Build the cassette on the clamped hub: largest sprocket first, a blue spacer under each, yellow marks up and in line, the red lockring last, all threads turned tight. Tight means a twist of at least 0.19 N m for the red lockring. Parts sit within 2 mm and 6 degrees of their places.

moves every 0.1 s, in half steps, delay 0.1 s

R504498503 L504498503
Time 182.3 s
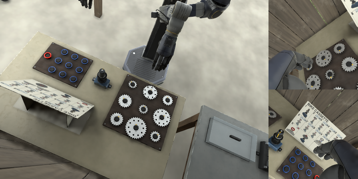C566 R475661433500600500471500404096t515488623i521606624m504606625r487607622l472604602e480660517 L559679368500600500529500596096t515512623i521394624m504394625r487393622l472396602e579680447

R504494503 L504494503
R503480501e499484498 L503482501e499482498
R503464501e499468498 L503466501e501466497
R505452502e499456498 L504452503e501456497
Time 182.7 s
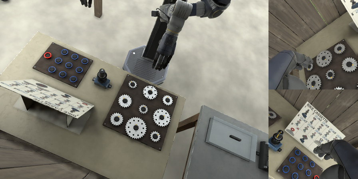C566 R475655433500600500471500404096t515488623i521606624m504606625r487607622l472604602e480656517 L559673368500600500529500596096t515512623i521394624m504394625r487393622l472396602e579676447

R505446502e500452496 L504446503e501450497
R504452503e500456496 L503452501e501454497
R503458501e499462498 L503458501e501460497
R503462501e499462498 L503460501e500462500
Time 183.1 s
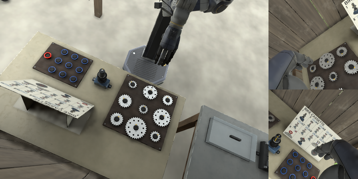C566 R475646433500600500471500404096t515488623i521606624m504606625r487607622l472604602e480646516 L559664368500600500529500596096t515512623i521394624m504394625r487393622l472396602e579666446

R503462501e500464500 L504462503e500462500
R504464503e500466500 L504464503e500464500
R504470503e498472501 L504472503e501470502
Re499484503 L504486503e502484504
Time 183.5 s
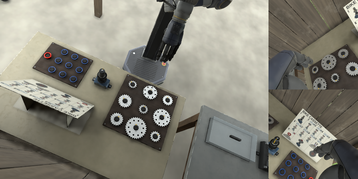C566 R475639433500600500471500404096t515488623i521606624m504606625r487607622l472604602e480638517 L559657368500600500529500596096t515512623i521394624m504394625r487393622l472396602e579658447

hold
L503500501
hold
hold
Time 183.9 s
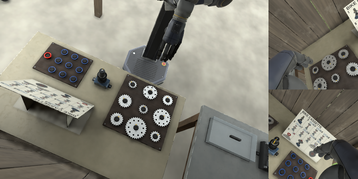C566 R475639433500600500471500404096t515488623i521606624m504606625r487607622l472604602e480637517 L559657368500600500529500596096t515512623i521394624m504394625r487393622l472396602e579658447

hold
Re492516480
Re484536461
Re484540456
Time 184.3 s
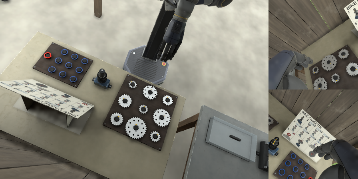C566 R475638433500600500471500404096t515488623i521606624m504606625r487607622l472604602e478641513 L559656368500600500529500596096t515512623i521394624m504394625r487393622l472396602e579658447

Re490526469
hold
hold
R505496504
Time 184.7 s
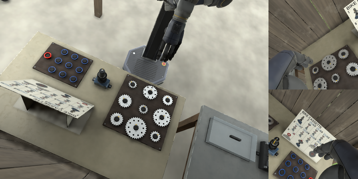C566 R475639433500600500471500404096t515488623i521606624m504606625r487607622l472604602e477645509 L559657368500600500529500596096t515512623i521394624m504394625r487393622l472396602e579658447

B503499499
B511496498
B521492496
B530489493
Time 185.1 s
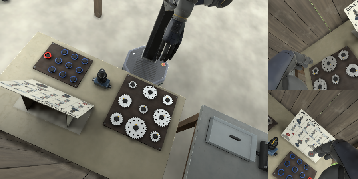C566 R471638430500600500470500404096t515488623i521606624m504606625r487607622l472604602e474644506 L554656364500600500529500596096t515512623i521394624m504394625r487393622l472396602e576658443

B539486491
B545483490
B549481489
B551481489
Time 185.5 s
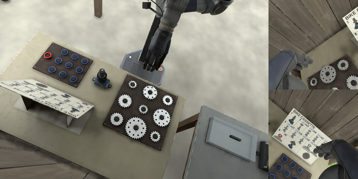C566 R454639416500600500467500405096t515488623i521606624m504606625r487607622l472604602e462645494 L536657347500600500533500595096t515512623i521394624m504394625r487393622l472396602e562658428

B552481489
B549482489
B544483490
B538486492
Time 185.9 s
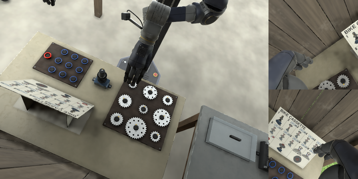C566 R440639404500600500465501406096t515488623i521606624m504606625r487607622l472604602e448644481 L519657333500600500535499594096t515512623i521394624m504394625r487393622l472396602e545658411

B531489493
B521492495
B510496498
hold
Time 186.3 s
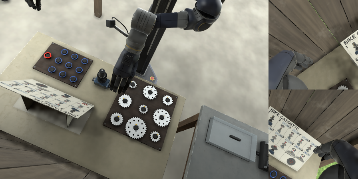C566 R432639398500600501463501407096t515488623i521606624m504606625r487607622l472604602e441644475 L510657326501600500537499593096t515512623i521394624m504394625r487393622l472396602e537658404

hold
hold
hold
hold
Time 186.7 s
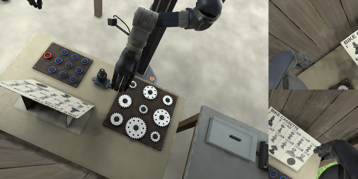C566 R433638400500600500463500407096t515488623i521606624m504606625r487607622l472604602e442644475 L511656328500600500537500593096t515512623i521394624m504394625r487393622l472396602e538658404

hold
hold
hold
hold
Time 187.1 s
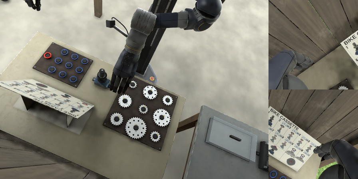C566 R433638399500600500463500407096t515488623i521606624m504606625r487607622l472604602e442644475 L511656327500600500537500593096t515512623i521394624m504394625r487393622l472396602e538658404

hold
Lm500502500
Li498500500m500519499r500511501l500502501
Li496500500m500544485r500542494l502524507
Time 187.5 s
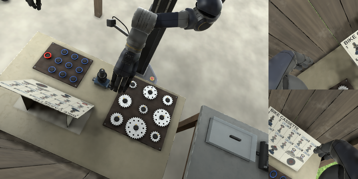C566 R432639399500600500463500407096t515488623i521606624m504606625r487607622l472604602e442644475 L511656327500600500537500593096t515512623i521394624m504398625r488395622l472396602e538658404

Li495500500m501556462r502564467l506554496
Lm502543456r503553447l507562468
Li498500500m502519467r502525453l504539454
Lr501504475l502513464
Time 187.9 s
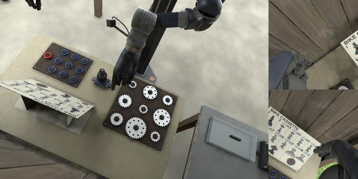C566 R433638399500600500463500407096t515488623i521606624m504606625r487607622l472604602e442644475 L511656327500600500537500593071t515512623i516396624m506456580r490460571l478462570e538658404

Lm501501493
Lm500500496r500500498
Lr500500498l501500498
Ri501500500r500489501l500498501
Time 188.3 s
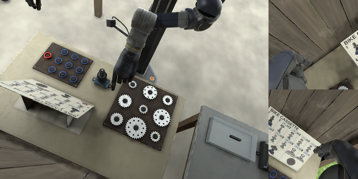C566 R433639399500600500463500407096t515488623i521606624m504606625r487607622l472604602e442644475 L511656327500600500537500593072t515512623i516395624m506456575r490460567l479461563e538658404

Ri502500500m501500500r500458494l502476507 Ll500500498
Rm502500500r502436467l506446496 Ll500500498
Ri502500500m502500500r503447447l507438468
Rr502475453l504461454
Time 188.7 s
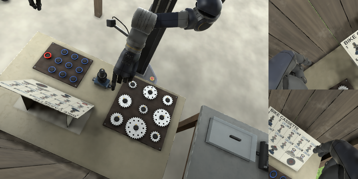C566 R433638399500600500463500407096t515488623i523605624m506606625r490540582l478542588e442644475 L511656327500600500537500593072t515512623i516395624m506456575r490460566l479461560e538658404

Rr501496475l501488464 Ll500500499
Rl501500483
Rr500501497l501500495
Rl501500496 L504498500
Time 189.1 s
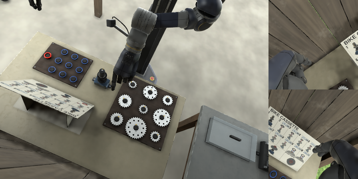C566 R433638399500600500463500407096t515488623i524605624m506606625r490540567l479539562e442644475 L511656327500600500537500593072t515512623i516395624m506456575r490460566l478461560e538658404

Rl500500498 L505498493498498501500
L509496482496496505500e504510482
L513494468492496506500e508518469
L520492456489494508500e511520460
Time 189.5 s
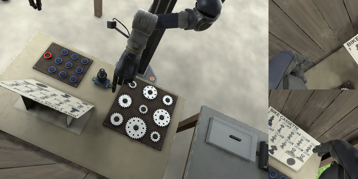C566 R432638399500600500463500407096t515488623i524605624m506606625r490541566l478539560e442644475 L512656323498600497534504594072t515512623i516395624m506456575r490460566l478461560e539660400

L524490447487492509500e518528448
L526492439485492510500e525536440
L530492432481492512500e530536437
L535494430480494513500e539542432
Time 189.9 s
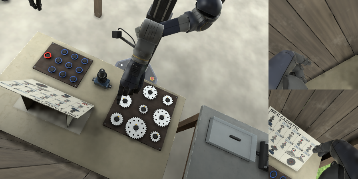C566 R433638399500600500463500407096t515488623i524605624m506606625r490541566l478539560e442644475 L517654308491598485528517594072t515512623i516395624m506456575r490460566l478461560e544667388

L537498429481494512500e551548426
L540506429483496511500e562550424
L542514433483500511500e572554431
L543524439486502512500e582556437
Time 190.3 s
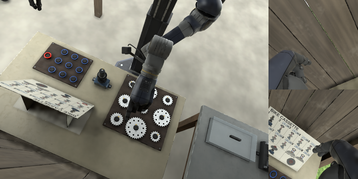C566 R433638399500600500463500407096t515488623i524605624m506606625r490541566l478539560e442644475 L524655292484594471524532592072t515512623i516394624m506456575r490460566l478461560e557678372

L542538446489502510500e589554442
L541552454496504509500e597554452
L542566464501508511500e602554462
L543576475507508512500e606552474
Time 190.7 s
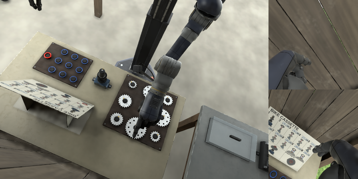C566 R433639399500600500463500407096t515488623i524605624m506606625r490541566l478539560e442645475 L533667281477592468524537590072t515512623i516394624m506456575r490460566l478461560e578690361

L547588482510508511500e605550485
L558598485514504504500e602544496
L566606492515502499500e596538506
L568608500517500498500e589534514
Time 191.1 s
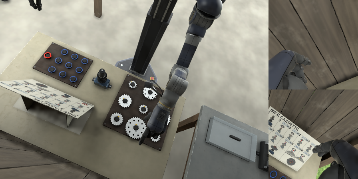C566 R433638399500600500463500407096t515488623i524605624m506606625r490541566l478539560e442645475 L546691278473594480526528593072t515512623i516394624m506456575r490460566l478461560e601700360

L565606507518500500500e583532520
L559602514519500501500e573528523
L552594522520500503500e562524528
L546584528521498505500e553520528
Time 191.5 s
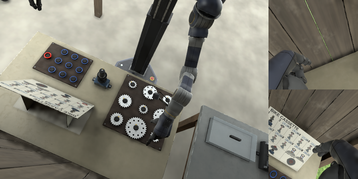C566 R433638399500600500463500407096t515488623i524605624m506606625r490541566l478539560e442645475 L558714283472596493525514596072t515512623i516394624m506456575r490460566l478461560e617707366

L540574529519498506500e545518526
L530562527516498505500e535514524
L525550525514498504500e527510522
L518538522512498505500e521508518
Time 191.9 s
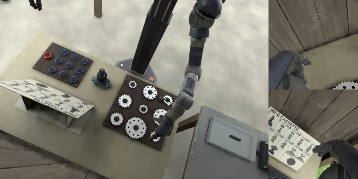C566 R433638399500600500463500407096t515488623i524605624m506606625r490541566l478539560e442645475 L563726288469595503523505597072t515512623i516394624m506456575r490460566l478461560e626710372

L513526516507500505500e513506511
L509514509504500503500e507502505
hold
hold
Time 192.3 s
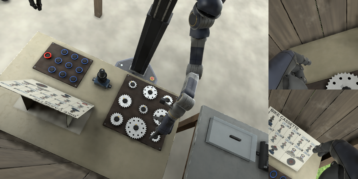C566 R433638399500600500463500407096t515488623i524605624m506606625r490541566l478539560e442645475 L565730290466594506523501597072t515512623i516394624m506456575r490460566l478461560e628711374

hold
hold
hold
L504498503
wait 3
R508522503t500507501i500490501m500492500e506502520 L501516502t500493502i500507502
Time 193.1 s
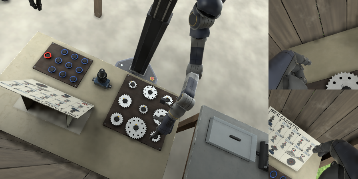C566 R433638399500600500463500407096t515488623i524605624m506606625r490541566l478539560e442645475 L565729290466594506523502597072t515512623i516394624m506456575r490460566l478461560e628711374

R515548503t500512501i500485501m500488500e509520534 L501536502t500488501i500511501
R521572505500498500500t500512501i500486501m500488500e507548530 L502556504t500489501i500511501
R523588506t500512500i500496500m500488500e509568527 L504568503t500490499i500512495e498510513
R525596505498498501500t500506500i500496500m500495500e514574527 L501568502t500491495i500512488e493514517
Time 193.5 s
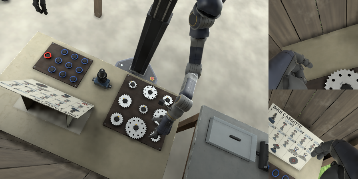C566 R436651399500600501464500407078t515500624i524591626m506594625r490541566l478539560e444654482 L565739291466594507523501597055t515501625i516406625m506456575r490460566l478461560e627714378

R527596504498498501500t500505500m500495500e518580525 L503558501t500489488i500507492
R528596506t500504500i500498500m500499500e521588514 L502544504500500500500t500495493i500504492
R528596506500498500500t500509500i500497500m500496500r500500497l501500498 L504530503t499498494i499501497
R527596504500496500500t500502500i500499500m500499500r500499500l501500500 L501514502t500499499i500503499m500500499
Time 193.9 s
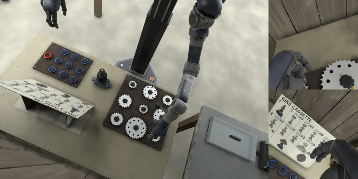C566 R441673400500600500465500406067t515506624i524588626m506589625r490541566l478539560e449672486 L565751291466594507523501597038t515490616i516417615m506456575r490460566l478461560e626716381

R525596505t500498500 Lt499499498i499500500
R526596507498498501500t500496500r500500501l500500501e550572521 L503498501t500499498
R525596505e555570523 L503498501t500499498i500499499
R525596505500498500500e566584506
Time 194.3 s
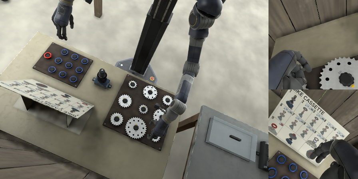C566 R447697401500600499467499406066t515507624i524587626m506588625r490540566l479539559e459689491 L565752291466594507523501597037t515489613i515418614m506456574r490460566l478461560e626716381

R528596506e587608481
R527596504500498500500e610620465
R525592505498498501500e630614445
R522576504499498503500e638600418
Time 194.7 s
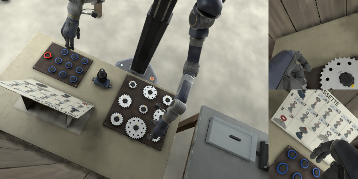C566 R452716401500600498469499405066t515507624i524587626m506588625r490540566l479539559e484714484 L565752291466594507523501597036t515488613i515418613m506456574r490460566l478461560e626716381

R519560501501498502500e632576399
R517554502e622548397
R518560504500498500500e623528399
R521572505e629508396
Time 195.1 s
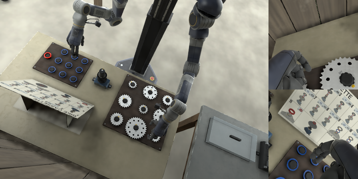C566 R456732402499600498470498405066t515507624i524587626m506588625r490540566l479539559e513727462 L565752291466594507523501597036t515488613i515418613m506456574r490460566l478461560e626716381

R521580505500498500500e616490412
R521584505e589482446
R515578503501498502500e559484476
R511560503e534490496
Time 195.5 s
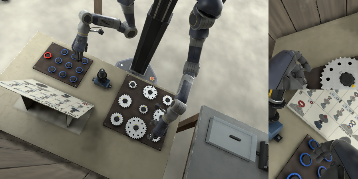C566 R460750402499600498471498404066t515507624i524587626m506588625r490540566l479539559e534724448 L565752291466594507523501597036t515488613i515418613m506456574r490460566l478461560e626716381

R504540503e514496506
R499520503500500500500e503500505
hold
hold
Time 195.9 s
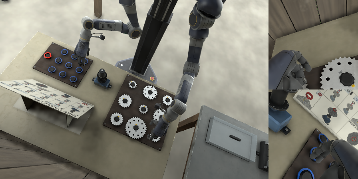C566 R460756403499600498471498404066t515507624i524587626m506588625r490540566l479539559e536723449 L565752291466594507523501597036t515488613i515418613m506456574r490460566l478461560e626716381

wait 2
R501498502
L498498501
R501498502
hold
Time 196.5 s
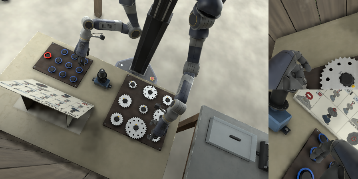C566 R460755402499600498471498404066t515507624i524587626m506588625r490540566l479539559e536723449 L565752290466594507523501597036t515488613i515418613m506456574r490460566l478461560e626716381

hold
R499500503t500501500m500499500
R497510506t500505500i500496500m500495500
R496520509
R498522505t500505500i500496500m500495500e502500508
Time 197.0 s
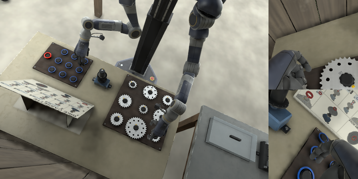C566 R459758403499600498471498404059t515510624i524584626m506584625r490540566l479539559e536723449 L565752290466594507523501597036t515488613i515418613m506456574r490460566l478461560e626716381

R499520503t500504500i500496500m500495500e501500511
R499514503t500504500i500495500m500495500
R501510502t500499500i500499500m500499500
R501506502t500504500i500498500m500498500r500500499l500500499
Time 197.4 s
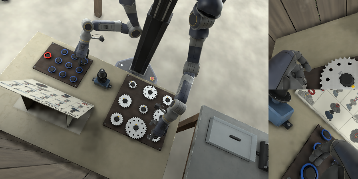C566 R459761403499600498471498404051t515514624i524580626m506579625r490540566l479539559e537723450 L565752290466594507523501597036t515488613i515418613m506456574r490460566l478461560e626716381

Rt500502500i500498500r500500501l501500500
Rt500504500m500498500r500500499l500500499
Rt500499500i500499500r500500501l500500501
Rt500503500i500496500m500496500
Rt500504500i500495500m500495500
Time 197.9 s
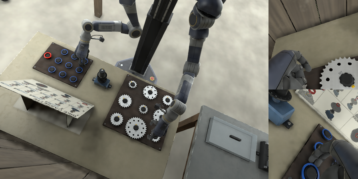C566 R459761403499600498471498404047t515516624i524578626m506578625r490540566l478539559e537723450 L565752290466594507523501597036t515488613i515418613m506456574r490460566l478461560e626716381

Ri500494500m500495500
Rt500504500
Rt500502500i500498500r500500499l501500499
Rt500505499i500498499m500498499r500500497l501500498
Rl501500497
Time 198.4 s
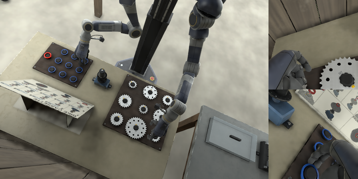C566 R459761403499600498471498404039t515519625i524573626m506573626r490540565l479539559e537723450 L565752290466594507523501597036t515488613i515418613m506456574r490460566l478461560e626716381

Rt500506499i500496499m500497499r500500497
Rr500500497l500500497
hold
Ri499497500r500501498l500501498
hold
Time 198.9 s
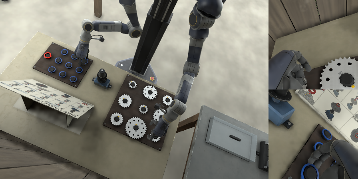C566 R459761403499600498471498404038t515519624i524573625m506573625r490540561l479539555e537723450 L565752290466594507523501597036t515488613i515418613m506456574r490460566l478461560e626716381

hold
R501484502
R502464499
R507446492
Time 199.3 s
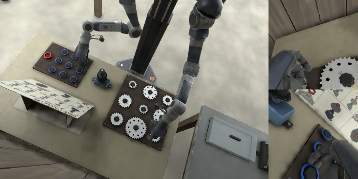C566 R459759403499600498471498404038t515519624i524573626m506573625r490541561l479540555e536723450 L565752290466594507523501597036t515488613i515418613m506456574r490460566l478461560e626716381

R516434483500498500500
R526422473
R533414464500498500500
R534410462
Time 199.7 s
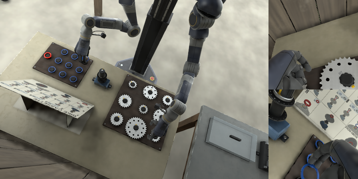C566 R465741397499600498472498404038t515519624i524573626m506573625r490541561l479540555e530725454 L565752290466594507523501597036t515488613i515418613m506456574r490460566l478461560e626716381

R534410462499496498500
R534412462
R538416460499498498500
R546428451499498498500e352480503
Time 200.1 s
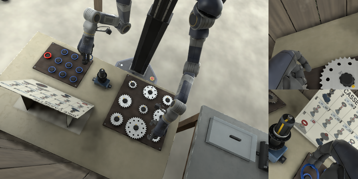C566 R472724389499600498474498403038t515519624i524573626m506573625r490541561l479540555e505726460 L565752290466594507523501597036t515488613i515418613m506456574r490460566l478461560e626716381

R554444440499496498500
R561466432
R565486430499498498500
R553502443
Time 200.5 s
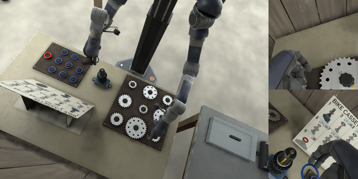C566 R484714375499600499477499403038t515519624i524573626m506573625r490541561l479540555e483720451 L565752290467594507523501597036t515488613i515418613m506456574r490460566l478461560e626716381

R538510460
R521514480t502505500r500501499
R507514496 L500498504
R499510503
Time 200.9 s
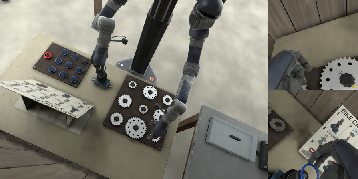C566 R491717368500600498477498403038t516519625i524573626m506572625r490541560l479540555e483720448 L565752291466594507523501597036t515488613i515418613m506456574r490460566l478461560e626716381

hold
Rt500506499
hold
R501500502
R499506503
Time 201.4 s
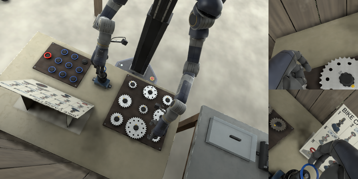C566 R491717367500600498477498403038t516519625i524573626m506572625r490542560l479540555e484720448 L565752291466594507523501597036t515488613i515418613m506456574r490460566l478461560e626716381

R499512503
R499514503
R501514502502500499500
R501512502t499505499
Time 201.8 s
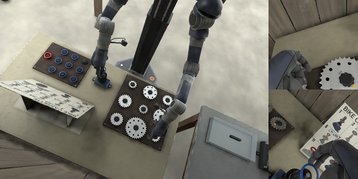C566 R491720368500600498477498403038t516519625i524573626m506572625r490542560l479540555e486721450 L565752291466594507523501597036t515488613i515418613m506456574r490460566l478461560e626716381

R501508502
hold
hold
hold
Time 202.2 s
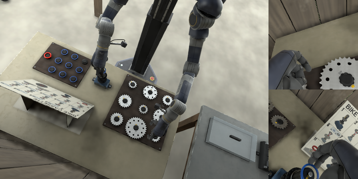C566 R491721368500600499477499403038t515519624i524573626m506572625r490542560l479540555e487722451 L565752291466594507523501597036t515488613i515418613m506456574r490460566l478461560e626716381

R499502503499500498500
R499504503
R499506503497500499500
R502508504
R502508504
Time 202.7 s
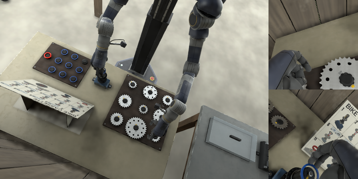C566 R490723368501600498477498403038t515519624i524573626m506572625r490542560l479540555e490723453 L565752291466594507523501597036t515488613i515418613m506456574r490460566l478461560e626716381

R501506502e497500504
hold
hold
hold
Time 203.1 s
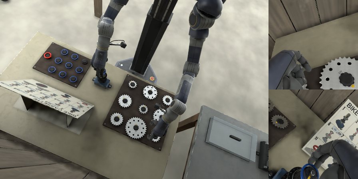C566 R491724368501600498477498403038t515519624i524573626m506572625r490542560l479540555e490723453 L565752291466594507523501597036t515488613i515418613m506456574r490460566l478461560e626716381

R501500502
R501502502
R502506504
R500506504
R499506503501500502500
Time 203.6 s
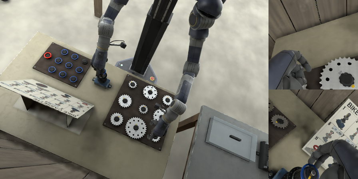C566 R491725368501600498477498403038t515519624i524573626m506572625r490542560l479540555e492724454 L565752291466594507523501597036t515488613i515418613m506456574r490460566l478461560e626716381

R501508502
R501516502
R501524502
R499528503
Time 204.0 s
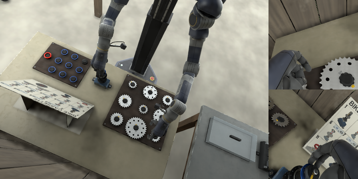C566 R491728368501600498477499403038t515519624i524573626m506572625r490542560l479540555e496725456 L565752291466594507523501597036t515488613i515418613m506456574r490460566l478461560e626716381

R499528503
R501522502
R501514502
R499506503
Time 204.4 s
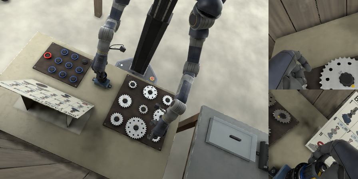C566 R491733368501600498477499403038t515519624i524573626m506572625r490542560l479540555e502726458 L565752291466594507523501597036t515488613i515418613m506456574r490460566l478461560e626716381

hold
hold
hold
Rt500503500i500498500m500499500
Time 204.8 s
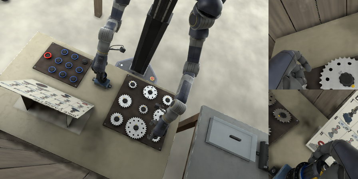C566 R491734368500600498477499403038t515519624i524573626m506572625r490542560l479540555e503726458 L565752291466594507523501597036t515488613i515418613m506456574r490460566l478461560e626716381

Rt501500500i500499500m500499500
Rt500498500i500502500m500502500
Rt500497500i500503500m500503500
Rt500496500i500504500m500505500
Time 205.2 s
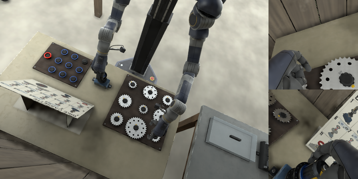C566 R491734368500600498477499403041t516518624i524574626m506573625r490542560l479540555e503726458 L565752291466594507523501597036t515488613i515418613m506456574r490460566l478461560e626716381

Rt500495500i500507500m500507500r500500502l500500501
R501500502l500500502
hold
Ri500501500r500500502l500500502
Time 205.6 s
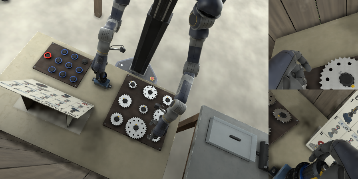C566 R491734368500600498477499403053t515513624i524581626m506580625r490542562l478540556e503726458 L565752291466594507523501597036t515488613i515418613m506456574r490460566l478461560e626716381

Rl500500502
Rr500500502
Rr499500502
R499494503l500500501
R499482503r500499501
R501470502r500499501
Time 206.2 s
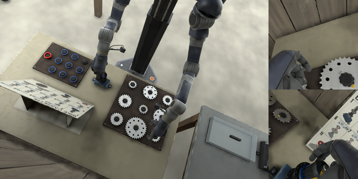C566 R490732368500600498477499403054t515512624i524581626m506581625r490541565l478540559e501726457 L565752291466594507523501597036t515488613i515418613m506456574r490460566l478461560e626716381

R501460502l501499501
R501456502
R501456502r500500501
R502458504
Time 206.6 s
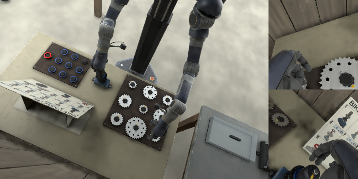C566 R491724367500600498477498403054t515512624i524581626m506581625r490540566l479539560e490723452 L565752291466594507523501597036t515488613i515418613m506456574r490460566l478461560e626716381

R502460504e451480476
R501470502
hold
hold
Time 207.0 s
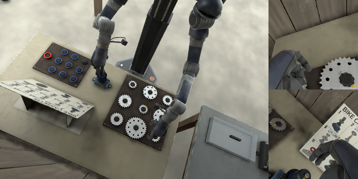C566 R491717368500600498477498403054t516512624i524581626m506581625r490540566l479539560e483720449 L565752291466594507523501597036t515488613i515418613m506456574r490460566l478461560e626716381

hold
hold
hold
R499500503
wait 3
Ri500501500m500499500
Rt499495501i498507501m500490497
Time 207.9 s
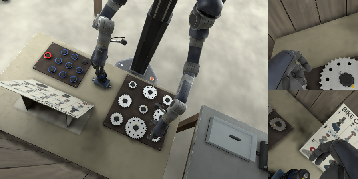C566 R491717368500600498477499403054t516512624i524581626m506581625r490540566l479539560e483720449 L565752291466594507523501597036t515488613i515418613m506456574r490460566l478461560e626716381

R501500502t499486501i495516501m499471479
Rt500479499i494518499m500465460
Rt501481498i494517497m501475456
Ri496510497m501490473
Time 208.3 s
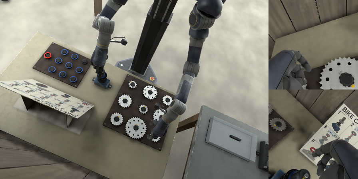C566 R491717368500600498477499403068t515491624i517603625m506544582r490540566l479539560e483720449 L565752291466594507523501597036t515488613i515418613m506456574r490460566l478461560e626716381

hold
Rm500500495
hold
R506494495499500498500t499507501i499492502
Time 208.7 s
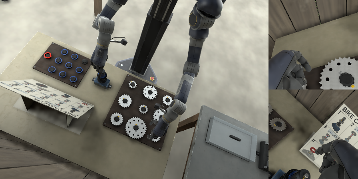C566 R491717368500600498477499403072t516488623i516606624m506544575r490540566l479539560e483720449 L565752291466594507523501597036t515488613i515418613m506456574r490460566l478461560e626716381

R516488476500500496500t499515501i499488502
R531490452499500494500t500515499i500489501
R544500429497500490500t500512495i500488495
R553510416496500488500t500509490i500489490
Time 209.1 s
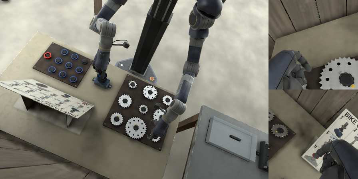C566 R497716357505600498477499403048t515505623i515592625m506544575r490540566l479539560e478716439 L565752291466594507523501597036t515488613i515418613m506456574r490460566l478461560e626716381

R554516413496500488500t500504494i500493493
R552524414494500489500t500503494i500496492
R550534415493500488500t500503498i500499500m500500499r500500499e508484455
R549540418495502487500t500505498i500497500m500500497r500500497l500500498
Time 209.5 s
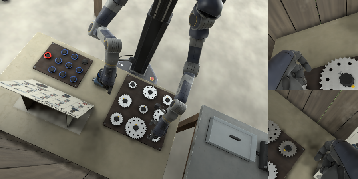C566 R509722338514599496477499403038t515510615i515583615m506544574r490540566l479539560e479712427 L565752291466594507523501597036t515488613i515418613m506456574r490460566l478461560e626716381

R547546421495502487500t500502499i500499500m500499500r500500499l500500499
R547548421493500488500t500503499i500496498m500500498r500500499l500500498
R546548419494500489500m500500497r500501498l500501498
R547548421494500489500m500500497r500500497
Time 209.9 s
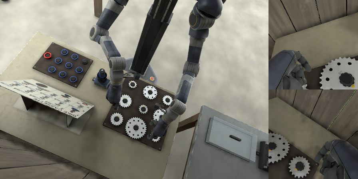C566 R520732319523597494477500403033t515514614i515579615m506544572r490540564l479539558e484709417 L565752291466594507523501597036t515488613i515418613m506456574r490460566l478461560e626716381

R546548419493502488500t500497500i500503500m500500503r500500502l500500502
R542552426493502488500t500497499i500503499m500500504r500499503l500500502
R537556438494500489500r500500502
R524554456496500493500r500500501l501500501
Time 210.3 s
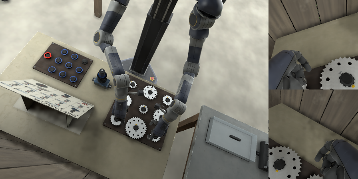C566 R531745301532594492477499403036t515512613i515582614m506544574r490540565l478540559e491704406 L565752290466594507523501597036t515488613i515418613m506456574r490460566l478461560e626716381

R511546478
R502532495
hold
R497502504
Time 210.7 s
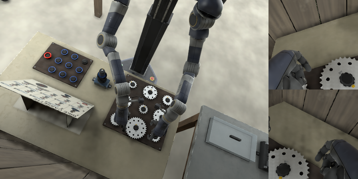C566 R532751299533594491476499403036t515512613i515582614m506544574r490540566l479539559e495704404 L565752291466594507523501597036t515488613i515418613m506456574r490460566l478461560e626716381

hold
hold
R497514504 L499512503
R496530502 L497526504
R496536502e503498496 L497532506
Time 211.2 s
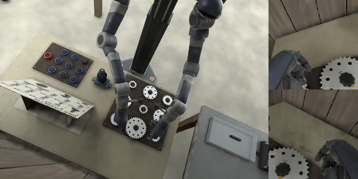C566 R532753299533594491476498403036t515512613i515582614m506544574r490540566l479539559e495704405 L565754291466594507523501597036t515488613i515418613m506456574r490460566l478461560e625717382

R498534501 L497532506
R496530502 L497530506
R499528503 L497528504
R499526503 L499524503
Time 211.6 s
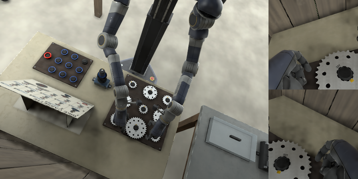C566 R531762299533594491476499403036t515512613i515582614m506544574r490540566l479539559e496704404 L564762291466594507523501597036t515488613i515418613m506456574r490460566l478461560e624718383

R499522503 L499520503
R499514503 L499514503
R501508502 L497508504
R507502501 L493502504
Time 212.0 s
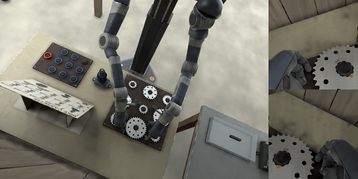C566 R531765299533594491476499403036t515512612i515582614m506544574r490540566l479539559e498704404 L564766291466594507523501597036t515488613i515418613m506456574r490460566l478461560e624718383

R512500501 L489500506
R513500500 L487500505
R512500501t500499500 L487500505t500501500
R513500500 L485500506
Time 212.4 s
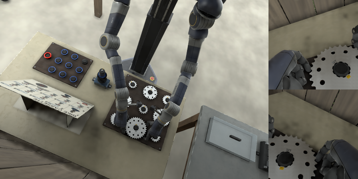C566 R533765298533594491476499403036t514512612i515582614m506544574r490540566l479539559e499704403 L562766292467594507523501597036t514488612i515417613m506456574r490460566l478461560e623718383

R515498499 L483498507
R512486501 L488486507t502501500
R504470503 L494470505
R495454512500502500500t502500500 L490454512t502500500i500501500m500500501
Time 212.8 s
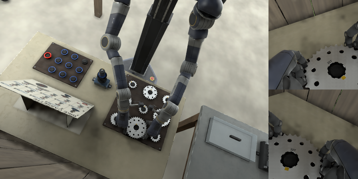C566 R535764298533594491476499403037t514511612i515582614m506544574r490540566l479539559e499704403 L560764292467594507523501597038t514489612i515417613m506456574r490460566l478461560e623718383

R486446525500504500500 L483446523498502501500
R475442543497506499500i501500499 L469442539500506500500m500501501
R462440556499506498500e458526549 L456442550500508500500e500500500
R457442564500508500500e462524552 L450442556499510498500i501501501
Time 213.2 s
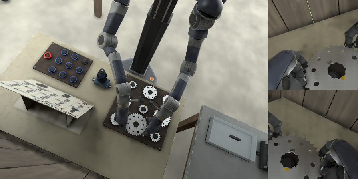C566 R530751306532594489472498404037t515511612i515582613m506544574r490540566l479539559e492709411 L554751299466594508526502597037t515489612i515417613m506457574r490460566l478461560e623719384

R457442565500508500500 L449442558500510500500
R459444564500508500500 L450442560500510500500t501499500i501501500
R459444564502508499500 L452442559500510500500
R459442564502508499500 L449442558500510500500
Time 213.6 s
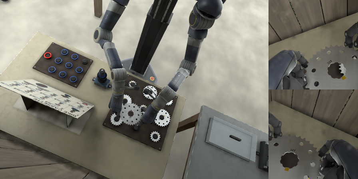C566 R521741318532594486466498406037t515511612i515582613m506544574r490540566l479539559e487714423 L545741310468594509532502595037t515489612i515418614m506457574r490460566l478461560e621719385

R458442563501508502500 L449442558500510500500m500499500
R458442563501506502500i500499500 L449442558503510501500i500501500
R459444564500506500500 L450444560503510501500
R458448567502508499500t500501501i499499501e490508532 L448446561500510500500m500500501
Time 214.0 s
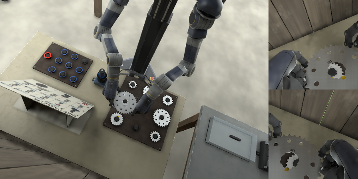C566 R510727333530594484459498409037t516511612i515582613m506544574r490540566l479539559e486718432 L534727323468594512538501592037t515489612i515418614m506456574r490460566l478461560e617717381

R457452568502508499500 L448450564500510500500
R454460572500508500500 L445458567500510500500e475482470
R451468575501508502500m500499501 L443468568500510500500e473484474
R451480578503508501500 L442480571500510500500i501502500e467488481
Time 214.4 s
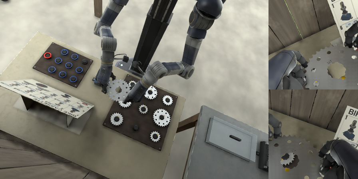C566 R501719346530594482454498411037t515511613i514582614m506544574r490540566l479539559e487720441 L523719335469594513544502590037t515489612i515417614m506456574r490460566l478461560e612714375

R448490577502508499500t501501499i501500499 L441488572500510500500
R448494577500506500500 L441494572501510502500
R451498578501506502500m500500501 L441498572501510502500i500502499
R453502574501508502500 L444502570500510500500t500500499
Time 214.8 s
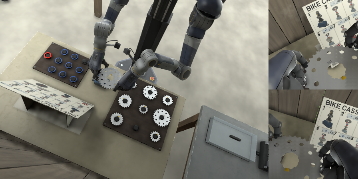C566 R489717362528594480448498414036t515511613i515583613m506543574r490540566l479539559e496725452 L510718350470594516550501587036t515489612i515418614m506456574r490460566l478461560e604713374

R460508566500506500500i501499500m500501501 L451508562500510500500
R474524545502504499500 L467522545i501501500
R488536524 L484534524t500499500
R498536510 L495536512e508510511
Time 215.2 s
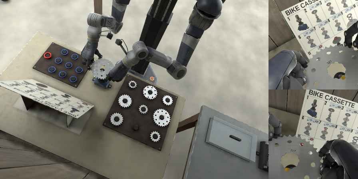C566 R480721374528594480444499417036t515512612i515583613m506543574r490540566l479539559e508727457 L501721361471594517554501584036t515489612i515418613m506457574r490460566l478461560e600713375

R504528503 L500528504
R504514500 L501516502i501501500
hold
Lm500500502
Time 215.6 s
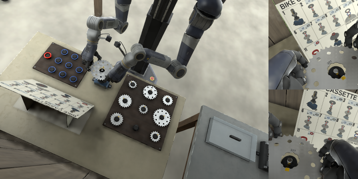C566 R480726375528594480444499417036t515512612i515583613m506543574r490540566l479539559e513727458 L501727361471594518554501584036t515488612i515418613m506457574r490460566l478461560e601715377

hold
Lt501500501
hold
R504502500 L503500501
R504506500499498498500 L504502500t501500500
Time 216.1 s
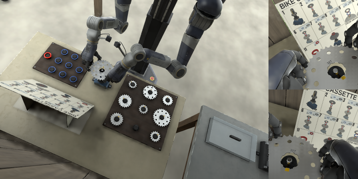C566 R480726375527594480444499417036t515512612i515583613m506543574r490540566l479539559e513727458 L501727361471594518554501584036t515489613i515418613m506457575r490460566l478461560e601715377

R504508500 L503506501
R503508501 L503508501499500498500
R503508501i501498499 L503510501m499499500
R503510501t502500499 L501510502t500499499
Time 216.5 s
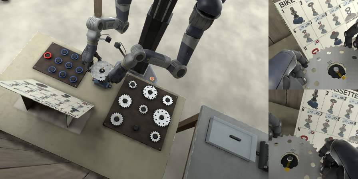C566 R480728374528594480445499417036t515512612i515583613m506544574r490540566l479539559e515727459 L501728361472594518554501584037t515489613i515418613m506457575r490460566l478461560e602715378

R503510501t501500499 L501510502
R505510502i500499500 L501512502m500500501
R505514502 L501516502
R504520503m500500501 L501518502
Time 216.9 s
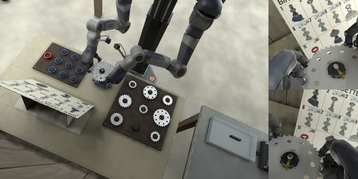C566 R480731374528594480444499417036t516511612i515582613m506544574r490540566l479539559e518727459 L501731361472594518554500584036t515489612i515418613m506456574r490460566l478461560e602716379

R503522501 L502520504
R503522501 L502522504m501500501
R503520501t500500501 L501522502
R504520503i500499501 L501520502i500500499
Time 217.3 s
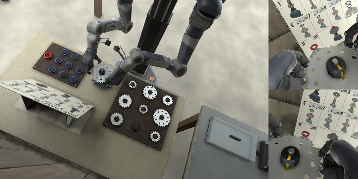C566 R480736374529594480445499417036t515511612i515582613m506543574r490540566l479539559e522726460 L501736361472594518554500584036t515488612i515418613m506456574r490460566l478461560e604718381

R504516503 L501514502
R503510501 L503510501t501500500
R499504503 L506506499i500501500
R495502507 L510502497
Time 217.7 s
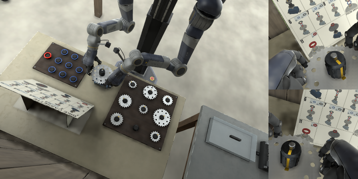C566 R480739375529594480445499417037t515511613i515582614m506543575r490540566l479539559e524726460 L502740361472594518554501584037t515489612i515418613m507456575r490460566l478461560e605718383

R491502509 L512500493
R489500510i500500499m500500499 L514500493m500500499
R489494510 L514496493t499500500i500499500
R489488508i500501500 L512488493
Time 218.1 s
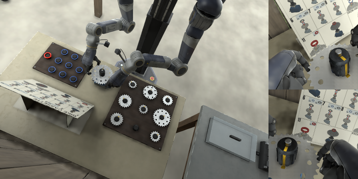C566 R478739376529594480445499417036t516511613i515581614m506544575r490540566l479539559e524726460 L504740359472594518554501584036t516489612i515418613m507456575r490460566l478461560e607719384

R490474507i500501500 L512474496e505494488
R492460506 L510460497e500488479
R496452505 L507452496e494486476
R498450505 L505450497e490486476
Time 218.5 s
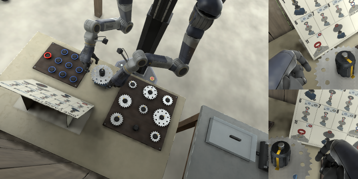C566 R476733377528594480445499417036t515511613i515582613m506543574r490540566l479539559e518726459 L506733358471594517554501584037t515488612i515418613m507456574r490460566l478461560e606717380

R500462504 L504462500e492490481
R499478503 L503478501
R501490502 L503490501
hold
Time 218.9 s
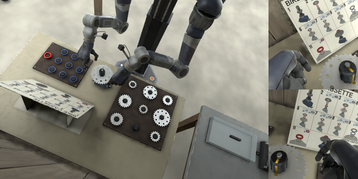C566 R475726378528594480445499417036t515511613i515582613m506543574r490540566l479539559e512727458 L506726358472594518554501584037t515488612i515418613m507456574r490460566l478461560e605716378

hold
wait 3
Rt500498502i501501503m500500504
Rt501492508i502511509m499501519
Rt501484511i505519511m499529544
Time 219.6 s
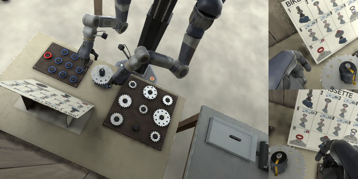C566 R475726378528594480445499417045t516506618i516589620m506543586r490540566l479539559e512727458 L506726357472594518554501584037t515488612i515418613m507456574r490460566l478461560e605715378

Rt500481509i506524506m500554546
Rt499486503i506514501m501553530
Rt501492500i504503500m501534508
Rt499497500m501515500
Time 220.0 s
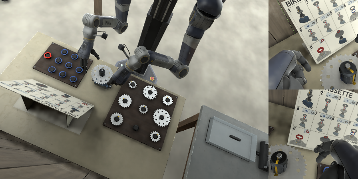C566 R475726378528594480445499417096t516489623i523607624m506598625r490540566l479539559e512727458 L506726357472594518554501584037t515489612i515418613m507456574r490460566l478461560e605715378

Rt499498500i501498501m500510500
hold
hold
R484500504501496506500t500503501i500496501m500499500 L524498490498502501500
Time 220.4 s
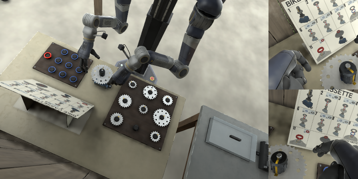C566 R475726378528594480445499416096t515488623i523606624m506606626r490540566l479539559e512727458 L507726357472594517554501584037t515489612i515418613m507456574r490460566l478461560e605715378

R464504510504492512500t500511502i500487501m500490500 L550500476498506501500
R451518514507486514500t500514502i500486501m500488500 L573506462501508502500
R446534517509482518500t500512500i500488500m500489500 L584512454501508502500
R448552518509482522500t500509500i500490500m500489500 L590514448500508500500e550514535
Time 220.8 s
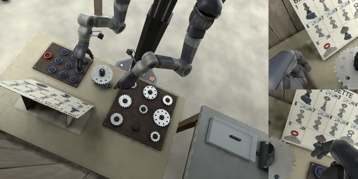C566 R465730381520597487454498411077t515501625i523591626m506595626r490540566l479539559e507726457 L521728350471594519558502581037t515488612i515418613m507456574r490460566l478461560e615720385

R458562520509482522500t500508499i500496500m500490500 L589516446499508498500
R465568519509482522500t500504500i500496500m500495500 L589518446500510500500
R466568518509482522500t500503500m500496500 L590518448502510499500
R474566516507486517500t500502500i500497500 L590518448500510500500
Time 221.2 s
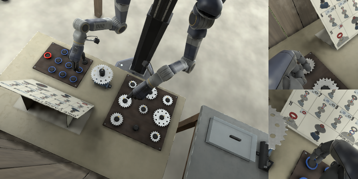C566 R455745385505600496467498406063t515508625i523585626m506586626r490540566l479539559e512727458 L540732338473594521564501577037t515488612i515418613m507456574r490460566l478461560e623722392

R483562511504490512500i500499500 L589518446500510500500
R492548506502496508500t500503500i500499500m500498500 L589518446499508498500
R497532504t500500499i500501500m501500500 L589518446499508498500e531488486
R499516503t500499500 L587518447500510500500
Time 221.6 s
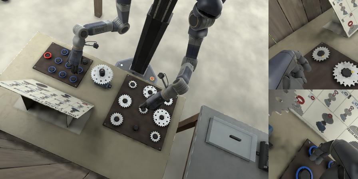C566 R452756386499600498471498404058t515510624i523584626m506584626r490540566l479539559e516727458 L560736326474594522569502573037t515489612i515418613m507456574r490460566l478461560e629721392

R501504502500500500500t500499500 L589516446500510500500
L587516447500508500500
L587516447500508500500
Rm499500500 L588518449500508500500
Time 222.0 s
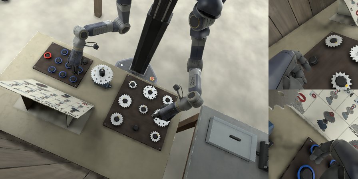C566 R452757386499600498471498404060t515509624i523585626m507584626r490540566l479539559e516727458 L580740314476594525574502567037t515489612i515418613m507456574r490460566l478461560e635717387

L586518448499508498500
L577526453499508498500
L565534461500508500500e522470468
L540538477
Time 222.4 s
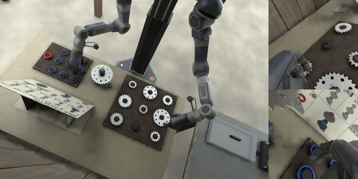C566 R452757386499600498471498404060t515509624i523585626m506585626r490540566l479539559e516727458 L597746303477594526578502563037t515488612i515418613m507456574r490460566l478461560e640710379

L519534492
L504520500
hold
hold
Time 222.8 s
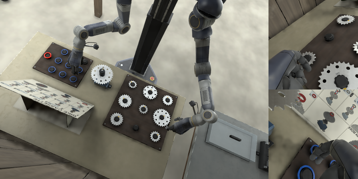C566 R452757386499600498471498404060t515509624i523585626m506585626r490540566l479539559e516727458 L599751302477594526578502562037t515488612i515418613m507456574r490460566l478461560e640710379

hold
R498512501t500504500i500497500m500496500
R498524501t500505500i500496500m500495500
R501522502m500495500
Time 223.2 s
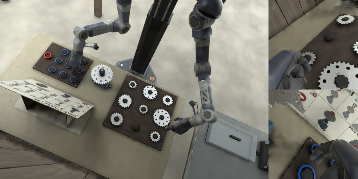C566 R452760386499600498471498404055t515512624i523582626m506582626r490540566l479539559e517727458 L599751302477594526578502563037t515488612i515418613m507456574r490460566l478461560e640710379

R501514502t500504500i500496500m500496500
Rt500503500i500498500
R499502503t500502500i500497500
Rt500503500m500498500
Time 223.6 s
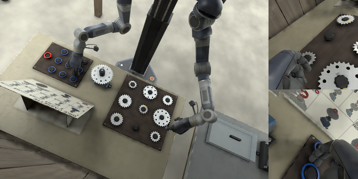C566 R452762386499600498471498404046t515517624i523578626m506577626r490540566l479539559e517727458 L599751302477594526578502563037t515488612i515418613m507456574r490460566l478461560e640710379

Rt499500500m501500500
Rt500503500i500496500m500495500
Rt500504500i500495500m500494500
Rt500505500i500495500
Rt500501500i500499500m500499500
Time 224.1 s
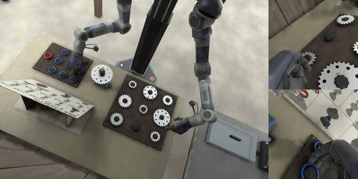C566 R452762386499600498471498404039t515519625i523574626m506573626r490540566l479539559e517727458 L599751302477594526578502563037t515488612i515418613m507456574r490460566l478461560e640710379

Rt500505499i500498499m500498499r500500498l500500499
Rr500500497l500500497
Rt500506499i500497499m500496499
Ri500497500r500500497
Rr500500497l500500498
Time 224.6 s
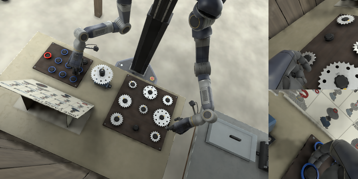C566 R452762386499600498471498404038t515520624i523573625m506572625r490540563l479540557e517727458 L599751302477594526578502563037t515488612i515418613m507456574r490460566l478461560e640710379

Rm500497499r500501498
hold
hold
R501482502r500501499l500501499
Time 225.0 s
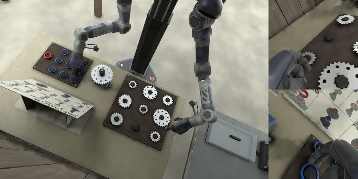C566 R452762386499600498471498404038t515520624i524573625m506572625r490541561l479540555e517727458 L599751302477594526578502563037t515488612i515418613m507456574r490460566l478461560e640710379

R503462501
R510442497
R519428492500498500500
R531414486
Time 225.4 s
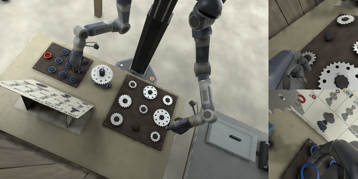C566 R454752385499600498471498404038t515520624i524573625m506572625r490542560l478541554e515727458 L599751302477594526578502563037t515488612i515418613m507456574r490460566l478461560e640710379

R538406482499496498500e451498501
R541402483
R539404484500498500500
R546408480500496500500
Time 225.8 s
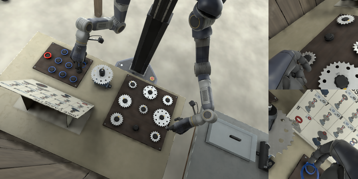C566 R462731381499600498473498404038t515520624i524573625m506572625r490542560l478541554e503726457 L599751302477594526578502563037t515488612i515418613m507456574r490460566l478461560e640710379

R553414477
R569434468501496497500
R582460462
R587482459500496500500
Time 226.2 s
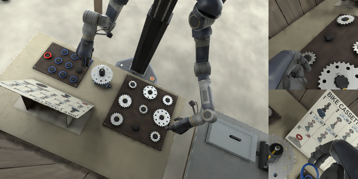C566 R476715375499600498476498403038t515520624i524573625m506572625r490542560l478541554e489722449 L599751302477594526578501563037t515488612i515418613m507456574r490460566l478461560e640710379

R582500463e491494473
R554522478
R523538492
R506536499
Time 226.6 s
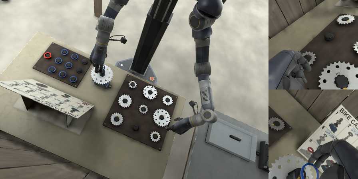C566 R491719368499600499477498403038t515520624i524573625m506572625r490542560l478541554e491723448 L599751302477594526578502563037t515488612i515418613m507456574r490460566l478461560e640710379

R499524503
hold
R499502503
R498500501t501505499
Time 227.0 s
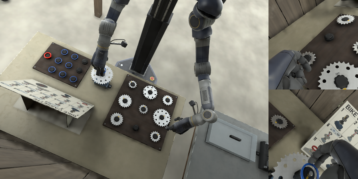C566 R491722368499600498477498403038t515520624i524573625m506572625r490542560l478541554e495724450 L599751302477594526578502563037t515488612i515418613m507456574r490460566l478461560e640710379

hold
hold
hold
hold
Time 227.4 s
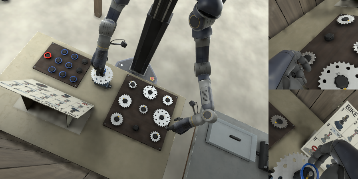C566 R490722368499600498477498403038t516520624i524573625m506572625r490542560l478541554e495724450 L599751302477594526578502563037t515488612i515418613m507456574r490460566l478461560e640710379

R499498503
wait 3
R499502503499500498500
R499504503
R499506503499500498500
R499508503
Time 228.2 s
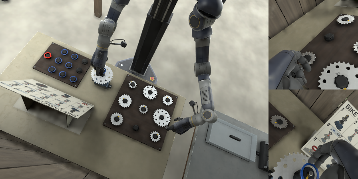C566 R490722368500600498477498403038t516520624i524573625m506572625r490542560l478541554e496724451 L599751302477594526578502563037t515488612i515418613m507456574r490460566l478461560e640710379

R499508503
R499506503
R499504503
hold
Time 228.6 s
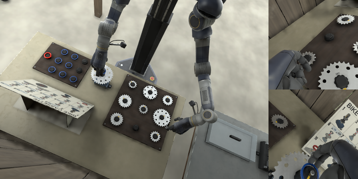C566 R490724368500600498477498403038t516520624i524573625m506572625r490542560l478541554e498725452 L599751302477594526578502563037t515488612i515418613m507456574r490460566l478461560e640710379

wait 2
R499500503
R499502503
R499504503
R499508503
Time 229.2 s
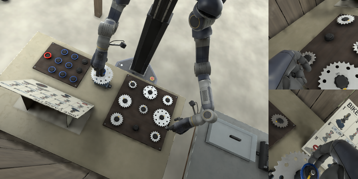C566 R490725368500600498477498403038t516520624i524573625m506572625r490542560l478541554e498725452 L599751302477594526578502563037t515488612i515418613m507456574r490460566l478461560e640710379

R501516502
R501524502
R499524503
R499520503498500501500i500499500
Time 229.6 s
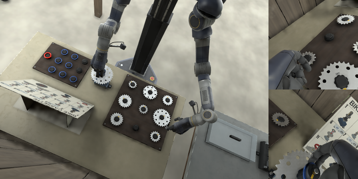C566 R490729368500600498477498403033t516522624i523571625m506570625r490542560l478541554e503726455 L599751302477594526578502563037t515488612i515418613m507456574r490460566l478461560e640710379

R499516503t499503500i500499500m500499500
R498510501t499499501i500501500m500502501r500499505l500499505
hold
Rt499499501r500499505
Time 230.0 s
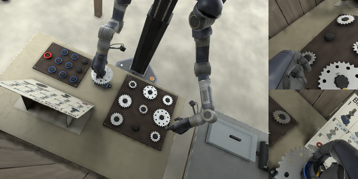C566 R490731368500600497477497403033t516523624i523571625m506570625r490541562l478540557e506726456 L599751302477594526578502563037t515488612i515418613m507456574r490460566l478461560e640710379

R499500503
R499500503
hold
Rt499495500i500503500m500504500
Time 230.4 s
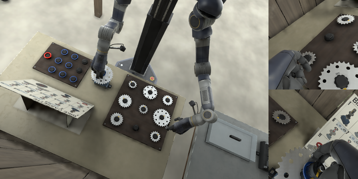C566 R490731367500600497477497403034t516522625i523572625m506571625r490540566l478540559e506726456 L599751302477594526578502563037t515488612i515418613m507456574r490460566l478461560e640710379

Rt498485500i500512500m500512500
Rt498479499i500515500m500515500
Rt499479499
Rt500485498
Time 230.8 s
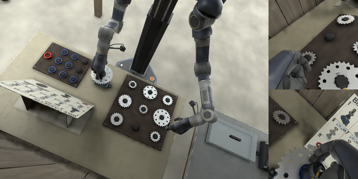C566 R490731367500600497477497403061t514508625i523584625m506584626r490540566l478540559e506726456 L599751302477594526578502563037t515488612i515418613m507456574r490460566l478461560e640710379

Rt501494499
Rt501504500
Rt501508501
R499498503
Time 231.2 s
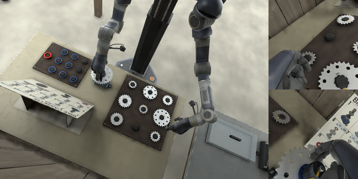C566 R490731368500600497477497403071t514501624i523587625m506587625r490540566l478540559e506726456 L599751302477594526578502563037t515488612i515418613m507456574r490460566l478461560e640710379

R499490503
R499480503
R499470503t500501500
R499464503
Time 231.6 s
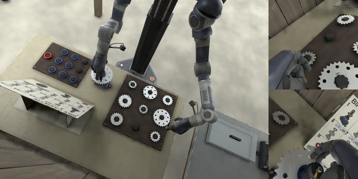C566 R490729368500600497477497403066t515506624i523587625m506587625r490540566l478540559e502726454 L599751302477594526578502563037t515488612i515418613m507456574r490460566l478461560e640710379

R501460502
R501462502
R499466503
R499470503
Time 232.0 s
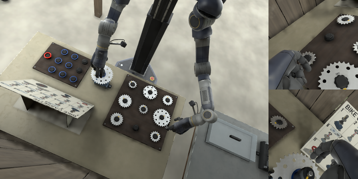C566 R490720368500600497477497403066t515506624i523587625m506587625r490540566l478540559e494724449 L599751302477594526578502563037t515488612i515418613m507456574r490460566l478461560e640710379

R499482503
R499494503
hold
hold
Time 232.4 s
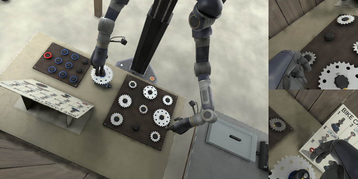C566 R490717368500600497477497403066t515506624i523587625m506587625r490540566l478540559e491723448 L599751302477594526578502563037t515488612i515418613m507456574r490460566l478461560e640710379

Rt500499500i500501500
Rt500495501i498506501m499488496
Rt500489500i495513500m499469482
Rt500485499i494515499m500462463
Rt500486498i494512498m501470460
Rm501486470
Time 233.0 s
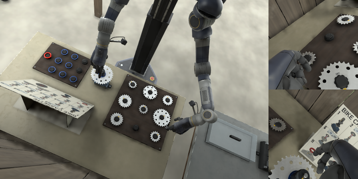C566 R490717368500600497477497403071t515489623i517605624m506546586r490540566l478540559e491723448 L599751302477594526578502563037t515488612i515418613m507456574r490460566l478461560e640710379

Rm501496487
Rm500498493
Rm500500495
R508494498499502498500t500508501i499492501
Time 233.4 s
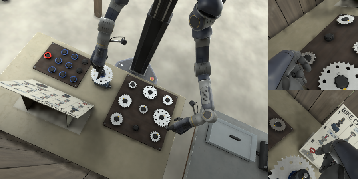C566 R490717368500600497477497403072t515487623i516605624m506543576r490540566l478540559e491723448 L599751302477594526578502563037t515488612i515418613m507456574r490460566l478461560e640710379

R524486490499504498500t500512501i499488501
R548488479498510496500t500513501i500488501
R574500468496516493500t500511498i500493499
R589510462494518492500t500511492i500492490
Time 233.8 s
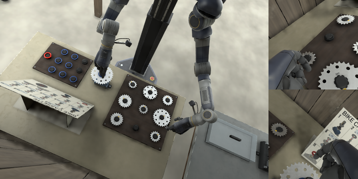C566 R503716361504600495468497405049t515503623i515590625m506544574r490540566l478540559e490721441 L599751302477594526578501563037t515488612i515418613m507456574r490460566l478461560e640710379

R592514461494518492500t501510493i500493494e504492457
R591518459494518492500t500505500i500496501m500500498r500500498l501500498
R588522461495520491500t500499500i500499496m500499500r500500501l501499500
R586526462494520489500t499501494i500497493m500500501r500500501
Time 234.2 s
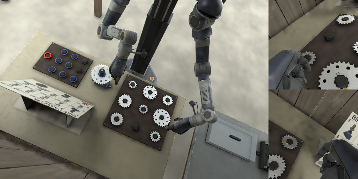C566 R521720353508599491456495410039t515510621i515584623m506544573r490540565l479539558e492720431 L599751302477594526578502563037t515488612i515418613m507456574r490460566l478461560e640710379

R586532462493518490500t500502497i501499498m500500501r500500501
R586534462493518490500t500499498i500502499
R586534462493520490500t500499500i500500499e529482451
R583532461494520492500t500502499i500496496m500500498r500500498l500501499
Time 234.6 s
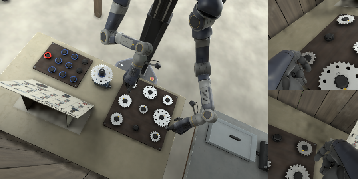C566 R541727344513598485443495418038t515510617i515583617m506544574r490540566l479539559e499717421 L599751302477594526578502563037t515488612i515418613m507456574r490460566l478461560e640710379

R584534463495518491500t500501498i500501500m501500500r499500500l500501500
R584534463494518489500t500504499i500498501m500500499r500500499l500500499
R584532463493518490500t500499497i500501498m500500501r500500501l500500501
R584532463493520490500t500500501i500498499
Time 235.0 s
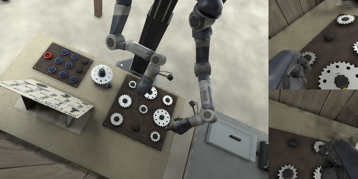C566 R560735334517596479432496427034t515513614i515581616m506544573r490540565l479539559e510712411 L599751302477594526578502563037t515488612i515418613m507456574r490460566l478461560e640710379

R584534463494520489500t500501501i500498499m500500498r500501498l500500498
R579538465495516491500t500499499i500501499m500500501r500500501l500500501
R568544471496514493500m500500501r500500501l500500501
R546546480496510493500
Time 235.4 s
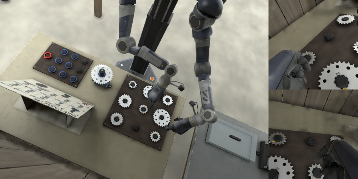C566 R578744326519595474423498437035t515512614i515581614m506544574r490540566l479539559e526705404 L599751302477594526578502563037t515488612i515418613m507456574r490460566l478461560e640710379

R520540492
R504528498497502499500
hold
hold
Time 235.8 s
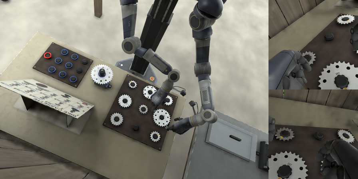C566 R581751324520594472421498439037t515511613i515582613m506544574r490540566l479539560e530704404 L599751302477594526578502562037t515488612i515418613m507456574r490460566l478461560e640710379

hold
hold
R499514503 L499512503
R499528503 L499528503
R499534503e504498498 L499534503
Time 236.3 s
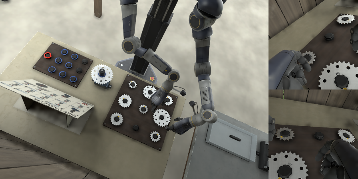C566 R581753324520594472421498439037t515511613i515582613m506544574r490540566l479539560e530704404 L599753302477594526578502562037t515488612i515418613m507456574r490460566l478461560e639710379

R501534502 L498534501
R501532502 L499532503
R499528503 L499530503
R497524504 L499526503
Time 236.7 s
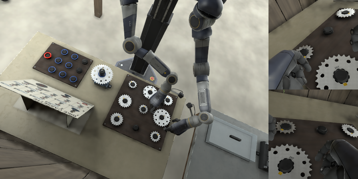C566 R581761324520594472421498439037t515511613i515582613m506544574r490540566l479539560e531704404 L599762302477594526578502562037t515488612i515418613m507456574r490460566l478461560e638711379

R499520503 L497520504
R501514502 L497514504
R500508500 L497508504
R503504496 L495504507
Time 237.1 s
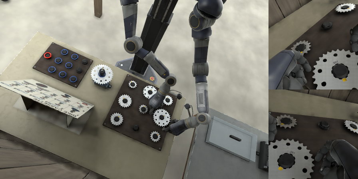C566 R581765324520594472421498438037t515511613i515582613m506544574r490540566l479539560e533704405 L599765302477594526578502562037t515488612i515418613m507456574r490460566l478461560e637711379

R506500495 L493500513
R508500494 L491498514
R507500492 L490498515
R509498491 L490498515i500501501
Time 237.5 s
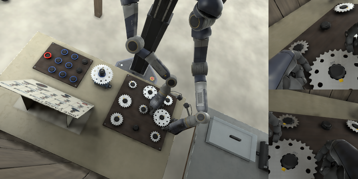C566 R583765322520594472421498439037t514512612i515583613m506544574r490540566l479539560e536702404 L598766304477594526578502563037t514488612i515417613m507456574r490460566l478461560e636713381

R509496491t501500500 L489498513t502500501
R504486495 L493486508
R498470501500498500500t501500500 L495470507
R488456507 L486456512500498500500t503500500m499500501
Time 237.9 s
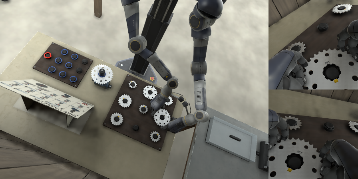C566 R584763321520594472421499438037t514512612i515583613m506544574r490540566l479539560e536701403 L596763305477594526578502563037t514489613i514418614m507456574r490460566l478461560e637714383

R475448513500496500500 L473450521500496500500
R454448524500490500500t502500500 L454452533500494500500
R436452534500488500500 L439454543500490500500i501501499e490520532
R428454535497486499500e417540532 L432454547500488500500
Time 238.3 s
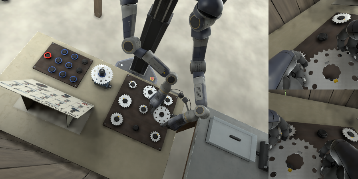C566 R576754325521594474424499435037t514511612i515583613m506544574r490540566l479539560e522708406 L590754309476594525575502566037t515489613i514417614m506456574r490460566l478461560e635717389

R426454536498486501500t502500500i501499500 L430454548500488500500t502499499
R426454536500486500500 L430456548500488500500
R428454535500486500500 L430456548500486500500
R428454535500486500500t503500500 L430456548501486502500m501500502
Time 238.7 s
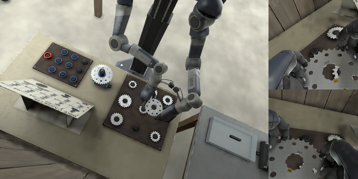C566 R558743333524594476432499427037t514511612i515582613m506544574r490540566l479539560e507716417 L573743320474594521567502574037t515489612i515418613m506456574r490460566l478461560e630721396

R426456536500486500500 L429456549501488502500i502501500
R426456536500486500500 L429456549502488499500
R426454536500486500500i501499500e471514549 L429454549500488500500t502499500
R428454535500486500500e475512547 L429454549501488502500
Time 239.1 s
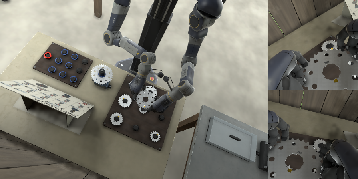C566 R544735340527594478439499421037t515511613i515582613m506543574r490540566l479539560e500721429 L561735328472594519560501580037t515489612i515418613m507457574r490460566l478461560e625723398

R429456537498486501500m500500502e483512545 L429456549501488502500
R429456537500486500500t502500499e490510541 L429456549500488500500
R429456537500486500500e493506533 L429454549500488500500m499500502
R427460538500486500500 L427458550500488500500i501501500
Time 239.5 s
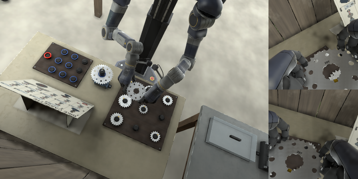C566 R528725347529594481447499415037t515511612i515582613m506543574r490540566l479539560e497723439 L546726337471594516551501586037t515489612i515418613m507457574r490460566l478461560e622722393

R427464538500486500500 L425464551499488503500
R426470539501486502500t502500500 L423470552499488503500t501499500
R424478540501486502500m499500502 L422478554500488500500e460478449
R422486541500486500500 L420486554500488500500i500501500
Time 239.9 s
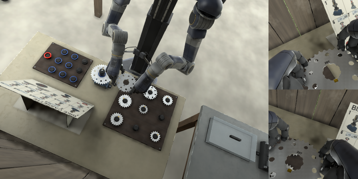C566 R509718356530594484457498410037t515511612i515582613m506543574r490540566l479539560e497724445 L528719348469594513541501591037t515489612i515417613m506457574r490460566l478461560e615719383

R423492543500486500500 L418492554501488502500
R423496543500486500500m500501502 L419494556499488503500
R425498542500486500500 L420496554498488501500i501502500
R430502539500486500500 L425502551500490500500
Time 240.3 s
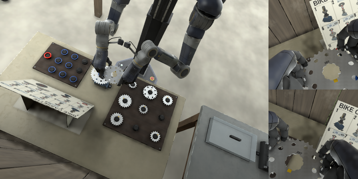C566 R494717364531594486465498406037t515511612i515582613m506543574r490540566l479539560e497725450 L513718357468594510533501594037t515489612i515417613m506457574r490460566l478461560e601714377

R439510534500486500500t502501500 L434510546501490502500e440478489
R459524526 L454522533
R482534514m501501502 L475532518m501500502
R498534505i500500499 L493532508
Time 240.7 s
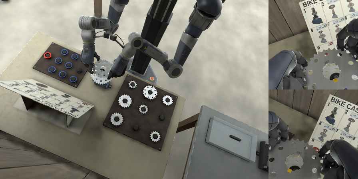C566 R481722370533594488471498404036t515511612i515582614m506543574r490540566l479539560e499725452 L500723365467594508527501596036t515489612i515417613m506457574r490460566l478461560e593712376

R506526503t502500500 L500526504
R507514501 L499514503
L497504504
R505500502
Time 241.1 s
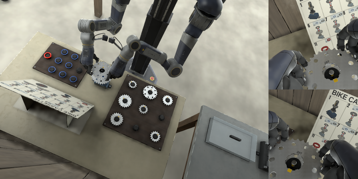C566 R481726370532594489471498404037t515511612i515582613m507544574r490540566l479539560e502726453 L500726365467594508527501596036t515489613i515417613m507457575r490460566l478461560e595714378

Ri501499500m499500503 Lm499499501
L500498504i502503500
Rt502500501
R506500503502502499500 L501498502500504500500t502500499
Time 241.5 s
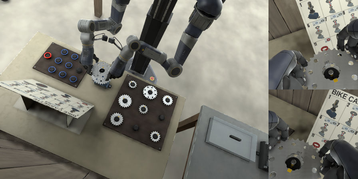C566 R480726370532594489471498404037t515511612i515582613m506543574r490540566l479539560e502726454 L500727365467594508527501596036t515489612i515418614m506456574r490460566l478461560e595714378

R507500505503506496500 L503500501501508497500
R507500505503508496500i501500501 L502500499501512497500
R507500505502508499500t501501499 L500500500502512499500
R507504505502506499500m500501501 L501502502502506499500m500500502
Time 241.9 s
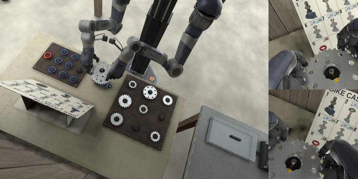C566 R481727371533594489466501406037t516510613i515582614m506543575r490540566l479539560e504726454 L501727365469594511533500594037t516489612i516418614m506456574r490460566l478461560e596714377

R508508503t501502499 L500506504
R505510502i500499499 L499510503i500502499
R505510502m500500501 L499510503t500499500
R505510502 L499510503
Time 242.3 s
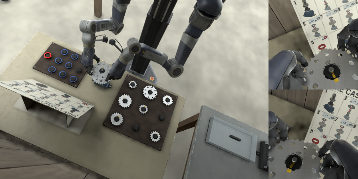C566 R481729371534593489465501406037t515512612i515582613m506544575r490540566l479539560e506726455 L501729365470595512533499594036t516489612i515418613m506457574r490460566l478461560e597714378

R505510502 L500510504
R505514502 L500514504
R505518502 L500518504t500499500
R505516502t501501499m500499501 L500516504i501501500
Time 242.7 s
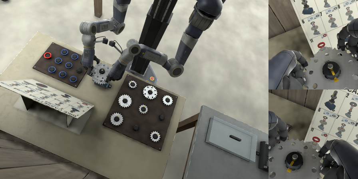C566 R481732371534593489465501406036t515512612i515582613m506544575r490540566l479539560e508726456 L501733365470595512534499594036t516489612i515418613m506456574r490460566l478461560e598715380

R504510503 L501510502
R500504504 L505504502
R496500505m501500500 L510500502
R491498505 L513498500
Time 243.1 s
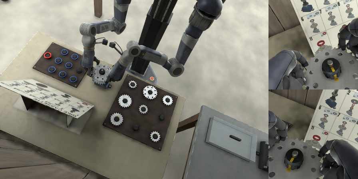C566 R480734372534593489465501406035t516512612i515582613m506543575r490540566l479539560e509726456 L501734365470594512534499594036t515488612i516418613m506456575r490460566l478461560e599716381

R489498506t500499500 L516498496t500501500i500501500
R488496507i500501500 L516496496m500500499
R487492505t499499501m499500500 L514492497i499499500e509500495
R488478504 L512478498e502494487
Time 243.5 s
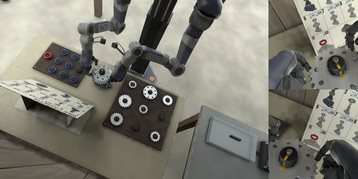C566 R477733373534593489465501406036t516511612i515582613m507543575r490540566l479539560e507726455 L504733364469594512534499594036t515489612i516419613m506456575r490460566l478461560e602717381

R493462504 L512460498
R496450505 L511450499
R497450504e454492490 L507450501
R499462503 L503464501
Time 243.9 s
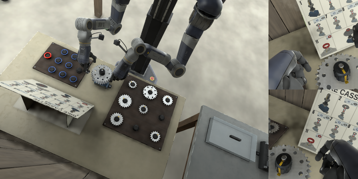C566 R476723373534594489465501406037t515511612i515582613m506543575r490540566l479539560e499725453 L506723363469594512534499594037t515489612i515418613m506456575r490460566l478461560e600715378

R499478503 L503478501
R501488502
L503496501
R503498501
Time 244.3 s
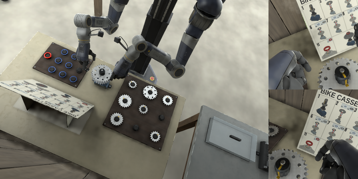C566 R475721373534593489465502406037t515511612i515582613m506543575r490540566l479539560e496725452 L506721363470594512534499594037t515489612i515418613m506456575r490460566l478461560e598714376

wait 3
R504500500
L504500500
R504498500
hold
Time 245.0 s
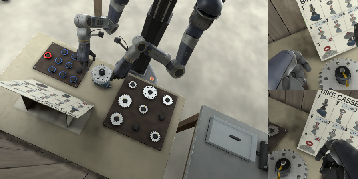C566 R476721373534593489465501406037t515511612i515582613m506543575r490540566l479539560e497725452 L507721363470594512534499594037t515489612i515418613m506456575r490460566l478461560e599714376

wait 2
Rt500500501i500501502
Rt501496506i501506508m500501510
Rt503488510i503520510m499512532
Rt500481509i507521508m499541547
Rt497482505i506518502m500555540
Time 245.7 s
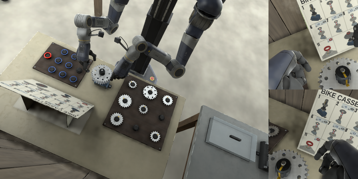C566 R476721373534593489465501406053t517504620i517597623m505547596r490540566l479539560e497725452 L507721363469594512534499594037t515489612i515418613m506456575r490460566l478461560e599714376

Rt498489501i506505500m501545519
Rt501495500i503499501m501523503
Rt501498499m501513499
Ri500499501
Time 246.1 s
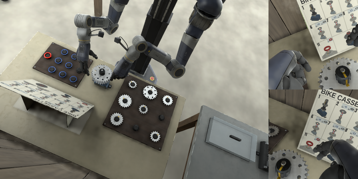C566 R476721373534593489465501406096t515489623i524606624m506599625r490540566l479539560e497725452 L507721363469594512534499594037t515489612i515418613m506456575r490460566l478461560e599714376

hold
R490500498500500504500t500510502i500489501m500488500 L516498501500502500500
R470502491500498509500t500516502i500488501m500488500 L538500498501504502500
R449512484503496514500i500488500m500488500 L563506494501506502500
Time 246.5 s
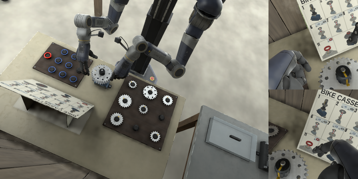C566 R474721372532594489465501406093t515492623i524599626m506599625r490540566l479539560e495724452 L509721363470594512535499594037t515489612i515418613m506456575r490460566l478461560e602716378

R433528481505496518500i500490499m500488500 L585512489501508502500e574536556
R431548484505498522500t500505500i500496500m500495500 L596520486499508503500e579540585
R439566491506498524500t500503499i500495500m500495500 L597526483499508503500
R447576498505496522500i500496500m500497500 L595528484501508502500
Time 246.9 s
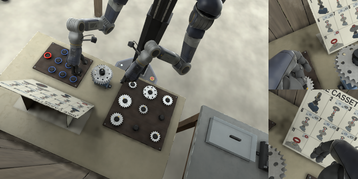C566 R459730368519598493468500405067t515506626i524588625m506587625r490540566l479539560e491723451 L527725360468594514540500592037t515489612i515418613m506456575r490460566l478461560e617724398

R451582501503496523500t500496499i500498500m500498500 L593530483502508504500
R456584503505496522500t500502500i500496500m500495500r500500498l500500499 L592532481499508503500
R468580503505498518500t500503500i500499500m500499500r499500500l501500500 L594532480499508503500
R480568501502500512500 L595534479501510502500
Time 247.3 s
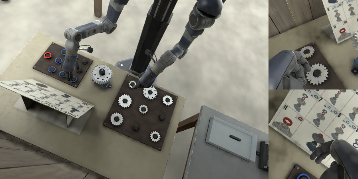C566 R447750368502600498471499404062t515506625i524583625m506583625r490540565l479539559e495724453 L550732356466592517546501589037t515489612i515418613m506456575r490460566l478461560e610726429

R494550501t499500500r500500501 L596534481500510500500
R500530500t500504500i500498500m500498500r500500499l500500499 L596534481500510500500
Rt500501500i500499500m500499500r501500500l500500499 L594532482501508502500
Rt500505500i500498500m500498500r500500499 L588536483499508503500
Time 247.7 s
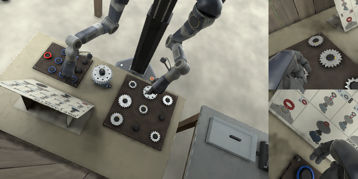C566 R445757368499600498471498404058t515509625i524583625m506583625r490540566l479539559e498725453 L571740351465592520552501586037t515489612i515418613m506456575r490460566l478461560e604725432

Rt500500499i500502500m500502500r500500501l500500501 L574544486499508503500
L551546489
Rt500498500 L527540495
L511528499
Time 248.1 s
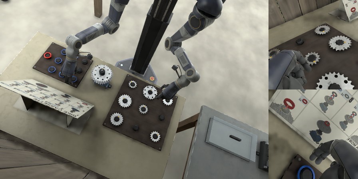C566 R445757368499600498471498404059t515510624i524584625m506584625r490540566l479539560e498725453 L582748349465591521555502584037t515489612i515418613m506456575r490460566l478461560e603725431

hold
L501502502
hold
hold
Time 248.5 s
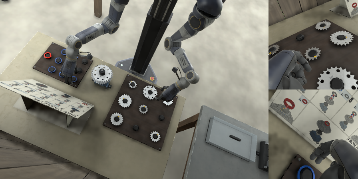C566 R445757368499600498471498404060t515509625i524584625m506584625r490540566l478539560e498725453 L582751349465591521555502584037t515489612i515418613m506456575r490460566l478461560e603725431

R501510502t500505500i500495500m500495500
R501522502
R501522502i500495500m500495500
R501512502t500499500i500499500m500499500
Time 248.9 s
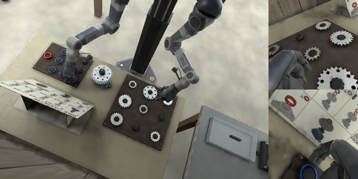C566 R445761368499600498471498404051t515513625i524579625m506579625r490540566l478539560e499725454 L582751349465591521555502584037t515489612i515418613m506456575r490460566l478461560e603725431

R503506501t500504500i500498500m500498500r500500498l500500499
Rt500502500r500500499
Rt500503500
Rt500504500i500497500m500497500r500500498l501500498
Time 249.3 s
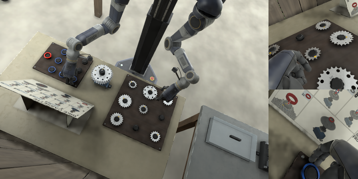C566 R445762368499600498471498404047t515516625i524578625m506578625r490540565l478539559e499725454 L582751349465591521555502584037t515489612i515418613m506456575r490460566l478461560e603725431

Ri500496500m500496500r500500501l501500500
Rt500505500i500495500m500495500
Rt500504500i500495500m500495500
Ri500499500m500498500r500501500
Rt500505499i500499500m500499499r500500497l500500498
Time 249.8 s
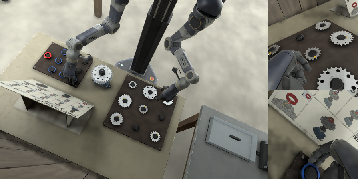C566 R445762368499600498471498404040t515519625i524573625m506573626r490540566l479539559e499725454 L582751349465591521555502584037t515489612i515418613m506456575r490460566l478461560e603725431

Rt500507499i500498500m500498499
Rm500497499r500500497l500500497
Ri500496499r500500497
Rl500501498
Rr500501498l500501498
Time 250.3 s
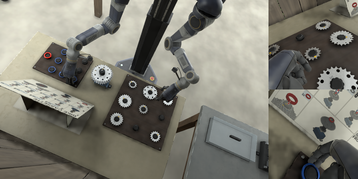C566 R445762368499600498471498404038t515520625i524573625m506574625r490540562l479539556e499725454 L582751349465591521555502584037t515489612i515418613m506456575r490460566l478461560e603725431

hold
hold
R501484502
R503466501
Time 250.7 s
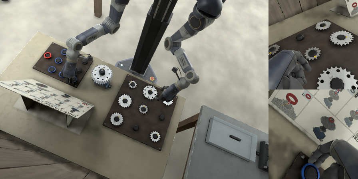C566 R446762368499600498471498404038t515520625i524573625m506573625r490541560l478540554e499725454 L582751349465591521555502584037t515489612i515418613m506456575r490460566l478461560e603725431

R510448502500498500500
R519436501
R532424501500498500500e487496500
R543416500
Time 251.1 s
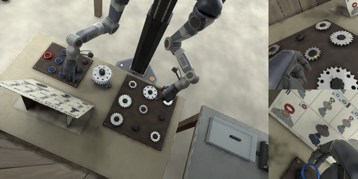C566 R448749368499600498472498404038t515520625i524573625m506573625r490541560l479540554e497725453 L582751349465591521555502584037t515489612i515418613m506456575r490460566l478461560e603725431

R547414500500498500500
R549414499500496500500
R547414500
R550416501501496497500
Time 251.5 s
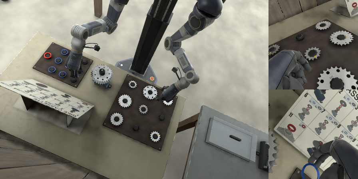C566 R459731368499600498474498404038t515520625i524573625m506573625r490541560l479540554e492723450 L582751349465591521555502584037t515489612i515418613m506456575r490460566l478461560e603725431

R559424501
R572436500500498500500
R586458500500498500500
R592478499500496500500t502506499i499497500r500500499e501500486
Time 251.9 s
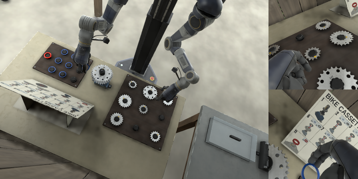C566 R473715368499600498475497403038t515520625i524573625m506573625r490541560l479540554e488721445 L582751349465591521555502584037t515489612i515418613m506456575r490460566l478461560e603725431

R588498499e511504494
R572512500e523508501
R544526502501498497500e533512515
R517534502
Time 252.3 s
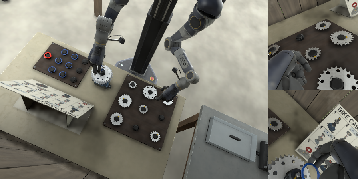C566 R491717368499600498477498403038t517520625i524574626m506573625r490541560l478540554e493723446 L582751349465591521555502584037t515489612i515418613m506456575r490460566l478461560e603725431

R503530501t499506499
R500520500
R501510502
hold
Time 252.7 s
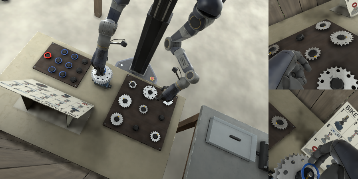C566 R491722368500600498478498403038t516520624i524573626m506573625r490541560l478540554e497725450 L582751349465591521555502584037t515489612i515418613m506456575r490460566l478461560e603725431

hold
hold
R499500503497500499500
R499502503
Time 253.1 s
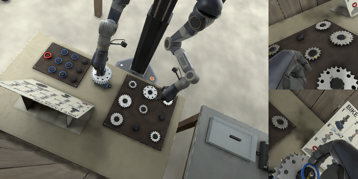C566 R491722368500600498478498403038t516520624i524573626m506573625r490541560l478540554e498725450 L582751349465591521555502584037t515489612i515418613m506456575r490460566l478461560e603725431

R501506502
R501508502
R501508502
R501506502
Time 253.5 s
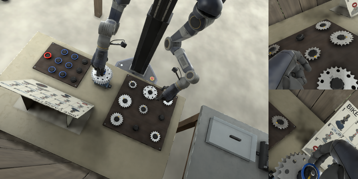C566 R491724368501600497478497403038t516520624i524573626m506573625r490541560l478540554e500725451 L582751349465591521555502584037t515489612i515418613m506456575r490460566l478461560e603725431

hold
hold
hold
R499500503499500498500
R499502503
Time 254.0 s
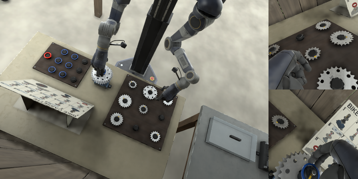C566 R491724368501600497478497403038t516520624i524573626m506573625r490541560l478540554e501726452 L582751349465591521555502584037t515489612i515418613m506456575r490460566l478461560e603725431

R501506502
R502506504
R502506504
R501508502
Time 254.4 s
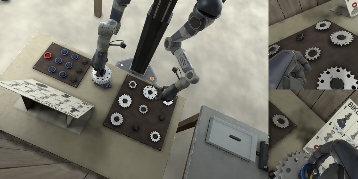C566 R491726368501600497478497403038t516520624i524573626m506573625r490541560l478540554e502726453 L582751349465591521555502584037t515489612i515418613m506456575r490460566l478461560e603725431

R501516502
R501524502
R501520502
R501512502
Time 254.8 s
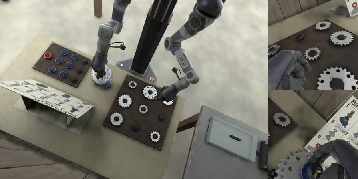C566 R491730368501600497478497403038t515520624i524573626m506573625r490541560l478540554e507726455 L582751349465591521555502584037t515489612i515418613m506456575r490460566l478461560e603725431

hold
hold
Rt500504500m500498500
Rt500501500i500499500m500499500
Rt500499500i500501500m500501500
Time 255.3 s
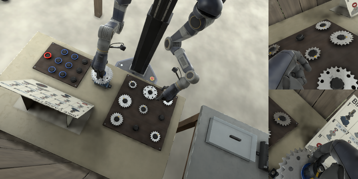C566 R491730368501600497478497403039t515520625i524573626m506573625r490541560l478540554e507726455 L582751349465591521555502584037t515489612i515418613m506456575r490460566l478461560e603725431

Rt500498500i500502500m500502500
Rt500496500i500504500m500504500
Rt500495500i500504500m500505500
Rt500492500i500506500m500507500r500500502l500500502
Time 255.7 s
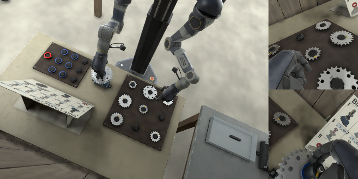C566 R491730368501600497478497403044t516518624i524577626m506577625r490541560l478540554e507726455 L582751349465591521555502584037t515489612i515418613m506456575r490460566l478461560e603725431

Rt500492500i500504500m500506500r500499504l501498503
Rt499493500m500503500r500499504
Rr500500504l500499503
Rr500500502l500500502
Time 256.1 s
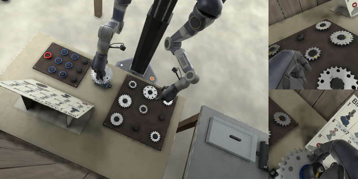C566 R491730368501600497478497403056t515511624i524581626m506582625r490540564l479539558e507726455 L582751349465591521555502584037t515489612i515418613m506456575r490460566l478461560e603725431

Rr500500502
Rl500500501
R501492502t500499500
R501484502t500505500i500498500m500498500r500500499
R501472502t500507500i500497500r500500497l501501498
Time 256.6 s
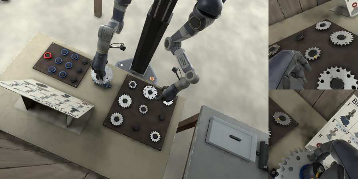C566 R491729368501600497478497403056t515511624i524581626m506582625r490540566l479539559e505726455 L582751349465591521555502584037t515489612i515418613m506456575r490460566l478461560e603725431

R499464503m500498500
R501460502t500499500i500501500m501500500r500500501l500500501
R501462502m500501500l500500502
R501466502
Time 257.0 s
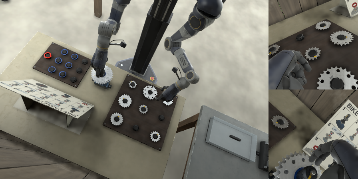C566 R491721368501600497477497403051t515514624i524580626m507581625r491540565l479539559e498725450 L582751349465591521555502584037t515489612i515418613m506456575r490460566l478461560e603725431

R501472502
R501484502
hold
R501498502
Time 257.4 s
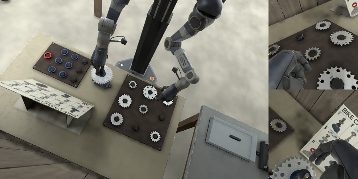C566 R491717368501600497478497403053t515513624i524580626m506581625r491540566l479539560e494724447 L582751349465591521555502584037t515489612i515418613m506456575r490460566l478461560e603725431

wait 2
Rt500497501i499504501m500495498
Rt500491501i497509501m499482489
Rt500483500i494519500m499469472
Rt501481498i494518498m500469458
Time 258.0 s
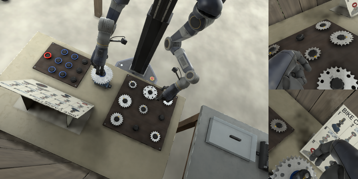C566 R491717368501600497478497403056t515507625i522587627m505569619r491540566l479539560e494724447 L582751349465591521555502584037t515489612i515418613m506456575r490460566l478461560e603725431

Rt501487499i495512498m501481465
Ri497507497
Rt500495499m501498493
Rm500500494
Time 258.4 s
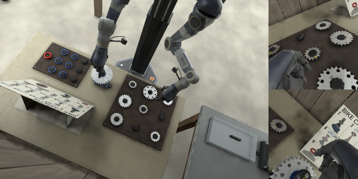C566 R491717368501600497478497403067t516491624i516602625m506544579r491540566l479539560e494724447 L582751349465591521555502584037t515489612i515418613m506456575r490460566l478461560e603725431

hold
Rm500500497
hold
R510496502t500512501i500493500
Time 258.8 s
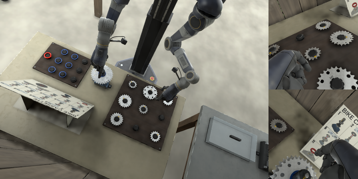C566 R491717368501600497478497403070t515488623i516602625m506544574r491540566l479539560e494724447 L582751349465591521555502584037t515489612i515418613m506456575r490460566l478461560e603725431

R525488500498502496500t500516500i500488500
R548486497496506493500t500515498
R575496497497510490500t500511493i500489490
R592508495495512487500i499494492
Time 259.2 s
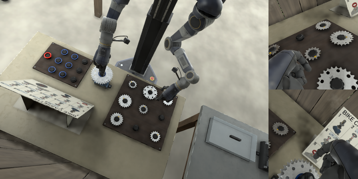C566 R498715367505600495474496403048t516504623i516590625m506544574r491540566l479539560e495724445 L582751349465591521555502584037t515489612i515418613m506456575r490460566l478461560e603725431

R598516494493514486500t499503494i499496492e524506508
R597522494493514488500t499503494i499499496e524506512
R592530495495512487500t500504498i501497500m500500499r500500499l500500499
R590538495494512485500t500502497i500499498m500500501r499500500l500499500
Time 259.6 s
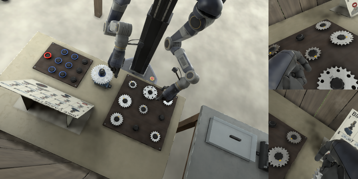C566 R520720365514599490464496407038t515510615i515583615m506544574r491540566l479539560e501725447 L582751349465591521555502584037t515489612i515418613m506456575r490460566l478461560e603725431

R586546496494514485500t500503499i500498499m500500499l500500499
R584550496494514485500t500503499i500497499m500500497r500501498l500500498
R584550496493512486500t500499499i500500499m499500500r500500501l501500500
R584550496493512486500i500501499m500500501l500500501
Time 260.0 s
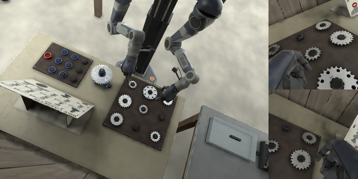C566 R540730364524596484455497411033t515514613i515580615m506544572r490540564l479539558e507726453 L582751349465591521555502584037t515489612i515418613m506456575r490460566l478461560e603725431

R583550495495514487500
R577552496495512487500
R563556496494510489500
R545556499495508491500
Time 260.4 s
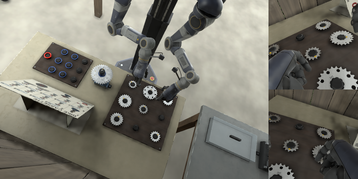C566 R559743362531592477445498416036t515511613i515582614m506544574r490540566l478539560e507726450 L582751349465591521555502584037t515489612i515418613m506456575r490460566l478461560e603725431

R523544501
R508530503
R501512502
hold
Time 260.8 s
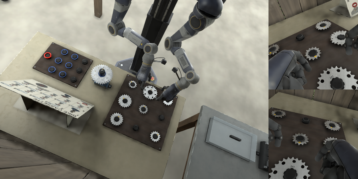C566 R562750362533591476444498417036t515511613i515582614m506544574r490540566l478539560e508726452 L582751349465591521555502584037t515489612i515418613m506456575r490460566l478461560e603725431

hold
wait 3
R499500503
R497500504
hold
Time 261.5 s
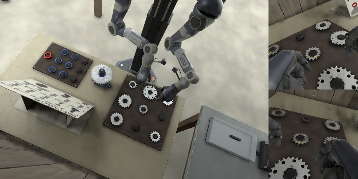C566 R562750362533591476444498417036t515511613i515582614m506544574r490540566l478539560e508726452 L582751349465591521555502584037t515489612i515418613m506456575r490460566l478461560e603725431

hold
hold
R501514502 L499514503
R501528502 L499528503
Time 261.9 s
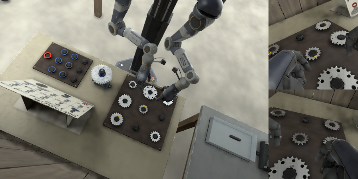C566 R562752362533591476444498417036t515511613i515582614m506544574r490540566l478539560e508726453 L582752349465591521555502584037t515489612i515418613m506456575r490460566l478461560e603725431

R499534503 L499534503
R499536503500500500500 L499534503
R500534504 L499532503
R499530503 L499530503
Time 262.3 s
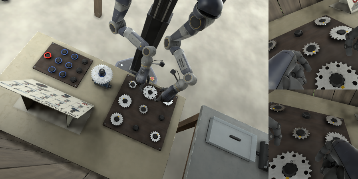C566 R562759362533591476444499417036t515511613i515582614m506544574r490540566l478539560e510727457 L582759349465591521555502584037t515489612i515418613m506456575r490460566l478461560e601724432

R499526503 L499526503
R501522502 L501522502
R500516500 L499516503
R502508499 L497510504
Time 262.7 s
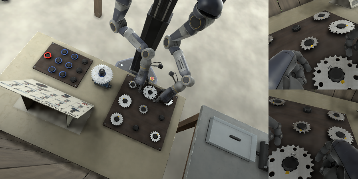C566 R562765362533591476444499417036t515511613i515582614m506544574r490540566l478539560e510727458 L582765349465591521555502584037t515489612i515418613m506456575r490460566l478461560e601724433

R505504497 L494504505
R511500494 L490500507
R512498493 L487498509e489498506
R512498493 L488498511e488496507
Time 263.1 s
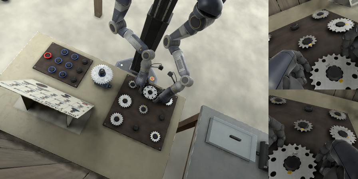C566 R564765361533591476444498417037t515511613i515582614m506544574r490540566l478539560e508727453 L580766350465591521555502584037t515489612i515418613m506456575r490460566l478461560e600724434

R512500496 L489498510e492496506
R510496497e489496474 L490496507
R506484499 L494484505
R500470500 L496470505
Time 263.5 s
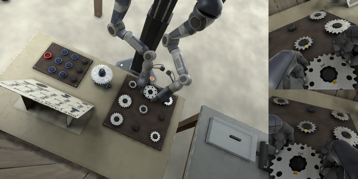C566 R565765360533591476444498417037t515511612i515582614m506544574r490540566l478539560e506726448 L579765351465591521554502584037t515489612i515418613m506456575r490460566l478461560e598723436

R490454503 L488456507
R478446505 L474446507
R460440510i501500500m500500501 L455440510
R443438512 L439438514t500499500
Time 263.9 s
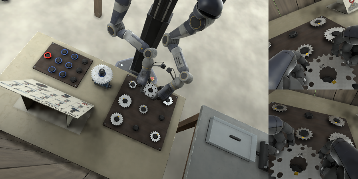C566 R562755360533591476444498417037t515511613i515582614m506544574r490540566l478539560e508726453 L575755352465591521554502584037t515489612i515418613m506456574r490460566l478461560e600723436

R432436513 L431438516
R432436513 L429436515i501501501
R431436511t502500499i501499499 L430436512
R433436510 L430436512t501500500
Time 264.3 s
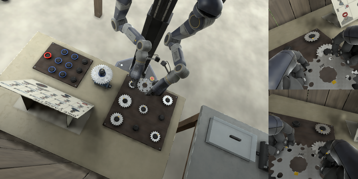C566 R547741363533591476444499417037t514511613i515583614m506543574r490540566l478539560e514726463 L560741354465591521554502584036t514488612i515417614m506456574r490460566l478461560e605724434

R434436512 L431436514i501501500m501500500
R432436513 L431438514
R431438514t501501500 L429440515t502500500i501501499
R428442513 L426444514e553488355
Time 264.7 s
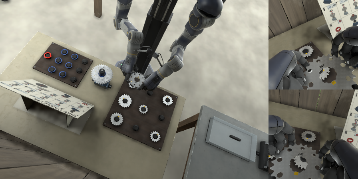C566 R532727365533591476444498417037t515511612i515582613m506543574r490540566l478539560e514726462 L545728356466592521555501584037t514489612i515417614m507456574r490460566l478461560e617726414

R422452514i501499500 L420454515501502502500
R417462514m499500502 L416464517
R414474516t501500500 L410474518501500502500m499500501
R410486518 L408486519
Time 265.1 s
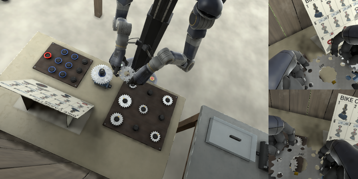C566 R515718367533591476444498417036t515511612i515582613m506543574r490540566l478539560e512727458 L528718359466592521555501583037t515489612i515417613m507456574r490460566l478461560e617720386

R410494518i500499500 L408494519
R412498517 L408498519
R415502515 L414502516e441470461
R425508512m501501501 L422508514e449474472
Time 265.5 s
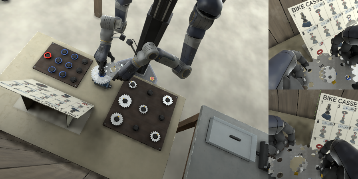C566 R494717371533591476444499417037t515511612i515582613m505543574r490540566l478539560e511727456 L507717362466592521555501583037t515489612i515417613m506457574r490460566l478461560e604713374

R448522509t502500501 L447524512e469490493
R474536507 L472536508e491506509
R495536503 L491538505i501502500e506512515
R503528501t502501500i501499501 L501530502m500500502
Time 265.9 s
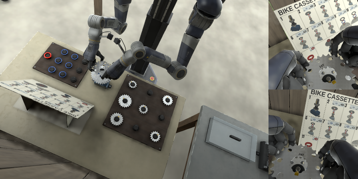C566 R484723372533591476444499417037t515511613i515582613m506544574r490540566l478539560e514727457 L497723364466592521555501583037t515489612i515417613m506457574r490460566l478461560e600712374

R505516502 L504518500
L503508501
hold
R504500500i502499499
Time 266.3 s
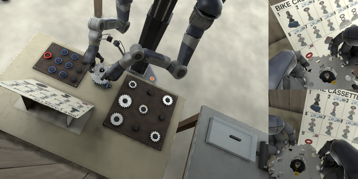C566 R484726372533591476444498417037t515511613i515583614m506544574r490540566l478539560e516726458 L497726364466591521555501583036t515489612i515418613m506457574r490460566l478461560e601713375

Rt502502499m500500502
hold
R505500502502498499500 L507502501501500502500
R507500501503496501500 L509502500503498501500
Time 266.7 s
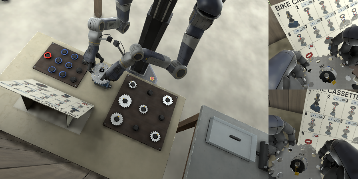C566 R484726372533591476444499417037t515512613i515583613m506544574r490540566l478539560e515727458 L497726364465591521555501584036t515489612i515418613m506457574r490460566l478461560e601713375

R506498499503496501500i501498499 L509504500503496501500t500499500
R506500499t501501499 L507504501503498501500m500499502
R504504500m499500501 L506508499
R504508500500498500500 L504512500
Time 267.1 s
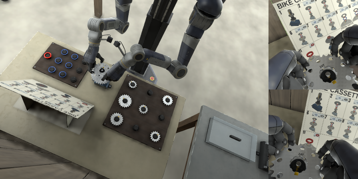C566 R484726372533592478445500416036t516512612i516583613m506544574r490540566l478539560e515727458 L498727364464591522553500585036t515489612i515418614m506457574r490460566l478461560e602714376

R505510502i500498500 L504512500
R504510503 L503512501i500501499
R503510501m500499501 L503514501
R503512501t500500499 L504514500
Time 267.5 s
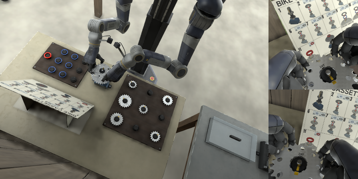C566 R484729372533592478446500416036t516512612i515582613m506544574r490540566l478539560e516726459 L498729364465591522554500584036t515489612i515418613m506456574r490460566l478461560e603715377

R505516502t500500499 L504518500
R505520502t500501500m501500502 L504522500m500500501
R505514502t500501501 L504516500
R504506503
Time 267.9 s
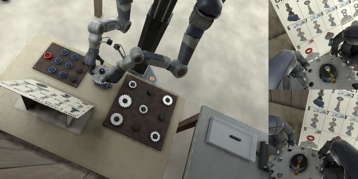C566 R484732372533592478446500416036t515511612i515582613m506543574r490540566l478539560e519726460 L498733364465591523554500584036t515488612i515418613m506456575r490460566l478461560e604716379

R500502504 L508502498
R495502507m500501501 L512500496t500500499
R491500509 L512498493i500500501
R491498509t501500499 L512498493t499501500m500500499
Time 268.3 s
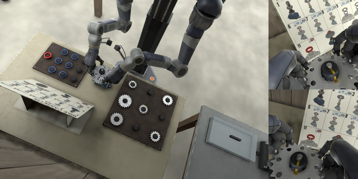C566 R483733373533592479446500416035t515512613i515581613m507543575r490540566l478539560e519726460 L499733363465591523554500584035t515488612i515419613m506456575r490460566l478461560e605717380

R489496510i500501500m500500499 L512498493
R489492510 L512494493
R491476509t499499500 L511476494
R495460507 L511460494
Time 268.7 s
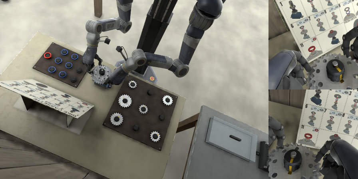C566 R481732374533592479446500416036t516512612i515582613m507544575r490540566l478539560e517726459 L502732361465591523554500584036t515489612i515418614m506456574r490460566l478461560e606717380

R496452505 L508452498e492484472
R497452504 L506450499e490480469
R497464504 L504462500
R499476503 L503478501
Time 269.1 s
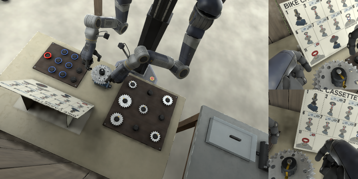C566 R480721375533592479446500416037t515511612i515582613m507544575r490540566l478539560e510727455 L503722360464591522553500584036t515489612i515418614m506456574r490460566l478461560e605714375

L503490501
hold
hold
hold
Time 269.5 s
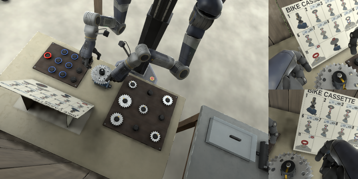C566 R480720375533592479446500416037t515511612i515582613m507544575r490540566l478539560e509726455 L503720360465591523554500584036t515489612i515418614m506456574r490460566l478461560e604713374

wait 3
R503498501
hold
hold
Li500499500
Lt501502503i500496504m500500504
Lt503509509i502489510m499498520
Lt501516511i505480510m499478542
Lt499519507i505481505m500445545
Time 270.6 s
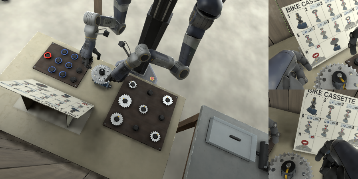C566 R480720375533592479446500416037t515511612i515582613m507544575r490540566l478539560e509726455 L503720360465591523554500584052t517497621i517406623m505454596r490460566l478461560e604713374

Lt500514503i506491502m501447530
Li505499501m501463509
Lt501502500i503501501m501483500
Lt499501500i501499500m500490500
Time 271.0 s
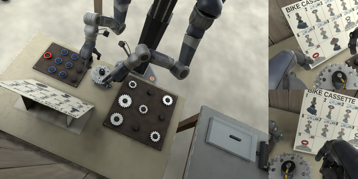C566 R480720375533592479446500416037t515511612i515582613m507544575r490540566l478539560e509726455 L503720360465591523554500584096t517511623i523396625m506400625r490460566l478461560e604713374

hold
Lm500497500
Rt500499502i500502503m499500502
Rt501493508i501509509m499500515
Rt501486511i503518511m498517538
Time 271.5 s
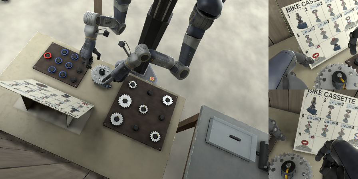C566 R480720375533592479446500416038t515510613i515583615m506543576r490540566l478539560e509726455 L503720360465591523554500584096t515512623i523395625m506394625r490460566l478461560e604713374

Rt499481509i507523506m500551547
Rt500485504i507514502m501556535
Rt501491500i505502501m502542513
Rt500497500
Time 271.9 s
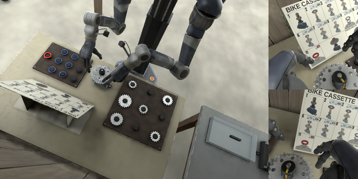C566 R480720375533592479446500416094t515491624i522607624m506592626r490540566l478539560e509726455 L503720360465591523554500584096t515512623i523395625m506394625r490460566l478461560e604713374

Rt500498499i501499500m500510499
hold
Ri500501500
Ri500502500
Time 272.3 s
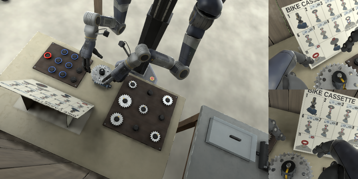C566 R480720375533592479446500416096t515488623i524605624m506605625r490540566l478539560e509726455 L503720360465591523554500584096t515512623i523395625m506394625r490460566l478461560e604713374

Rt499499500
R496500509501500502500t499510502i500489501m500493500 L507500496499496498500
R480502526503498505500t500515502m500488500 L521500484499492494500
R462506545506494511500i500487500m500488500 L534504471496486488500
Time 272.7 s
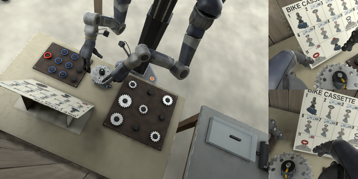C566 R479720376532592479446500416094t515491624i523599626m506603625r490540566l478539560e509726455 L504721359465591522552499585096t515512623i523395625m506394625r490460566l478461560e605713374

R448516559506490515500i500489500m500488500 L546516458493478483500
R440530566508490519500i500495500m500489500 L553530454492476481500
R436544563508490519500i500495500m500495500 L551544460492474480500
R439556559509490518500t500501498i500497500m500495500 L547554464492474477500e510506506
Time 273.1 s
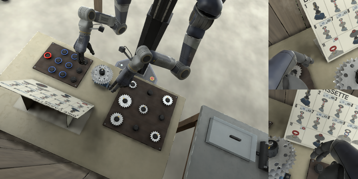C566 R466725389522596486452498412068t516504626i523588626m506587625r490540566l478539560e512727456 L514726350474596512537498593096t515512623i523395625m506394625r490460566l478461560e607714376

R441562556510490519500t500500499i501500500m500499500 L541562467492474477500e507504505
R442564553508490520500t500502500i500497500m500495500r500500499l501500499 L539566471492474480500e503506510
R444564552508490519500t500503500i500499500m500499500r500501500l501500500 L538568473492474480500
R447564550509490518500t499504500r500501500 L534568475492476480500
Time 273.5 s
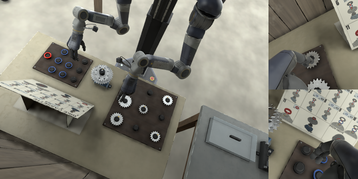C566 R452740401509599493459497409065t515505625i524585625m506584625r490540566l479539559e517727456 L524740342489599503518499598096t515512623i523395625m506394625r490460566l478461560e608716378

R455566544508490516500r500500501 L526566482493480483500
R468564533505494513500t500503500i500498500m500499500r500500499 L520562487496486488500
R484552517t500501500i500499500m500501500r500499500 L511550492497494495500
R496534509t500501500 L505534497
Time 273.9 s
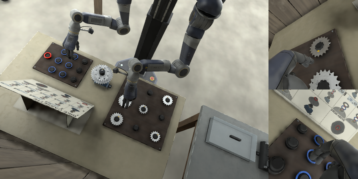C566 R442754410500600498465498406060t515509625i523584625m506584625r490540566l479539560e519726456 L529754338500600499505501600096t515512623i523395625m506394625r490460566l478461560e608717380

R502516504i500501500m500501500
L503502501
hold
hold
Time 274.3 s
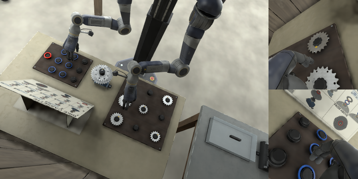C566 R442757410499600498465498407060t515509625i524584625m506585625r490540566l479539560e520726456 L530758338500600498505502600096t515512623i523395625m506394625r490460566l478461560e608718381

hold
hold
R500496500
hold
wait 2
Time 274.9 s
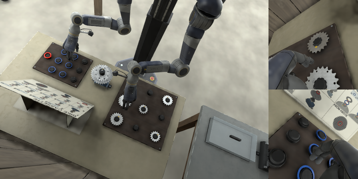C566 R442757410499600498465498406060t515509625i524584625m506585625r490540566l479539560e519726456 L530758338500600498505502600096t515512623i523395625m506394625r490460566l478461560e608718381

R503510501t500504500i500495500m500495500
R503520501
R503520501t500504500i500495500m500495500
R501514502t500504500i500497500m500497500
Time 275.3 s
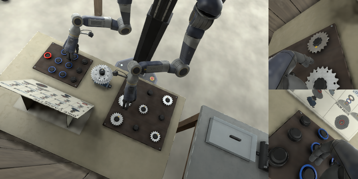C566 R442761410499600498465498406052t515513625i524580625m506580625r490540566l479539560e520726456 L530758338500600498505502600096t515512623i523395625m506394625r490460566l478461560e608718381

R501508502t500504500r500501499l500500499
Rt500502500r500501500l499500500
Rt500502500i500498500m500498500r500500499l500500499
Rt500500499i501500500m500499500r500500501l500500501
Rt500504500i500496500m500496500l501500500
Rt500505500i500495500m500495500
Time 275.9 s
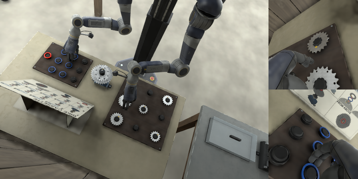C566 R442762410499600498465498407046t515516624i524577626m506577625r490540566l479539559e521726456 L530758338500600498505502600096t515512623i523395625m506394625r490460566l478461560e608718381

Ri500495500
Rt499500500i500499500m501500500
Rt500504499i500498499m500499499r500500498l500500499
Rr500500497l500500497
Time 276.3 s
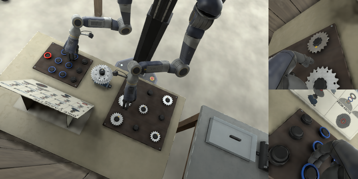C566 R442762410499600498465498407040t515518625i524574626m506574626r490540566l479539559e521726456 L530758338500600498505502600096t515512623i523395625m506394625r490460566l478461560e608718381

Rt501506499m500497499
Ri499498500r500500497
Rr500500497l500501498
hold
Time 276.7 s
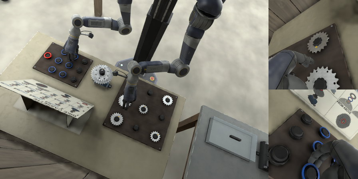C566 R442762410499600498465498407039t515520624i524574625m506574625r490540563l479539557e521726456 L530758338500600498505502600096t515512623i523395625m506394625r490460566l478461560e608718381

Ri500497500r500501498l500501498
hold
hold
R503482501
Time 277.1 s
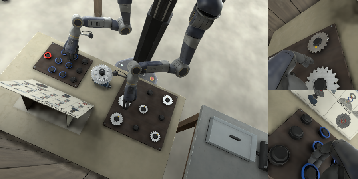C566 R442762410499600498465498407039t515520624i524573626m506574625r490541560l478540554e521726456 L530758338500600498505502600096t515512623i523395625m506394625r490460566l478461560e608718381

R504466500
R511452492500498500500
R524442481
R540434468500496500500
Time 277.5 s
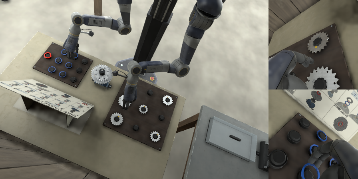C566 R443754409499600498465498406039t515520624i524573626m506574625r490541560l478540554e519726457 L530758338500600498505502600096t515512623i523395625m506394625r490460566l478461560e608718381

R551430460500496500500
R555428455500496500500
R555430453500494500500
R555430453
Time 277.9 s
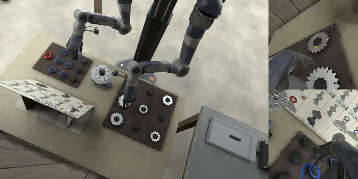C566 R456737398499600498469498405039t515520624i524573626m506574625r490541560l478540554e517727457 L530758338500600498505502600096t515512623i523395625m506394625r490460566l478461560e608718381

R554430456499496498500
R554430456499494498500e443500490
R557432454500494500500
R559440453500496500500
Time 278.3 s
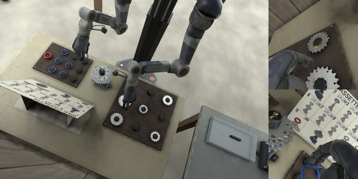C566 R466723389499600498472498404039t515520624i524573626m506574625r490541560l478540554e506726455 L530758338500600498505502600096t515512623i523395625m506394625r490460566l478461560e608718381

R566450445499494498500
R570468440
R572484439500496500500
R570498443500494500500
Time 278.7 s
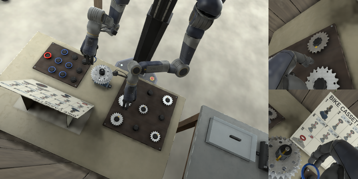C566 R483714375499600498476498403039t515520624i524573626m506574625r490541560l478540554e496724447 L530758337500600498505502600096t515512623i523395625m506394625r490460566l478461560e608718381

R559508453
R535524472
R515536490 L502498504
R504530500
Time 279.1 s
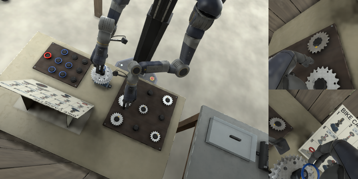C566 R491719368499600499477498403039t515520624i524573626m506574625r490541560l478540554e498725446 L530758338500600498505502600096t515512623i523395625m506394625r490460566l478461560e608718381

R500520504
R499510503
hold
hold
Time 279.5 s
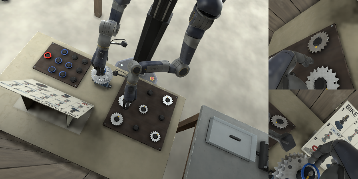C566 R491722368499600498477498403039t515520624i524573626m506574625r490541560l478540554e501725449 L530758338500600498505502600096t515512623i523395625m506394625r490460566l478461560e608718381

hold
R501500502498500496500 L500512500500498500500t500494502i500505501m500504500
R501504502497500495500 L500522500m500505500e498498496
R501506502 L501522502t500495501e501498497
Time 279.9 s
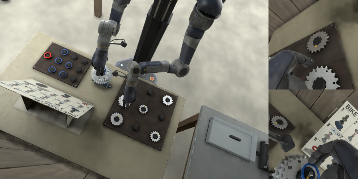C566 R491723368502600497477498403039t515520624i524573626m506574625r490541560l478540554e502726449 L529761338500600498504502600092t515507625i523403627m506398625r490460566l478461560e608718381

R501506502 L503514501i501495499m501500500
R501508502 L501508502t500495501i501496499m500501500r500499499l501500499
R501508502 L501502502t500491502i500499500m500503501r500500497l501500497
Lt500489502i500502501m500505501r500500497
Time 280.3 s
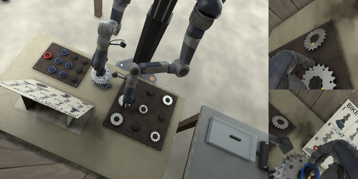C566 R491724368502600497477498403039t515520624i524573626m506574625r490541560l478540554e503726451 L530762337500600498504502600088t515503625i524401626m506399626r490460565l479461559e608718381

Lm500504500r500500497
Lt500494501i500503501r500500497l501499497
Lm500502500r500500497
Lr500500497
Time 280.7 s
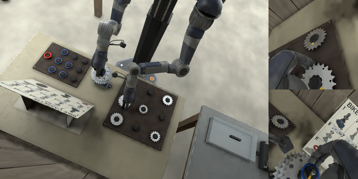C566 R491724368502600497477498403039t515520624i524573626m506574625r490541560l478540554e503726451 L530762338500600498504502600084t515501626i524401627m506402626r490460561l479460555e608718381

R503500501 L500498500r500499497l500500498
R503502501 L500498500l500500498
R503504501t502505499r500501499 L502498499t500493501r500499498l500500498
R501508502 Lr500499498l500499498
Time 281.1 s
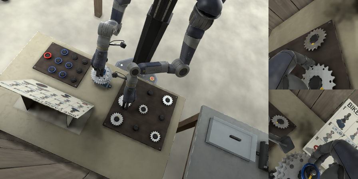C566 R491725368502600497477498403039t516520624i524573626m506574625r490542560l478540554e504726451 L530762337500600498504502600084t515501626i524402627m506402626r490459558l479460552e608718381

R501516502499500498500 Lt501493501
R501522502 Lr499499499
R501518502 Lr499499499l500499499
R501512502
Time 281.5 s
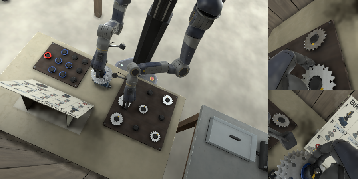C566 R491729368503600497477497403039t517520624i524573626m506573625r490542560l478540554e507726454 L530762337500600498504502600084t515501626i524402627m506402626r490458556l478459551e608718381

Rt499505500 Lr500498499
hold
hold
hold
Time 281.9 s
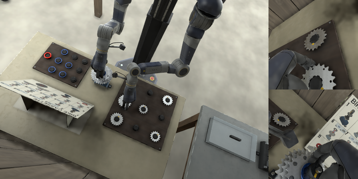C566 R491729368503600497477497403039t516520624i524573626m506573625r490542560l478540554e507726454 L530762337500600498504502600084t515501626i524402627m506402626r490457556l478458551e608718381

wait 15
Rt498504499m500498500
hold
Lt500493501
hold
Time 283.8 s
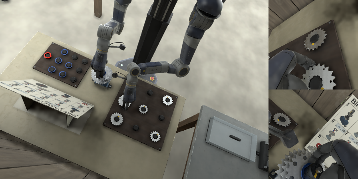C566 R491729368503600497477498403039t515520624i524573626m506574625r490542560l478540554e507726454 L530762337500600498504502600084t515501626i524402627m506402626r490457556l478458551e608718381

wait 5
Lt500495501i500501500
Rt500505500 Lt500498500
Lt500501500i500499500m500499500
Lt500502500i500497499m500497500
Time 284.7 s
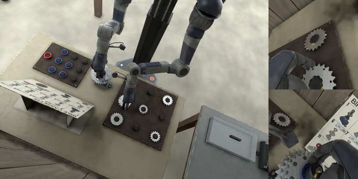C566 R491729368503600497477498403039t515520624i524573626m506574625r490542560l478540554e507726454 L530762337500600498504502600085t515503625i524403627m506402626r490457556l478458551e608718381

Lt500502500m500495500
Lt500502499
Lt500501500
hold
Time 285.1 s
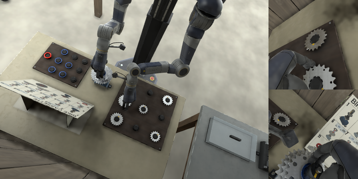C566 R491729368503600497477498403039t515520625i524573626m506574625r490542560l478540554e507726454 L530762337500600498504502600091t515506625i523403627m506398626r490457556l478458551e608718381

Li500496499
Li500495499
hold
Rt501505499 Lt500502500m500497500r500501502l500501501
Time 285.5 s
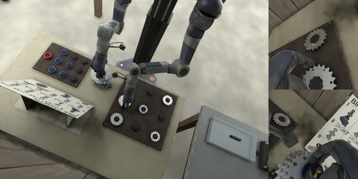C566 R491729368503600497477498403039t515520625i524573626m506574625r490542560l478540554e507726454 L530762337500600498504502600092t515506625i523400626m506398626r490457556l478458551e608718381

Lt500504499i500497499r500502504l500501503
Lt500505498i500497499m500497499r500504505l500502506
Lt500504499i500497499r500502506l501501505
Lt500503499i500498499r500500504l501501502
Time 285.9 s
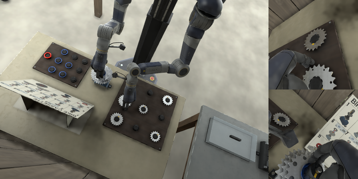C566 R491729368503600497477498403039t515520624i524573626m506574625r490542560l478540554e507726454 L530762337500600498504502600096t515509624i524396625m507395626r490460560l478460555e608718381

Lm500499500r500499503l501500502
Lt500501500i500499500r500500502l500500502
Li500499500r500500502
Lr500500502l500500502
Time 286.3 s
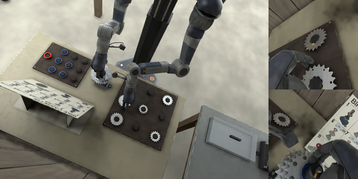C566 R491729368503600497477498403039t515520624i524573626m506574625r490542560l478540554e507726454 L530762337500600498504502600096t515512623i524394624m507393625r490460564l479461558e608718381

hold
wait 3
L501498502
L501492502
L501486502
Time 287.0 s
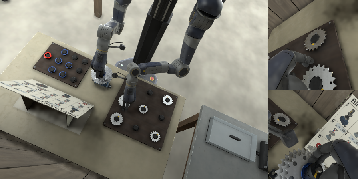C566 R491729368503600497477498403039t515520624i524573626m506574625r490542560l478540554e507726454 L530762337500600498504502600096t515512623i524394624m507393625r490459566l478461559e608718381

L500482500
L500480500
L501486502
hold
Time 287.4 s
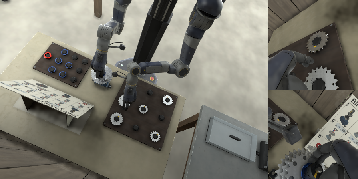C566 R491729368503600497477498403039t515520624i524573626m506574625r490542560l478540554e507726454 L529758337500600498504502600096t515512623i524394624m507393625r490459566l478461559e608717380

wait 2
Rt501502500i500499500m500499500
Rt500501500i500500501m500499500
Rt500498500i500502500m500502500
Rt500497500i500503500m500503500
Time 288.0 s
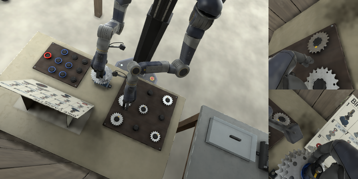C566 R491729368503600497477498403040t515519624i524574626m506574625r490542560l478540554e507726454 L529758337500600498504502600096t515512623i524394624m507393625r490459566l478461559e608717380

Rt500496500i500504499m500505500
Rt500491500i500509500m500508500r500499502l500500501
Rt500489500i500508500m500509500r500498503l500500502
Rt500488500m500508500r500498503
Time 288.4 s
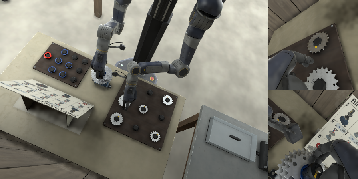C566 R491729368503600497477498403051t515514624i524580626m506580625r490541561l478540555e507726454 L529758337500600498504502600096t515512623i524394624m507393625r490459566l478461559e608717380

Rt500491500m500506500r500499503l500500502
hold
Rr500500502l500500502
Rt500504500m500499500r500500502l501499503
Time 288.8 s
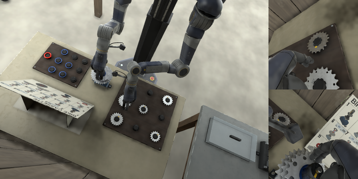C566 R491729368503600497477498403066t515504624i524584626m506587625r490540564l478540557e507726454 L529758337500600498504502600096t515512623i524394624m507393625r490459566l478461559e608717380

R503494501t500508500i500498500m500497500r500501499l501499500
R503482501r500501498l501500498
R501460502t500506500m500497500r500500497
R497434504t500499500i500501500m500499500r500500502l500500502
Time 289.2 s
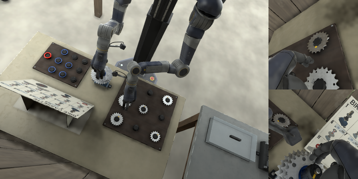C566 R491725368503600497477498403057t515512624i524582626m506584625r490541563l479540557e504726452 L529758337500600498504502600096t515512623i524394624m507393625r490459566l478461559e608717380

R479432511r500500502l500499503e437486461
R446454526501502502500
R423482538501504502500r500500501
R414502543500504500500
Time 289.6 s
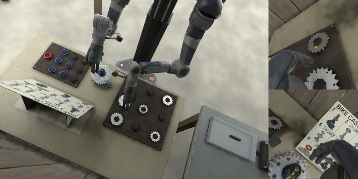C566 R480715372502600497476497403059t515510624i524584626m506584625r490540565l479539560e495724447 L529758337500600498504502600096t515512623i524394624m507393625r490459566l478461559e608717380

R416524542500506500500
R423544538501506502500
R428556535501506502500
R432562534501506502500
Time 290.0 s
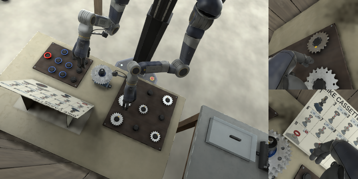C566 R462724381501600497472498404059t515510624i524584626m506584625r491540566l479539560e500725452 L529758337500600498504502600096t515512623i524394624m507393625r490459566l478461559e608717380

R434564533501504502500
R434566533501504502500
R432566534501506502500
R434566533499506503500
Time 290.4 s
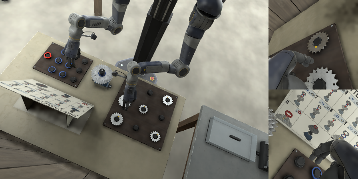C566 R447739387501600498468498405059t515510624i524584626m506584625r491540566l479539560e505726455 L529758337500600498504502600096t515512623i524394624m507393625r490459566l478461559e608717380

R441566529500506504500
R454566524
R468558517501504502500
R484546508
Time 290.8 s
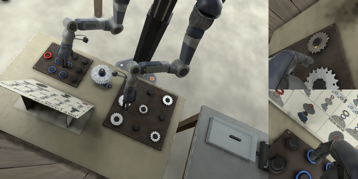C566 R436753393500600498465498406059t515510624i524584626m506584625r491540566l479539560e505726455 L529758337500600498504502600096t515512623i524394624m507393625r490459566l478461559e608717380

R497528504
R503510501
R503500501
hold
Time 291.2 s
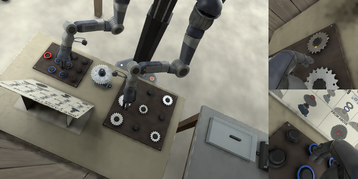C566 R435757393499600498465498407059t515510624i524584626m506584625r491540566l479539560e506726455 L529758337500600498504502600096t515512623i524394624m507393625r490459566l478461559e608717380

hold
L504508503t500495501i500505501m500505500
L505518504
L504518503i500504501
L503514501t500496501m500501500
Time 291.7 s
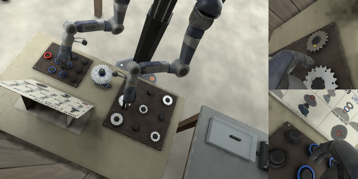C566 R435757393499600498465498407059t515510624i524584626m506584625r491540566l479539560e506726455 L530761338500600498504502600094t515507624i524399625m507398625r490459566l478461559e608718382

Lt500499500i500501500m500502500
L501502502
hold
hold
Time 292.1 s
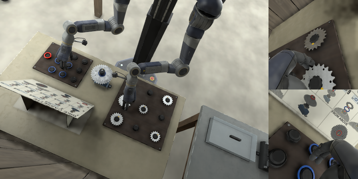C566 R435757393499600498465498407059t515510624i524584626m506584625r491540566l479539560e506726455 L530762338500600498504502600091t515506624i523400625m506400625r490459566l478461559e608718382

Lt500495500i500504500m500504500
Lt500494500m500505500
Li500504500m500505500
Lt500498500i501500500m500501500
Lt500494501i500502500m500502500r500500499l500500499
Lt500489502i500504501m500504500r500500497l501500497
Lt500488502i499505501m500505500
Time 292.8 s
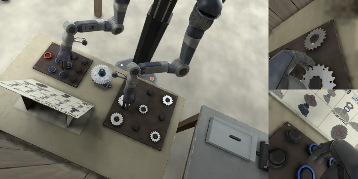C566 R435757393499600498465498407059t515510624i524584626m506584625r491540566l479539560e506726455 L530762338500600498504502600083t515502624i524404625m506403625r490459565l478461559e608718382

Lt500488501i499507501m500507500r500500497
Lr500500497l501500498
Ll500500498
Lr500500497l500500498
Lt501488501m500506500r500500497l500500498
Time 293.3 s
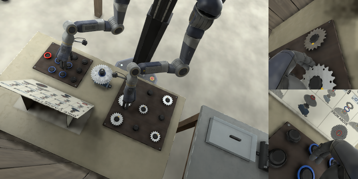C566 R435757393499600498465498407059t515510624i524584626m506584625r491540566l479539560e506726455 L530762338500600498504502600082t515501625i524404626m506404625r490460561l479461555e608718382

hold
Lr500499497l500499498
hold
L503496501
L501482502
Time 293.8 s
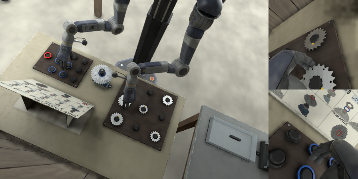C566 R435757393499600498465498407059t515510624i524584626m506584625r491540566l479539560e506726455 L530762338500600498504502600082t515501625i524404626m506404625r490459557l479460552e608718382

L501466502500502500500r499499499l500499499
L495448507500508500500
L487432514500514500500e494486476
L477420521500524500500e490480469
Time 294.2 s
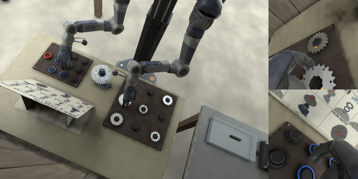C566 R435757393499600498465498407059t515510624i524584626m506584625r491540566l479539560e506726455 L528754338500600498508502600082t515501625i524404626m506404625r490458556l478459551e607716379

L470414525500532500500e487478466
L467410528500534500500e480474463
L467410531500534500500e475470461
L464412530500534500500e471464461
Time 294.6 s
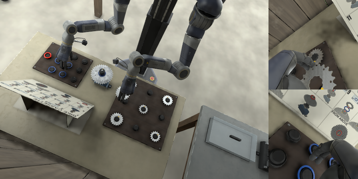C566 R435757393499600498465498407059t515510624i524584626m506584625r491540566l479539560e506726455 L521735344500600498531502595082t515501625i524404626m506404625r490458556l478459551e603711371

L460414532500534500500e464462462
L452426541500534500500e456462469
L443442550501534502500e449464477
L434462555501534502500e448468487
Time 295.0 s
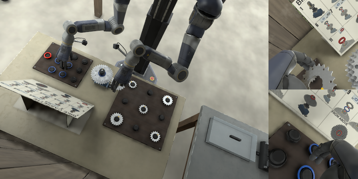C566 R435757393499600498465498407059t515510624i524584626m506584625r491540566l479539560e507726455 L511718352499600498555502584082t515501625i524404626m506404625r490458556l478459551e594702364

L427482559500534500500e448472496
L428492561500532500500
L436502554501530502500
L460518535501518502500
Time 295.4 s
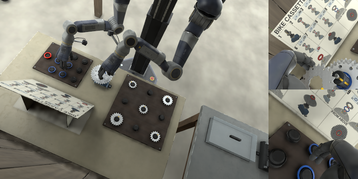C566 R435757393499600498465498407059t515510624i524584626m506584625r491540566l479539560e507726455 L495714365500600499574501567082t515501625i524404626m506404625r490458556l478459551e582697364

L484534517501508502500
L498532505
L504522500
hold
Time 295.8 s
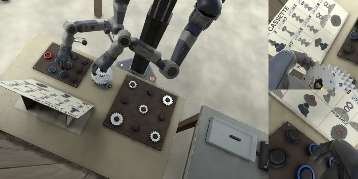C566 R435757393499600498465498407059t515510624i524584626m506584625r491540566l479539560e507726455 L491721368499600499578501562082t515501625i524404626m506404625r490458556l478459551e583700367

L503502501
L501498502
hold
R503500501t500505500i500497500m500496500
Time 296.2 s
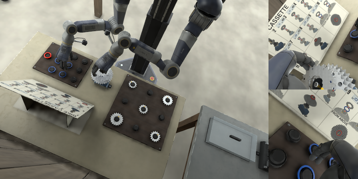C566 R435757393499600498465498407059t515510624i524584626m506584625r491540566l479539560e507726455 L491721368499600499578502562082t515501625i524404626m506404625r490458556l478459551e583700367

R503510501i500496500m500495500 L503504501
R503520501t500505500i500496500m500495500 L503510501
R503518501t500501500i500499500m500499500 L503510501
R503512501t500505500i500498500m500498500r500500499l500500498 L503506501498498501500
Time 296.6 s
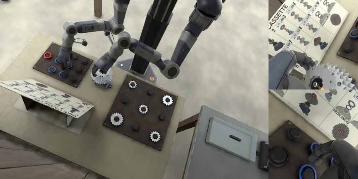C566 R435760393499600498464498407050t515514624i524580626m506579625r491540566l479539560e507726455 L491723368499600499578502562082t515501625i524404626m506404625r490458556l478459551e583701367

R503506501t500501500m500499500r499500500l500500499 L503506501
Rt500504500i500497500m500497500r500500498l500500498 L504506503500500500500
Rt499499500i500499500m500499500r500500501l500500501
R501498502r500500501
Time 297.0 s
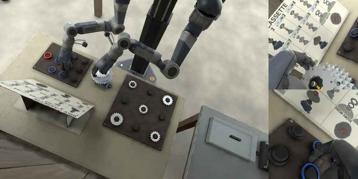C566 R435762393499600498465498407045t515517624i524578626m506577625r490540564l479539558e508726455 L491724368499600499578502563082t515501625i524404626m506404625r490458556l478459551e584701368

Rm500501500
Rt500499500 L503498501
hold
hold
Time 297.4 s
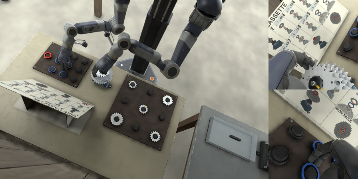C566 R435762393499600498465498407047t515516624i524578626m506578625r490540566l478539559e508726455 L491724368499600499578502563081t515501625i524404626m506406625r490458556l478459551e584701368

L503498501501500502500
L504498498507500505500
L505500497516500510500t500488501m501503500r500499499
L505500497516500510500
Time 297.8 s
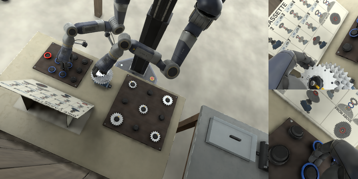C566 R435762393499600498465498407047t515516624i524578626m506578625r490540566l478539559e508726455 L491724368496600503578501563081t515501625i524404626m506406625r490458556l478459551e586703368

L504500498513500507500
L503500501507500505500e510502497
hold
hold
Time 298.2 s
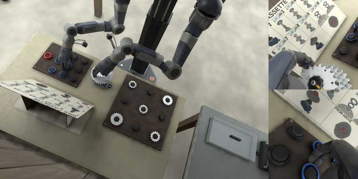C566 R435762393499600498465498407047t515516624i524578626m506578625r490540566l478539559e508726455 L491725368491599511578500563080t515501625i524404626m507406625r490457556l478459551e588704368

L503498501
L504498500501500502500
L504498498510500506500
L505500497517498511500
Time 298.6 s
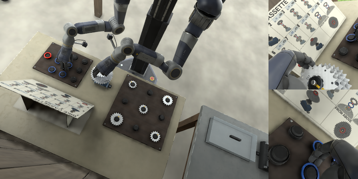C566 R435762393499600498465498407047t515516624i524578626m506578625r490540566l478539559e508726455 L491725368488598516578499563080t515501625i524404626m507406625r490457556l478459551e589705368

L505502497518498513500
L504502498516500510500
L503500501509500504500
L503498501
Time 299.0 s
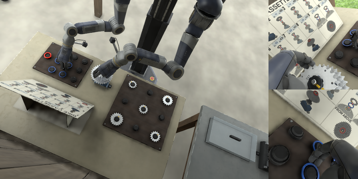C566 R435762393499600498465498407047t515516624i524578626m506578625r490540566l478539559e508726455 L491725368483595525577497563080t515500625i524404625m507406625r490457556l478459551e593707370

hold
Lt502489501
Rt500504500i500495500m500496500 L503498501501500502500
Rt500505500i500494500m500495500 L503500501505498504500
Rt500505500m500495500 L503502501507498505500
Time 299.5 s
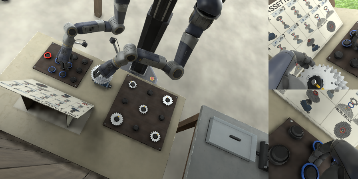C566 R435762393499600498465498407044t515517624i524576626m506576625r490540566l478539559e508726455 L491725368482595526577498564080t515501625i524404625m507406625r490457556l478459551e593708370

Rt500501500m500499500 L503504501506500503500
Rt500504499i499497499m500499499r500500499l501500499 L503506501
Rt500505499r500500497l501500497 L503506501
Rt501506499i500496499m500497499 L503508501
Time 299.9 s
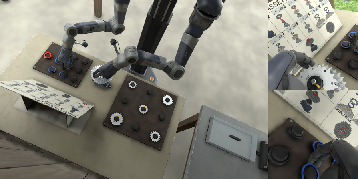C566 R435762393499600498465498407039t515519624i524573626m506574625r490540565l479539559e508726455 L491726368480594529577497564080t515501625i524404625m507407625r490457556l478459551e595709371

Rr500500497 L503510501
Rt501504500i500497500m500498500r500500497l500501498 L501510502
Rr500501498 L501510502
L501508502
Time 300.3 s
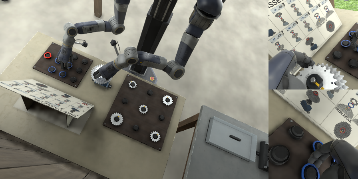C566 R435762393499600498465498407039t515519624i524572626m506573625r490540562l479540556e508726455 L491728368480594529577497564078t516500625i523404625m507408625r490457556l478459551e595710372

Rr500501499 Lt500492501m499501500
Li499506501
Lt500494500m499500500
L503502501
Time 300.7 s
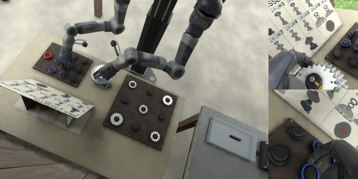C566 R435762393499600498465498407039t515519624i524572626m506573625r490541561l479540555e508726455 L491729368479594529577497564077t516499624i523405626m506409625r490457556l478459551e595710372

Lt500495500i500504500
Lt500499500i500501500
Lt500501500i500499500m500499500
Lt500503500i500498500m500497500
Lt500504501i500497500m500496500
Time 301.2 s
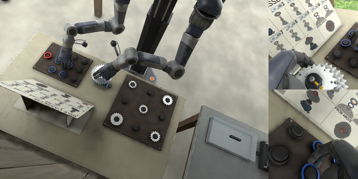C566 R435762393499600498465498407039t515519624i524572626m506573625r490541561l479540555e508726455 L491729368479594529577497564080t516501624i523403625m507409625r490457556l478459551e595710372

Lt500504500i500496500m500494500
Lt500509499i500495500m500484500r500501504l500500503
Li500496500m500483500l500501503
Li500496499m499486499r500502507l501502506
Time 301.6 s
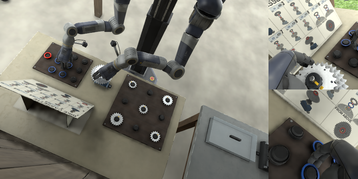C566 R435762393499600498465498407039t515519624i524572626m506573625r490541561l479540555e508726455 L491729368480594529577497564096t515511624i523396625m507392625r490458559l478459554e595710372

L501498502t500502499m500498500r500501504l500501503
Lm500503500l500500503
Lr500500502l500500502
Lt500501500r500500502
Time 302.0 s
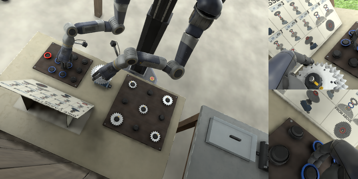C566 R435762393499600498465498407039t515519624i524572626m506573625r490541561l479540555e508726455 L491729368480594529577497564096t515512623i523397625m506393625r490459563l478460558e595710372

Lm500501500r500500502
Lr500500502l501500501
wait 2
Ll500501501
L503498501
L503488501
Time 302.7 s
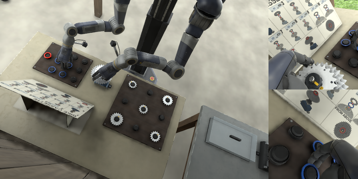C566 R435762393499600498465498407039t515519624i524572626m506573625r490541561l479540555e508726455 L491729368480594529577497564096t515512623i523397625m506393625r490459566l479461559e595710372

L503476501
L504464503
L504458503
L503458501
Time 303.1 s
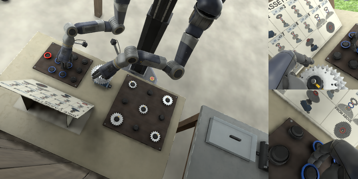C566 R435762393499600498465498407039t515519624i524572626m506573625r490541561l479540555e508726455 L491722368480594529577497564096t515512623i523397625m506393625r490459566l478461560e593708370

L503466501
L501480502
Rt499505499
L503498501
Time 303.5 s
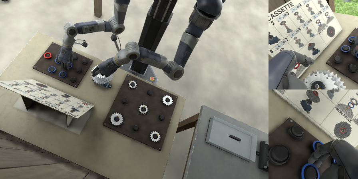C566 R435762393499600498465498407039t515519624i524572626m506573625r490541561l479540555e508726455 L491718368480594529577497564096t515512623i523397625m506393625r490459566l478461560e592706369

hold
hold
hold
L500500496494500497500e496488488
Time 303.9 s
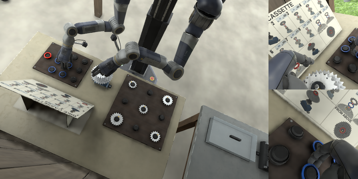C566 R435762393499600498465498407039t514519624i524572626m506573625r490541561l479540555e508726455 L491717368480594529577497564096t515512623i523397625m506393625r490459566l478461560e592706369

Rt502504500 L496500488489500492500
L493500483486500491500
L492500484486500491500
L493500486485500490500
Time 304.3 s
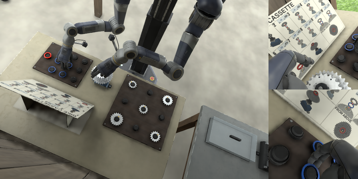C566 R435762393499600498465498407039t515519625i524572626m506573625r490541561l479540555e508726455 L490718364485597521577498564096t515512623i523397625m506393625r490459566l478461560e588702366

L493498486485500490500
L493498483484500490500
L493500483484500490500
L494500485486500491500
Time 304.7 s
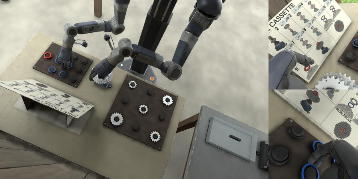C566 R435762393499600498465498407039t515519625i524572626m506573625r490541561l479540555e508726455 L487718360494599509577499564096t515512623i523397625m506393625r490459566l478461560e584697364

L493502486486500491500
L494506489489500492500
L498510492493500495500
L500514496
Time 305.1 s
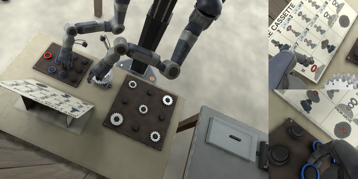C566 R435762393499600498465498407039t515519625i524572626m506573625r490541561l479540555e508726455 L486720357500600501577500564096t515512623i523397625m506393625r490459566l478461560e581695363

L502516499
L505514502
Rt500505499m500499500 L505508502
L503504501
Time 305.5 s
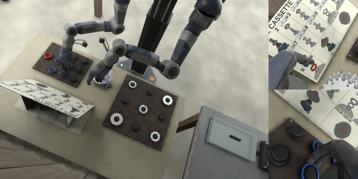C566 R435762393499600498465498407039t515519625i524572626m506573625r490541561l479540555e508726455 L486723356500600501577500564096t515512623i523397625m506393625r490459566l478461560e581696364

L503502501
L504504500
hold
L504500503
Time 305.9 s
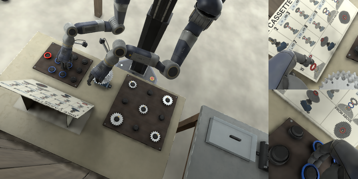C566 R435762393499600498465498407039t515519624i524573626m506574625r490541561l479540555e508726455 L486724356500600501577500564096t515512623i523397625m506393625r490459566l478461560e582696364

L504500503
hold
L503498501
hold
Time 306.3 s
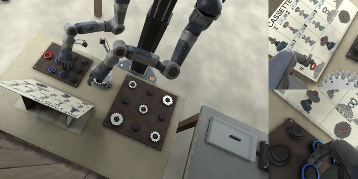C566 R435762393499600498465498407039t515519624i524573626m506574625r490541561l479540555e508726455 L486724356500600501577500564096t515512623i523397625m506393625r490459566l478461560e582697364

hold
L504488500
L505478502
L507478510
L511484521
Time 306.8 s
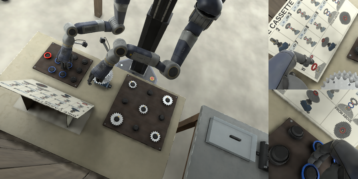C566 R435762393499600498465498407039t515519624i524573626m506574625r490541561l479540555e508726455 L487721357500600501577500564096t515512623i523397625m506393625r490459566l478461560e582696364

L512486527
L511490530
L511490530e499498498
L513490529
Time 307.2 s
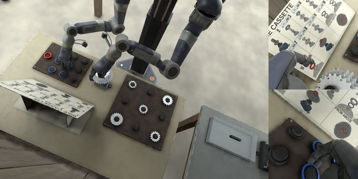C566 R435762393499600498465498407039t515519624i524573626m506574625r490541561l479540555e508726455 L489719363500600500577500564096t515512623i523397625m506393625r490459566l478461560e581696364

L512490527
L512492527
L507494517
hold
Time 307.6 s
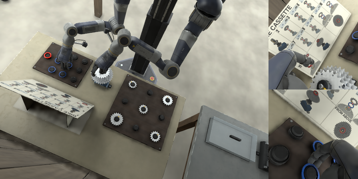C566 R435762393499600498465498407039t515519624i524573626m506574625r490541561l479540555e508726455 L491717368500600500577500564096t515512623i523397625m506393625r490459566l478461560e581697365

hold
hold
R503480501 L511492483t500498500i501500500m500502500
R506462499 L519488463498498501500t500494502i500502501m500504501r500500499l501500499
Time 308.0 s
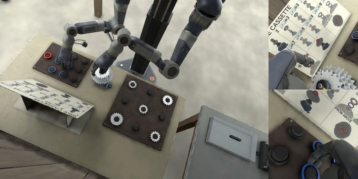C566 R435759393499600498464498407039t515519624i524573626m506574625r490541561l479540555e507726455 L492716365500600500577500564096t516511623i524398625m506394625r490459566l478461560e582697364

R519446492500498500500 L529492439498496501500t500497501i500501500m500504500r500500501l501500500
R537434485500496500500 L540502420500496500500
R554426478500496500500 L544514411500494500500r500500501
R565422473500496500500 L542524412498494501500e548508488
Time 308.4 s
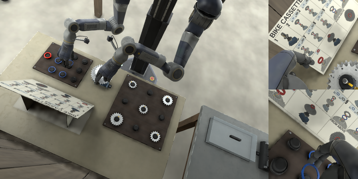C566 R442747390499600498467498406039t515519624i524573626m506574625r490541561l479540555e507726455 L499717350500600500574500567095t515509624i523398625m506398625r490460566l479461560e590698361

R567420472500494500500 L539536419498494501500
R568420471499494498500m500498499 L537546424500494500500
R567422472501494497500l500500499e464496492 L534554428500494500500
R568422471502494499500e454492486 L532560431499494503500
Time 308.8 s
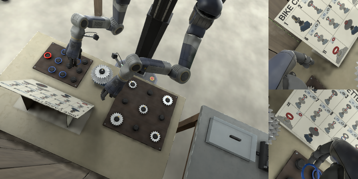C566 R457729383499600498471498404039t515519624i524573626m506573625r490541561l479540555e503726454 L507727332500600500571500570096t515509624i523398625m506398625r490460566l479461560e599701361

R570428470500494500500m500498500e453490479 L533564433498494501500
R577434466 L533564433498494501500
R584450463499494498500 L533562433498494501500
R591470459500494500500 L532562436498494501500
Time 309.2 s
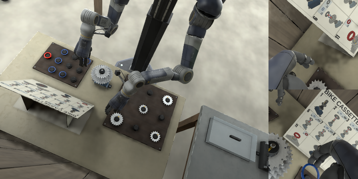C566 R473715375499600498474498403039t515519624i524573626m506573625r490541560l478540554e494724448 L513741317499600499568501573096t515509624i523398625m506398625r490460566l479461560e605704363

R592488461500494500500 L526564446498494501500
R583502465 L520564460
R554522478 L511552478498498501500e501502502
R525536491499498498500 L505538493
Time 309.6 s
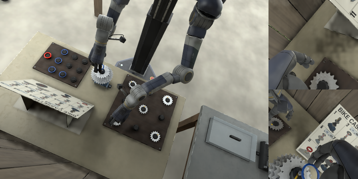C566 R490716368499600498477498403039t515519624i524573626m506573625r490541560l478540554e495724445 L517755308499600499566501575096t515509624i523398625m506398625r490460566l479461560e605705364

R507534501 L502518499
R502524504500500500500
R501512502 L501498502
hold
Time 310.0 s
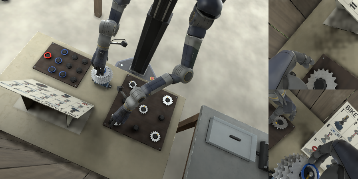C566 R491722368500600498477498403039t515519624i524573626m506573625r490541560l478540554e500725449 L518758307499600498566502575096t515509624i523398625m506398625r490460566l479461560e605706365

hold
hold
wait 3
R500500504 L500498504
hold
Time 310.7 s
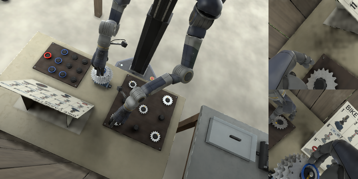C566 R491722368500600498477498403039t515519624i524573626m506573625r490541560l478540554e500725449 L518758307499600498566502575096t515509624i523398625m506398625r490460566l479461560e605706365

hold
L501498502
hold
L501504502t500495500i500506500m500506500
R502502499499500503500 L501514502
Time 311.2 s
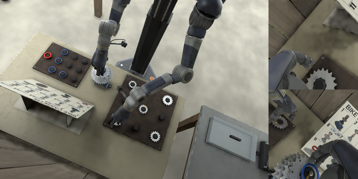C566 R491722368500600498477498403039t515519624i524573626m506573625r490541560l478540554e500725449 L517758308499600498566502575093t516508624i523400625m506399625r490460566l479461560e605706365

R502504499 L501520502500502500500t499495500
R501506502 L503518501t499497500
R501508502 L501510502t500499500
R501508502 L502504504
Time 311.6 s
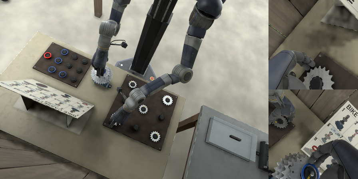C566 R491724367498600498477497403039t515519624i524573626m506573625r490541560l478540554e502726450 L517762308499600499567502575083t515502624i523404625m506404625r490460566l479461560e605706365

R502504504
R502502504
hold
hold
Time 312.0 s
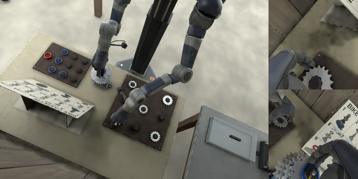C566 R491724368499600498477498403039t515519624i524573626m506573625r490541560l478540554e503726451 L518762308499600499567502575083t515502624i523404625m506404625r490460566l479461560e605706366

hold
hold
R501498502
Lt500495500i500505500m500505500
R501500502
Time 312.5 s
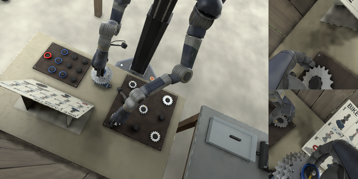C566 R491724368498600498477498403039t515519624i524573626m506573625r490541560l478540554e503726451 L518762308499600499567502575083t515502624i523404625m506404625r490460566l479461560e605706366

R501504502 Lt500495500i500505500m500505500
R501506502 Lt500498500i500501500m500501500
R501510502 Lt500494500i500503500m500503500r500500498l500499499
R501514502 Lt500489501i500505501m500505500r500500497l500500497
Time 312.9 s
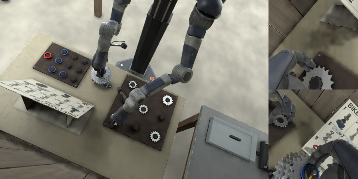C566 R491726367498600498477497403039t515519624i524573626m506573625r490541560l478540554e504726452 L518762308499600499567502575075t515498624i523408625m506407625r490460566l479461559e605706366

R502516504
R501512502 Lt500488501i500507501m500507500r500500497l501500497
R501506502 Lr500500497l501499497
Li499507500
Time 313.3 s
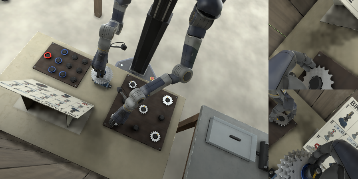C566 R491728368499600498477498403039t515519624i524572626m506573625r490541560l478540554e506726453 L518762308499600498567502575073t515497625i524409626m506408625r490460563l479461556e605706366

Lt501489500r500500497l500500498
Ll500500498
hold
Rt500503500i500498500m500499500 L501492502r500499497l500499498
Rt501500500i500499500m500499500 L501478502
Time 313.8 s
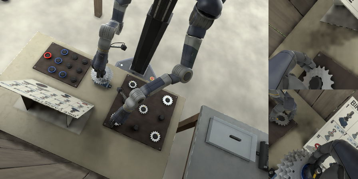C566 R491728368499600498477498403039t515519624i524572626m506573625r490541560l478540554e506726453 L518762308499600499567502575073t515497625i524410626m506408625r490460559l479460553e605706366

Rt500498500i500502500m500502500 L499462507
Rt500497500i500503500m500503500 L494450514501498502500
R501494502t500496500i500505500m500505500 L488440529500496500500t501488500r499499499l500499499
R501484502t500491500i500510500m500508500r500500501l500500501 L481434546500494500500
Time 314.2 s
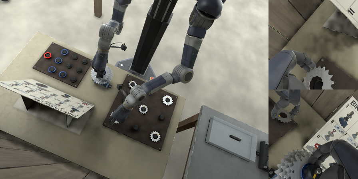C566 R491728368499600498477498403044t515517624i524575626m506576626r490541560l478540554e506726453 L516752311499600499565502576073t515497625i524410625m506409625r490459557l479459552e605706365

R499462503t500491500i500510500m500508500r500499503l500500502 L476432558500492500500e488492495
R495434503t500494500r500499504l500500503 L475432560500490500500e482488491
R471436506t500498500i500502499r500499504 L475432560500490500500
R436460511500502500500l500500502 L474432559502492499500
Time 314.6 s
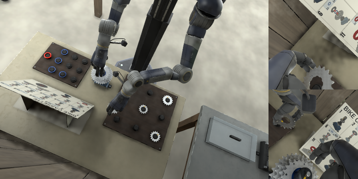C566 R488717368498600498477497403061t515509624i524585626m506584626r490540564l478540557e496724446 L511737323498600498560503580073t516497624i524410625m506409625r490458556l478458551e602705364

R411488515500504500500r500500502 L474432559501492497500
R404510514500506500500l500500501 L475432560499492498500
R406528515500506500500 L475434565500492500500
R414544513500506500500l501499501e500502521 L474440566500492500500
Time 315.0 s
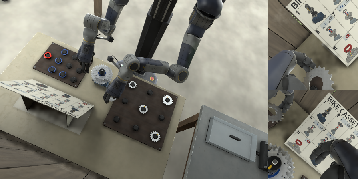C566 R467718371499600498474498404060t515509624i524584625m506584626r490540566l478540558e493723446 L505722336499600498555502584073t516497624i524410625m506409625r490458556l478458551e593701363

R421556512500506500500l501499501 L470452572502492499500
R423562513500506500500 L467466579502492499500e444476505
R427564511500506500500 L466478581500492500500
R427564511 L467490583500492500500
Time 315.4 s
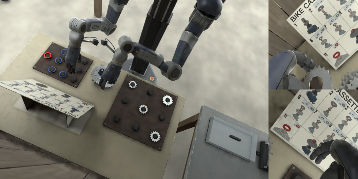C566 R450732373500600499470499405060t515509624i524584625m506584626r490540566l479539559e494724450 L497714353499600498549502587073t516497624i524410625m506409625r490458556l478458551e581696364

R427562511498504501500 L469500579500492500500
R427562511498506501500 L473510569500492500500
R435564509498506501500 L482520548
R446566508501504502500 L493530522
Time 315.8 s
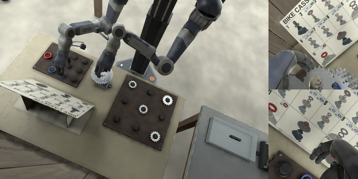C566 R433746375500600498466498406060t515509624i524584625m506584626r490540566l479539559e492723451 L491716368499600498544502590073t516497624i524410625m506409625r490458556l478458551e572696370

R464558505501504502500 L503530505502500499500
R485544501 L504522500
R498528501 L503512501t499488500r500499499
hold
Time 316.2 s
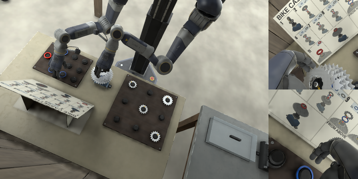C566 R428757376500600499465499406060t515509624i524584625m506584626r490540566l479539559e492723451 L490722368500600499544501590073t516497624i524410625m506409625r490458556l478458551e573698371

hold
L503498501
hold
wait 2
R504498498 L504498500
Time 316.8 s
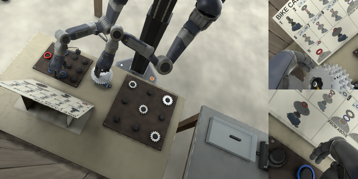C566 R428757376500600498465498407060t515509624i524584625m506584626r490540566l479539559e492723451 L490722368500600499544501590073t515497624i524410625m506409625r490457556l478458551e573698371

hold
Lt501488500i499506500
hold
hold
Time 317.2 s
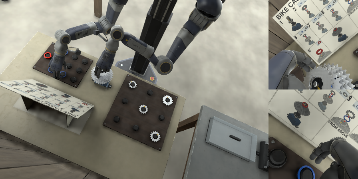C566 R428757375500600498465498406060t515509624i524584625m506584626r490540566l479539559e492723451 L491722368500600499544501590073t515497624i523410625m506409625r490457556l478458551e574698371

R503508501t500505500i500494500m500495500 L504502500497500499500
R503520501 L504504498496500500500t501490501i499505501m501505500
R503520501t500505500m500495500 L502504499
R503512501t500502500i499499500m500499499 L503506501t501491501
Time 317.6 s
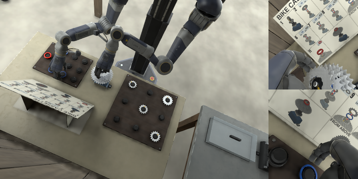C566 R428761375500600498465498407050t515514624i524579625m506579626r490540566l479539559e493724451 L491723367500600497544503590074t515498625i523410626m507408625r490457556l478458551e574698371

R503506501t500505500i499498500m500497499r500501498l500500499 L504506503t501489501i500505500
Rt500501500i500499500m500499500r499500500l500500501 L504504503t501487500
Rt500504500i500497500m500497500r500500498l500500499 L503502501t500487500i500505500
Rt500499500i500500501m500500501r500500501l500500501 Li499506500m500506499
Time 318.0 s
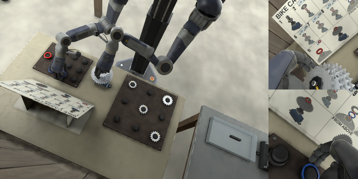C566 R428762375500600498465498406046t515516624i524577625m506578625r490540565l479539559e493724451 L491724368500600497544503590073t516497625i524409626m507409625r490457556l478458551e574699372

hold
Rt500499500i500501500m500501500
Rt500504500i500495500m500495500
Rt500505500i500494500 L503500501
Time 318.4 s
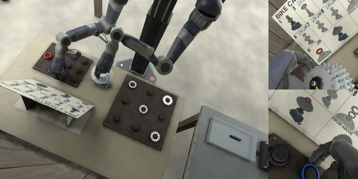C566 R428762375500600498465498407046t515516624i524577626m506577625r490540566l479539560e493724451 L491724368500600497544503590073t516498624i523410625m507409625r490457556l478458551e574699372

Rt500505500m500495500 L503502501e500494496
Rt500501500i500499500m500499500 L503504501
Rt500505499i500498499m500498499r500500498l500500498 L503504501
Rr500500497 L503506501
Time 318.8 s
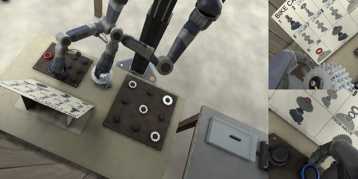C566 R428762375500600498465498406040t515519624i524573626m506574626r490540566l479539559e493723451 L491725368500600497544503590073t516498624i523410625m507409625r490457556l478458551e575699371

Rt500506499i500497499m500497499l501500497 L503508501
Rr500500497 L503512501
Rr500500497l501501497 L503514501
L503512501
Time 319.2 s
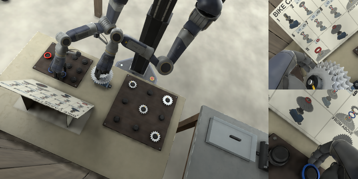C566 R428762375500600498465498407038t515520624i524572625m506574625r490540562l479539556e493723451 L491728368500600497544503590073t516498624i523410625m507409625r490457556l478458551e575700372

L503508501
Rt501505500r500501499l500501499
hold
hold
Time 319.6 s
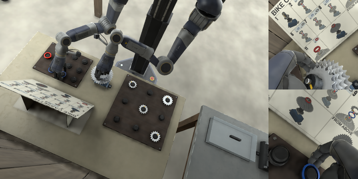C566 R428762375500600498465498407038t515520624i524572625m506573625r490541560l479541554e493723451 L491729368500600497544503590073t516498624i523410625m507409625r490457556l478458551e576700372

L503500501t500494500i500503500m500503500
Lt501500500i500500501m500501500
Lt500501500i500498500m500498500
Lt500502500i500497500m500497500
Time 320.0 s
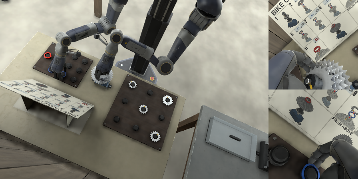C566 R428762375500600498465498407038t515520625i524572625m506573625r490541560l479541554e493723451 L491729368500600497544503590077t516500624i523409626m507408625r490457556l478458551e576700372

Lt500503500i500496499m500496500
Lt500506500i500494500m500494500r500501502l500501501
Lt499506500r500502506l501503503
Lt499503500i500497500r500501504l501502505
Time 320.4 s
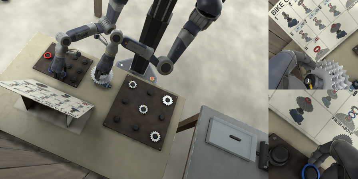C566 R428762375500600498465498407038t515520625i524572625m506573625r490541560l479541554e493723451 L491729368500600497544503590089t515506624i523402626m507402625r490459559l478460553e576700372

Lt499500500r500501503
Lr500501505l500500502
R504490503 Lt500499500r500501505l500499503
R504476503
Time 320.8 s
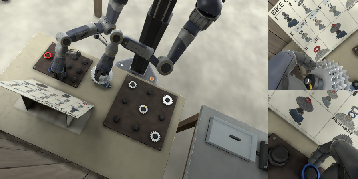C566 R428761375500600498465498406038t515520625i524572625m506573625r490541560l479541554e493723451 L491729368500600497544503590088t515505624i524402625m507402625r490460564l478461556e576700372

R509460500 L503492501l500500503
R521446498498498501500 L503480501r500500501
R541436496500496500500 L505460502
R558430494500496500500 L509436500
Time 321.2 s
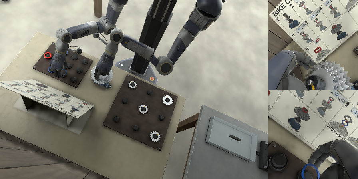C566 R433750375499600498466498406038t515520625i524572625m506573625r490541560l479541554e493724451 L491725368500600497544503590088t515505624i524402625m507402625r490460566l478461559e575699371

R568430491500496500500 L529434496
R572430491500494500500 L564458489500498500500e533502476
R572428491502494499500 L592484481500496500500
R572428491502496499500e486496494 L602502478
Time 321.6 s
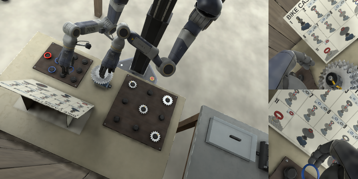C566 R448735373499600498469498405038t515520625i524572625m506573625r490541560l479541554e495724450 L503715365499600497543503590088t515505624i524402625m507402625r490460566l478461559e581700367

R571430492500496500500e480494492 L600514479502496499500
R569430493499494498500 L597524483
R572434491499494498500 L596530481499496498500
R581444491502494499500 L595534479499496498500e596542533
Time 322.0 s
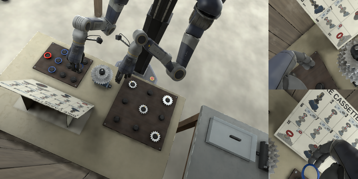C566 R463720371499600497473497404038t515520625i524572625m506573625r490541560l479541554e491723448 L524720360499600497541503591088t515505624i524402625m507402625r490460566l478461559e601710370

R589458489 L595536479e598540545
R594474489500496500500 L596536481500496500500e596540562
R587490490500494500500 L586534484e580540582
R569500493 L572528487502496499500e558534589
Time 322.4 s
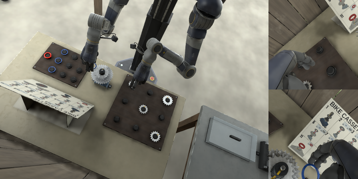C566 R483714369499600498476498403038t515520625i524572625m506573625r490541560l479541554e491723444 L544728356499600497539503592088t515505624i524402625m507402625r490460566l478461559e622719384

R552506495499498498500 L563522487
R538512496499498498500 L561522486499498498500e548510565
R521520498 L561522486e569490527
R509526500 L562522485500496500500e587470497
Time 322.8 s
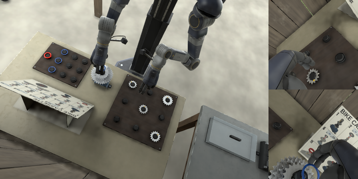C566 R491716368500600498477498403038t515520625i524572625m506573625r490541560l479541554e495724445 L557733353499600497538503593088t515505624i524402625m507402625r490460566l478461559e634721398

R504526503 L571526485e598460501
R501520502 L584532483500496500500e604450518
R501514502 L593536483500496500500e604442534
L594536482502496499500e600428531
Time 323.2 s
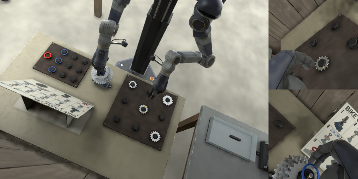C566 R492721367500600498477498403038t515520625i524572625m506573625r490541560l479541554e499725448 L578741349499600498535503594088t515505624i524402625m507402625r490460566l478461559e656710402

L593534483502496499500e600406513
L592534481500496500500e594388498
L587538481e574392495
L575544483500498500500e548416497
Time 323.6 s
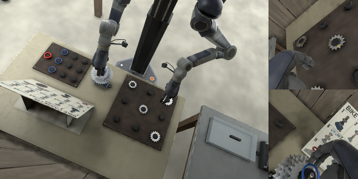C566 R492721367500600498477498403038t515520625i524572625m506573625r490541560l479541554e500725449 L595748345500600498533502594088t515505624i524402625m507402625r490460566l478461559e676688403

L553546490501498502500e523458508
L528542497500498500500e506494511
L507530501
hold
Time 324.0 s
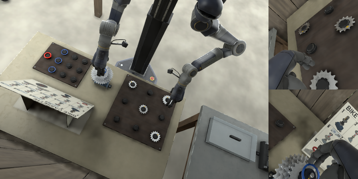C566 R492721367500600498477498403038t515520625i524572625m506573625r490541560l479541554e500725449 L603757343499600498531502595088t515505624i524402625m507402625r490460566l478461559e679683405

hold
hold
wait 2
R496500505 L497498504
hold
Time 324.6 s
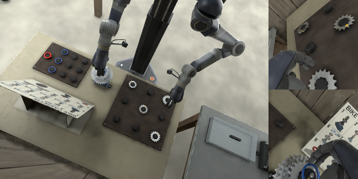C566 R491721367500600498477498403038t515520625i524572625m506573625r490541560l479541554e500725449 L603757343500600498531502595088t515505624i524402625m507402625r490460566l478461559e678684405

R497500504
hold
hold
R501502502504500503500 L496512502t500497500i500503500m500503500e497502490
R501504502505500506500 L496524502500498500500t500494500i500505500m500506500e495502482
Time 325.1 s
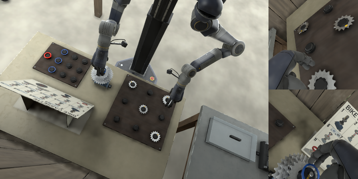C566 R491722368499600499477499403038t515520625i524572625m506573625r490541560l479541554e499725448 L602758344500600498531502595087t515504624i523403625m507402625r490460566l478461559e678684404

R500506500 L496522502i500505500e495504487
R498508501 L498514501i500501500m500502500l501500500e496508497
R499508503 L499506503t500492500i500504500m500504500r500499498l501500499e498506501
R500506504 Lt500499500i500501500m500501500r500499500l501500501
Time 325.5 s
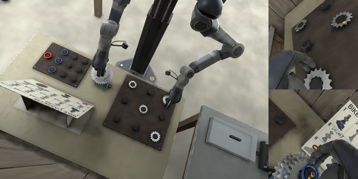C566 R491723367497600500477500403038t515520625i524572625m506573625r490541560l479541554e500725449 L602762343500600498531502595077t515499624i523407625m507407625r490460566l479461559e677685402

Ll500500501
Lr500500501
hold
hold
R499500503 Lt500495500i500505500m500505500
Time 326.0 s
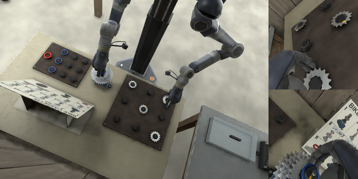C566 R491724368497600500477500403038t515520625i524572625m506573625r490541560l479541554e500725449 L602762343500600498531502595075t515498624i523408625m507408625r490459566l479461560e677685402

R499502503
R499506503 Lt500495500i500505500m500505500
R499506503 Li500501500m500501500
R499508503 Lt500493500i500503500m500502500r500500498l500500498
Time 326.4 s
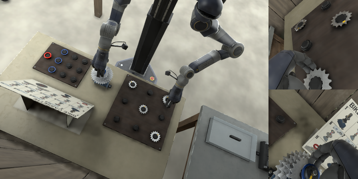C566 R491725368497600500477500403038t515520625i524572625m506573625r490541560l479541554e501726450 L602762344500600498531502595067t515495624i523412625m506412625r490459566l479461560e677685402

R501508502 Lt500488500i500505500m500504500r500500497l501500497
R501508502 Lm500505500
R499508503 Lt501488500i500507500m500507500r500500497l501499497
Lr500500497
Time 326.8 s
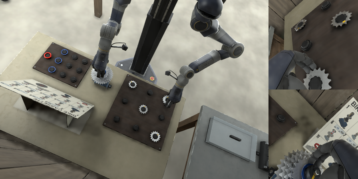C566 R491727368497600500477500403038t515520625i524572625m506573625r490541560l479541554e503726451 L602762344500600498531502595065t515493624i524413625m506412625r490460562l479460556e677685402

Ll500500498
Li499506500r500500497l500500498
hold
Rt500504499m500498500 L499496503m500506499r500499497l500499498
Rt500501500i500499500m500499500 L499484503
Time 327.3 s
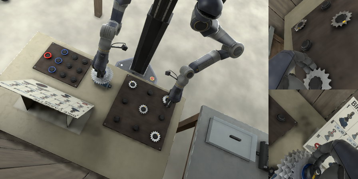C566 R491727368497600500477500403038t515520625i524572625m506573625r490541560l479541554e503726451 L602762344500600498531502595065t515493624i524413625m506413625r490460559l479460554e677685402

Rt500499500i500501500m500501500 L495466503r500499498l500499498
Rt500498500i500503500m500502500 L474454507500502500500
R499498503t500497500i500504500m500504500 L450450513500504500500r500499498l500499498
R499488503t500495500i500505500m500505500 L429450519500506500500e475520452
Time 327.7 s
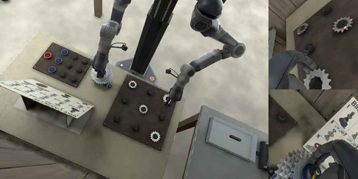C566 R491727368497600500477500403042t515518625i524574625m506575626r490541560l479541554e503726451 L598754344499600498532502595065t515493625i524413625m506413625r490459557l478459552e677684399

R498472501t500491500i500509500m500509500r500500502l500500502 L414452521500508500500e461532439
R490448507500500500500r500499504 L407454522500510500500e445544434
R480434517t500495500r500499505l500500503 L406456522500510500500e434550435
R454452538500504500500r500499503 L406454522500508500500e423548434
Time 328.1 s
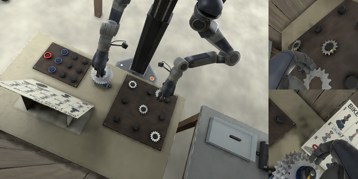C566 R490719368497600501478500403059t515510625i524583625m507584626r491541563l479541556e495724445 L579744348499600499538502593065t515493625i524413625m506413625r490458556l478458551e666693385

R429482558499506498500r499500502 L407454524498508501500e412544436
R417506566499506498500l500499501 L407454526498508501500
R419520565499506498500r500500501 L408454523500508500500
R423534561500506500500l500499501 L408456523500510500500e389518443
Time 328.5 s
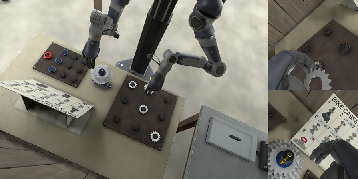C566 R474716380498600500473499404060t515509625i524584625m507584626r490540565l478540558e499725451 L559734353499600498543502590065t515493625i524413625m506413625r490458556l478458551e644702371

R426544557500506500500 L407456522500510500500e389502443
R428550556500508500500l500500501 L407456522500508500500e387490449
R428552556500508500500 L408454523498508501500e386480456
R429552558500506500500l501500501 L408454523498510501500e390474463
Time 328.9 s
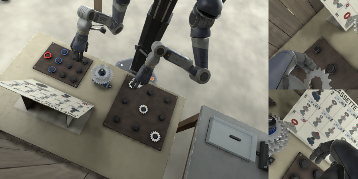C566 R458726392498600500468499405060t515509625i524584625m507584626r490540566l478540559e507726456 L538724357500600499549501587065t515493625i524413625m506413625r490458556l478458551e619700360

R429550558498506501500 L407456524498510501500e395468472
R430550555498508501500 L405462525500510500500e398464482
R430550555500508500500 L403470526501510502500e403464492
R430550555500506500500 L402480524499508503500e411468502
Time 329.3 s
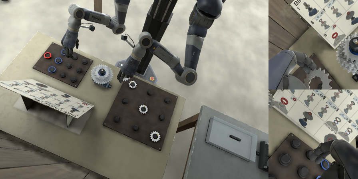C566 R441738404499600499464499407060t515509625i524584625m507584626r490540566l479540559e508726456 L517716362500600499555501583065t515493625i524413625m506413625r490458556l478458551e596692355

R431550554498506501500 L402490524499508503500e415470511
R441554547498506501500 L407498524501508502500e424474515
R454556538500506500500 L418504520499508503500
R475550525 L449522511
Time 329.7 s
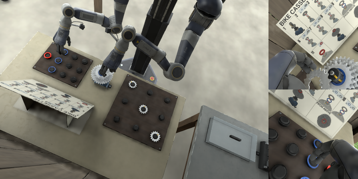C566 R427750415500600498460498409060t515509625i524584625m507584626r490540566l479540559e504726456 L495714367500600499560501580065t515493625i524413625m506413625r490458556l478458551e579686359

R492538511 L481536503498502501500
R501520502 L500534500
L504524500
R503498501 L503512501
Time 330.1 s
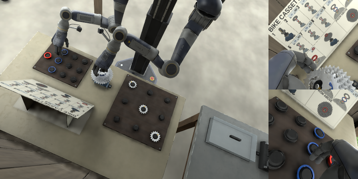C566 R424757417500600498459498409060t515509625i524584625m507584626r490540566l479540559e505726456 L490721368500600498561501579065t515493625i524413625m506413625r490458556l478458551e578689361

L503502501501500502500
hold
L503498501
hold
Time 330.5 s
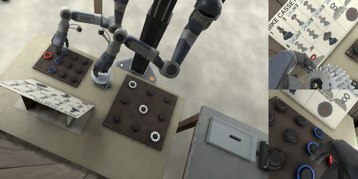C566 R424757417499600498459498409060t515509625i524584625m507584626r490540566l479540559e505726456 L490722368499600499561502579065t515493625i524413625m506413625r490458556l478458551e578689361

hold
R504498500 L505498502
R506496499 L507500501
hold
R503498501
Lt499489499i499506500r499499500
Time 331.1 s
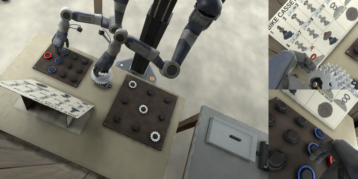C566 R425757417500600498459498409060t515509625i524584625m507584626r490540566l479540559e505726456 L491722368499600499561502579065t515493625i524413625m506413625r490458556l478458551e579690361

hold
R503504501t500504500i500495500m500495500 L503498501499500498500
R503516501 L501500502496502497500
R503522501t500504500i500495500m500495500 L501502502496502497500t501490500i499504500m501504499
R503518501t500504500m500497500 L503504501t501491500
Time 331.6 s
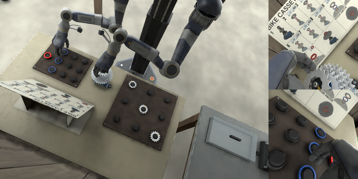C566 R425760417500600498459498409053t515512625i524580625m506580626r490540566l479540559e506726456 L490722368500600497562502578065t514493624i524413625m506413625r490457556l478458551e578689361

R503508501t500501500 L503506501t501492500l500500501
R503502501t500504499i500497500m500497499r500500498l500500498 L503506501i499504500m500504500r500500501l501501501
Rt500501500i500499500m500499500r499500500l500499500 L503504501
Rt500505499i500497500m500497499r500500498l500500499 Ll501501501
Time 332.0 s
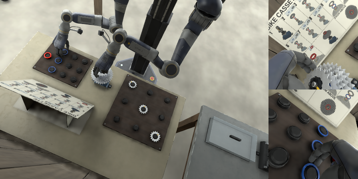C566 R425762417499600498459498409046t515516624i524577625m506577625r490540565l479539558e506726456 L490724368501600497562502578066t515494624i523413625m507413625r490457557l478459552e578690361

Rt499500500i500501500m500501500r500500501l500500501
Rl500500501
Rt500499500
Rt500504500i500495500m500496500
Ri500495500 L503500501
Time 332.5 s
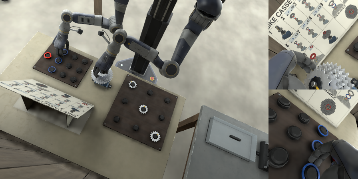C566 R425762417499600498459498409045t515517624i524577625m506577625r490540566l479539560e506726456 L490724368501600497562502578066t515494624i523413625m507413625r490457557l479459552e578690361

Rt500505500i500495500 L503502501
Rt500501500i499500500m500501500 L503506501
Rt500504500i499499500m500499500r500500498l500500498 L503506501
Rr500500497 L503506501
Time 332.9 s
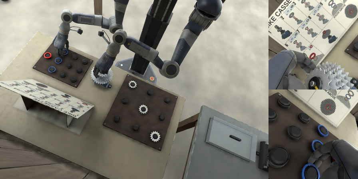C566 R425762417499600498459498409040t515519624i523574625m506575625r490540566l479539559e506726456 L490725368501600497562502578066t515494624i523413625m507413625r490457557l479459552e579690361

Rt500505500i500497500m500497500l501500497 L503508501
Rr500500497 L503508501
Ri500496499m500496499l501501498 L503508501
Rt500505499r500501498l500501498 L503508501
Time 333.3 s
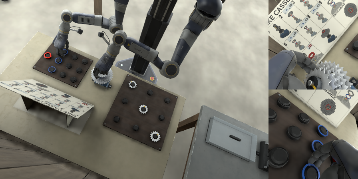C566 R425762417499600498459498409038t515520625i524573625m506574625r490540562l479539556e506726456 L490727368501600497562502578066t515494624i523413625m507413625r490457557l479459552e579691362

Rr500501498
L503500501
L503500501
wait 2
R503482501 Lt500495500i500502500m500502500
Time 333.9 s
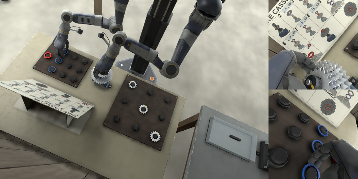C566 R425762417499600498459498409038t515520624i524572625m506573625r490541560l479540555e506726456 L490728368501600497562502578066t515494624i523413625m507413625r490457557l479459552e579692362

R504466498 Lt499500500i500501500m500501500
R517452489500498500500 Lt500502500i500498500m500498500
R535444477 L503496501t500503500i500497500m500497500e497490495
R553440463500496500500 L504486503t500503500i500496500m500496500
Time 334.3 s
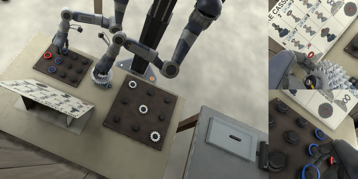C566 R428752414499600498459498409038t515520624i524572625m506573625r490541560l479540555e507726456 L490728368501600497562502578069t515496624i523411625m507411625r490457557l479459552e579691361

R564440455500494500500 L504470500500500500500t500506500i500494500m500494500r500500502l500500502
R570442452500492500500 L511446494t500505500r500502504
R569442450500494500500 L519432485500502500500t500503500m499497500r500501504l500502505
R569442450499494498500 L543452462500506500500r500499504l500501503
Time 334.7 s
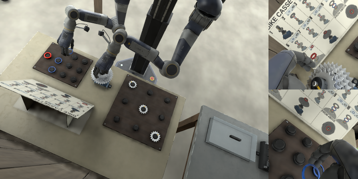C566 R442739404499600499464498407038t514520624i524572625m506573625r490541560l479540555e511727456 L492717366501600497562502578080t515501624i523406625m507406625r490459561l478460555e579687359

R569442450499494498500 L568480440500508500500r500501505l500500503e575504467
R569440450500494500500 L578502430500510500500l501500502e595512470
R569440450500492500500 L578512430500510500500
R569442450500492500500 L575522431502510499500
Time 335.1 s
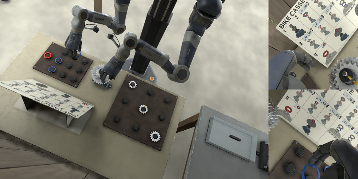C566 R457727393499600499468498405038t514520624i524572625m506573625r490541560l479540555e507726455 L508716351500600497568502574081t515501624i523405625m506406625r490460565l479460558e598690353

R567444451500494500500 L573530432502510499500r500500501l500500501
R571448449499494498500 L573532432501510502500e596520511
R574456447499494498500e451490476 L573532432501510502500i501500500l500500501e591514513
R579470445498494501500e458490472 L573534432500510500500e580514519
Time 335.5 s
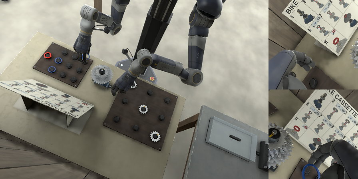C566 R473716381499600499473498404038t514520624i524572625m506573625r490541560l479540555e498725451 L524723336500600498573501568081t515501624i523405625m506406625r490460566l478461559e619695355

R580484442498494501500e470490468 L573536432500510500500e573512523
R575496445499494498500e483492468 L573534432500510500500e565508525
R565506452499494498500 L571534433500510500500e557504522
R542522473t501506499i500498500r499501499l500500499 L571534433500510500500e549500520
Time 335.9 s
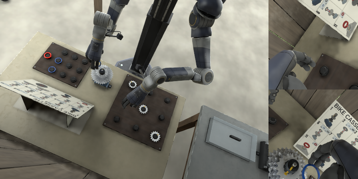C566 R488714370499600498477498403038t514520624i524572625m506573625r490541560l479540555e493723444 L538730323500600498578501563081t515501624i524405625m506406625r490460566l478461559e634697361

R518534491 L571532433500510500500e542498516
R504532500 L571532433498510501500e534496514
R499522503 L571532433498510501500e525494509
R499510503 L570534431500510500500e516494505
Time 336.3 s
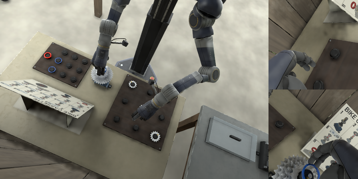C566 R492720367500600498477498403038t515520624i524572625m506574625r490541560l478540554e499725448 L553738307499600498583502556081t515501624i524405625m506406625r490460566l478461559e642696364

L570534431501510502500e508494498
L571534433500510500500e502492495
L569534434500510500500e493492490
R499500503 L561540443500510500500e482494487
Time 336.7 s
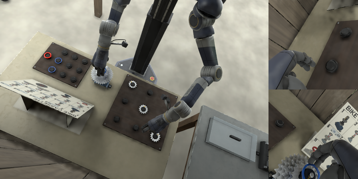C566 R492721367500600498477498403038t515520624i524572625m506574625r490542560l478540554e499725449 L571747290498600500587502549081t515501624i524405625m506406625r490460566l478461559e642694363

L550546453498508501500e476498485
L531544473
L512536489
L502520499499500498500
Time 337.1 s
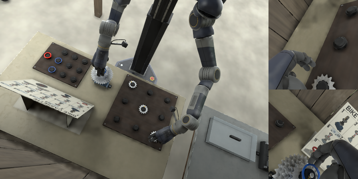C566 R492721367500600498477498403038t515520624i524572625m506574625r490542560l478540554e499725449 L578756283497600500589502546081t515501624i524405625m506406625r490460566l478461559e638695361

hold
hold
L502498504
hold
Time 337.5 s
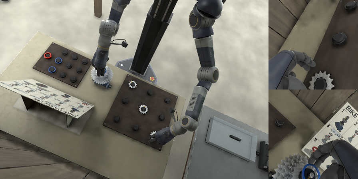C566 R492721367500600498477498403038t515520624i524572625m506574625r490542560l478540554e499725449 L578758283498600499589502546081t515501624i524405625m506406625r490460566l478461559e638695361

R499500503
R497500504
hold
hold
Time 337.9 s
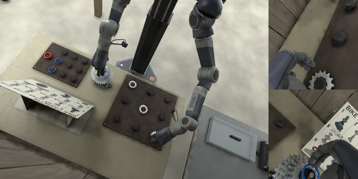C566 R491721367500600498477498403038t515520624i524572625m506574625r490542560l478540554e500725449 L579758283498600499589502546081t515501624i524405625m506406625r490460566l478461559e638695361

hold
R499502503 L499510503t500493500i500506500m500505500
R497506504502500499500 L497520504500502500500
R497508504 L497520504m500505500
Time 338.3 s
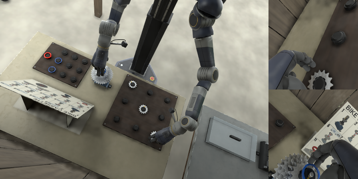C566 R491722368500600499477499403038t515520624i524572625m506574625r490542560l478540554e500725449 L578760283498600500589502546072t515497624i524410625m506409625r490460566l478461559e637696361

R499508503 L499512503t500496500
R499508503 L501506502t500499500i500501500m500502500
R499506503
hold
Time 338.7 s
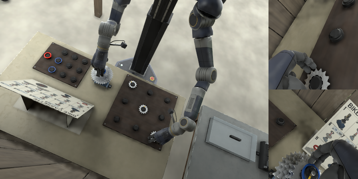C566 R491724368500600499477499403038t515520624i524572625m506574625r490542560l478540554e501725450 L578762283498600499589502546067t515494624i524412625m506412625r490460566l478461559e636696361

R501500502
hold
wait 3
L497496504
L496496505
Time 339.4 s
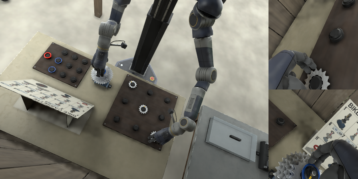C566 R491724368500600499477499403038t515520624i524572625m506574625r490542560l478540554e501726450 L578762283498600499589502546067t515494624i524412625m506412625r490460566l478461559e636696361

R499500503
hold
hold
L501500502
R499502503
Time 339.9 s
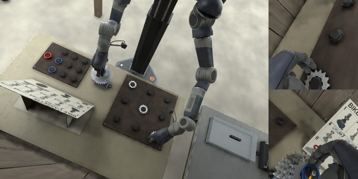C566 R491724368500600499477499403038t515520624i524572625m506574625r490542560l478540554e501726450 L578762283498600499589502546067t515494624i524412625m506412625r490460566l478461559e636696361

R499506503
R499508503
R501506502
R501506502
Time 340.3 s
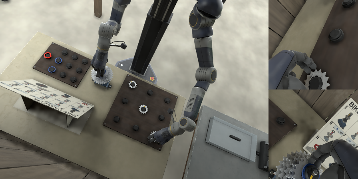C566 R491726368500600499477499403038t515520624i524572625m506574625r490542560l478540554e503726451 L578762283498600499589502546067t515494624i524412625m506412625r490460566l478461559e635696361

hold
hold
R499500503 Lt500495500i500505500m500504500
Lt500494500i500506500m500505500
Lm500505500
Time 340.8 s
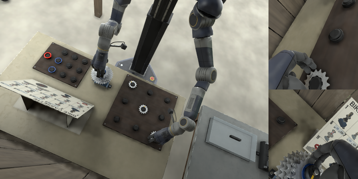C566 R491726367500600499477499403038t515520624i524572625m506574625r490542560l478540554e503726452 L578762283498600499589502546063t515492624i524414625m506414625r490460566l478461559e635696361

Lt500498500i500501500m500501500
Lt500494500i499502500m500502500r500500499l501500499
Lt500489500i499504500m500504499r500500497l501500497
Lt500488499i499505500
Rt499506499m500498500 Li500506500m500506499r500500497
Lt501489499i500507500r500500497l501500498
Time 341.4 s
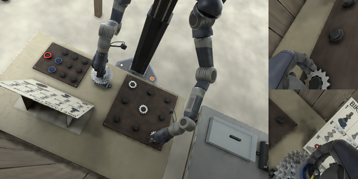C566 R491726368500600499477499403038t515520624i524572625m506574625r490542560l478540554e503726452 L578762283498600499589502546057t515488624i524416625m506416625r490460563l479461556e635696361

Ll501500498
Lr500500497l500500498
Lr500500497l500500498
hold
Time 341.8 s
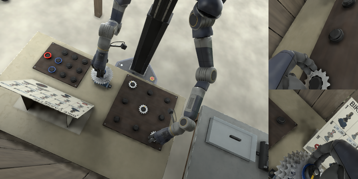C566 R491726368500600499477499403038t515520624i524572625m507574625r490542560l478540554e503726452 L578762283498600499589502546057t515489624i524417625m506416625r490460560l479460554e635696361

Lr500499497l500499498
hold
Rt500504500i500498500 L500496504
Rt500501500i500499500m500499500 L500482504
Rt500499500i500501500m500501500 L497466506r500499499l500499499
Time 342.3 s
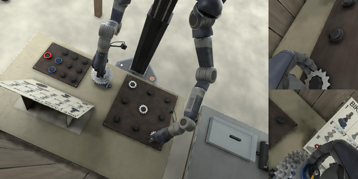C566 R491726367500600499477499403038t515520624i524573625m507574625r490542560l478540554e503726452 L578761284498600499589502545057t515489624i524417625m506416625r490459557l479460552e636696362

Rt500498500i500502500m500503500 L482456518500496500500
R499498503t500497500i500504500m500504500 L466452534500494500500
R499488503t500496500i500505500m500505500 L450452551500490500500r499499499e524498512
R497474504t500490500i500510500m500509500r500500502l500500502 L439456564500486500500e521498509
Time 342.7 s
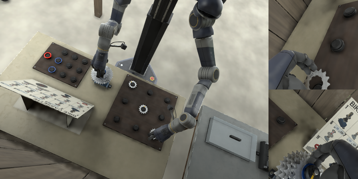C566 R491726368500600499477499403043t514518624i524575625m507577625r490542560l478540554e502726451 L573752288498600499587502548057t515489624i524417625m506416625r490458557l478459551e641696364

R489452508t500492500m500507500r500498503l500499504 L432458568500486500500
R473438514500502500500r500498504 L432458568500486500500
R445456524500504500500r500499503l501499503 L433458569500486500500
R420486537500506500500 L433458569501486502500
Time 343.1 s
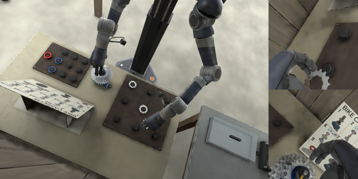C566 R487715369500600499477498403060t514510624i524584625m507585625r490540563l478539558e494723445 L558743303498600498582502558057t515489624i524417625m506416625r490458556l478459551e642697365

R411508545500506500500r500500502l501500502 L432458568503486501500
R411522545500506500500r500500502 L433458567502486499500e466498482
R413534541500506500500 L434460568500486500500e459496478
R418544537500506500500 L434460568500486500500e452496478
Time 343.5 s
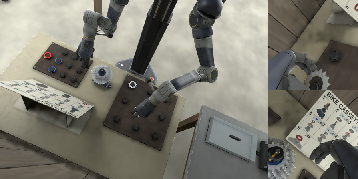C566 R467718378500600499472499404060t514509624i524584625m507585625r490540565l479539560e496724451 L543734317499600499575502566057t515489624i524417625m506416625r490458556l478459551e635698362

R422550536500506500500 L433460567501486502500e441494474
R422552536499508503500 L433458567501486502500
R422552536499508503500 L433458567500486500500
R423550538500506500500 L433458567500486500500
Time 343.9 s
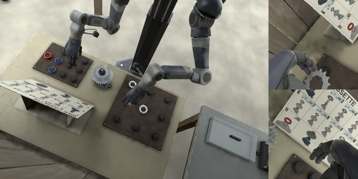C566 R449729386500600498467498406061t514509624i524584625m507585625r490540566l479539560e500725454 L528725332498600499568502574057t515489624i524417625m506416625r490458556l478459551e621696357

R423550538500506500500 L434460568500486500500e412476479
R422550536499508503500 L434462568500486500500e408472483
R422552536499508503500 L433468569502486499500e402474495
R424552536500506500500 L431474570502486499500e399476506
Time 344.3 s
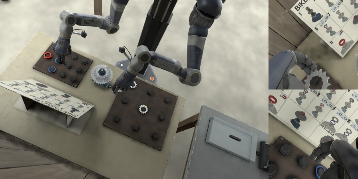C566 R429743395500600498462498408061t514509624i524584625m507585625r490540566l479539560e497725454 L511716348499600499558502582057t515489624i524417625m506416625r490458556l478459551e600691354

R437554531500506500500 L431484570500486500500e402480515
R451556523499506503500 L431492570498488501500e407482524
R472548515 L436500568500488500500e415484531
R490536507 L446506560501488502500e427488534
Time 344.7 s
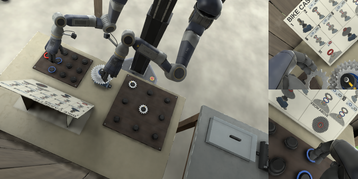C566 R418754400500600498459498409061t514509624i524584625m507585625r490540566l479539560e494724455 L497714362499600498551502586057t515489624i524417625m506416625r490458556l478459551e579687359

R501518502 L469522536
L491536514
R506498499 L501532502
L503522501
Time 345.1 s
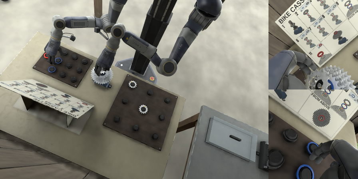C566 R417757400499600498458498409061t514509624i524584625m507585625r490540566l479539560e495724455 L491720368499600499547502588057t515489624i524417625m506416625r490458556l478459551e575688362

R503498501 L503510501
hold
hold
hold
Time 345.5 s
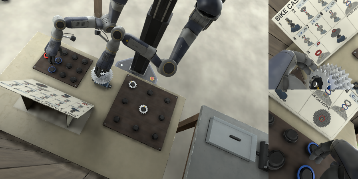C566 R417757400499600498458498409061t514509624i524584625m507585625r490540566l479539560e495724455 L490722368498600499547502588057t515489624i524417625m506416625r490458556l478459551e575689363

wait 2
R504496500 L504498500
L504500500
L505500502
hold
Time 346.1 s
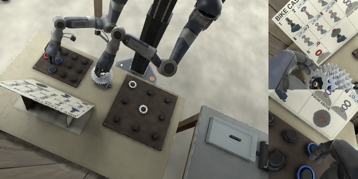C566 R417757400499600498458498409061t514509624i524584625m507585625r490540566l479539560e495724455 L491722368498600499547502588057t515489624i524417625m506416625r490458556l478459551e575689363

L503498501
hold
R503504501t501505500i500495500m500495500
R503516501 L504500500501500502500
R503520501i500495500m500495500 L504504500
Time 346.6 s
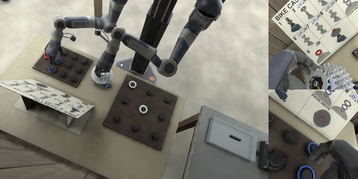C566 R417758400499600498458498409056t515511624i524582625m507582625r490540566l479539560e495724455 L491722368498600499547502588057t515489624i524417625m506416625r490458556l478459551e576690362

R503516501t500501500i500499500m500499500 L503506501
R503510501t500505500i499498500m500497500r500501498l500500498 L503506501
Rt500501500m500499500r500501500l500500499 L503506501
Rt500505500i500497500m500497500r500500499l500500498 L503504501
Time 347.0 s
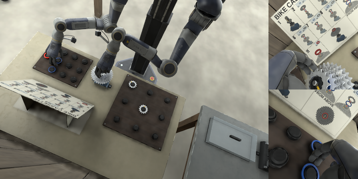C566 R418762400499600498458498409049t515515624i524579626m507579625r490540565l479539559e496725455 L491724368498600499547502588057t515489624i524417625m506416625r490458556l478459551e576690363

Rt499500500i500499500m500499500r500500501l500500501
Rt499500500
Rt500499500m500501500r500500501
Lt500495500i499503500m500504500r500499499
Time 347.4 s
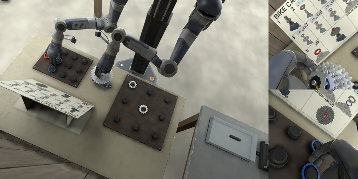C566 R417762400499600498458498409046t515516624i523577626m506577625r490540566l478539559e496725455 L491724368498600499547502588044t516480624i524422625m506420625r490458556l478459551e576691363

Li500503500m500504500r500499500
Lt499500501r500500502l501500501
L501498502498500496500t499505501i500498500m500498501r500501503l501501503
L499498503494500492500t500501500i500502500m500502500r500501504
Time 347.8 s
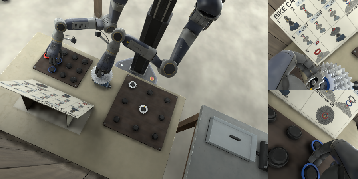C566 R418762400499600498458498409046t515516624i523577626m507578625r490540566l478539560e496725455 L491724368498600499547502588039t515478624i524424625m506424625r490458557l478459552e576690363

R503498501 L499500503492500489500t500506500i500496500m500497500r500501504l500501503
L501502502492500489500m500497500r500501503l500501503
L502500504495500491500t500505500r500501503l500501503
hold
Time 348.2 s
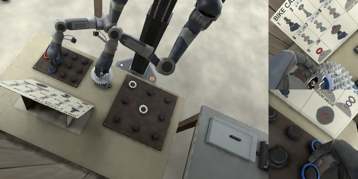C566 R417762400499600498458498409046t515516624i523577626m507578625r490540566l478539560e496725455 L491725368506600494547503588048t515484624i524421625m506421625r490459562l478460556e572688364

Lr500500502l501500502
Lt500501500
Lr500500501
L503500501t500502500i500498500m500498500
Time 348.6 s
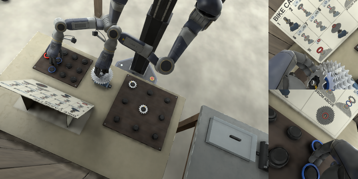C566 R418762400499600498458498409046t515516624i523577626m507578625r490540566l478539560e496725455 L491724368507600494547502588051t515486624i524420625m506420625r490459564l479460558e571688364

Lt500508501i500492501m500492501r500501501l500500501
Lt500515500i500485500m500486500r500500502
Lt500516500i500485500m500485500r500500502l500500501
hold
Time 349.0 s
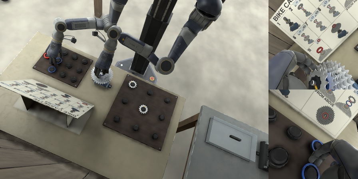C566 R418762400499600498458498409046t515516624i523577626m507578625r490540566l478539560e496725455 L491725368507600494547502588071t515496625i524409626m506410626r490460565l479461559e571688364

hold
L503498501
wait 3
L503496501
L503490501
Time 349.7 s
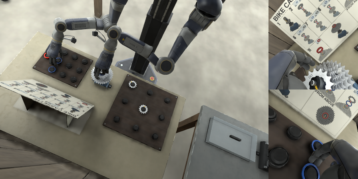C566 R418762400499600498458498409046t515516624i523577626m507578625r490540566l478539560e496725455 L491724368507600494547502588086t515504625i524403626m506403625r490459566l479460559e571688364

L503482501
L503474501
L504472503e492480493
L504476503e495482494
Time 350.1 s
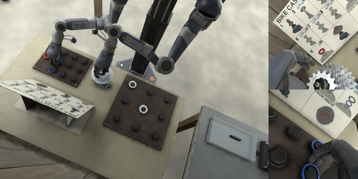C566 R418762400499600498458498409046t515516624i523577626m507578625r490540566l478539560e496725455 L491720368507600494547502588086t515504625i524403626m506403625r490459566l479460559e570685363

L503482501
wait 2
L503498501
hold
L503498501498498501500t500492500i500507500m500508500
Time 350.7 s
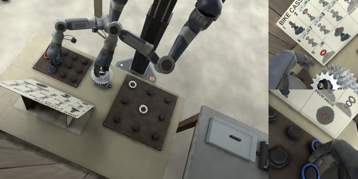C566 R418762400499600498458498409046t515516624i523577626m507578625r490540566l478539560e496724455 L491717368507600494547502588086t515504625i524403626m506403625r490459566l479460559e570684363

L504496503498494501500t500489500i500511500m500512500
L504496503498492501500t500489500i500510500m500512500
L501496502499490503500t500490500i500510500m500510500
L502496504499490503500t500497500i500503500m500505500
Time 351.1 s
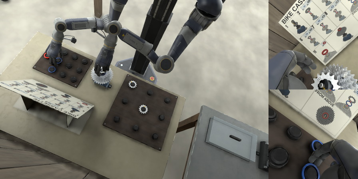C566 R418762400499600498458498409046t515516624i523577626m507578625r490540566l478539560e496724455 L491717368506600493541504591059t515491625i524416626m506417625r490459566l479460559e569684364

L504496503498488501500t500497500i500503500m500504500
L502496504498488501500t500497500i500503500
L501498506499488503500i500501500m500502500r500500499
L501498506499486503500t500499500i500502500m501500500r500501500
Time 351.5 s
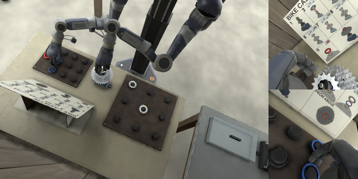C566 R418762400499600498458498409046t515516624i523577626m507578625r490540566l478539560e496724455 L491716369506600493533505594054t515488625i524418626m506419626r490459566l479460559e567684366

L503498505499486503500t500498500m500501500
L503498505496486502500t500499500m500499500
L503500505496486502500
L503500505499486503500r500499500
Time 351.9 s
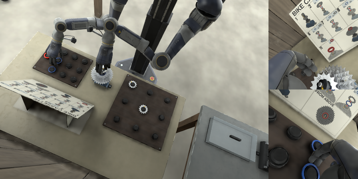C566 R418762400499600498458498409046t515516624i523577626m507578625r490540566l478539560e496724455 L490717370505600492521507597053t515487625i524419626m506419626r490460566l479460559e564684368

L501498506499486503500
L503498505496486502500
L501498506497486504500
L501498506499486503500
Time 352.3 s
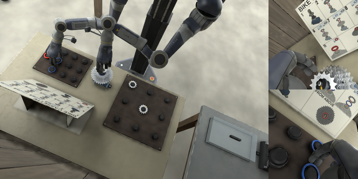C566 R418762400499600498458498409046t515516624i523577626m507578625r490540566l478539560e496724455 L490716371504600491510509599053t515487625i524419626m506419626r490460566l479460559e562684371

L503500505498486501500
L503498505499486503500
L503498505499486503500
L502498508497486504500e488490507
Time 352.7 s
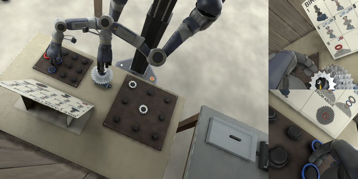C566 R418762400499600498458498409046t515516624i523577626m507578625r490540566l478539560e496724455 L490716372504600491501509600053t515487625i524419626m506419626r490460566l479460559e559684373

L501498506496486502500e488488507
L501498506498486501500e487482505
L502500508499486503500e486468496
L503500505499486503500e487462493
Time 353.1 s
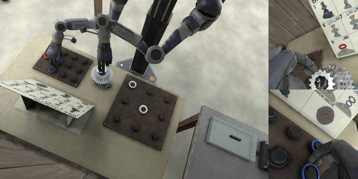C566 R418762400499600498458498409046t515516624i523577626m507578625r490540566l478539560e496725455 L490717373503599489488511599053t515487625i524419626m506419626r490460566l479460559e556679374

L504498503499486503500e487468498
L503500505499488503500e488476502
L503502505498490501500
L500506504498494501500e492492506
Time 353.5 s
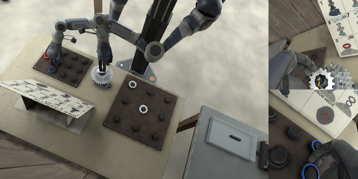C566 R418762400499600498458498409046t515516624i523577626m507578625r490540566l478539560e496725455 L490717373503599488480512597053t515487625i524419626m506419626r490460566l479460559e554674374

L502514504500496500500
L504514503
hold
hold
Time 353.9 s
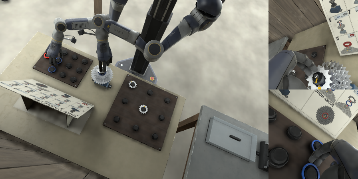C566 R418762400499600498458498409046t515516624i523577626m507578625r490540566l478539560e496725455 L490720374503599488479512597053t515487625i524419626m506419626r490460566l479460559e553674375

hold
L504502498
L503506494
L505506493
L505506493
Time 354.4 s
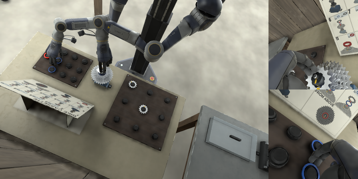C566 R418762400499600498458498409046t515516624i523577626m507578625r490540566l478539560e496725455 L490721373503599488479512597053t515487625i524419626m506419626r490460566l479460559e554675374

L503506494
L504504495
L504502495
L504500495
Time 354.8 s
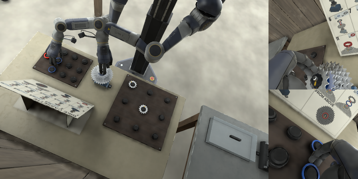C566 R418762400499600498458498409046t515516624i523577626m507578625r490540566l478539560e496725455 L490722371503599488479512597053t515487625i524419626m506419625r490460566l479460559e555675373

L504500495
L504500495
hold
L503498496
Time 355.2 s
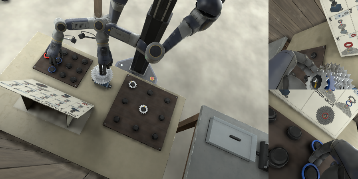C566 R418762400499600498458498409046t515516624i523577626m507578625r490540566l478539560e496725455 L490722370503599488479512597053t515487625i524419626m506419625r490460566l479460559e555676373

L504498495
L504498495
hold
hold
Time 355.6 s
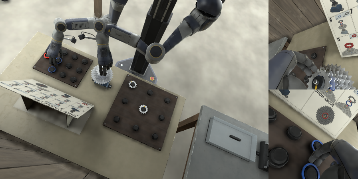C566 R418762400499600498458498409046t515516624i523577626m507578625r490540566l478539560e496725455 L491722369503599488479512597053t515487625i524419626m506419625r490460566l479460559e556676372

hold
hold
L503498505
L502496508
L501492506
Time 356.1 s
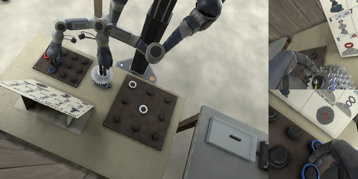C566 R418762400499600498458498409046t515516624i523577626m507578625r490540566l478539560e496725455 L490722370503599488479512597053t515487625i524419626m506419625r490460566l479460559e555676373

L502488504
L504484503
L504482503
L503484501
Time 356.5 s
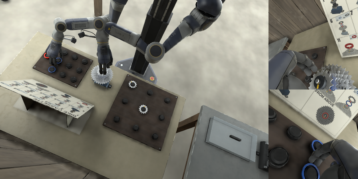C566 R418762400499600498458498409046t515516624i523577626m507578625r490540566l478539560e496725455 L490719370503599488479512597053t515487625i524419626m506419625r490460566l479460559e555674373

L503486501
L503490501
hold
hold
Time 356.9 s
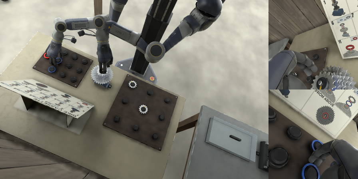C566 R418762400499600498458498409046t515516624i523577626m507578625r490540566l478539560e496725455 L490717370503599488479512597053t515487625i524419626m506419625r490460566l479460559e555674372

hold
L503498501501506502500t500509500i500492500m500492500
L503500501501510502500t500514500i500487500m500487500
L504500500500512500500
L504500500502514499500
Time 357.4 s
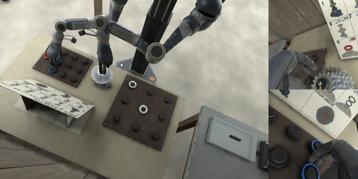C566 R418762400499600498458498409046t515516624i523577626m507578625r490540566l478539560e496725455 L490717370502599489484511598072t515496625i524410626m506410626r490460566l479460559e556674371

L502500499502514499500e510494485
L503500501502514499500
L503498501502514499500
L504500500502516499500
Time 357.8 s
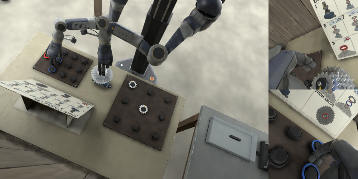C566 R418762400499600498458498409046t515516624i523577626m507578625r490540566l478539560e496725455 L490717370501599490494510599080t515501625i524406626m506406625r490460566l479460559e559673368

L504500500500516500500
L504500498501514502500
L502500499503514501500
L502498499502514499500
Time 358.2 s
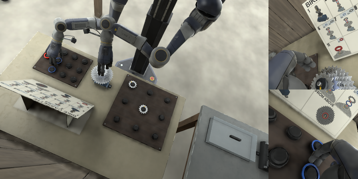C566 R418762400499600498458498409046t515516624i523577626m507578625r490540566l478539560e496725455 L490717370500600491506509599080t515501625i524406626m506406625r490460566l479460559e562674365

L503498501502514499500
L503498501500514500500
L504500500500514500500
L504500500503516501500
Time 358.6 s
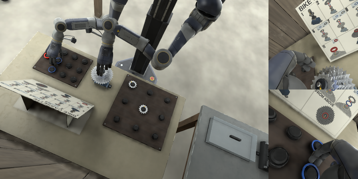C566 R418762400499600498458498409046t515516624i523577626m507578625r490540566l478539560e496725455 L490717369500600492518508598080t515501625i524406626m506406625r490460566l479460559e564674363

L504500498503516501500
L502500499502514499500
L502500499502514499500e509494491
L503500501500514500500
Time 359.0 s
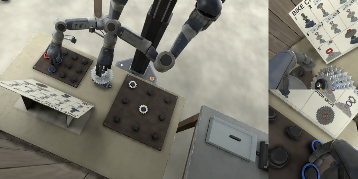C566 R418762400499600498458498409046t515516624i523577626m507578625r490540566l478539560e496725455 L490718369500600493528506596080t515501625i524406626m506406625r490460566l479460559e567674360

L503498501501514502500
L504498500503514501500
L504500498502514499500
L502500499502514499500
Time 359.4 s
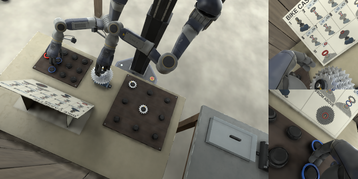C566 R418762400499600498458498409046t515516624i523577626m507578625r490540566l478539560e496725455 L490718369499600495538505592080t515501625i524406626m506406625r490460566l479460559e570674358

L503500501502514499500
L503500501501514502500
L504500500501512502500
L504500500502512499500
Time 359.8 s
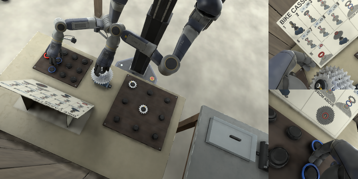C566 R418762400499600498458498409046t515516624i523577626m507578625r490540566l478539560e496725455 L490718369498600496548505587080t515501625i524406626m506406625r490460566l479460559e573675356

L502500499502514499500e512492489
L502500499500514500500
L503498501500512500500
L503498501503512501500
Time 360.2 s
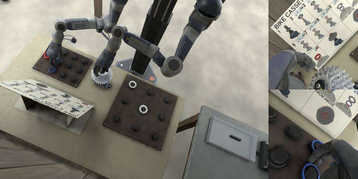C566 R418762400499600498458498409046t515516624i523577626m507578625r490540566l478539560e496725455 L490718368499600496557504582080t515501625i524406626m506406625r490460566l479460559e576674354

L503500501503512501500
L503500501502512499500
L504500500500512500500
L502500499500512500500
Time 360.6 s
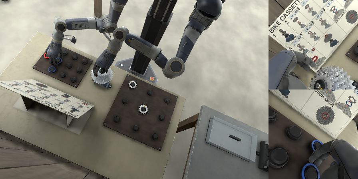C566 R418762400499600498458498409046t515516624i523577626m507578625r490540566l478539560e496725455 L490719368499600498564502577080t515501625i524406626m506406625r490460566l479460559e579674353

L502508499
L504514498501502502500
L504512500501502502500
L503504501
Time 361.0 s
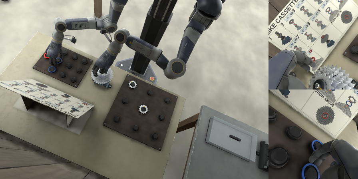C566 R418762400499600498458498409046t515516624i523577626m507578625r490540566l478539560e496725455 L490721368498600498568502574080t515501625i524406626m506406625r490460566l479460559e580675352

L501500502500500500500
hold
Lt500497500i500502500m500504500
L505506502t500496500i500503500m500505500
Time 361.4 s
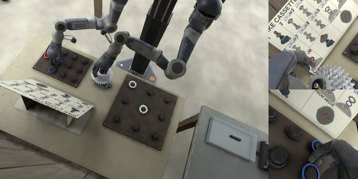C566 R418762400499600498458498409046t515516624i523577626m507578625r490540566l478539560e496725455 L490721368499600499568502573080t515501625i524406626m506406625r490460566l479460559e580676353

L506514503
L505516502t500497500i500503500m500505500
L503512501t500497500i500503500m500505500
L503506501t500497500i500503500m500505500
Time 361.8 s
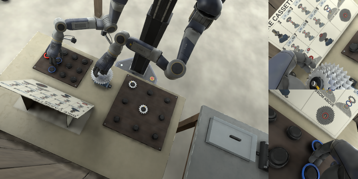C566 R418762400499600498458498409046t515516624i523577626m507578625r490540566l478539560e496725455 L491724368499600499568502573070t515497625i524410626m506412625r490460566l479460559e581677353

Lt500497500i500503500m500505500
Lt500497500i500503500m500505500
Lt500497500i500503500m500501500
Lt500497500i500503500
L504500503t500496500i500504500
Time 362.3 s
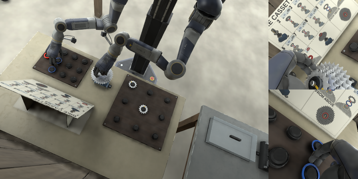C566 R418762400499600498458498409046t515516624i523577626m507578625r490540566l478539560e496725455 L491725368499600499568502573062t515492625i524415626m506416626r490460566l479460559e581677353

hold
Lt500501500i500504500
Lt500498500i500501500m500503500
Lt500493500i500502500m500505499r500500498l500500499
Lt500489499i499504499m500506499r500500497l500500497
Ll501500497
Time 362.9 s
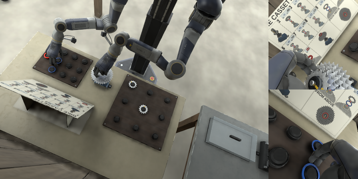C566 R418762400499600498458498409046t515516624i523577626m507578625r490540566l478539560e496725455 L491725368499600499568502573058t515490625i524417626m506417625r490460564l479460558e581678353

L503498501t500489499i499506499m500507499r500500497
L503496501i500506500r500500497l501499498
L503496501500502500500l500500498
L503496501500508500500r500500497l500500498
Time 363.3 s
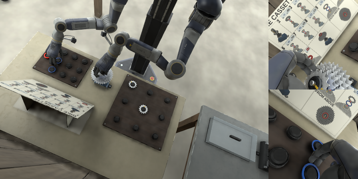C566 R418762400499600498458498409046t515516624i523577626m507578625r490540566l478539560e496725455 L491725368499600499568502573057t515489624i524418625m506417625r490460561l479460555e581677353

L503496501500516500500l500500498e511492492
L503498501500520500500
L503500501500518500500r500499497l500499498
L503502501500510500500
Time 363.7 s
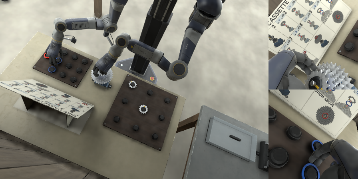C566 R418762400499600498458498409046t515516624i523577626m507578625r490540566l478539560e496725455 L491725368499600499577502564057t515490624i524418625m506417625r490460559l479460553e583677351

L503504501
L503506501
L503506501r500499499l500499499
L504506500
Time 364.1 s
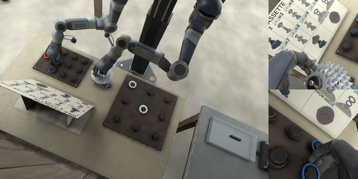C566 R418762400499600498458498409046t515516624i523577626m507578625r490540566l478539560e496725455 L491726368499600499578501563057t515490624i524418625m506417625r490459557l478459552e584677352

L504504500
L503502501r499499499
hold
hold
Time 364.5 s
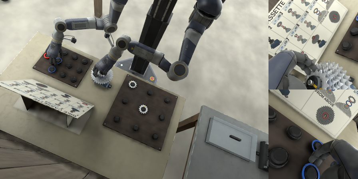C566 R418762400499600498458498409046t515516624i523577626m507578625r490540566l478539560e496725455 L491727368499600499578502563057t515489624i524418625m506417625r490458556l478458551e584678352

Lt500492500i499503500m500505500
Lt500497500i500501500m500502500
Lt500501500i500499500m500499500
Lt500502500i500498500m500498500
Lt500503500i500497500m500496500
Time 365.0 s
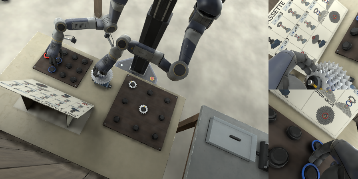C566 R418762400499600498458498409046t515516624i523577626m507578625r490540566l478539560e496725455 L491727368499600499578502563060t515491624i524417625m506416625r490458556l478458551e584678352

Lt500504500i500496500m500496500
Lt500513500i500488500m500489500r500501504l500502504
Li500488500m500489500r500501503l500501503
Lt500508500r500502507l501502506
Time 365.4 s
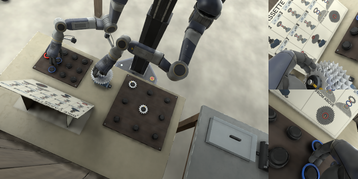C566 R418762400499600498458498409046t515516624i523577626m507578625r490540566l478539560e496725455 L491727368499600499578501563081t515502625i524406626m506406626r490459559l478460553e584678352

Lr500500504l500500503
Lr500500503l500500503
Lr500500502l500500502
L504498503r500500502
L504490503r500500502
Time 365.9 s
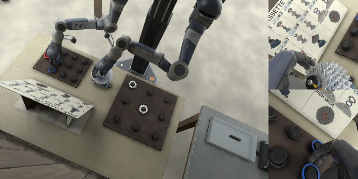C566 R418762400499600498458498409046t515516624i523577626m507578625r490540566l478539560e496725455 L491727368499600499578501563086t515504625i524403626m506403625r490459563l478460558e584678352

L503480501r500500502l501500501
L503470501
L503466501e499482494
L503468501l500501501e496476493
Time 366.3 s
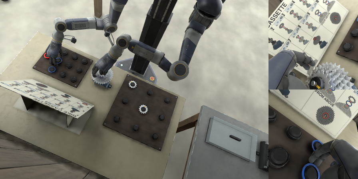C566 R418762400499600498458498409046t515516624i523577626m507578625r490540566l478539560e496725455 L491722368499600499578502563086t515504625i524403626m506403625r490459565l479460559e584675351

L503470501
L502482504
hold
hold
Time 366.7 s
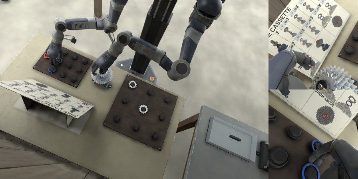C566 R418762400499600498458498409046t515516624i523577626m507578625r490540566l478539560e496725455 L491717368499600499578502563086t515504625i524403626m506403625r490459566l478461560e583673350

hold
L504500500t500493500i500508500m500508500
Lt500489500i500511500m500512500
L503502501t500489500i500511500m500512500
Lt500490500i500511500m500512500
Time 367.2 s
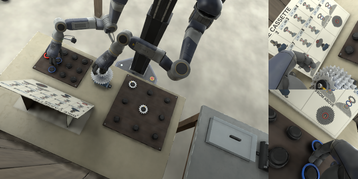C566 R418762400499600498458498409046t515516624i523577626m507578625r490540566l478539560e496725455 L491718368499600499578501563066t515494625i524413626m506413625r490459566l478461560e583673350

L504502503t500490500i500511500m500512500
L504502503t500490500i500510500m500505500
Lt500492500i500505500m500505500
L503500501t500500499
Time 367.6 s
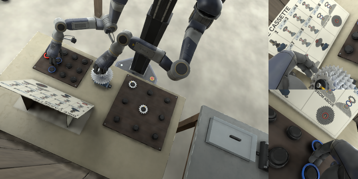C566 R418762400499600498458498409046t515516624i523577626m507578625r490540566l478539560e496725455 L491718368499600499578501563045t515483625i524424626m506423625r490459566l478461560e583673350

L503502501t500496499i499504499m500507499r500500498l501499498
Lt500500499i500502500m500501500r500501500l501500500
L503500501t500494500i500503500m500501500l501500499
Lt500499500i500499500m500498500l500500501
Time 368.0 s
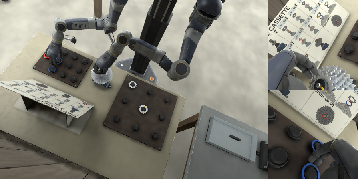C566 R418762400499600498458498409046t515516624i523577626m507578625r490540566l478539560e496725455 L491719368499600499578501563040t515481624i524427625m506426625r490460565l479461559e583673350

L503500501r500500501
hold
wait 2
L503504501
L504510503
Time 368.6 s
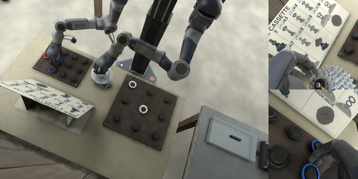C566 R418762400499600498458498409046t515516624i523577626m507578625r490540566l478539560e496725455 L491720368499600499578501563040t515481624i524426625m506425625r490460566l479461560e583674350

L504512503
L503510501
L503510501
L503512501
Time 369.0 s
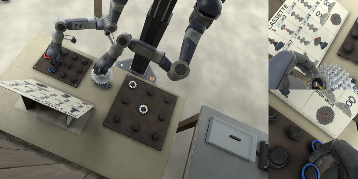C566 R418762400499600498458498409046t515516624i523577626m507578625r490540566l478539560e496725455 L491723368499600499578501563040t515481624i524426625m506425625r490460566l479461560e584675351

L503512501
L503510501
L503510501
hold
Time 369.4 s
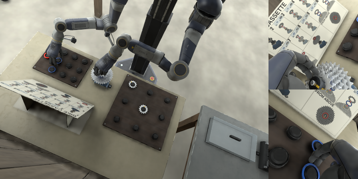C566 R418762400499600498458498409046t515516624i523577626m507578625r490540566l478539560e496725455 L491725368499600499578501563040t515481624i524426625m506425625r490460566l479461560e584677351

L504486503
L504466503
L503458501e496476493
L501462502
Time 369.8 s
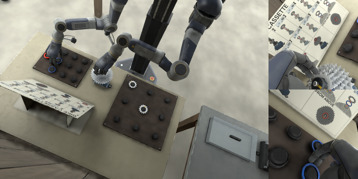C566 R418762400499600498458498409046t515516624i523577626m507578625r490540566l478539560e496725455 L491720368499600499578502563040t515481624i524426625m506425625r490460566l479461560e584674350

L501478502
L503492501
hold
hold
Rt500504500i500496500m500496500
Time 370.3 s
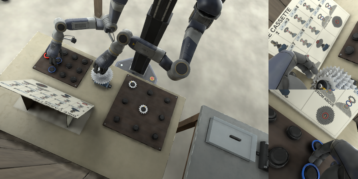C566 R418762400499600498458498409046t515516624i523577626m507578625r490540566l478539560e496725455 L491717368499600499578502563040t515481624i524426625m506425625r490460566l479461560e583673350

Rt500505500i500495500m500495500
Rt500505500i500495500m500495500
Rt500502500i500499500m500499500
Rt500505499i500498499m500498499r500500498l501500498
Rr500500497
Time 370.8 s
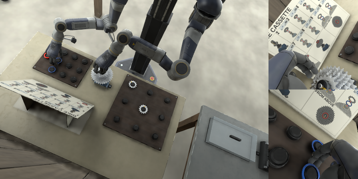C566 R418762400499600498458498409040t515519625i523573626m507574626r490540566l478539560e496725455 L491717368499600499578501563040t515481624i524426625m506425625r490460566l479461560e583673350

Rt500506499i500497499m500497499l501500497
Ri500497500r500500497
Rr500500497l500500498
Rl500501498
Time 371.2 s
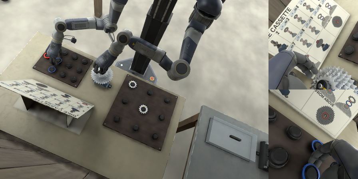C566 R418762400499600498458498409038t515520624i524573625m507574625r490540562l479539557e496725455 L491717368499600499578501563040t515481624i524426625m506425625r490460566l479461560e583673350

Rr500501498
hold
hold
R503482501 L520492492t500509500i500491500m500491500
R504464500 L539488480498498501500t500518500i500482500m500483500
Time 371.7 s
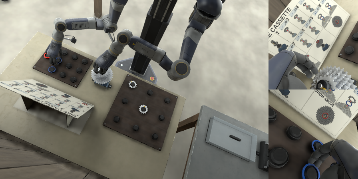C566 R418761400499600498459498409038t515520624i524573625m507574625r490541560l479540555e496725455 L492716367499600499578501563042t515482624i524425625m506424625r490460566l479461560e585673350

R520450494500498500500 L562494463501494502500m500484500e560500480
R537444485500496500500 L580504454501492502500m500490500
R558442476500496500500 L587512450500490500500
R571440472500494500500 L586518448500490500500e589516494
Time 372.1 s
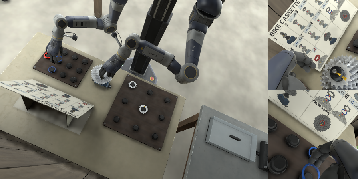C566 R423751397499600498460498408038t515520624i524573625m507574625r490541560l479540555e498725454 L505716359498600499575502566074t515498624i524408625m506408625r490460566l479461560e601675346

R575440470500494500500 L582528450500492500500e590514500
R574442468500494500500 L580536454499492498500e589516505
R576442469501494497500t502505500l500500499 L578544455499490498500
R576440469501494497500 L574550456500490500500
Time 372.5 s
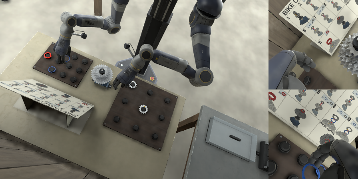C566 R439738390499600498464498407038t515520624i524573625m507574625r490541560l479540555e501726454 L523723348498600498570502571075t515499624i524408625m506408625r490460566l479461560e621679347

R574440468500494500500 L574552456500492500500e579520526
R574442468500492500500e480496497 L574552456500492500500e576514528
R575442470500492500500 L573552455500490500500e570512531
R575442470499494498500 L572552456500490500500
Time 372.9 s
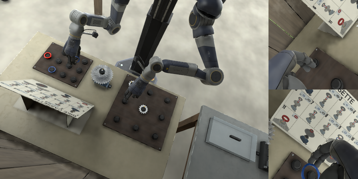C566 R456725383499600498469498405038t516520625i524573625m507574625r490541560l478540554e498725453 L539735338498600499565502576075t515499624i524408625m506408625r490460566l479461560e639683354

R579448465499494498500t499505499 L572552457500492500500
R583458465500494500500 L571552458499492498500
R587472463500494500500 L561556466499492498500e538510530
R587486463499494498500 L549558472500494500500e525512525
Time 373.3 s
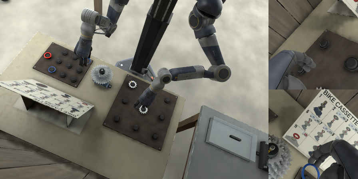C566 R476714374499600498474498404038t515520625i524573625m507574625r490541560l478540554e493723447 L556749328499600498559502581075t515499624i524408625m506408625r490460566l479461560e650686362

R583500465499494498500 L528550485500496500500e512514519
R573510471500494500500 L512538496
R544524484 L503520501
R515534494
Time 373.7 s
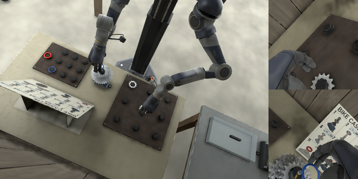C566 R491716368499600498477498403038t515520625i524573625m507574625r490541560l478540554e495724445 L560758325499600499558502582075t515499624i524408625m506408625r490460566l479461560e651689365

R503532501
R499522503
R499510503
hold
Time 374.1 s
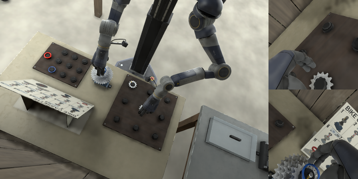C566 R491721367499600498477498403038t515520625i524573625m507574625r490541560l478540554e500725449 L560758325499600498558502582075t515499624i524408625m506408625r490460566l479461560e651689365

hold
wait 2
R500500504 L499498503
R498500505 L496498502
hold
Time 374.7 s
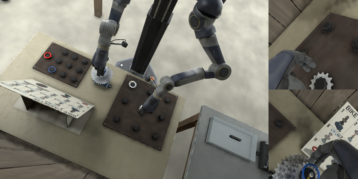C566 R491722368499600498477498403038t515520625i524573625m507574625r490541560l478540554e500725449 L560758325499600498558502582075t515499624i524408625m506408625r490460566l479461560e651689365

hold
hold
R499502503501500497500 L499510503t500494500i500506500m500505500
R499504503503500496500 L498522505500498500500
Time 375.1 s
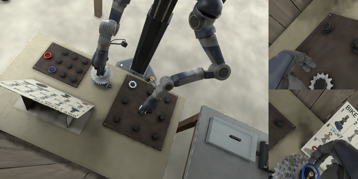C566 R491722368501600499477499403038t515520625i524573625m507574625r490541560l478540554e500725449 L560759325499600498558502582070t515496624i524411625m506410625r490460566l479461560e651689365

R498506501 L498522505m500505500
R498508501 L499514503t500495500m500501500
R499508503 L500506500t500499500m500502500
R501506502 Lm500501500
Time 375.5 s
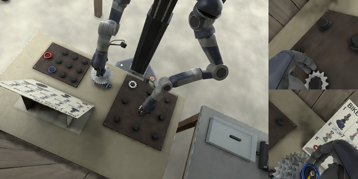C566 R491724368501600499477500403038t515520625i524573625m507574625r490541560l478540554e501725450 L559762325499600499557502582063t515491624i524414625m506413625r490460566l479461560e650692366

R501504502
hold
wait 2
Lt500495500i500506500m500505500
R501502502
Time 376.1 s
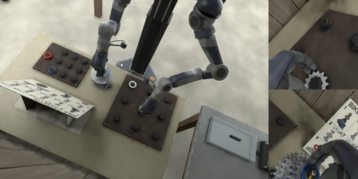C566 R491724368501600499477499403038t515520625i524573625m507574625r490541560l478540554e501725450 L559762325499600498557502582062t515492624i524415625m506415625r490460566l479461560e650692366

Lm500505500
R499502503 Lt500496500i500501500m500501500r500500499
R499502503 Lt500491500i500503500m500503499r500500498l500500498
Lt500488499i500504500m500504499r500500497l501500497
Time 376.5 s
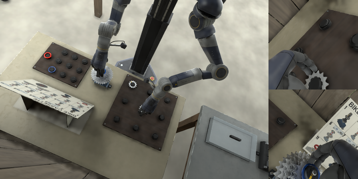C566 R491725368501600499477499403038t515520625i524573625m507574625r490541560l478540554e502725451 L559762325499600498557502582056t515489624i524419625m506418625r490460566l479461560e650692366

Lr500500497
Lt500489499i499506500m500506499r500500497l501499497
Lt500491499r500500497
Lt500492500r500500497l500500498
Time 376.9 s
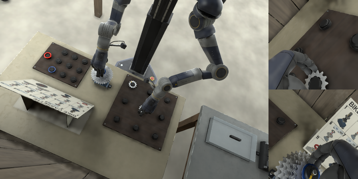C566 R491725368501600499477499403038t515520625i524573625m507574625r490541560l478540554e502725451 L559762325499600498557502582053t515487624i524419626m506418625r490460562l479460555e650692366

Rt501504499i499498500m500498500 L501496502t500493500i500505500m500505500r500500497l500500498
Rt500501500i500499500m500499500 L499484503i500504500m500504500l500500498
Rt500499500i500501500m500501500 L497468504i500503500m500503500r500499498l500499498
Rt500498500i500502500m500502500 L484452513t501493499e496482484
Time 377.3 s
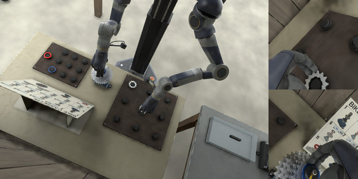C566 R491725368501600499477499403039t515519625i524573626m507574625r490541560l478540554e502725451 L559759326499600498557502582054t515488625i524420626m506418626r490460559l478460553e650691366

Rt500497500i500504500m500504500 L469444523t501494499i499502499r500498500e483484477
R499488503t500496500i500505500m500505500 L450440533m500503499l500500501e467492472
R497474504t500491500i500509500m500509500r500500502l500500502 L436440541t500495500e450496465
R485454506i500508500m500507500r500499504l501498503 L431440545r500500501e440496464
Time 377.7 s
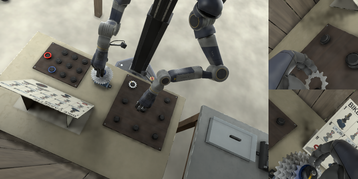C566 R491722368501600499477499403050t515515625i524579626m507580625r490541560l478540554e500725449 L549746332499600498557502582054t516488624i523419625m506418625r490458559l478459553e644688360

R466446509500502500500m500504500r500499505 L431440545t500494500i500503500e434494465
R437464513500504500500r500499503l501499503 L431440545500502500500t500492500e428490466
R411490520500506500500r500500502 L431440545t500491499i500504500r500499499l501500499e422488468
R403510522500506500500 L431438545m500504500r500499498e417484471
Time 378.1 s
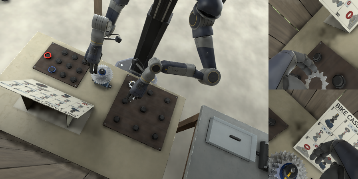C566 R475715371501600499474499403060t515509624i524584626m507584625r490540565l479538558e491723445 L532731343499600499558502582054t516487624i524419625m506418625r490458559l479459553e628686352

R405522521498506501500r500500501l500500501 L431438545e413480476
R409534521498506501500 L431440545t499493500e408476480
R413544519499506503500l500501501 L431444545e409474487
R414550518501508502500 L428452547501502502500t499494500i499503500m500503499e407474495
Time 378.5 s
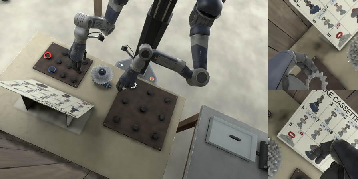C566 R457722374500600499470499405060t515509624i524584626m507584625r490540566l479539559e491723449 L518720351499600499558502582054t515488625i524420625m506418626r490458558l479459553e608681348

R417550519500508500500 L422462550t500494499e404474503
R417550519498506501500 L420476554r500500501l500500501
R414550518499506503500 L420486554t501493500
R416550517499508503500 L425498551t501492500i500504500m500504500
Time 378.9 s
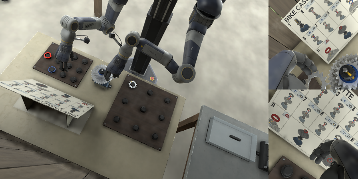C566 R437734378501600499465499406060t515509624i524584626m507584625r490540566l479539560e490723450 L500714362499600499558501581054t515488624i523419625m506418625r490458559l479459553e586677350

R419548518499508503500 L435508543r499500499l500500499e431488527
R419548518499506503500 L461522525e463500520
R421550517499506503500 L489534508e492514511
R431554514499506503500 L503532501t500493499
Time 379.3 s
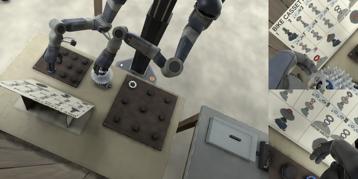C566 R419746381500600498461498408060t515509624i524584626m507584625r490540566l479539560e485721450 L490719368499600499558502581054t516487625i524419625m506418626r490458558l478459552e577677355

R447554510499504503500 L504522500
R470548507 Li499503500
R488536504500502500500 Lt500494500l500500501
R501520502 L504498503m501503500r500500501
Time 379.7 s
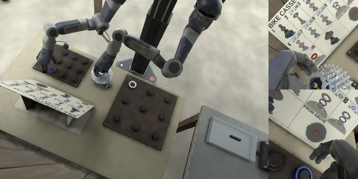C566 R410757383500600498459499409060t515509624i524584626m507584625r490540566l479539560e482719450 L490722368498600499558502581054t516488624i523419626m506418626r490458558l478459553e577679355

Li500503500
hold
Lt500493499m500503499l501500500
hold
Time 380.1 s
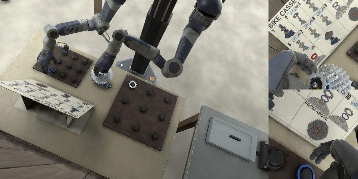C566 R410757383500600498459498409060t515509624i524584626m507584625r490540566l479539560e483720450 L490722368498600499558502581054t516487624i524419626m507418626r490458559l478459553e577679355

hold
hold
R504496498
L504498500
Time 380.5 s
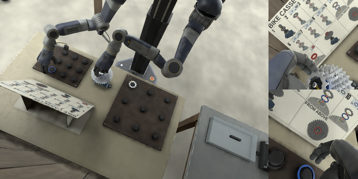C566 R410757382500600498458498409060t515509624i524584626m507584625r490540566l479539560e483720450 L490722368498600499558502581054t516487624i524419626m506418625r490458559l478459553e577679355

hold
hold
hold
R504510503t500505500i500495500m500495500 L503502501500502500500t500494500
R504520503 L503504501
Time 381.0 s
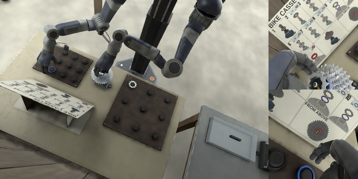C566 R410757382499600498459498409060t515509624i524584626m507584625r490540566l479539560e483720450 L490722368498600499559502581054t516487624i524419626m506418625r490458559l478459553e578679355

R503520501t500505500m500495500 L503504501
R502512499t500501500i500499500m500499500 L503504501
Rt500505500i500497500m500497500r500500499l500500499 L503506501t500493499
R503500501t500502500i500498500m500499500r500500501l500499500 L503506501i500504499r500500499
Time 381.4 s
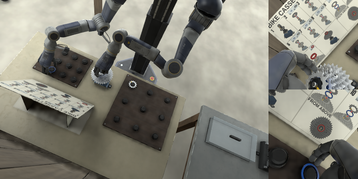C566 R411762382500600498459498409050t515514625i524579626m507579625r490540566l479539559e483720450 L490723368498600499559502581054t515488624i524419626m506418625r490458559l478459553e578680355

Rt500503500i500498500m500497500r500501500 Lt500492499
Rt500499500m499500500r500500501l500500501 L503500501498500501500
hold
Rt500499500m500501500 Lt500494500i499502500
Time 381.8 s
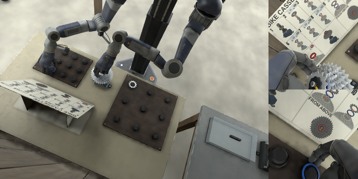C566 R411762382500600498459498409047t515516625i524578626m506577625r490540566l479539560e483720450 L490724368498600498559502581054t515488624i524420625m506418625r490458558l479459553e578680356

Rt500504500i500495500m500495500
Rt500505500 L503500501498500496500r500500501
Rt500505500i500495500m500495500 L503502501496498493500t501494500l500500501
Rt500501500i500499500m500499500 L501504502t501493500i500503500
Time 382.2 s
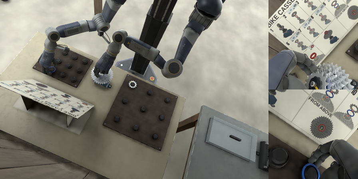C566 R411762382500600498459498409040t515519625i524573626m506574626r490540566l479539560e483720450 L490724368500600498559502581054t515488624i524419625m506418625r490458559l479459553e577679356

Rt500505499i500498499m500498499r500500498l500500498 L501506502499500498500t500492499
Rr500500497l501500497 L503506501i500504500r500500499l501500499
Rt500506499i500497499m500497499 L504504500
Rr500500497l501500497
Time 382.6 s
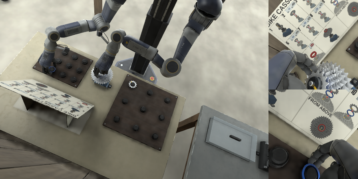C566 R411762382500600498459498409038t515520624i524573625m506573625r490540564l479539558e483720450 L490726368502600497559501581054t516488624i524419625m506418625r490458559l478459553e576680357

Rm500496499r500500497 L503502501t500493500i499503500
hold
Rr500501498l500501499 Lt500494500
Ll500500501
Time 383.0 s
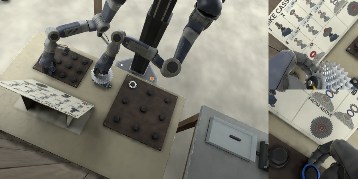C566 R411762382500600498459498409038t515520624i524572625m506573625r491541561l479540555e483720450 L490726368502600497559502581054t516488624i524419625m506418625r490458558l479459553e576680357

Lt500493500
R503494501 Lt500494500i500502500m500502500
R503482501 Lt500498500i500501500m500501500l500500499
R504466500 Lt500501500i500499500m500499500
R520452499500498500500e499502507 Lt500502500i500498500m500498500
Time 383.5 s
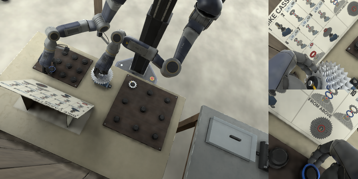C566 R411758382500600498459498409038t515520624i524572625m506573625r491541560l479540555e483720450 L490726368502600497559502581055t516489625i524419625m506418625r490458558l478459553e576680357

R540444495e507506510 L503498501t500503500i500496500m500496500
R562442490500496500500 L503486501t500504500i500495500m500495500
R577440487500494500500 L505472502t500508500i500492500m500493500r500500502l501501503
R583440486500492500500 L517452502498496501500t499506500i500494500m500495500r500500504l501501504e501474488
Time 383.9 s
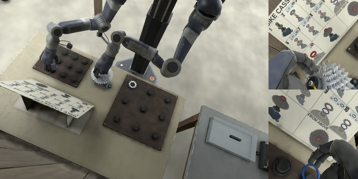C566 R421747380499600498461498408038t515520624i524572625m506573625r491541560l479540555e487722451 L490724368502600497559502581063t516492625i524414625m506413625r490458558l478459552e576679356

R585442485500492500500 L535440502498492501500l500501503
R585442485502494499500 L564458500500482500500r500500503l500500502
R585442485502494499500 L590490500501470502500r500500502l500500502
R585440485499494498500 L599516500501466502500r500500502e547530491
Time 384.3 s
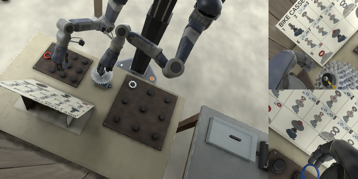C566 R439735377499600498465498406038t515520624i524572625m506573625r491541560l479540555e492723451 L500715368501600496550502587072t515497625i524410625m506410625r490458562l478461556e582678353

R585440485499494498500 L595536500500464500500r500500502l500500502e546534496
R583442486500492500500 L584554501500464500500e543544504
R583444486502492499500 L573570502502464499500r500501501e542552512
R585448485502494499500 L569576502502464499500r500501501l501500501e544552515
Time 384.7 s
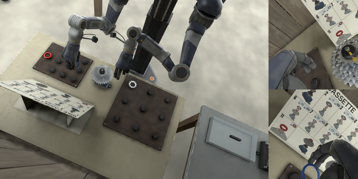C566 R457722374499600498470498405038t515520624i524572625m506573625r491541560l479540555e491723448 L520724368501600497525503597073t515497625i524410625m506409625r490458565l478461559e592687354

R589456485500494500500 L568578500501466502500e546550519
R597472483499494498500 L566578501499466503500r500501501e548548522
R599486482499494498500 L564576502500466500500e545546526
R592498486500494500500 L555574501500472500500e541540526
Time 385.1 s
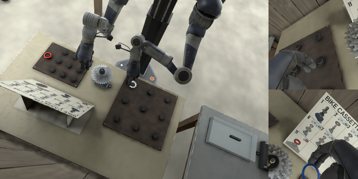C566 R477714370499600498474498403038t515520624i524572625m506573625r491541560l479540555e491722445 L534742368500600498499502600073t515497625i524410625m506409625r490460566l479461559e602698358

R579508488500494500500 L543572500500478500500e534532523
R550524492 L525558500500486500500e522520516
R519536497 L510540502
R503532501 L503520501
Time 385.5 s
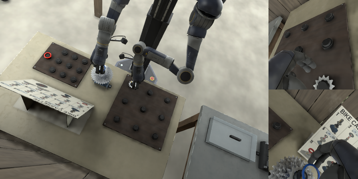C566 R491717367499600498477498403038t515520624i524572625m506573625r491541560l479540555e497724447 L542756368500600498484502599073t515497625i524410625m506409625r490460566l479461559e607703362

R501520502 L501506502
R501510502
hold
hold
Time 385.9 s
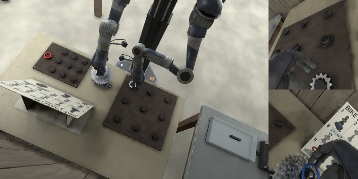C566 R491722367499600498477498403038t515520624i524572625m506573625r491541560l479540555e500725449 L542758368500600498484502599073t515497625i524410625m506409625r490460566l479461559e608704363

hold
hold
hold
R502500504
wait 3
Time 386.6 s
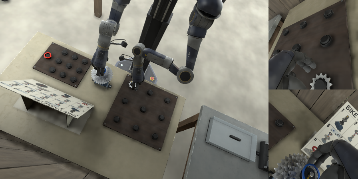C566 R491722368500600498477498403038t515520624i524572625m506573625r491541560l479540555e500725449 L542757368500600498485502599073t515497625i524410625m506409625r490460566l479461559e608704363

R501502502504500503500 L501512502500504500500t500496500i500505500m500505500
R501504502505500504500 L500522500500506500500
R503506501 L500520500t500496500i500505500m500505500
R503506501 L501514502t500496500i500503500m500503500
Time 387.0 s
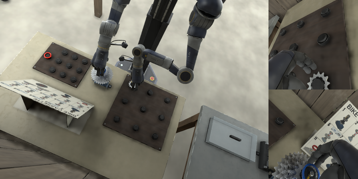C566 R491723367498600500477499403038t515520624i524572625m506573625r491541560l479540555e500725449 L542761367500600498487502599064t515493625i524415625m506414625r490460566l479461559e608704363

R502506504 L501508502t500498500
R502506504 Lt500493500i500504500m500504499r500500498l500500498
Lt500499500i500501500m500501500r500499500l500501500
Lt500495500i500503500m500503500r500500499l500500499
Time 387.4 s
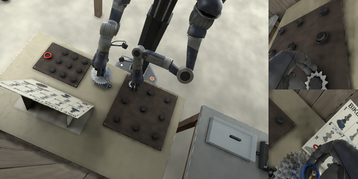C566 R491724368498600500477499403038t515520624i524572625m506573625r491541560l479540555e501725450 L542762367500600498487502599056t515489625i524418625m506418625r490460565l479461559e608704363

Lt500502500i500499500m500499500r500500501l500500501
Lt500501500m500499500
Rt501505499i499498500r499501499l500500499 Li500498500
L501498502
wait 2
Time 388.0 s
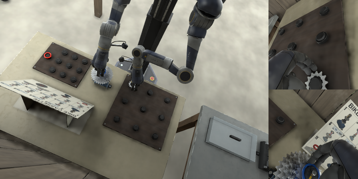C566 R491724368498600500477499403038t516520624i523572625m506573625r490542560l478540554e501725450 L541762368500600498487502599058t515490625i524416625m506416625r490460566l479461559e608704363

L501498502
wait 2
Lt500496500i500504500m500504500
Lt500495500i500505500m500505500
Li500505500m500505500
Lt500496500i500504500m500504500
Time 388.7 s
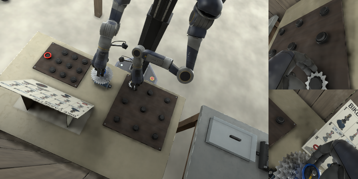C566 R491724368498600500477499403038t516520624i523572625m506573625r490542560l478540554e501725450 L541762368500600498487502599052t515487625i524420625m506420625r490460566l479461559e608704363

Li500501500m500501500
Lt500492499i499503500m500503499r500500497l500500498
Lt501489499i499504500m500504499l501500497
Lr500500497
Lt500489499i500506499m500507499r500500497l501499497
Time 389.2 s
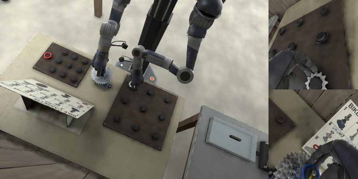C566 R491724368498600500477499403038t516520624i523572625m506573625r490542560l478540554e501725450 L541762368500600498487502599049t515485625i524421626m506420625r490460563l479461557e608704363

Lr500500497
Ll500500498
Lr500500497l500500498
hold
Rt499505499i500498500
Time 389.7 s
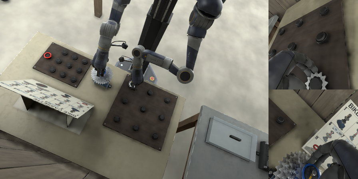C566 R491724368498600500477499403038t516520624i523572625m506573625r490542560l478540554e501725450 L541762368500600498487502599049t515485625i524422625m506421625r490460559l479460553e608704363

Lr500499498l500499498
Rt499504500m500498500
Rt500501500i500499500m500499500
Rt501499500i500501500m500501500 Lr499499499l500499499
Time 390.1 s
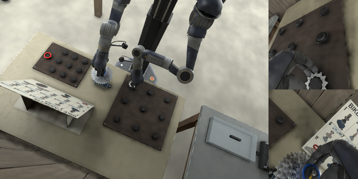C566 R491724368498600500477499403039t515519624i524572625m506573625r490542560l478540554e501725450 L541762368500600498487502599049t515485625i524422625m506421625r490459557l478459552e608704363

Rt501498500i500503500m500502500
Rt501497500i500504500m500504500
Rt500496500i500505500m500505500 Lr500498499
Rt500489500i500512500m500512500r500500502l500500502
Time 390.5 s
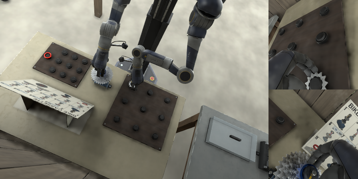C566 R491724368498600500477499403047t516515624i524577625m506578625r490542560l478540554e501725450 L541762368500600498487502599049t515485625i524422625m506421625r490458556l478458551e608704363

Rt499491500m500510500r500498503l500499504
Rr500498504
Rr500499503l501499503
hold
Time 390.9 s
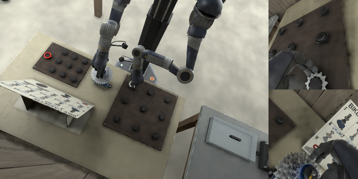C566 R491724368498600500477499403064t515507624i524586625m506587625r490540564l478539558e501725450 L541762368500600498487502599049t515485625i524422625m506421625r490457556l478458551e608704363

Rr500500502l501500502
Rr500500502 L501496502
L501484502
R501496502 L501470502
R501486502 L494454501500506500500e492482484
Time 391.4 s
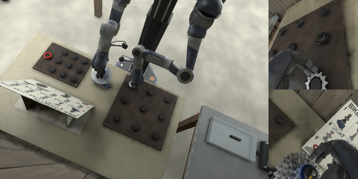C566 R491724368498600500477499403065t515507624i524586625m506587625r490540566l479539560e501725450 L541759368500600498487502599049t515485625i524422625m506421625r490457556l478458551e608704363

R497474504 L482444500500512500500e483476477
R482460509 L470434502500520500500t501488499e476470476
R460452519500502500500 L458428502500528500500e471464475
R435468532500506500500 L452424503500532500500e468460474
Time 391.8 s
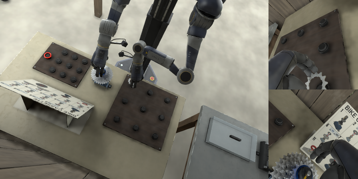C566 R488717369497600500477499403065t515507624i524586625m506587625r490540566l479539560e494723445 L536747368500600498499502600049t515485625i524422625m506421625r490457556l478458551e603697357

R416494542500508500500 L452424503500532500500e469458476
R408510544499508498500 L454422502500532500500e470456477
R410520543499508498500 L454424502500532500500e471456479
R413530541500508500500 L449426502500532500500e470456482
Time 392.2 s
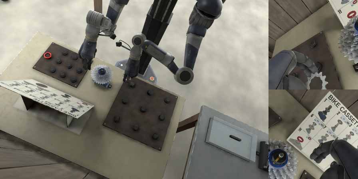C566 R469717377499600499472499404065t515507624i524586625m506587625r490540566l479539560e494724450 L525730368500600498523502597048t515485625i524422625m506421625r490457556l478458551e596688352

R414536538501508502500 L445430502500532500500e471454484
R414540538500508500500 L436444502501532502500e468458490
R415540540500508500500 L427458502501532502500
R417540539498508501500 L420476502498532501500
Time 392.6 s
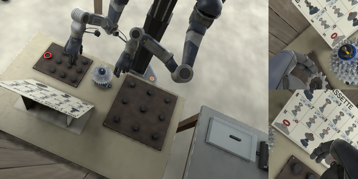C566 R450725385499600499466499406065t515507624i524586625m506587625r490540566l479539560e496725453 L511716368500600499547501588048t515485625i524422625m506421625r490457556l478458551e588679350

R416540537498506501500 L417490501498530501500
R415540540500508500500 L424502502501526502500e466484509
R417538539500508500500 L437512501501522502500
R418538538499508503500 L466526500499512503500
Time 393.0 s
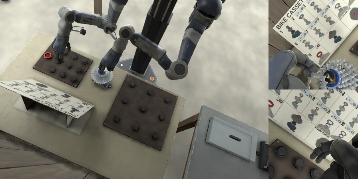C566 R428735395500600499460499408065t515507624i524586625m506587625r490540566l479539560e492724454 L492715368500600499566501575048t515485625i524422625m506421625r490457556l478458551e580675353

R417540539499508503500 L491536500499504503500
R417538539498508501500e462486509 L503532501
R420538537498508501500 L504520500
R429546533501506502500
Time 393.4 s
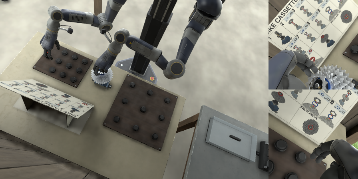C566 R409745403500600498455498411065t515507624i524586625m506587625r490540566l479539560e485721455 L490722368499600499568502574048t515485625i524422625m506421625r490457556l478458551e580678354

R441550526501506502500
R465546516
R490536507
R501518502
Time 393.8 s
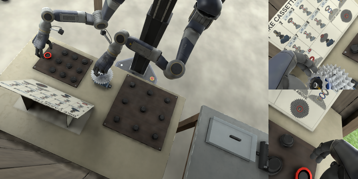C566 R400754407499600498453498412065t515507624i524586625m506587625r490540566l479539560e482720455 L490722368499600499567502574048t515485625i524422625m506421625r490457556l478458551e580678354

R503504501
L504500503
hold
hold
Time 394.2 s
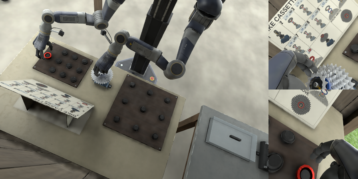C566 R400756407499600498453498412065t515507624i524586625m506587625r490540566l479539560e482720455 L491722368499600499567502574048t515485625i524422625m506421625r490457556l478458551e580678354

hold
R504498500 L503498501
R506496499
hold
hold
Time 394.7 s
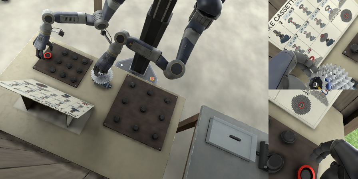C566 R400756407499600499453498412065t515507624i524586625m506587625r490540566l479539560e482720455 L490722368499600499567502574048t515485625i524422625m506421625r490457556l478458551e580678354

hold
R502510499t500509500i500492500m500492500 L503500501499500498500
R502520499t500513500i500488500m500488500 L501502502498500496500
R503520501t500512500i500488500m500488500 L501504502498500496500
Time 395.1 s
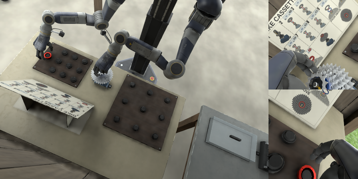C566 R400758406499600499453498412052t515514624i524580626m506580626r490540566l479539560e483720455 L490722368500600498567501574048t515485625i524422625m506421625r490457556l478458551e579678354

R501514502t500510500i500489500m500489500 L503504501
Rt500501500i500498500m500498500l500500499 L503506501
Rt500503499i500500499m500499499r500501498l500500497 L503506501
Rt500506499i500498499m500497499r500500497
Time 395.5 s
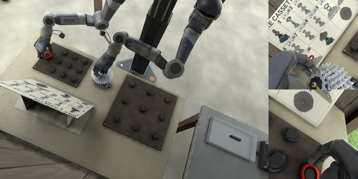C566 R400760406499600498453498412040t515519624i524574625m506574626r490540566l479539559e483720455 L490724368501600498567501574040t516480624i524425625m506424625r490457556l478458551e579679354

Li499503500
Rt500505500r500500497l501501498 Lt499508501i500497501m500497501r500502507l501502506
Rl501501498 Lt499509500
Rr500501498 Lt499510500r500502506
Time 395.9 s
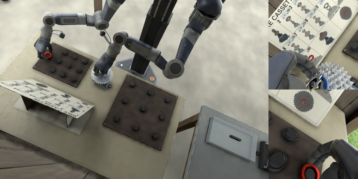C566 R400760406499600499453498412039t515519624i524573625m506574626r490540562l479540556e483720455 L490724368501600498567501574041t515481625i523425626m506424625r490459561l479460555e579679354

Rr500501498l500500498 Lt500503500
Lr500500502l500500502
Lt500498500r500500502
Lt500507500i500491500m500492500r500500502
Lt500515500i500483500m500483500r500500502l500500501
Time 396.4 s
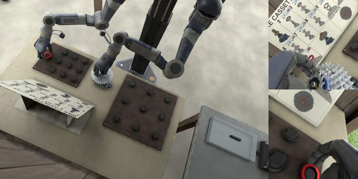C566 R400760406499600499453498412039t515519624i524573625m506574626r490541560l479540554e483720455 L490724368501600498567501574046t515484624i524424626m506423625r490459564l479460558e579679354

Lt500515500
Lr500501501
Ll500501501
hold
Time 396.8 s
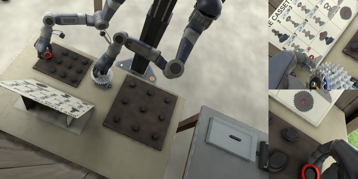C566 R400760406499600499453498412039t515519624i524573625m506574626r490541560l479540554e483720455 L490724368501600498567501574078t515500624i524407626m506407625r490460566l478461560e579679354

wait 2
L503492501
L503482501
L503474501
L503470501
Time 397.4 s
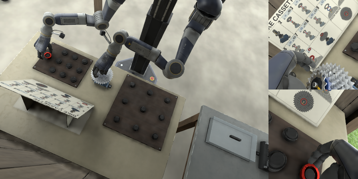C566 R400760406499600499453498412039t515519624i524573625m506574626r490541560l479540554e483720455 L490722368501600498567501574078t515500624i524407626m506407625r490460566l478461560e579677354

L503474501
hold
L502496504
hold
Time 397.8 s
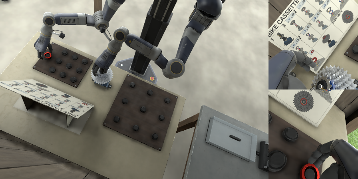C566 R400760406499600499453498412039t515519624i524573625m506574626r490541560l479540554e483720455 L490718368501600498567501574078t515500624i524407626m506407625r490460566l478461560e578676354

hold
L486500494
R503498501 L466502486503500501500
L458502484504500503500
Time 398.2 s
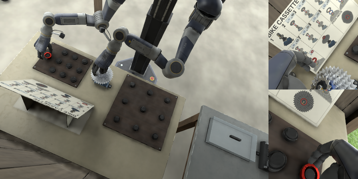C566 R400760407499600499453498412039t515519625i524573625m506574626r490541560l479540554e483720455 L488718367501600498567501574078t515500624i524407626m506407625r490460566l478461560e576676355

L460504485504500503500
L477510490
L492514497e493498504
L501512502
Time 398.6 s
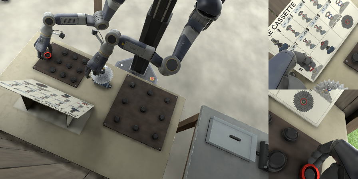C566 R400760406499600499453498412039t515519625i524573625m506574626r490541560l479540554e483720455 L480720364500600500567499574078t515500624i524407626m506406625r490460566l478461560e573675357

L502506504
L502504504
L502504504
L504504503
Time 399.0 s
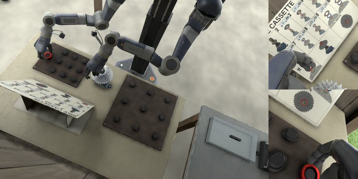C566 R400760406499600499453498412039t515519625i524573625m506574626r490541560l479540554e483720455 L480721364500600500567500574078t515500624i524407626m506406625r490460566l478461560e573676357

L503504501
hold
hold
hold
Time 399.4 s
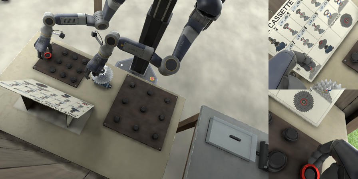C566 R400760406499600499453498412039t515519625i524573625m506574626r490541560l479540554e483720455 L480722364500600500567500574078t515500624i524407626m506406625r490460566l478461560e573676357

L507488505
L514482509
L523482508
L530488509
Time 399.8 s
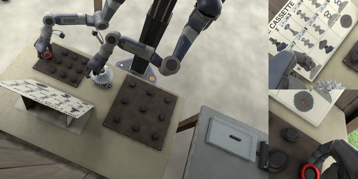C566 R400760406499600499453498412039t515519625i524573625m506574626r490541560l479540554e483720455 L481720365500600500567500574078t515500624i524407626m506406625r490460566l478461560e574676356

L534490509
L534490509
L531490508
L527490508
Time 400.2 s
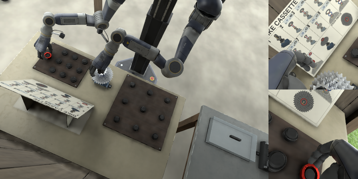C566 R400760406499600499453498412039t515519625i524573625m506574626r490541560l479540554e483720455 L488718367500600500567500574078t515500624i524407626m506406625r490460566l478461560e579677354

L517494507
hold
hold
hold
L498500483e503494496
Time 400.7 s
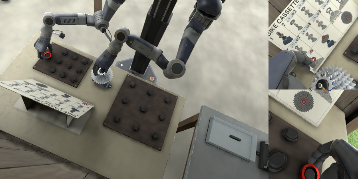C566 R400760406499600499453498412039t515519625i524573625m506574626r490541560l479540554e483720455 L491717368500600500567500574078t515500624i524407626m506406625r490460566l478461560e580677353

L493504465e506494495
L490508460e504496495
Rt501505499i499498500 L491510466
L497512481
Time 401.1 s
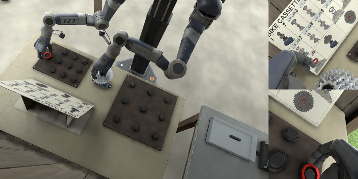C566 R400760406499600499453498412039t515519625i524573625m506574626r490541560l479540554e483720455 L489719361500600500567500574078t515500624i524407626m506406625r490460566l478461560e581676353

L502512495
L504508503
L505504502
L505504502
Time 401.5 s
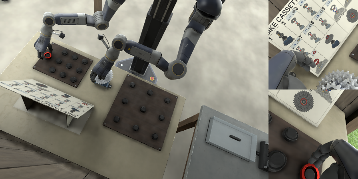C566 R400760406499600499453498412039t516519624i523573625m506574626r490541560l479540554e483720455 L488721359500600500567500574078t515500624i524407626m506406625r490460566l478461560e581677353

L504504500
L503504501
L504504503
L504502503
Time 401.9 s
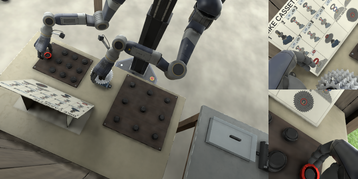C566 R400760406499600499453498412039t516519624i523573625m506574626r490541560l479540554e483720455 L489722359500600500567500574078t515500624i524407626m506406625r490460566l478461560e581678353

hold
hold
L506490503
L509482509
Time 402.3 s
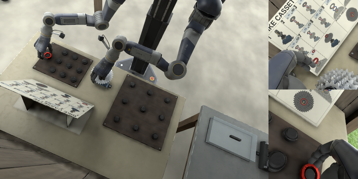C566 R400760406499600499453498412039t516519624i523573625m506574626r490541560l479540554e483720455 L489722360500600500567500574078t515500624i524407626m506406625r490460566l478461560e582678353

L508482516
L507486521
L507488526
L507490526
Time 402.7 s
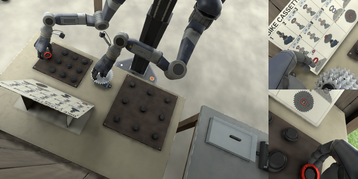C566 R400760406499600499453498412039t516519624i523573625m506574626r490541560l479540554e483720455 L490718364500600500567500574078t515500624i524407626m506406625r490460566l478461560e581677353

L507490526e492492502
Rt499505499i500498500 L507490521
L505494513
hold
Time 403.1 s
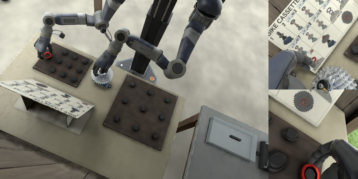C566 R400760406499600499453498412039t515519624i524573625m506574626r490541560l479540554e483720455 L491717368500600500567500574078t515500624i524407626m506406625r490460566l478461560e580676353

hold
hold
L503500501498504501500t500498500m500501500
L504502503498510501500t500494501i500502500m500503500r500499499l501499499
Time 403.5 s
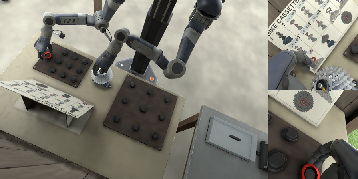C566 R400760406499600498453498412039t515519624i524573625m506574626r490541560l479540554e483720455 L491717368500600499569501572077t515499624i524407626m506407625r490460566l478461560e580676353

L504504503498512501500t500499500i500499500m500501500r500499500l501500500
L503504501499512503500t500495500i500502500m500503500r500500499l501500499
L503506501499510503500t500501500i500502500m500501500r500500501l500500501
L504506503498508501500t500499500i500501500m500502500r500501500l500500499
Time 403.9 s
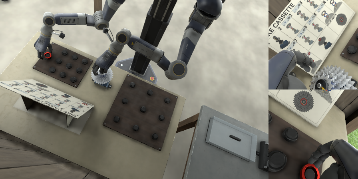C566 R400760406499600498453498412039t515519624i524573626m506574626r490541560l479540554e483720455 L491718368499600499574502567071t515495625i524409626m506409625r490460566l479461559e583678352

L502512504500506500500t500501500i500501500m500501500r500500501l500500501
L501516502t500497500m500502500r500500499l500500499
L503510501t500493500i500503500m500504500r500499498l500500498
Lt500490500i500504500m500505499r500500497l501500497
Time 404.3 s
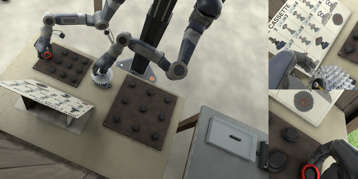C566 R400760406499600498453498412039t515519624i524573626m506574626r490541560l479540554e483720455 L491721368499600499576502565065t515492625i524410626m506412625r490460565l479461558e583679353

Lt500503500i500500499m500498500r500500501l500500501
Li500498500
Ll500500502
L503500501t500499499i500505500m500505500
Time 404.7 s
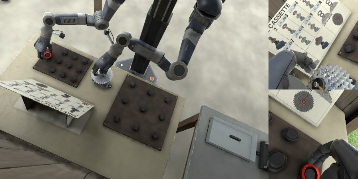C566 R400760406499600499453498412039t515519624i524573626m506574626r490541560l479540554e483720455 L491721368499600499576502565071t515496625i524409625m506410625r490460566l479461559e583679353

L503508501t500498500i500505500m500505500
L504514500t500497500m500505500
L504516500t500496500i500505500m500505500
L503512501t500497500i500505500m500505500
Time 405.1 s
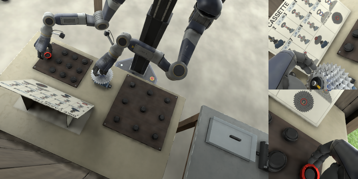C566 R400760406499600499453498412039t515519624i524573626m506574626r490541560l479540554e483720455 L491724368499600499576502565062t515493625i524415625m506416625r490460566l479461559e584680353

L503506501t500497500i500505500m500505500
Lt500496500i500505500m500505500
L503500501i500505500m500500499
Lt500496500i500500499m500499500
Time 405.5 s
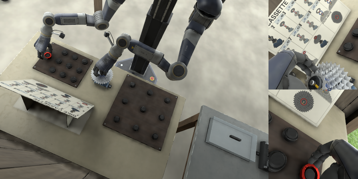C566 R400760406499600499453498412039t515519624i524573625m506574626r490541560l479540554e483720455 L491725368499600499576502565053t515488625i524420626m506420626r490460566l479461559e584681353

Lt500496500i500499500m500499500
Lt500496500
Lt500496500
Li500503500m500502500
Lt500493499i500505500m500505499r500500497l500500498
Lt501490499i499506500m500506499
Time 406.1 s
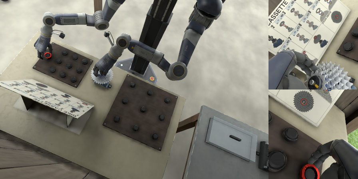C566 R400760406499600498453498412039t515519624i524573626m506574626r490541560l479540554e483720455 L491725368499600499576502565050t515485625i524420626m506419626r490460566l479461559e584681353

Rt501505500 Lr500500497l501500497
Lt501489498i499507499m500507499r500500497l501499497
Lr500500497
Lr500500497l500500498
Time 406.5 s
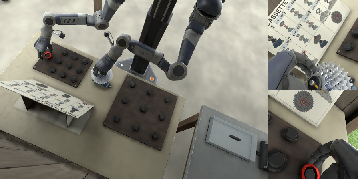C566 R400760406499600498453498412039t515519624i524573626m506574626r490541560l479540554e483720455 L491725368499600499576502565049t515484624i524421626m506420625r490460562l479460556e584681353

L503496501t500489499r500500497l500500498
hold
L504496503498494501500r500499497l500499498e493492499
L504498503498486501500
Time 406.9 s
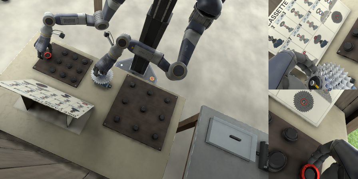C566 R400760406499600499453498412039t515519624i524573626m506574626r490541560l479540554e483720455 L491725368499600499576502565049t515484624i524421625m506420625r491460559l479460553e583680353

L503498501500482500500
L503498501500484500500r499499499l500499499
L503500501500490500500
hold
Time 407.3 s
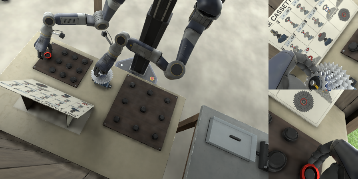C566 R400760406499600499453498412039t515519624i524573626m506574626r490541560l479540554e483720455 L491725368499600498568502574049t515484625i524421625m506420625r490459557l478459552e581680354

Lr500499499l500499499
L503502501
hold
hold
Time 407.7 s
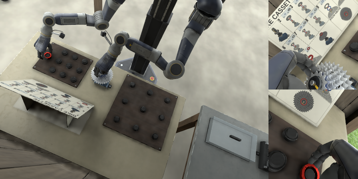C566 R400760406499600499453498412039t515519624i524573626m506574626r490541560l479540554e483720455 L491725368499600498567502574049t515485625i524421625m506420625r490458556l478458551e581681354

hold
Lt500494500i500503500m500503500
Lt499500500i500501500m500501500
Lt500501500i500498500m500498500
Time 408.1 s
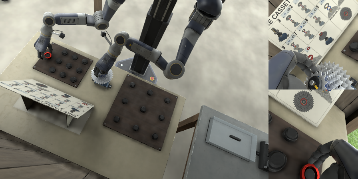C566 R400760406499600499453498412039t515519624i524573626m506574626r490541560l479540554e483720455 L491725368499600498567502574050t515485625i524421625m506420626r490458556l478458551e581681354

Lt500503500i500497500m500497500
Lt500504500i500496500m500496500
L504498503t500509500i500492500m500493500r500501502l500501501
Lt500513500i500488500m500489500r500503503l501502505
L503498501t500510500r500502506l500502503
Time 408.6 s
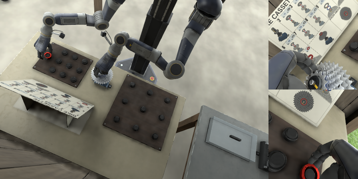C566 R400760406499600499453498412039t515519624i524573626m506574626r490541560l479540554e483720455 L491725368499600498567502574067t515494625i524412626m506412626r490459558l478459552e581681354

Lr500501504l501502506
Lr500500503
Lr500500502l501501504
Lr500500502
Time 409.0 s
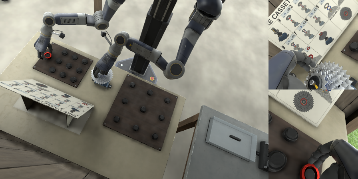C566 R400760406499600499453498412039t515519624i524573626m506574626r490541560l479540554e483720455 L491725368499600498567502574078t515500625i524407625m506406626r490460563l479461559e581681354

L503496501r500500502
L503490501r500500502l500500501
L503480501r500500502
L504472503
L504470503
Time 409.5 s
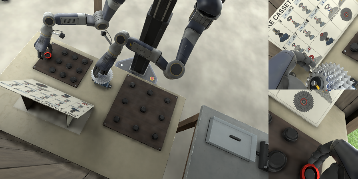C566 R400760406499600499453498412039t515519624i524573626m506574626r490541560l479540554e483720455 L491722368499600498567502574078t515500625i524407625m506406626r490460565l479461560e580679354

L501474502
L503482501
L503490501
hold
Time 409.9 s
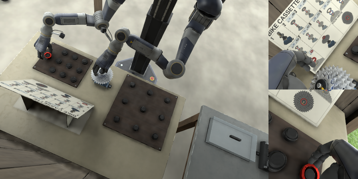C566 R400760406499600499453498412039t515519624i524573626m506574626r490541560l479540554e483720455 L491718368499600498567502574078t515500625i524407625m506406626r490460566l479461560e580678354

hold
L503500501
Lt500493500i500508500m500508500
L503502501t500490500i500512500m500512500
Lt500490500i500512500m500512500
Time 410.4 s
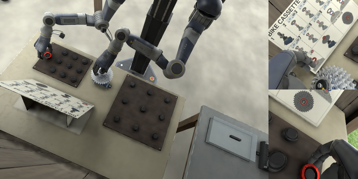C566 R400760406499600499453498412039t515519624i524573626m506574626r490541560l479540554e483720455 L491718368499600498567502574067t515495625i524413625m506413626r490460566l479461560e580678354

L503502501t500491500i500512500m500512500
L503502501t500491500i500505500m500505500
L503502501t500491500i500505500m500506500e501494497
L503502501t500499499m500502499
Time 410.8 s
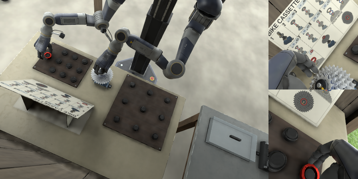C566 R400760406499600499453498412039t515519624i524573626m506574626r490541560l479540554e483720455 L491718368499600498567502574046t515484625i524423625m506423626r490460566l479461560e580678354

Lt500495499i499506499m500506499r500499498l500499498
L503502501t500500499i500501500m500501500r500500501l501500500
Lt500495500i500502500m500502500r500499500
L503500501t500499500i500499500m500499500r500500501l500500501
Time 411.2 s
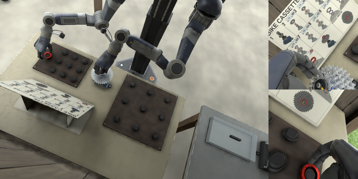C566 R400760406499600499453498412039t515519624i524573626m506574626r490541560l479540554e483720455 L491719368499600498567502574038t515480624i524426625m506426625r490460566l479461559e580678354

L503500501m500499500
Li500499500
L503500501
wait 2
L503502501
L503508501
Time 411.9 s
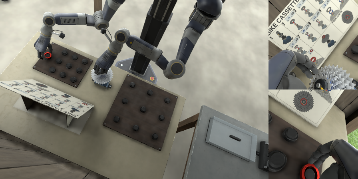C566 R400760406499600499453498412039t515519624i524573626m506574626r490541560l479540554e483720455 L491720368499600498567502574039t515480624i524426625m506426625r490460566l478461560e580678354

L503510501
L503508501
L503508501
L503508501
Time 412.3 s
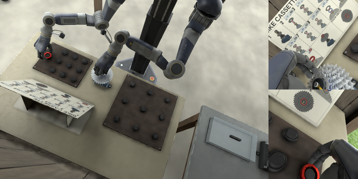C566 R400760406499600499453498412039t515519624i524573626m506574626r490541560l479540554e483720455 L491722368499600498567502574039t515480624i524426625m506426625r490460566l478461560e580679354

L504508503
L504506503
L503490501
L503474501
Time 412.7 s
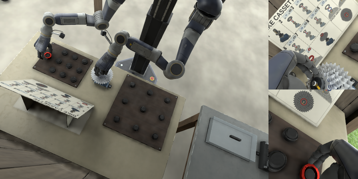C566 R400760406499600499453498412039t515519624i524573626m506574626r490541560l479540554e483720455 L491722368499600498567502574039t515480624i524426625m506426625r490460566l478461560e581680354

L503468501
L504472503
Rt499505499 L504482503
L501494502
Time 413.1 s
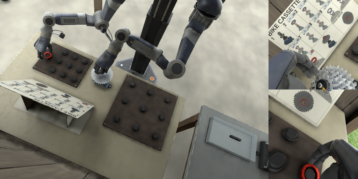C566 R400760406499600499453498412039t515519624i524573626m506574626r490541560l479540554e483720455 L491717368499600498567502574039t515480624i524426625m506426625r490460566l478461560e580677354

hold
hold
R503482501
R506466499
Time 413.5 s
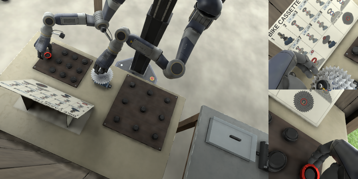C566 R400759406499600499453498412039t514519624i524573626m506574626r490541560l479540554e483720455 L491717368499600498567502574039t515480624i524426625m506426625r490460566l478461560e580677354

R521454493500496500500
R542448485500490500500
R563448474500486500500
R578450468500482500500
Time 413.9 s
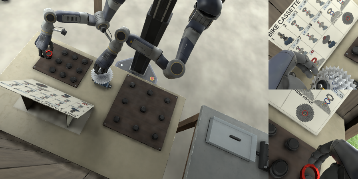C566 R408748403499600499458498409039t514519624i524573626m506574626r490541560l479540554e485721455 L491717368499600498567502574039t515480624i524426625m506426625r490460566l478461560e580677354

R584452467500480500500
R584452467499480498500t501505499
R583452465499480498500 L503498501
R583452465499480498500
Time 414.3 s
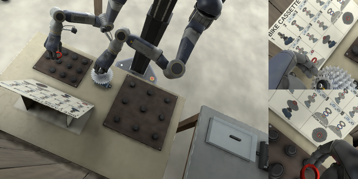C566 R429737394499600498474498403039t515519624i524573626m506574626r490541560l479540554e491723454 L491717368499600498567502574039t515480624i524426625m506426625r490460566l478461560e580677354

R583454465501480497500
R583452465502482499500
R583452465500482500500
R584452467499480498500
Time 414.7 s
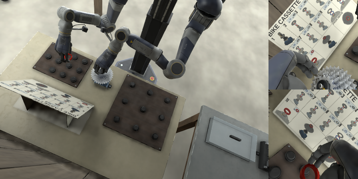C566 R445728388499600498486498401039t515519624i524573626m506574626r490541560l479540554e493724453 L491717368499600498567502574039t515480624i524426625m506426625r490460566l478461560e580677354

R584452467499480498500e485496492
R583454465500480500500
R583456465499480498500
R587462463499480498500
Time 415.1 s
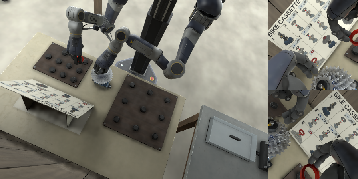C566 R463718380500600498502498400039t515519624i524573626m506574626r490541560l479540554e489722450 L491717368499600498567502574039t515480624i524426625m506426625r490460566l478461560e580678354

R590472464500480500500
R593480462500482500500
R591490463499482498500
R590498464499480498500
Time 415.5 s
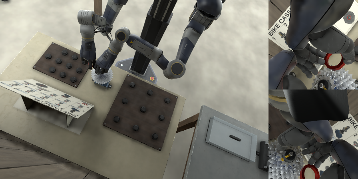C566 R480714372500600498512499401039t514517624i520570626m506572625r490541560l479540554e488721445 L492717366499600498565502576038t515480624i521429625m506426625r490460566l478461560e581678353

R583512472499480498500 Li502496500
R575526479499478503500 Li503494500
R499496503501500502500 L501496502499500498500i504493500
Li505492501
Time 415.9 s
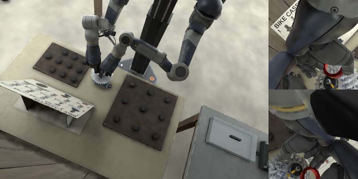C566 R483714370507600495509495401039t515518624i522571626m506573625r490541560l479540554e491723446 L495717364490600501560505580040t515480624i522425625m506426625r490460566l478461560e587682352

Ri503499499 Li505494501
L497500504495506491500i502500500
hold
L506496503i501502500
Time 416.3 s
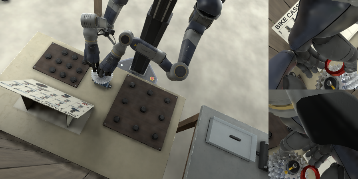C566 R483714370504600497511496401039t515518624i522571625m506573625r490541560l479540554e490722445 L495718363495600499561504579040t515480624i524424625m506426625r490460566l478461560e585680352

Rt502505500i501500500m500497499 L519494497i501501500
L535494486
L555492476i501501500e553498481
L571486467i499501500
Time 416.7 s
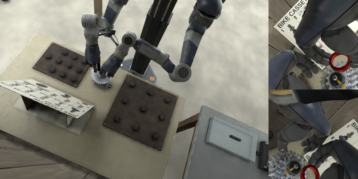C566 R483714370503600497512497401039t516518624i523572625m506573625r490541560l479540554e489722444 L501716360495600499562504578040t515480624i525425625m506426625r490460566l478461560e592680350

L586480462
R505498502501498502500 L596480463500498500500e594504489
R513498500501494502500 L601478474501492497500e587496493
R525498496500490504500 L603476486502488495500e579496499
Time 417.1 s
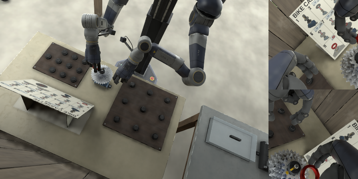C566 R485714369502600498515498401039t516518624i523572625m506573625r490541560l479540554e489722444 L522712353496600499560503580039t515480624i524426625m506426625r490460566l478461560e611681347

R535498493501488506500 L602476492501486493500e576498503
R537500492503488505500 L601478494499486494500e574498508
R529510494502490504500 L597480494499488494500e572496512
R519518497501494502500 L584482496502488495500e564496514
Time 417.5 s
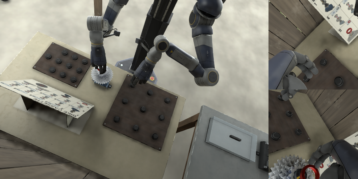C566 R492716368498600499524500403039t516518624i523572625m506573625r490541560l479540554e489721443 L546707351500600499551501586039t515480624i524426625m506426625r490460566l478461560e629680349

R509522500 L563484499500490496500
R501520502 L538490500
R499514503 L516496501501498497500
R499508503
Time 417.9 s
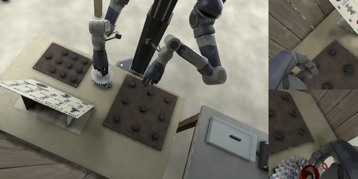C566 R492719367498600499524500403039t516518624i523572625m506573625r490541560l479540554e493723445 L553705350502600499548500588039t515480624i524426625m506426625r490460566l478461560e636680352

hold
hold
R501498502
hold
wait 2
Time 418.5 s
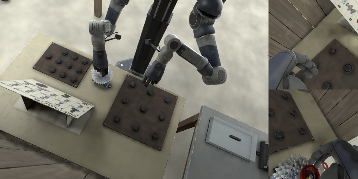C566 R492720367498600499524500403039t516518624i523572625m506573625r490541560l479540554e493723445 L553705350502600499548500588039t515480624i524426625m506426625r490460566l478461560e636680351

R499500503
R497500504
hold
hold
R499500503498498501500
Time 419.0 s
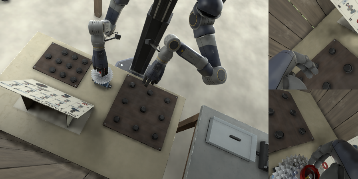C566 R492720368498600499524500403039t516518624i523572625m506573625r490541560l479540554e493723446 L553705350502600499548500588039t515480624i524426625m506426625r490460566l478461560e635680351

R498500501
R498500501498498501500
hold
hold
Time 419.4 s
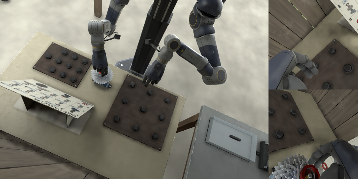C566 R491720367498600498525499403039t516518624i523572625m506573625r490541560l479540554e493723446 L553705350502600499548500588039t515480624i524426625m506426625r490460566l478461560e635680351

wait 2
R501500502500498500500
R501502502
R501504502
R501506502
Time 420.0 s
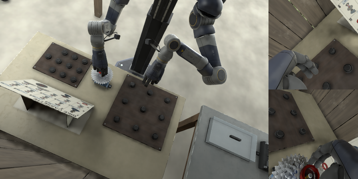C566 R491721367498600498526499404039t516518624i523572625m506573625r490541560l479540554e494723446 L553705350502600499548500588039t515480624i524426625m506426625r490460566l478461560e635680351

R499506503
R499504503
R501502502
hold
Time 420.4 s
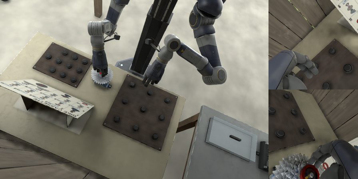C566 R491722367498600498526499404039t517518624i523572625m506573625r490541560l479540554e495724447 L553705350502600499548500588039t515480624i524426625m506426625r490460566l478461560e636680351

hold
Rt500504500i500498500m500498500
R501498502t500501500i500499500m500499500
R501492502t500499500i500501500m500501500
R500486500t500498500i500503500m500502500
R502484495502496499500t500497500i500504500m500504500
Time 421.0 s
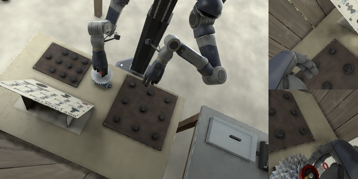C566 R491720367498600498526499403041t517517625i523573625m506573625r490541560l479540554e493723446 L553705350502600499548500588039t515480624i524426625m506426625r490460566l478461560e635680351

R504486491504494498500t500496500i500506500m500506500
R503492489t499495500i500508500m500507500r500500502l500500502
R503498489r500498503l500499504
R503508494m500503500r500498503
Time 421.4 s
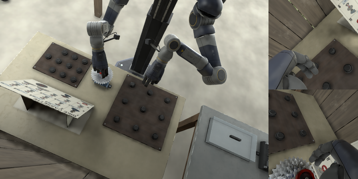C566 R492719364498600500529501404054t516512625i523581625m506581625r490540562l478539557e490721442 L553705350502600499548500588039t515480624i524426625m506426625r490460566l478461560e635680351

R504514500r500499503l501499503
R517512502m500501500r500501503
R529510499r500500502l500500502
R532510488t502500500i501500500r500501501
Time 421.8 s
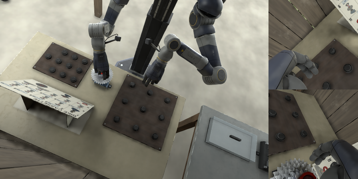C566 R495720364498600500529501404057t512510624i523582625m506582625r490540565l479539559e491722443 L553705351502600499548500588039t515480624i524426625m506426625r490460566l478461560e635680351

R526510477500500500500r500500501
R515508469t505505500
R504506464t505511501 L500500500
R487506466t501514500
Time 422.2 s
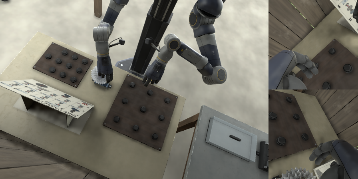C566 R499721359498600502529502404066t521501624i524582625m506582625r490540566l478539560e489720438 L553705351502600499548500588039t515480624i524426625m506426625r490460566l478461560e635680351

R473504474t496516500
R461506486t493514500
R455504501t488508500
R462502518t488500500
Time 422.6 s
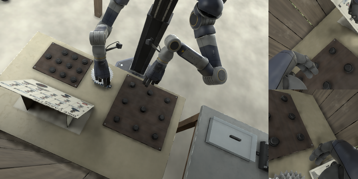C566 R493721354498600501528502404044t521523623i524582625m506582625r490540566l478539560e487719437 L553705350502600499548500588039t515480624i524426625m506426625r490460566l478461560e636680351

R471502531t489494501
R486502539t491487501
R501502540t496483502
R515502537t501482501
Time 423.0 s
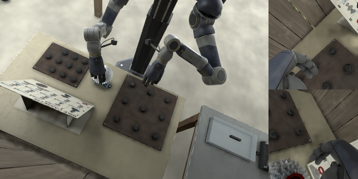C566 R489721361498600500528500404048t505519623i524582625m506582625r490540566l478539560e489721441 L553705350502600499548500588039t515480624i524426625m506426625r490460566l478461560e635680351

R527502531t505484501
R536504517t508488501
R538504503t511494501
R534502487t510499501
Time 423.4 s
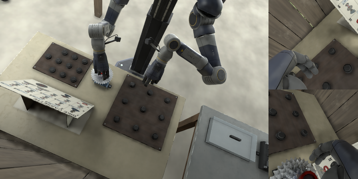C566 R496722364498600500529501404065t513502624i524582625m506582625r490540566l478539560e492722443 L553705351502600499548500588039t515480624i524426625m506426625r490460566l478461560e635680351

R524502476t508504501
R511500469t504507500
R498498467t501508500
R485498472t497511500e474488480
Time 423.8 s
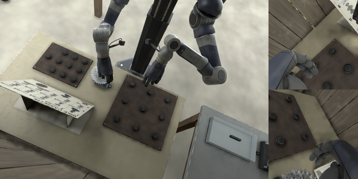C566 R499722358498600501529501404064t523504624i524582625m506582625r490540566l478539560e490721439 L553705351502600499548500588039t515480624i524426625m506426625r490460566l478461560e635680351

R473498478t494510500
R462500488t493509500
R455500501t489504500
R457502518t488497501
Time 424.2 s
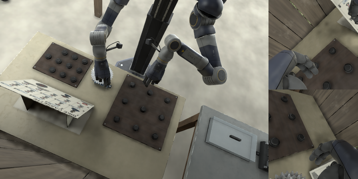C566 R492721354498600500528501404044t524523623i524582625m506582625r490540566l478539560e486719437 L554705350502600499548500588039t515480624i524426625m506426625r490460566l478461560e635680351

R468502530500498500500t486492501
R483504541t485485501
R496504545t489479502
R512504541t498478501
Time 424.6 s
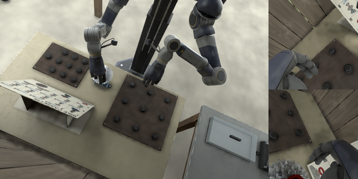C566 R489721360498600500529501404048t505519623i524582625m506582625r490540566l478539560e488721441 L553705350502600499548500588039t515480624i524426625m506426625r490460566l478461560e635680351

R523504531t502483501
R518502518t506489500
R507500505t507497501
R501500502t507506501
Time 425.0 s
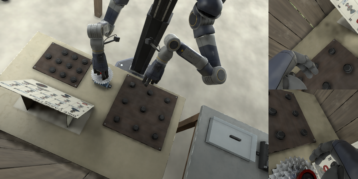C566 R492722364498600500529501404065t509502624i524582625m506582625r490540566l478539560e491722444 L553705351502600499548500588039t515480624i524426625m506426625r490460566l478461560e635680351

Rt505508501
Rt503508500
Rt503507500
Rt503508500
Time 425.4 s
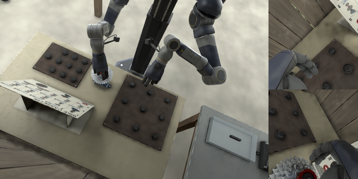C566 R492722365498600500529501404060t513507624i524582625m506582625r490540566l478539560e491722444 L553705351502600499548500588039t515480624i524426625m506426625r490460566l478461560e635680351

R511498499
R524500499t503508500
R532500492t503509500
R533498481t503511499
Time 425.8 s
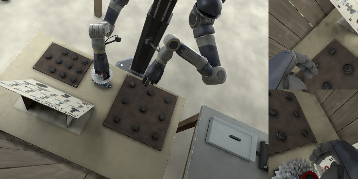C566 R495722364498600501529501404061t516506624i524582625m506582625r490540566l478539560e492723443 L553705351502600499548500588039t515480624i524426625m506426625r490460566l478461560e635680351

R523500470t501512499
R506500463t499512499
R490500464t496510499
R476500472t493507500
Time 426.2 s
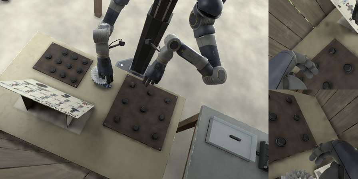C566 R498722356498600501529501404049t522518623i524582625m506582625r490540566l478539560e489721439 L554705350502600499548500588039t515480624i524426625m506426625r490460566l478461560e635680351

R467500484t491502500
R462498497t491497501 L497498504
R465498511t493493501
R468498526t494490501
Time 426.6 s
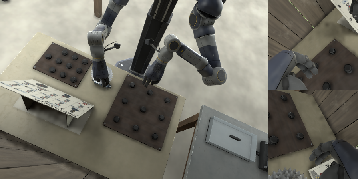C566 R490722355498600500529501404042t513525623i524582625m506582625r490540566l478539560e487720438 L553705350502600499548500588039t515480624i524426625m506426625r490460566l478461560e635680351

R480498535t496485501
R494498539t500483501
R509502538t504484501
R524502533t506487501
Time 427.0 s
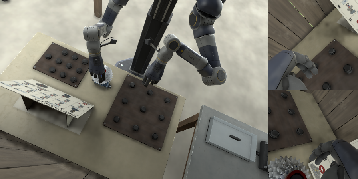C566 R489722363498600500529501404059t509508624i524582625m506582625r490540566l478539560e489721442 L553705351502600499548500588039t515480624i524426625m506426625r490460566l478461560e635680351

R534502521t508492500
R535502506t507498500
R532500492t503504500
R527500483t501507500
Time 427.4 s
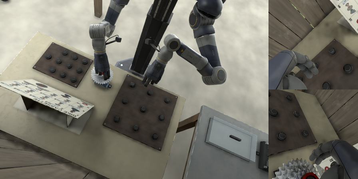C566 R496722364498600500529501404064t516503624i524582625m506582625r490540566l478539560e492723443 L553705350502600499548500588039t515480624i524426625m506426625r490460566l478461560e635680351

R518500475t500509500
R506500468t499511500
R491500466t497512500
R477498469t493512500
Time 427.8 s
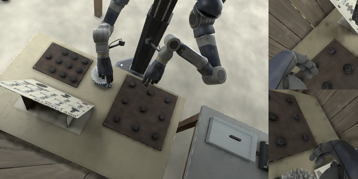C566 R499722358498600501529501404059t523509624i524582625m506582625r490540566l478539560e490721439 L553705351502600499548500588039t515480624i524426625m506426625r490460566l478461560e635680351

R465500480t490509500
R454500495t488504500e480492501
R456500512t488498500
R466500525t490493500
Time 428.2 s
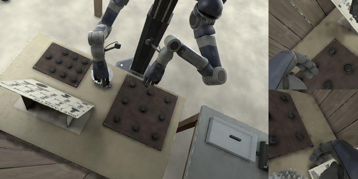C566 R491722355498600500529501404043t516525623i524582625m506582625r490540566l478539560e486719438 L553705350502600499548500588039t515480624i524426625m506426625r490460566l478461560e635680351

R480502535t492488501
R494502539t497485501
R507502539t502485501
R519502533t505487501
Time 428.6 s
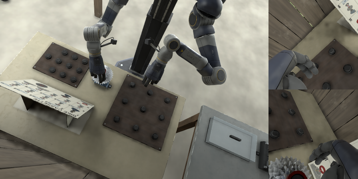C566 R489722362498600500529501404054t505513624i524582625m506582625r490540566l478539560e489721442 L553705350502600499548500588039t515480624i524426625m506426625r490460566l478461560e635680351

R529502521t508491501
R536500508t509497500
R536500495t508501500
R529500482t507504500
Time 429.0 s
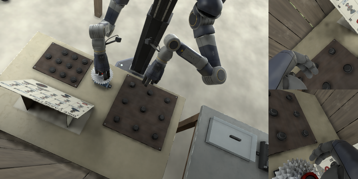C566 R496722364498600500529501404064t514503624i524582625m506582625r490540566l478539560e492723444 L553705350502600499548500588039t515480624i524426625m506426625r490460566l478461560e635680351

R517500473t504506500
R506500468t501508500
R490500469t498510500
R476498472t495511500
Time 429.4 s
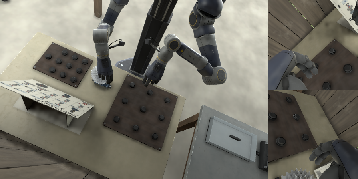C566 R498722358498600501529502404061t524506624i524582625m506582625r490540566l478539560e489721439 L553705350502600499548500588039t515480624i524426625m506426625r490460566l478461560e635680351

R465498480t493509501
R456500494t487507501
R455502510t485499501
R462502527t486493500
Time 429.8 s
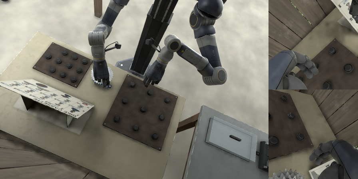C566 R492722354498600500529501404042t520525624i524582625m506582625r490540566l478539560e486719438 L553705350502600499548500588039t515480624i524426625m506426625r490460566l478461560e635680351

R477502537t488487500
R491502543t493483501
R508502541t500484501
R522502534t504486501
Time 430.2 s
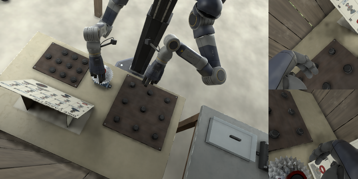C566 R489722362498600500529501404054t505513624i524582625m506582625r490540566l478539560e489721442 L553705351502600499548500588039t515480624i524426625m506426625r490460566l478461560e635680351

R523502522t507491500
Rt508496500
Rt506502500
R499498503t503506501
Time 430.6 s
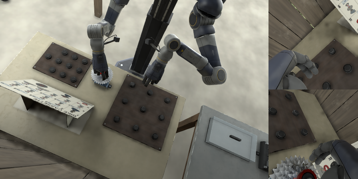C566 R492722364498600500529501404063t513504624i524582625m506582625r490540566l478539560e492723444 L553705350502600499548500588039t515480624i524426625m506426625r490460566l478461560e635680351

Rt502507501
R510498502500494500500t502507500
R529500499500484500500t502507500
R534500496500480500500t502508500
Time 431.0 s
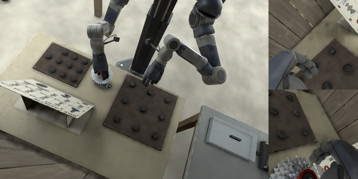C566 R494722365498600501534501406062t513506624i524582625m506582625r490540566l478539560e491722444 L553705351502600499548500588039t515480624i524426625m506426625r490460566l478461560e635680351

R521496498500484500500t503510500
R508494498499486498500t502511500
R504494498499486498500t502512500
R502494499500488500500t501512500
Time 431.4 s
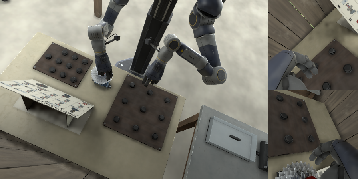C566 R496721364498600501546502411057t517510624i524582625m506582625r490540566l478539560e489721442 L553705350502600499548500588039t515480624i524426625m506426625r490460566l478461560e635680351

R502494499500488500500
R500492500497484499500t498509499
R496490502497482499500t497510499
R493492504499480498500t496508499
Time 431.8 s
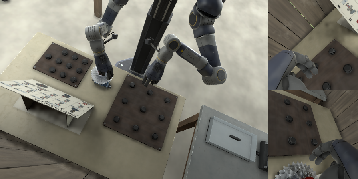C566 R496720364498600500556501417049t516518624i524582625m506582625r490540566l478539560e487720440 L553705350502600499548500588039t515480624i524426625m506426625r490460566l478461560e635680351

R491498509500478500500t499496500e478490498
R489498510500476500500t499493501
R488498511499476498500
R489498510499478498500t500496500
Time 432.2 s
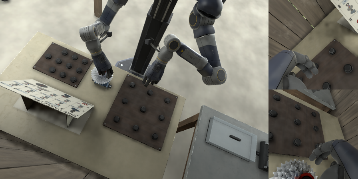C566 R493720366499600499570500428055t515512625i524582625m506582625r490540566l478539560e483718440 L553705350502600499548500588039t515480624i524426625m506426625r490460566l478461560e635680351

R489500510500478500500
R489500508500478500500
R490502507500480500500
R495510507500486500500
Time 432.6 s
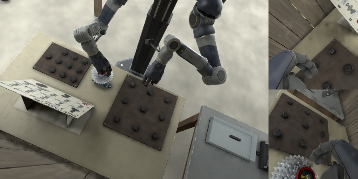C566 R491720367499600499579500439056t515511624i524582625m506582625r490540566l478539560e480717439 L553705350502600499548500588039t515480624i524426625m506426625r490460566l478461560e635680351

R497520504
R499520503
R501510502500500500500
R501500502
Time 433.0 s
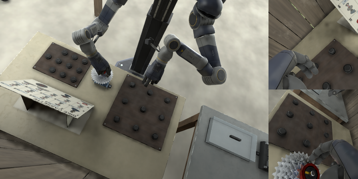C566 R491724368500600499581500441056t515511624i524582625m506582625r490540566l478539560e481718440 L553705350502600499548500588039t515480624i524426625m506426625r490460566l478461560e635680351

hold
hold
Rt500509500i500491500m500492500
R500498504500502500500t500513500i500488500m500488500
Rt500512500i500488500m500488500
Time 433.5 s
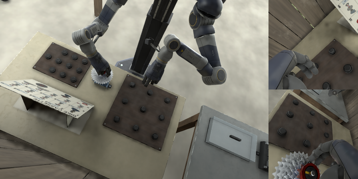C566 R491723368500600499581500441043t515518624i524575626m506576625r490540566l478539560e481718440 L553705350502600499548500588039t515480624i524426625m506426625r490460566l478461560e635680351

R499498503t500503500i499499500m500498500
Rt501514497i499494498m500493497r500501498l501501498
Rt503527493i498488497m500487495r500500497
Rt503532490i498484496m500483494l501501497
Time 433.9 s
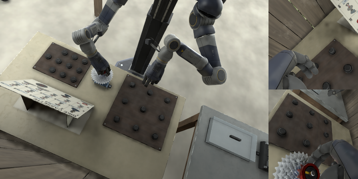C566 R491723368500600499581500441039t515521624i524573625m506576626r490540564l479540558e481718440 L553705350502600499548500588039t515480624i524426625m506426625r490460566l478461560e635680351

Rt503530490r500500497
Rt503532489i498482495m499479493r500500497l500500498
R501498502500500500500r500500497l500500498
Rr500500497l500500498
hold
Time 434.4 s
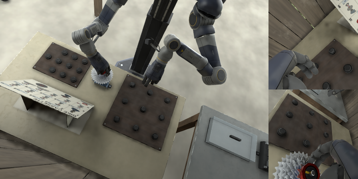C566 R491723368500600499581499441038t515522624i524573625m506576626r490540560l479540555e481718440 L553705350502600499548500588039t515480624i524426625m506426625r490460566l478461560e635680351

Rt503531490i498482496r500501497l500501498
R501498502500506500500i498483496m500481494l500501498
R501498502500530500500t503530491l500501498
R499498503500554500500t503529491i498484496r499501498l500501498
R498500501499566503500t505528492i497485496m499481494
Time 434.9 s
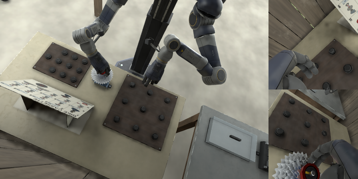C566 R491723368501600499567499426038t511522624i525572625m508577626r490541557l478541552e486720443 L553705350502600499548500588039t515480624i524426625m506426625r490460566l478461560e635680351

R497500499499570503500t508522494i497488497m498483494
R498500501499572503500t510521495i497489498m498484495r500502499l500500499
R499500503498566501500t512520495
R500498504500540500500t514522495i497488497
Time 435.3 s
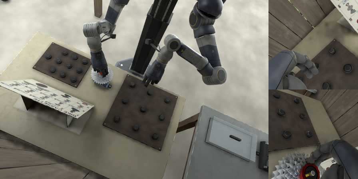C566 R491723368499600498527498404037t507522624i525572625m506576626r490542556l478542551e496724448 L553705350502600499548500588039t515480624i524426625m506426625r490460566l478461560e635680351

Rt515523494i497487497
R502498504501504502500
Rt515524494i497486497m500485495
hold
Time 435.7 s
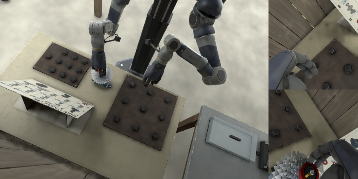C566 R490723368499600498516498401037t509522624i525573626m505575626r490543556l478542551e497725449 L553705350502600499548500588039t515480624i524426625m506426625r490460566l478461560e635680351

Rt512519496i497489497m500489496
Rt504506499i499496499m500496499
Rt500499500i500501500m500501500
Rt500498500i500502500m500502500
Rt501496500i500503500m500504500
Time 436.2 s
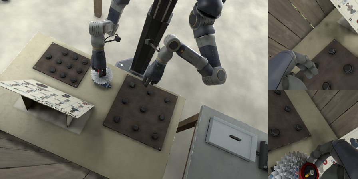C566 R490723368499600498516498401040t508520624i526575626m505576626r490543556l478542551e497725449 L553705350502600499548500588039t515480624i524426625m506426625r490460566l478461560e635680351

Rt501496500i500504500m500505500
R501500502t503491501i499508500m500507500r500498504l501498504
Rt504493501i498506500m501504500l500499503
Rt504495501r500498507l501498506
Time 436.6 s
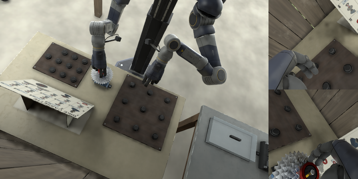C566 R491723368499600498515499401052t511514624i525581626m505582626r490542557l478541552e497725449 L553705350502600499548500588039t515480624i524426625m506426625r490460566l478461560e635680351

Rt503498500r500500504
Rr500500503l500500503
Rr500500502l500500502
R501498502500496500500t501500500m500499499r500500502l500500502
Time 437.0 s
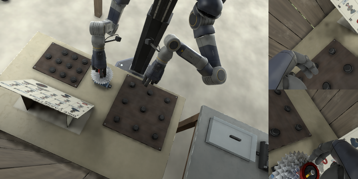C566 R491723368499600498515499401057t514511624i524582626m506583626r490541563l478540557e497725449 L553705350502600499548500588039t515480624i524426625m506426625r490460566l478461560e635680351

R501500502500476500500r500500502
R501500502502454499500r500500502
R498498501502442499500l501500501
R498498501500444500500r500499501
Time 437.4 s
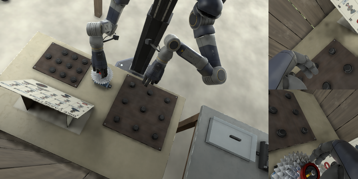C566 R491723368499600499544500410056t515511624i524582626m506582625r490541565l478539559e491723446 L553705350502600499548500588039t515480624i524426625m506426625r490460566l478461560e635680351

R499498503499466498500
hold
R502498504500500500500
hold
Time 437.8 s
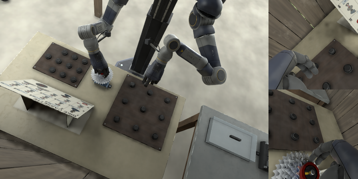C566 R490723368500600499557499418056t515511624i524582626m506582625r490540566l479539560e488721444 L553705350502600499548500588039t515480624i524426625m506426625r490460566l478461560e635680351

Rt500504500i500496500m500496500
R501500502500504500500t500512500i500488500m500488500
R501500502500506500500i500488500
Rt500511500i500493500m500494500
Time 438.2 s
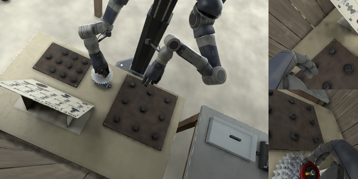C566 R491723368500600499555499417044t515517625i524576626m506577626r490540566l479539560e489722444 L553705350502600499548500588039t515480624i524426625m506426625r490460566l478461560e635680351

Rt501505499i499498499m500497499r500500499l500500499
R500500504t502518496i499493498m500491497r500500497l500500497
Rt503529490i498486496m500485494
Rt503529490i498485496m500484494r500500497
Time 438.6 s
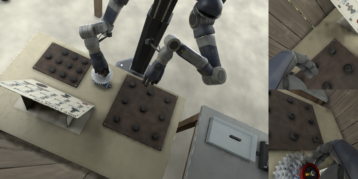C566 R491723368500600499555499416038t515522624i524573625m506576626r490540563l479539557e489722445 L553705350502600499548500588039t515480624i524426625m506426625r490460566l478461560e635680351

Rt503532489i498481495m500479493r500500497l501501498
Rl501501498
Rr500500497l501501498
Rr500500497l500500498
Rt504531490i497483496l500500498
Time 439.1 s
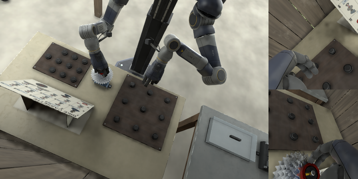C566 R491723368500600499554499416038t515522624i525573625m506576626r490540560l479540554e489722445 L553705350502600499548500588039t515480624i524426625m506426625r490460566l478461560e635680351

R502498504500504500500t504530490r500501497l500500498
R502498504500524500500
R500498504501544502500t504529491i498484496m499480494l500501498
R499500503501554502500r499501499
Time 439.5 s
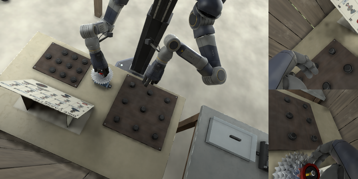C566 R491723368500600499540499408038t510522624i525572625m507577626r490541557l479541552e493723447 L553705350502600499548500588039t515480624i524426625m506426625r490460566l478461560e635680351

R496500502498554501500t510527493i497486497m498481494
R494498501498536501500t514526493m499482494r499501499l500501499
Rt517524494i496487497m499481494r500502499
R502498504503504501500t516522494i497487497m500483494
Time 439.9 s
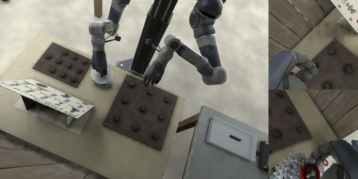C566 R491723368499600497516498401037t507523623i525572625m506576626r490542556l478542551e498725449 L553705350502600499548500588039t515480624i524426625m506426625r490460566l478461560e635680351

Rt516521495
Rt516521495m499484495
Rt512516497i497491498m499488496
Rt504506499i499497499m500496499
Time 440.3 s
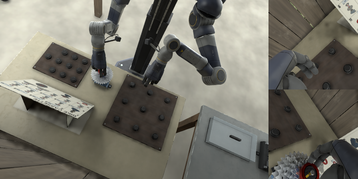C566 R490723368499600498515498401037t509522624i525573626m505576626r490543556l478542551e498725449 L553705350502600499548500588039t515480624i524426625m506426625r490460566l478461560e635680351

Rt499500500i500501500m501501500
Rt499498500i500502500m501503500
Rt500496500i500503500m501504500
R501500502t501496500i500504500m500504500
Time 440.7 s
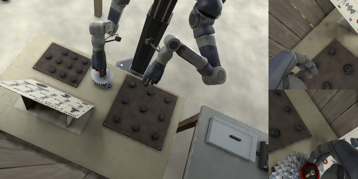C566 R491723368499600499515499401042t508520624i525576626m506579626r490543556l478542551e498725449 L553705350502600499548500588039t515480624i524426625m506426625r490460566l478461560e635680351

Rt504490500i499508499m500507499r500498504l500498504
Rt505492501i499506500m500503500r500499504l500499503
Rt505495500m500501499r500498507l501498506
Rt503499500r500500504l500499503
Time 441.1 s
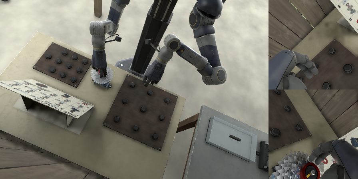C566 R491723368499600499515499401057t512511624i525583625m506583626r490541560l478541554e498725449 L553705350502600499548500588039t515480624i524426625m506426625r490460566l478461560e635680351

Rt502500500r500500504l500500503
Ri499499500r500500502l500500502
R501498502500496500500r500500502
R501500502500476500500t501500500r500500502e478494496
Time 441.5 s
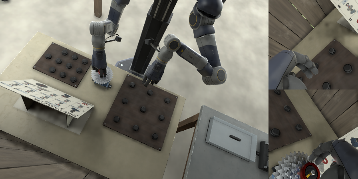C566 R491723368499600499515499401056t514511624i524582625m506582625r490541564l478540557e497725448 L553705350502600499548500588039t515480624i524426625m506426625r490460566l478461560e635680351

R499500503500452500500r500500502l500500501
R499498503500442500500r500499501
R501498502500446500500r500499501
R499498503500468500500
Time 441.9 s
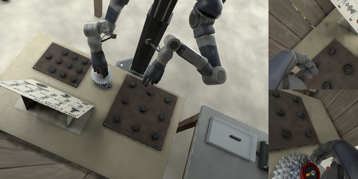C566 R491723368499600499548499412056t515511624i524582625m506582625r490541566l478540559e489722445 L553705350502600499548500588039t515480624i524426625m506426625r490460566l478461560e635680351

Rl501499501
R501498502500498500500
hold
R501500502t500504500i500496500m500496500
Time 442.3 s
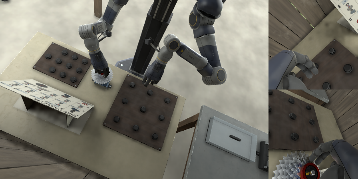C566 R491723368499600499557499418056t515511624i524582625m506583625r490540566l479539560e488721445 L553705350502600499548500588039t515480624i524426625m506426625r490460566l478461560e635680351

R501500502500506500500t500512500i500488500m500488500
R501500502500510500500t500512500i500488500
Rt500503500i500496500m500496500
R500500504500502500500t501506499i499498499m500497499r500500499l500500499
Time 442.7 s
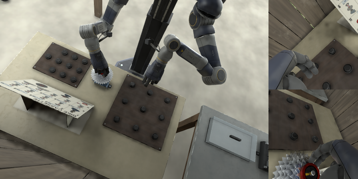C566 R491723368499600499553499415040t515519624i524574626m506576626r490540566l479539560e489722445 L553705350502600499548500588039t515480624i524426625m506426625r490460566l478461560e635680351

Rt502519496i499493498m500491497r500500497l500500498
Rt503531490i498486496m500485494l501500497
Rt503529491r500500497
R501498502t503531490i498482496m499480494r500500497l501501497
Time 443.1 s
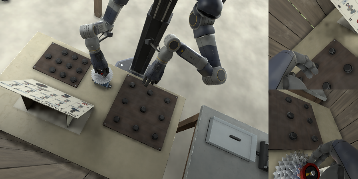C566 R491723368499600498553499415038t515522624i524574625m506577625r490540563l479539557e489722445 L553705350502600499548500588039t515480624i524426625m506426625r490460566l478461560e635680351

Rr500500497
Rr500500497l500500498
Rr500500497l500500498
hold
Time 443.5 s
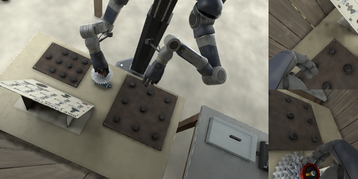C566 R491723368500600498553499415038t514522624i524573625m505576626r490540560l479539554e489722445 L553705350502600499548500588039t515480624i524426625m506426625r490460566l478461560e635680351

R499500503500504500500t504529491i498484496m500481494r500501497l500501498
R499500503500522500500
R499500503500544500500t503527492i499485496m500483494l500501498
R498500501501552502500t505527492m500482494r499501499
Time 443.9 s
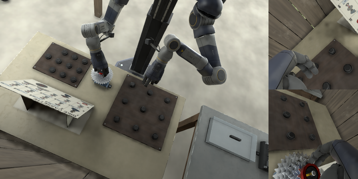C566 R491723368500600498539498408037t510522624i525572625m506577626r491541557l479541552e493723447 L553705350502600499548500588039t515480624i524426625m506426625r490460566l478461560e635680351

R498500501501550502500t509526493i498487497l500501499
R496498502501534502500t513526493r499501499
hold
Rt517525493r500502499
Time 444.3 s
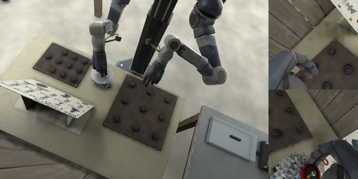C566 R491723368499600498516499401037t506522623i526571625m508577626r490542556l478541551e497725449 L553705350502600499548500588039t515480624i524426625m506426625r490460566l478461560e635680351

hold
Rt518525493i496488497
R500500504500502500500t513519496i497491498m499486496
R502500504t503507499i499497499m500496499r500499500
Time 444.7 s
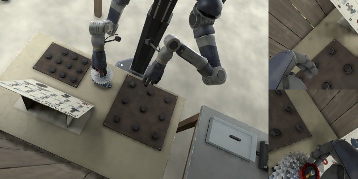C566 R491723368499600498516498401038t510522624i525573625m506576626r490543556l478542551e497725449 L553705350502600499548500588039t515480624i524426625m506426625r490460566l478461560e635680351

Rt498499500i501500500m500501500
Rt498498500i500501500m501503500
Rt499497500i500502500m501504500
Rt500496500i500503500m500505500
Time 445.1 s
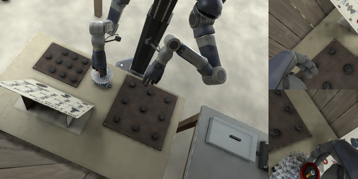C566 R491723368499600498515498401042t508520624i526575625m507579626r490542556l478542551e497725449 L553705350502600499548500588039t515480624i524426625m506426625r490460566l478461560e635680351

Rt503489500i499510500m500508499r500499504l500500503
Rt505491500i498508500m499504499l500499503
Rt506494500m499501499r500499507l501498506
Rr500499505l500499503
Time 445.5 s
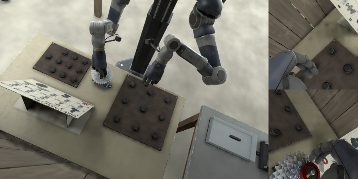C566 R491723368499600498515499401058t512511624i525583625m506585625r490541560l478540554e497725449 L553705350502600499548500588039t515480624i524426625m506426625r490460566l478461560e635680351

Rm500499500r500499505l500500503
Rr500500502l500500502
R501496502r500500502
R501486502t501500501
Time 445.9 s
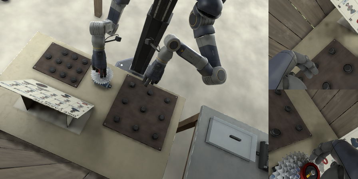C566 R491723368499600498515499401058t514510624i524583625m506584625r490540565l478540558e497725449 L553705350502600499548500588039t515480624i524426625m506426625r490460566l478461560e635680351

R499470503l500500501
R489448508500502500500
R473434517500506500500
R444450532500512500500
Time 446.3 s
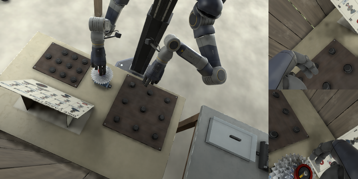C566 R486711370499600498512498401058t515510625i524583625m506584625r490540566l478540559e489722443 L553705350502600499548500588039t515480624i524426625m506426625r490460566l478461560e635680351

R418474546500516500500l501499501
R407486551500518500500e476494519
R405490552503520501500
R406490549503520501500
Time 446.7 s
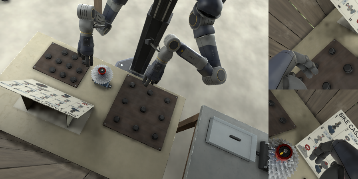C566 R466709381499600499498499400058t515510625i524583625m506584625r490540566l479539560e484720446 L553705351502600499548500588039t515480624i524426625m506426625r490460566l478461560e635680351

R408490548500518500500
R408490548500520500500
R409490550503520501500
R414490547503518501500
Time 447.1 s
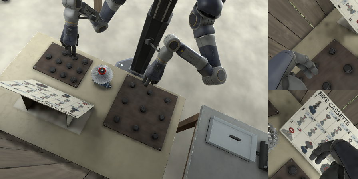C566 R448707390499600500485500401058t515510625i524583625m506584625r490540566l479539560e478718449 L553705350502600499548500588039t515480624i524426625m506426625r490460566l478461560e635680351

R421490544501516502500
R439492534501514502500
R460494523501510502500
R481496512
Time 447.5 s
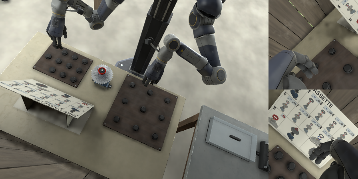C566 R433705398499600501474500403058t515510625i524583625m506584625r490540566l479539560e474715451 L553705350502600499548500588039t515480624i524426625m506426625r490460566l478461560e635680351

hold
hold
hold
R503498501
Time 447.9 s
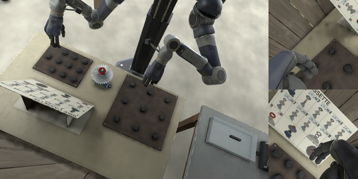C566 R433705398498600501474500403058t515510625i524583625m506584625r490540566l479539560e473715451 L553705350502600499548500588039t515480624i524426625m506426625r490460566l478461560e635680351

hold
R504498500
hold
hold
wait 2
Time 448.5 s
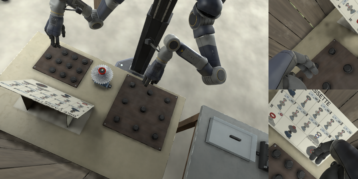C566 R433705398498600501474500403058t515510625i524583625m506584625r490540566l479539560e473715451 L553705350502600499548500588039t515480624i524426625m506426625r490460566l478461560e635680351

hold
hold
hold
hold
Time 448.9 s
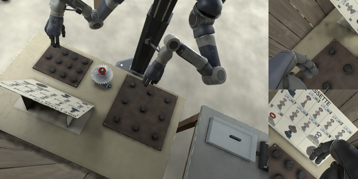C566 R433705398498600501474500403058t515510625i524583625m506584625r490540566l479539560e473715451 L553705350502600499548500588039t515480624i524426625m506426625r490460566l478461560e635680351

hold
hold
hold
hold
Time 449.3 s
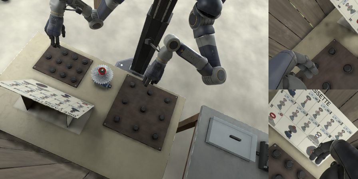C566 R433705398498600501474500403058t515510625i524583625m506584625r490540566l479539560e473715451 L553705350502600499548500588039t515480624i524426625m506426625r490460566l478461560e635680351

done
